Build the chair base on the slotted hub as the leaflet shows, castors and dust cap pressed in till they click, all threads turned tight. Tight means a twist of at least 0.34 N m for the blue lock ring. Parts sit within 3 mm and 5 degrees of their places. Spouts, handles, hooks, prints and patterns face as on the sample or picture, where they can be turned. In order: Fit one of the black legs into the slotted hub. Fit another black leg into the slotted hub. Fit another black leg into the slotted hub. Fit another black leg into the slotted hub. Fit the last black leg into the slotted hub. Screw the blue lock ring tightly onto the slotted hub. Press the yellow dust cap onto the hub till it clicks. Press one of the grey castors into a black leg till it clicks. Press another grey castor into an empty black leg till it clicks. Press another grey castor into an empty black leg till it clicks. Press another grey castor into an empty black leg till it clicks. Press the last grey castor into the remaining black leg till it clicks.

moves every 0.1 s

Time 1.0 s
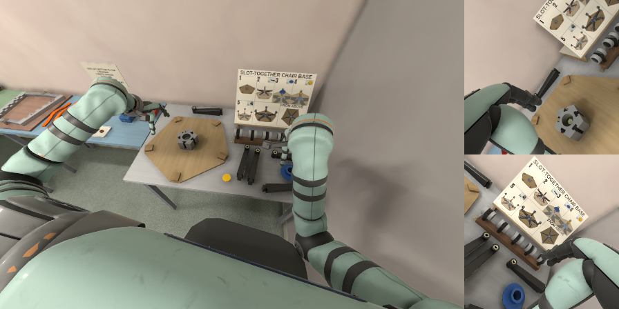C555 R543602324500600500528500596081t513490603i518589604m503590605e553615259 L433605359499600500472500404081t513510603i518411604m503411605e381580282 E516554

R501499499 L501498499
R501501499 L501501499e496495500
R501508499e513508505 L501507499e491487500
R500516499e521516507 L501515499e489487501
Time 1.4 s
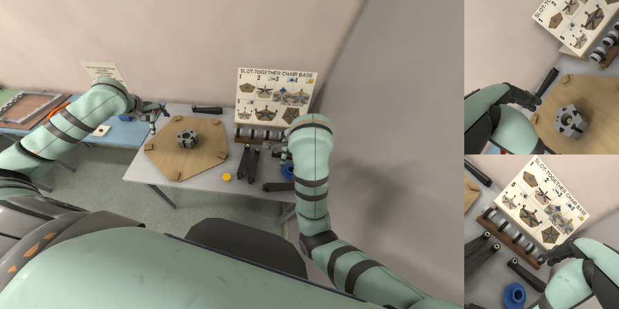C555 R543603324500600500528500596081t513490603i518589604m503590605e556614259 L433605359499600500472500404081t513510603i518411604m503411605e379575282 E516554

R501522499e522520507 L501521499e491492501
R502526499e519522505 L501525499e493496501
R501523499e503523502 L500522499e495498502
R501519499e489524500 L500518499e496500502
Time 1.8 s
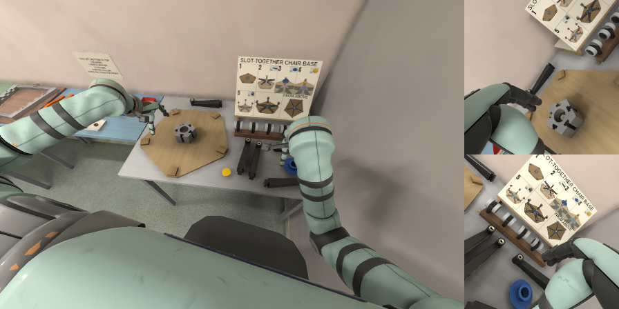C557 R542604321500600500528500596081t513490603i518589604m503590605e562614258 L432606356499600500472500404081t513510603i518411604m503411605e375562279 E516554

R500517498e485524500 L500516498e497500503
R500517498e485524500 L500517498e498497503
R501513498e481522502 L501513499e499492504
R501505498e482514503 L501505499e500486503
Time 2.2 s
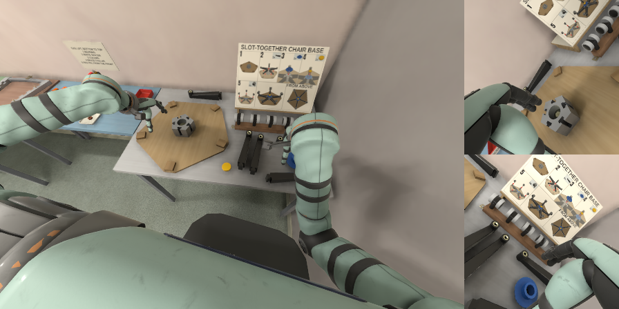C558 R541601318500600500528500596081t513490603i518589604m503590605e555614255 L431604353499600500472500404081t513510603i518411604m503411605e373551278 E516554

Re491504502 L501498498e500487501
Le501494501
hold
hold
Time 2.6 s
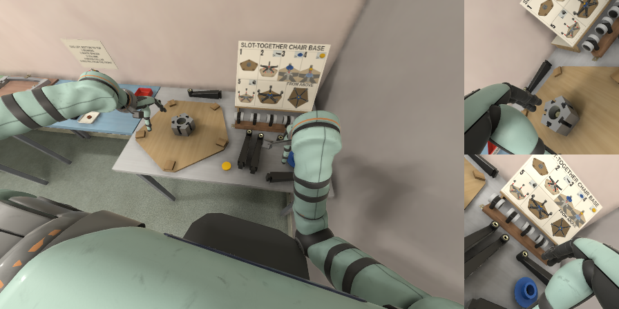C558 R541600317500600500528500596081t513490603i518589604m503590605e552615255 L431602352499600500472500404081t513510603i518411604m503411605e373546278 E516554

R501500501 L501499499
R504503507500497500500t500506501i500494501m500494500 L506493498501505500500
R508507515500493500500t500511501i500489501m500488500e552493513 L513485495501512500500
R514512523500489500500t500511501i500488501m500488500e582481518 L522475491500519500500
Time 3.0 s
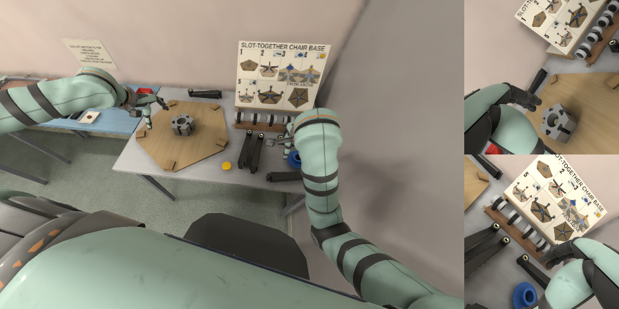C558 R543603323501600500521500598071t513497605i518580606m503582605e563614258 L435599351499600501460500408081t513510603i518411604m503411605e374545278 E516554

R520517531500486501500t500512500i500489500m500488500 L528467489500525500500
R525521539500484502500t500503500i500499500m500499500 L532462487500528500500
R527524543501483501500t501517500i500490500m500494500 L531462485500529499500
R529526544501485501500t500503500i500497500m500496500 L526467486500526499500
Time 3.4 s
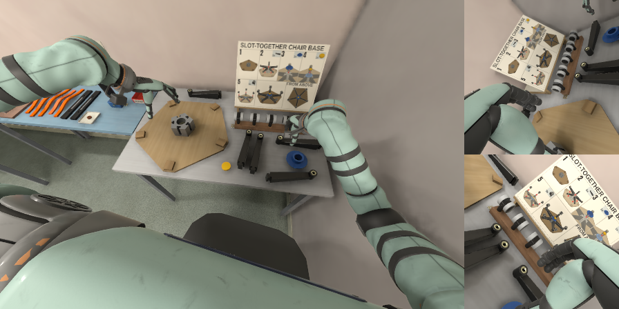C558 R553613340501600499497501600051t513509605i518572606m503574605e588604262 L447583346499600501427500432081t513510603i518411604m503411605e375540281 E516554

R530528543501488501500t500503500 L521472487500522499500
R532531541502491501500t500507499i500496500m500496500 L518478489499517499500
R534533538502495500500t500499500i500499500m500498500 L514484492499512500500
R535536533502501500500 L508490495500507500500
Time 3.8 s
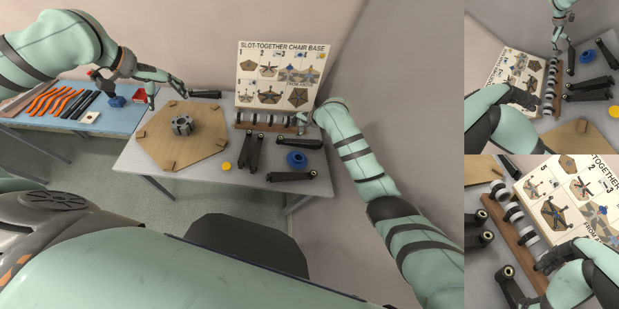C558 R568628358500600499487501599044t513512605i518568606m504570605e593598266 L454575342500600501413500450081t513510603i518411604m503411605e377542286 E516554

R536538528501506500500
R533536521501511500500
R529533514501514500500
R525529508501515499500 L500499498
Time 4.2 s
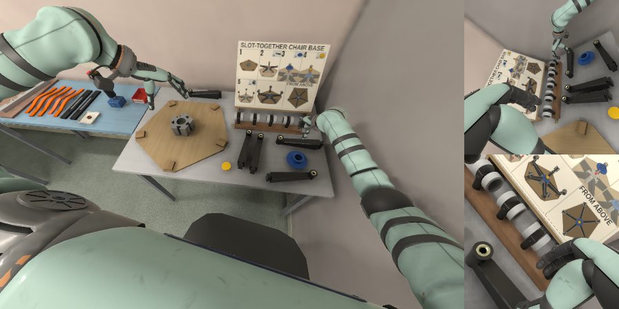C558 R582644367499600499504501600048t513509605i518569606m504570605e590596270 L454575342500600501413500451081t513510603i518411604m503411605e377542286 E516554

R520525504501514499500
R514521501501511500500
R510516499501508499500
R505508499501505499500
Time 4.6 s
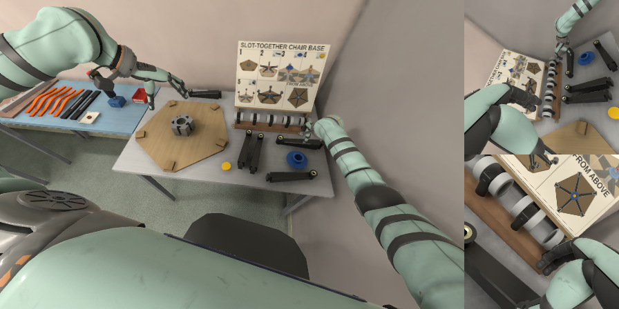C558 R587652368500600500519500598048t513509605i518569606m504570605e587596272 L454575342500600501413500451081t513510603i518411604m503411605e377542286 E516554

hold
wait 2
R501499498
hold
R501498497 L501498497
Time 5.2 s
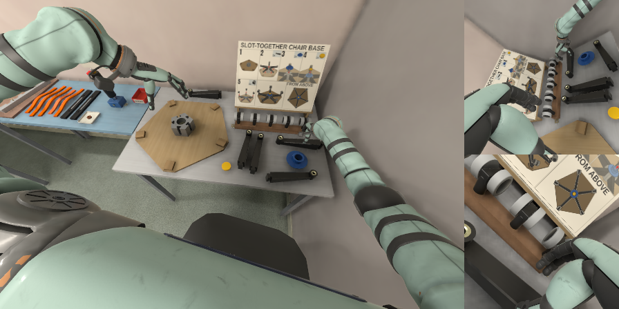C558 R587653368500600500520500598048t513509605i518569606m504570605e586596272 L454575342500600501413500451081t513510603i518411604m503411605e377542286 E516554

R501497497 L501497497
hold
R501498499
hold
R500499499
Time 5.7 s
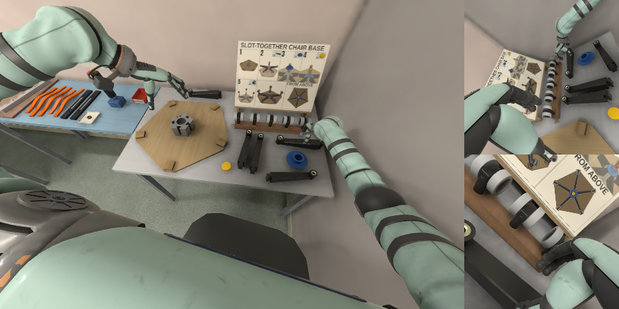C558 R588652367500600500520500598048t513509605i518569606m504570605e587596271 L454574342500600501413500451081t513510603i518411604m503411605e377542286 E516554

R499506498
R497514497
R497519497
R498519498t500501500i500499500m500498500
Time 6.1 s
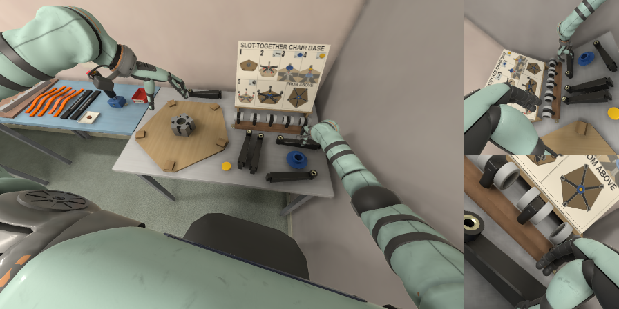C558 R586658367500600500520500598048t513509605i518569606m504570605e584597272 L454574342500600501413500451081t513510603i518411604m503411605e377542286 E516554

R500516499499500500500t500506500i500493500m500493500
R500513499t500511500i500489500m500488500
R500507498t500511500i500488500m500488500
Rt500511500i500488500m500488500
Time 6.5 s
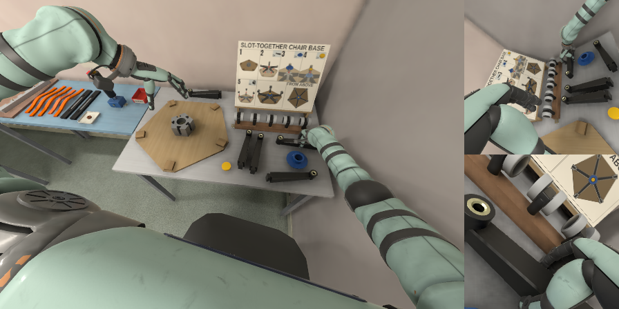C558 R586664367500600499520501598030t513517605i518560606m504560606e581595275 L454575342500600501413500451081t513510603i518411604m503411605e377542286 E516554

Ri500493500m500499500
Rt500505499i500496499m500499499
Rt501513496i500494497m500497498
Rt501518495i499489496m500494498
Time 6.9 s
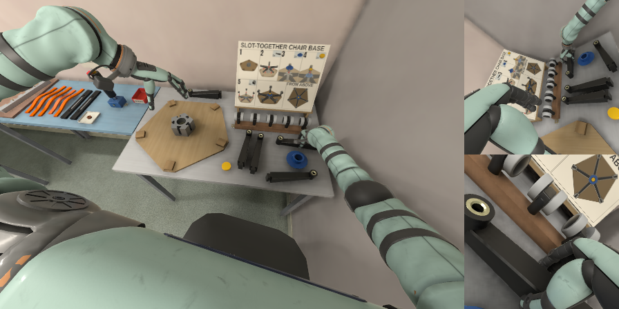C558 R586664367500600499520501598028t513518605i518557606m503558606e581595275 L454575342500600501413500451081t513510603i518411604m503411605e377542286 E516554

Rm500494498
Rt501518496i499488497m500493498
hold
Rt501518495
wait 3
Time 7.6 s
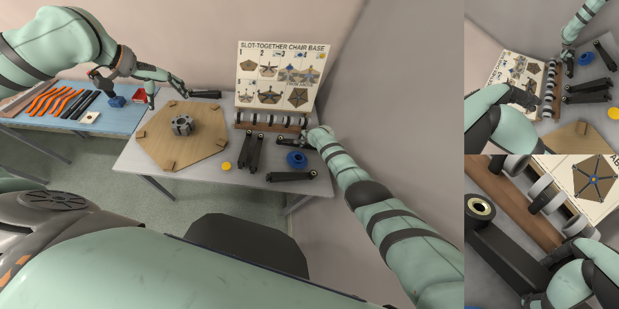C558 R586665367500600499520501598026t513519605i517557606m503558605e581595275 L454575342500600501413500451081t513510603i518411604m503411605e377542286 E516554

R500497499
hold
hold
hold
R500488499
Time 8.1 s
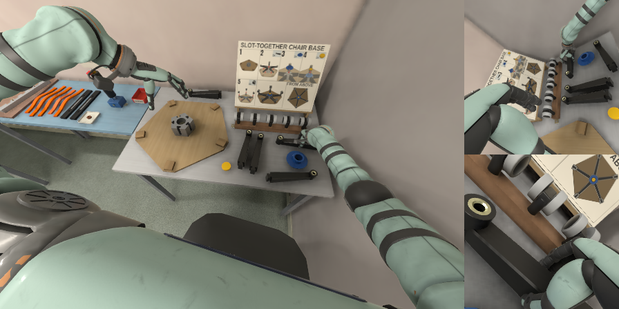C558 R586664367500600499520501598026t513519605i517557606m503558606e581595275 L454575342500600501413500451081t513510603i518411604m503411605e377542286 E516554

R500477499
R500467498
R501460499
R501457499
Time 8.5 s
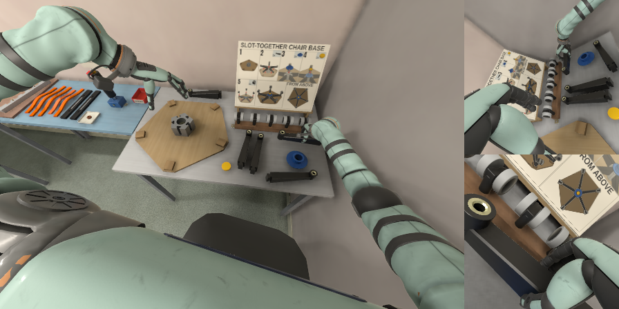C558 R586652367500600499520501598026t513519605i517557606m503558606e586597271 L454574342500600501413500451081t513510603i518411604m503411605e377542286 E516554

R500457499
R500465499
R500474499
R500485499
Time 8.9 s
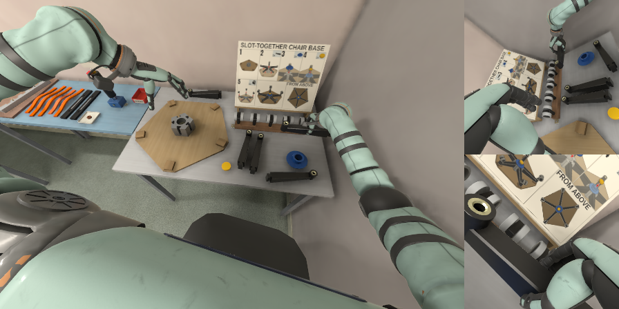C558 R586637367500600499520501598026t513519605i517557606m503558606e589596271 L454575342500600501413500451081t513510603i518411604m503411605e377542286 E516554

hold
R501498499
hold
hold
hold
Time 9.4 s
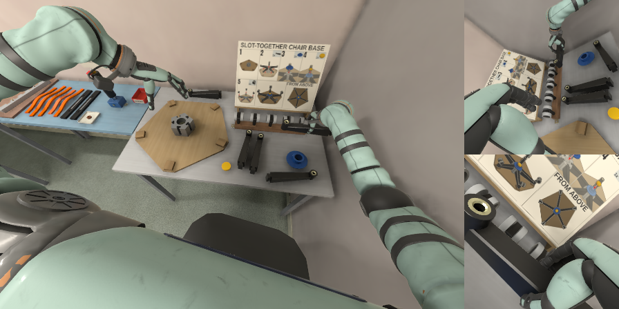C558 R586636367500600499520501598026t513519605i517557606m503558606e589595271 L454575342500600501413500451081t513510603i518411604m503411605e377542286 E516554

B501502502
B504508509
B507517518
B510526528
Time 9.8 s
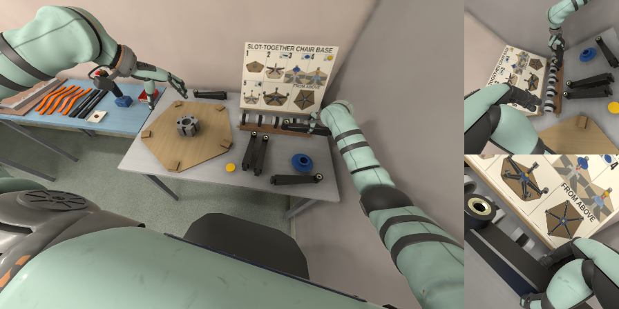C558 R585636368499600500520501598026t513519605i517557606m503558606e589595270 L454574342499600501413500451081t513510603i518411604m503411605e377542288 E516554

B514534537
B517542545
B519549552
B521554557
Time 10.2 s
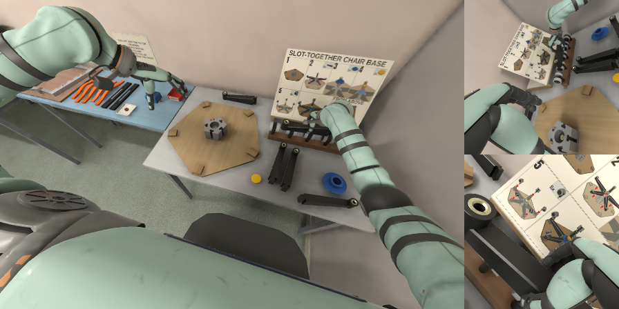C558 R586636367500600499520501598026t513519605i517557606m503558606e592595267 L454575342500600501413500451081t513510603i518411604m503411605e380542286 E516554

B522558562
B523561565
B523563567
B523563567
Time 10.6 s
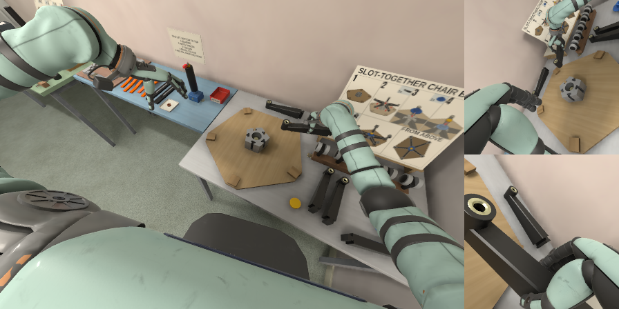C558 R586636367500600499520501598026t513519605i517557606m503558606e593595265 L454575341500600501413500451081t513510603i518411604m503411605e381541286 E516554

B523562566
R500497497500500500500 B522559563
L501498496500500500500 B521555559
B519550554
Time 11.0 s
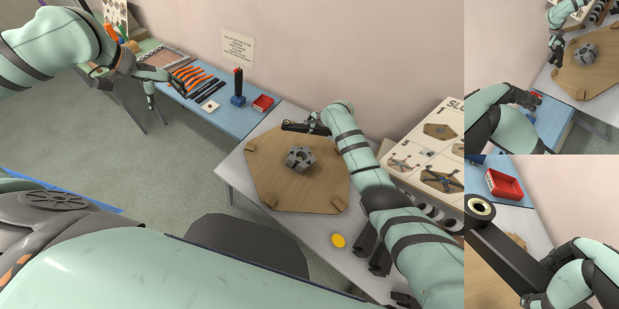C558 R586636366500600499520501598026t513519605i517557606m503558606e593595266 L454575341500600500413501451081t513510603i518411604m503411605e381541285 E516554

B517544548
B515537540
B512529531
B508521522
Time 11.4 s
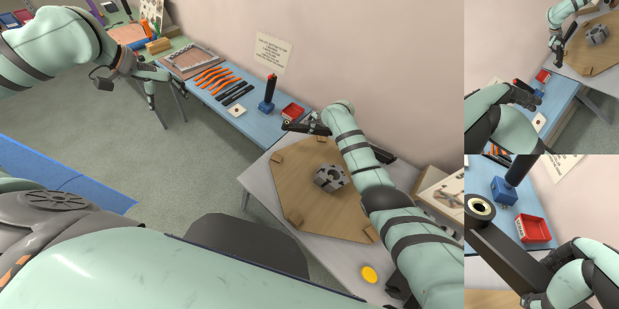C558 R587636366500600499520501598026t513519605i517557606m503558606e592595268 L455575341501600500413501451081t513510603i518411604m503411605e380541285 E516554

L503497497 B505512513
hold
hold
hold
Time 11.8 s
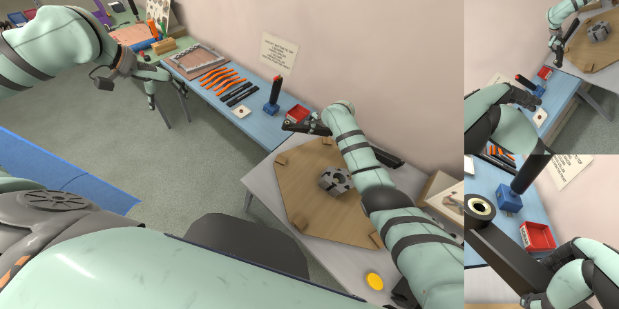C558 R586636367500600499520501598026t513519605i517557606m503558606e589595270 L455574341500600500413500451081t513510603i518411604m503411605e377541286 E516554

hold
hold
hold
hold
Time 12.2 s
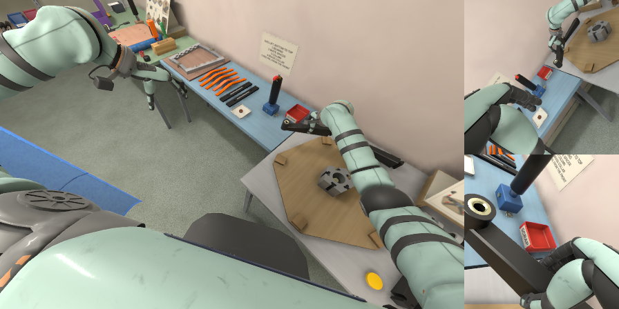C558 R586636367500600499520501598026t513519605i517557606m503558606e589595271 L454575342500600500413500451081t513510603i518411604m503411605e377542286 E516554

hold
hold
E496500
E480499
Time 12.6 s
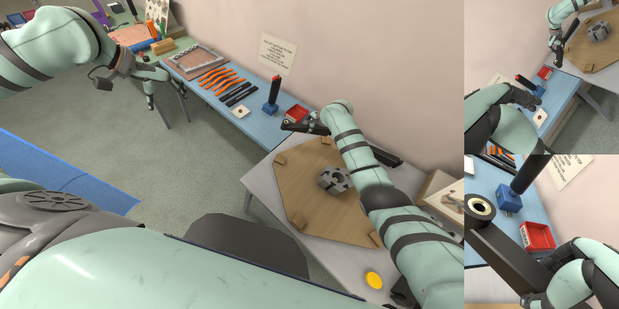C558 R585636368500600499519501598026t513519605i517557606m503558606e588595272 L453575341500600500413500450081t513510603i518411604m503411605e376542285 E515554

E453497
E422495
E393493
E369492
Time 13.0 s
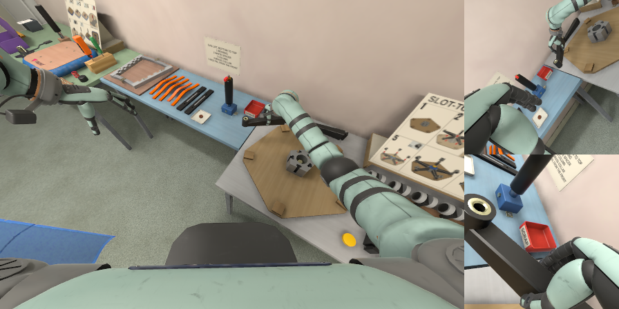C557 R533636388500600499484501599026t513519605i517557606m503558606e570596299 L418575318500600500436500424081t513510603i518411604m503411605e366542239 E495553

E353491
E345491
E347491
E358492
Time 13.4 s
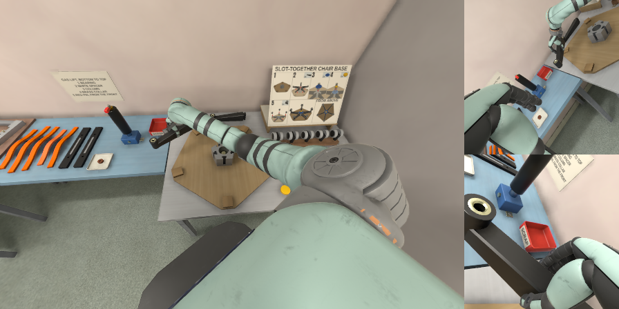C553 R429637374501600500426501568026t513519605i517557606m503558606e513597327 L382576248500600500497500400081t513510603i518411604m503411605e390543153 E457551

E378493
E405494
E437496
hold
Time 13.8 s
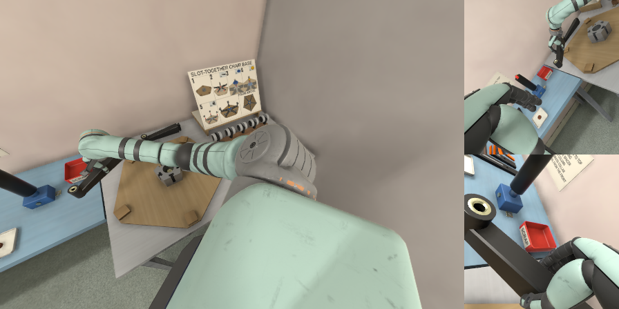C551 R378638334501600500406501533026t513519605i517557606m503558606e474598324 L385577200500600500536500407081t513510603i518411604m503411605e430544116 E433549

hold
hold
hold
hold
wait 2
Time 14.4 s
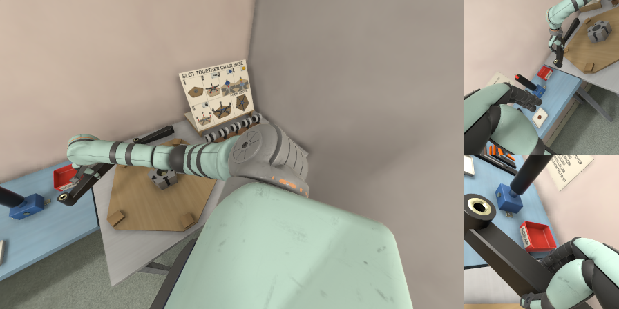C551 R375638331501600500405501531026t513519605i517557606m503558606e471598323 L386577197500600500539500408081t513510603i518411604m503411605e433544114 E432549

R499496508500501500500
R496495517500503500500
R496497528500509500500
R498498536500517500500
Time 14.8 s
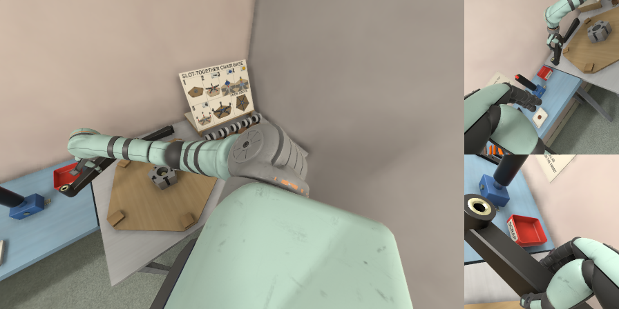C550 R374638340502600500408502540026t513519605i517557606m503558606e469594324 L386577197500600500539500408081t513510603i518411604m503411605e433544114 E432549

R506501536500526501500
R515502532501534501500
R521503525501537500500
R524503519500537500500
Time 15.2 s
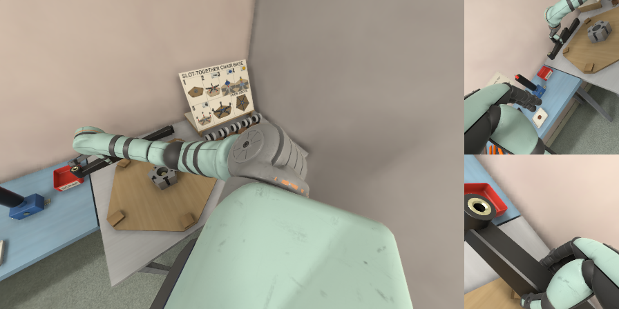C551 R380640352501600499439501579026t513519605i517557606m503558606e468594323 L386577197500600500539500408081t513510603i518411604m503411605e433544114 E432549

R525503514501538500500
R527504512501538500500
R528505509501537500500
R528505508501537499500
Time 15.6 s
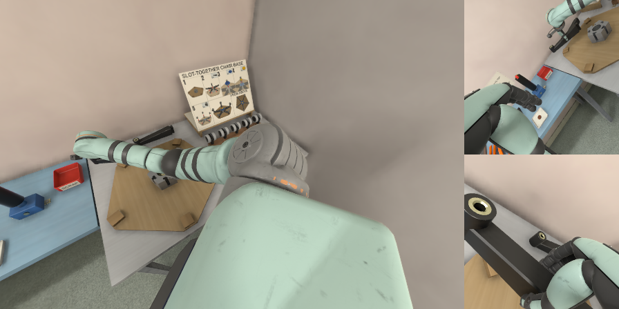C551 R391642358500600499491501600026t513519605i517557606m503558606e467597318 L386577197500600500539500408081t513510603i518411604m503411605e433544114 E432549

R526505506500533499500
R523505503500528500500
R518505502501521500500
R513505502501514499500
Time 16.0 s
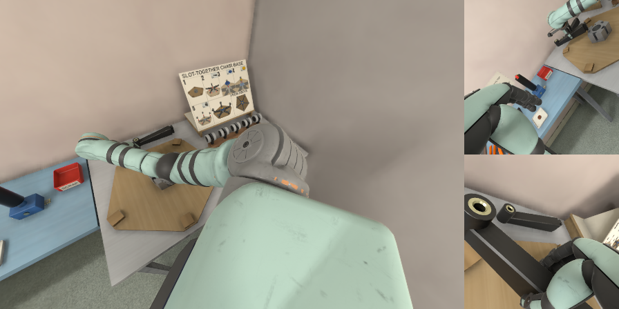C551 R399645359500600499529501596026t513519605i517557606m503558606e465597314 L386577197500600500539500408081t513510603i518411604m503411605e433544114 E432549

R507503500500508500500
hold
hold
hold
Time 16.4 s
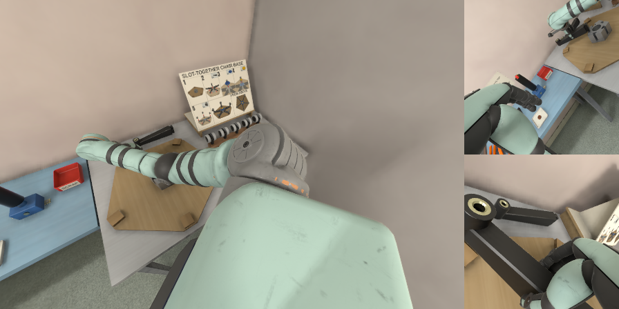C551 R400646359500600499533501594026t513519605i517557606m503558606e464596314 L386577197500600500539500408081t513510603i518411604m503411605e433544114 E432549

R501498500501499500500
R500498499
R500498499501499501500
R500498499i500487496m501492497
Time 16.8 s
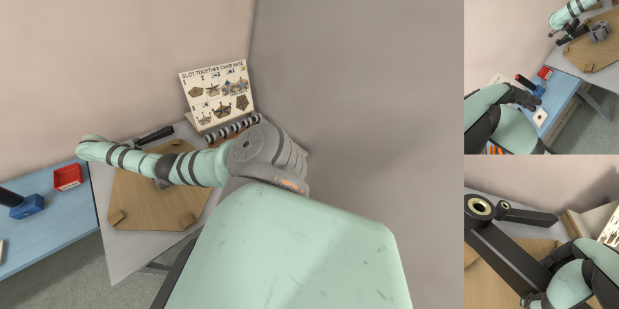C551 R400646359499600501532500595026t513519605i517557606m503558606e464596313 L386577197500600500539500408081t513510603i518411604m503411605e433544114 E432549

R501500499501500501500
R502502499501500502500e503502503
R502503500501500502500
R503503502500500502500
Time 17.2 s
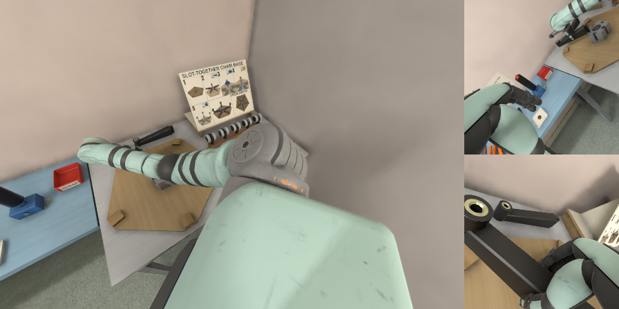C551 R400648359497600502532499595026t513518605i518557605m504558605e466597314 L386577197500600500539500408081t513510603i518411604m503411605e433544114 E432549

R502503500
R501503498
R501503498
R502502500
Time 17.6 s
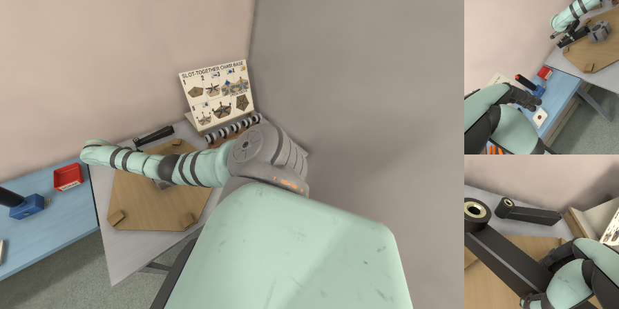C550 R400650358496600502532500595026t513518605i518557605m504557605e466598314 L386577197500600500539500408081t513510603i518411604m503411605e433544114 E432549

hold
hold
hold
R502498500500500502500t502525492i499484495m500491497
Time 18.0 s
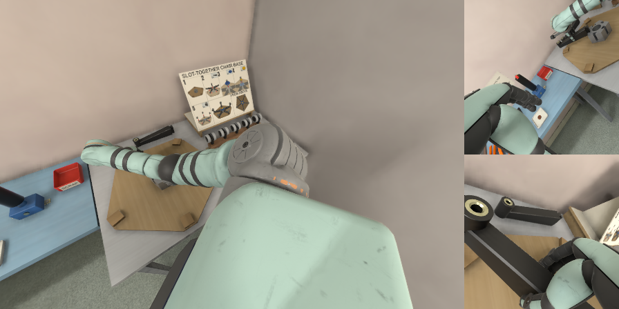C551 R400650358496600502532500595026t513518605i518557605m504557605e466598314 L386577197500600500539500408081t513510603i518411604m503411605e433544114 E432549

R503496500501500504500t502528491i499482494m500490497
R503496500501500505500
R503500500t502528490m500490496
R502503500500500502500
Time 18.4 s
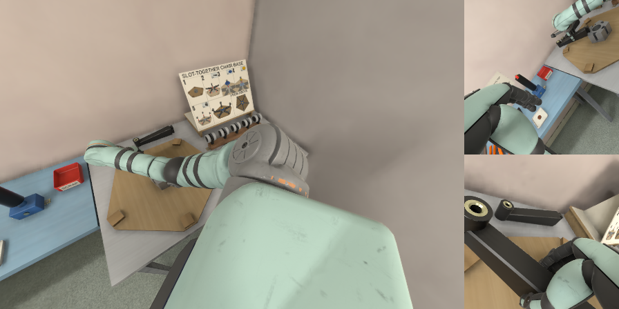C551 R400651358491600503532500595026t513519605i518556605m504557605e469601314 L386577197500600500539500408081t513510603i518411604m503411605e433544114 E432549

R502504500
R502504500501500502500
R502503500
R502503500500500502500
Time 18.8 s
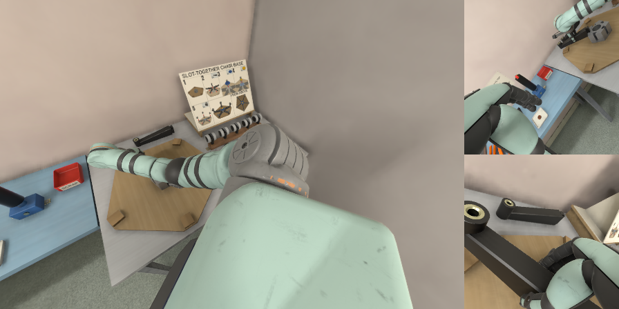C551 R400653358488599504532500595026t513519605i518557606m504557605e470602314 L386577197500600500539500408081t513510603i518411604m503411605e433544114 E432549

R502503500500500502500
R502503500
R502504500501500502500
R502504500
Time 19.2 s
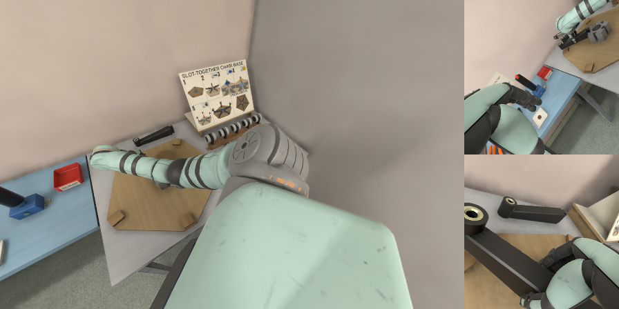C551 R400655358486599505532500595026t513519605i518557606m504557605e471603314 L386577197500600500539500408081t513510603i518411604m503411605e433544114 E432549

R502503500501500502500
R502503500
R502503500500500502500
R502503500
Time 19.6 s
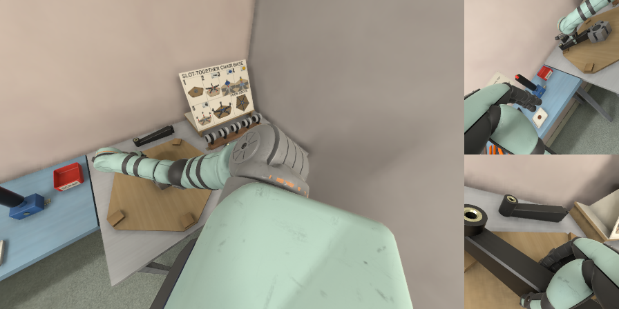C551 R400658358484599505532500595026t513519605i518557606m504557605e472603314 L386577197500600500539500408081t513510603i518411604m503411605e433544114 E432549

R502503501
R502503500
R502503500
R502503500
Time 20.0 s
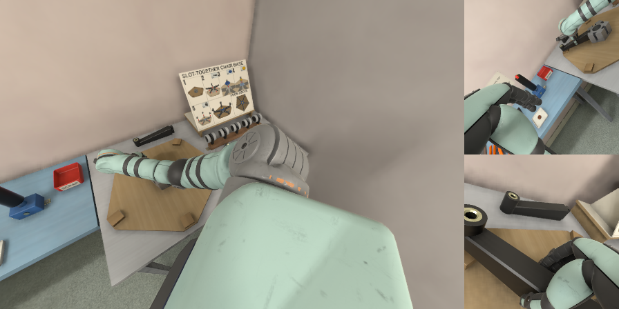C551 R400660358484599505532500595026t513519605i518557606m504557605e471603314 L386577197500600500539500408081t513510603i518411604m503411605e433544114 E432549

R502503500
R502502500
hold
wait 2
Rt501514497i500490498m500495499
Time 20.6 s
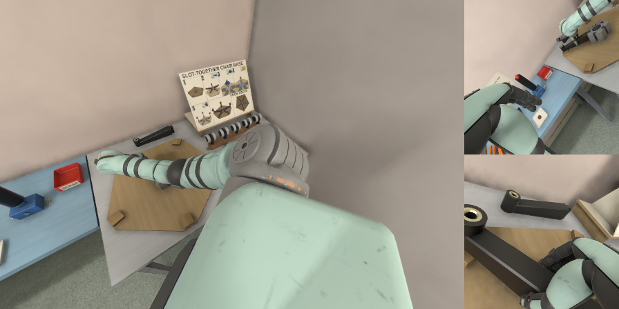C550 R400661358484599505532500595026t513518605i518557606m504557605e471603314 L386577197500600500539500408081t513510603i518411604m503411605e433544114 E432549

R502498500500500500500t501500500i500500501m500499500
Rt500499500i500501500m500501500
R501497500t500499500i500502500m500502500
R501489501t500499500i500502499m500502500
R502479501t500501500i500500499m500501500
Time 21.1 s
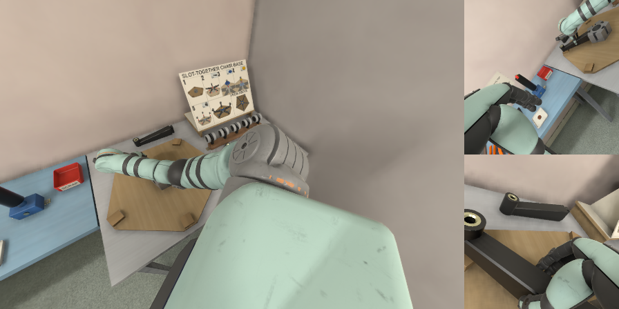C551 R400658358484599505532500595031t514516605i518559606m504560605e471603314 L386577197500600500539500408081t513510603i518411604m503411605e433544114 E432549

R503469501500499500500t499495499i500506499m500506500
R505462502500497500500i500508500m500507500
R516456506500490499500t499496500e520511509
R528454512500481498500i500503500
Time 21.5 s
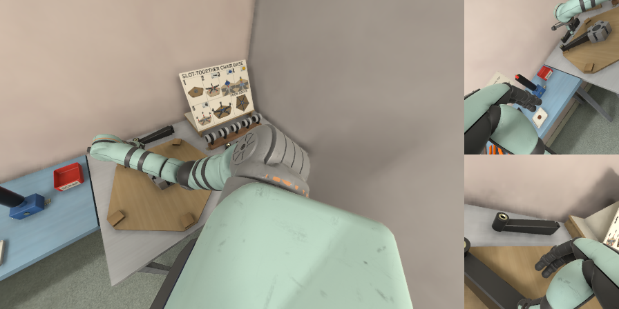C550 R405640360484599503521500598042t513512604i518566606m503566605e477607315 L386577197500600500539500408081t513510603i518411604m503411605e433544114 E432549

R542461518500473498500
R553471521500467497500
R559481520500462497500t500501500e572508536
R562489518501461497500e581497538
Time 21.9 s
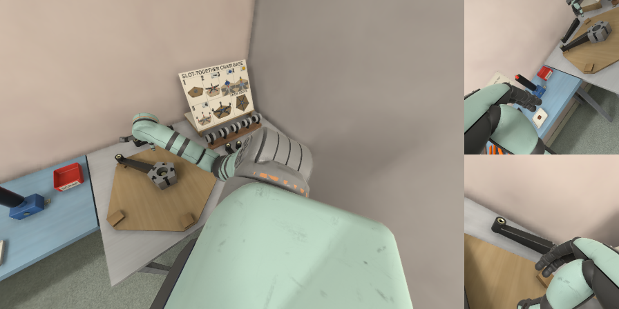C551 R428630368488599497470499595042t513512605i518566605m503567605e503614327 L386577197500600500539500408081t513510603i518411604m503411605e433544114 E432549

R563495516501461497500e584488532
R563499514501461497500
R563502511501462497500
R564505509501463498500e571474504
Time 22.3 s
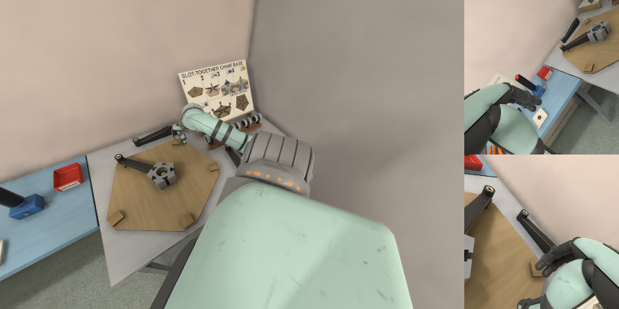C551 R455630373495600494422500563042t513512605i518566605m503567605e539606337 L386577197500600500539500408081t513510603i518411604m503411605e432544114 E432549

R564508508501464499500e561476495
R564510507502465499500e551478491
R564512505502465499500e541482488
R563514503502466499500e532486487
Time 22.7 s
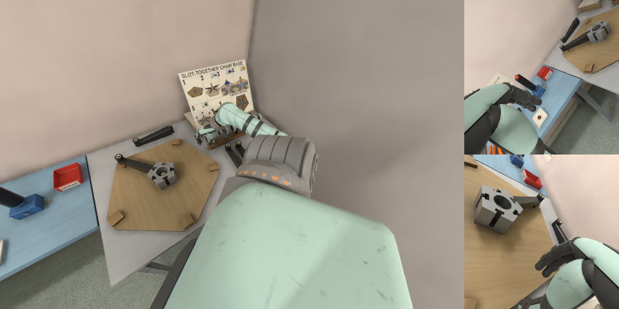C551 R483635375499600496401500514042t513512605i518566605m503567605e562597333 L386577197500600500539500408081t513510603i518411604m503411605e432545114 E432549

R562516502502468500500e525490487
R560518501501470500500e518493489
R553519500501473500500
R545519499501477500500
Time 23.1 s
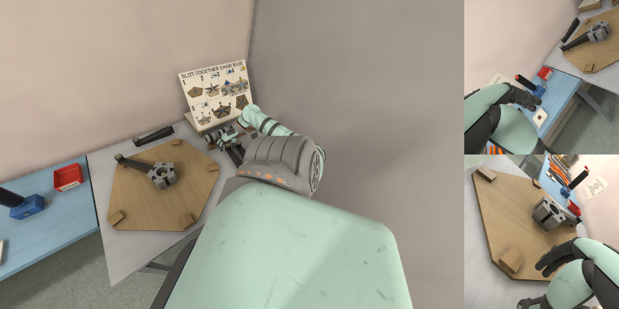C551 R507644375500600499404499471042t513512605i518566605m503567605e570594327 L386577197500600500539500408081t513510603i518411604m503411605e432545114 E432549

R536518498501482500500
R528517498501487500500
R519516499501491499500
R512514499500495499500
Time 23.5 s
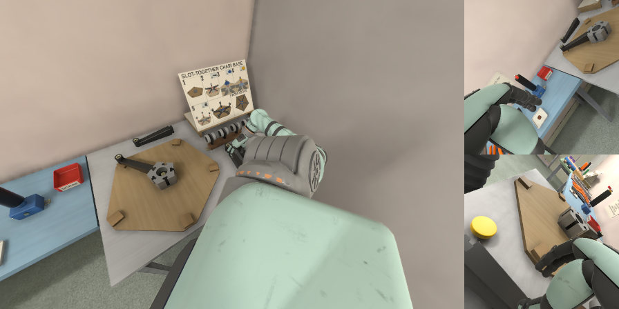C551 R518652375499600500411500454042t513512605i518566605m503567605e571595326 L386577197500600500539500408081t513510603i518411604m503411605e432545114 E432549

R506508499
R502502499500499500500
hold
hold
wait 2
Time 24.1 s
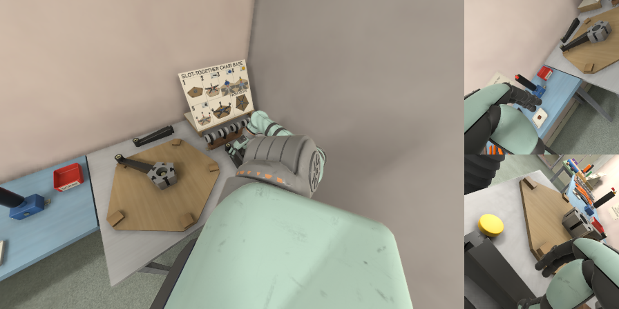C551 R519653374499600500412499453042t513512605i518566605m503567605e571595326 L386577197500600500539500408081t513510603i518411604m503411605e432544114 E432549

R499498500
hold
R499499500
hold
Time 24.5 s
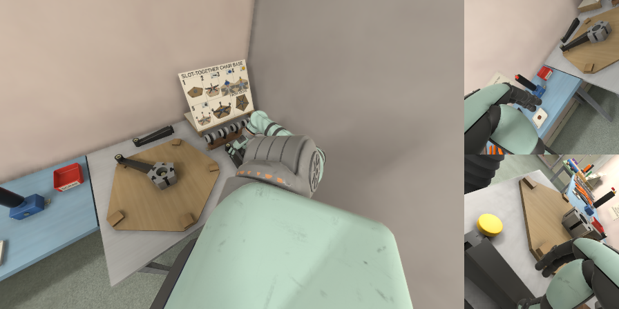C551 R518653375500600500412500453042t513512605i518566605m503567605e570596326 L386577197500600500539500408081t513510603i518411604m503411605e432544114 E432549

hold
hold
R500506500
R500514500501501499500
R499517500
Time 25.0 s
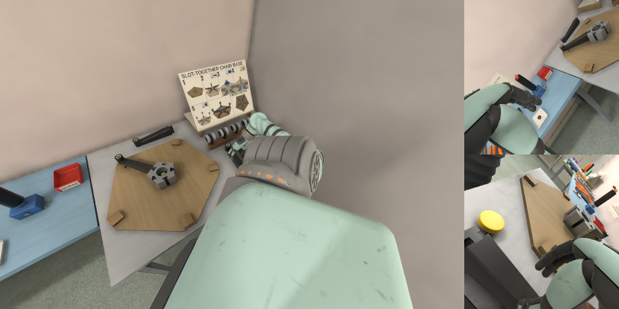C551 R518657375500600500412500453042t513512605i518566605m503567605e569597326 L386577197500600500539500408081t513510603i518411604m503411605e432544114 E432549

R500517500
R500515500
R500513499t500503500i500497500m500498500
R500511499t500508500i500492500m500492500
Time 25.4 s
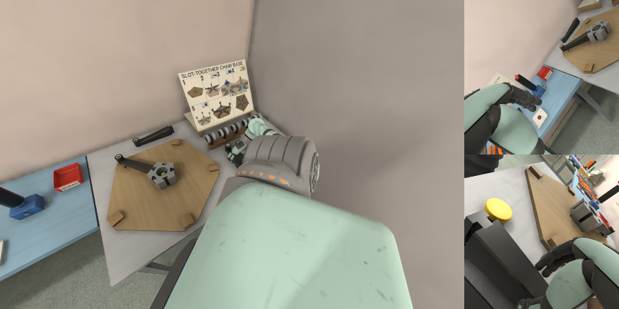C551 R518664375500600500411500454041t513513605i518566605m503566605e566601325 L386577197500600500539500408081t513510603i518411604m503411605e432544114 E432549

R501508500t500512500i500488500m500488500
R500504500t500512500i500488500m500488500
Rt500501500i499500500m500502500
R501500499t501507498i499498499m500503499
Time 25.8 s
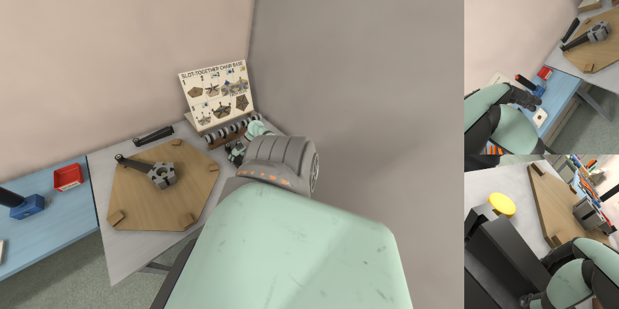C550 R518667375500600501411501454028t513517606i518558606m503558606e564602325 L386577197500600500539500408081t513510603i518411604m503411605e432545114 E432549

Rt501514495i499495497m500501498
Rt501515495i500492497m500497498
Rt501516496i500488497m500493499
Rt501515497
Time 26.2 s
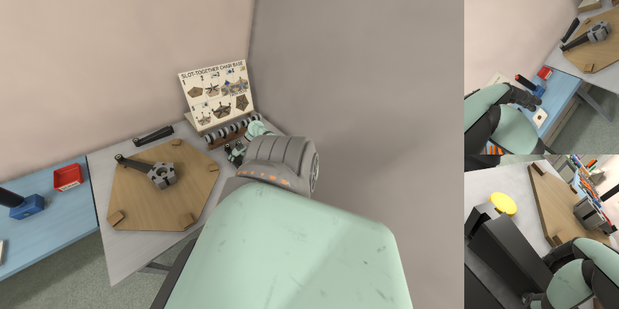C551 R518667375500600501411501454027t513520604i518559605m503560605e564602325 L386577197500600500539500408081t513510603i518411604m503411605e432545114 E432549

Rm500494499
hold
hold
R500489499
R501478499
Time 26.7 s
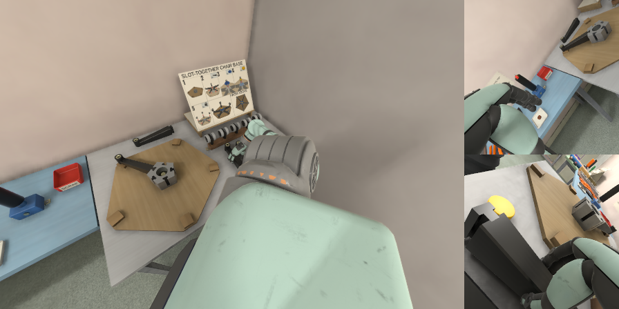C551 R518664374501600501411501454027t512520604i518558605m503559605e566601325 L386577197500600500539500408081t513510603i518411604m503411605e432544114 E432549

R501468499
R500461500e514484502
R500457500
R500455499
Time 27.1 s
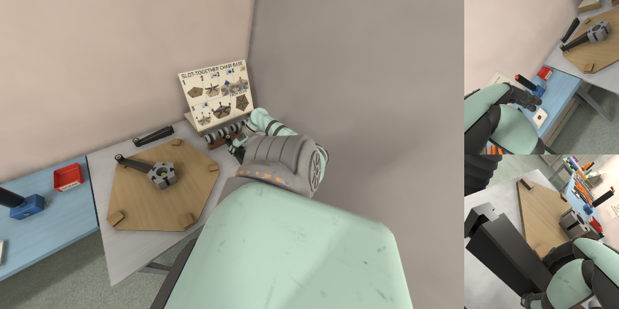C551 R518647375501600501411501454027t512520605i518558605m503559605e572594326 L386577197500600500539500408081t513510603i518411604m503411605e432545114 E432549

R500455499
R501456500
R501457500
R500460499
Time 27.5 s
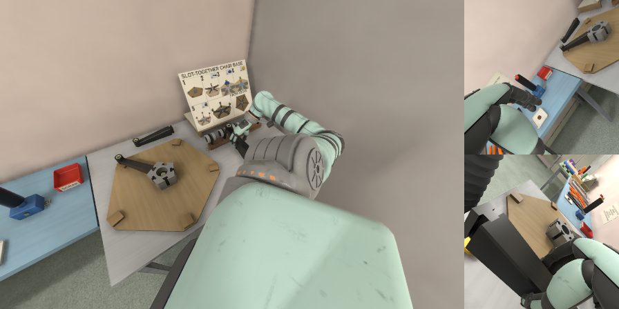C551 R518628375501600501411501454027t512520605i518558605m503559605e578582328 L386577197500600500539500408081t513510603i518411604m503411605e432545114 E432549

R500467499
R500475500
R500486500
hold
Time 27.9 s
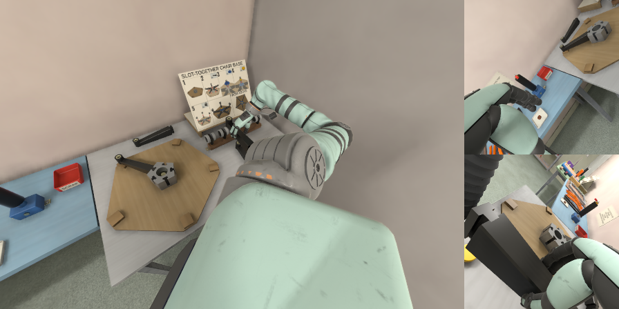C551 R518620375501600501411501454027t512520605i518558605m503559605e580576330 L386577197500600500539500408081t513510603i518411604m503411605e432545114 E432549

hold
R500498499
Rt502516496
R500500500 L500502499
R501507500e501503501 L500509499e501500500
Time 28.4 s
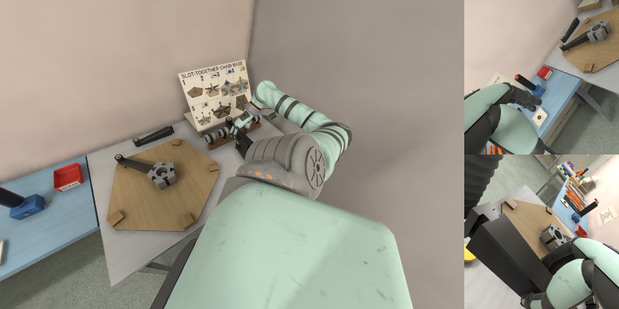C551 R518621375500600501411501454027t513520605i518558605m503559605e580576330 L386578197500600500539500408081t513510603i518411604m503411605e432545114 E432549

R500516499e501507501 L499517499e502502500
R499522499500500499500e500512501 L499523500500500499500e501506501
R500523500e499514500 L499524500e502507501
R500522500e499516499 L500523499e503505501
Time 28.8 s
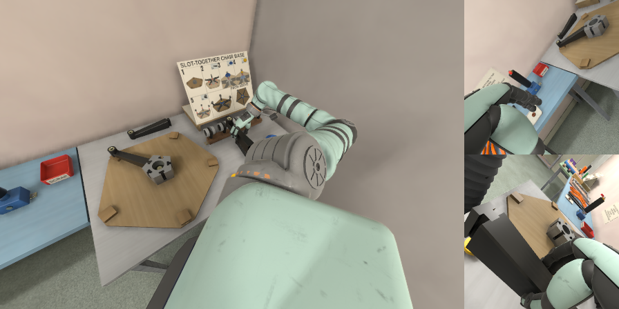C551 R522621373502600501411502454027t513519605i518558605m503559605e584570329 L390579195501600500539500408081t513510603i518411604m503411605e437537112 E432549

R500516499e499514499 L500517499e505497502
R501514499e499513499 L501514499e503507501
R501510499500500501500e500511498 L502509499500500501500e499529498
L502502498
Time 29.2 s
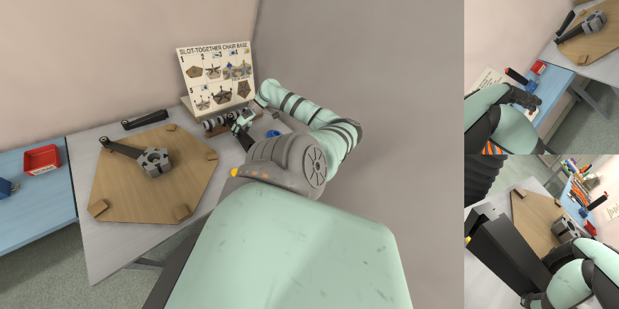C552 R527618371501600501411501454027t513519605i518558605m503559605e588567326 L394575194500600500539500408081t513510603i518411604m503411605e442533111 E432549

hold
R501497499
L502499499
hold
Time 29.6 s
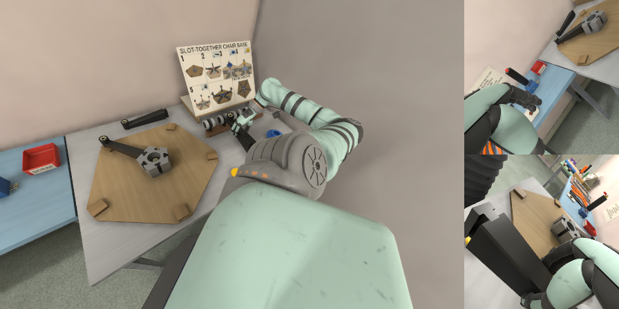C552 R527618371501600501411501454027t513519605i518558605m503559605e588567326 L394575194500600500539500408081t513510603i518411604m503411605e441535111 E432549

R499499500
R491499499500502500500
R481498498500504500500
R469498498501506500500
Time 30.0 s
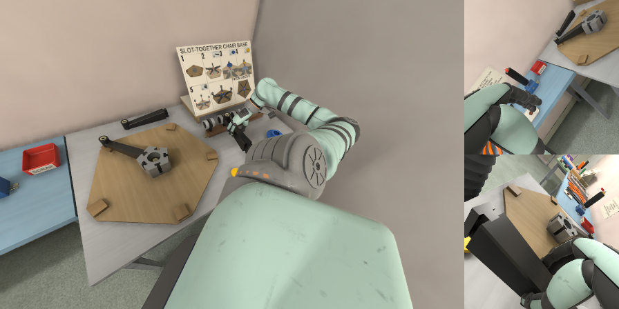C552 R521618371501600501409501458027t513519605i518558605m503559605e587568328 L394575194500600500539500408081t513510603i518411604m503411605e442535111 E432549

R459499498501507501500
R450500499500509501500
R443500500500510500500
R441500501500510500500
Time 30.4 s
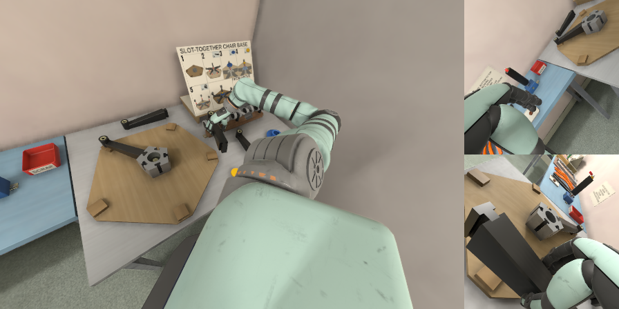C552 R498619371502600500404502470027t513520605i518558605m503559605e579569337 L394575194500600500539500408081t513510603i518411604m503411605e442535111 E432549

R440500502500510501500
R440501503501511501500
R441501504501511501500
R442501505501510501500e456505522
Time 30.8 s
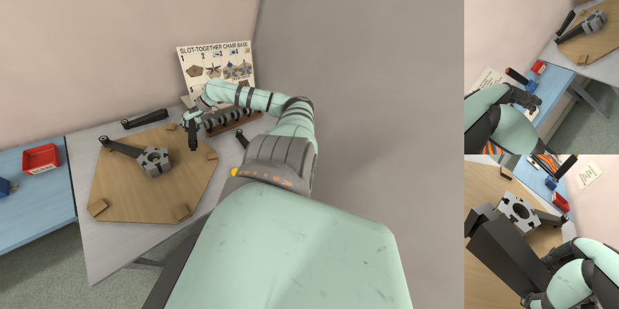C552 R471621373502600500401502486027t513519605i518558605m503559605e562568349 L394575194500600500539500408081t513510603i518411604m503411605e442535111 E432549

R444502506501510501500
R449503506500509502500
R456504505500507502500
R465504504501506501500
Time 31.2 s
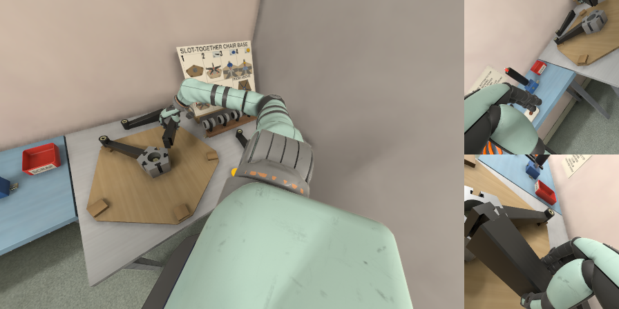C552 R450623376501600500400501498027t513520605i518558605m503559605e544573355 L394575194500600500539500408081t513510603i518411604m503411605e442535110 E432549

R472504504501505501500
R479507503501504501500
R486507501
R494504500500501500500
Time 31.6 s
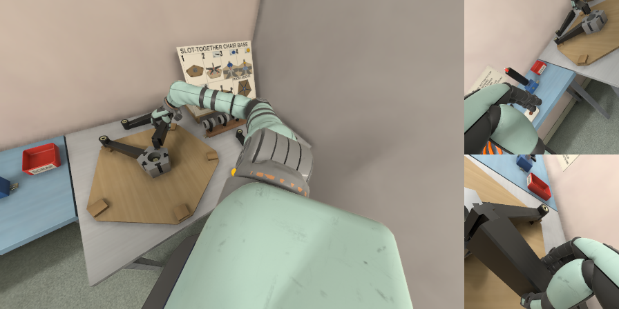C552 R442627377501600501400501503027t513519605i518558605m503559605e535578356 L394575194500600500539500408081t513510603i518411604m503411605e442535110 E432549

hold
hold
hold
hold
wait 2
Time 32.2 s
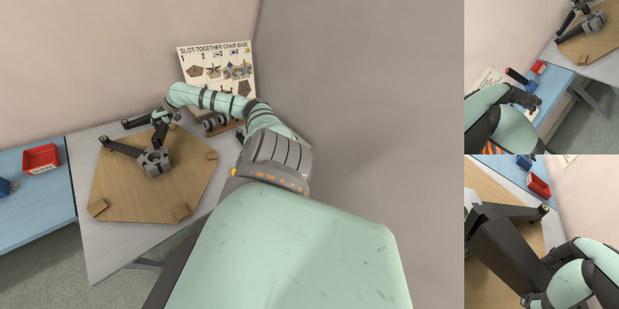C552 R442627378501600500400501503027t513519605i518558605m503559605e534578356 L394575194500600500539500408081t513510603i518411604m503411605e442535111 E432549

hold
R501497499501500500500
R501496499502500500500
R500496500502501499500
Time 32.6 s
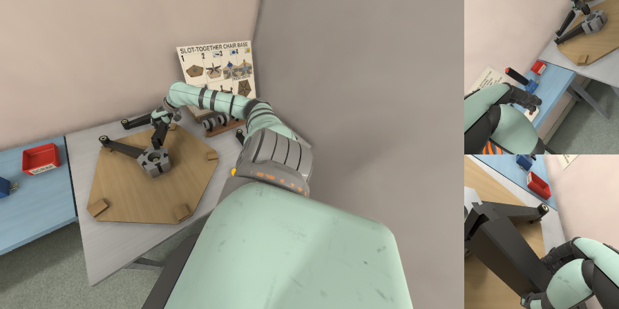C552 R442627378501600502400501503027t513519605i518558605m503559605e534578356 L394575194500600500539500408081t513510603i518411604m503411605e442535110 E432549

R499498500502501499500
R500500499502500500500
R500502499502500500500
R500502499502500500500
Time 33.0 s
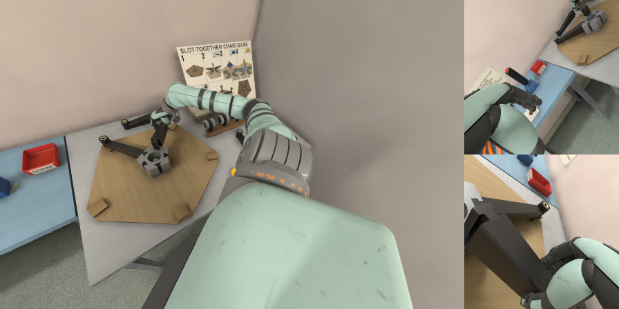C552 R441628378502600505400502504027t513519605i518558605m503559605e534578356 L394575194500600500539500408081t513510603i518411604m503411605e442535110 E432549

R500502499
R501503498
R503503499
R502503499
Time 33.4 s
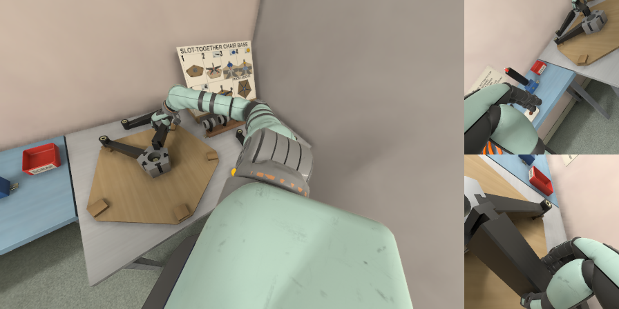C552 R442630378502600506400502504027t513519605i518558605m503559605e534579355 L394575194500600500539500408081t513510603i518411604m503411605e442535111 E432549

R500502499501500500500
R500500499
hold
hold
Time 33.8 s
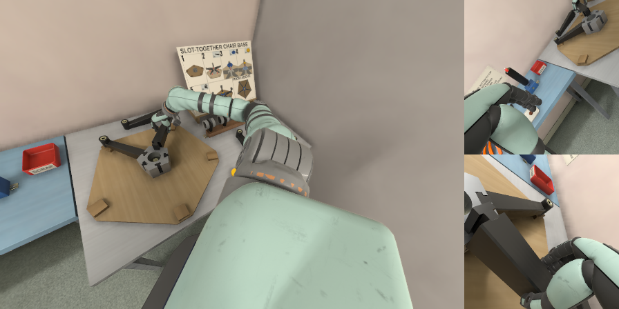C552 R441631377502600506400502504027t513519605i518558605m503559605e534580355 L394575194500600500539500408081t513510603i518411604m503411605e442535110 E432549

R501499499499500500500t503524492i499485495m500493497
R501501500498499500500t503526491i499483495m500492497
R500502500498499500500t503527490i499482494m500491497
R500503500500500500500
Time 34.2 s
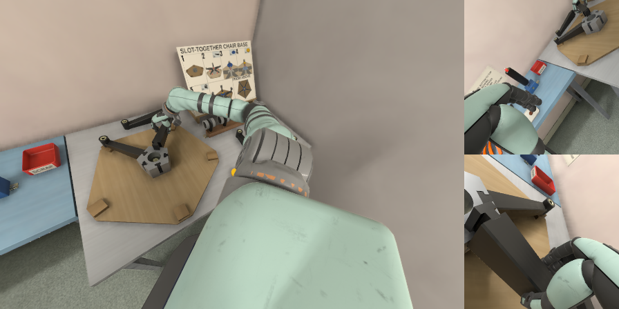C552 R441632378502600504400502503026t513520604i518558605m503559605e533580355 L394575194500600500539500408081t513510603i518411604m503411605e442535110 E432549

R501503499501500500500m501491497
R501503499502500500500
R501503499503500500500
R501503499
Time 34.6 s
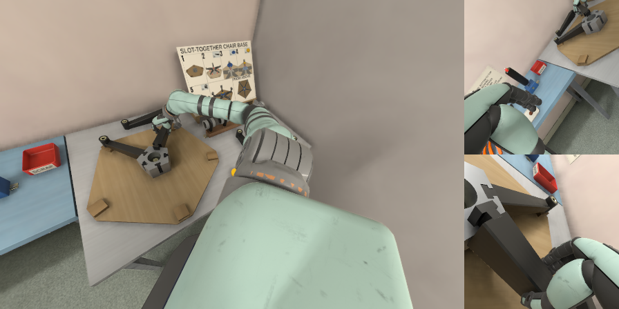C552 R441634378502600507400502503026t513520604i518558605m504559605e533582354 L394575194500600500539500408081t513510603i518411604m503411605e442535111 E432549

R501504499502500500500
R500504499502500500500
R500503499502500500500
R501503499502500500500
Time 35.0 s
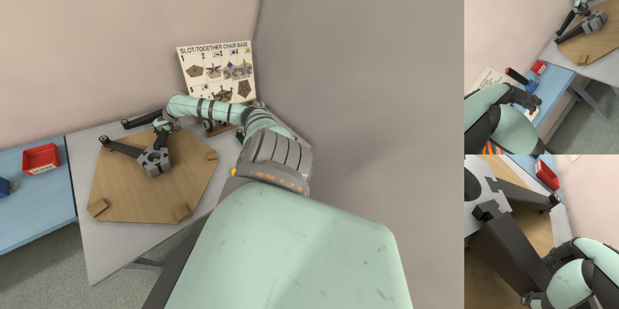C552 R441637378502599510400502503026t513520604i518558605m504559605e533583354 L394575194500600500539500408081t513510603i518411604m503411605e442535110 E432549

R501503499502500500500
R501503499502500500500
R501504499
R501504499
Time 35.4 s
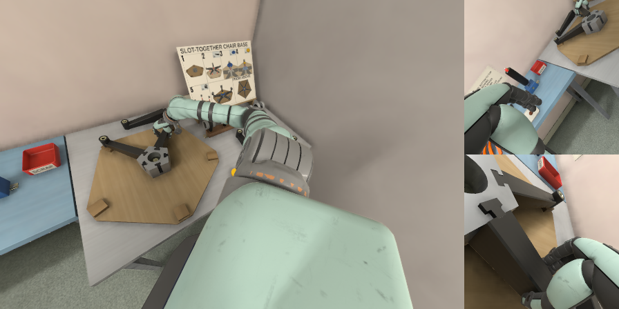C552 R441640378503599512400502503026t513520604i518558605m504559605e533584353 L394575194500600500539500408081t513510603i518411604m503411605e442535111 E432549

R501503499
R501502499
R500501499
hold
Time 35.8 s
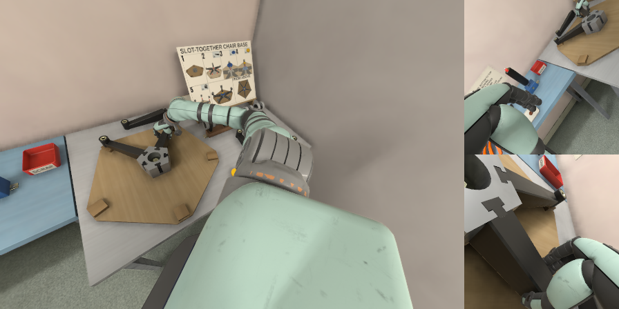C552 R441641378502599512400502503026t513520604i518558605m504559605e532585353 L394575194500600500539500408081t513510603i518411604m503411605e442535111 E432549

R501500500
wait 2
Rt501514497i500491498m500495499
R501498499t500501500i500500501m500499500
Rt500499500i500501500m500501500
R501497500t500499500i500501500m500502500
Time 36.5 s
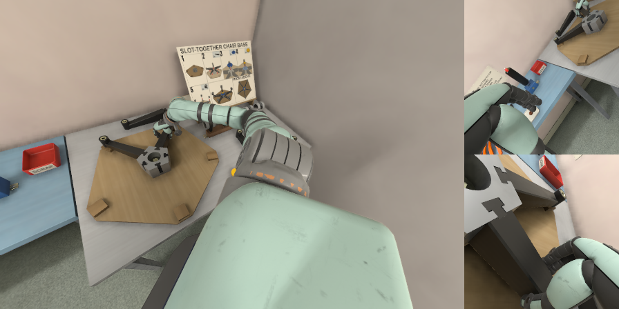C552 R441641377502599512400502503029t513518605i518560606m504560605e533585353 L394575194500600500539500408081t513510603i518411604m503411605e442535111 E432549

R501490500t500499499i500502499m500502499
R501480499t500498500i500503500m500503500
R501470499t500491500i500509500m500508500
R501463499t500490500i500509500m500509500
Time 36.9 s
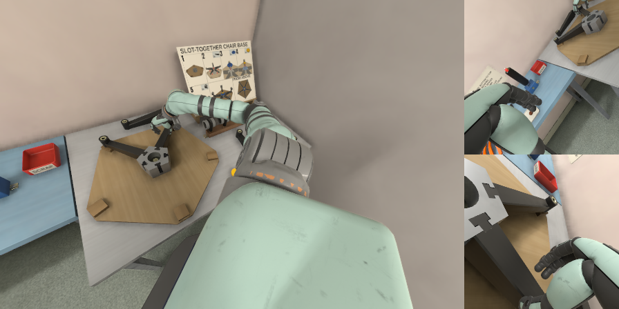C552 R441631377502599512400502503040t512513605i518566605m504565605e534581355 L394575194500600500539500408081t513510603i518411604m503411605e442535111 E432549

R501459499t500493500i500506500m500506500e502481507
R501458500
R501459500
R500461499
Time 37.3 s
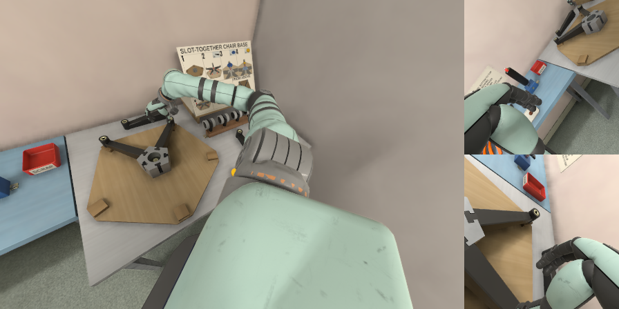C552 R441614377502599512400502503049t512508604i518570605m504569605e535571358 L394575194500600500539500408081t513510603i518411604m503411605e442535111 E432549

R500467499
R501476499
R501487500
hold
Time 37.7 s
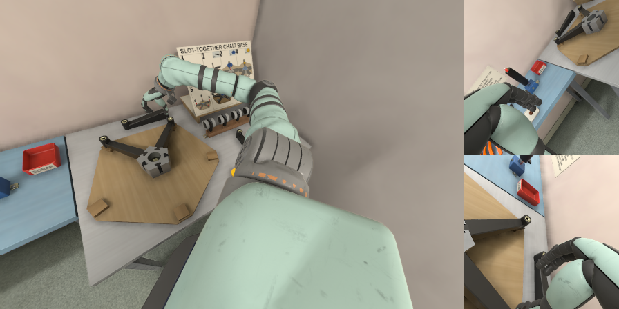C552 R441605378503599512400502503049t512508604i518570605m504569605e535565359 L394575194500600500539500408081t513510603i518411604m503411605e442535111 E432549

hold
hold
R501502499 L501501499e498506500
R501509499e499501502 L500509499e497518499
R500518499e499502504 L500518499e495530499
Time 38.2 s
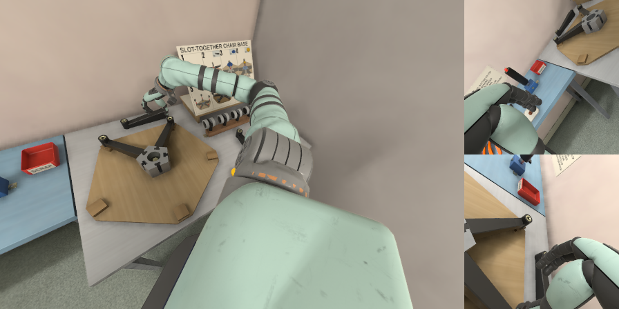C552 R442606377503599512400502503049t512508604i518570605m504569605e536564359 L395576193500600500539500408081t513510603i518411604m503411605e442537110 E432549

R499524500e498506504 L500524499500500499500e495535499
R500523500e498508504 L500523500e495534500
R501519499500500500500e499507504 L501520499e495535500
R502518499e498506503 L502519498e496537500
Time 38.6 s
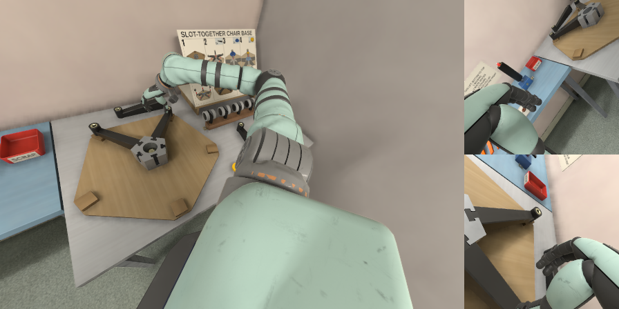C552 R448607375503599512400503504049t512508604i518570605m504569605e542556358 L400576191501600500538500408081t513510603i518411604m503411605e445542108 E432549

R502514499e498502503 L502515498e496533500
R502506499e499496502 L502508499500500501500e496526501
R502499499500500501500e499494501 L503501499
Re499496500 L502497499
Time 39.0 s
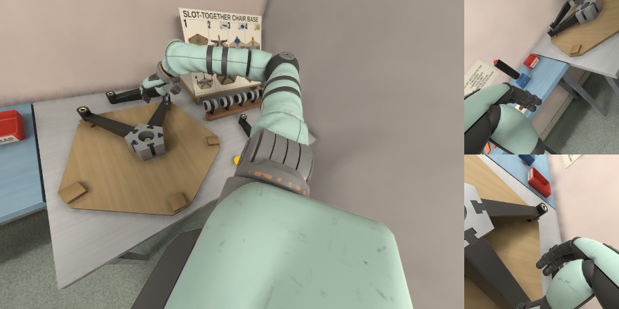C553 R454601373502599512400502504049t512508604i518570605m504569605e548544356 L406571189500600500538500407081t513510603i518411604m503411605e449544106 E432549

hold
hold
hold
R494499507498505500500
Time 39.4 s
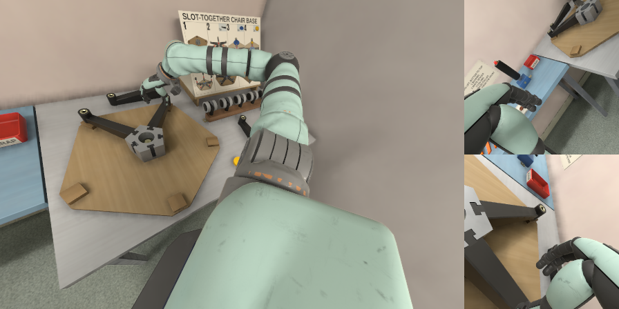C553 R453602373502599512400502504049t512508604i518570605m504569605e547545357 L405572190500600500538500407081t513510603i518411604m503411605e448544106 E432549

R488497515496511500500
R481499524494517501500
R474502532492523503500
R468506539490529505500
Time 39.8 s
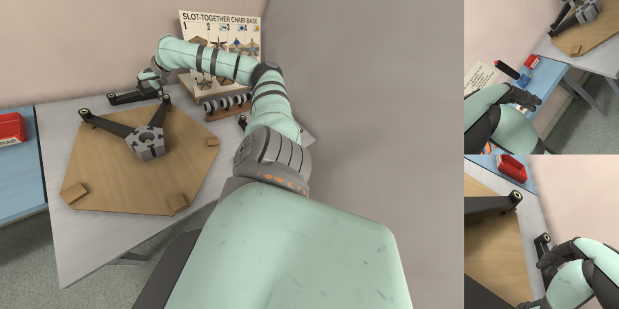C553 R445602383502600501404501529049t512508604i518570605m504569605e538555359 L405572190500600500538500407081t513510603i518411604m503411605e448544106 E432549

R465509543489532506500
R466511542491531507500 L501499499
R470511537493528507500
R476511530495523506500
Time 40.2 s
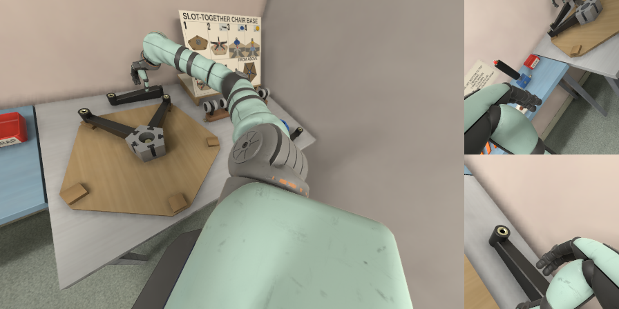C553 R430607401490599487426502568049t512508604i518570605m504569605e518565357 L405572189500600500538500407081t513510603i518411604m503411605e449544106 E432549

R481511523497519505500
R487512516498514504500
R493512511499509503500
R497507506501505502500
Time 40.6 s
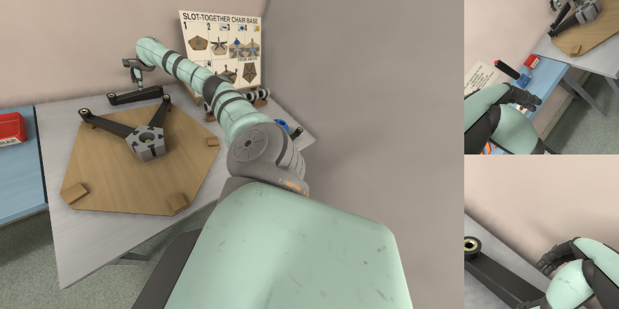C553 R423613409482597485442502582049t512508604i518570605m504569605e506568354 L405572189500600500538500407081t513510603i518411604m503411605e449544106 E432549

hold
hold
hold
R501505498500500501500
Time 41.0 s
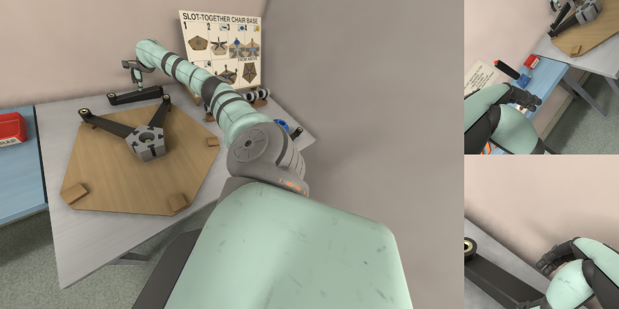C553 R423613409481597486444500583049t512508604i518570605m504569605e506568354 L405572189500600500538500407081t513510603i518411604m503411605e449544106 E432549

R501513498
R501516499
R501516499
R501515499
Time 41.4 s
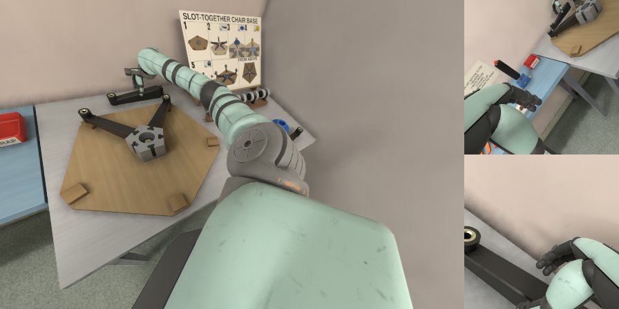C553 R423620409480597486444500583049t512508604i518570605m504569605e505571353 L405572189500600500538500407081t513510603i518411604m503411605e449544106 E432549

R501513499t500504500i500497500m500497500
R502510499t500509500i500492500m500492500
R501508498t500513500i500488500m500488500
R501504499t500512500i500488500m500488500
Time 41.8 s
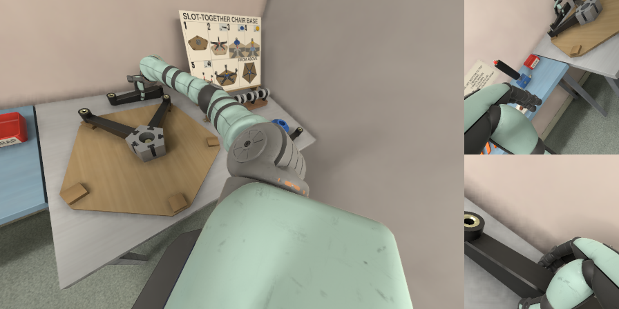C553 R423626409480597486444500583035t512515605i518563605m504563605e504574352 L405572189500600500538500407081t513510603i518411604m503411605e449544106 E432549

Rt500511500i500489500m500489500
Rt500500499i500499500m500500499
Rt501507498i500497499m500500499
Rt501514496i499494497m500498498
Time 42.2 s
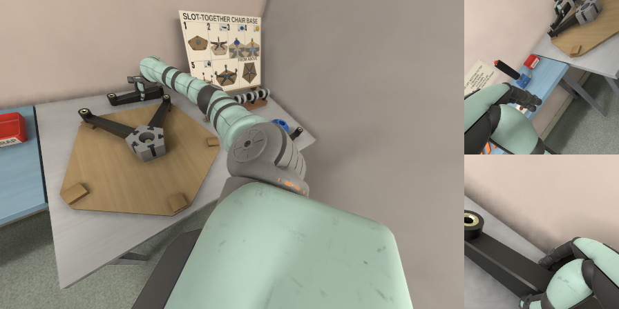C553 R423626409480597486444500583029t513517605i518558606m504559605e503574352 L405572189500600500538500407081t513510603i518411604m503411605e449544106 E432549

Rt501518495i499491497m500495498
Rt501516496
Rt502516496i500489497m500494498
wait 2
Rt501516496
hold
R501497498
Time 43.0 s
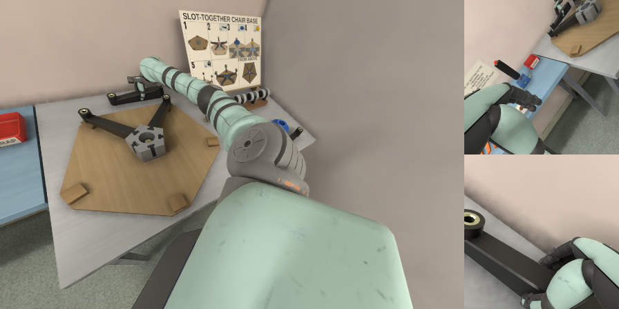C553 R423627409480597486444500583027t513519604i518558605m503559605e503574351 L405572189500600500538500407081t513510603i518411604m503411605e449544106 E432549

hold
hold
R501487499500499500500
R502476497500497500500
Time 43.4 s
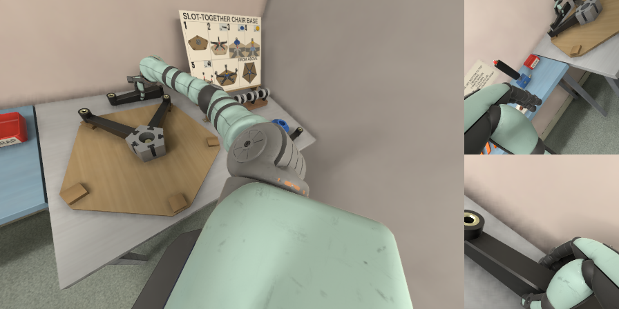C553 R423625409480597486443500582027t512519604i518558605m503559605e504573352 L405572189500600500538500407081t513510603i518411604m503411605e449544105 E432549

R507466488500490500500
R512459478500482501500
R519460465500471501500
R524466454500463500500
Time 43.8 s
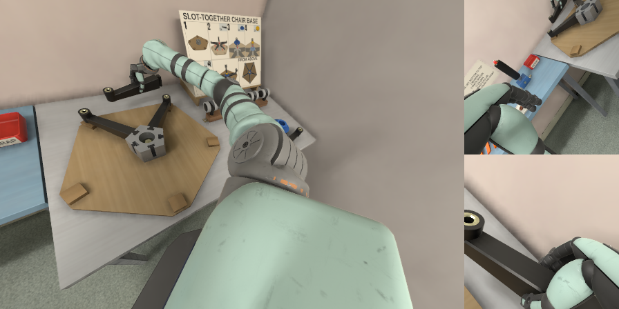C553 R427610399484597482423499564027t512519604i518558605m503559605e517568356 L405572189500600500538500407081t513510603i518411604m503411605e449545105 E432549

R527472447499460500500
R528478444499460499500
R529482443499462500500
R529486442498465500500
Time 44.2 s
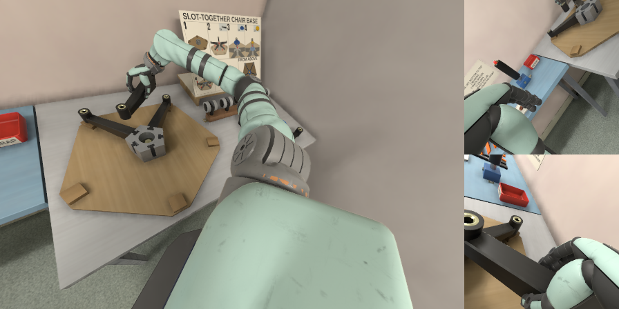C553 R439600375497597477401499511027t512519604i518558605m503559605e532565358 L405572189500600500538500407081t513510603i518411604m503411605e449544106 E432549

R530489441498468499500
R530491441499471499500
R530494440499475500500
R531497440499478500500
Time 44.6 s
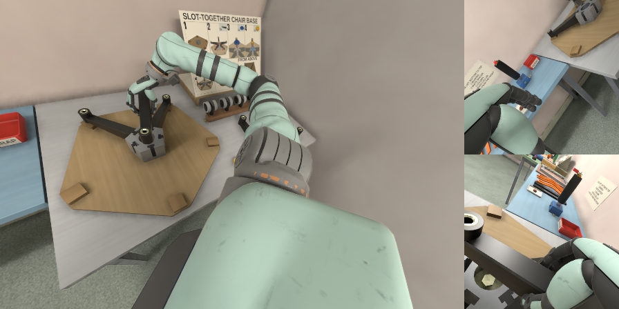C553 R452597350507597478405500468027t512519604i518558605m503559605e542561357 L405572189500600500538500407081t513510603i518411604m503411605e448544106 E432549

R531499441498482499500
R530501442498485499500
R527504447499489500500
R524506454499493500500
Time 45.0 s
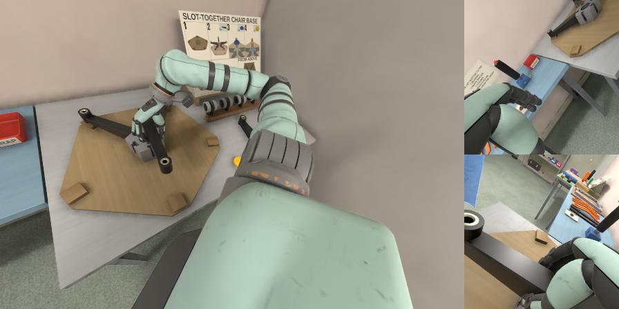C553 R464599325512597480415500448027t512519604i518558605m503559605e550560356 L405572189500600500538500407081t513510603i518411604m503411605e448544106 E432549

R520508462499496499500
R516509470499498499500
R512511479499499500500
R508512487
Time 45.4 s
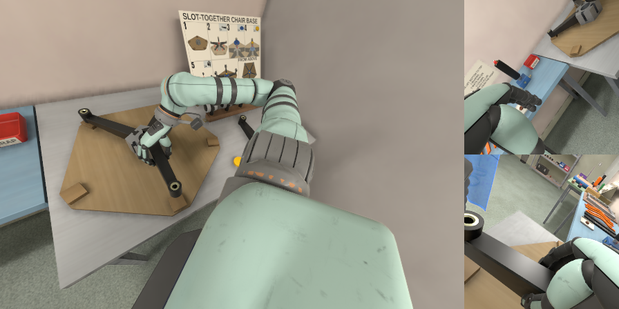C553 R471604312514597480417500444027t512519604i518558605m503559605e554561354 L405572190500600500538500407081t513510603i518411604m503411605e448544106 E432549

R504507494
hold
hold
hold
R501498499
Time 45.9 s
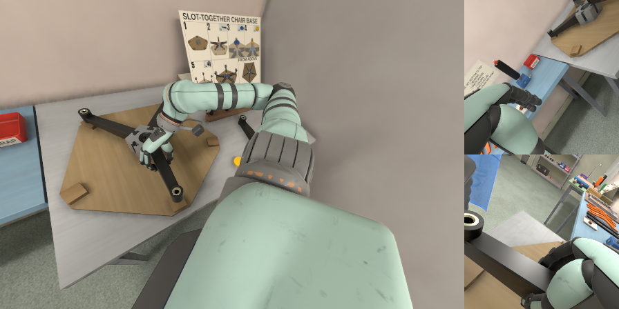C553 R472606310514597480417500444027t512519604i518558605m503559605e554563354 L405572190500600500538500407081t513510603i518411604m503411605e448544106 E432549

R501498499499500500500
R500499500
R500499501499500499500
hold
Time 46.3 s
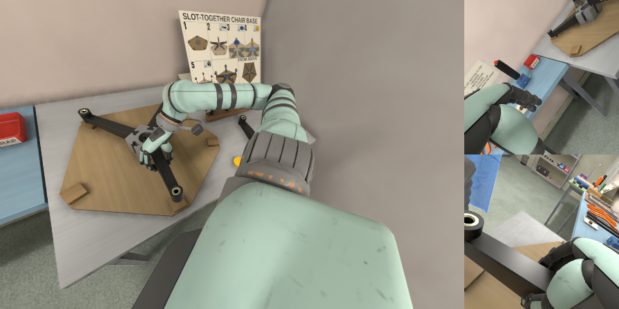C553 R472606310515597478417500444027t512519604i518558605m503559605e554563354 L405572190500600500538500407081t513510603i518411604m503411605e448544106 E432549

R500500500499500499500
R500502500498500499500
R500503499498500499500
R500503499499501499500
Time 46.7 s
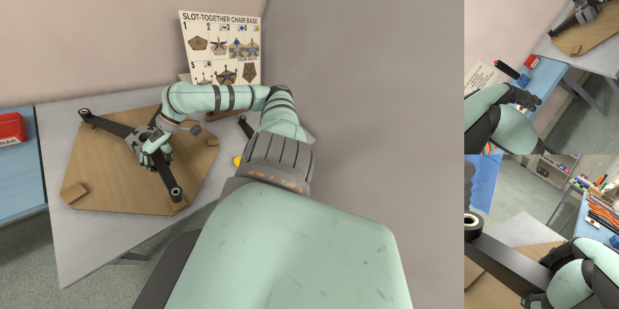C553 R471608310516596476417500444027t512519604i518558605m503559605e553565354 L405572189500600500538500407081t513510603i518411604m503411605e448544106 E432549

R500502500
R502502501
R503503501
R501503500
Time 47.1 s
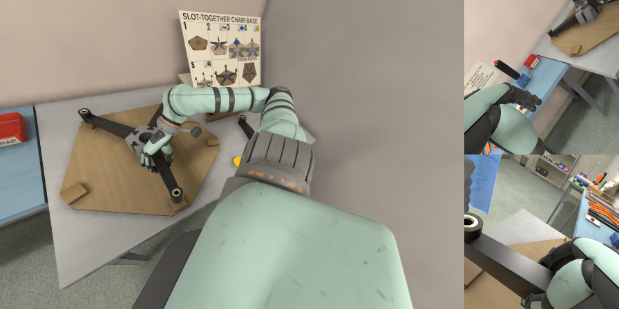C553 R472610310516596476417500445027t512519604i518558605m503559605e553566354 L405572190500600500538500407081t513510603i518411604m503411605e448544106 E432549

hold
R500499500
hold
hold
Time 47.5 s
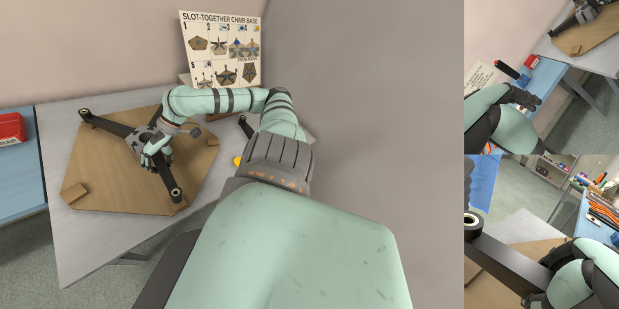C553 R471610310516596476417500445027t512519604i518558605m503559605e553566353 L405572190500600500538500407081t513510603i518411604m503411605e448544106 E432549

R501498499
hold
R501499499t503523493i499485496m500491498
R501501499501500501500t504526491i499483494m501490497
R502502499
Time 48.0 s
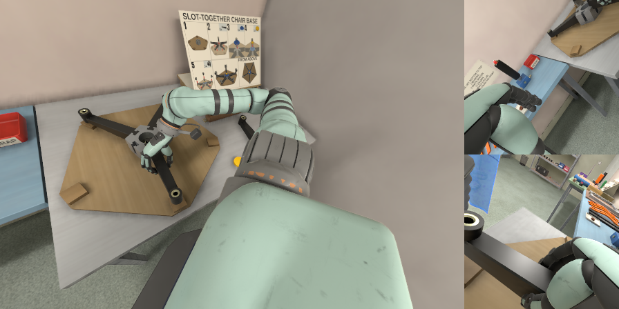C553 R471611310516596477417500445026t512519604i518557605m504558605e553567353 L405572189500600500538500407081t513510603i518411604m503411605e448544106 E432549

R502503500t504527491
R501503500499500499500i499483495
R501504499
R501504500499500499500
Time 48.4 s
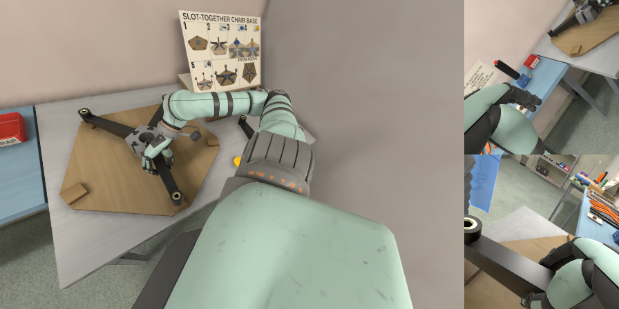C553 R472614310517596476417500445026t512519604i517557605m504558605e553568353 L405572189500600500538500407081t513510603i518411604m503411605e448544106 E432549

R501503500498500498500
R501503499
R501504499498500499500
R501504500498500499500
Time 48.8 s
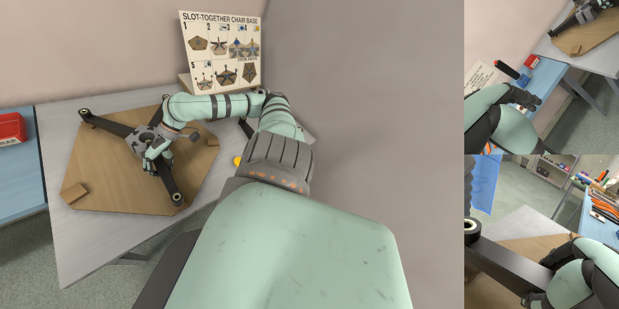C553 R472616310519594473417501445026t512519604i517557605m504558605e553570353 L405572189500600500538500407081t513510603i518411604m503411605e448544106 E432549

R501504500498500499500
R501503499
R500503499499500499500
R500504500
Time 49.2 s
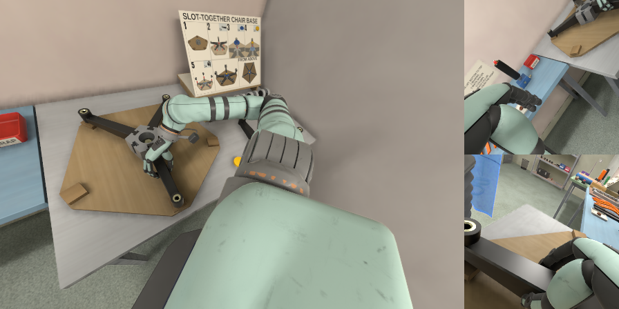C553 R471618310520594471417501444026t512519604i517557605m504558605e552572352 L405572189500600500538500407081t513510603i518411604m503411605e448544106 E432549

R501504500
R502503499
R501503499
R501502499
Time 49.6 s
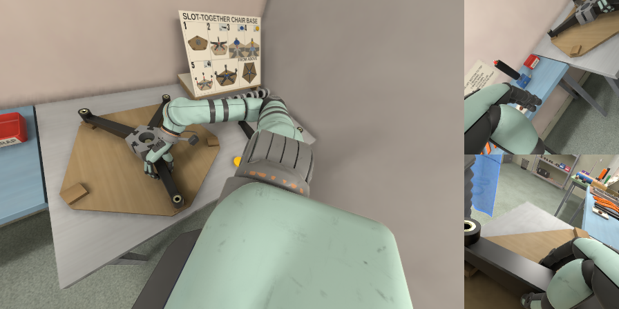C553 R471620310520594471417501444026t513519604i517557605m504558605e552573352 L405572189500600500538500407081t513510603i518411604m503411605e448544106 E432549

R501501500
hold
R501498499
hold
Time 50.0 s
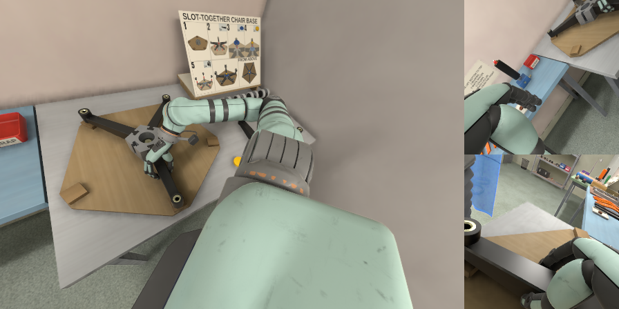C553 R471620310520594471417501444026t513519604i517557605m504558605e552573352 L405572190500600500538500407081t513510603i518411604m503411605e448544106 E432549

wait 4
Rt502514497i500491498m500496499
R501499499t499500500i500499500m500499500
Rt500499500i500501500m500501500
R501498500t500499500i500502500m500502500
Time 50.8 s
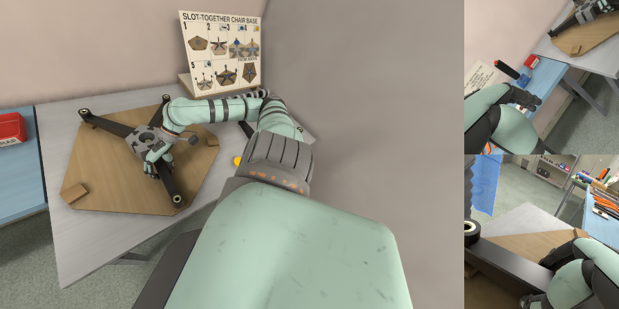C553 R471620310520594471417501444029t512517605i517558606m504559605e552573352 L405572190500600500538500407081t513510603i518411604m503411605e448544106 E432549

R501492500t501499500i500502500m500503500
R501485499t501498500i500503500m500503500
R501482499t501492500i500508500m500508500
R501483500t500491499i500510499m500509500
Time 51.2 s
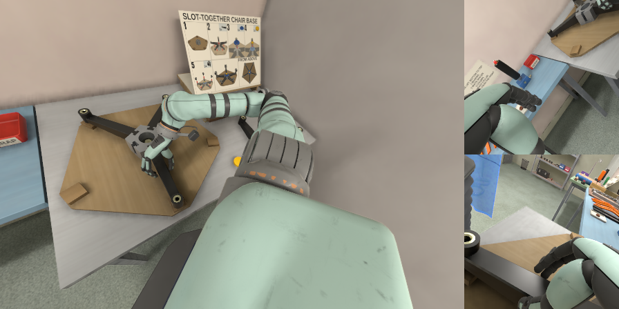C553 R471614310520594471417501445039t513513605i517564606m504565605e552570353 L405572190500600500538500407081t513510603i518411604m503411605e448544106 E432549

R501489500t500494500i500508500
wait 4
Rm499500500
R501499500
hold
hold
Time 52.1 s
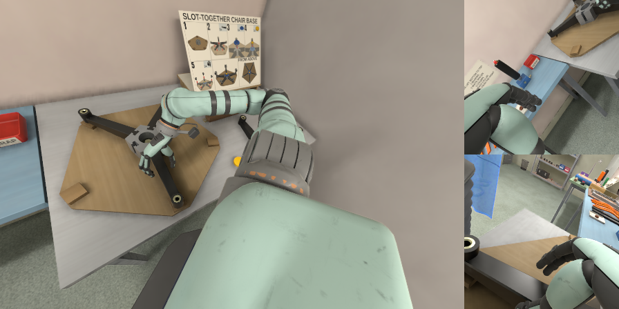C553 R471613310520594471417501444049t513508605i517570606m503570605e552568354 L405572190500600500538500407081t513510603i518411604m503411605e448544106 E432549

hold
R501494500e499494501 L502494499e501494500
R501487500500500501500e499483501 L502487499e502484500
R501481500e499475500 L502480499500500501500e504474499
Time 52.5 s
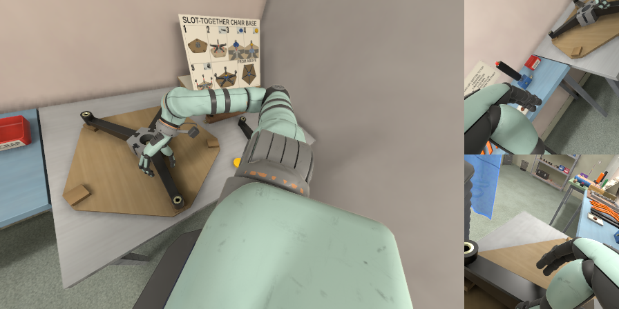C552 R470613311520594471417500444049t513508605i517570606m503570605e550567355 L404571190500600500538500408081t513510603i518411604m503411605e447545106 E432549

R502476500e499472500 L503475499e505466499
R502472500e499471500 L503472499e504463500
R501474500e499475500 L501474500e504463501
R500479500e499481499 L500479500e504466501
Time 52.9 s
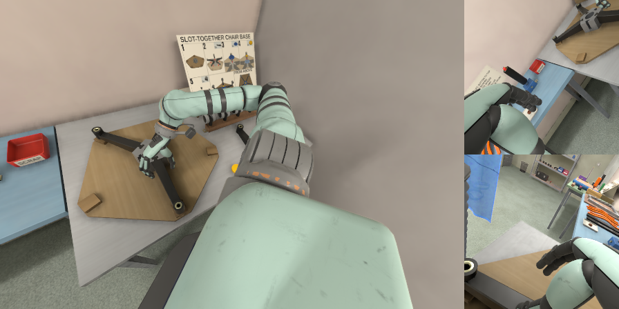C552 R463612313520594471417500444049t513508605i517570606m503570605e543566357 L398571192499600500538500408081t513510603i518411604m503411605e444540109 E432549

R500483500e499484498 L500483500e504470501
R501482500e500483498 L501481500e505466501
R501480499e500482498 L502480500e505463502
R501480500e499481498 L502480500e506457503
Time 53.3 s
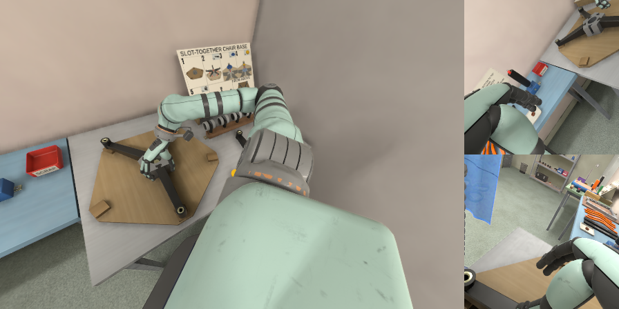C551 R458614315520594471417500444049t513508605i517570606m503570605e538567359 L393573194499600500539500408081t513510603i518411604m503411605e441535111 E432549

R501478500e499479498 L501478499e506458503
R501479500e499480498 L500479499e500481500
R501482500e499483498 L500481499e495498498
R500481499e499483498 L500482499e494498499
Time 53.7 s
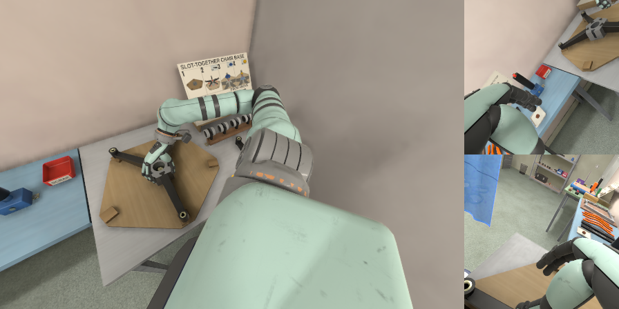C551 R454616317520594471417500444049t513508605i517570606m503570605e534568360 L389574196499600500539500408081t513510603i518411604m503411605e437535113 E432549

R500483499e499482498 L500484500e495494499
R501489500500500500500e498486498 L501489500e496495500
Re498494499 L501496500500500500500e498498500
hold
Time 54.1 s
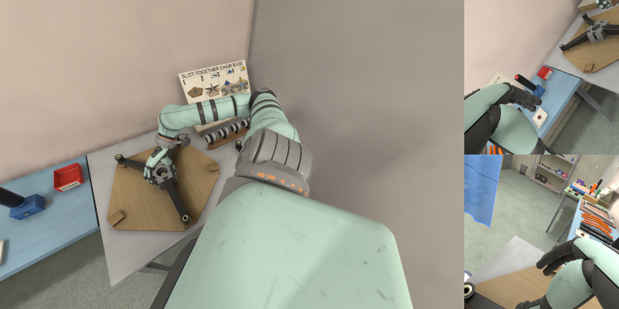C550 R451619318520594471417500444049t513508605i517570606m503570605e531569360 L386578197499600500539500408081t513510603i518411604m503411605e433539114 E432549

R500498500500500500500
L500497499500500500500
R501498499 L501497499
R503498500500499500500i500501500
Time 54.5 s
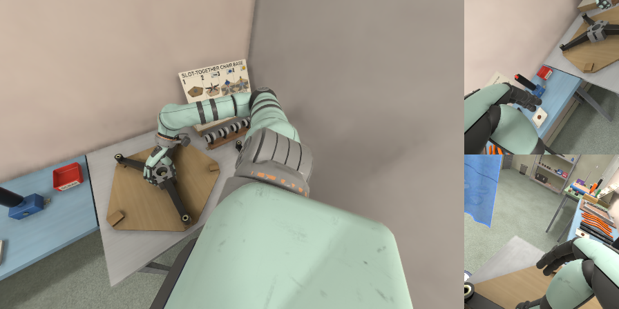C551 R451618318521593471418500443049t513508605i517570606m503570605e531569360 L386577197500600500539500408081t513510603i518411604m503411605e434539114 E432549

R510500503501496501500i500499500
R519503508502493501500
R530507514503489502500
R540511519503486503500
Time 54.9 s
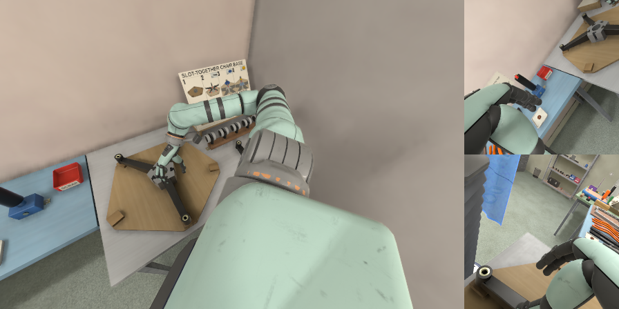C551 R461621323521595477426500433049t513508605i517570606m503570605e537566360 L386577197500600500539500408081t513510603i518411604m503411605e434539114 E432549

R548513524504486504500
R553515529504488504500
R554516532504490504500
R554516533504493505500
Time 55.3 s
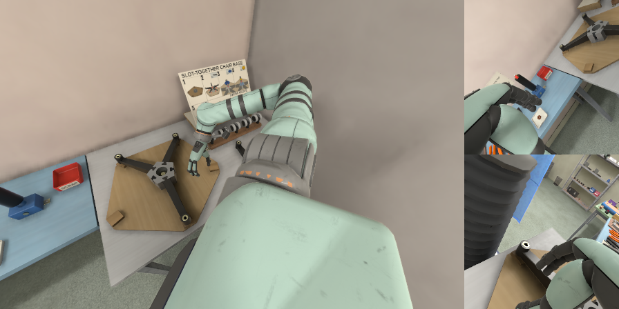C551 R484629336517597486438499422049t513508605i517569606m503570605e551557356 L386577197500600500539500408081t513510603i518411604m503411605e433539114 E432549

R553516534505497505500e536491484
R551517536505501504500
R551518538505505504500
R550518540505508504500
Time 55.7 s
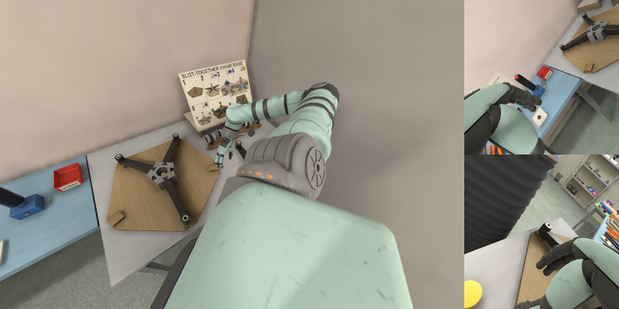C551 R506637353509599491435500424049t513508605i517569606m503570605e567557347 L386577197500600500539500408081t513510603i518411604m503411605e433539114 E432549

R548518541505511504500
R546519540505514503500
R541518537504515503500
R536516534504515502500e511524483
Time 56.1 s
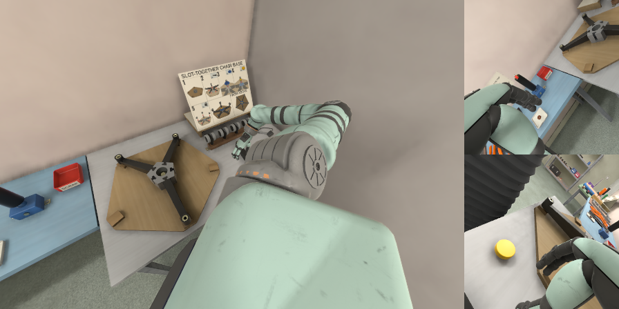C551 R524646370502600496421499438049t513508605i517569606m503570605e576564339 L386577197500600500539500408081t513510603i518411604m503411605e433539114 E432549

R528515528504514501500e506523487
R522514522503513501500e502517492
R516512516503510501500e500511496
R511511511502507500500
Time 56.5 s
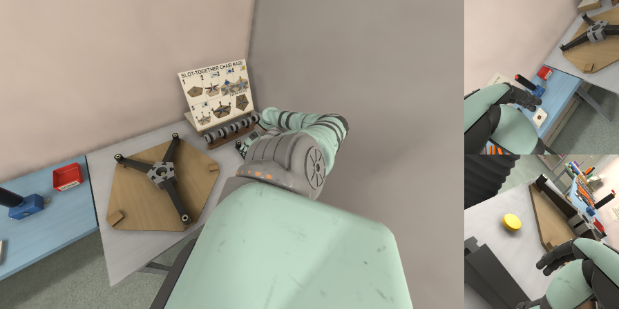C551 R533652379500600499412500453049t513508605i517569606m503570605e577572335 L386577197500600500539500408081t513510603i518411604m503411605e433539114 E432549

R505506506
hold
R500499499
hold
hold
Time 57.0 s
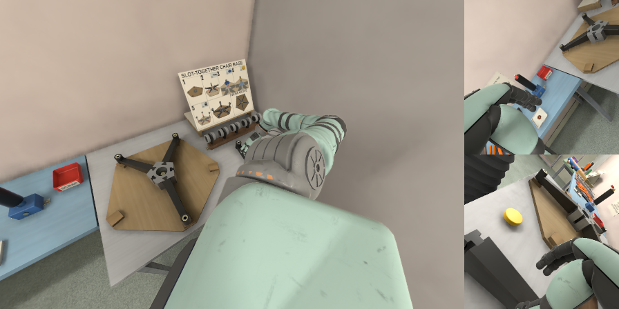C551 R534653380500600500411500454049t513508605i517569606m503570605e577573335 L386577197500600500539500408081t513510603i518411604m503411605e433539114 E432549

hold
hold
R499498500
hold
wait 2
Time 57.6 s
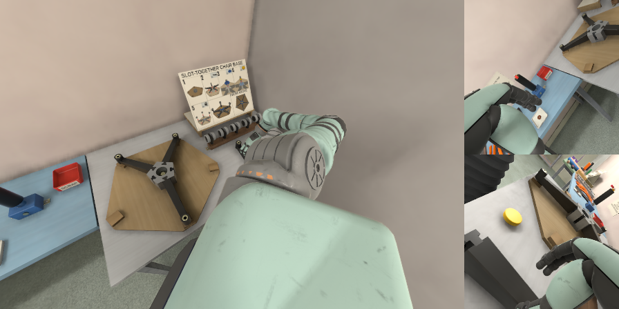C551 R534653380500600500411500454049t513508605i517569606m503570605e577573335 L386577197500600500539500408081t513510603i518411604m503411605e433539114 E432549

R500506500
R499514501501501500500
R499517500
R500517500
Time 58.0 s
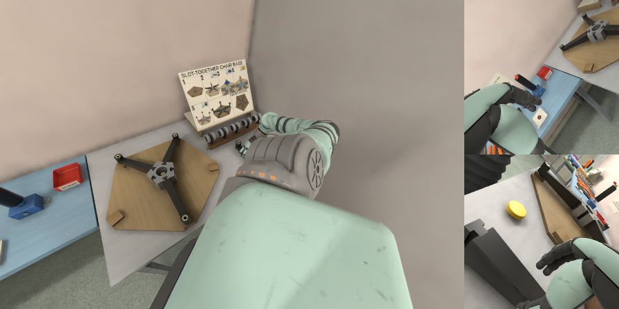C551 R534659380500600501411501455049t513508605i517569606m503570605e575578335 L386577197500600500539500408081t513510603i518411604m503411605e433539114 E432549

R500516500
R500513500t500503500i500498500m500497500
R500510499t500508500i500492500m500492500
R500508499t500512500i500489500m500488500
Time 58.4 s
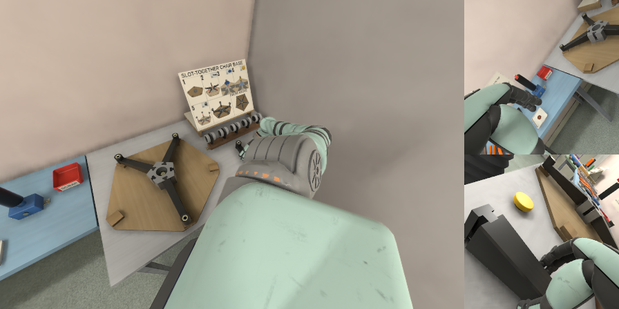C551 R534666380500600501411501455040t513513605i517565606m503565605e572583335 L386577197500600500539500408081t513510603i518411604m503411605e433539114 E432549

R500504499t500511500i500488500m500488500
Rt500511500i500491500m500488500
Rt500502500i500498500m501500500
Rt500506498i500496498m501500499
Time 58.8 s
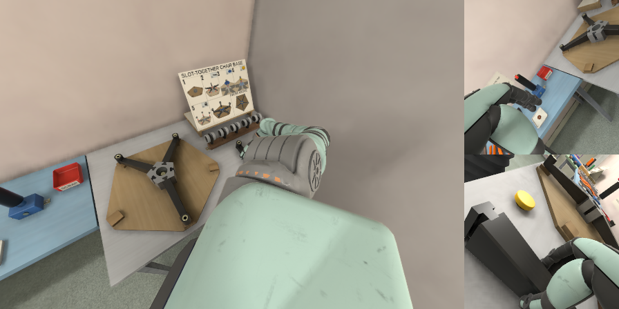C551 R533666380500600501411501455029t513517605i517558606m503558606e571584335 L386577197500600500539500408081t513510603i518411604m503411605e433539114 E432549

Rt501513496i500492497m501499498
Rt501517495i500489497m500495498
hold
Ri500488497m500494498
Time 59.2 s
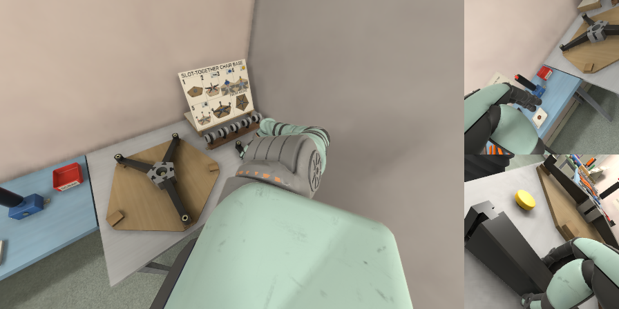C551 R534667380500600501411501455027t513519604i518558605m504559605e571584335 L386577197500600500539500408081t513510603i518411604m503411605e433539114 E432549

Rt502516496
Ri499488497
R500497500
R498489499
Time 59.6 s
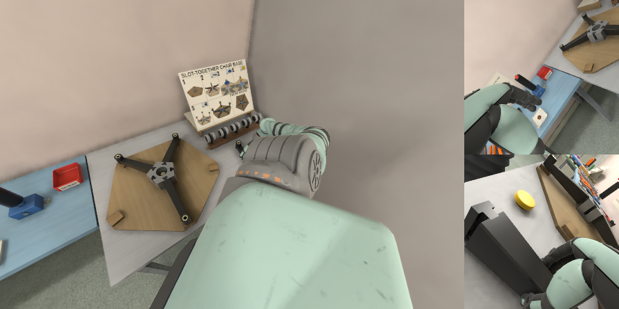C551 R533666380500600501411501455026t513519604i518558606m504558605e571584335 L386577197500600500539500408081t513510603i518411604m503411605e433539114 E432549

R494481496500501500500
R481476490500504501500
R467474483500507501500
R456473479500513500500e511476501
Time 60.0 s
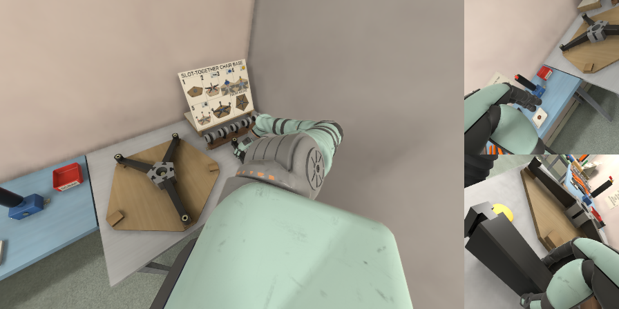C551 R523656375501600501407501463026t513519604i518558606m504558605e576577334 L386577197500600500539500408081t513510603i518411604m503411605e433539114 E432549

R448474477500521500500
R444477477500528500500 L500499499
R446479479500533500500
R459484483500528501500
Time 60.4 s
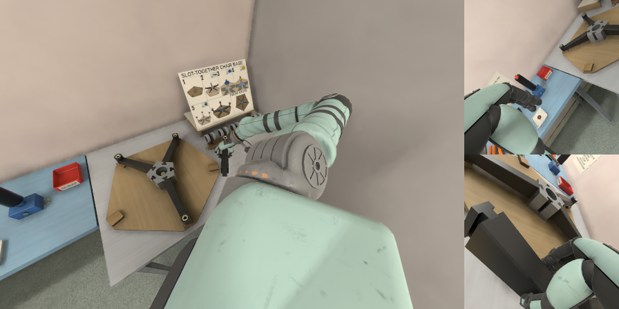C551 R500647367503600501400503505026t513519604i517558606m504558605e575561341 L386577197499600500539500408081t513510603i518411604m503411605e433539114 E432549

R472489487499519503500e487482514
R479492490499515502500
R481493493500516501500
R481492493501518501500e510551478
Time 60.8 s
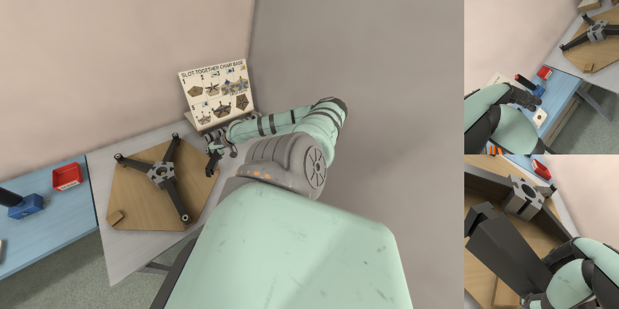C551 R490644363502600500404501529026t513519604i517558606m504558605e574563341 L386576197500600500539500408081t513510603i518411604m503411605e434538114 E432549

R473492491500527501500e500566474
R465492490500536500500e481573478
R462493490500540500500e464570483
R464495492501540500500e452564485
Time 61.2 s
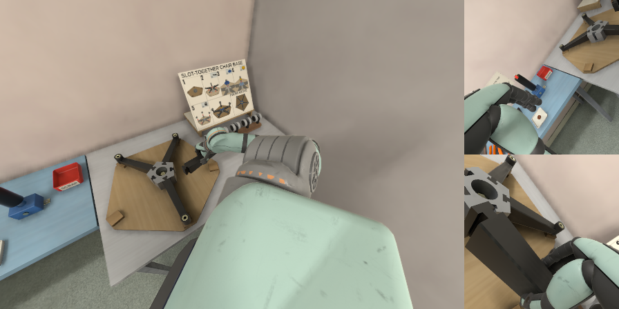C551 R475642359501600500433501575026t513519604i517558606m504558605e567594332 L386577197500600500539500408081t513510603i518411604m503411605e433539114 E432549

R469498493501536500500
R475502493500530500500
R483507494500522500500
R490509496500514500500
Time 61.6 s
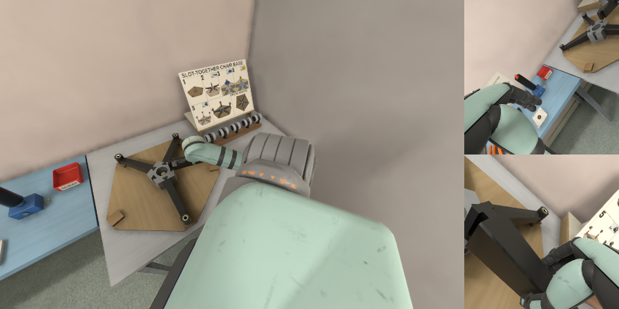C551 R466645357501600500469501595026t513519604i517558606m504558605e547613324 L386577197500600500539500408081t513510603i518411604m503411605e434539114 E432549

R496506498500506500500
hold
hold
hold
hold
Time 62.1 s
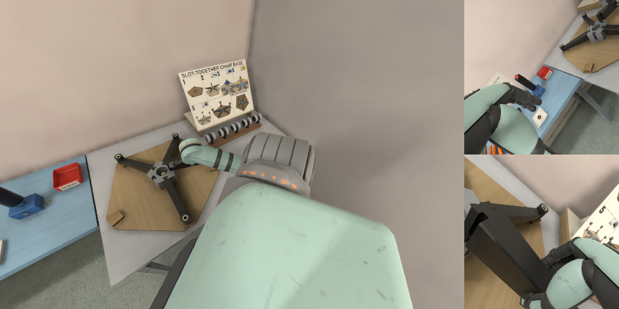C551 R465646357501600500472501596026t513519604i517558606m504558605e544615322 L386577197500600500539500408081t513510603i518411604m503411605e434539114 E432549

hold
R502499500
R503499500
hold
hold
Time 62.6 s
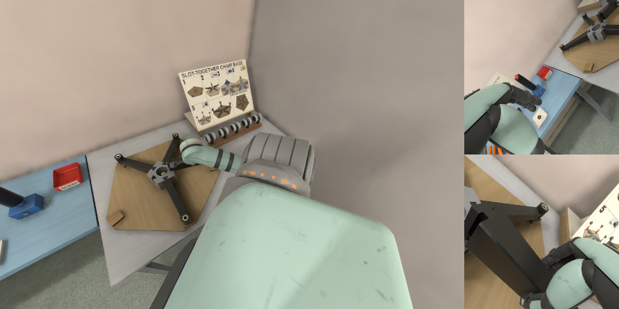C551 R465646357501600500472501596026t513519604i517558606m504558605e545615322 L386577197500600500539500408081t513510603i518411604m503411605e434539114 E432549

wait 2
R501498500
R501500500501500499500
R500502500501500498500
R500503501
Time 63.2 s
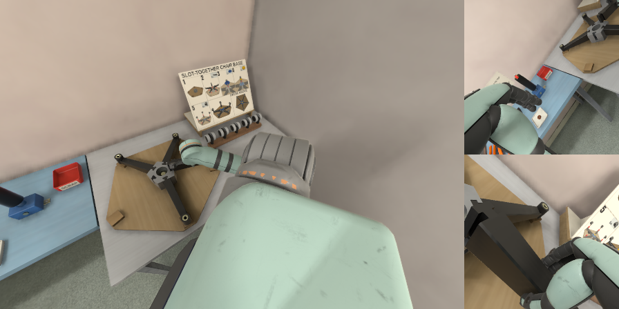C551 R465647357503600500472500596026t513519604i517558606m504558605e544615322 L386577197500600500539500408081t513510603i518411604m503411605e434539114 E432549

R500503501501500499500
R501503499
R501503497
R501503499
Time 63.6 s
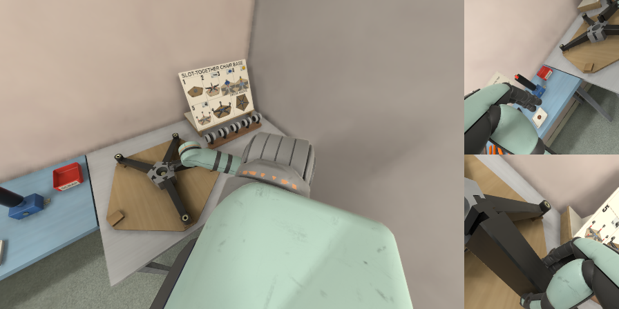C551 R465649357504600501472500596026t513519604i517558606m504558605e544615322 L386577197500600500539500408081t513510603i518411604m503411605e434539114 E432549

R501502500
R501500500
hold
hold
R501499500499500501500t502524493i500484495m500492498
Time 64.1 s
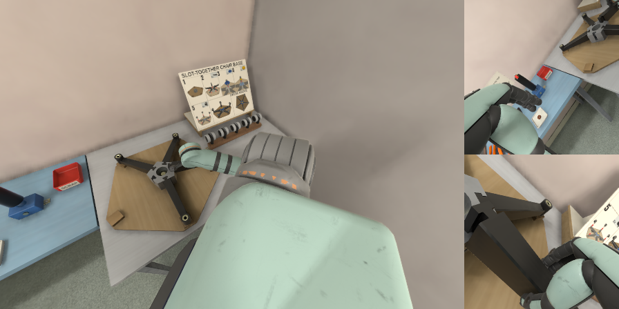C551 R465650357504600501472500596026t513519604i517558606m504558605e544615322 L386577197500600500539500408081t513510603i518411604m503411605e434539114 E432549

R501501501499500502500t503526491i500482494
R501503501t503527491i499481494m500491498
R501504500m500491497
R501504499500500499500
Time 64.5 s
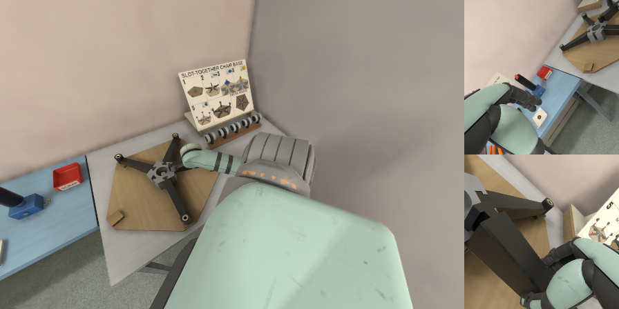C551 R465652357502600500472500596026t513519604i518557606m504558605e545615322 L386577197500600500539500408081t513510603i518411604m503411605e434539114 E432549

R501503500501500498500
R500503500501500498500
R501504499e498499503
R501504500500500498500
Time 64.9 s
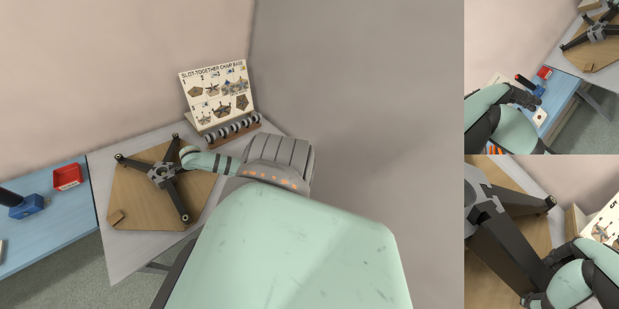C551 R465655357505600501472500596026t513519604i517557606m503558605e544615323 L386577197500600500539500408081t513510603i518411604m503411605e434539114 E432549

R501503500501500498500
R501503499501500498500
R501504500
R500504500500500498500
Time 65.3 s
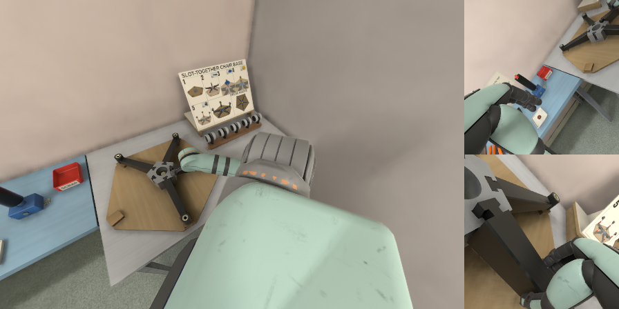C551 R465657357508600502471500596026t513519604i517557606m503558605e543615323 L386577197500600500539500408081t513510603i518411604m503411605e434538114 E432549

R500503500
R501503500501500499500
R501504500
R501504500
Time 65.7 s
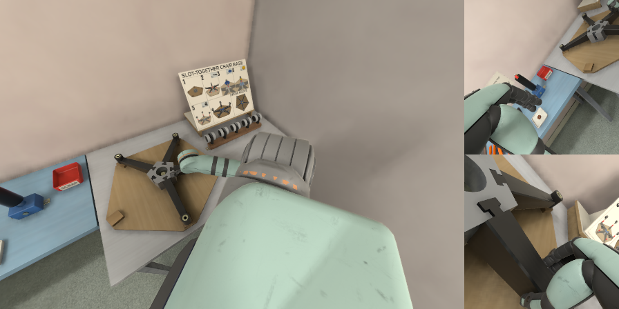C551 R465659357510599503471500596026t513519604i517557606m503558605e542616322 L386577197500600500539500408081t513510603i518411604m503411605e434538114 E432549

R501504500
R501502500
R501498500
hold
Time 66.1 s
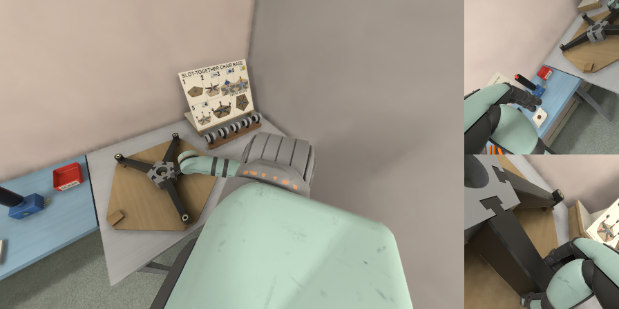C550 R465660357510599503471500596026t513519604i517557606m503558605e542616323 L386577197500600500539500408081t513510603i518411604m503411605e434539115 E432549

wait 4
Rt502523493i500484495m500492497
R501499500t501510498i500493498m500497499
Rt500499500i500501500m500501500
R501497500t500499500
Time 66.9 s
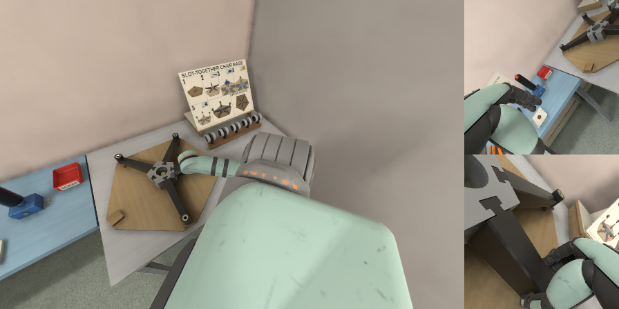C551 R465660357510599503471500596028t513518605i517558606m503558605e542616322 L386577197500600500539500408081t513510603i518411604m503411605e434539114 E432549

R501489500t500499500i500502500m500502500
R502479501500501500500m500501500
R507471505500504500500t500498500i500503500m500503500
R514468510500509501500t500492500i500508500m500508500
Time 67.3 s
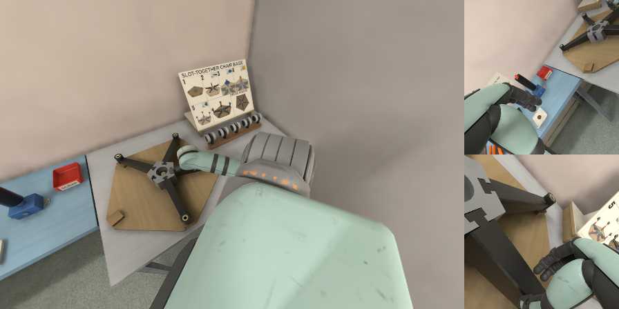C551 R466652358510600502474500597031t513517605i517560606m503560606e542616321 L386577197500600500539500408081t513510603i518411604m503411605e434538114 E432549

R529472521500519503500t500491500i500510500m500509500e503503491
R543478532500528504500t500494500e505504489
R552484536500533504500e503506486
R557489535501536504500e500507485
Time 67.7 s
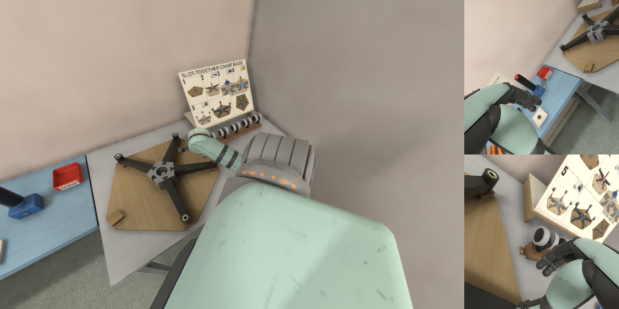C551 R483642370504600499512501599048t513509605i517570606m503569606e544618316 L386577197500600500539500408081t513510603i518411604m503411605e434538114 E432549

R559493532502538504500e496507486
R561495529502540504500e493506488
R563497525503541503500e490506491
R564500521504542503500e488505494
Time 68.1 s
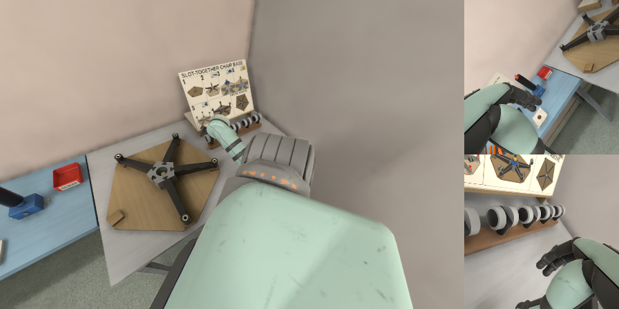C551 R509640383497600501565501576048t513509605i517570606m503569606e541621311 L386577197500600500539500408081t513510603i518411604m503411605e434539114 E432549

R564502516505542502500e488504496
R563502512506542501500e488503500
R563504507506542500500e489502503
R563505502506542500500
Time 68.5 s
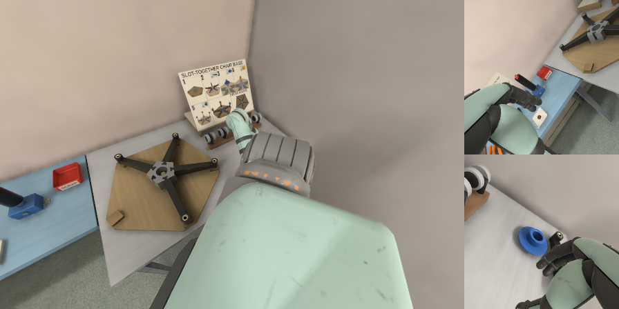C551 R537642388497599511598501522048t513509605i517570606m503569606e536622311 L386577197500600500539500408081t513510603i518411604m503411605e434539114 E432549

R563506497506542499500e481500507
R561509493506541498500e479499510
R555510489505537498500e482497513
R548510488504533497500e486496514
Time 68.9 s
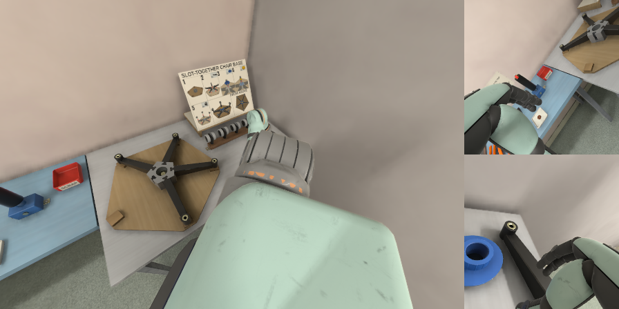C551 R563646385506598518593501462048t513509605i517570606m503569606e528622315 L386577197500600500539500408081t513510603i518411604m503411605e434539114 E432549

R540511488503527497500e494495513
R531511489502521497500e499495510
R522511492502515498500e499496508
R515512494501510498500e500498505
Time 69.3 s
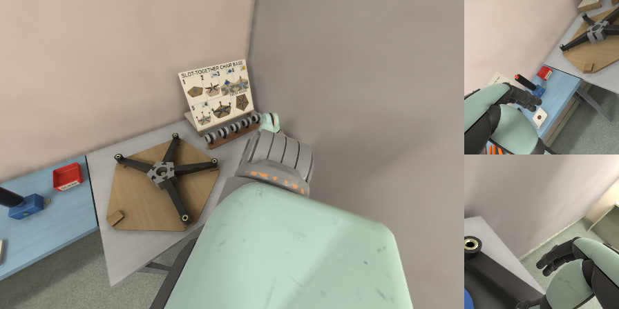C551 R578651381515597518575501434048t513509605i517570606m503569606e527620320 L386577197500600500539500408081t513510603i518411604m503411605e433539114 E432549

R508507497501505499500
hold
hold
hold
hold
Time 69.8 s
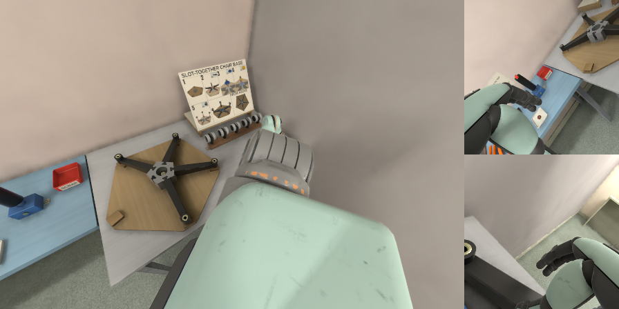C551 R580653380516597518572501431048t513509605i517570606m503569606e527620320 L386577197500600500539500408081t513510603i518411604m503411605e434539114 E432549

R500506500
R499513501499500499500
R499517501
R500518501
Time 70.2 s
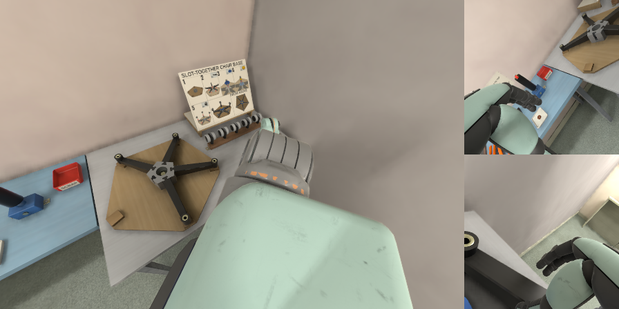C551 R579658380517597517572499431048t513509605i517570606m503569606e528620320 L386577197500600500539500408081t513510603i518411604m503411605e434539114 E432549

R500516500
R500513499t500504500i500498500m500497500
R500510499t500509500i500492500m500491500
R501508500t500512500i500489500m500488500
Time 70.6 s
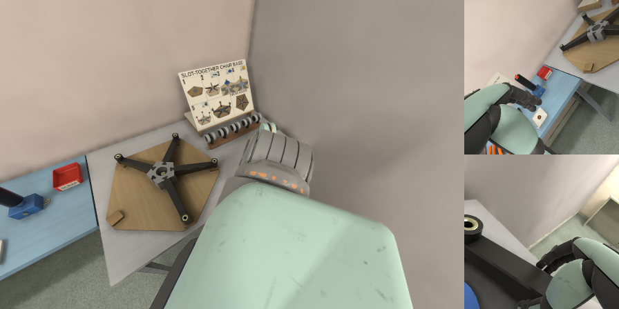C551 R579665380517597517572499431043t513512605i517568606m503566606e529620319 L386577197500600500539500408081t513510603i518411604m503411605e433539114 E432549

R501504500t500512500i500488500m500487500
Rt500511500i500488500m500494500
Rt500498499i500493499m500499499
Rt500506498i500496498m500497498
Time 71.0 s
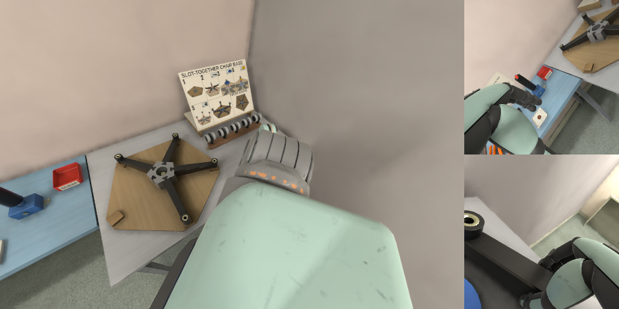C551 R579666381517597517572499431028t513517606i518558606m503559606e529620320 L386577197500600500539500408081t513510603i518411604m503411605e434539114 E432549

Rt501514496i500493497m500495498
Rt501521495i500492497m500494498
Rt501519495
Ri500490498m501493498
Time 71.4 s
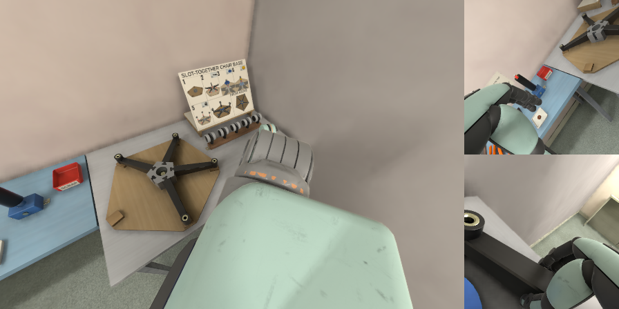C551 R579666380517597517572499431026t513519604i518557605m503558605e529620319 L386577197500600500539500408081t513510603i518411604m503411605e433539114 E432549

hold
Rt501517496
hold
hold
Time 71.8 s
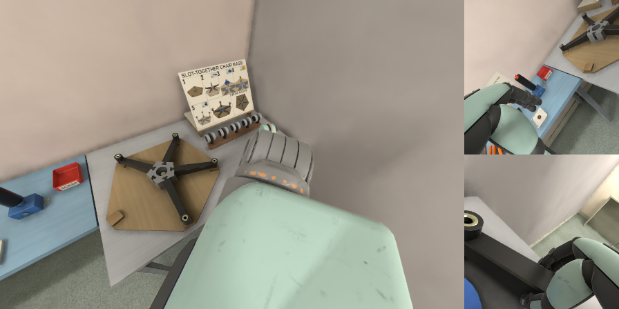C551 R579666381517597517572499431026t513519604i518557606m504558606e529620319 L386577197500600500539500408081t513510603i518411604m503411605e433539114 E432549

hold
hold
R500498499
hold
R500498500
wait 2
R500488499
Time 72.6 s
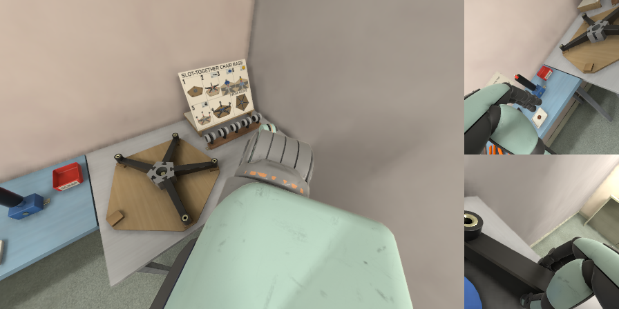C551 R579666380517597517572499431026t513519604i518557606m504558606e529620319 L386577197500600500539500408081t513510603i518411604m503411605e433539114 E432549

R499477500501499500500t502517496i499490497e497501499
R496466502500498500500e494500501
R492457504500495500500e489499504
R482451509500490500500e485498505
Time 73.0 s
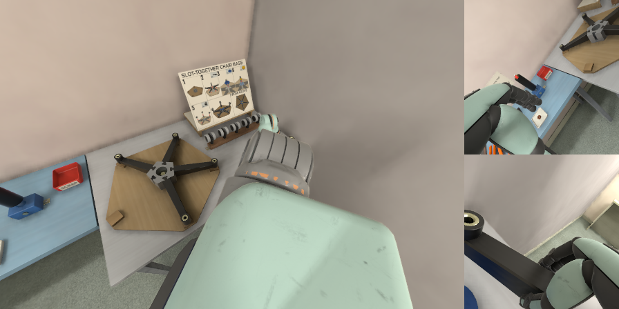C551 R576650382516597519576500436026t513519605i518557605m504558605e526620320 L386577197500600500539500408081t513510603i518411604m503411605e433539114 E432549

R471450514500484500500e483497506
R463455517499479500500e483498505
R457461519499476500500e485498504
R452467520500473500500e487499502
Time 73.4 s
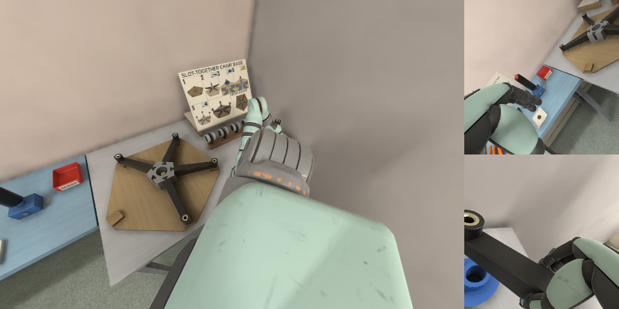C551 R558631391509597522593500464026t513519605i518557605m504558605e519619322 L386577197500600500539500408081t513510603i518411604m503411605e434539114 E432549

R449471521500471500500e489499501
R446476520500470500500e492499501
R444480518500469501500e494499501
R443484516500467501500e496499500
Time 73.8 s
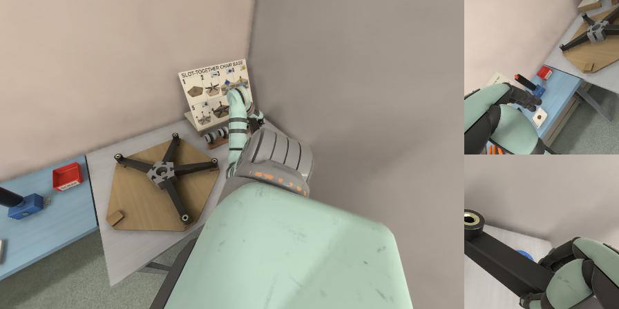C551 R533621399498597524599499510026t513519605i518557605m504558605e515618323 L386577197500600500539500408081t513510603i518411604m503411605e434538114 E432549

R442486514500466501500e498499501
R440489510500466501500e500499501
R439492507500466501500e501499502
R439494503500465501500e502499502
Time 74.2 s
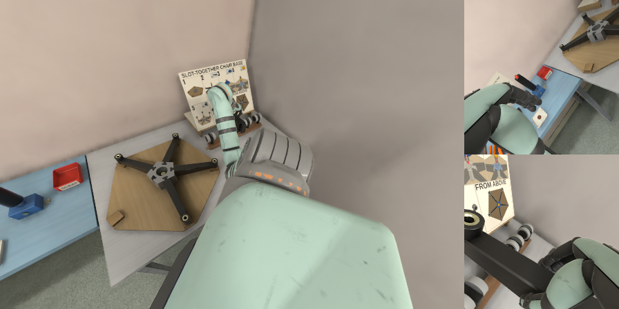C551 R506617404487597520581499559026t513518605i518557605m504558605e515618324 L386577197500600500539500408081t513510603i518411604m503411605e434538114 E432549

R439496499500464501500e504499503
R439498494500465501500e505499503
R440500490500465501500
R441502484500466502500
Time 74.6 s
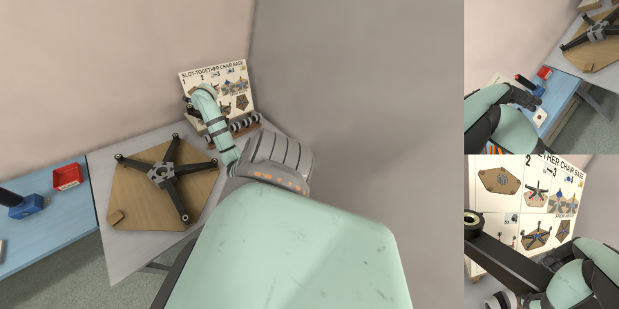C551 R479617400479597511540499592026t513518605i518557605m504558605e516617325 L386577197500600500539500408081t513510603i518411604m503411605e434538114 E432549

R442505478499467502500
R444507473499468501500e503499502
R447508468500469501500
R452509464500471501500
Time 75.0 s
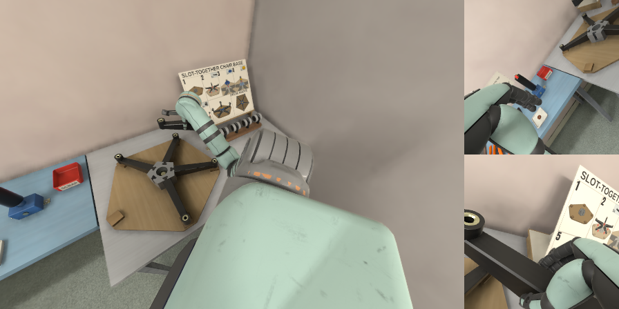C551 R454621387477597500493499600026t513518605i518557605m504558605e516617325 L386577197500600500539500408081t513510603i518411604m503411605e434538114 E432549

R454510460499473501500
R457511456499475501500
R460512453499477501500e496504493
R463513451499479501500e496504492
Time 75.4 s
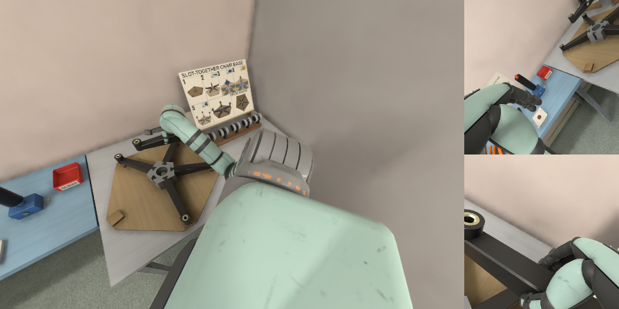C551 R435626368479597491457499590026t513518605i518557605m504558605e514618323 L386577197500600500539500408081t513510603i518411604m503411605e434538114 E432549

R467514449499481501500e495505490
R470514447499482501500
R472516446498483501500
R475516448499485501500
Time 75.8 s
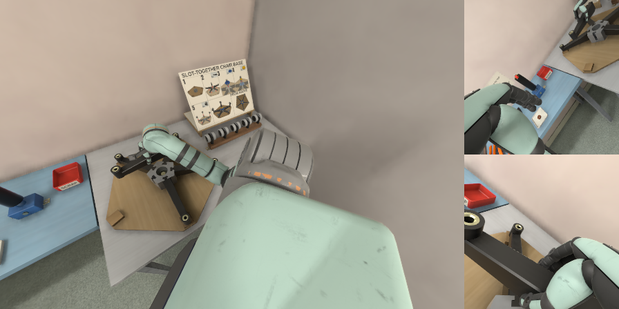C551 R421633344482597486435499576026t513518605i518557605m504558605e511621317 L386577197500600500539500408081t513510603i518411604m503411605e434538114 E432549

R478517450499487501500
R483516456499489500500
R487514463499492500500
R490513470499494500500
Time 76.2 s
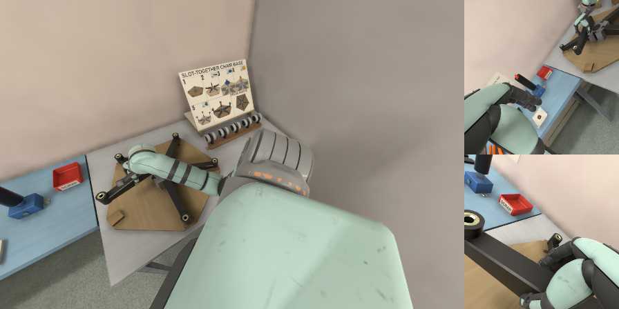C551 R413640326484597483424499565026t513518605i518557605m504558605e508623311 L386577197500600500539500408081t513510603i518411604m503411605e434538114 E432549

R493512476499495500500
R495512483499496501500
R498512489
R500506495500499500500
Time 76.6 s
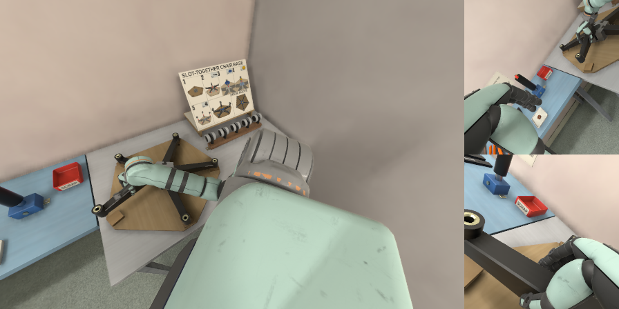C551 R411645319484597482421499561026t513518605i518557605m504558605e508623308 L386577197500600500539500408081t513510603i518411604m503411605e434538114 E432549

R501501499
hold
hold
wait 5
R501498501499500501500
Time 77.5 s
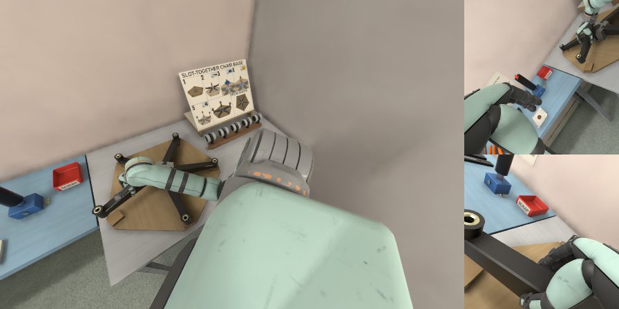C551 R411646319485597482421499561026t513518605i518557605m504558605e508623308 L386577197500600500539500408081t513510603i518411604m503411605e434538114 E432549

R501498502499499501500
R501498502499499501500
R501499502499499501500
R501501502498500502500
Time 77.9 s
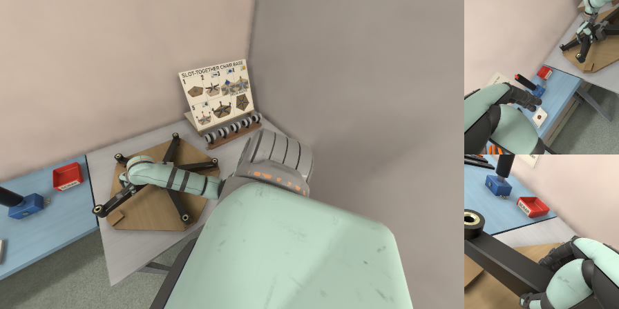C551 R411646320483596480420499560026t513518605i518557605m504558605e509623309 L386577197500600500539500408081t513510603i518411604m503411605e434538114 E432549

R501503501498500502500
R501503501
R501503501499500501500
R502503500
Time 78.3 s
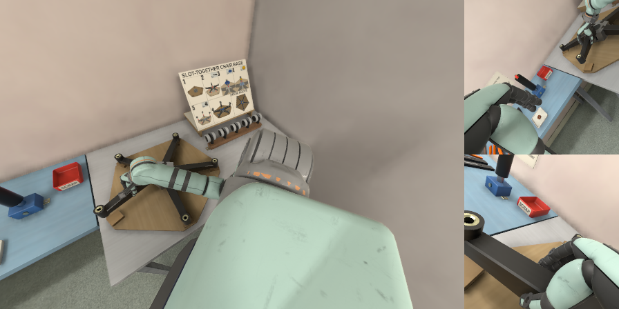C551 R411648320482596478420499560026t514518605i518557605m504558605e510623310 L386577197500600500539500408081t513510603i518411604m503411605e434538114 E432549

R503503499
R502503500
R501502501
R501500501
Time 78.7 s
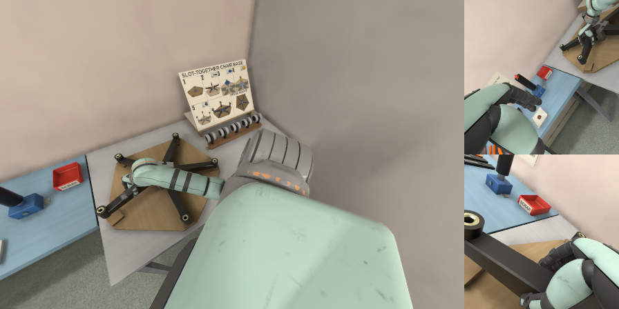C551 R411650320482596478420499560026t514518605i518557605m504558605e511624309 L386577197500600500539500408081t513510603i518411604m503411605e434538114 E432549

hold
hold
R501500500t502525492i499486495m500491496
R501501500501499499500t503527491i499484495m500490496
R501502500t503528490i499483494m500489496
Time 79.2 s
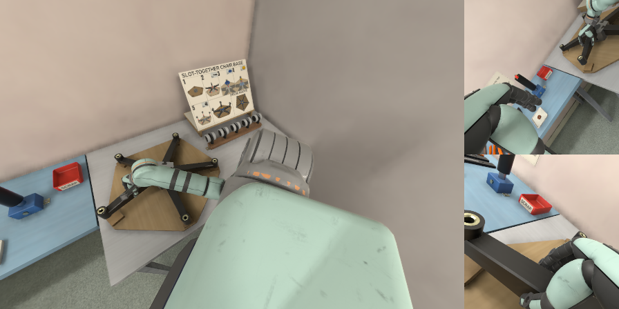C551 R411651320483596478420499559026t514519604i517557605m504557605e511624310 L386577197500600500539500408081t513510603i518411604m503411605e434538114 E432549

R501503500500500500500
R502503500499500501500
R502503500498500501500
R501503501498500501500
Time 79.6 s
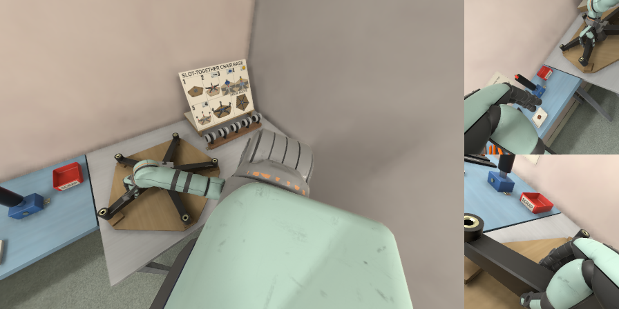C551 R411653320482596477420499559025t514519604i517557605m503557605e511624310 L386577197500600500539500408081t513510603i518411604m503411605e434538114 E432549

R501503501499500501500e502499504
R501504501499500501500
R502504501498500502500
R502503501
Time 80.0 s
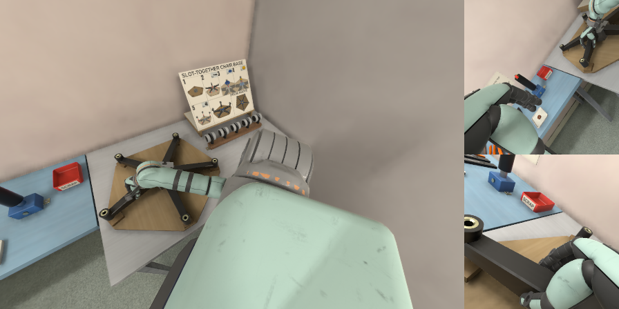C551 R411655320480595475419499559025t514519604i517557605m503557605e513623311 L386577197500600500539500408081t513510603i518411604m503411605e434538114 E432549

R501503501499501501500
R501503500498501501500
R502503500498500501500
R502504501499500501500t502528490
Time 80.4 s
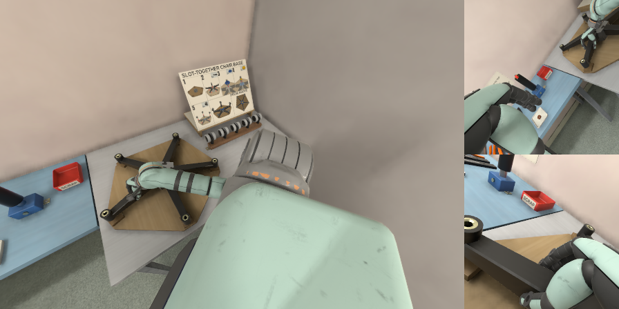C551 R411657320479594473420499560025t514519604i517557605m503557605e513623311 L386577197500600500539500408081t513510603i518411604m503411605e434538114 E432549

R501504501499500501500
R501503500
R502503500
R502503501
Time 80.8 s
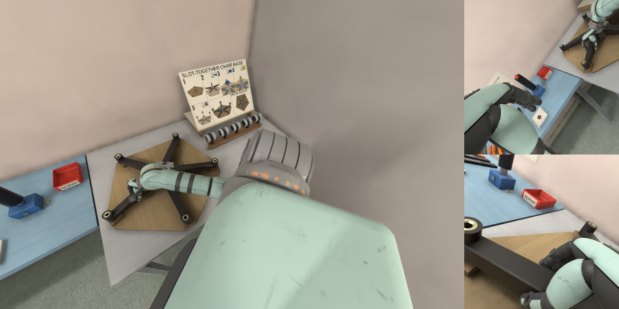C551 R411660320478594472420499559025t514519604i517557605m503557605e514624311 L386577197500600500539500408081t513510603i518411604m503411605e434538114 E432549

R501503501
R501502500
hold
R501499501
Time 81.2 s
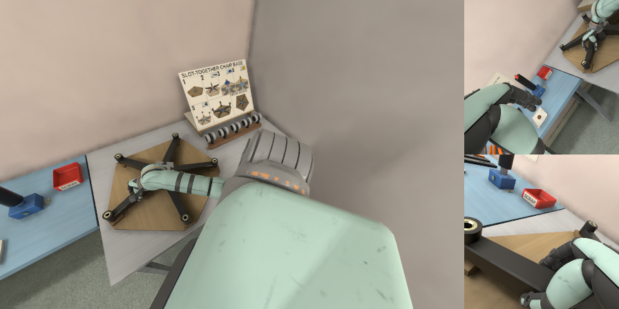C550 R411660320478594472420499559025t514519604i517557605m503557605e513624311 L386577197500600500539500408081t513510603i518411604m503411605e434538115 E432549

Rt501527490
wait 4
Rt501526492i500484495
Rt500513497i500492498m500495499
Rt500499500i499500500m500500501
Ri500501500m500501500
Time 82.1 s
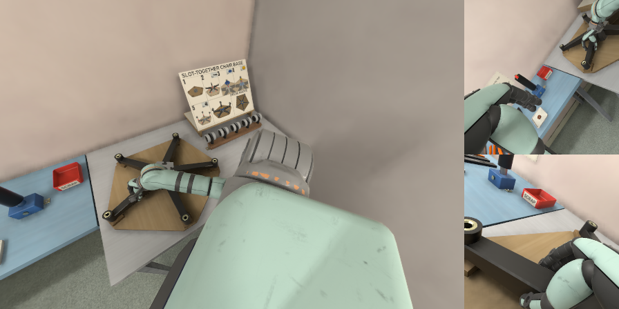C551 R411660320478594472420499560027t514518605i517557605m503558605e513624311 L386577197500600500539500408081t513510603i518411604m503411605e434538114 E432549

R501498501t500499500i500502500m500502500
R501490501t500499500i500502500m500502500
R501480500m500502500
R502470501t500494500i500506500m500507500
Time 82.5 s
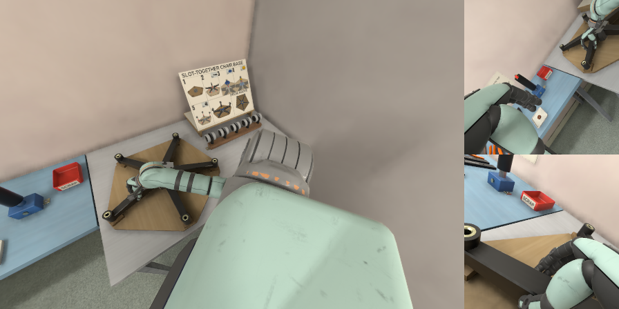C551 R411656320478594472420499560031t514516605i517560605m503560606e513623311 L386577197500600500539500408081t513510603i518411604m503411605e434538114 E432549

R504463502t499490500i500512500m500512500
R511456508t499486500i501516500m500516500
R521452514501499499500t499487500i501515500m500514500
R532456522502499499500
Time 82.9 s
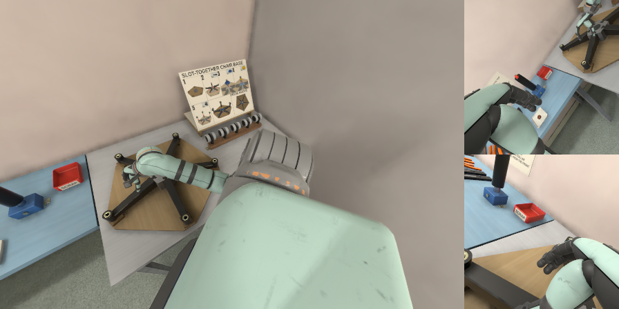C551 R416638323479594473419499559060t513503605i518575606m503575606e514622314 L386577197500600500539500408081t513510603i518411604m503411605e434538114 E432549

R541464528502500498500
R548474531502501498500
R552482533502502498500
R553489534503503497500
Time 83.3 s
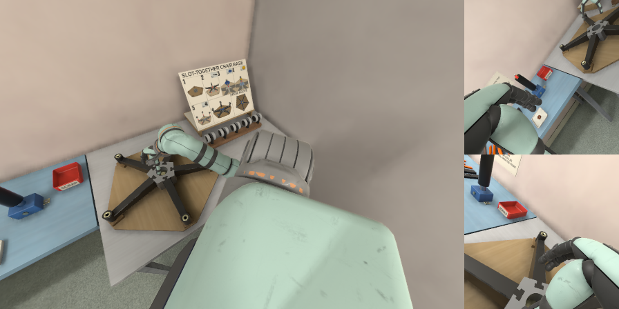C551 R436626336480595476420498560068t512499605i518580606m503579606e528619322 L386577197500600500539500408081t513510603i518411604m503411605e434538114 E432549

R554493534503505497500
R554497533502506497500
R555500533502506497500e545488494
R555502532503508497500
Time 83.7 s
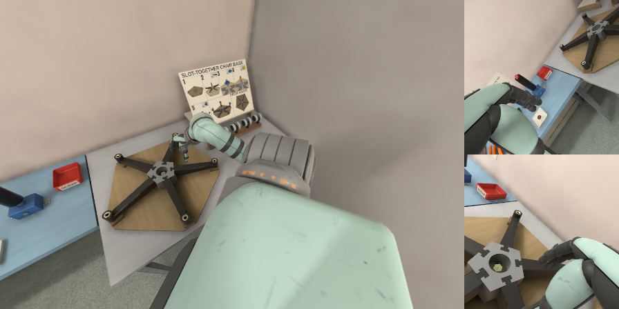C551 R459624351482597481425499567068t512499605i518580606m503579606e548614322 L386577197500600500539500408081t513510603i518411604m503411605e434538114 E432549

R555504532503509497500
R555506531503510497500
R556507531503511497500e530492480
R556508530502512497500e525494478
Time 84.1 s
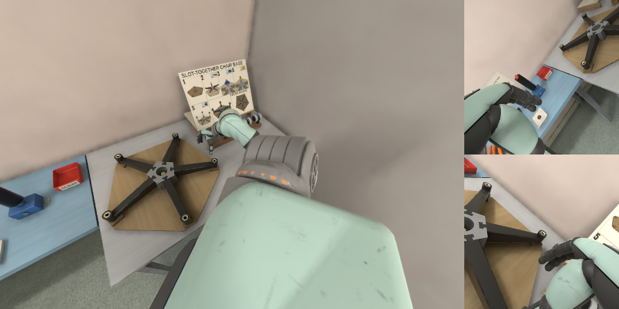C551 R484627365484598488436499577068t512499605i518580606m503579606e564609314 L386577197500600500539500408081t513510603i518411604m503411605e433539114 E432549

R555510529502514497500
R555511529502515496500
R555512529502515496500
R555513528502517496500
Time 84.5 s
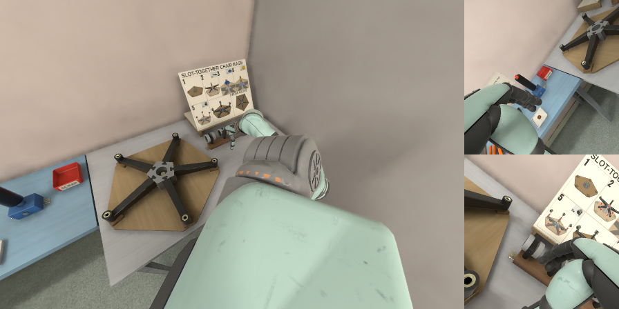C551 R508632377486599493454500589068t512499605i518580606m503579606e572606307 L386577197500600500539500408081t513510603i518411604m503411605e433538114 E432549

R555514527502518496500e504501486
R555515527502519496500e501503489
R556516526501520496500e500502494
R555517526501521496500e498503498
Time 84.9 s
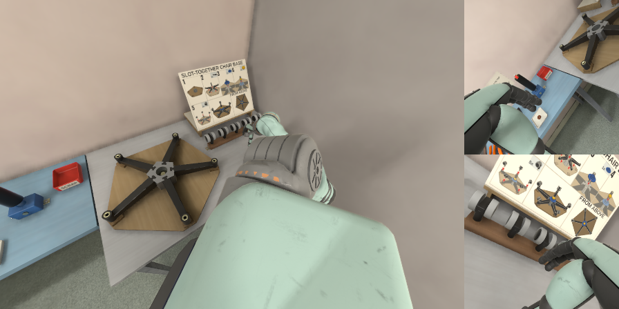C551 R532638389490600498480500598068t512499605i518580606m503579606e574606302 L386577197500600500539500408081t513510603i518411604m503411605e433539114 E432549

R555517525501521496500e495504502
R554518524500522496500e493504506
R552518523500523496500
R546517520500521496500
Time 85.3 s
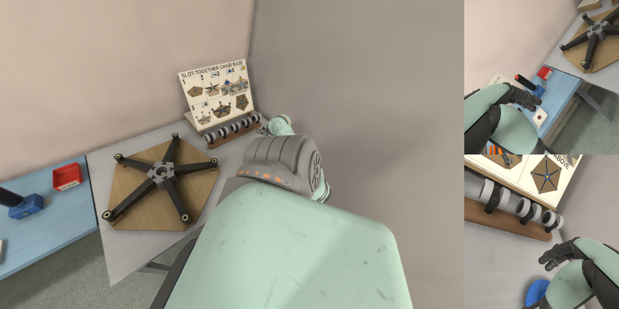C551 R556646400495600500513500599068t512499605i518580606m503579606e572607305 L386577197500600500539500408081t513510603i518411604m503411605e433538114 E432549

R538515517500518497500
R531513513500515497500
R525512510500513497500
R520510508500510498500
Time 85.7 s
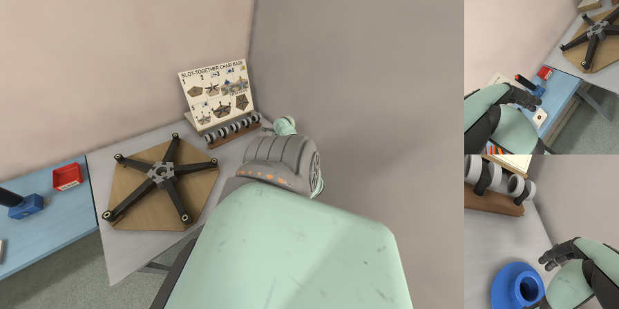C551 R571653406499600500536500593068t512499605i518580606m503579606e569607310 L386577197500600500539500408081t513510603i518411604m503411605e433539114 E432549

R514508506500507499500
R507505503500504499500
R502501501
hold
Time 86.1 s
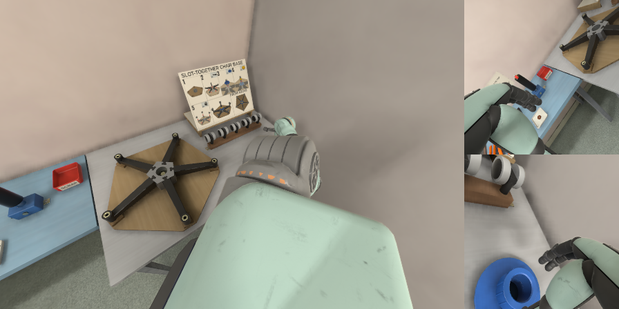C551 R575655407500600500542500591068t512499605i518580606m503579606e568607312 L386577197500600500539500408081t513510603i518411604m503411605e433539114 E432549

hold
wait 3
R499499499
hold
hold
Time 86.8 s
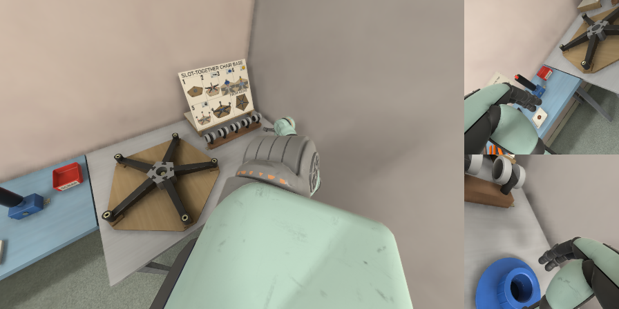C551 R575655407500600500542500591068t512499605i518580606m503579606e567608312 L386577197500600500539500408081t513510603i518411604m503411605e433539114 E432549

hold
R499505500
R498510501
R499512501
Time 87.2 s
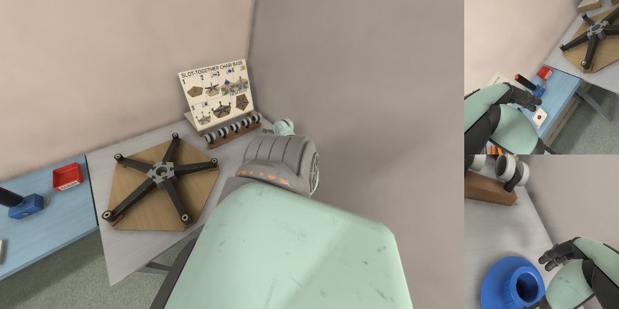C551 R574659408500600500542500591068t512499605i518580606m503579606e566608313 L386577197500600500539500408081t513510603i518411604m503411605e433539114 E432549

R500512500t500502500i500498500m500498500
R500510500t500507500i500493500m500492500
R500508500t500511500i500489500m500488500
R500504499t500511500i500489500m500488500
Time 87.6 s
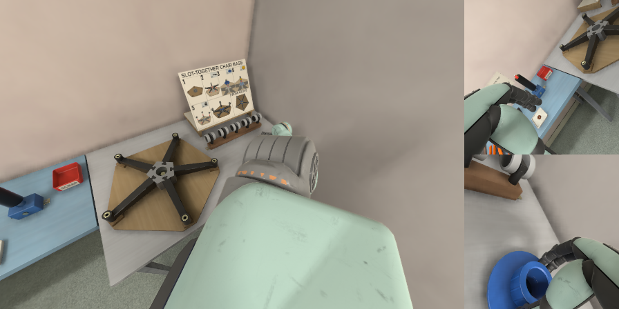C551 R574664408500600500542500591052t512506605i518571606m503571606e565609313 L386577197500600500539500408081t513510603i518411604m503411605e433539114 E432549

Rt500510500i500489500m500488500
Rt500501500i500502500m500490500
Rt501514499i499492499m500496499
Rt502531494i499483497m501493497
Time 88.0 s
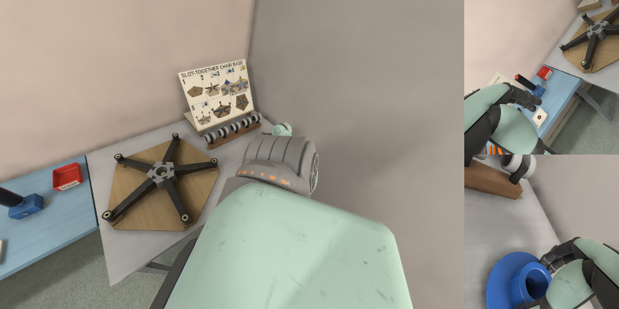C551 R574664407500600500542500591046t513508605i518568606m503566606e565609313 L386577197500600500539500408081t513510603i518411604m503411605e433539114 E432549

Rt503543486i499474493m501489495
Rt503541487m501487496
Rt504542485i499472492m501482495
Rt504541485i499471492
hold
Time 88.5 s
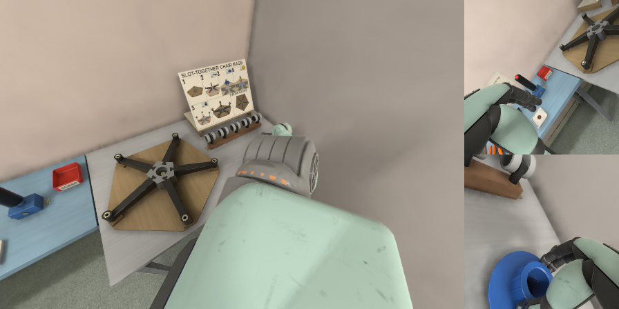C551 R574664407500600500542500591044t513511605i518567605m503567606e565609313 L386577197500600500539500408081t513510603i518411604m503411605e433539114 E432549

R500497500
R498490500500499500500
R495482499500496500500
R482478495500487500500
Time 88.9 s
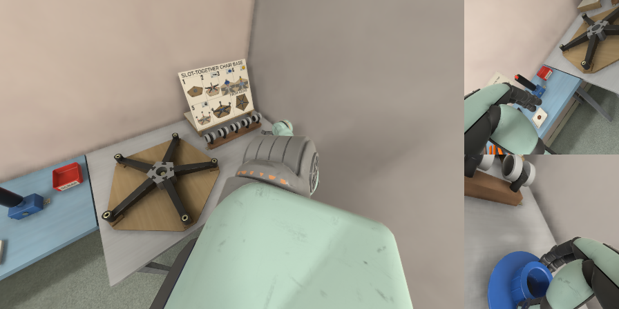C551 R572659407500600500537500593044t513511605i518567605m503567606e566608312 L386577197500600500539500408081t513510603i518411604m503411605e433538114 E432549

R467477491500476500500
R455480488500468500500
R448482485500463500500
R445484484500461501500
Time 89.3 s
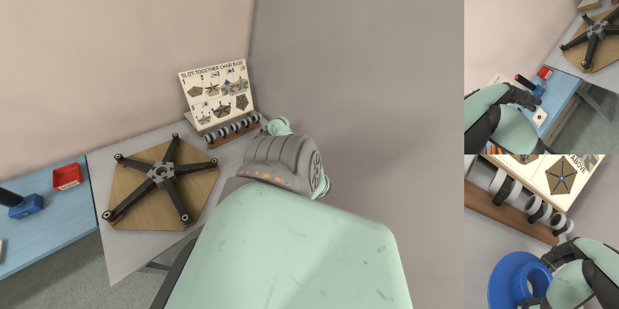C551 R552651402501600501488500599044t513511605i518567605m503567606e573605308 L386577197500600500539500408081t513510603i518411604m503411605e433539114 E432549

R445486483499460501500
R445487483499460501500
R446488482499460501500e503489515
R446489481499460501500
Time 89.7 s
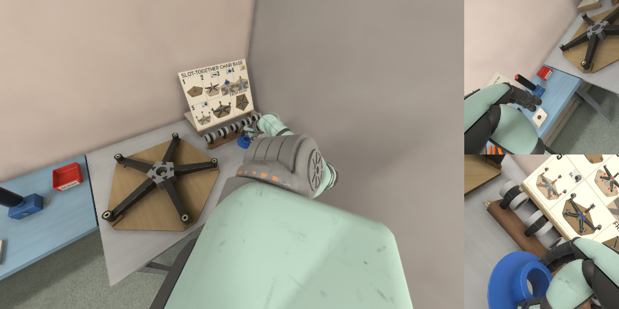C551 R528646394501600500434501575044t513511605i518567605m504567606e576599312 L386577197500600500539500408081t513510603i518411604m503411605e433538114 E432549

R446490480499461501500
R446490479500461501500
R447490478500460501500e484496527
R447490477499460501500e478498530
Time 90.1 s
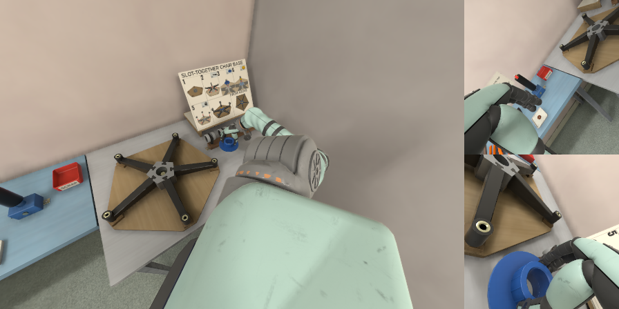C551 R504642385500600500403500524044t513511605i518567605m504567606e572596323 L386577197500600500539500408081t513510603i518411604m503411605e433538114 E432549

R447491476499460501500e473498532
R447492476499460500500e467498533
R447492475499461500500
R447492473500461501500
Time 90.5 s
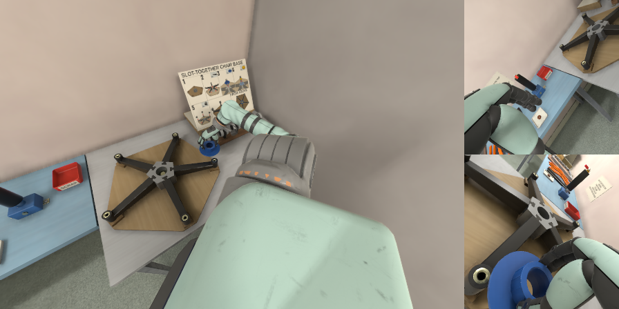C551 R481640374501600500406501465044t513511605i518567605m504567606e559595337 L386576197500600500539500408081t513510603i518411604m503411605e434538114 E432549

R448493472500460501500
R448494472499460500500
R449495471499461500500
R450495471500462501500e435501512
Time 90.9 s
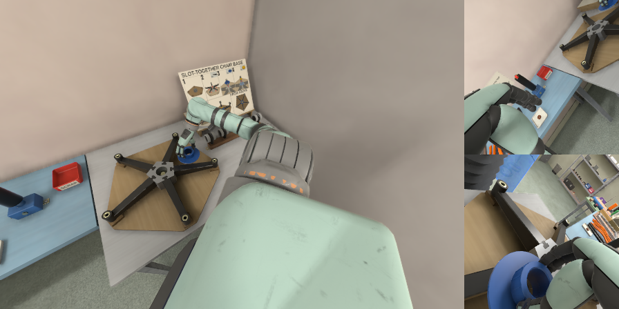C551 R458639362501600500443500418044t513511605i518567605m504567606e535594348 L386577197500600500539500408081t513510603i518411604m503411605e434538114 E432549

R452496471500463501500e434501505
R457498473500467501500
R463500476500472500500
R470502480500476500500
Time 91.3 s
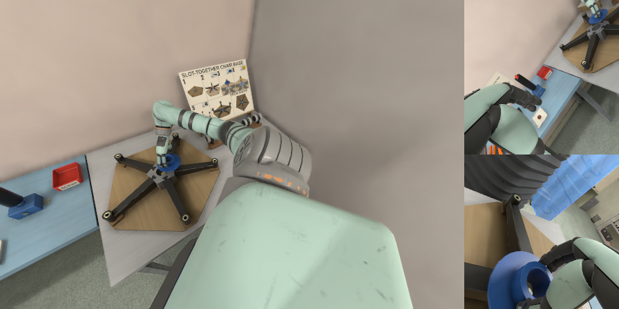C551 R439639351501600500488500401044t513511605i518567605m503567606e509594349 L386577197500600500539500408081t513510603i518411604m503411605e434538114 E432549

R477504483500481501500
R484506487500487501500
R489507491501491500500
R495505496501495500500
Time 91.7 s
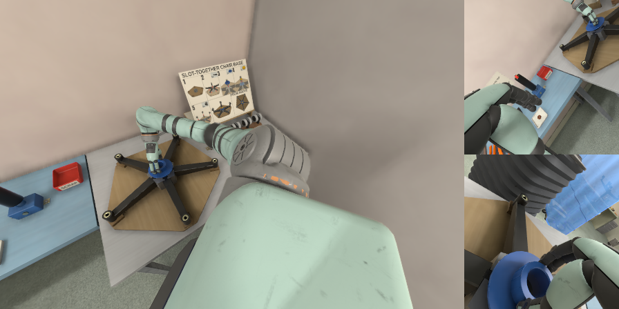C551 R432643346501600500508500400044t513511605i518567605m503567606e495593345 L386577197500600500539500408081t513510603i518411604m503411605e434538114 E432549

hold
hold
hold
R501498499
R501499499
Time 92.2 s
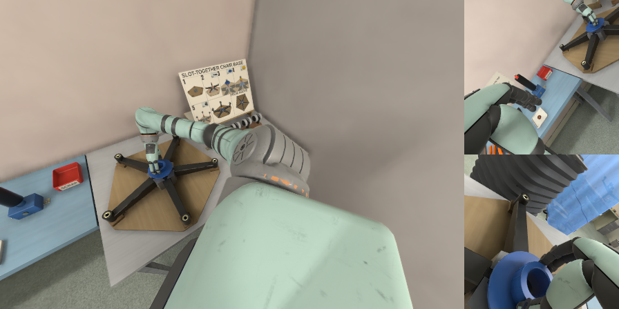C551 R432643346501600500508500400044t513511605i518567605m503567606e495594345 L386577197500600500539500408081t513510603i518411604m503411605e434538114 E432549

R501502499
R501506500499500500500
R501508500
R501507500500502500500
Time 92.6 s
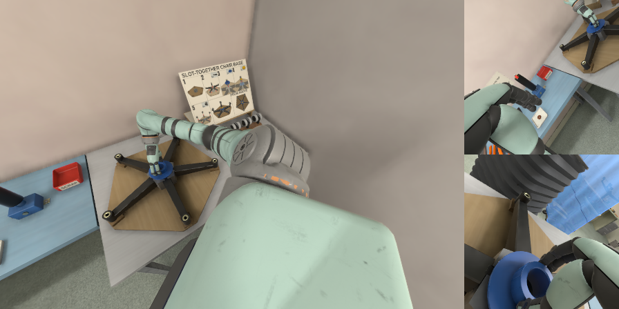C551 R432646346501600499508499400044t513511605i518567605m503567606e494595344 L386577197500600500539500408081t513510603i518411604m503411605e434538114 E432549

R501503500500512500500
R501501499500524500500
R500501499500535500500
R500501500500544500500e537519496
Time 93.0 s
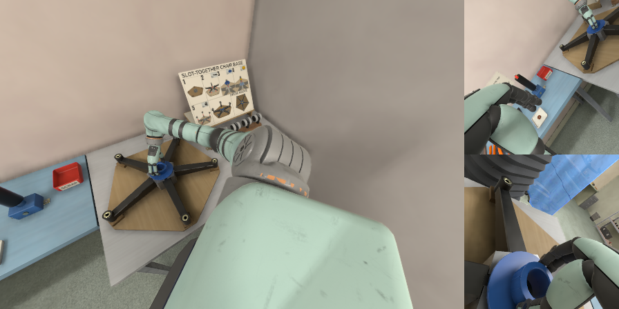C551 R432647346501600500475500403044t513510605i518566605m504566605e502598344 L386577197500600500539500408081t513510603i518411604m503411605e434538114 E432549

R501501500500550500500
R501501500500554500500
R501501500500555501500e540520484
R501501500500555501500
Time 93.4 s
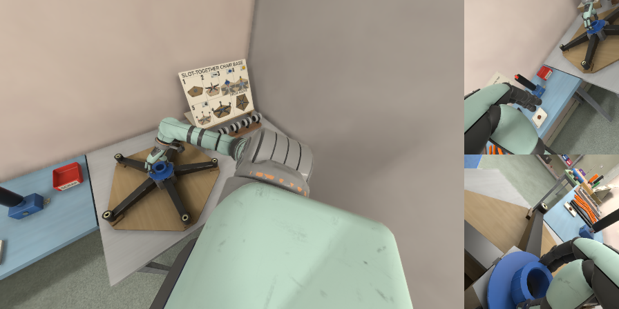C551 R432647346501600500413500450044t512510604i518566605m504566605e519606340 L386577197500600500539500408081t513510603i518411604m503411605e434538114 E432549

R501501500500555501500e523521474
R501500500500552501500
R501500500500546501500e501524466
R501500500500538501500
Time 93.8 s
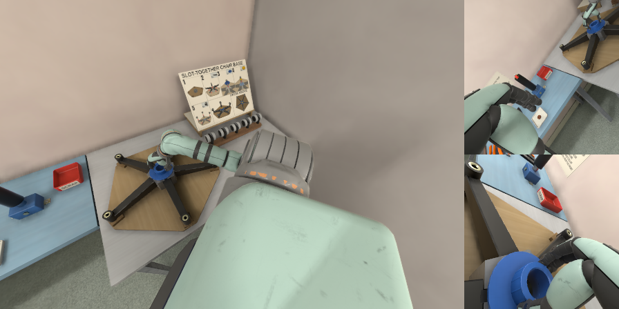C551 R431647347499600499403500524044t512510604i518566605m504566606e525616328 L386577197500600500539500408081t513510603i518411604m503411605e434539114 E432549

R501500500500523500500
hold
hold
hold
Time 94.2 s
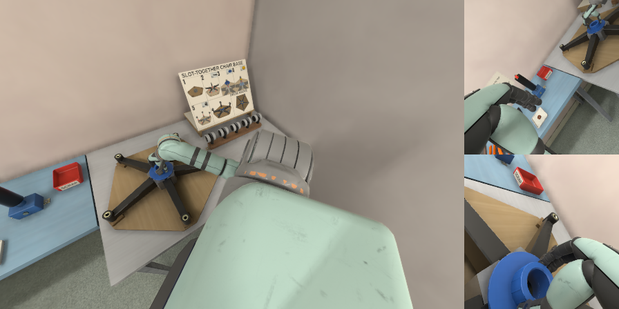C551 R432647347499600500410500543044t512510604i518566605m504566606e523619323 L386577197500600500539500408081t513510603i518411604m503411605e434538114 E432549

R502499500502500504500t503523496i499486498m500491498
R504498499504500509500t499500500i500499500m500499500
R505497498507500514500t500499500i500501500m500501500
R506495497509500518500t500498500i500501500m500501500
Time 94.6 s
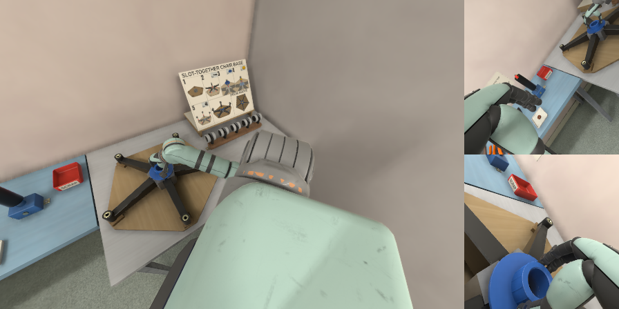C551 R432647346488599505411487543048t511508604i519569606m503568606e530620320 L386577197500600500539500408081t513510603i518411604m503411605e434538114 E432549

R506494494509500518500t500498500i500501500m500501500
R503495491508500516500t500497500i500501500m500501499
R495497487505499510500t502491499i499506499m500505498
R486498485502499504500t502486499i499512499m500512498
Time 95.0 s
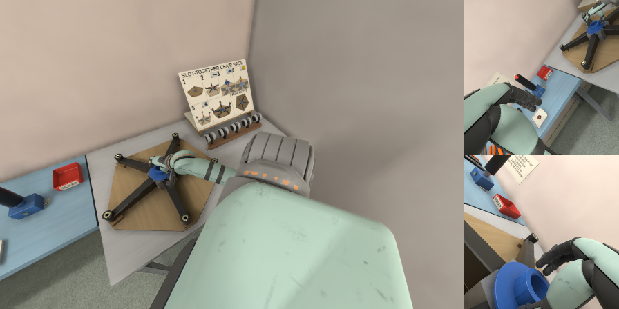C551 R431645343468593516415464539053t510506604i519572606m503571606e536622312 L386577197500600500539500408081t513510603i518411604m503411605e434538114 E432549

R477500488500499502500t503486499m500510500
R472501494500499501500t504488499i500504500m500505500
R472502502500498500500t506490499
R473502510
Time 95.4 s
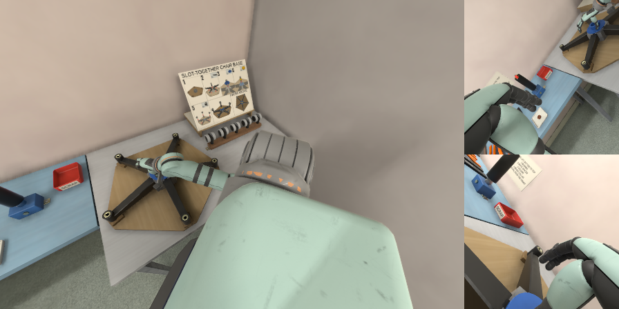C550 R420644341467593516415463537073t509495603i518581605m503581605e526623313 L386577197500600500539500408081t513510603i518411604m503411605e434539115 E432549

R478503519500499501500t507496500
R485503526500499501500t507500501
R495503529500499501500t504503501
R504503531500498502500t499505501
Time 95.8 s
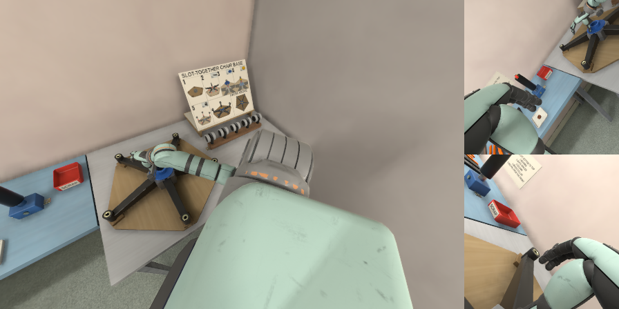C550 R413644350467593514414464536076t520492604i518580605m503580605e519620321 L386577197500600500539500408081t513510603i518411604m503411605e434539115 E432549

R513503529t496505501
R521503524501499501500t494504501
R528503515501498501500t493501500
R531502507t493499499
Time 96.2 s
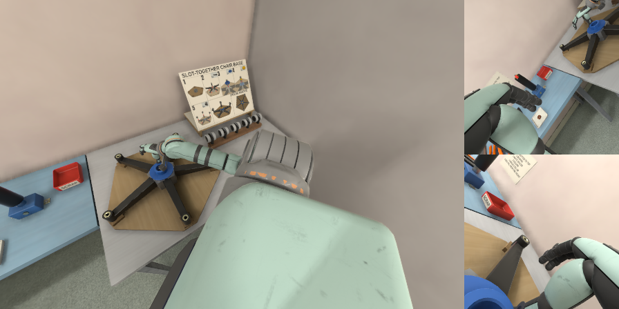C551 R421644359466593513413464534067t517501605i518580605m503580605e527615328 L386577197500600500539500408081t513510603i518411604m503411605e434538114 E432549

R531502497501498501500t493497499
R528502488501498501500t494495499
R522502481500498501500t495494499
R515502475500498500500
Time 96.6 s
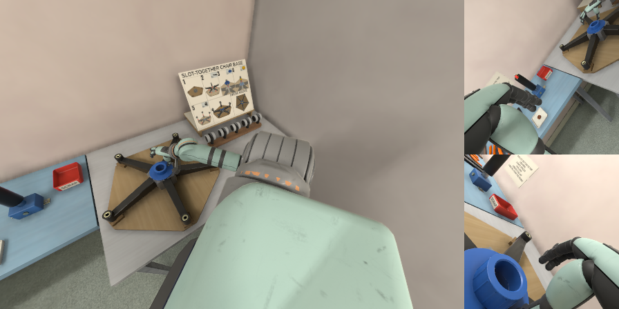C550 R432645355465593513413463532065t512503605i518580605m503580605e539615326 L386577197500600500539500408081t513510603i518411604m503411605e434539115 E432549

R506502471500498500500t497492498
R498502471t499491498
R488502474500498501500t501490498
R481501478t503490499
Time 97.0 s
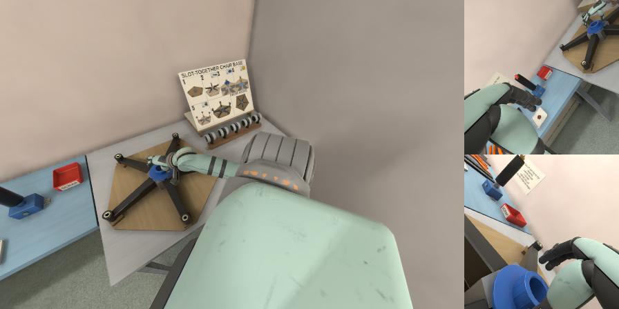C550 R430645343465593512412463529067t507501604i518580605m503580605e538619319 L386577197500600500539500408081t513510603i518411604m503411605e433539115 E432549

R475502486500498500500t505491499
R471502494t507492499
R472502504499499501500t508494499
R474503513499498501500t509497500
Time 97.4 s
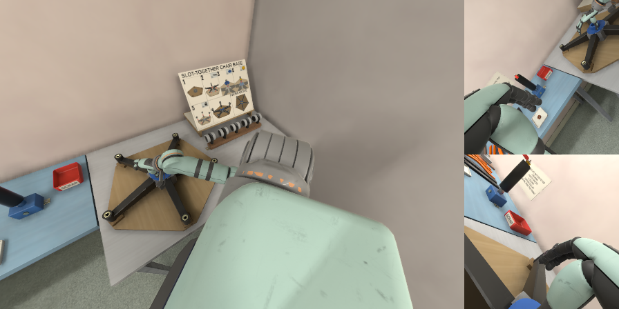C550 R418645340465593511411464527075t509493603i518580605m503580605e527621319 L386577197500600500539500408081t513510603i518411604m503411605e433539115 E432549

R480503521t508500501
R488503527500499501500t506502501
R498503530t502504501
R506503530501498502500t498505501
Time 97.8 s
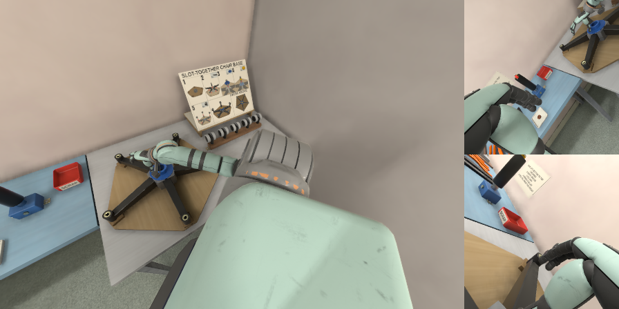C550 R413645351466593510410464526073t519494604i518580605m503580605e521616328 L386577197500600500539500408081t513510603i518411604m503411605e434539115 E432549

R515503527t496504501
R524503522500498501500t494502500
R529502513500498501500t494500500
R531502504t494497499
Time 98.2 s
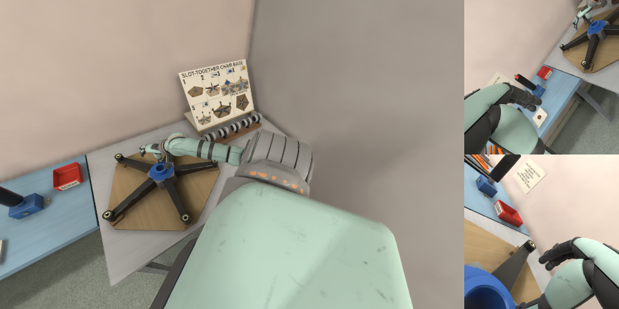C551 R421645359465593509410464523065t516502605i518580605m503580605e530610335 L386577197500600500539500408081t513510603i518411604m503411605e434538114 E432549

R530501493500498501500t495496499
R527501485t496494499
R520501478501498501500t497494499
R513501473t498493499
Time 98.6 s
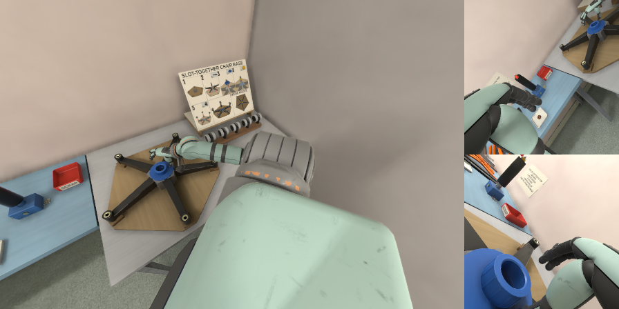C551 R432645353464593509410463521065t511502605i518580605m503580605e541610332 L386577197500600500539500408081t513510603i518411604m503411605e434538114 E432549

R503502470500498500500t499493499
R494502471t500492499
R486502475500498500500t502492499
R479502480t504492499
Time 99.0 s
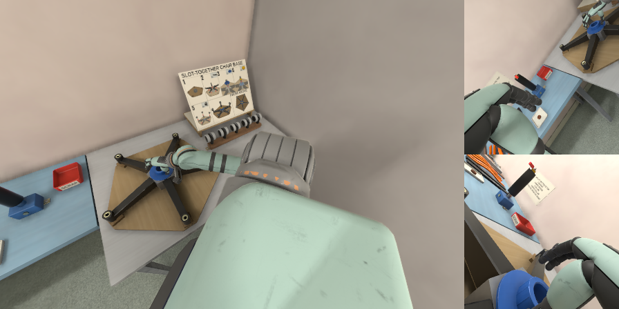C550 R429645341464593508409463518068t508500604i518580605m503580605e539615325 L386577197500600500539500408081t513510603i518411604m503411605e433539115 E432549

R474502488499498501500t506493499
R471502497499498501500t507494500
R472502507t507497500
R476503516500499501500t507499501
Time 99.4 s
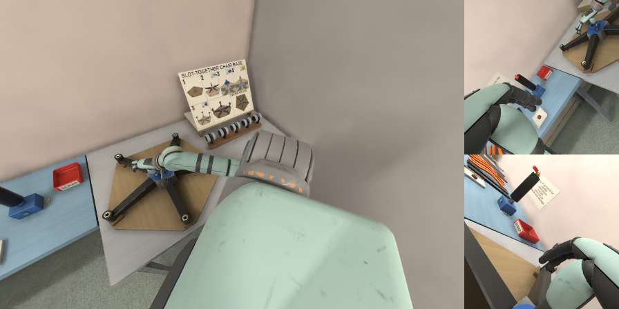C550 R417645340464593507408464517074t511494603i518580605m503580605e527616327 L386577197500600500539500408081t513510603i518411604m503411605e433539115 E432549

R483503523500498501500t506502501
R491503528t503503501
R500503530500499501500t498505501
R508503531501498502500t495506501
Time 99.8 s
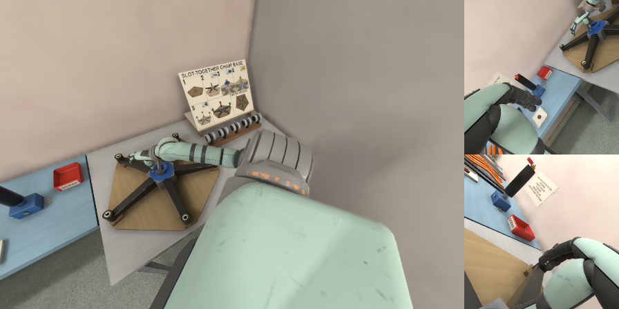C550 R413645350465593505408464515072t522496604i518580605m503580605e522611336 L386577197500600500539500408081t513510603i518411604m503411605e434539115 E432549

R518503527501498502500t493504500
R526502521501498501500
R531501510500498501500t489496499
R532501501500498501500t490493499
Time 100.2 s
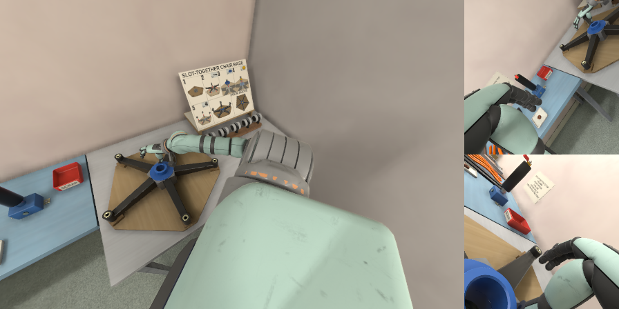C551 R422646357463593505408463513063t517504605i518580605m503580605e532604341 L386577197500600500539500408081t513510603i518411604m503411605e434538114 E432549

R529501491500498500500t491492499e527498496
R525501482500498500500t494491499
R518501475500498500500t497490499
R510502473500498499500t501491499
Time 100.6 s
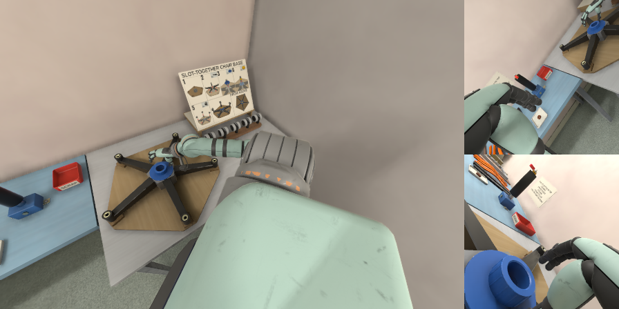C551 R432645351463593504408463510066t505501604i518580605m503580605e542604338 L386577197500600500539500408081t513510603i518411604m503411605e434538114 E432549

R503503482499499490500t505491499
R497504493498500480500t509496500i500497500m500497500
R494504499497500476500t509506501i500491500m500491500
R495502501497500477500t506505501i500495500m500495500
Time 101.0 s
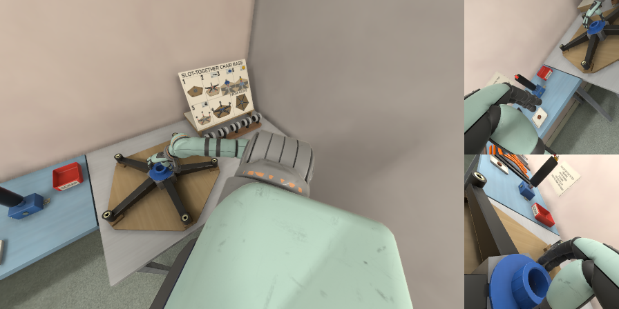C551 R432648346488599502401488509067t510498604i518577605m503577605e533603341 L386577197500600500539500408081t513510603i518411604m503411605e434538114 E432549

R498499501499500486500t503506500i500495500m500495500
R500497500t501504500i500495500m500495500
Rt500504500
Rt500505500i500495500m500495500
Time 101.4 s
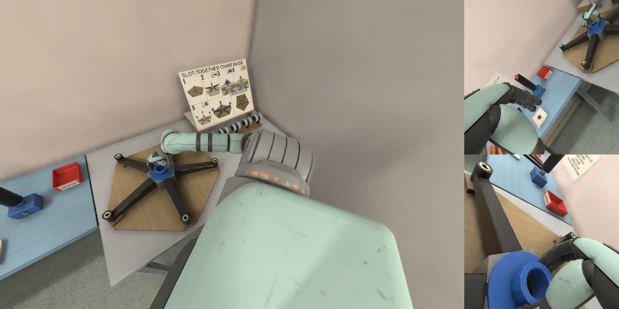C551 R432648346500600501400500510053t513504605i518570605m503571605e529601344 L386576197500600500539500408081t513510603i518411604m503411605e434538114 E432549

R501499500t500505500i500495500m500495500
Rt500504500i499500500m500495500
Rt500504500i500501500m500501500
Rt501508500i500495500m500498500
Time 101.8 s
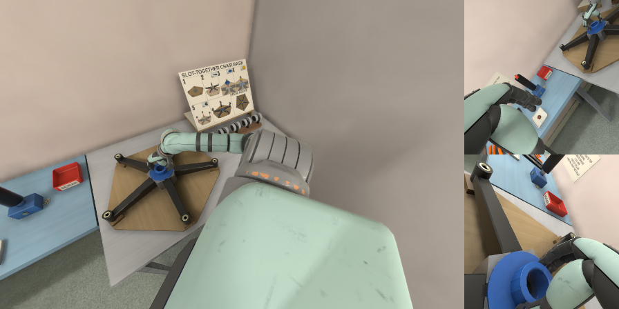C551 R432648346500600501400500509048t512507605i518569605m503568605e529601344 L386577197500600500539500408081t513510603i518411604m503411605e434538114 E432549

Rt502525496i500484497m500493498
Rt503538489i499474494m501486496
Rt504540487i499472493m501485496
Rt504541486i499471492m501484496
hold
Rt505541485
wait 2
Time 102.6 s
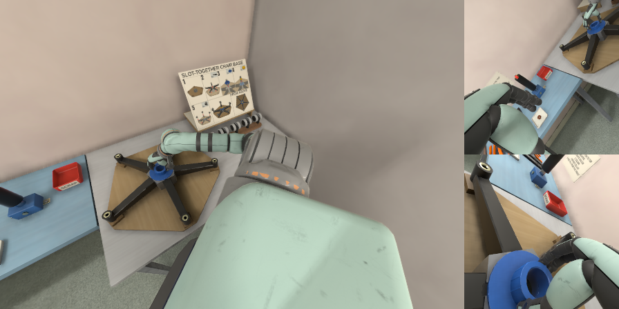C551 R432648346500600501400500510044t512511605i519567605m504567605e528601344 L386577197500600500539500408081t513510603i518411604m503411605e434538114 E432549

R500499499500508500500
R500499499500516500500
R501499500500519500500
R501499500500520500500
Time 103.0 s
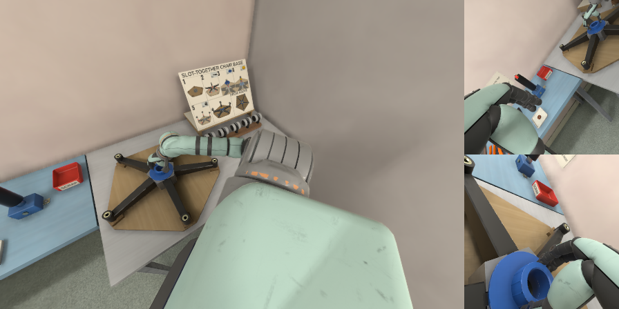C551 R432648346500600500404500528043t507511604i520566605m505567605e528605341 L386577197500600500539500408081t513510603i518411604m503411605e434538114 E432549

R501499501500520500500t512541485m499483495
R501499501500519500500
R501499501500515500500t515542485
R502499501501510500500
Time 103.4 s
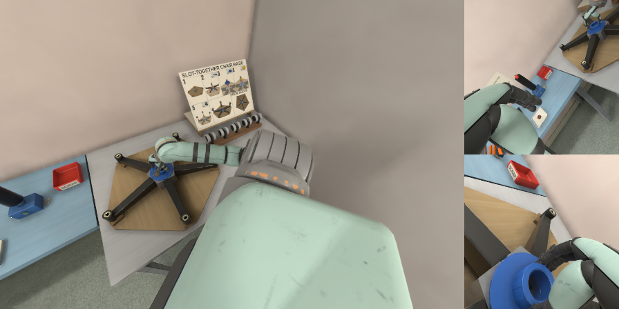C551 R432648346500600500414500551043t502511603i521564605m505567605e526610336 L386577197500600500539500408081t513510603i518411604m503411605e434538114 E432549

R501499500500498500500t520542485
Rt522542485
Rt523543484
hold
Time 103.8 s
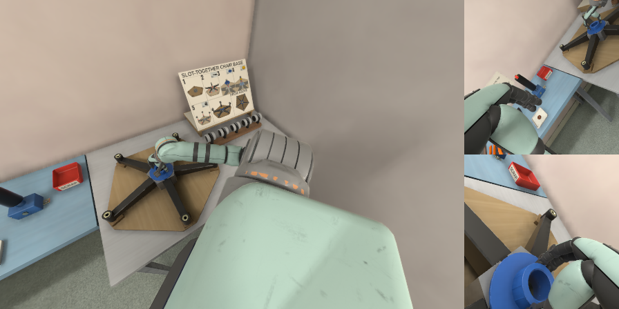C551 R431648346500600500412500548043t504510604i521565605m505567605e526609336 L386576197500600500539500408081t513510603i518411604m503411605e434538114 E432549

hold
Rt516534491i496479494m499487497
Rt505512499i498493499m499495499
Rt498500500i500501500m500501500
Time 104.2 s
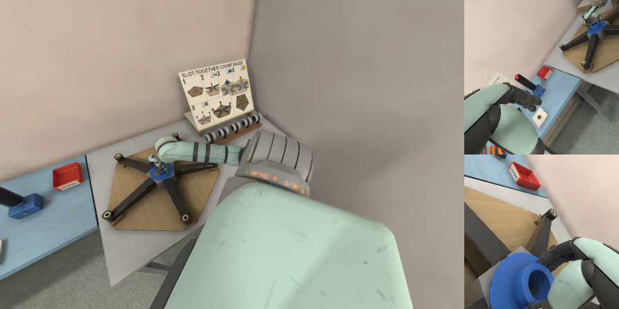C551 R432648346500600500412500548044t505509604i521565605m505567605e526609336 L386577197500600500539500408081t513510603i518411604m503411605e434538114 E432549

R501497500t499499500m500501500
R502488500t500499500i500502500m500502500
R502478501t501499500i500502500m500502500
R501474500t502495500i500505500m500505500
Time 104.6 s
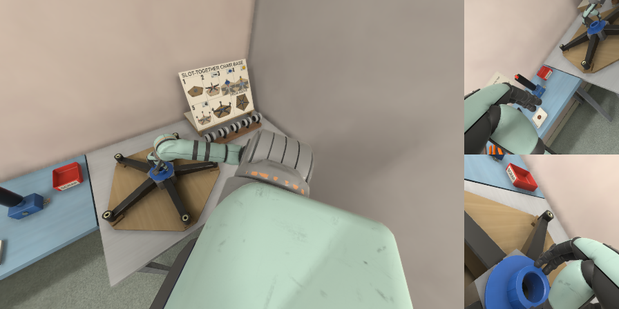C551 R432643346500600500413500550049t504508604i521568605m505570605e526609337 L386577197500600500539500408081t513510603i518411604m503411605e434538114 E432549

R501475499t505491500i498510500m499510500
R501484500t506493500
Rt506497501i497505500m499505500
Rm499499500
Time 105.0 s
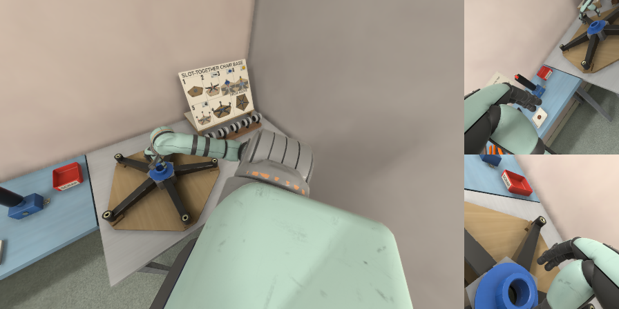C551 R432637346500600500413500550065t509500604i519577606m504579605e525607339 L386577197500600500539500408081t513510603i518411604m503411605e434538114 E432549

Rt503501501
B500499500
Rt501501500m500499500 B496493500
B488482499
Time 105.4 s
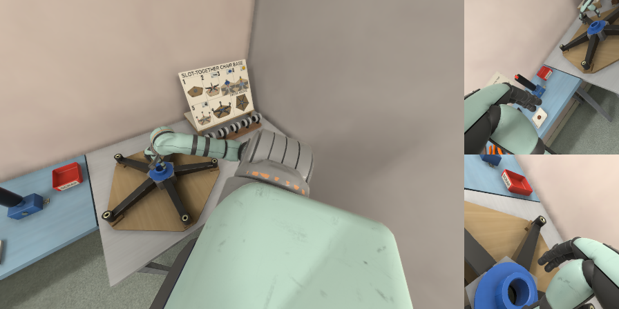C550 R432637346500600500413500550064t512501605i518577606m503577605e526607340 L386577197500600500539500408081t513510603i518411604m503411605e435538115 E432549

B480470498
B475460497
B471454497
B470453497
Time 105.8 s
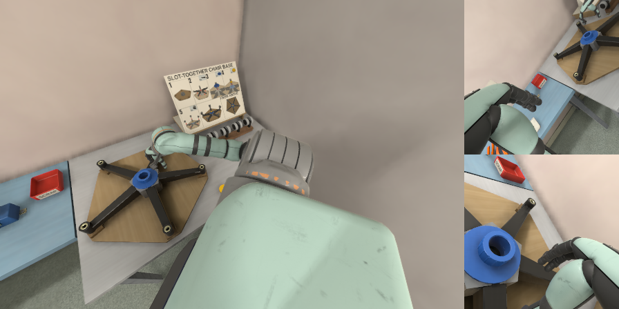C550 R433637347500600500413500550063t512502605i518577606m503577605e526607339 L387576197499600500539500408081t513510603i518411604m503411605e435538115 E432549

B472456497
B477463497
B483473498
B491485499
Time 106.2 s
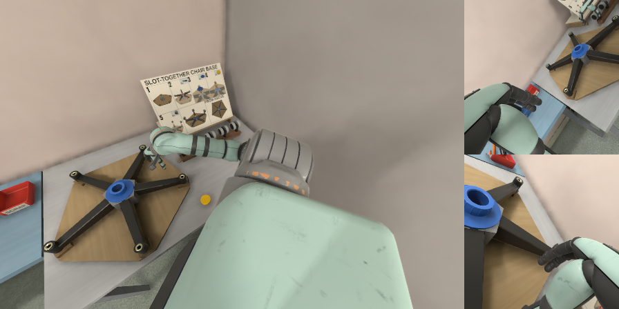C551 R431637345500600499413500550063t512502605i518577606m503577605e523607337 L386576196499600500539500408081t513510603i518411604m503411605e432538113 E432549

hold
hold
hold
hold
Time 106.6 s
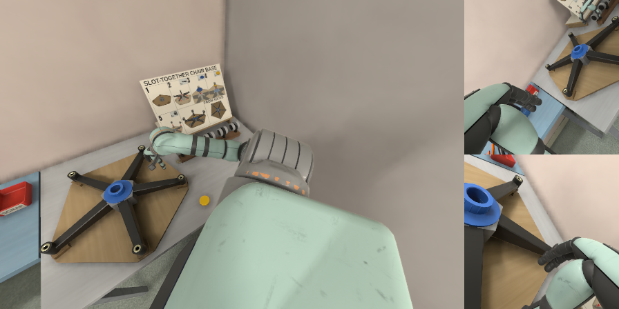C550 R432637346500600500413500550063t512502605i518577606m503577605e526607339 L386577197500600500539500408081t513510603i518411604m503411605e435538115 E432549

hold
hold
hold
hold
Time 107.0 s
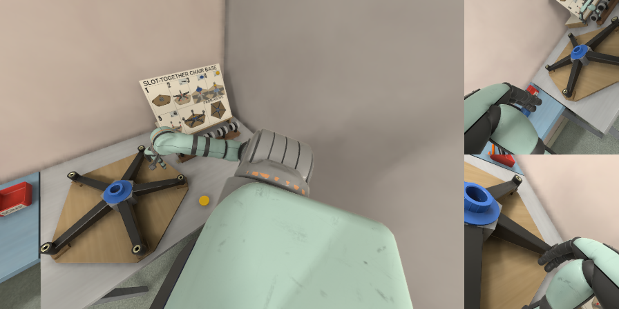C551 R432637346500600500413500550063t512502605i518577606m503577605e525607338 L386576197499600500539500408081t513510603i518411604m503411605e434538114 E432549

hold
hold
R509498495500495500500
R518499491500489500500t501509500i499494500m500496499
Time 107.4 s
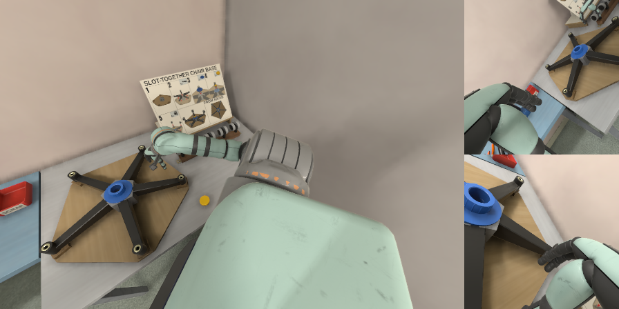C551 R433637345500600500412500547063t512502605i518577606m503577605e527607339 L386577197500600500539500408081t513510603i518411604m503411605e434538114 E432549

R527502485500482500500t500501500i500499500m500498500
R536505480500476500500t501508500i500495500m500497500
R544508475500473500500t500497500i500502500m500501501
R549511472499472500500i500501500m500501500
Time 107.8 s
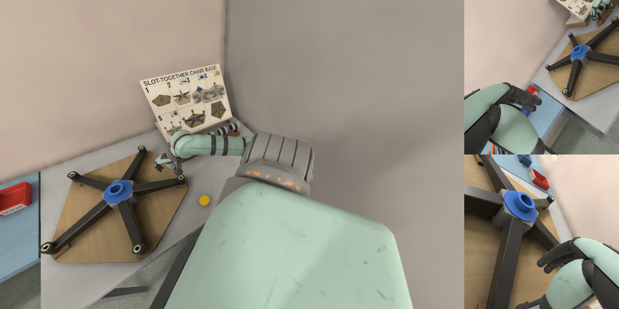C551 R448639336500600501401500515054t513507605i518573606m503574605e544600341 L386577197500600500539500408081t513510603i518411604m503411605e434538114 E432549

R551514472499474500500e547476496
R551517472499478500500
R547519475500485500500
R540519480500492499500
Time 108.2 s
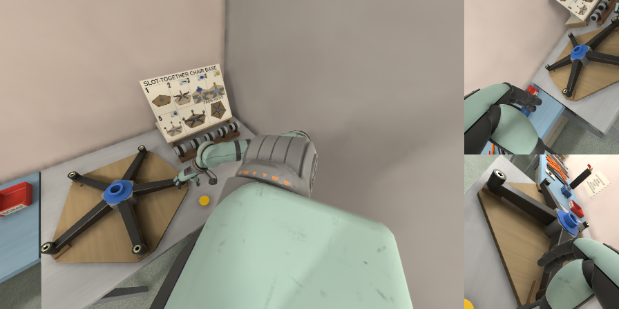C551 R469647324499600501401499483059t513503605i518575606m503576605e563591337 L386577197500600500539500408081t513510603i518411604m503411605e433539114 E432549

R532519484499499499500
R525519488499504500500
R518517493500507500500
R512514496500507499500
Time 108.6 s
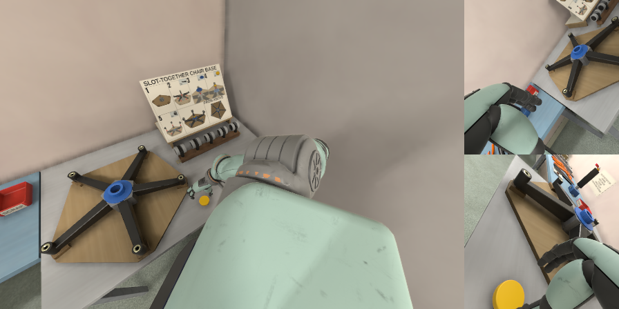C551 R480656319500600500401500487059t513503605i518575606m503576605e573592327 L386577197500600500539500408081t513510603i518411604m503411605e433539114 E432549

R506508498500504499500
hold
R500499500
hold
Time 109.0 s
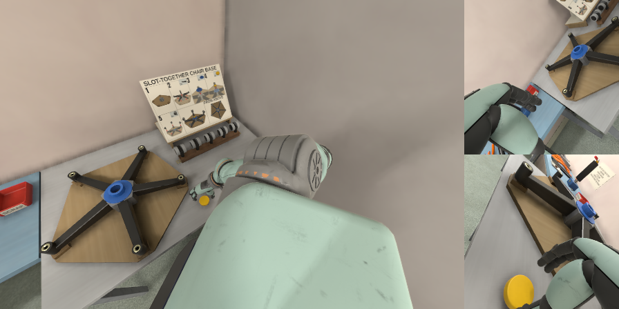C551 R481658319500600500400500490059t513503605i518575606m503576605e574593324 L386577197500600500539500408081t513510603i518411604m503411605e433539114 E432549

R500500500
R500505501
R500510503
R500513502e498508494
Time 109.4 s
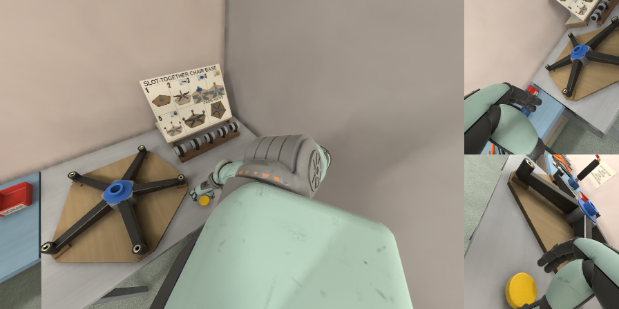C551 R481661319500600500400501490059t513503605i518575606m503576605e573594324 L386577197500600500539500408081t513510603i518411604m503411605e433539114 E432549

R500513501500500501500t500501500i500499500m500497500e498509493
R500511500t500506500i500493500m500492500e498506496
R500509500t500510500i500489500m500488500
Rt500510500i500489500m500488500
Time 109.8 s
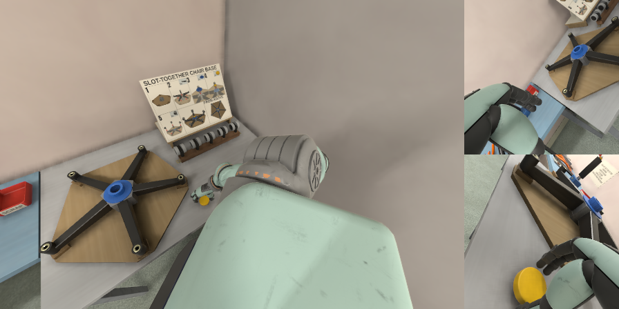C551 R481666319500600500400500490049t513508605i518569606m503569605e572597322 L386576197500600500539500408081t513510603i518411604m503411605e434538114 E432549

R501500500t500509500i500489500m500488500
Rt500498500i500496500m500488500
Rt500507499i500495499m500499499
Rt502525494i499487496m501496497
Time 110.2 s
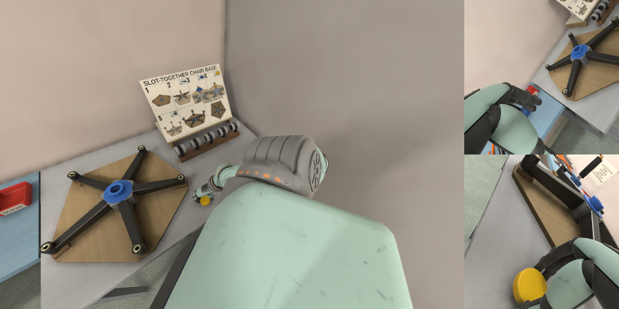C551 R481666319500600500400500490040t513508605i518562606m503560606e572597322 L386577197500600500539500408081t513510603i518411604m503411605e434538114 E432549

Rt503541487i499479493m501493496
Rt504541485i499475492m501489496
Rt504541484i499471490m500484495
hold
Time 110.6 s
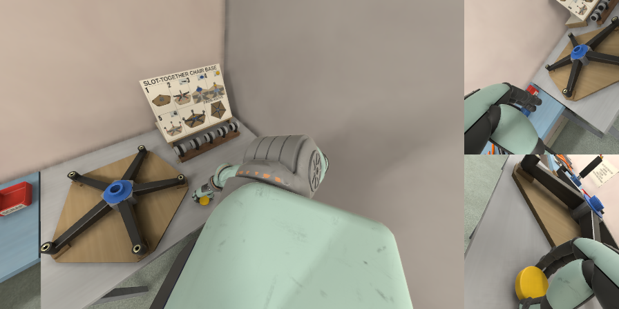C551 R481666319500600500400500490037t512513604i518563605m503562605e572597322 L386577197500600500539500408081t513510603i518411604m503411605e434538114 E432549

hold
hold
hold
R498490500
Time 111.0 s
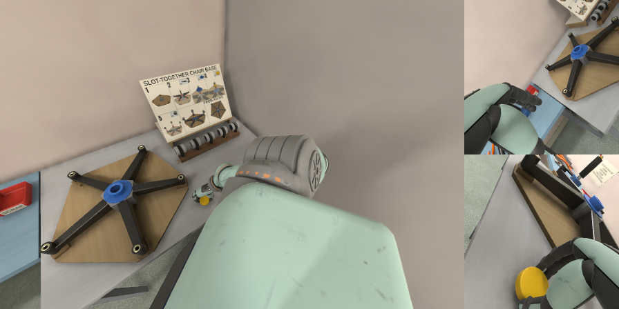C551 R481666319500600500400500490037t513513605i516563605m502562605e572597322 L386577197500600500539500408081t513510603i518411604m503411605e434538114 E432549

R494480500
R480474501
R465472502
R452472502
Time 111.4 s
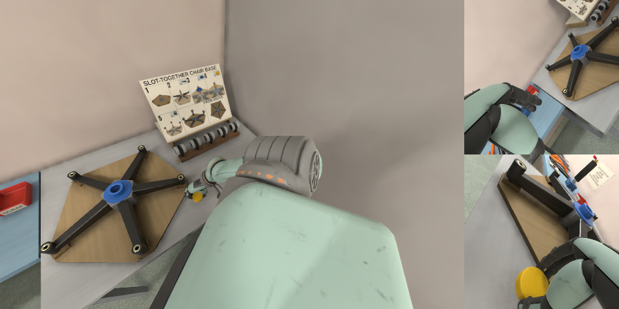C551 R472656320500600500400500490037t513513605i516563605m502562605e566599327 L386576197500600500539500408081t513510603i518411604m503411605e433538114 E432549

R444472502
R440473502e440520518
R440474501e437517514
R439475500
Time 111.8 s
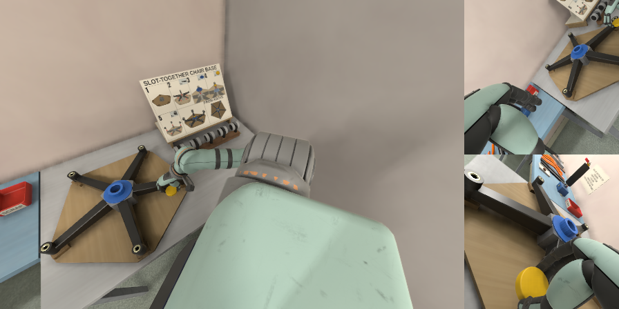C551 R446645321500600500400500490037t513513605i516563605m502562605e541607335 L386577197500600500539500408081t513510603i518411604m503411605e434538114 E432549

R439478500
R439480501
R440482501
R444486500e443497493
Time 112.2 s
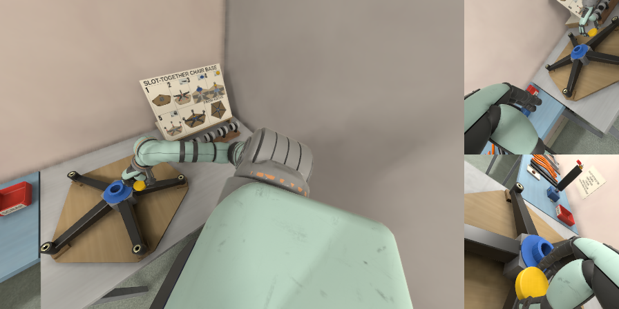C551 R419637321501600500401501490037t513513605i516563605m502562605e512607338 L386576197500600500539500408081t513510603i518411604m503411605e434538114 E432549

R451491500
R460497499
R468503500t503541484
R479509500
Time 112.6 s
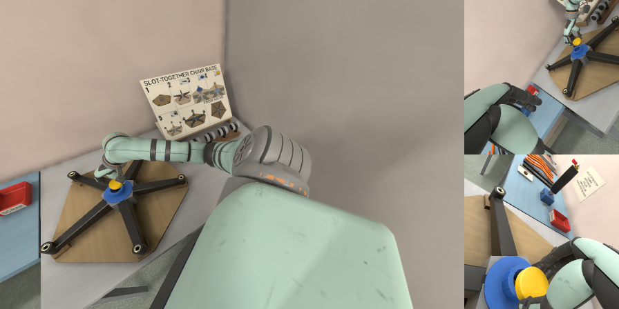C551 R400636321501600500401501490037t513513605i516563605m502562605e494605335 L386577197500600500539500408081t513510603i518411604m503411605e435538114 E432549

R489513500
R496509501
hold
hold
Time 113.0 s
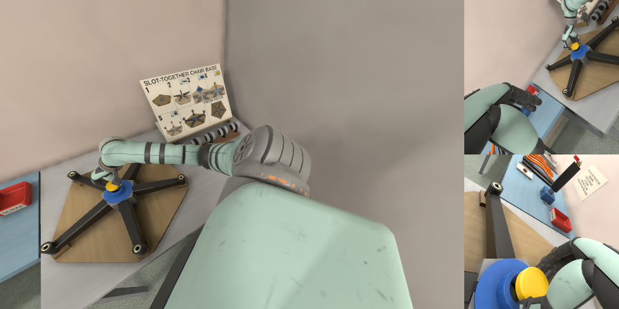C551 R396640321500600500401500490037t512513605i516563605m502562605e492605333 L386576197500600500539500408081t513510603i518411604m503411605e435538114 E432549

hold
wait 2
R502498501
hold
hold
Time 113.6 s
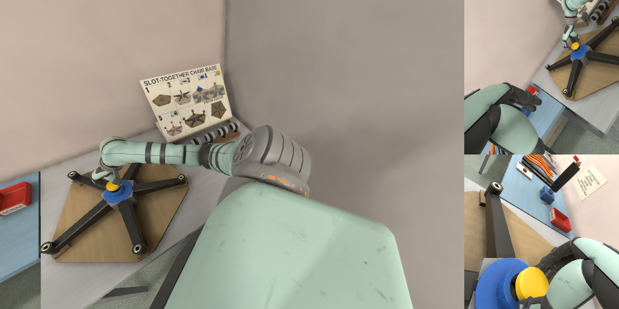C551 R397639322500600500400500490037t512513605i516563605m502562605e492605333 L386577197500600500539500408081t513510603i518411604m503411605e434538114 E432549

hold
R501502498
R501505497500500499500t501532491i501478494m502488497
R501506498t500511498i500492499m501496499
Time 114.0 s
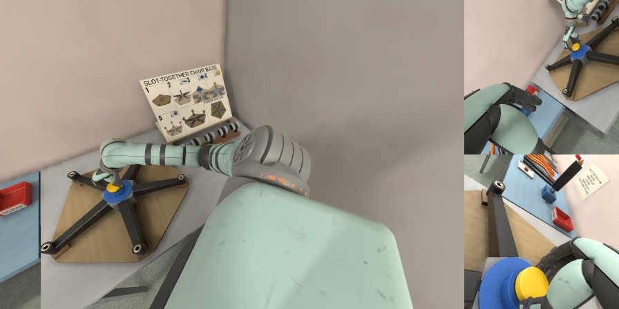C551 R397641321501600500400501490037t511513605i518563605m503562605e492606332 L386577197500600500539500408081t513510603i518411604m503411605e434538114 E432549

R501505499t500499500i499500500m499500500
R501503500t501499500i499502500m499501500
Rt501499500i499502500m499502500
R501496500t501498500i500502500m500502500
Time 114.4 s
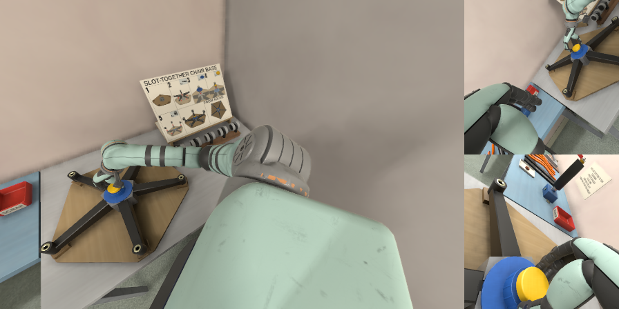C551 R397643321501600500400501490042t511510604i517566606m502564606e492606332 L386577197500600500539500408081t513510603i518411604m503411605e434538114 E432549

R501493500t501494500i500505500m500505500
R499492500t501492500i500509500m501509500
R498492500t501496500i501507500m501507500
R495493500t501500500i501502500m501504500
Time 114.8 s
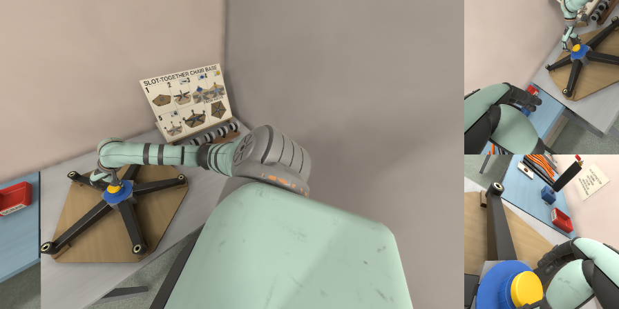C551 R395640320501600500400501490056t513504605i517573606m502572606e491605332 L386577197500600500539500408081t513510603i518411604m503411605e434538114 E432549

R492494500t500502500
R489496499m501500500
R488498499
R489500499
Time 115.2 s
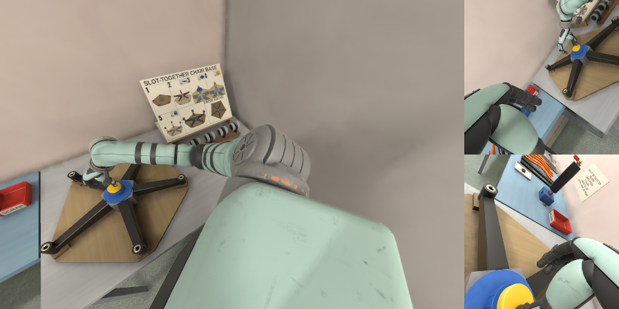C551 R390639320501600500400501490054t513506605i518572606m503572606e486603331 L386577197500600500539500408081t513510603i518411604m503411605e434538114 E432549

R491502499
R495503500
R499505500
R501506500
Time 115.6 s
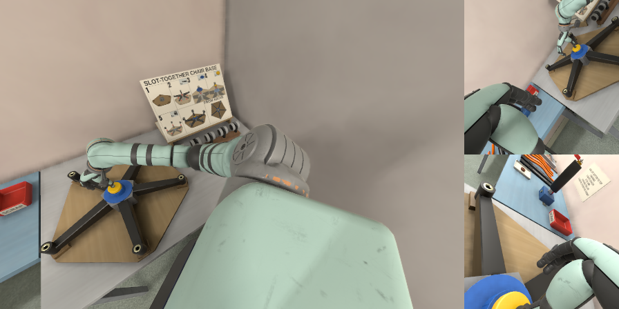C551 R388641320501600500400501490055t512505604i518572606m503572606e483603330 L386576197500600500539500408081t513510603i518411604m503411605e434538114 E432549

R502508500
R502511501t501502500
R502513502
hold
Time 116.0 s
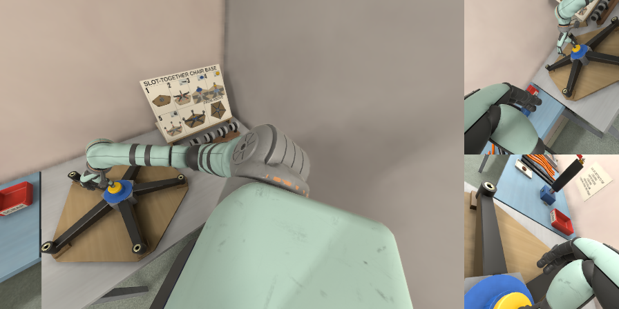C550 R387641321502600501401502490055t511505604i518572606m503572606e481603330 L386577197500600500539500408081t513510603i518411604m503411605e433539115 E432549

Rt503503501
R502512502500501502500
hold
Rt503504502
R503510501t504501502i500503500m500503500
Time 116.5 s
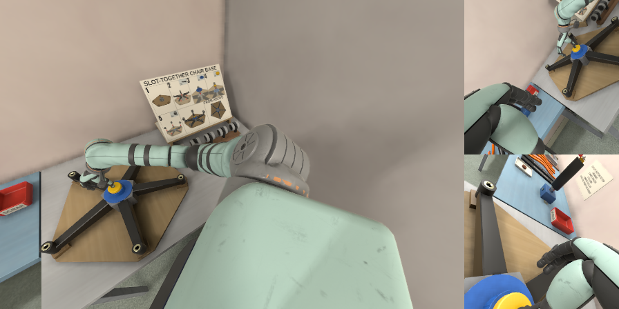C550 R387641320503600501400503491055t511505604i518572606m503572606e481602330 L386577197500600500539500408081t513510603i518411604m503411605e433539115 E432549

R503502502t504498502i500505500m500505500
R505493503t505497501
R512484510500498503500t504495500
R523477519501496503500t500497499
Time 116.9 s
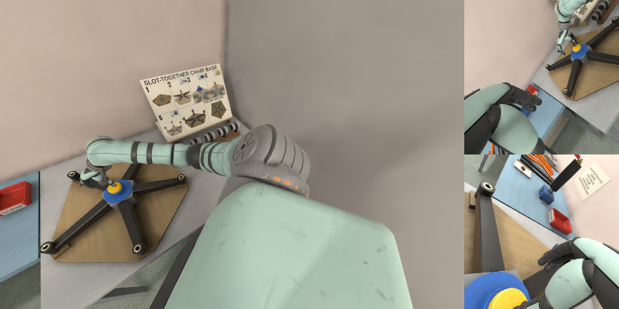C551 R390638322501600501401502489062t515503606i518577606m503577606e485602331 L386577197500600500539500408081t513510603i518411604m503411605e435538114 E432549

R536481530502495502500t498498499
R545488538503494501500
R548494543503493501500e545495524
R548497544503492500500t499500500e546493520
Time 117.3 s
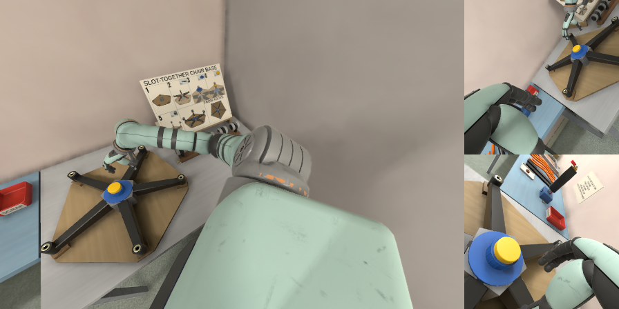C551 R407633337498600505402500480064t514501605i518577606m503577606e502601342 L386576197500600500539500408081t513510603i518411604m503411605e434538114 E432549

R549499544503492500500e545490518
R549500544504492500500e545489515
R549500544504492501500e543488511
R549501544503492501500e540488508
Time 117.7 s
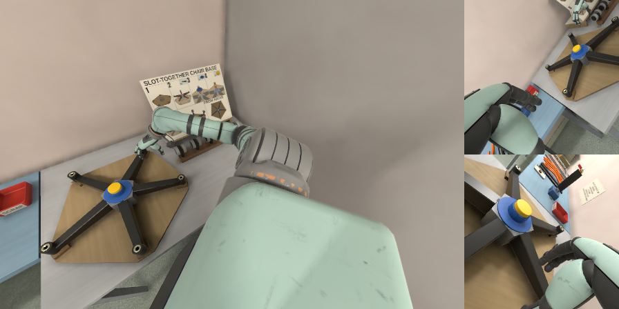C551 R428633356496599510405500468064t513501605i518577606m503577606e523596348 L386577197500600500539500408081t513510603i518411604m503411605e434538114 E432549

R549503544503493500500e536489505
R548504543503493501500e532490502
R548504543504492501500e528491500
R548504543504492501500e522493499
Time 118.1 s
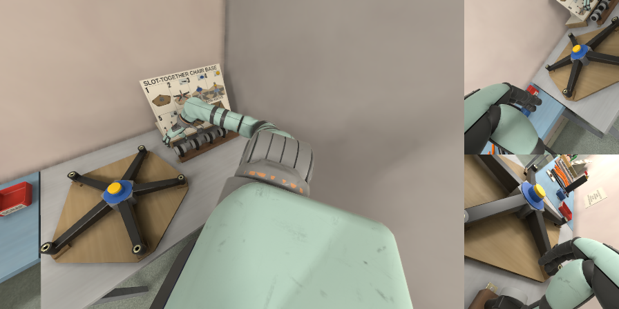C551 R450635376493599515410500457064t513501605i518577606m503577606e538592349 L386576197500600500539500408081t513510603i518411604m503411605e434538114 E432549

R548506542503493501500
R546506541503493501500
R542507537504494501500
R537508532503494501500
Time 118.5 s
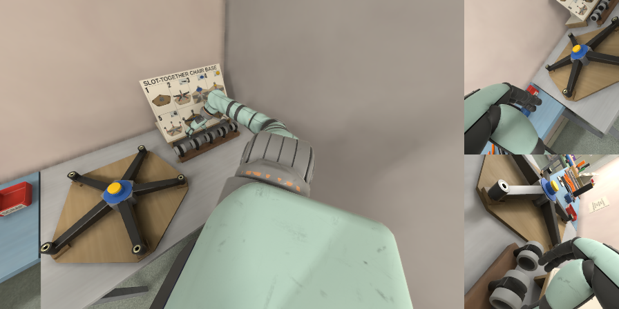C551 R469638394488598518415499448064t513501605i518577606m503577606e543589349 L386576197500600500539500408081t513510603i518411604m503411605e434538114 E432549

R530508526502495500500
R524507521502496500500
R518508515
R513508510502499500500
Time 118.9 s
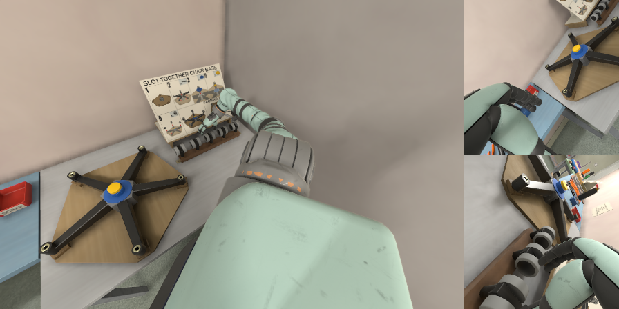C551 R481642404486597519418499443064t513501605i518577606m503577606e541589350 L386576197500600500539500408081t513510603i518411604m503411605e434538114 E432549

R507505505501499499500
hold
hold
hold
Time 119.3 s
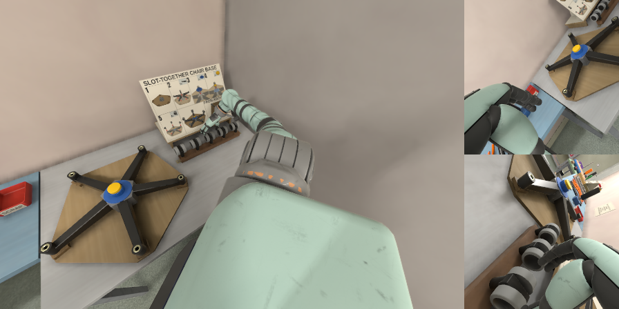C551 R482643405486597520419500442064t513501605i518577606m503577606e540589350 L386576197500600500539500408081t513510603i518411604m503411605e434538114 E432549

hold
hold
R500498498
hold
hold
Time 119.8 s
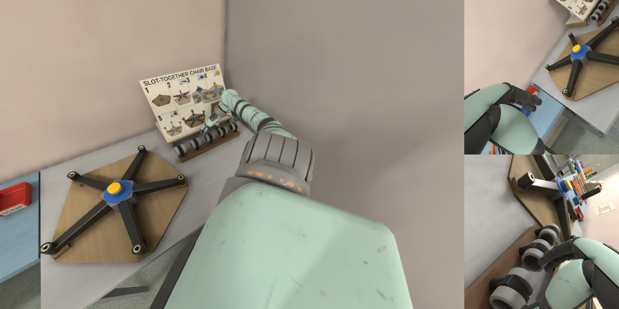C551 R482643405486597520419500442064t513501605i518577606m503577606e540589350 L386576197500600500539500408081t513510603i518411604m503411605e434538114 E432549

hold
R500507500
R499515501
R499518502
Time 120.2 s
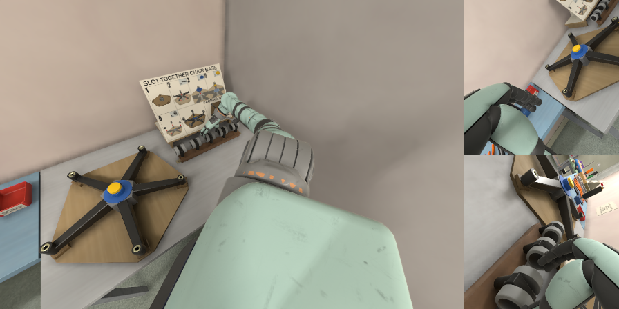C551 R482648405486597520419500442064t513501605i518577606m503577606e538590350 L386576197500600500539500408081t513510603i518411604m503411605e434538114 E432549

R499517501501499501500t500501500i500499500m500497500
R500514499t500507500i500493500m500492500
R501510499t500511500i500489500m500488500
R501505499t500510500i500490500m500488500
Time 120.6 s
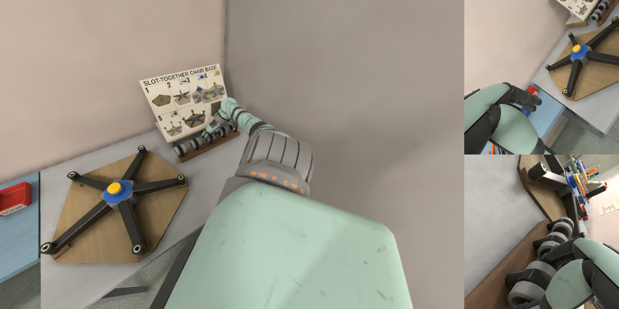C551 R481654405485597520419500441049t513508605i518569606m503569606e534593349 L386576197500600500539500408081t513510603i518411604m503411605e434538114 E432549

Rt500510500i500489500m500488500
Rt500505500i500497500m500498499
Rt501523496i500488497m500494497
Rt502538489i500478494m501489495
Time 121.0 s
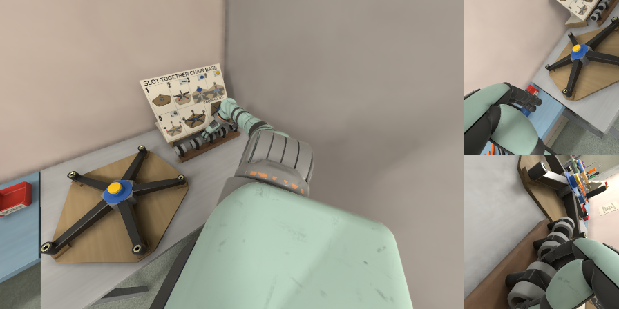C551 R482654406485597520419500441045t513509605i518567605m503567605e534593349 L386577197500600500539500408081t513510603i518411604m503411605e434538114 E432549

Rt503541487i499475494m501486496
Rt504542485i499472492m500483495
hold
Rm500482495
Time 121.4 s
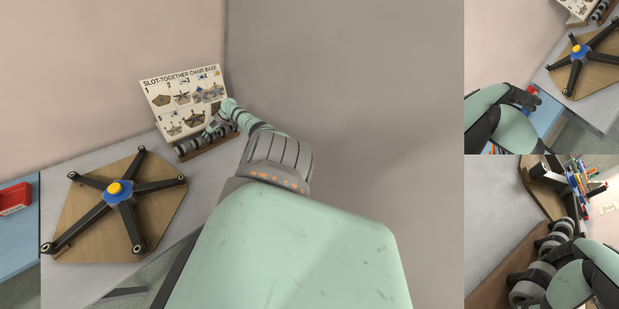C551 R481655406485597520419500441044t513511605i517567605m503567605e534593349 L386576197500600500539500408081t513510603i518411604m503411605e434538114 E432549

hold
R500497499
R501490499
R501480499
R500471498
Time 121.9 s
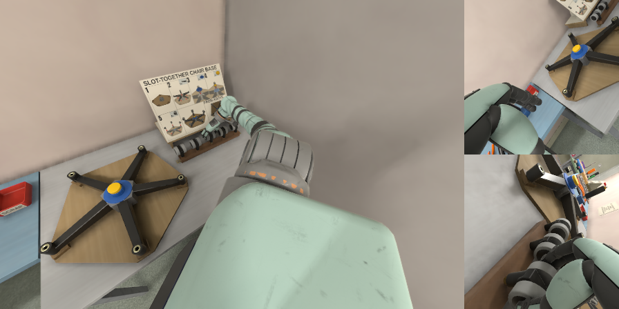C551 R482651405485597520419500441044t513511605i517567605m503567605e536592349 L386576197500600500539500408081t513510603i518411604m503411605e434538114 E432549

R497463497500499500500
R490457490500496500500
R480455483500493500500
R468461476500492501500
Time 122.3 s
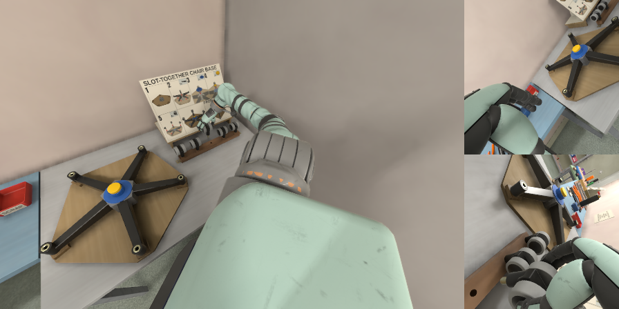C551 R476633402485597520422501437044t514511605i517567605m503567605e541586351 L386576197500600500539500408081t513510603i518411604m503411605e434538114 E432549

R458469472499493501500
R451479472
R447487474500500501500
R444493477501505501500
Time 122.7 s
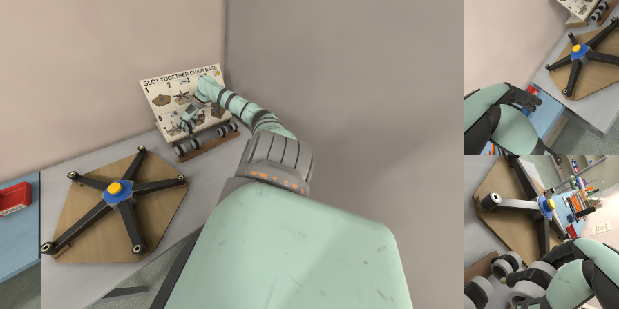C551 R456624390483597519426501433044t514511605i517567605m503567605e534584354 L386577197500600500539500408081t513510603i518411604m503411605e434538114 E432549

R442498481500510501500t502541485m501483496
R440502485500515501500
R440505488501518501500
R440508491501521502500
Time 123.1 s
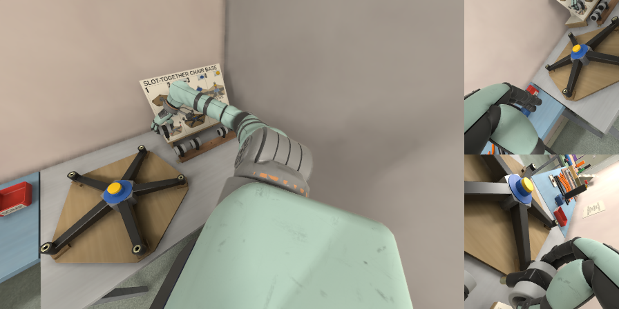C551 R430626384488597523414501450044t513511605i517567605m503567605e517588354 L386576197500600500539500408081t513510603i518411604m503411605e434538114 E432549

R441510494501524502500
R448511497501524501500
R455511498501521501500
R464511499501518501500
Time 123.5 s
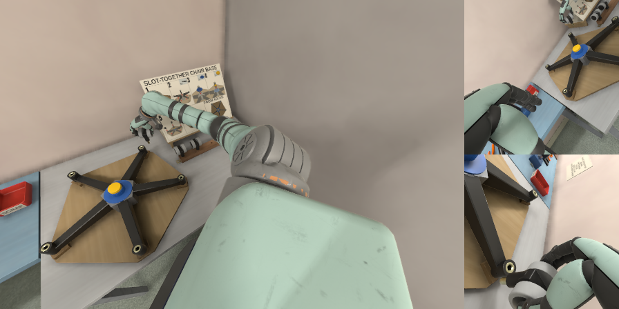C551 R407631383496597526402501481044t512511605i517567605m503567605e498590349 L386577197500600500539500408081t513510603i518411604m503411605e434538114 E432549

R472511500501515501500
R480511500501511501500
R487511500501508501500
R494506500501504500500
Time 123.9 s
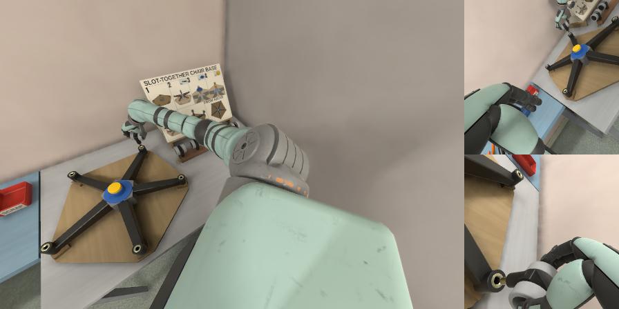C551 R398637383500596526400500499044t512511605i517567605m503567605e488590344 L386577197500600500539500408081t513510603i518411604m503411605e435538114 E432549

R499501500
hold
hold
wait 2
R501499499501499500500
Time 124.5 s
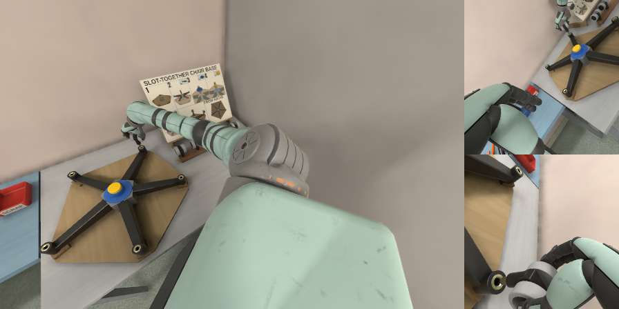C551 R397637384500596527400500500044t512511605i517567605m503567605e487590344 L386577197500600500539500408081t513510603i518411604m503411605e434538114 E432549

R501500499501499499500
R501503499501499499500
R501506499501499499500
R501508500
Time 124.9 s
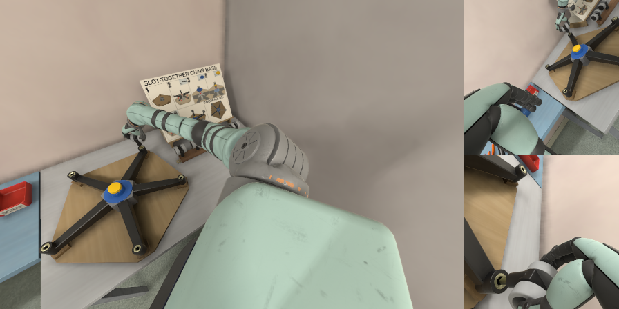C551 R397639383501596529400502499044t512511605i517567605m503567605e486590343 L386577197500600500539500408081t513510603i518411604m503411605e434538114 E432549

R501508500
R501508499
R501508499
R502508500
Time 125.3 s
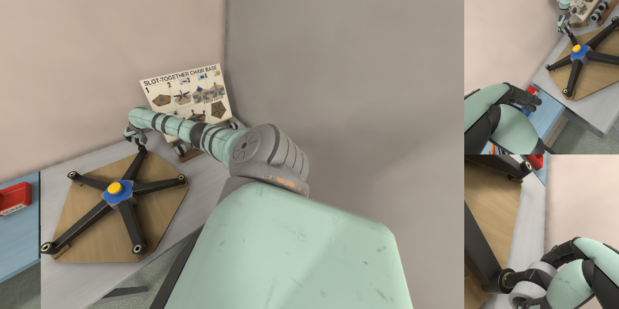C551 R397644383501596529400502498044t512511605i517567605m503567605e485591342 L386577197500600500539500408081t513510603i518411604m503411605e435538114 E432549

R502508500
R502510499
R502513500
R502513500
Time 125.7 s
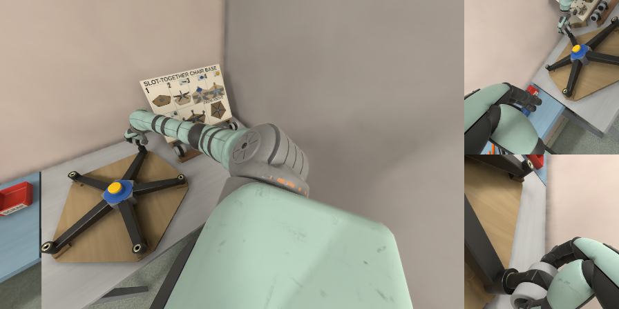C550 R396646384500596529400501499044t510510604i517567605m503567605e482591342 L386577197499600500539500408081t513510603i518411604m503411605e433538115 E432549

hold
hold
hold
R502505501t505533492i501479496m501487497
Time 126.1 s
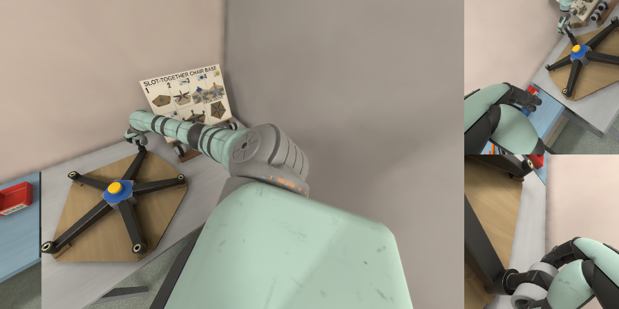C550 R396645384501596529400501499044t510510604i516566605m503567605e482591342 L386577197500600500539500408081t513510603i518411604m503411605e433539115 E432549

R502500500500500500500t501512499i500493499m500496499
R501499500t500499500i500501500m500501500
Rt499499500
Rt500499500i500502500m500502500
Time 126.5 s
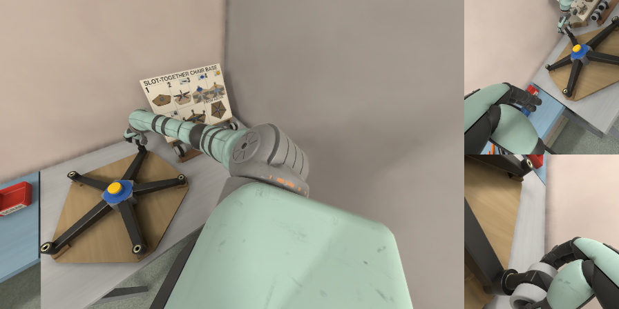C551 R396645383501596529400501499049t510507604i517568605m502568605e484591341 L386577197500600500539500408081t513510603i518411604m503411605e434538114 E432549

R503498499t500499500i500502500m500502500
R502491499t500495499i500506500m500506500
R502481500t501496500i500508500m501506500
R504473499500498501500t502494500i501510500m501509500
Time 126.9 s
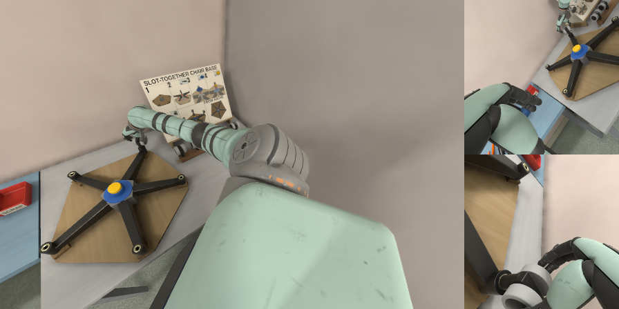C551 R397640383500596530400501499059t510503604i517575605m503574605e486591342 L386576197500600500539500408081t513510603i518411604m503411605e435538114 E432549

R510469498499494500500i501505500m501505500
R527472496497484499500t502498500i501501500
R545477495495475499500t501500500
R556486495494470499500
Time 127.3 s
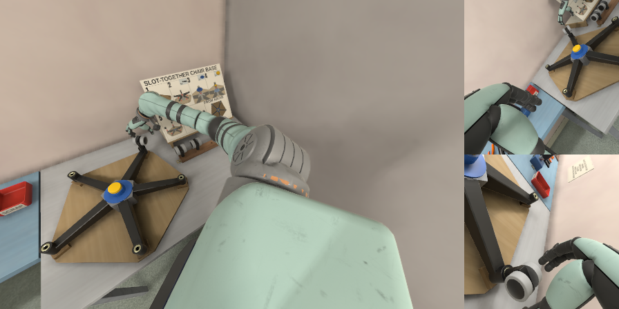C551 R411629381494597525404501471065t512501604i518578605m503578605e499590349 L386577197500600500539500408081t513510603i518411604m503411605e435538114 E432549

R560494497493469498500e540500510
R561500500493472497500
R560505503493476496500
R558509508493482495500
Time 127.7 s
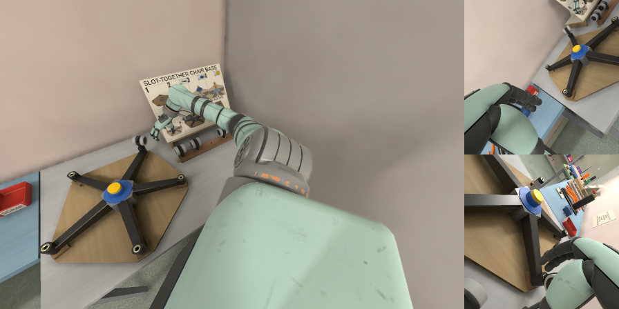C551 R436631381491599512423500436065t512501604i518578605m503578605e516589353 L386576197500600500539500408081t513510603i518411604m503411605e434538114 E432549

R556513513493489494500
R550514517493496494500
R542515518494502495500
R532514518496505496500
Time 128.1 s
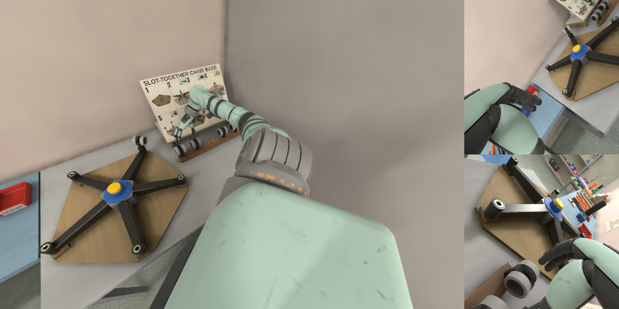C551 R457637388497600502425500434065t512501604i518578605m503578605e524587354 L386576197500600500539500408081t513510603i518411604m503411605e434538114 E432549

R524513516497507497500
R517513512497507497500
R511511508498506498500
R506505504
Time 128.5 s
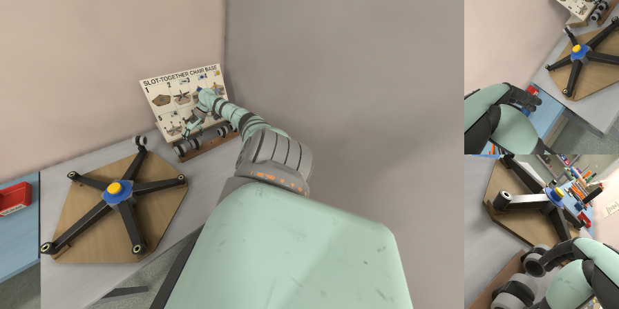C551 R463643393500600498419499441065t512501604i518578605m503578605e524587354 L386576197500600500539500408081t513510603i518411604m503411605e434538114 E432549

hold
hold
hold
R501507500500501499500
R501516500
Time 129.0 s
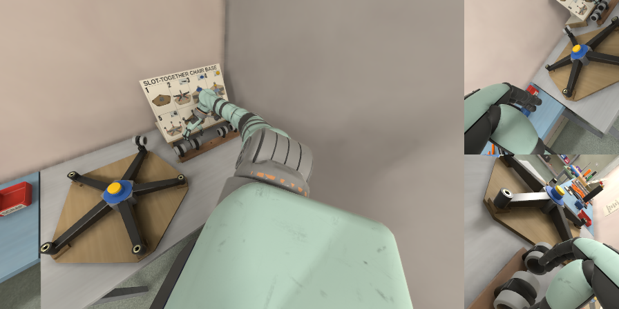C551 R464645393501600499419500442065t512501604i518578605m503578605e524588353 L386576197500600500539500408081t513510603i518411604m503411605e434538114 E432549

R500518499
R501517499t500505500i500495500m500497500
R501514500501500500500t500510500i500490500m500492500
R500511499t500514500i500486500m500488500
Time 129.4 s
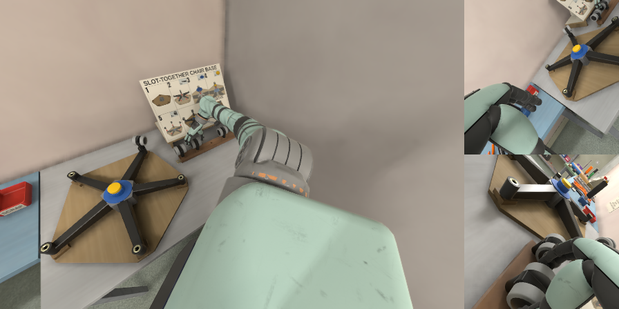C551 R464653393501600499419500442057t512505604i518573605m504575605e520591352 L386576197500600500539500408081t513510603i518411604m503411605e434538114 E432549

R501505499t500513500i500487500m500488500
Rt500499500i500497500m500488500
Rt501508500i500495500m500499500
Rt502526495i499486498m500495498
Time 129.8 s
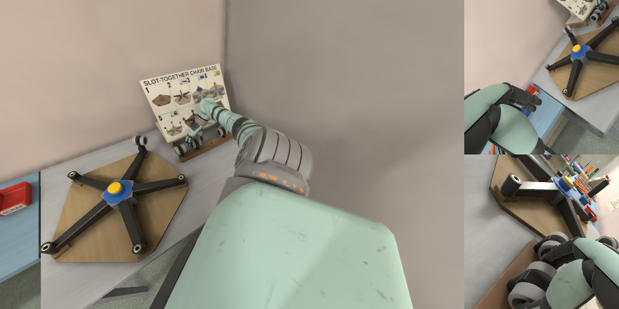C551 R463654393501600499419500442047t513507604i518568605m503567606e519591352 L386577197500600500539500408081t513510603i518411604m503411605e434538114 E432549

Rt503541488i499476495m500491497
Rt504542486i499473493m500487496
Rt504542485i500471492m501485496
Rm501484496
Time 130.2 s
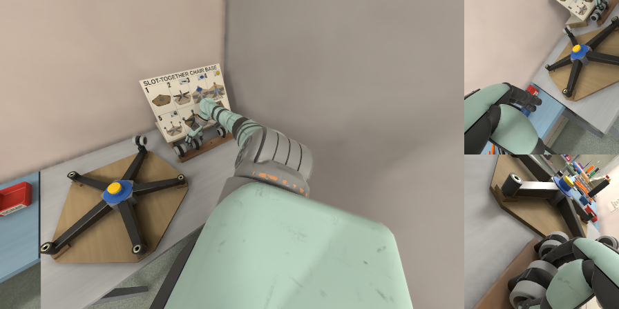C551 R464654393501600499419501442044t513511604i517568605m503568605e519591352 L386576197500600500539500408081t513510603i518411604m503411605e434538114 E432549

hold
hold
hold
R501490499
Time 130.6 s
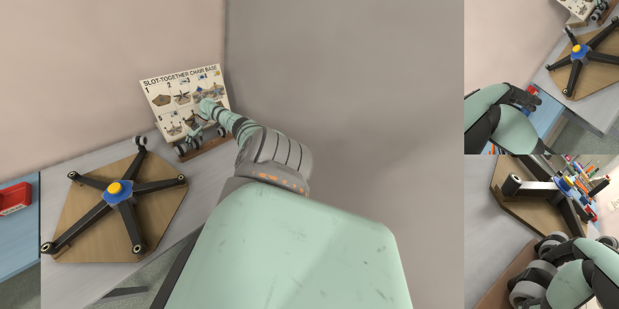C551 R464654393501600499419501442044t512511604i519568605m504569605e519591352 L386577197500600500539500408081t513510603i518411604m503411605e434538114 E432549

R501479499
R500468498500503500500
R500462494500507500500
R498460483500518500500
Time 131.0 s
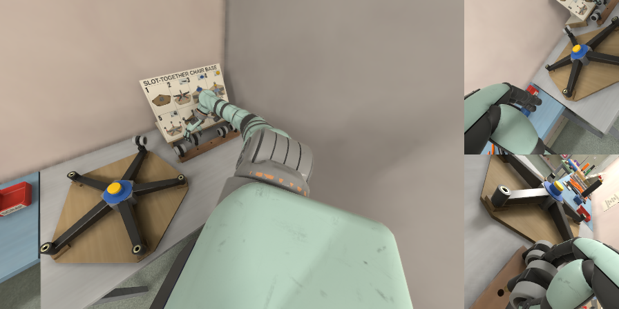C551 R463642392502600500416501446044t512511604i519568605m504568605e528588353 L386576196500600500539500408081t513510603i518411604m503411605e434538114 E432549

R495463472500531500500
R494472464500538500500
R494483461500540501500e541488492
R494491460500540501500e529493492
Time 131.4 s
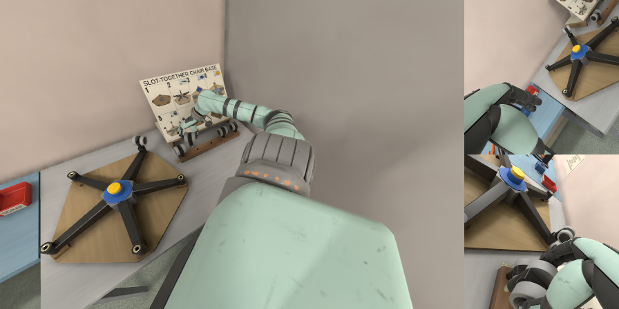C551 R461631378503600500400503497044t512511604i519567605m504568605e548582351 L386576197500600500539500408081t513510603i518411604m503411605e434538114 E432549

R494496460500539501500e517503491
R495499459499540501500e505517489
R496502459499541501500t506542485e494530486
R496504460500541501500e483540483
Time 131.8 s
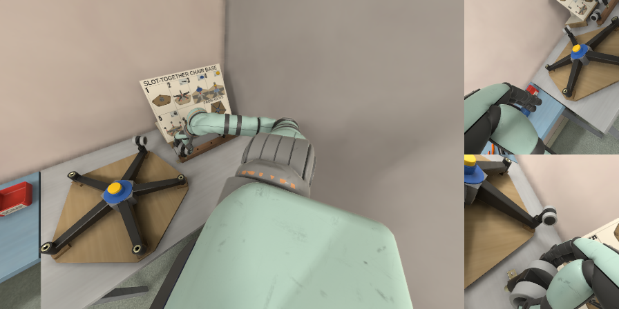C551 R458631360502600498416502555044t512511605i519567605m504568605e551589346 L386577197500600500539500408081t513510603i518411604m503411605e434539114 E432549

R497505460501540501500e473546478
R498507463501536500500e468547472
R498508468500530500500e468545466
R499508476500522500500e474536467
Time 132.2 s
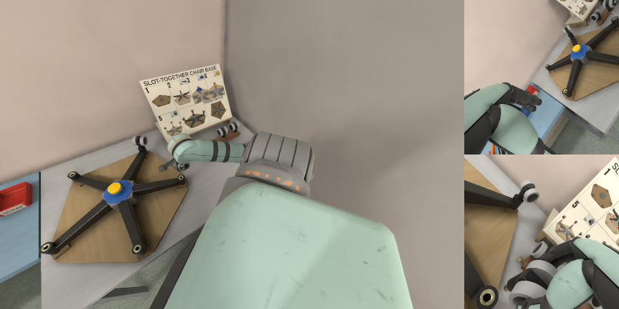C551 R457634344500600499457501590044t513511605i519568605m504568605e539609334 L386577197500600500539500408081t513510603i518411604m503411605e434539114 E432549

R500509483500515499500e482525473
R501506491499508499500e490512485
hold
hold
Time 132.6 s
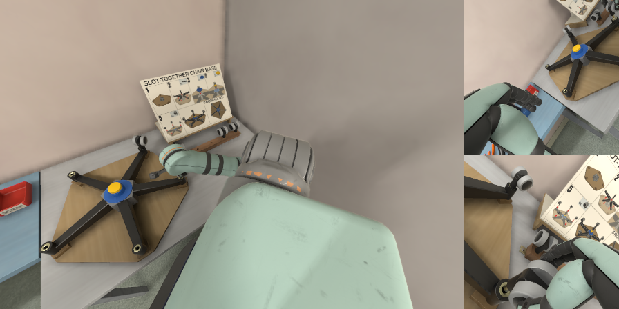C551 R457637340500600499470501595044t513511605i519567605m504568605e535615327 L386577197500600500539500408081t513510603i518411604m503411605e434538114 E432549

hold
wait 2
R501499500
hold
hold
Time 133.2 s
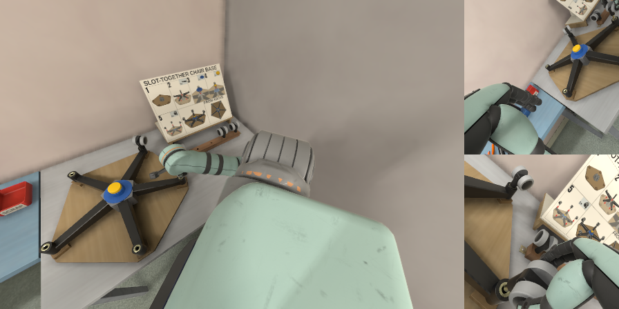C551 R456637340501600499470501595044t513511605i519567605m504568605e535615327 L386577197500600500539500408081t513510603i518411604m503411605e434538114 E432549

R502502502500501500500
R503505504
R502507503
R502508500
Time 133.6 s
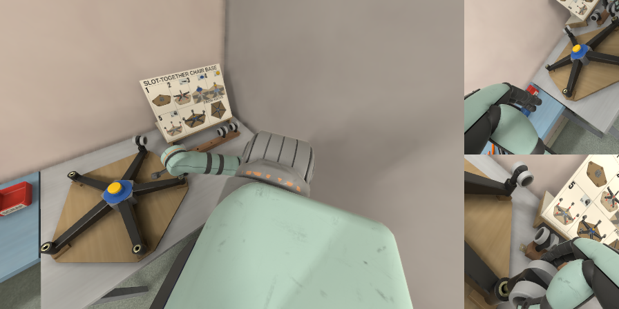C551 R457640341501600499471501596044t513511605i519567605m504568605e536614328 L386577197500600500539500408081t513510603i518411604m503411605e434538114 E432549

R502509500
R501509500t506542484
R501509500
R501509499
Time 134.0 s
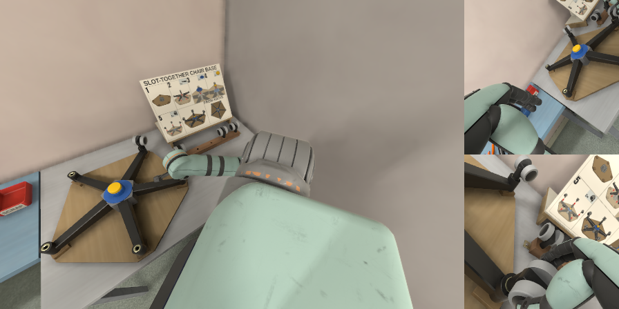C551 R457644341501600499471501596044t514511605i519568605m504568605e537614328 L386577197500600500539500408081t513510603i518411604m503411605e434538114 E432549

R501508500
R501511500
R501510500499501500500
Rt503542484
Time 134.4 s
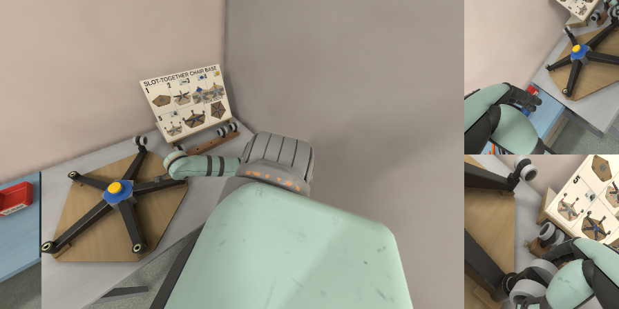C550 R457645342500600499471501596044t514512604i519568605m504568605e537614329 L386577197500600500539500408081t513510603i518411604m503411605e433539115 E432549

hold
hold
R501507499e501498502
R501503499500500500500
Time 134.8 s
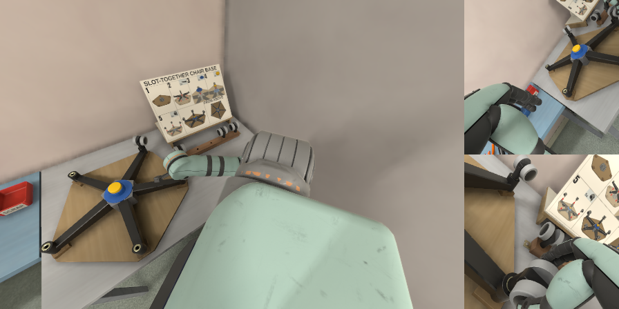C550 R457645342500600499472501596044t513511604i519568605m504568605e537613329 L386577197500600500539500408081t513510603i518411604m503411605e433539115 E432549

R502501499
R502499499
R502498499
hold
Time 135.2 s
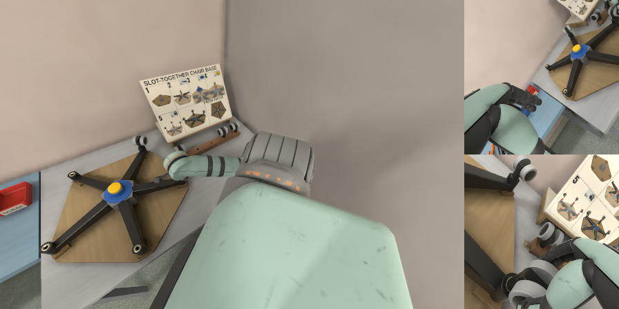C551 R457644341500600499472501596044t514511604i519568605m504568605e538613328 L386577197500600500539500408081t513510603i518411604m503411605e434539114 E432549

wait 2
R501499500t502533491i498478495m500488497
Rt500512498i499492499m500496499
Rt500499500i500501500m500501500
Rt500499500i501501500m500501500
R501499501500501500500t500499500i501502500m500502500
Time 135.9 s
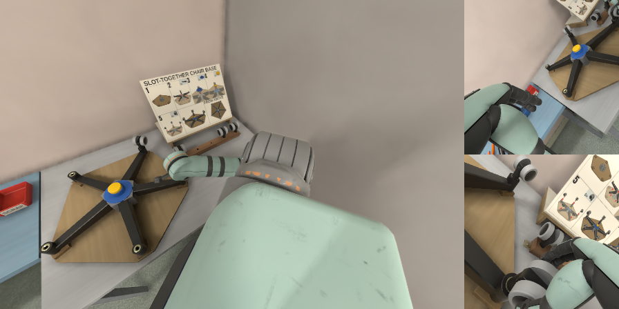C551 R457645341500600499471501596049t514509604i519570605m504570605e538613328 L386577197500600500539500408081t513510603i518411604m503411605e434538114 E432549

R501497500t500499500i500502500m500502500
R501490500t500495499i500505500m500506500
R502481501t499494500i499505500
R504474505501499500500t499492500i499509500m499509500
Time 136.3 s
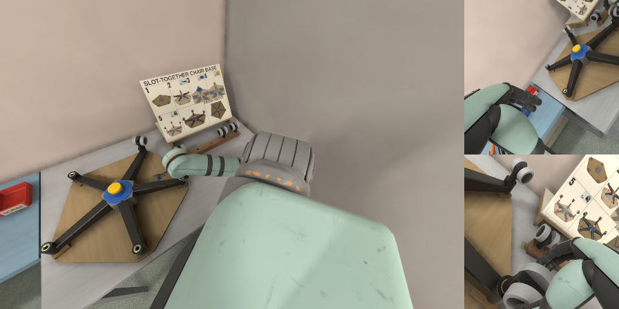C551 R457640341500600499472501596057t514505604i519574605m504575605e537615327 L386577197500600500539500408081t513510603i518411604m503411605e434538114 E432549

R509471511t499495500i499505500m499505500e501497505
R519478526t500498500i499502500m499502500
R528487541500501500500i499499500m500498500
R532494549500505499500m500498500
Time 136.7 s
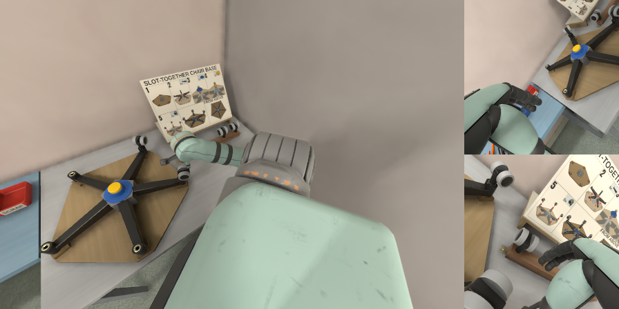C551 R465631352500600499472500596066t513500604i518578605m503579605e544609332 L386577197500600500539500408081t513510603i518411604m503411605e434538114 E432549

R533499552500510499500i500499500
R532503553501515500500e520483507
R530505553501519500500e511488506
R529506554501524499500e499496504
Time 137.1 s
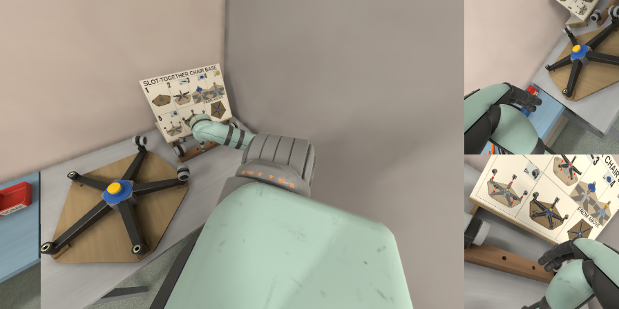C551 R479632375500600499493501600064t513501604i518578605m503577605e552601335 L386577197500600500539500408081t513510603i518411604m503411605e434538114 E432549

R529508555501528499500e489502504
R527509555501532499500e480504506
R526510553501535499500e472504510
R523510548501534499500
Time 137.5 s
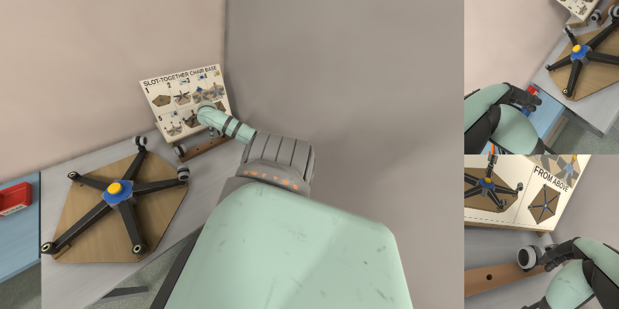C551 R491637399501600498539501592064t513501604i518578605m503577605e545602339 L386577197500600500539500408081t513510603i518411604m503411605e434538114 E432549

R519510542501532499500
R515509534501528499500
R511508527502523499500
R509507520502518499500
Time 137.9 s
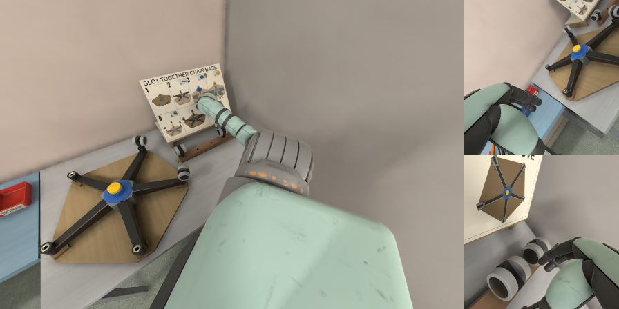C551 R498641415501600498574501568064t513501604i518578605m503577605e531601344 L386576197500600500539500408081t513510603i518411604m503411605e434538114 E432549

R506506514501513499500
R503504507501507499500
hold
hold
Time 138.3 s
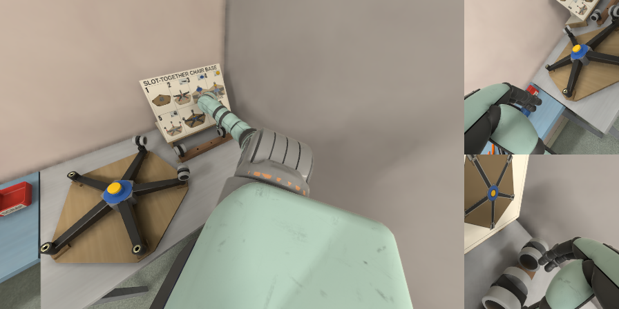C551 R500643419501600499582500558064t513501604i518578605m503577605e526599346 L386576197500600500539500408081t513510603i518411604m503411605e434538114 E432549

R500498499500500500500
hold
hold
R499507498
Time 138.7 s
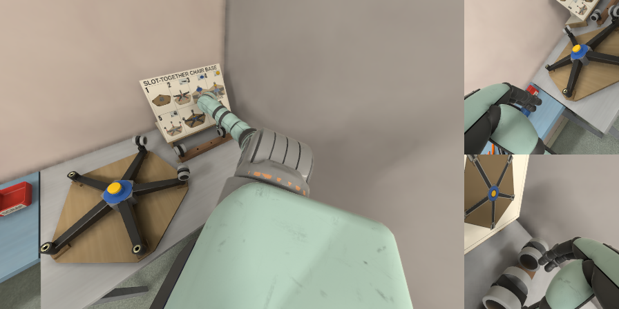C551 R500644419502600499582500558064t513501604i518578605m503577605e525599346 L386576197500600500539500408081t513510603i518411604m503411605e434538114 E432549

R498515496500499501500
R499518497
R500517498t500504500i500497500m500497500
R500514499t500510500i500492500m500492500
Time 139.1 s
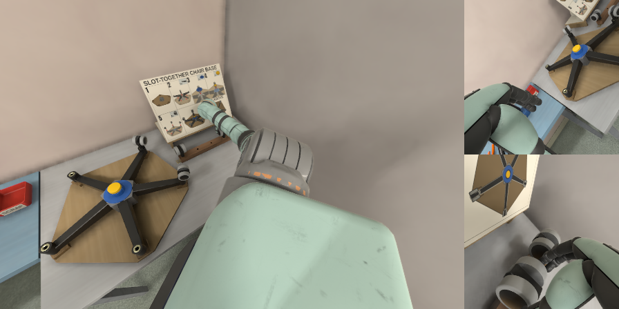C551 R499652418501600498581500559061t513502604i518576605m503576605e524600345 L386576197500600500539500408081t513510603i518411604m503411605e434538114 E432549

R500511499t500513500i500488500m500488500
R501506499t499513500i500488500m500488500
Rt499507500m500491500
Rt501514499i500492499m500496499
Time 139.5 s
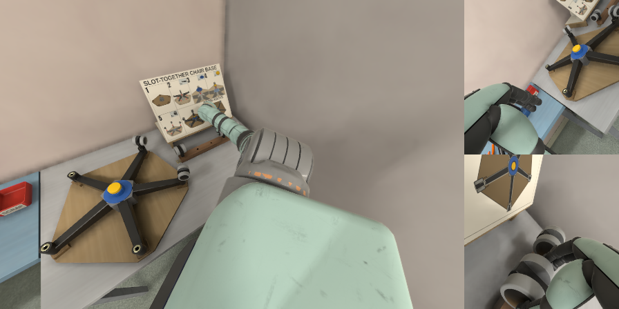C551 R499654419501600499581500559047t513509605i518568606m503568606e524600345 L386576197500600500539500408081t513510603i518411604m503411605e434538114 E432549

Rt502531493i499483497m500492497
Rt504542486i499475494m500487496
hold
Rt504542485i499472492m500484496
hold
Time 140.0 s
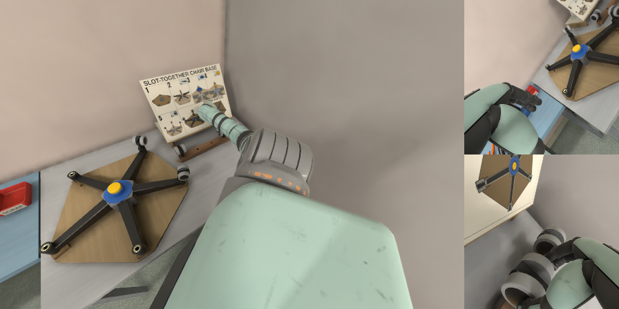C551 R499654419501600499581500559044t513512605i517568605m503569605e524600345 L386577197500600500539500408081t513510603i518411604m503411605e434538114 E432549

Rm501484496
hold
R501498499
R501490499e504497502
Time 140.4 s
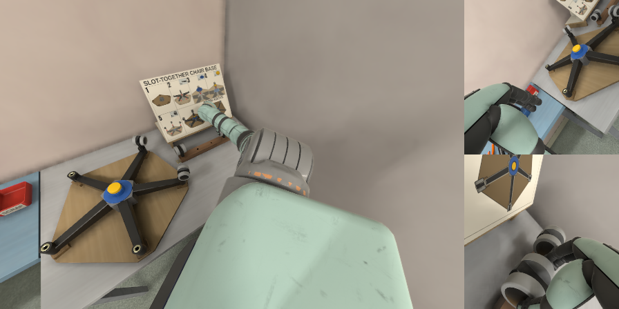C551 R499654418501600498581500559044t513511605i516568605m503568605e524600345 L386576197500600500539500408081t513510603i518411604m503411605e434538114 E432549

R500480499
R495471497500496500500
R487465493500491500500
R472466484500482500500
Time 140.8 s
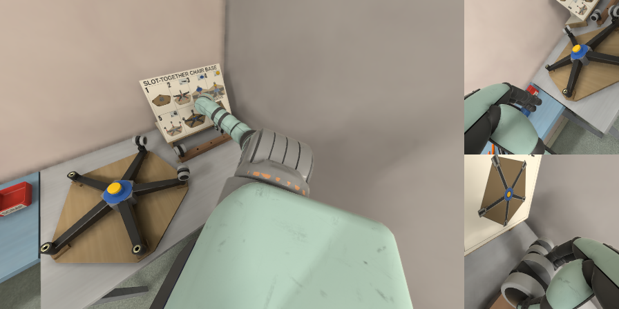C551 R494641416501600499574500567044t513511605i516568605m503568605e526600345 L386576197500600500539500408081t513510603i518411604m503411605e434538114 E432549

R458472476500473500500
R452478469500467500500e507502497
R450482464500464501500e508500499
R452486459499462501500e508499500
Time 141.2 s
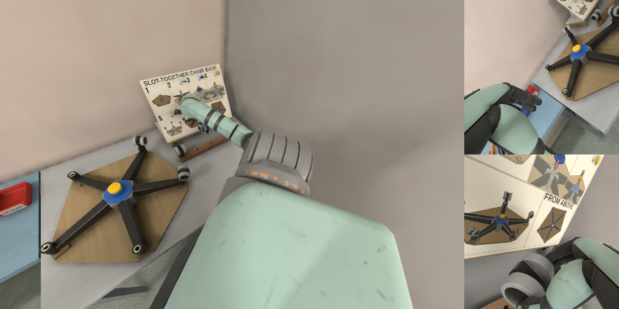C551 R473632402501600500532500595044t513511605i516568605m503568605e529601344 L386577197500600500539500408081t513510603i518411604m503411605e434538114 E432549

R454489456499462501500e507498501
R458490453499462501500
R461492449499461501500
R464494446499462501500
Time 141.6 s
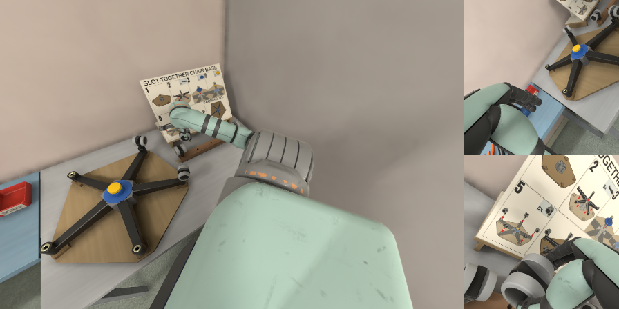C551 R454629381501600501475500597044t513511605i516568605m503568605e532601344 L386577197500600500539500408081t513510603i518411604m503411605e434538114 E432549

R468495444499463500500
R472496442499463500500
R475497440499464501500
R478498439499465501500
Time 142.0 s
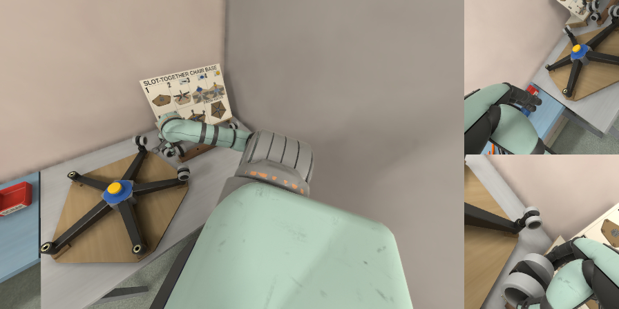C551 R442628356501600501428500569044t513511605i516568605m503568605e531601344 L386577197500600500539500408081t513510603i518411604m503411605e434538114 E432549

R481498438498466501500
R485499437498466500500
R488500437499467500500
R490501436499469501500
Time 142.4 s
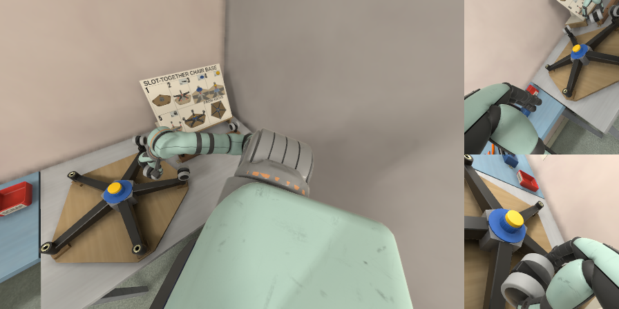C551 R435628328501600501403500526044t513511605i516568605m503568605e527602344 L386577197500600500539500408081t513510603i518411604m503411605e434538114 E432549

R492502436498470500500
R495502436498470500500t503542484
R497503436499471500500
R498504437499473500500
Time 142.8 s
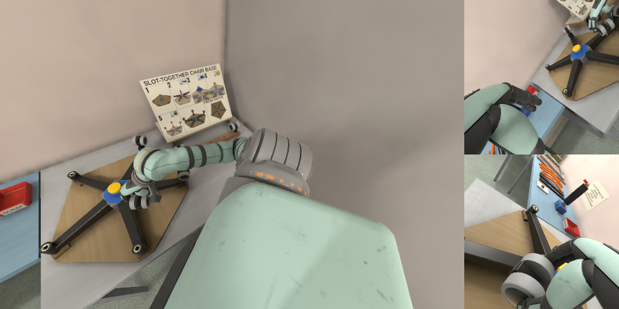C551 R432630300501600501402501482044t513511605i516568605m503568605e518605341 L386577197500600500539500408081t513510603i518411604m503411605e434538114 E432549

R500505439499474500500
R502506447499478500500
R502506455499481500500e482510484
R502506463499485500500
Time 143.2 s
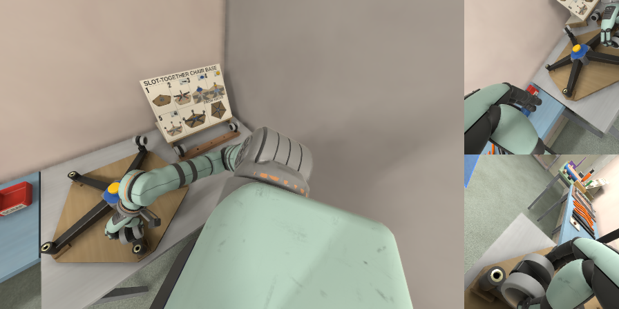C551 R433633278500600501412501452044t513511605i516568605m503568605e508609335 L386577197500600500539500408081t513510603i518411604m503411605e434538114 E432549

R502507470499488500500
R503509478499491500500
R502509485499494500500
R502505492
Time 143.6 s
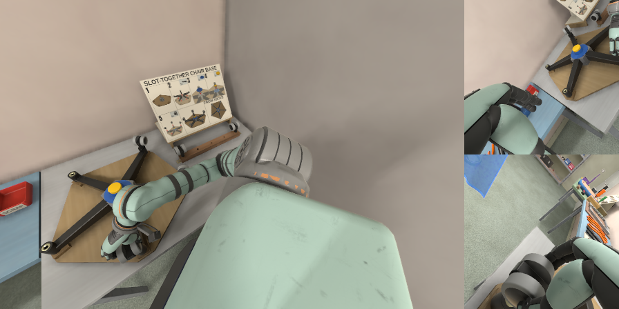C551 R433637269501600500419501442044t513511605i516568605m503568605e504612331 L386577197500600500539500408081t513510603i518411604m503411605e434538114 E432549

hold
hold
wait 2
R501499501500500499500
R502501501501500498500
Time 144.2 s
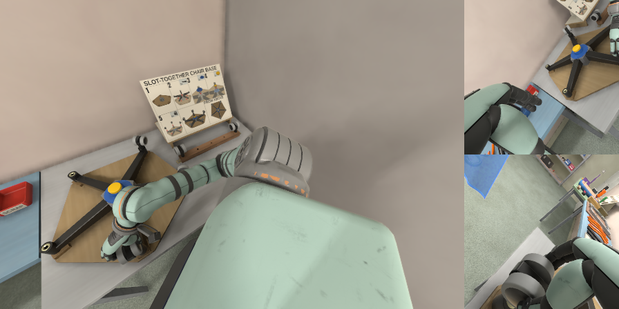C551 R433637269501600500419501442044t513511605i516568605m503568605e504612330 L386577197500600500539500408081t513510603i518411604m503411605e434538114 E432549

R502504501
R502506501
R502507501
R501507501
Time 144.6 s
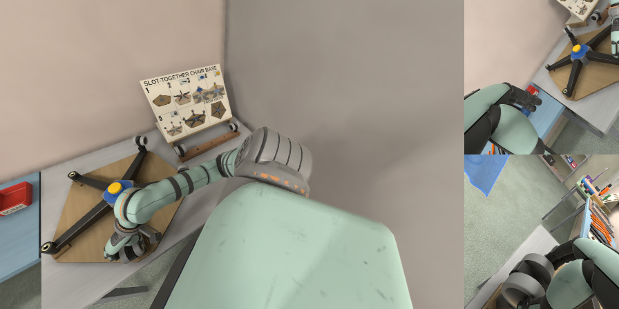C551 R434640270503600501419503442044t513511605i516568605m503568605e505613330 L386577197500600500539500408081t513510603i518411604m503411605e434538114 E432549

R501507500
R501508500
R501508501
R502507501
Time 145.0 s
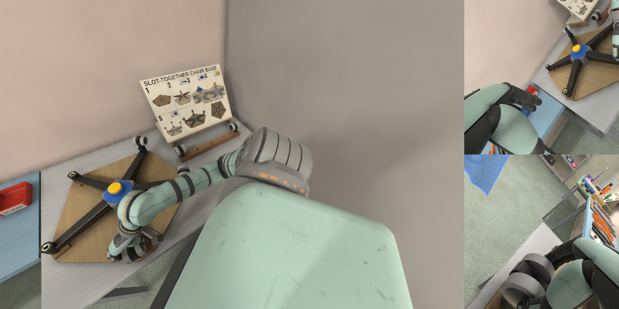C551 R433644269503600501419502442044t513511605i516568605m503568605e507614329 L386577197500600500539500408081t513510603i518411604m503411605e434538114 E432549

R502508501
R502511501
hold
hold
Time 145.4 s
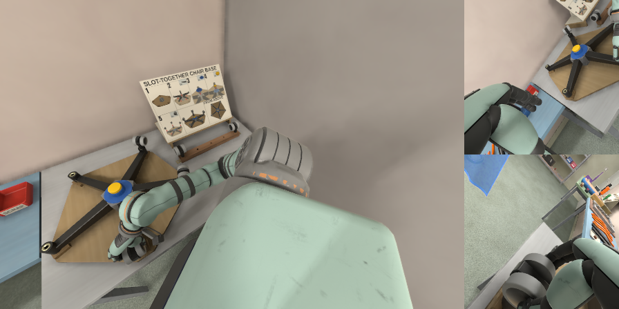C550 R433645270502600501419502442044t512511604i516567605m503568605e506614329 L386577197500600500539500408081t513510603i518411604m503411605e433539115 E432549

hold
R501504501t502523496i501486498m500492499
R501500501500500500500t500501500i500500501m500500501
R502499501t500499500i500501500m500501500
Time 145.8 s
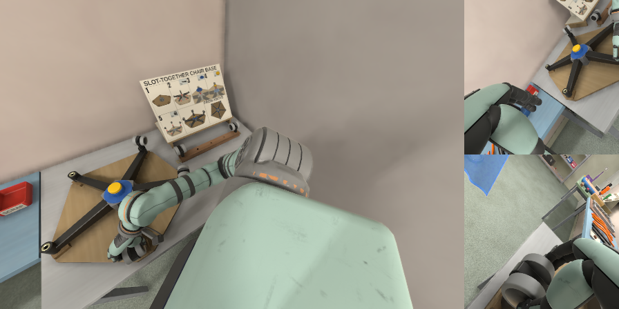C551 R433645269502600501419502442047t512509605i517569606m503569605e507614329 L386577197500600500539500408081t513510603i518411604m503411605e434539115 E432549

Rt500499500i499501500m500502500
Rt500499500i499501500
R502498500t500498500i500502500m500502500
R501490500t500491499i500509500m500509500
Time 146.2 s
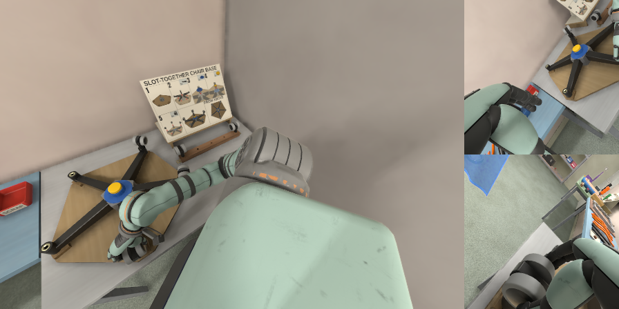C551 R434644269502600501419502442051t512507604i516571605m503571605e507614329 L386577197500600500539500408081t513510603i518411604m503411605e434538114 E432549

R501481502t500495500i501507500m500507500
R502474507500502500500t500494500i501508500m500508500
R503470515499506500500i501502500m500503500e498493510
R506473532499513500500t500499500i501500500m501500500e512491516
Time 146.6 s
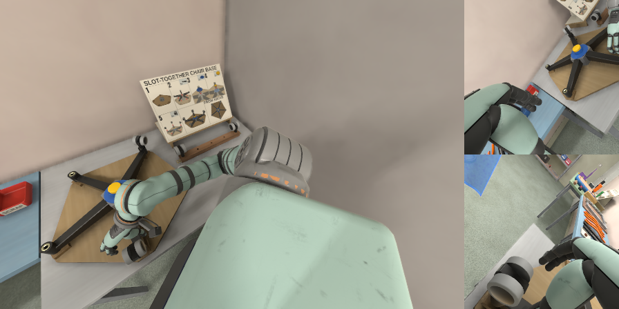C551 R435633274502600500415501448066t512501604i517579606m503580605e506611332 L386577197500600500539500408081t513510603i518411604m503411605e434538114 E432549

R509480548499519499500i501498500e525487522
R512486557499523499500m500498500e535485523
R514491561498525500500m500499500e540485520
R515494562498526500500e542485516
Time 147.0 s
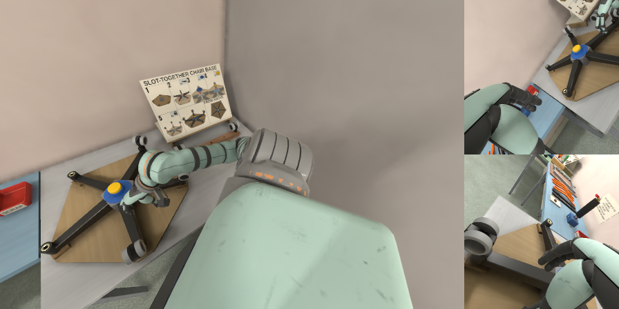C551 R440627299502600496402501481064t512501604i518577606m503578605e520604342 L386576197500600500539500408081t513510603i518411604m503411605e434538114 E432549

R515496562499527500500e541484512
R516498562499527500500e540484507
R518499561498528500500e538486503
R520500561499529500500e535489499
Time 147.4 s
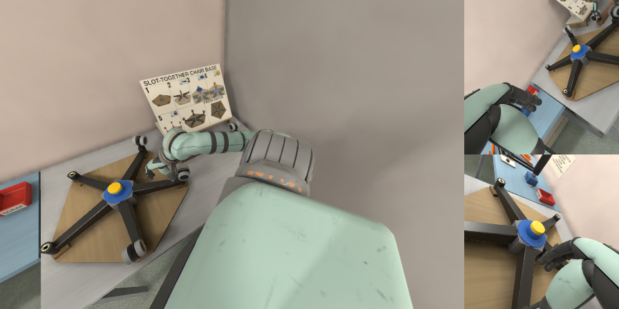C551 R447627326499600492403501522064t512501604i518577606m504578605e538598345 L386577197500600500539500408081t513510603i518411604m503411605e434538114 E432549

R521502561499529500500
R522503561499529501500
R524503560499530501500
R526503559499531501500
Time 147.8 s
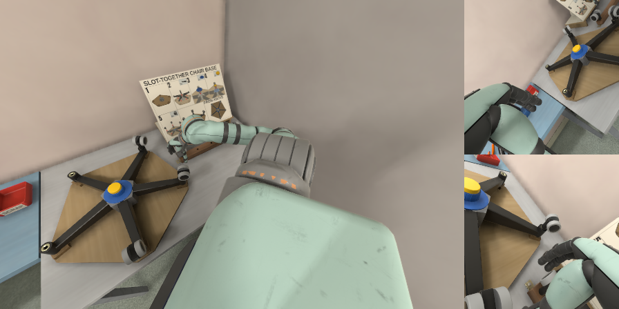C551 R456628352494599490422502562064t512501604i518577606m504578605e550594343 L386577197500600500539500408081t513510603i518411604m503411605e434538114 E432549

R527504558499531501500e515503490
R529505557500531502500
R531506555500532502500
R533506555500532502500
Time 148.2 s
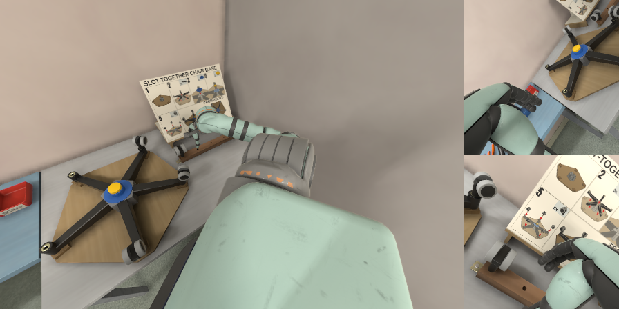C551 R469630377487599493459501591064t512501604i518577606m504578605e556595339 L386577197500600500539500408081t513510603i518411604m503411605e434539114 E432549

R534506554500533501500
R536507552501534501500
R538508550501533502500
R540509549501534502500
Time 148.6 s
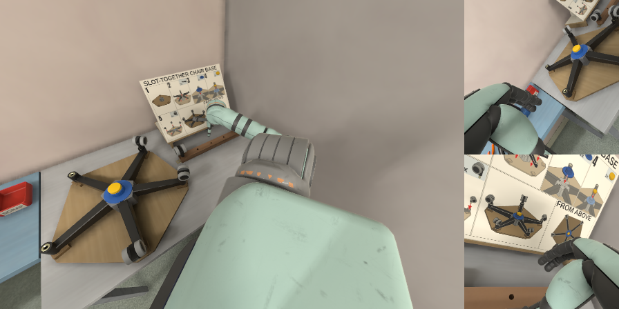C551 R484634400482598500508502600064t512501604i518577606m504578605e555598338 L386577197500600500539500408081t513510603i518411604m503411605e434539114 E432549

R541509547501534502500
R542509544502534502500
R542510541502533501500e485503506
R539510535502529500500e485500508
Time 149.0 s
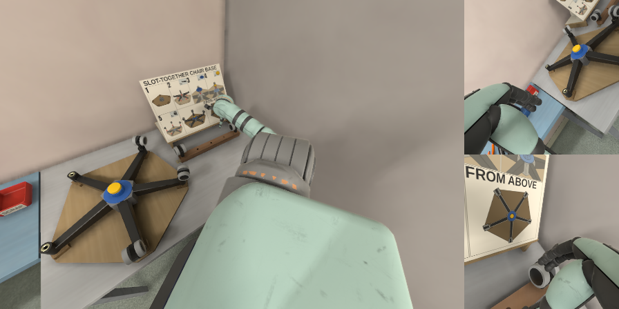C551 R502638420481598510554501584064t512501604i518577606m504578605e549600339 L386577197500600500539500408081t513510603i518411604m503411605e434538114 E432549

R534509530502526500500e484499508
R529508523502522501500
R525508518502517500500
R520507513501513500500
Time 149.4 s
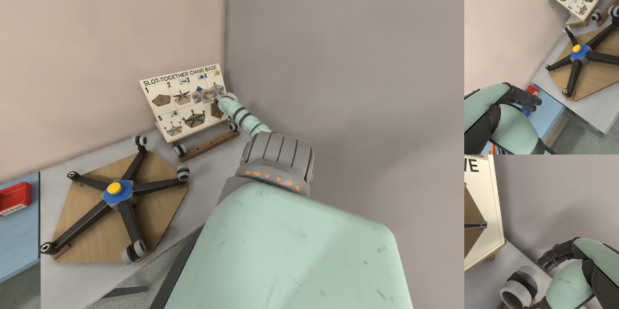C551 R514641430484597518577501564064t512501604i518577606m504578605e543599342 L386576197500600500539500408081t513510603i518411604m503411605e434538114 E432549

R515506509501510500500
R508504505501506499500
hold
hold
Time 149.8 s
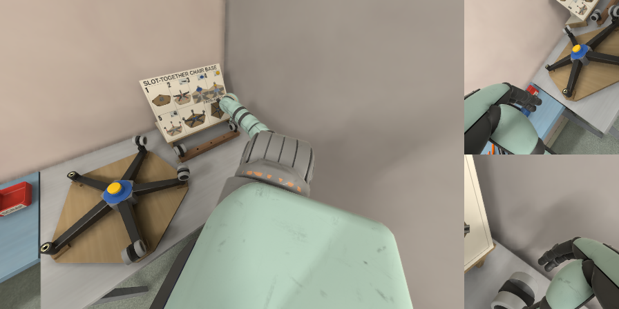C551 R517643432486597519581500558064t512501604i518577606m504578605e540598344 L386576197500600500539500408081t513510603i518411604m503411605e434538114 E432549

hold
hold
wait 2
R501498498
hold
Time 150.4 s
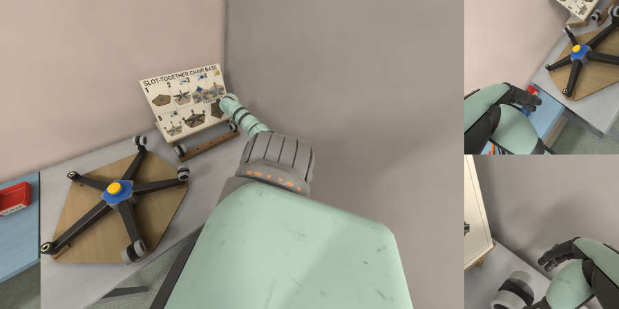C551 R517643431486597519581500558064t512501604i518577606m504578605e541598343 L386576197500600500539500408081t513510603i518411604m503411605e434538114 E432549

hold
hold
R500507499500500501500
R499516498
R499518498
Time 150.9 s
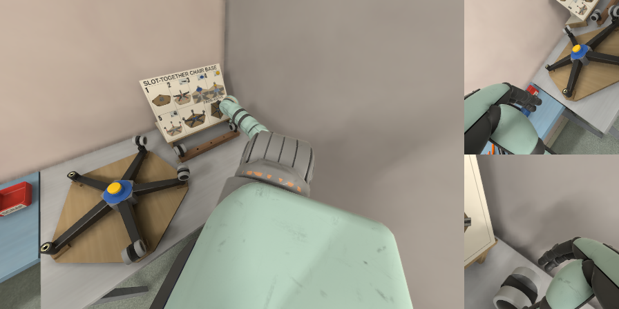C551 R517647431486597519581500558064t512501604i518577606m504578605e540599343 L386576197500600500539500408081t513510603i518411604m503411605e434538114 E432549

R500517499t501503500i500498500m500497500
R501514499t501509500i500492500m500492500
R501511499t500513500i500489500m500488500
R501505499t500512500i500489500m500488500
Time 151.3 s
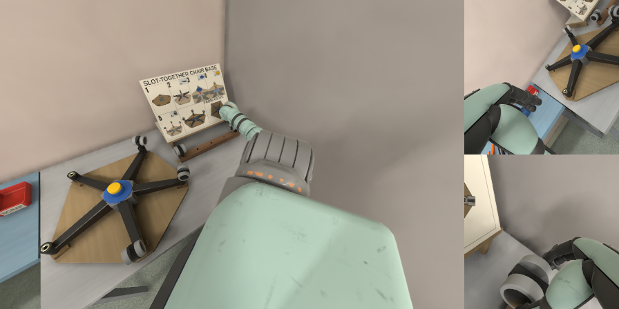C551 R517654431486597519581500558050t513508604i518571606m504571605e538600343 L386576197500600500539500408081t513510603i518411604m503411605e434538114 E432549

Rt500511500i500489500m500488500
Rt501514499i499492499m500496499
Rt502530493i499483496m500492497
Rt504542485i499475493m500487495
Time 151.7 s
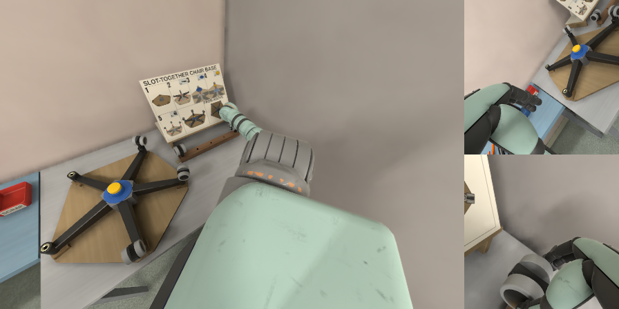C551 R517654431486597519581500558046t513510605i518568605m504568605e538600343 L386577197500600500539500408081t513510603i518411604m503411605e434538114 E432549

Rt504541486
Rt504541485i499472493m500483496
Ri499471492
hold
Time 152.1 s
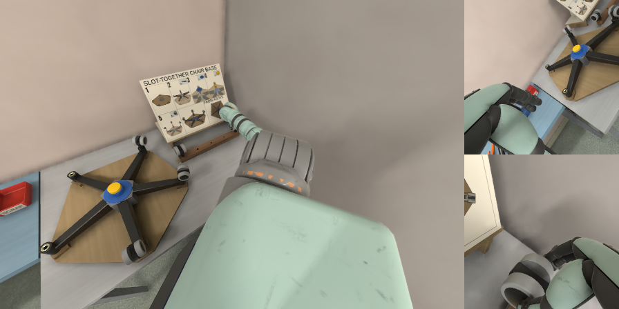C551 R517654431486597519581500558044t513512605i517568605m503569605e538600343 L386576197500600500539500408081t513510603i518411604m503411605e434538114 E432549

R500498499
R500490499
R500480500
R501470500
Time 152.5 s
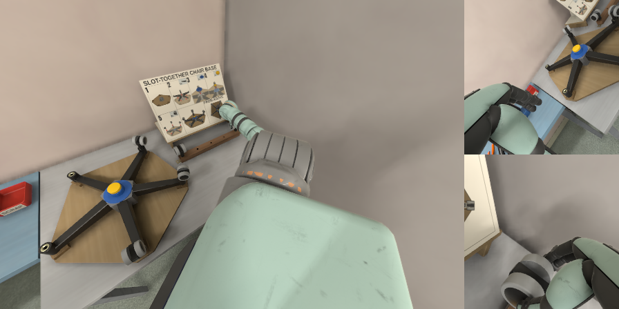C551 R517651431486597519581500558044t513512605i517568605m503568605e539600342 L386576197500600500539500408081t513510603i518411604m503411605e434538114 E432549

R501464499e509493503
R501461499e508492504
R501461499e504493504
R500469499t502541484m501484496e502494503
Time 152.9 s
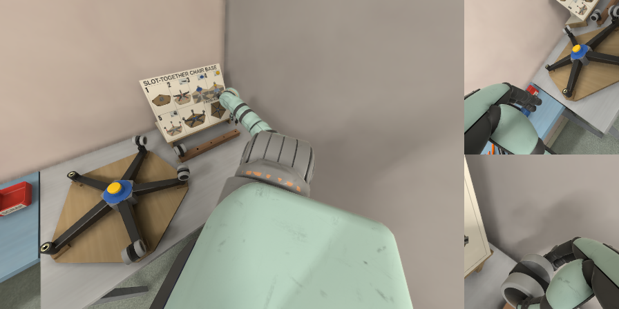C551 R517635431485597520581500558044t513512605i517568605m503568605e542597344 L386576197500600500539500408081t513510603i518411604m503411605e434538114 E432549

R500477500
R501487500
R501495499
hold
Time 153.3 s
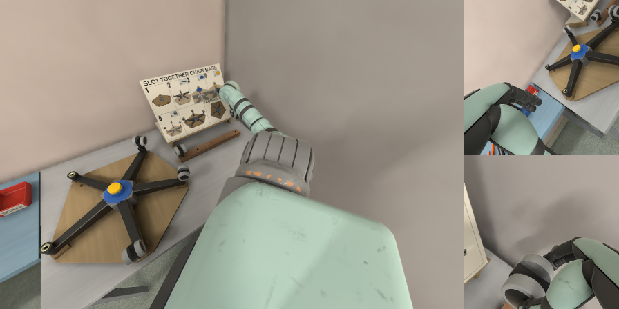C551 R517629431486597519581500558044t512512604i517568605m503569605e542596345 L386577197500600500539500408081t513510603i518411604m503411605e434538114 E432549

R501498499
hold
B503505501
B509513504
B516522507
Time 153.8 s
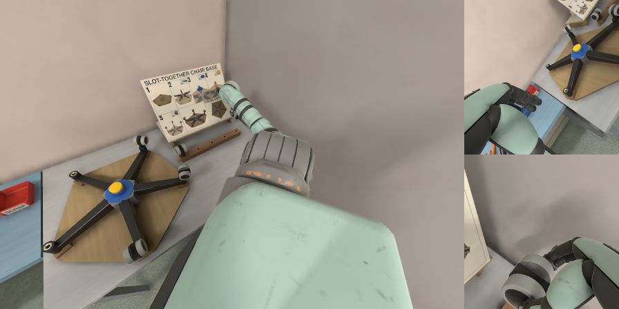C551 R516630430485597519581501558044t512512604i517568605m503569605e540596343 L385576196499600500539500408081t513510603i518411604m503411605e432538113 E432549

B522530509
B527538510
B531544512
B534548514
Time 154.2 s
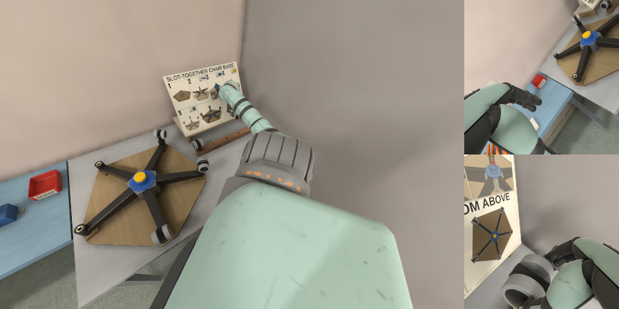C551 R516629430485597519581501558044t512512604i517568605m503569605e542596344 L386577196500600500539500408081t513510603i518411604m503411605e433538113 E432549

B536551515
B537553515
B537552515
B536550515
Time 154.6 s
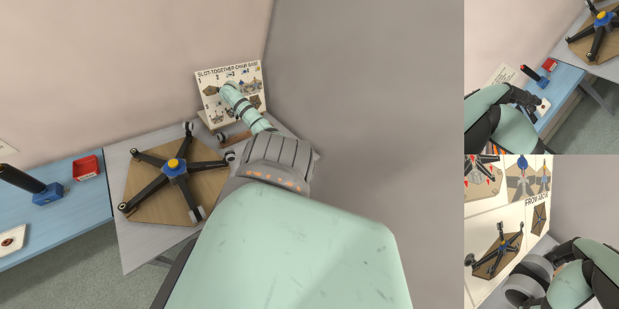C551 R517629431486597519581500558044t512512604i517568605m503569605e542596345 L386577197500600500539500408081t513510603i518411604m503411605e434538114 E432549

B533547514
B529542512
R503499500500500501500 B525535510
B520527508
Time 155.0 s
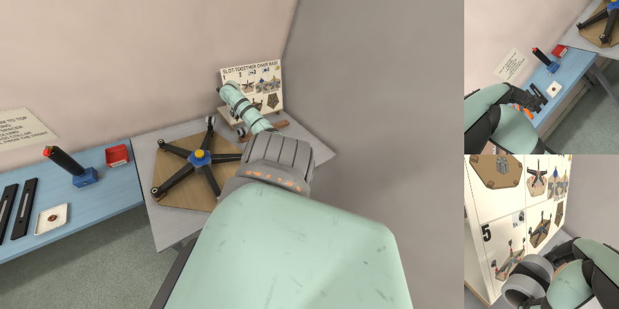C550 R517628431486597520581500558044t512512604i517568605m503569605e544596346 L387577197500600500539500408081t513510603i518411604m503411605e436538115 E432549

Rt505541485 B513519506
B507510503
hold
hold
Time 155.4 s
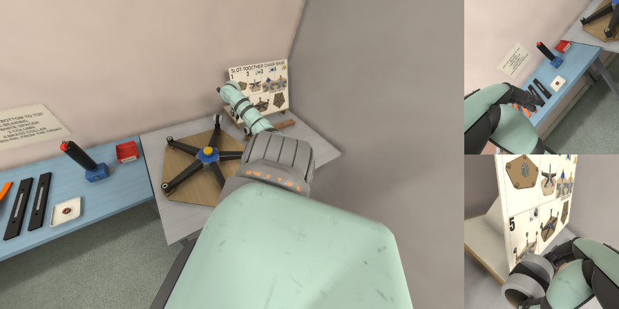C550 R517628431485597520581501558044t512511604i517568605m503569605e544596345 L387577197500600500539500408081t513510603i518411604m503411605e435538115 E432549

hold
hold
hold
hold
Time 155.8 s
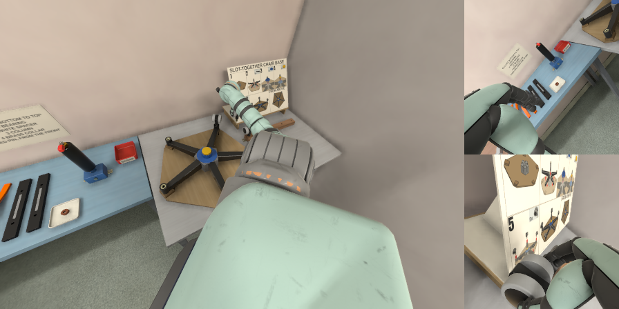C551 R516629431485597519581501558044t512511604i517568605m503569605e542596344 L386577197500600500539500408081t513510603i518411604m503411605e433539114 E432549

hold
hold
hold
hold
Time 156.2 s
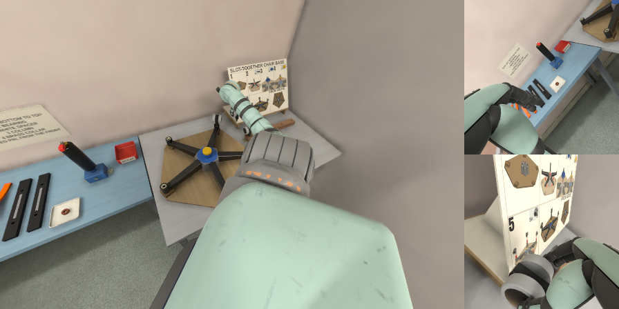C551 R517629431485597519581501558044t512511604i517568605m503569605e542596345 L386576197500600500539500408081t513510603i518411604m503411605e434538114 E432549

R492493496500499500500
R482489493500497500500
R469490488500495500500
R457494483500493500500
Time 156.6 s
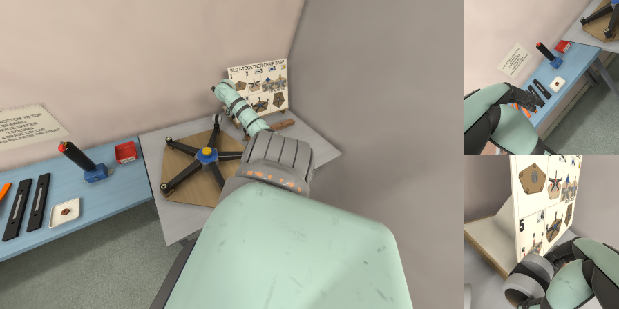C551 R508626428484597519579501562044t512511604i517568605m503568605e539598345 L386577197500600500539500408081t513510603i518411604m503411605e434538114 E432549

R447497480500492500500
R441499479501491501500e472508499
R438502478500490501500e471506498
R438504477500490501500e468506498
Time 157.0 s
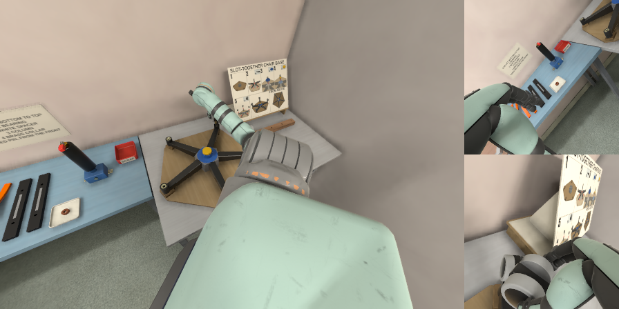C551 R483627420482597517570500572044t512511604i517568605m503568605e526602344 L386577197500600500539500408081t513510603i518411604m503411605e434538114 E432549

R439504477500490501500e466504497
R439506477500490501500e465502496
R439507477500490501500e464500496
R441508478500491501500e464498496
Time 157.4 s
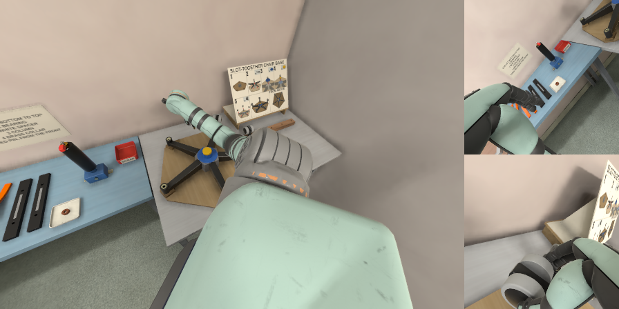C551 R455630410479597514558500582044t512511604i517568605m503568605e511603342 L386577197500600500539500408081t513510603i518411604m503411605e434538114 E432549

R445507480500491501500
R451507482500492501500
R460507485500493501500
R469507488500494500500
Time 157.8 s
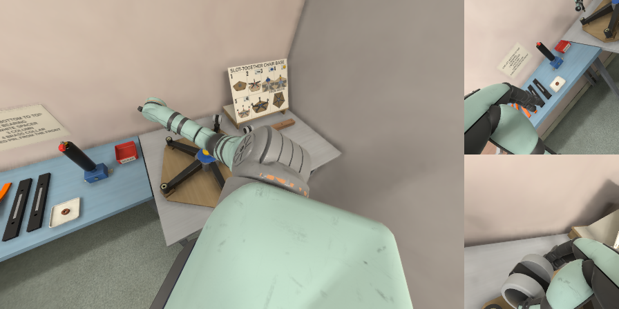C551 R432634402477597512548501588044t512511604i517568605m503568605e497600340 L386577197500600500539500408081t513510603i518411604m503411605e434538114 E432549

R477507491500496500500
R484507494500498501500
R492503497500499501500
hold
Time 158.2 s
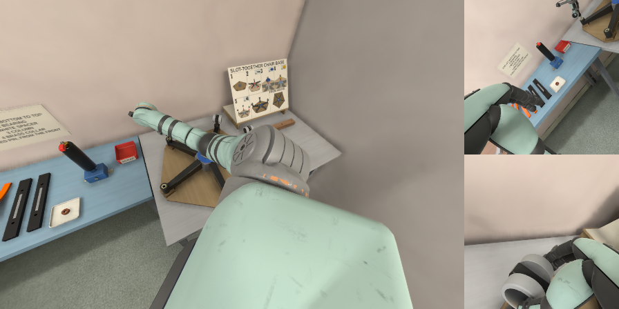C551 R424637399477597511544500590044t512511604i517568605m503568605e491599339 L386577197500600500539500408081t513510603i518411604m503411605e435538114 E432549

hold
hold
hold
R501501500
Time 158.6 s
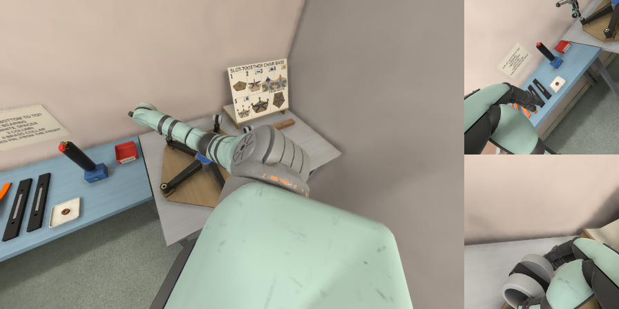C551 R424637399477597511544501590044t512511604i517568605m503568605e491599339 L386577197500600500539500408081t513510603i518411604m503411605e434538114 E432549

R502503501499500501500
R502505501
R501506500
R501507499
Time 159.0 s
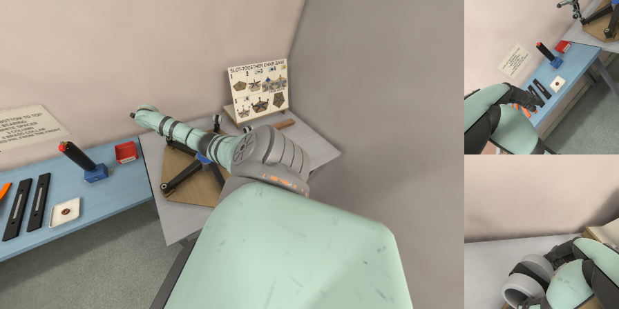C551 R424640400476597510544502590044t512511604i517568605m503568605e491599339 L386577197500600500539500408081t513510603i518411604m503411605e434538114 E432549

R501507499
R501507500
R501508500
R501508499
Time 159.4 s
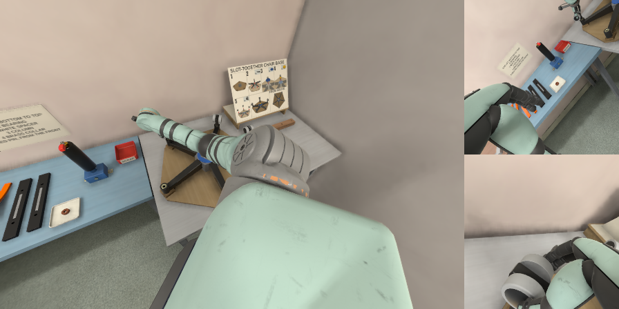C551 R424644400476597510544502590044t512511604i517568605m503568605e491600338 L386577197500600500539500408081t513510603i518411604m503411605e434538114 E432549

R501507499
R501510499
R501512500
R501512499
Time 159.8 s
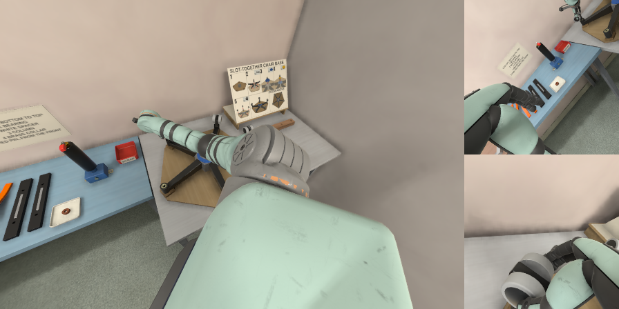C550 R424645401475596511544501590044t513512604i518568605m504569605e490600339 L386577197500600500539500408081t513510603i518411604m503411605e433538115 E432549

hold
hold
R501506500499500500500t502532491i499478496m500488498
R501500500500500500500t500511499i500492500m500496500e505501502
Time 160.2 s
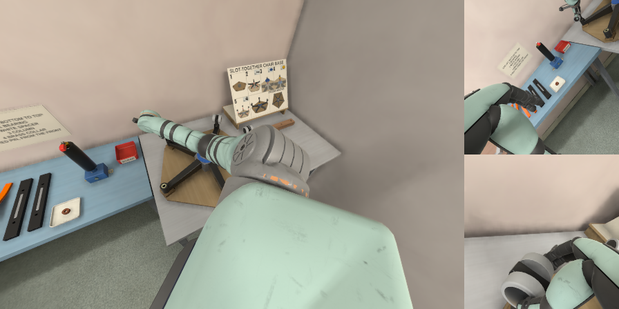C550 R424645401475596511544501590044t514512604i518568605m504569605e490600339 L386577197500600500539500408081t513510603i518411604m503411605e433539115 E432549

R501500500t500499500i500501500m500501500e504500502
R501500500500500500500t500499500i500501500m500501500
R502500499t500499500i500502500m500502500
R502498499t500499500i500502500m500502500
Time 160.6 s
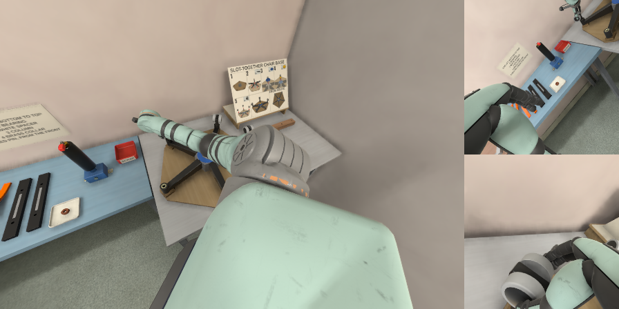C551 R424645400475596511543501590049t513509604i518571605m504571605e492600339 L386576197500600500539500408081t513510603i518411604m503411605e434538114 E432549

R501490499t500495500i500505500m500505500
R502481500t500493500i500506500m500506500
R508474501500501500500t500492500i500508500m500509500
R516471503500503499500i500505500m500505500
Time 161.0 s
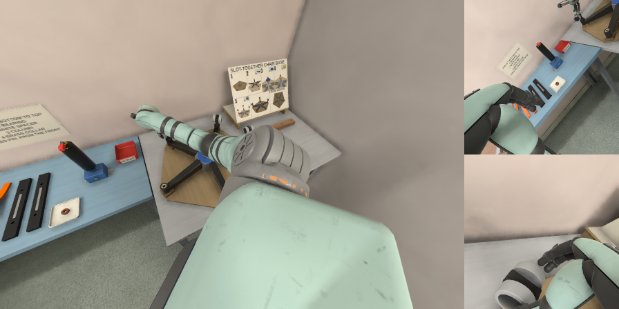C551 R426638400475596511544501590062t513503605i518577606m504577605e494600339 L386576197500600500539500408081t513510603i518411604m503411605e435538114 E432549

R531476507499505498500t499498500i500501500m500501500
R547484511498507497500i500498500m500498500
R556490513498509496500e530506504
R560494513498510496500e531505504
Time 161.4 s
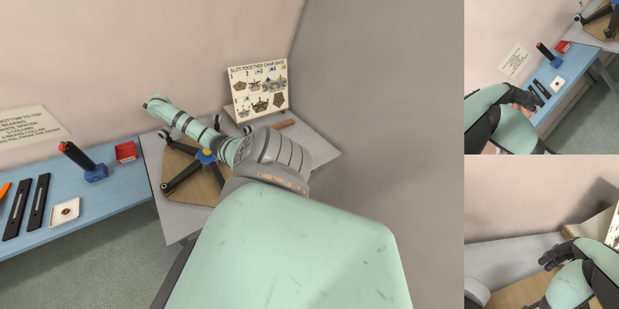C551 R444630404480597511553501585065t513501605i518578606m504578605e504603341 L386577197500600500539500408081t513510603i518411604m503411605e434538114 E432549

R561496514498510496500
R561499514497510495500
R560501513497510495500
R560502513497510496500e529501502
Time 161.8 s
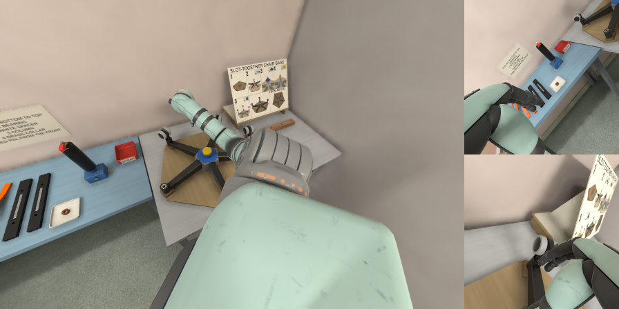C551 R471630410487599510565501576064t513501605i518577606m504578605e517605340 L386577197500600500539500408081t513510603i518411604m503411605e434538114 E432549

R561503514497510496500e530498503
R561504514497510496500e528497502
R560505513497510496500e527496501
R560506513497509497500e527494502
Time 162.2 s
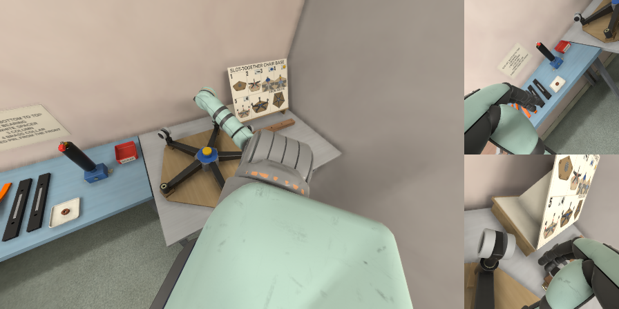C551 R498632415494600506576501565064t513501605i518577606m504578605e530604341 L386576197500600500539500408081t513510603i518411604m503411605e434538114 E432549

R559507513497509497500e525492502
R557508513497509497500e523490503
R551509511497508497500e519490504
R544509509498507497500e514491504
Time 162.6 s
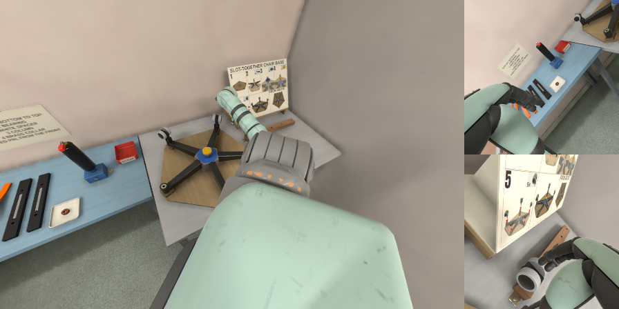C551 R522637421498600501584501555064t513501605i518577606m504578605e540600342 L386576197500600500539500408081t513510603i518411604m503411605e434538114 E432549

R535509508498506498500e510492503
R528509506499505499500e507493503
R521509504499503499500
R514509502500502499500
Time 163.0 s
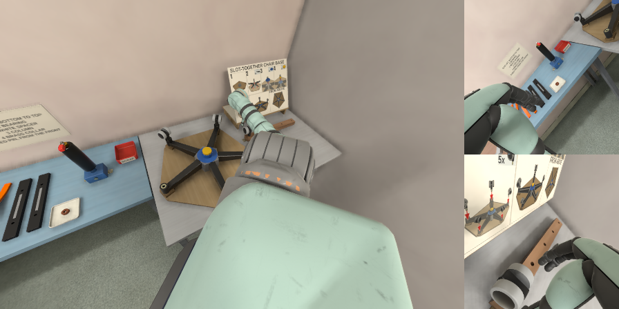C551 R535642424500600499588501548064t513501605i518577606m504578605e544597343 L386577197500600500539500408081t513510603i518411604m503411605e434538114 E432549

R507506500
hold
R501498499500500500500
hold
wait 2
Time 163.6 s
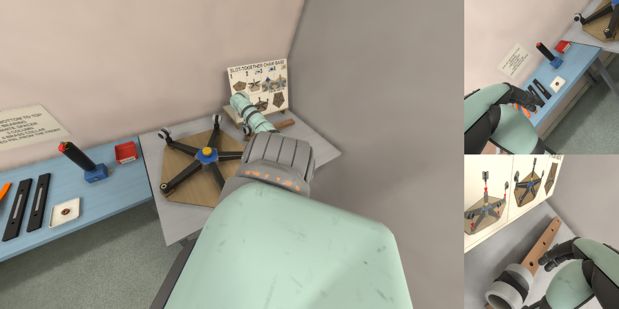C551 R537643424501600499588500547064t513501605i518577606m504578605e544597343 L386577197500600500539500408081t513510603i518411604m503411605e434538114 E432549

R500507500
R500516500
R500517500
R500516499t500502500i500498500m500497500
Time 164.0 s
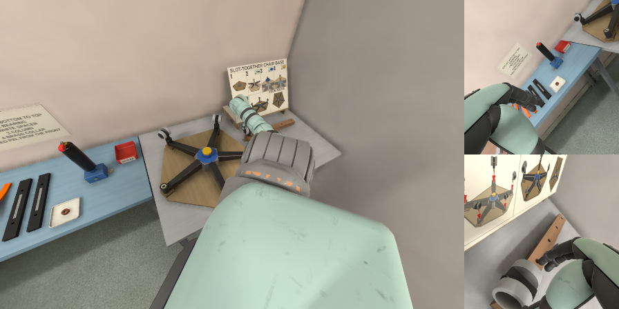C551 R537649424501600499588500547064t513501605i518577606m504578605e542597344 L386577197500600500539500408081t513510603i518411604m503411605e434538114 E432549

R501514499t500508500i500493500m500492500
R501511499t500511500i500489500m500488500
Rt500511500i500489500m500488500
R501500499t500511500i500489500m500488500
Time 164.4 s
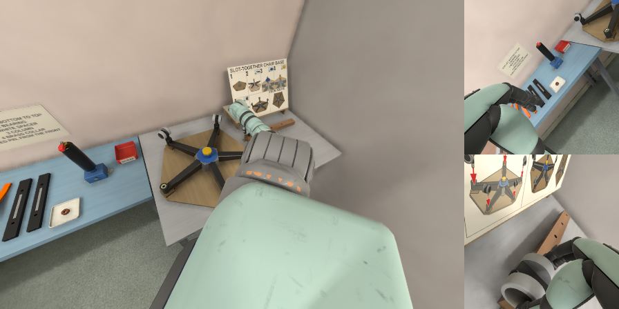C551 R537654424501600499588500548048t513509605i518569606m504569606e541598344 L386577197500600500539500408081t513510603i518411604m503411605e434538114 E432549

Rt500506499i500496499m500498499
Rt502522496i499487498m500493498
Rt503538489i499478495m500488496
Rt504541487i499474494m500486496
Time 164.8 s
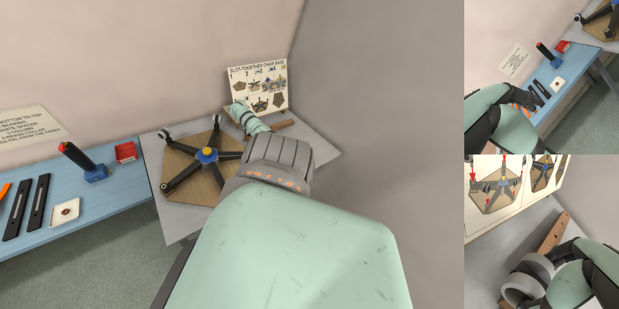C551 R537655424501600499588500548045t513511604i517568605m504568605e541598344 L386577197500600500539500408081t513510603i518411604m503411605e434538114 E432549

Rt504541485i500472492m500483495
Rt504541485i500471492
hold
hold
hold
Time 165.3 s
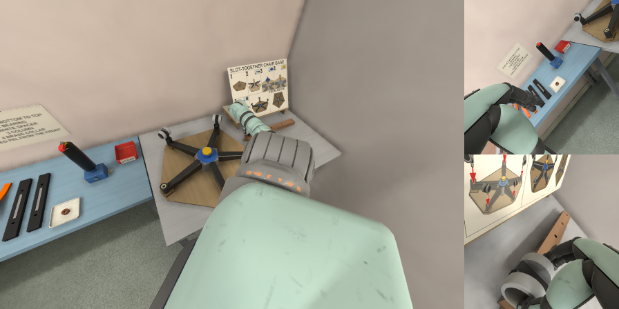C551 R537655424501600499588500547044t513511605i519568605m504568605e541598344 L386577197500600500539500408081t513510603i518411604m503411605e434538114 E432549

R500489499
R499478499
R493470497500495500500
R485466493500487500500e515499495
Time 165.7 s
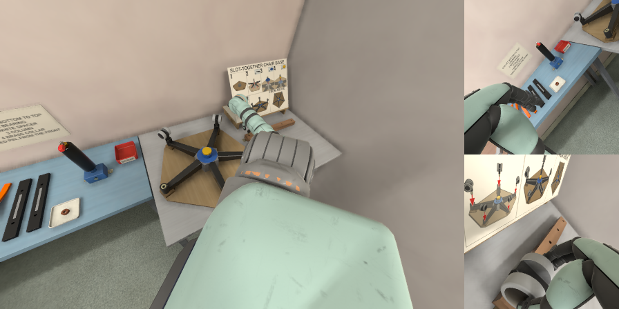C551 R535645423501600499585500553044t513511605i519567605m504568605e543598342 L386577197500600500539500408081t513510603i518411604m503411605e433538114 E432549

R470466486500476500500e520501491
R457469479500466500500e521501489
R450474473500462500500e520500490
R447478469499461501500e517497493
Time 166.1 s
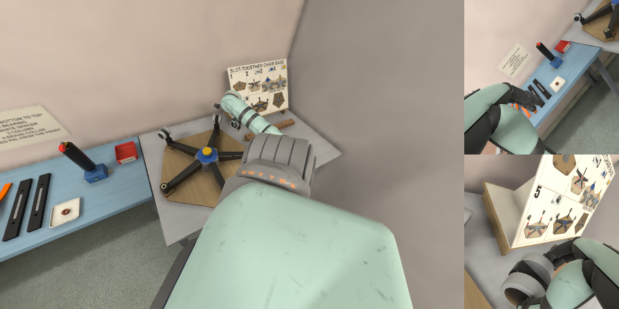C551 R515633414502600500549499587044t513511605i519567605m504568605e552598338 L386577197500600500539500408081t513510603i518411604m503411605e433538114 E432549

R447481466499462501500e513496496
R448483464499464501500
R449486462499466501500
R450488459499469501500
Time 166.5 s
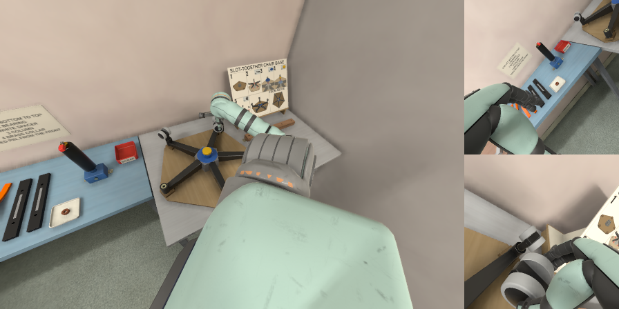C551 R492627398502600500498500600044t513511605i519567605m504568605e556597337 L386577197500600500539500408081t513510603i518411604m503411605e433539114 E432549

R452489456499471501500
R453491454499473501500
R456493453499476501500
R457494451499478501500
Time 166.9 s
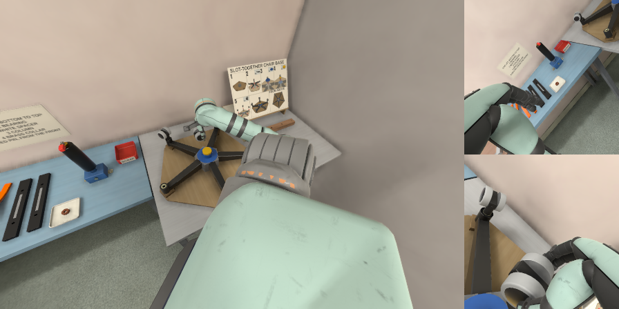C551 R472624378501600501460500592044t513511605i519567605m504568605e552598339 L386577197500600500539500408081t513510603i518411604m503411605e434539114 E432549

R458495449499481501500
R460497448499483501500
R462500447499485501500
R464502446499487501500
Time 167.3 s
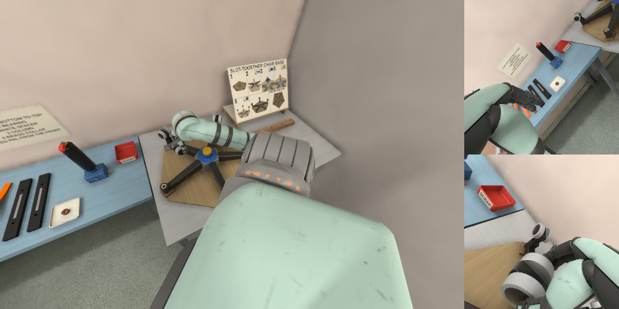C551 R454624356501600501439500579044t513511605i519567605m504568605e541602340 L386577197500600500539500408081t513510603i518411604m503411605e434539114 E432549

R466505446499489501500
R468508447499491501500
R474511453499493500500
R479513461499495500500
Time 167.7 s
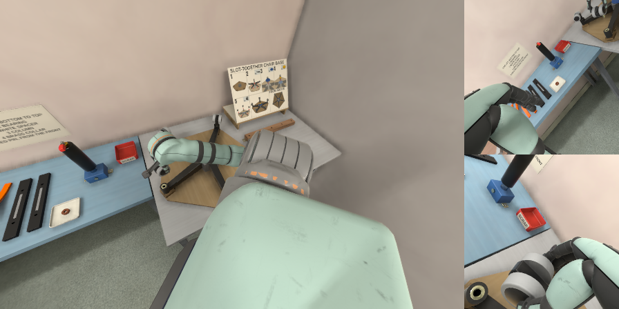C551 R441628334501600500430500571044t513511605i519567605m504568605e527610336 L386577197500600500539500408081t513510603i518411604m503411605e434538114 E432549

R485515471499497501500
R490516479
R495516488500499501500
R498514494
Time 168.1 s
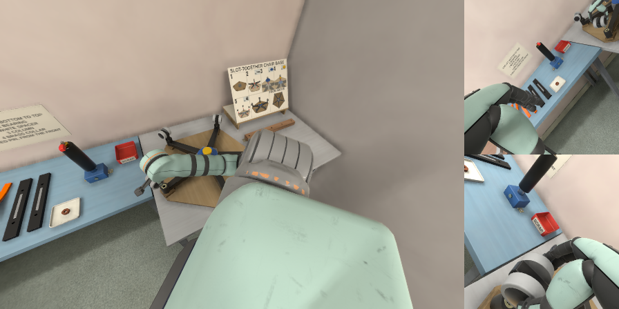C551 R437636326500600500428500569044t513511605i519567605m504568605e522614331 L386577197500600500539500408081t513510603i518411604m503411605e434538114 E432549

R500508498
Re500498503
hold
hold
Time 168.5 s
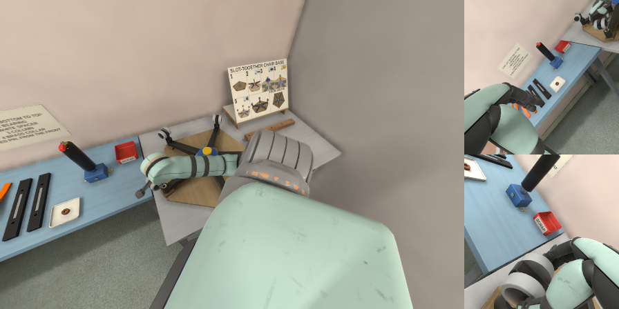C551 R437637326499600500428500569044t513511605i519567605m504568605e523613331 L386577197500600500539500408081t513510603i518411604m503411605e434538114 E432549

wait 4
R501498501
hold
hold
hold
R502499501499501499500
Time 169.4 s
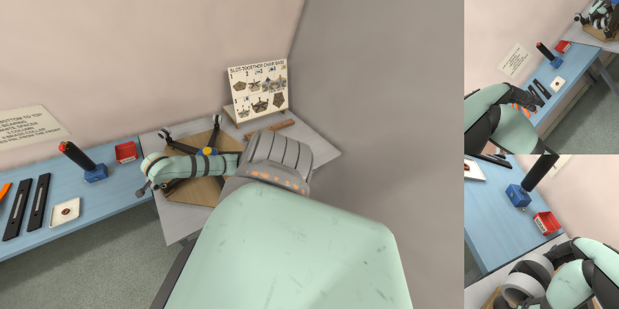C551 R437637326499600500428500569044t513511605i519567605m504568605e523613332 L386577197500600500539500408081t513510603i518411604m503411605e434538114 E432549

R502501502498501498500
R501503501
R501505501499501499500
R502507501
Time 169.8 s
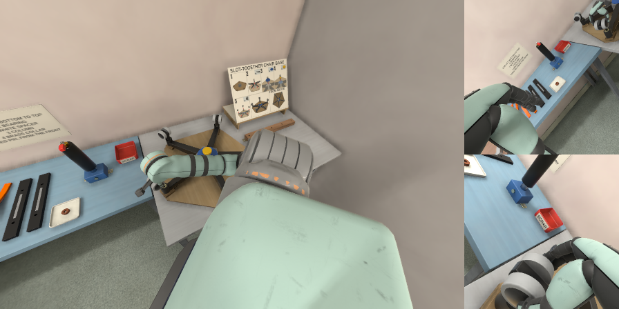C551 R437639327502600498429503570044t513511605i519567605m504568605e523614331 L386577197500600500539500408081t513510603i518411604m503411605e434538114 E432549

R501508500
R501508500
R501508500
R501508500
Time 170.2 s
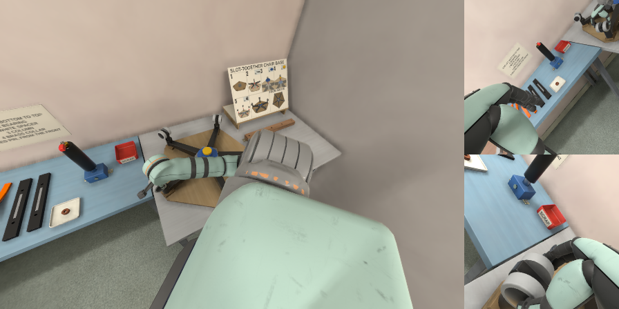C551 R437643327502600498429503571044t513511605i519567605m504568605e524614331 L386577197500600500539500408081t513510603i518411604m503411605e434538114 E432549

R501508500
R502508500
R502510499
R502510500
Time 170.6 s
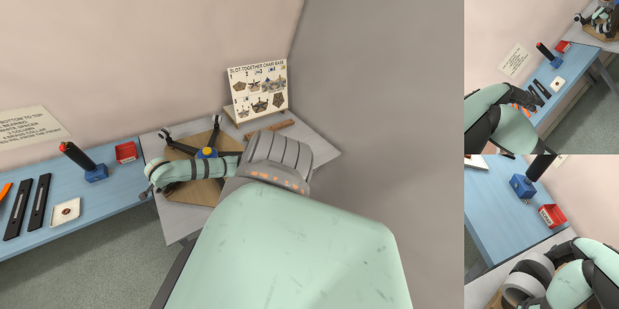C550 R436645327501600498429502571044t513511604i519567605m504568605e524614331 L386577197500600500539500408081t513510603i518411604m503411605e433539115 E432549

hold
hold
R502504500t502522496i499485498m500491499
R502500500500500500500t500501500i500500501m500500501
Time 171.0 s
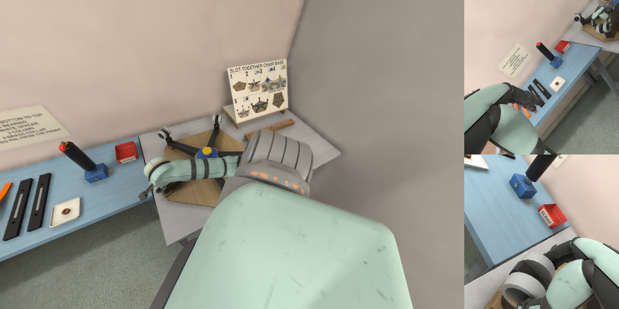C550 R437645327501600498429502571045t513510604i519568605m504568605e524614331 L386577197500600500539500408081t513510603i518411604m503411605e434539115 E432549

R501500500t500499500i500501500m500501500
Rt500499500i500501500m500501500
Rt500499500i500502500m500502500
R502498500t500499500i500503500m500503500
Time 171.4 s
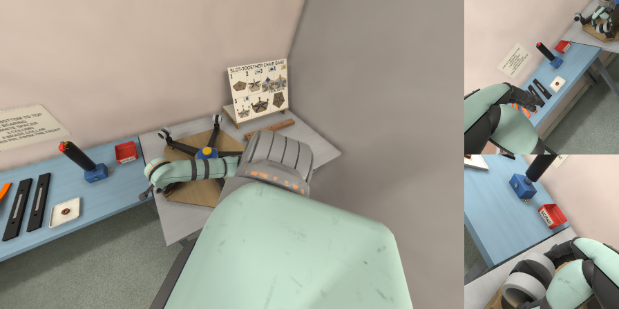C551 R437645327501600498429502571050t512508604i519570606m504570605e524614330 L386577197500600500539500408081t513510603i518411604m503411605e434538114 E432549

R502490500t500492500i500509500m500509500e498498503
R502480501t500493500m500509500
R506474506500499500500t500496500i499504500m500505500
R512472513500498500500i499499500m500499500
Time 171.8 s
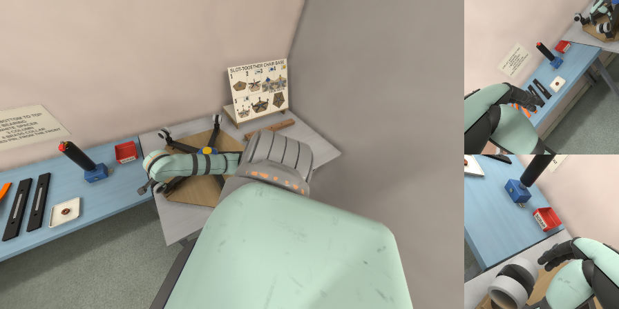C551 R439636328501600498429502570064t512502604i518577606m504578605e524613332 L386577197500600500539500408081t513510603i518411604m503411605e434538114 E432549

R523474525500498500500t500501500
R533476536500498500500
R539478542500500500500
R542480544500502500500
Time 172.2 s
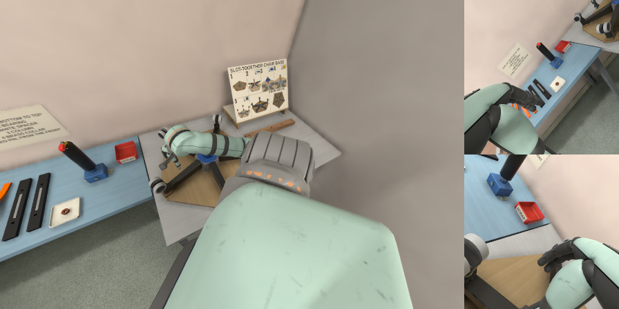C551 R453626344501600498428502569061t512502604i518576606m504576605e539604339 L386576197500600500539500408081t513510603i518411604m503411605e434538114 E432549

R543482543501506500500
R543483542501509500500
R544484541501512499500
R546484541501516499500
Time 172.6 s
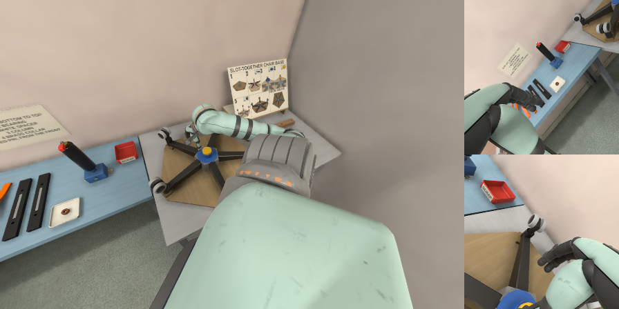C551 R473619363501600499439502579061t512502604i518576606m504576605e558592340 L386577197500600500539500408081t513510603i518411604m503411605e434538114 E432549

R548485541501520500500
R548486540501523500500
R549487539501527499500
R549489537501530499500
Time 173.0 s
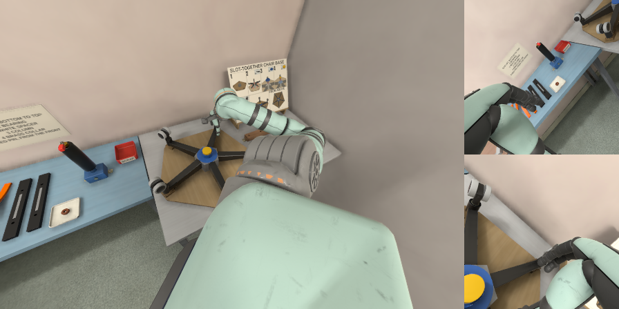C551 R494613380500600499471501596061t512502604i518576606m504576605e569586336 L386576197500600500539500408081t513510603i518411604m503411605e433538114 E432549

R545491533501530499500
R540492528500529499500e505497498
R534494522500526499500
R528497518501522499500
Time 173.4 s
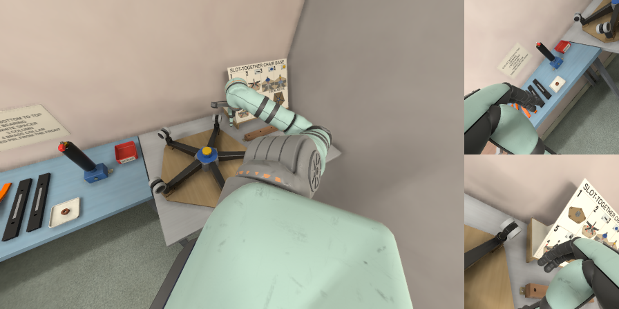C551 R510610392499600499511501599061t512502604i518576606m504576605e572583335 L386576197500600500539500408081t513510603i518411604m503411605e434538114 E432549

R522500514501518499500
R516502510501514499500
R509501505501508500500
hold
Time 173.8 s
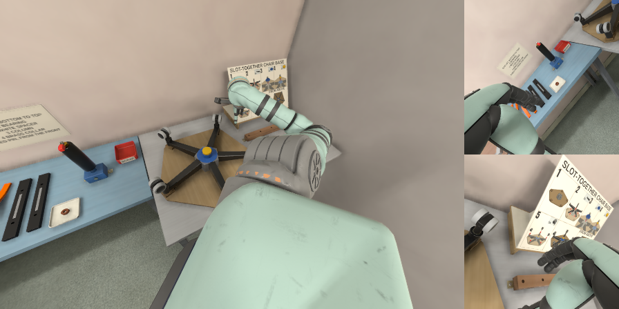C551 R516611395499600500528500596061t512502604i518576606m504576605e572583335 L386576197500600500539500408081t513510603i518411604m503411605e434538114 E432549

hold
hold
hold
hold
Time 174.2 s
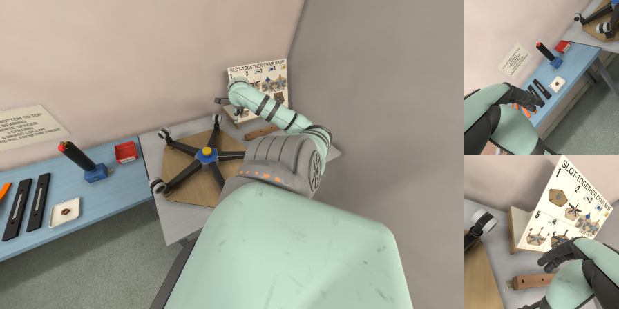C551 R516611395500600500528500596061t512502604i518576606m504576605e572583335 L386576197500600500539500408081t513510603i518411604m503411605e434538114 E432549

R500499499
hold
hold
hold
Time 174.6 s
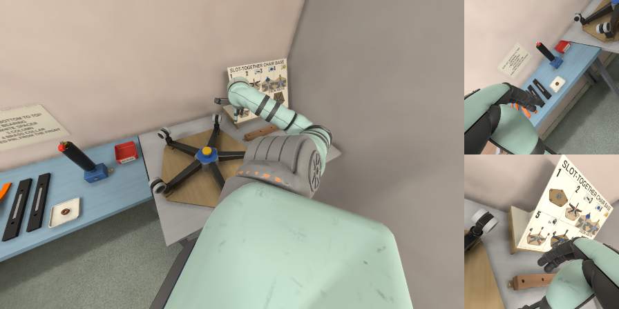C551 R515611395500600500528500596061t512502604i518576606m504576605e572583335 L386576197500600500539500408081t513510603i518411604m503411605e434538114 E432549

done
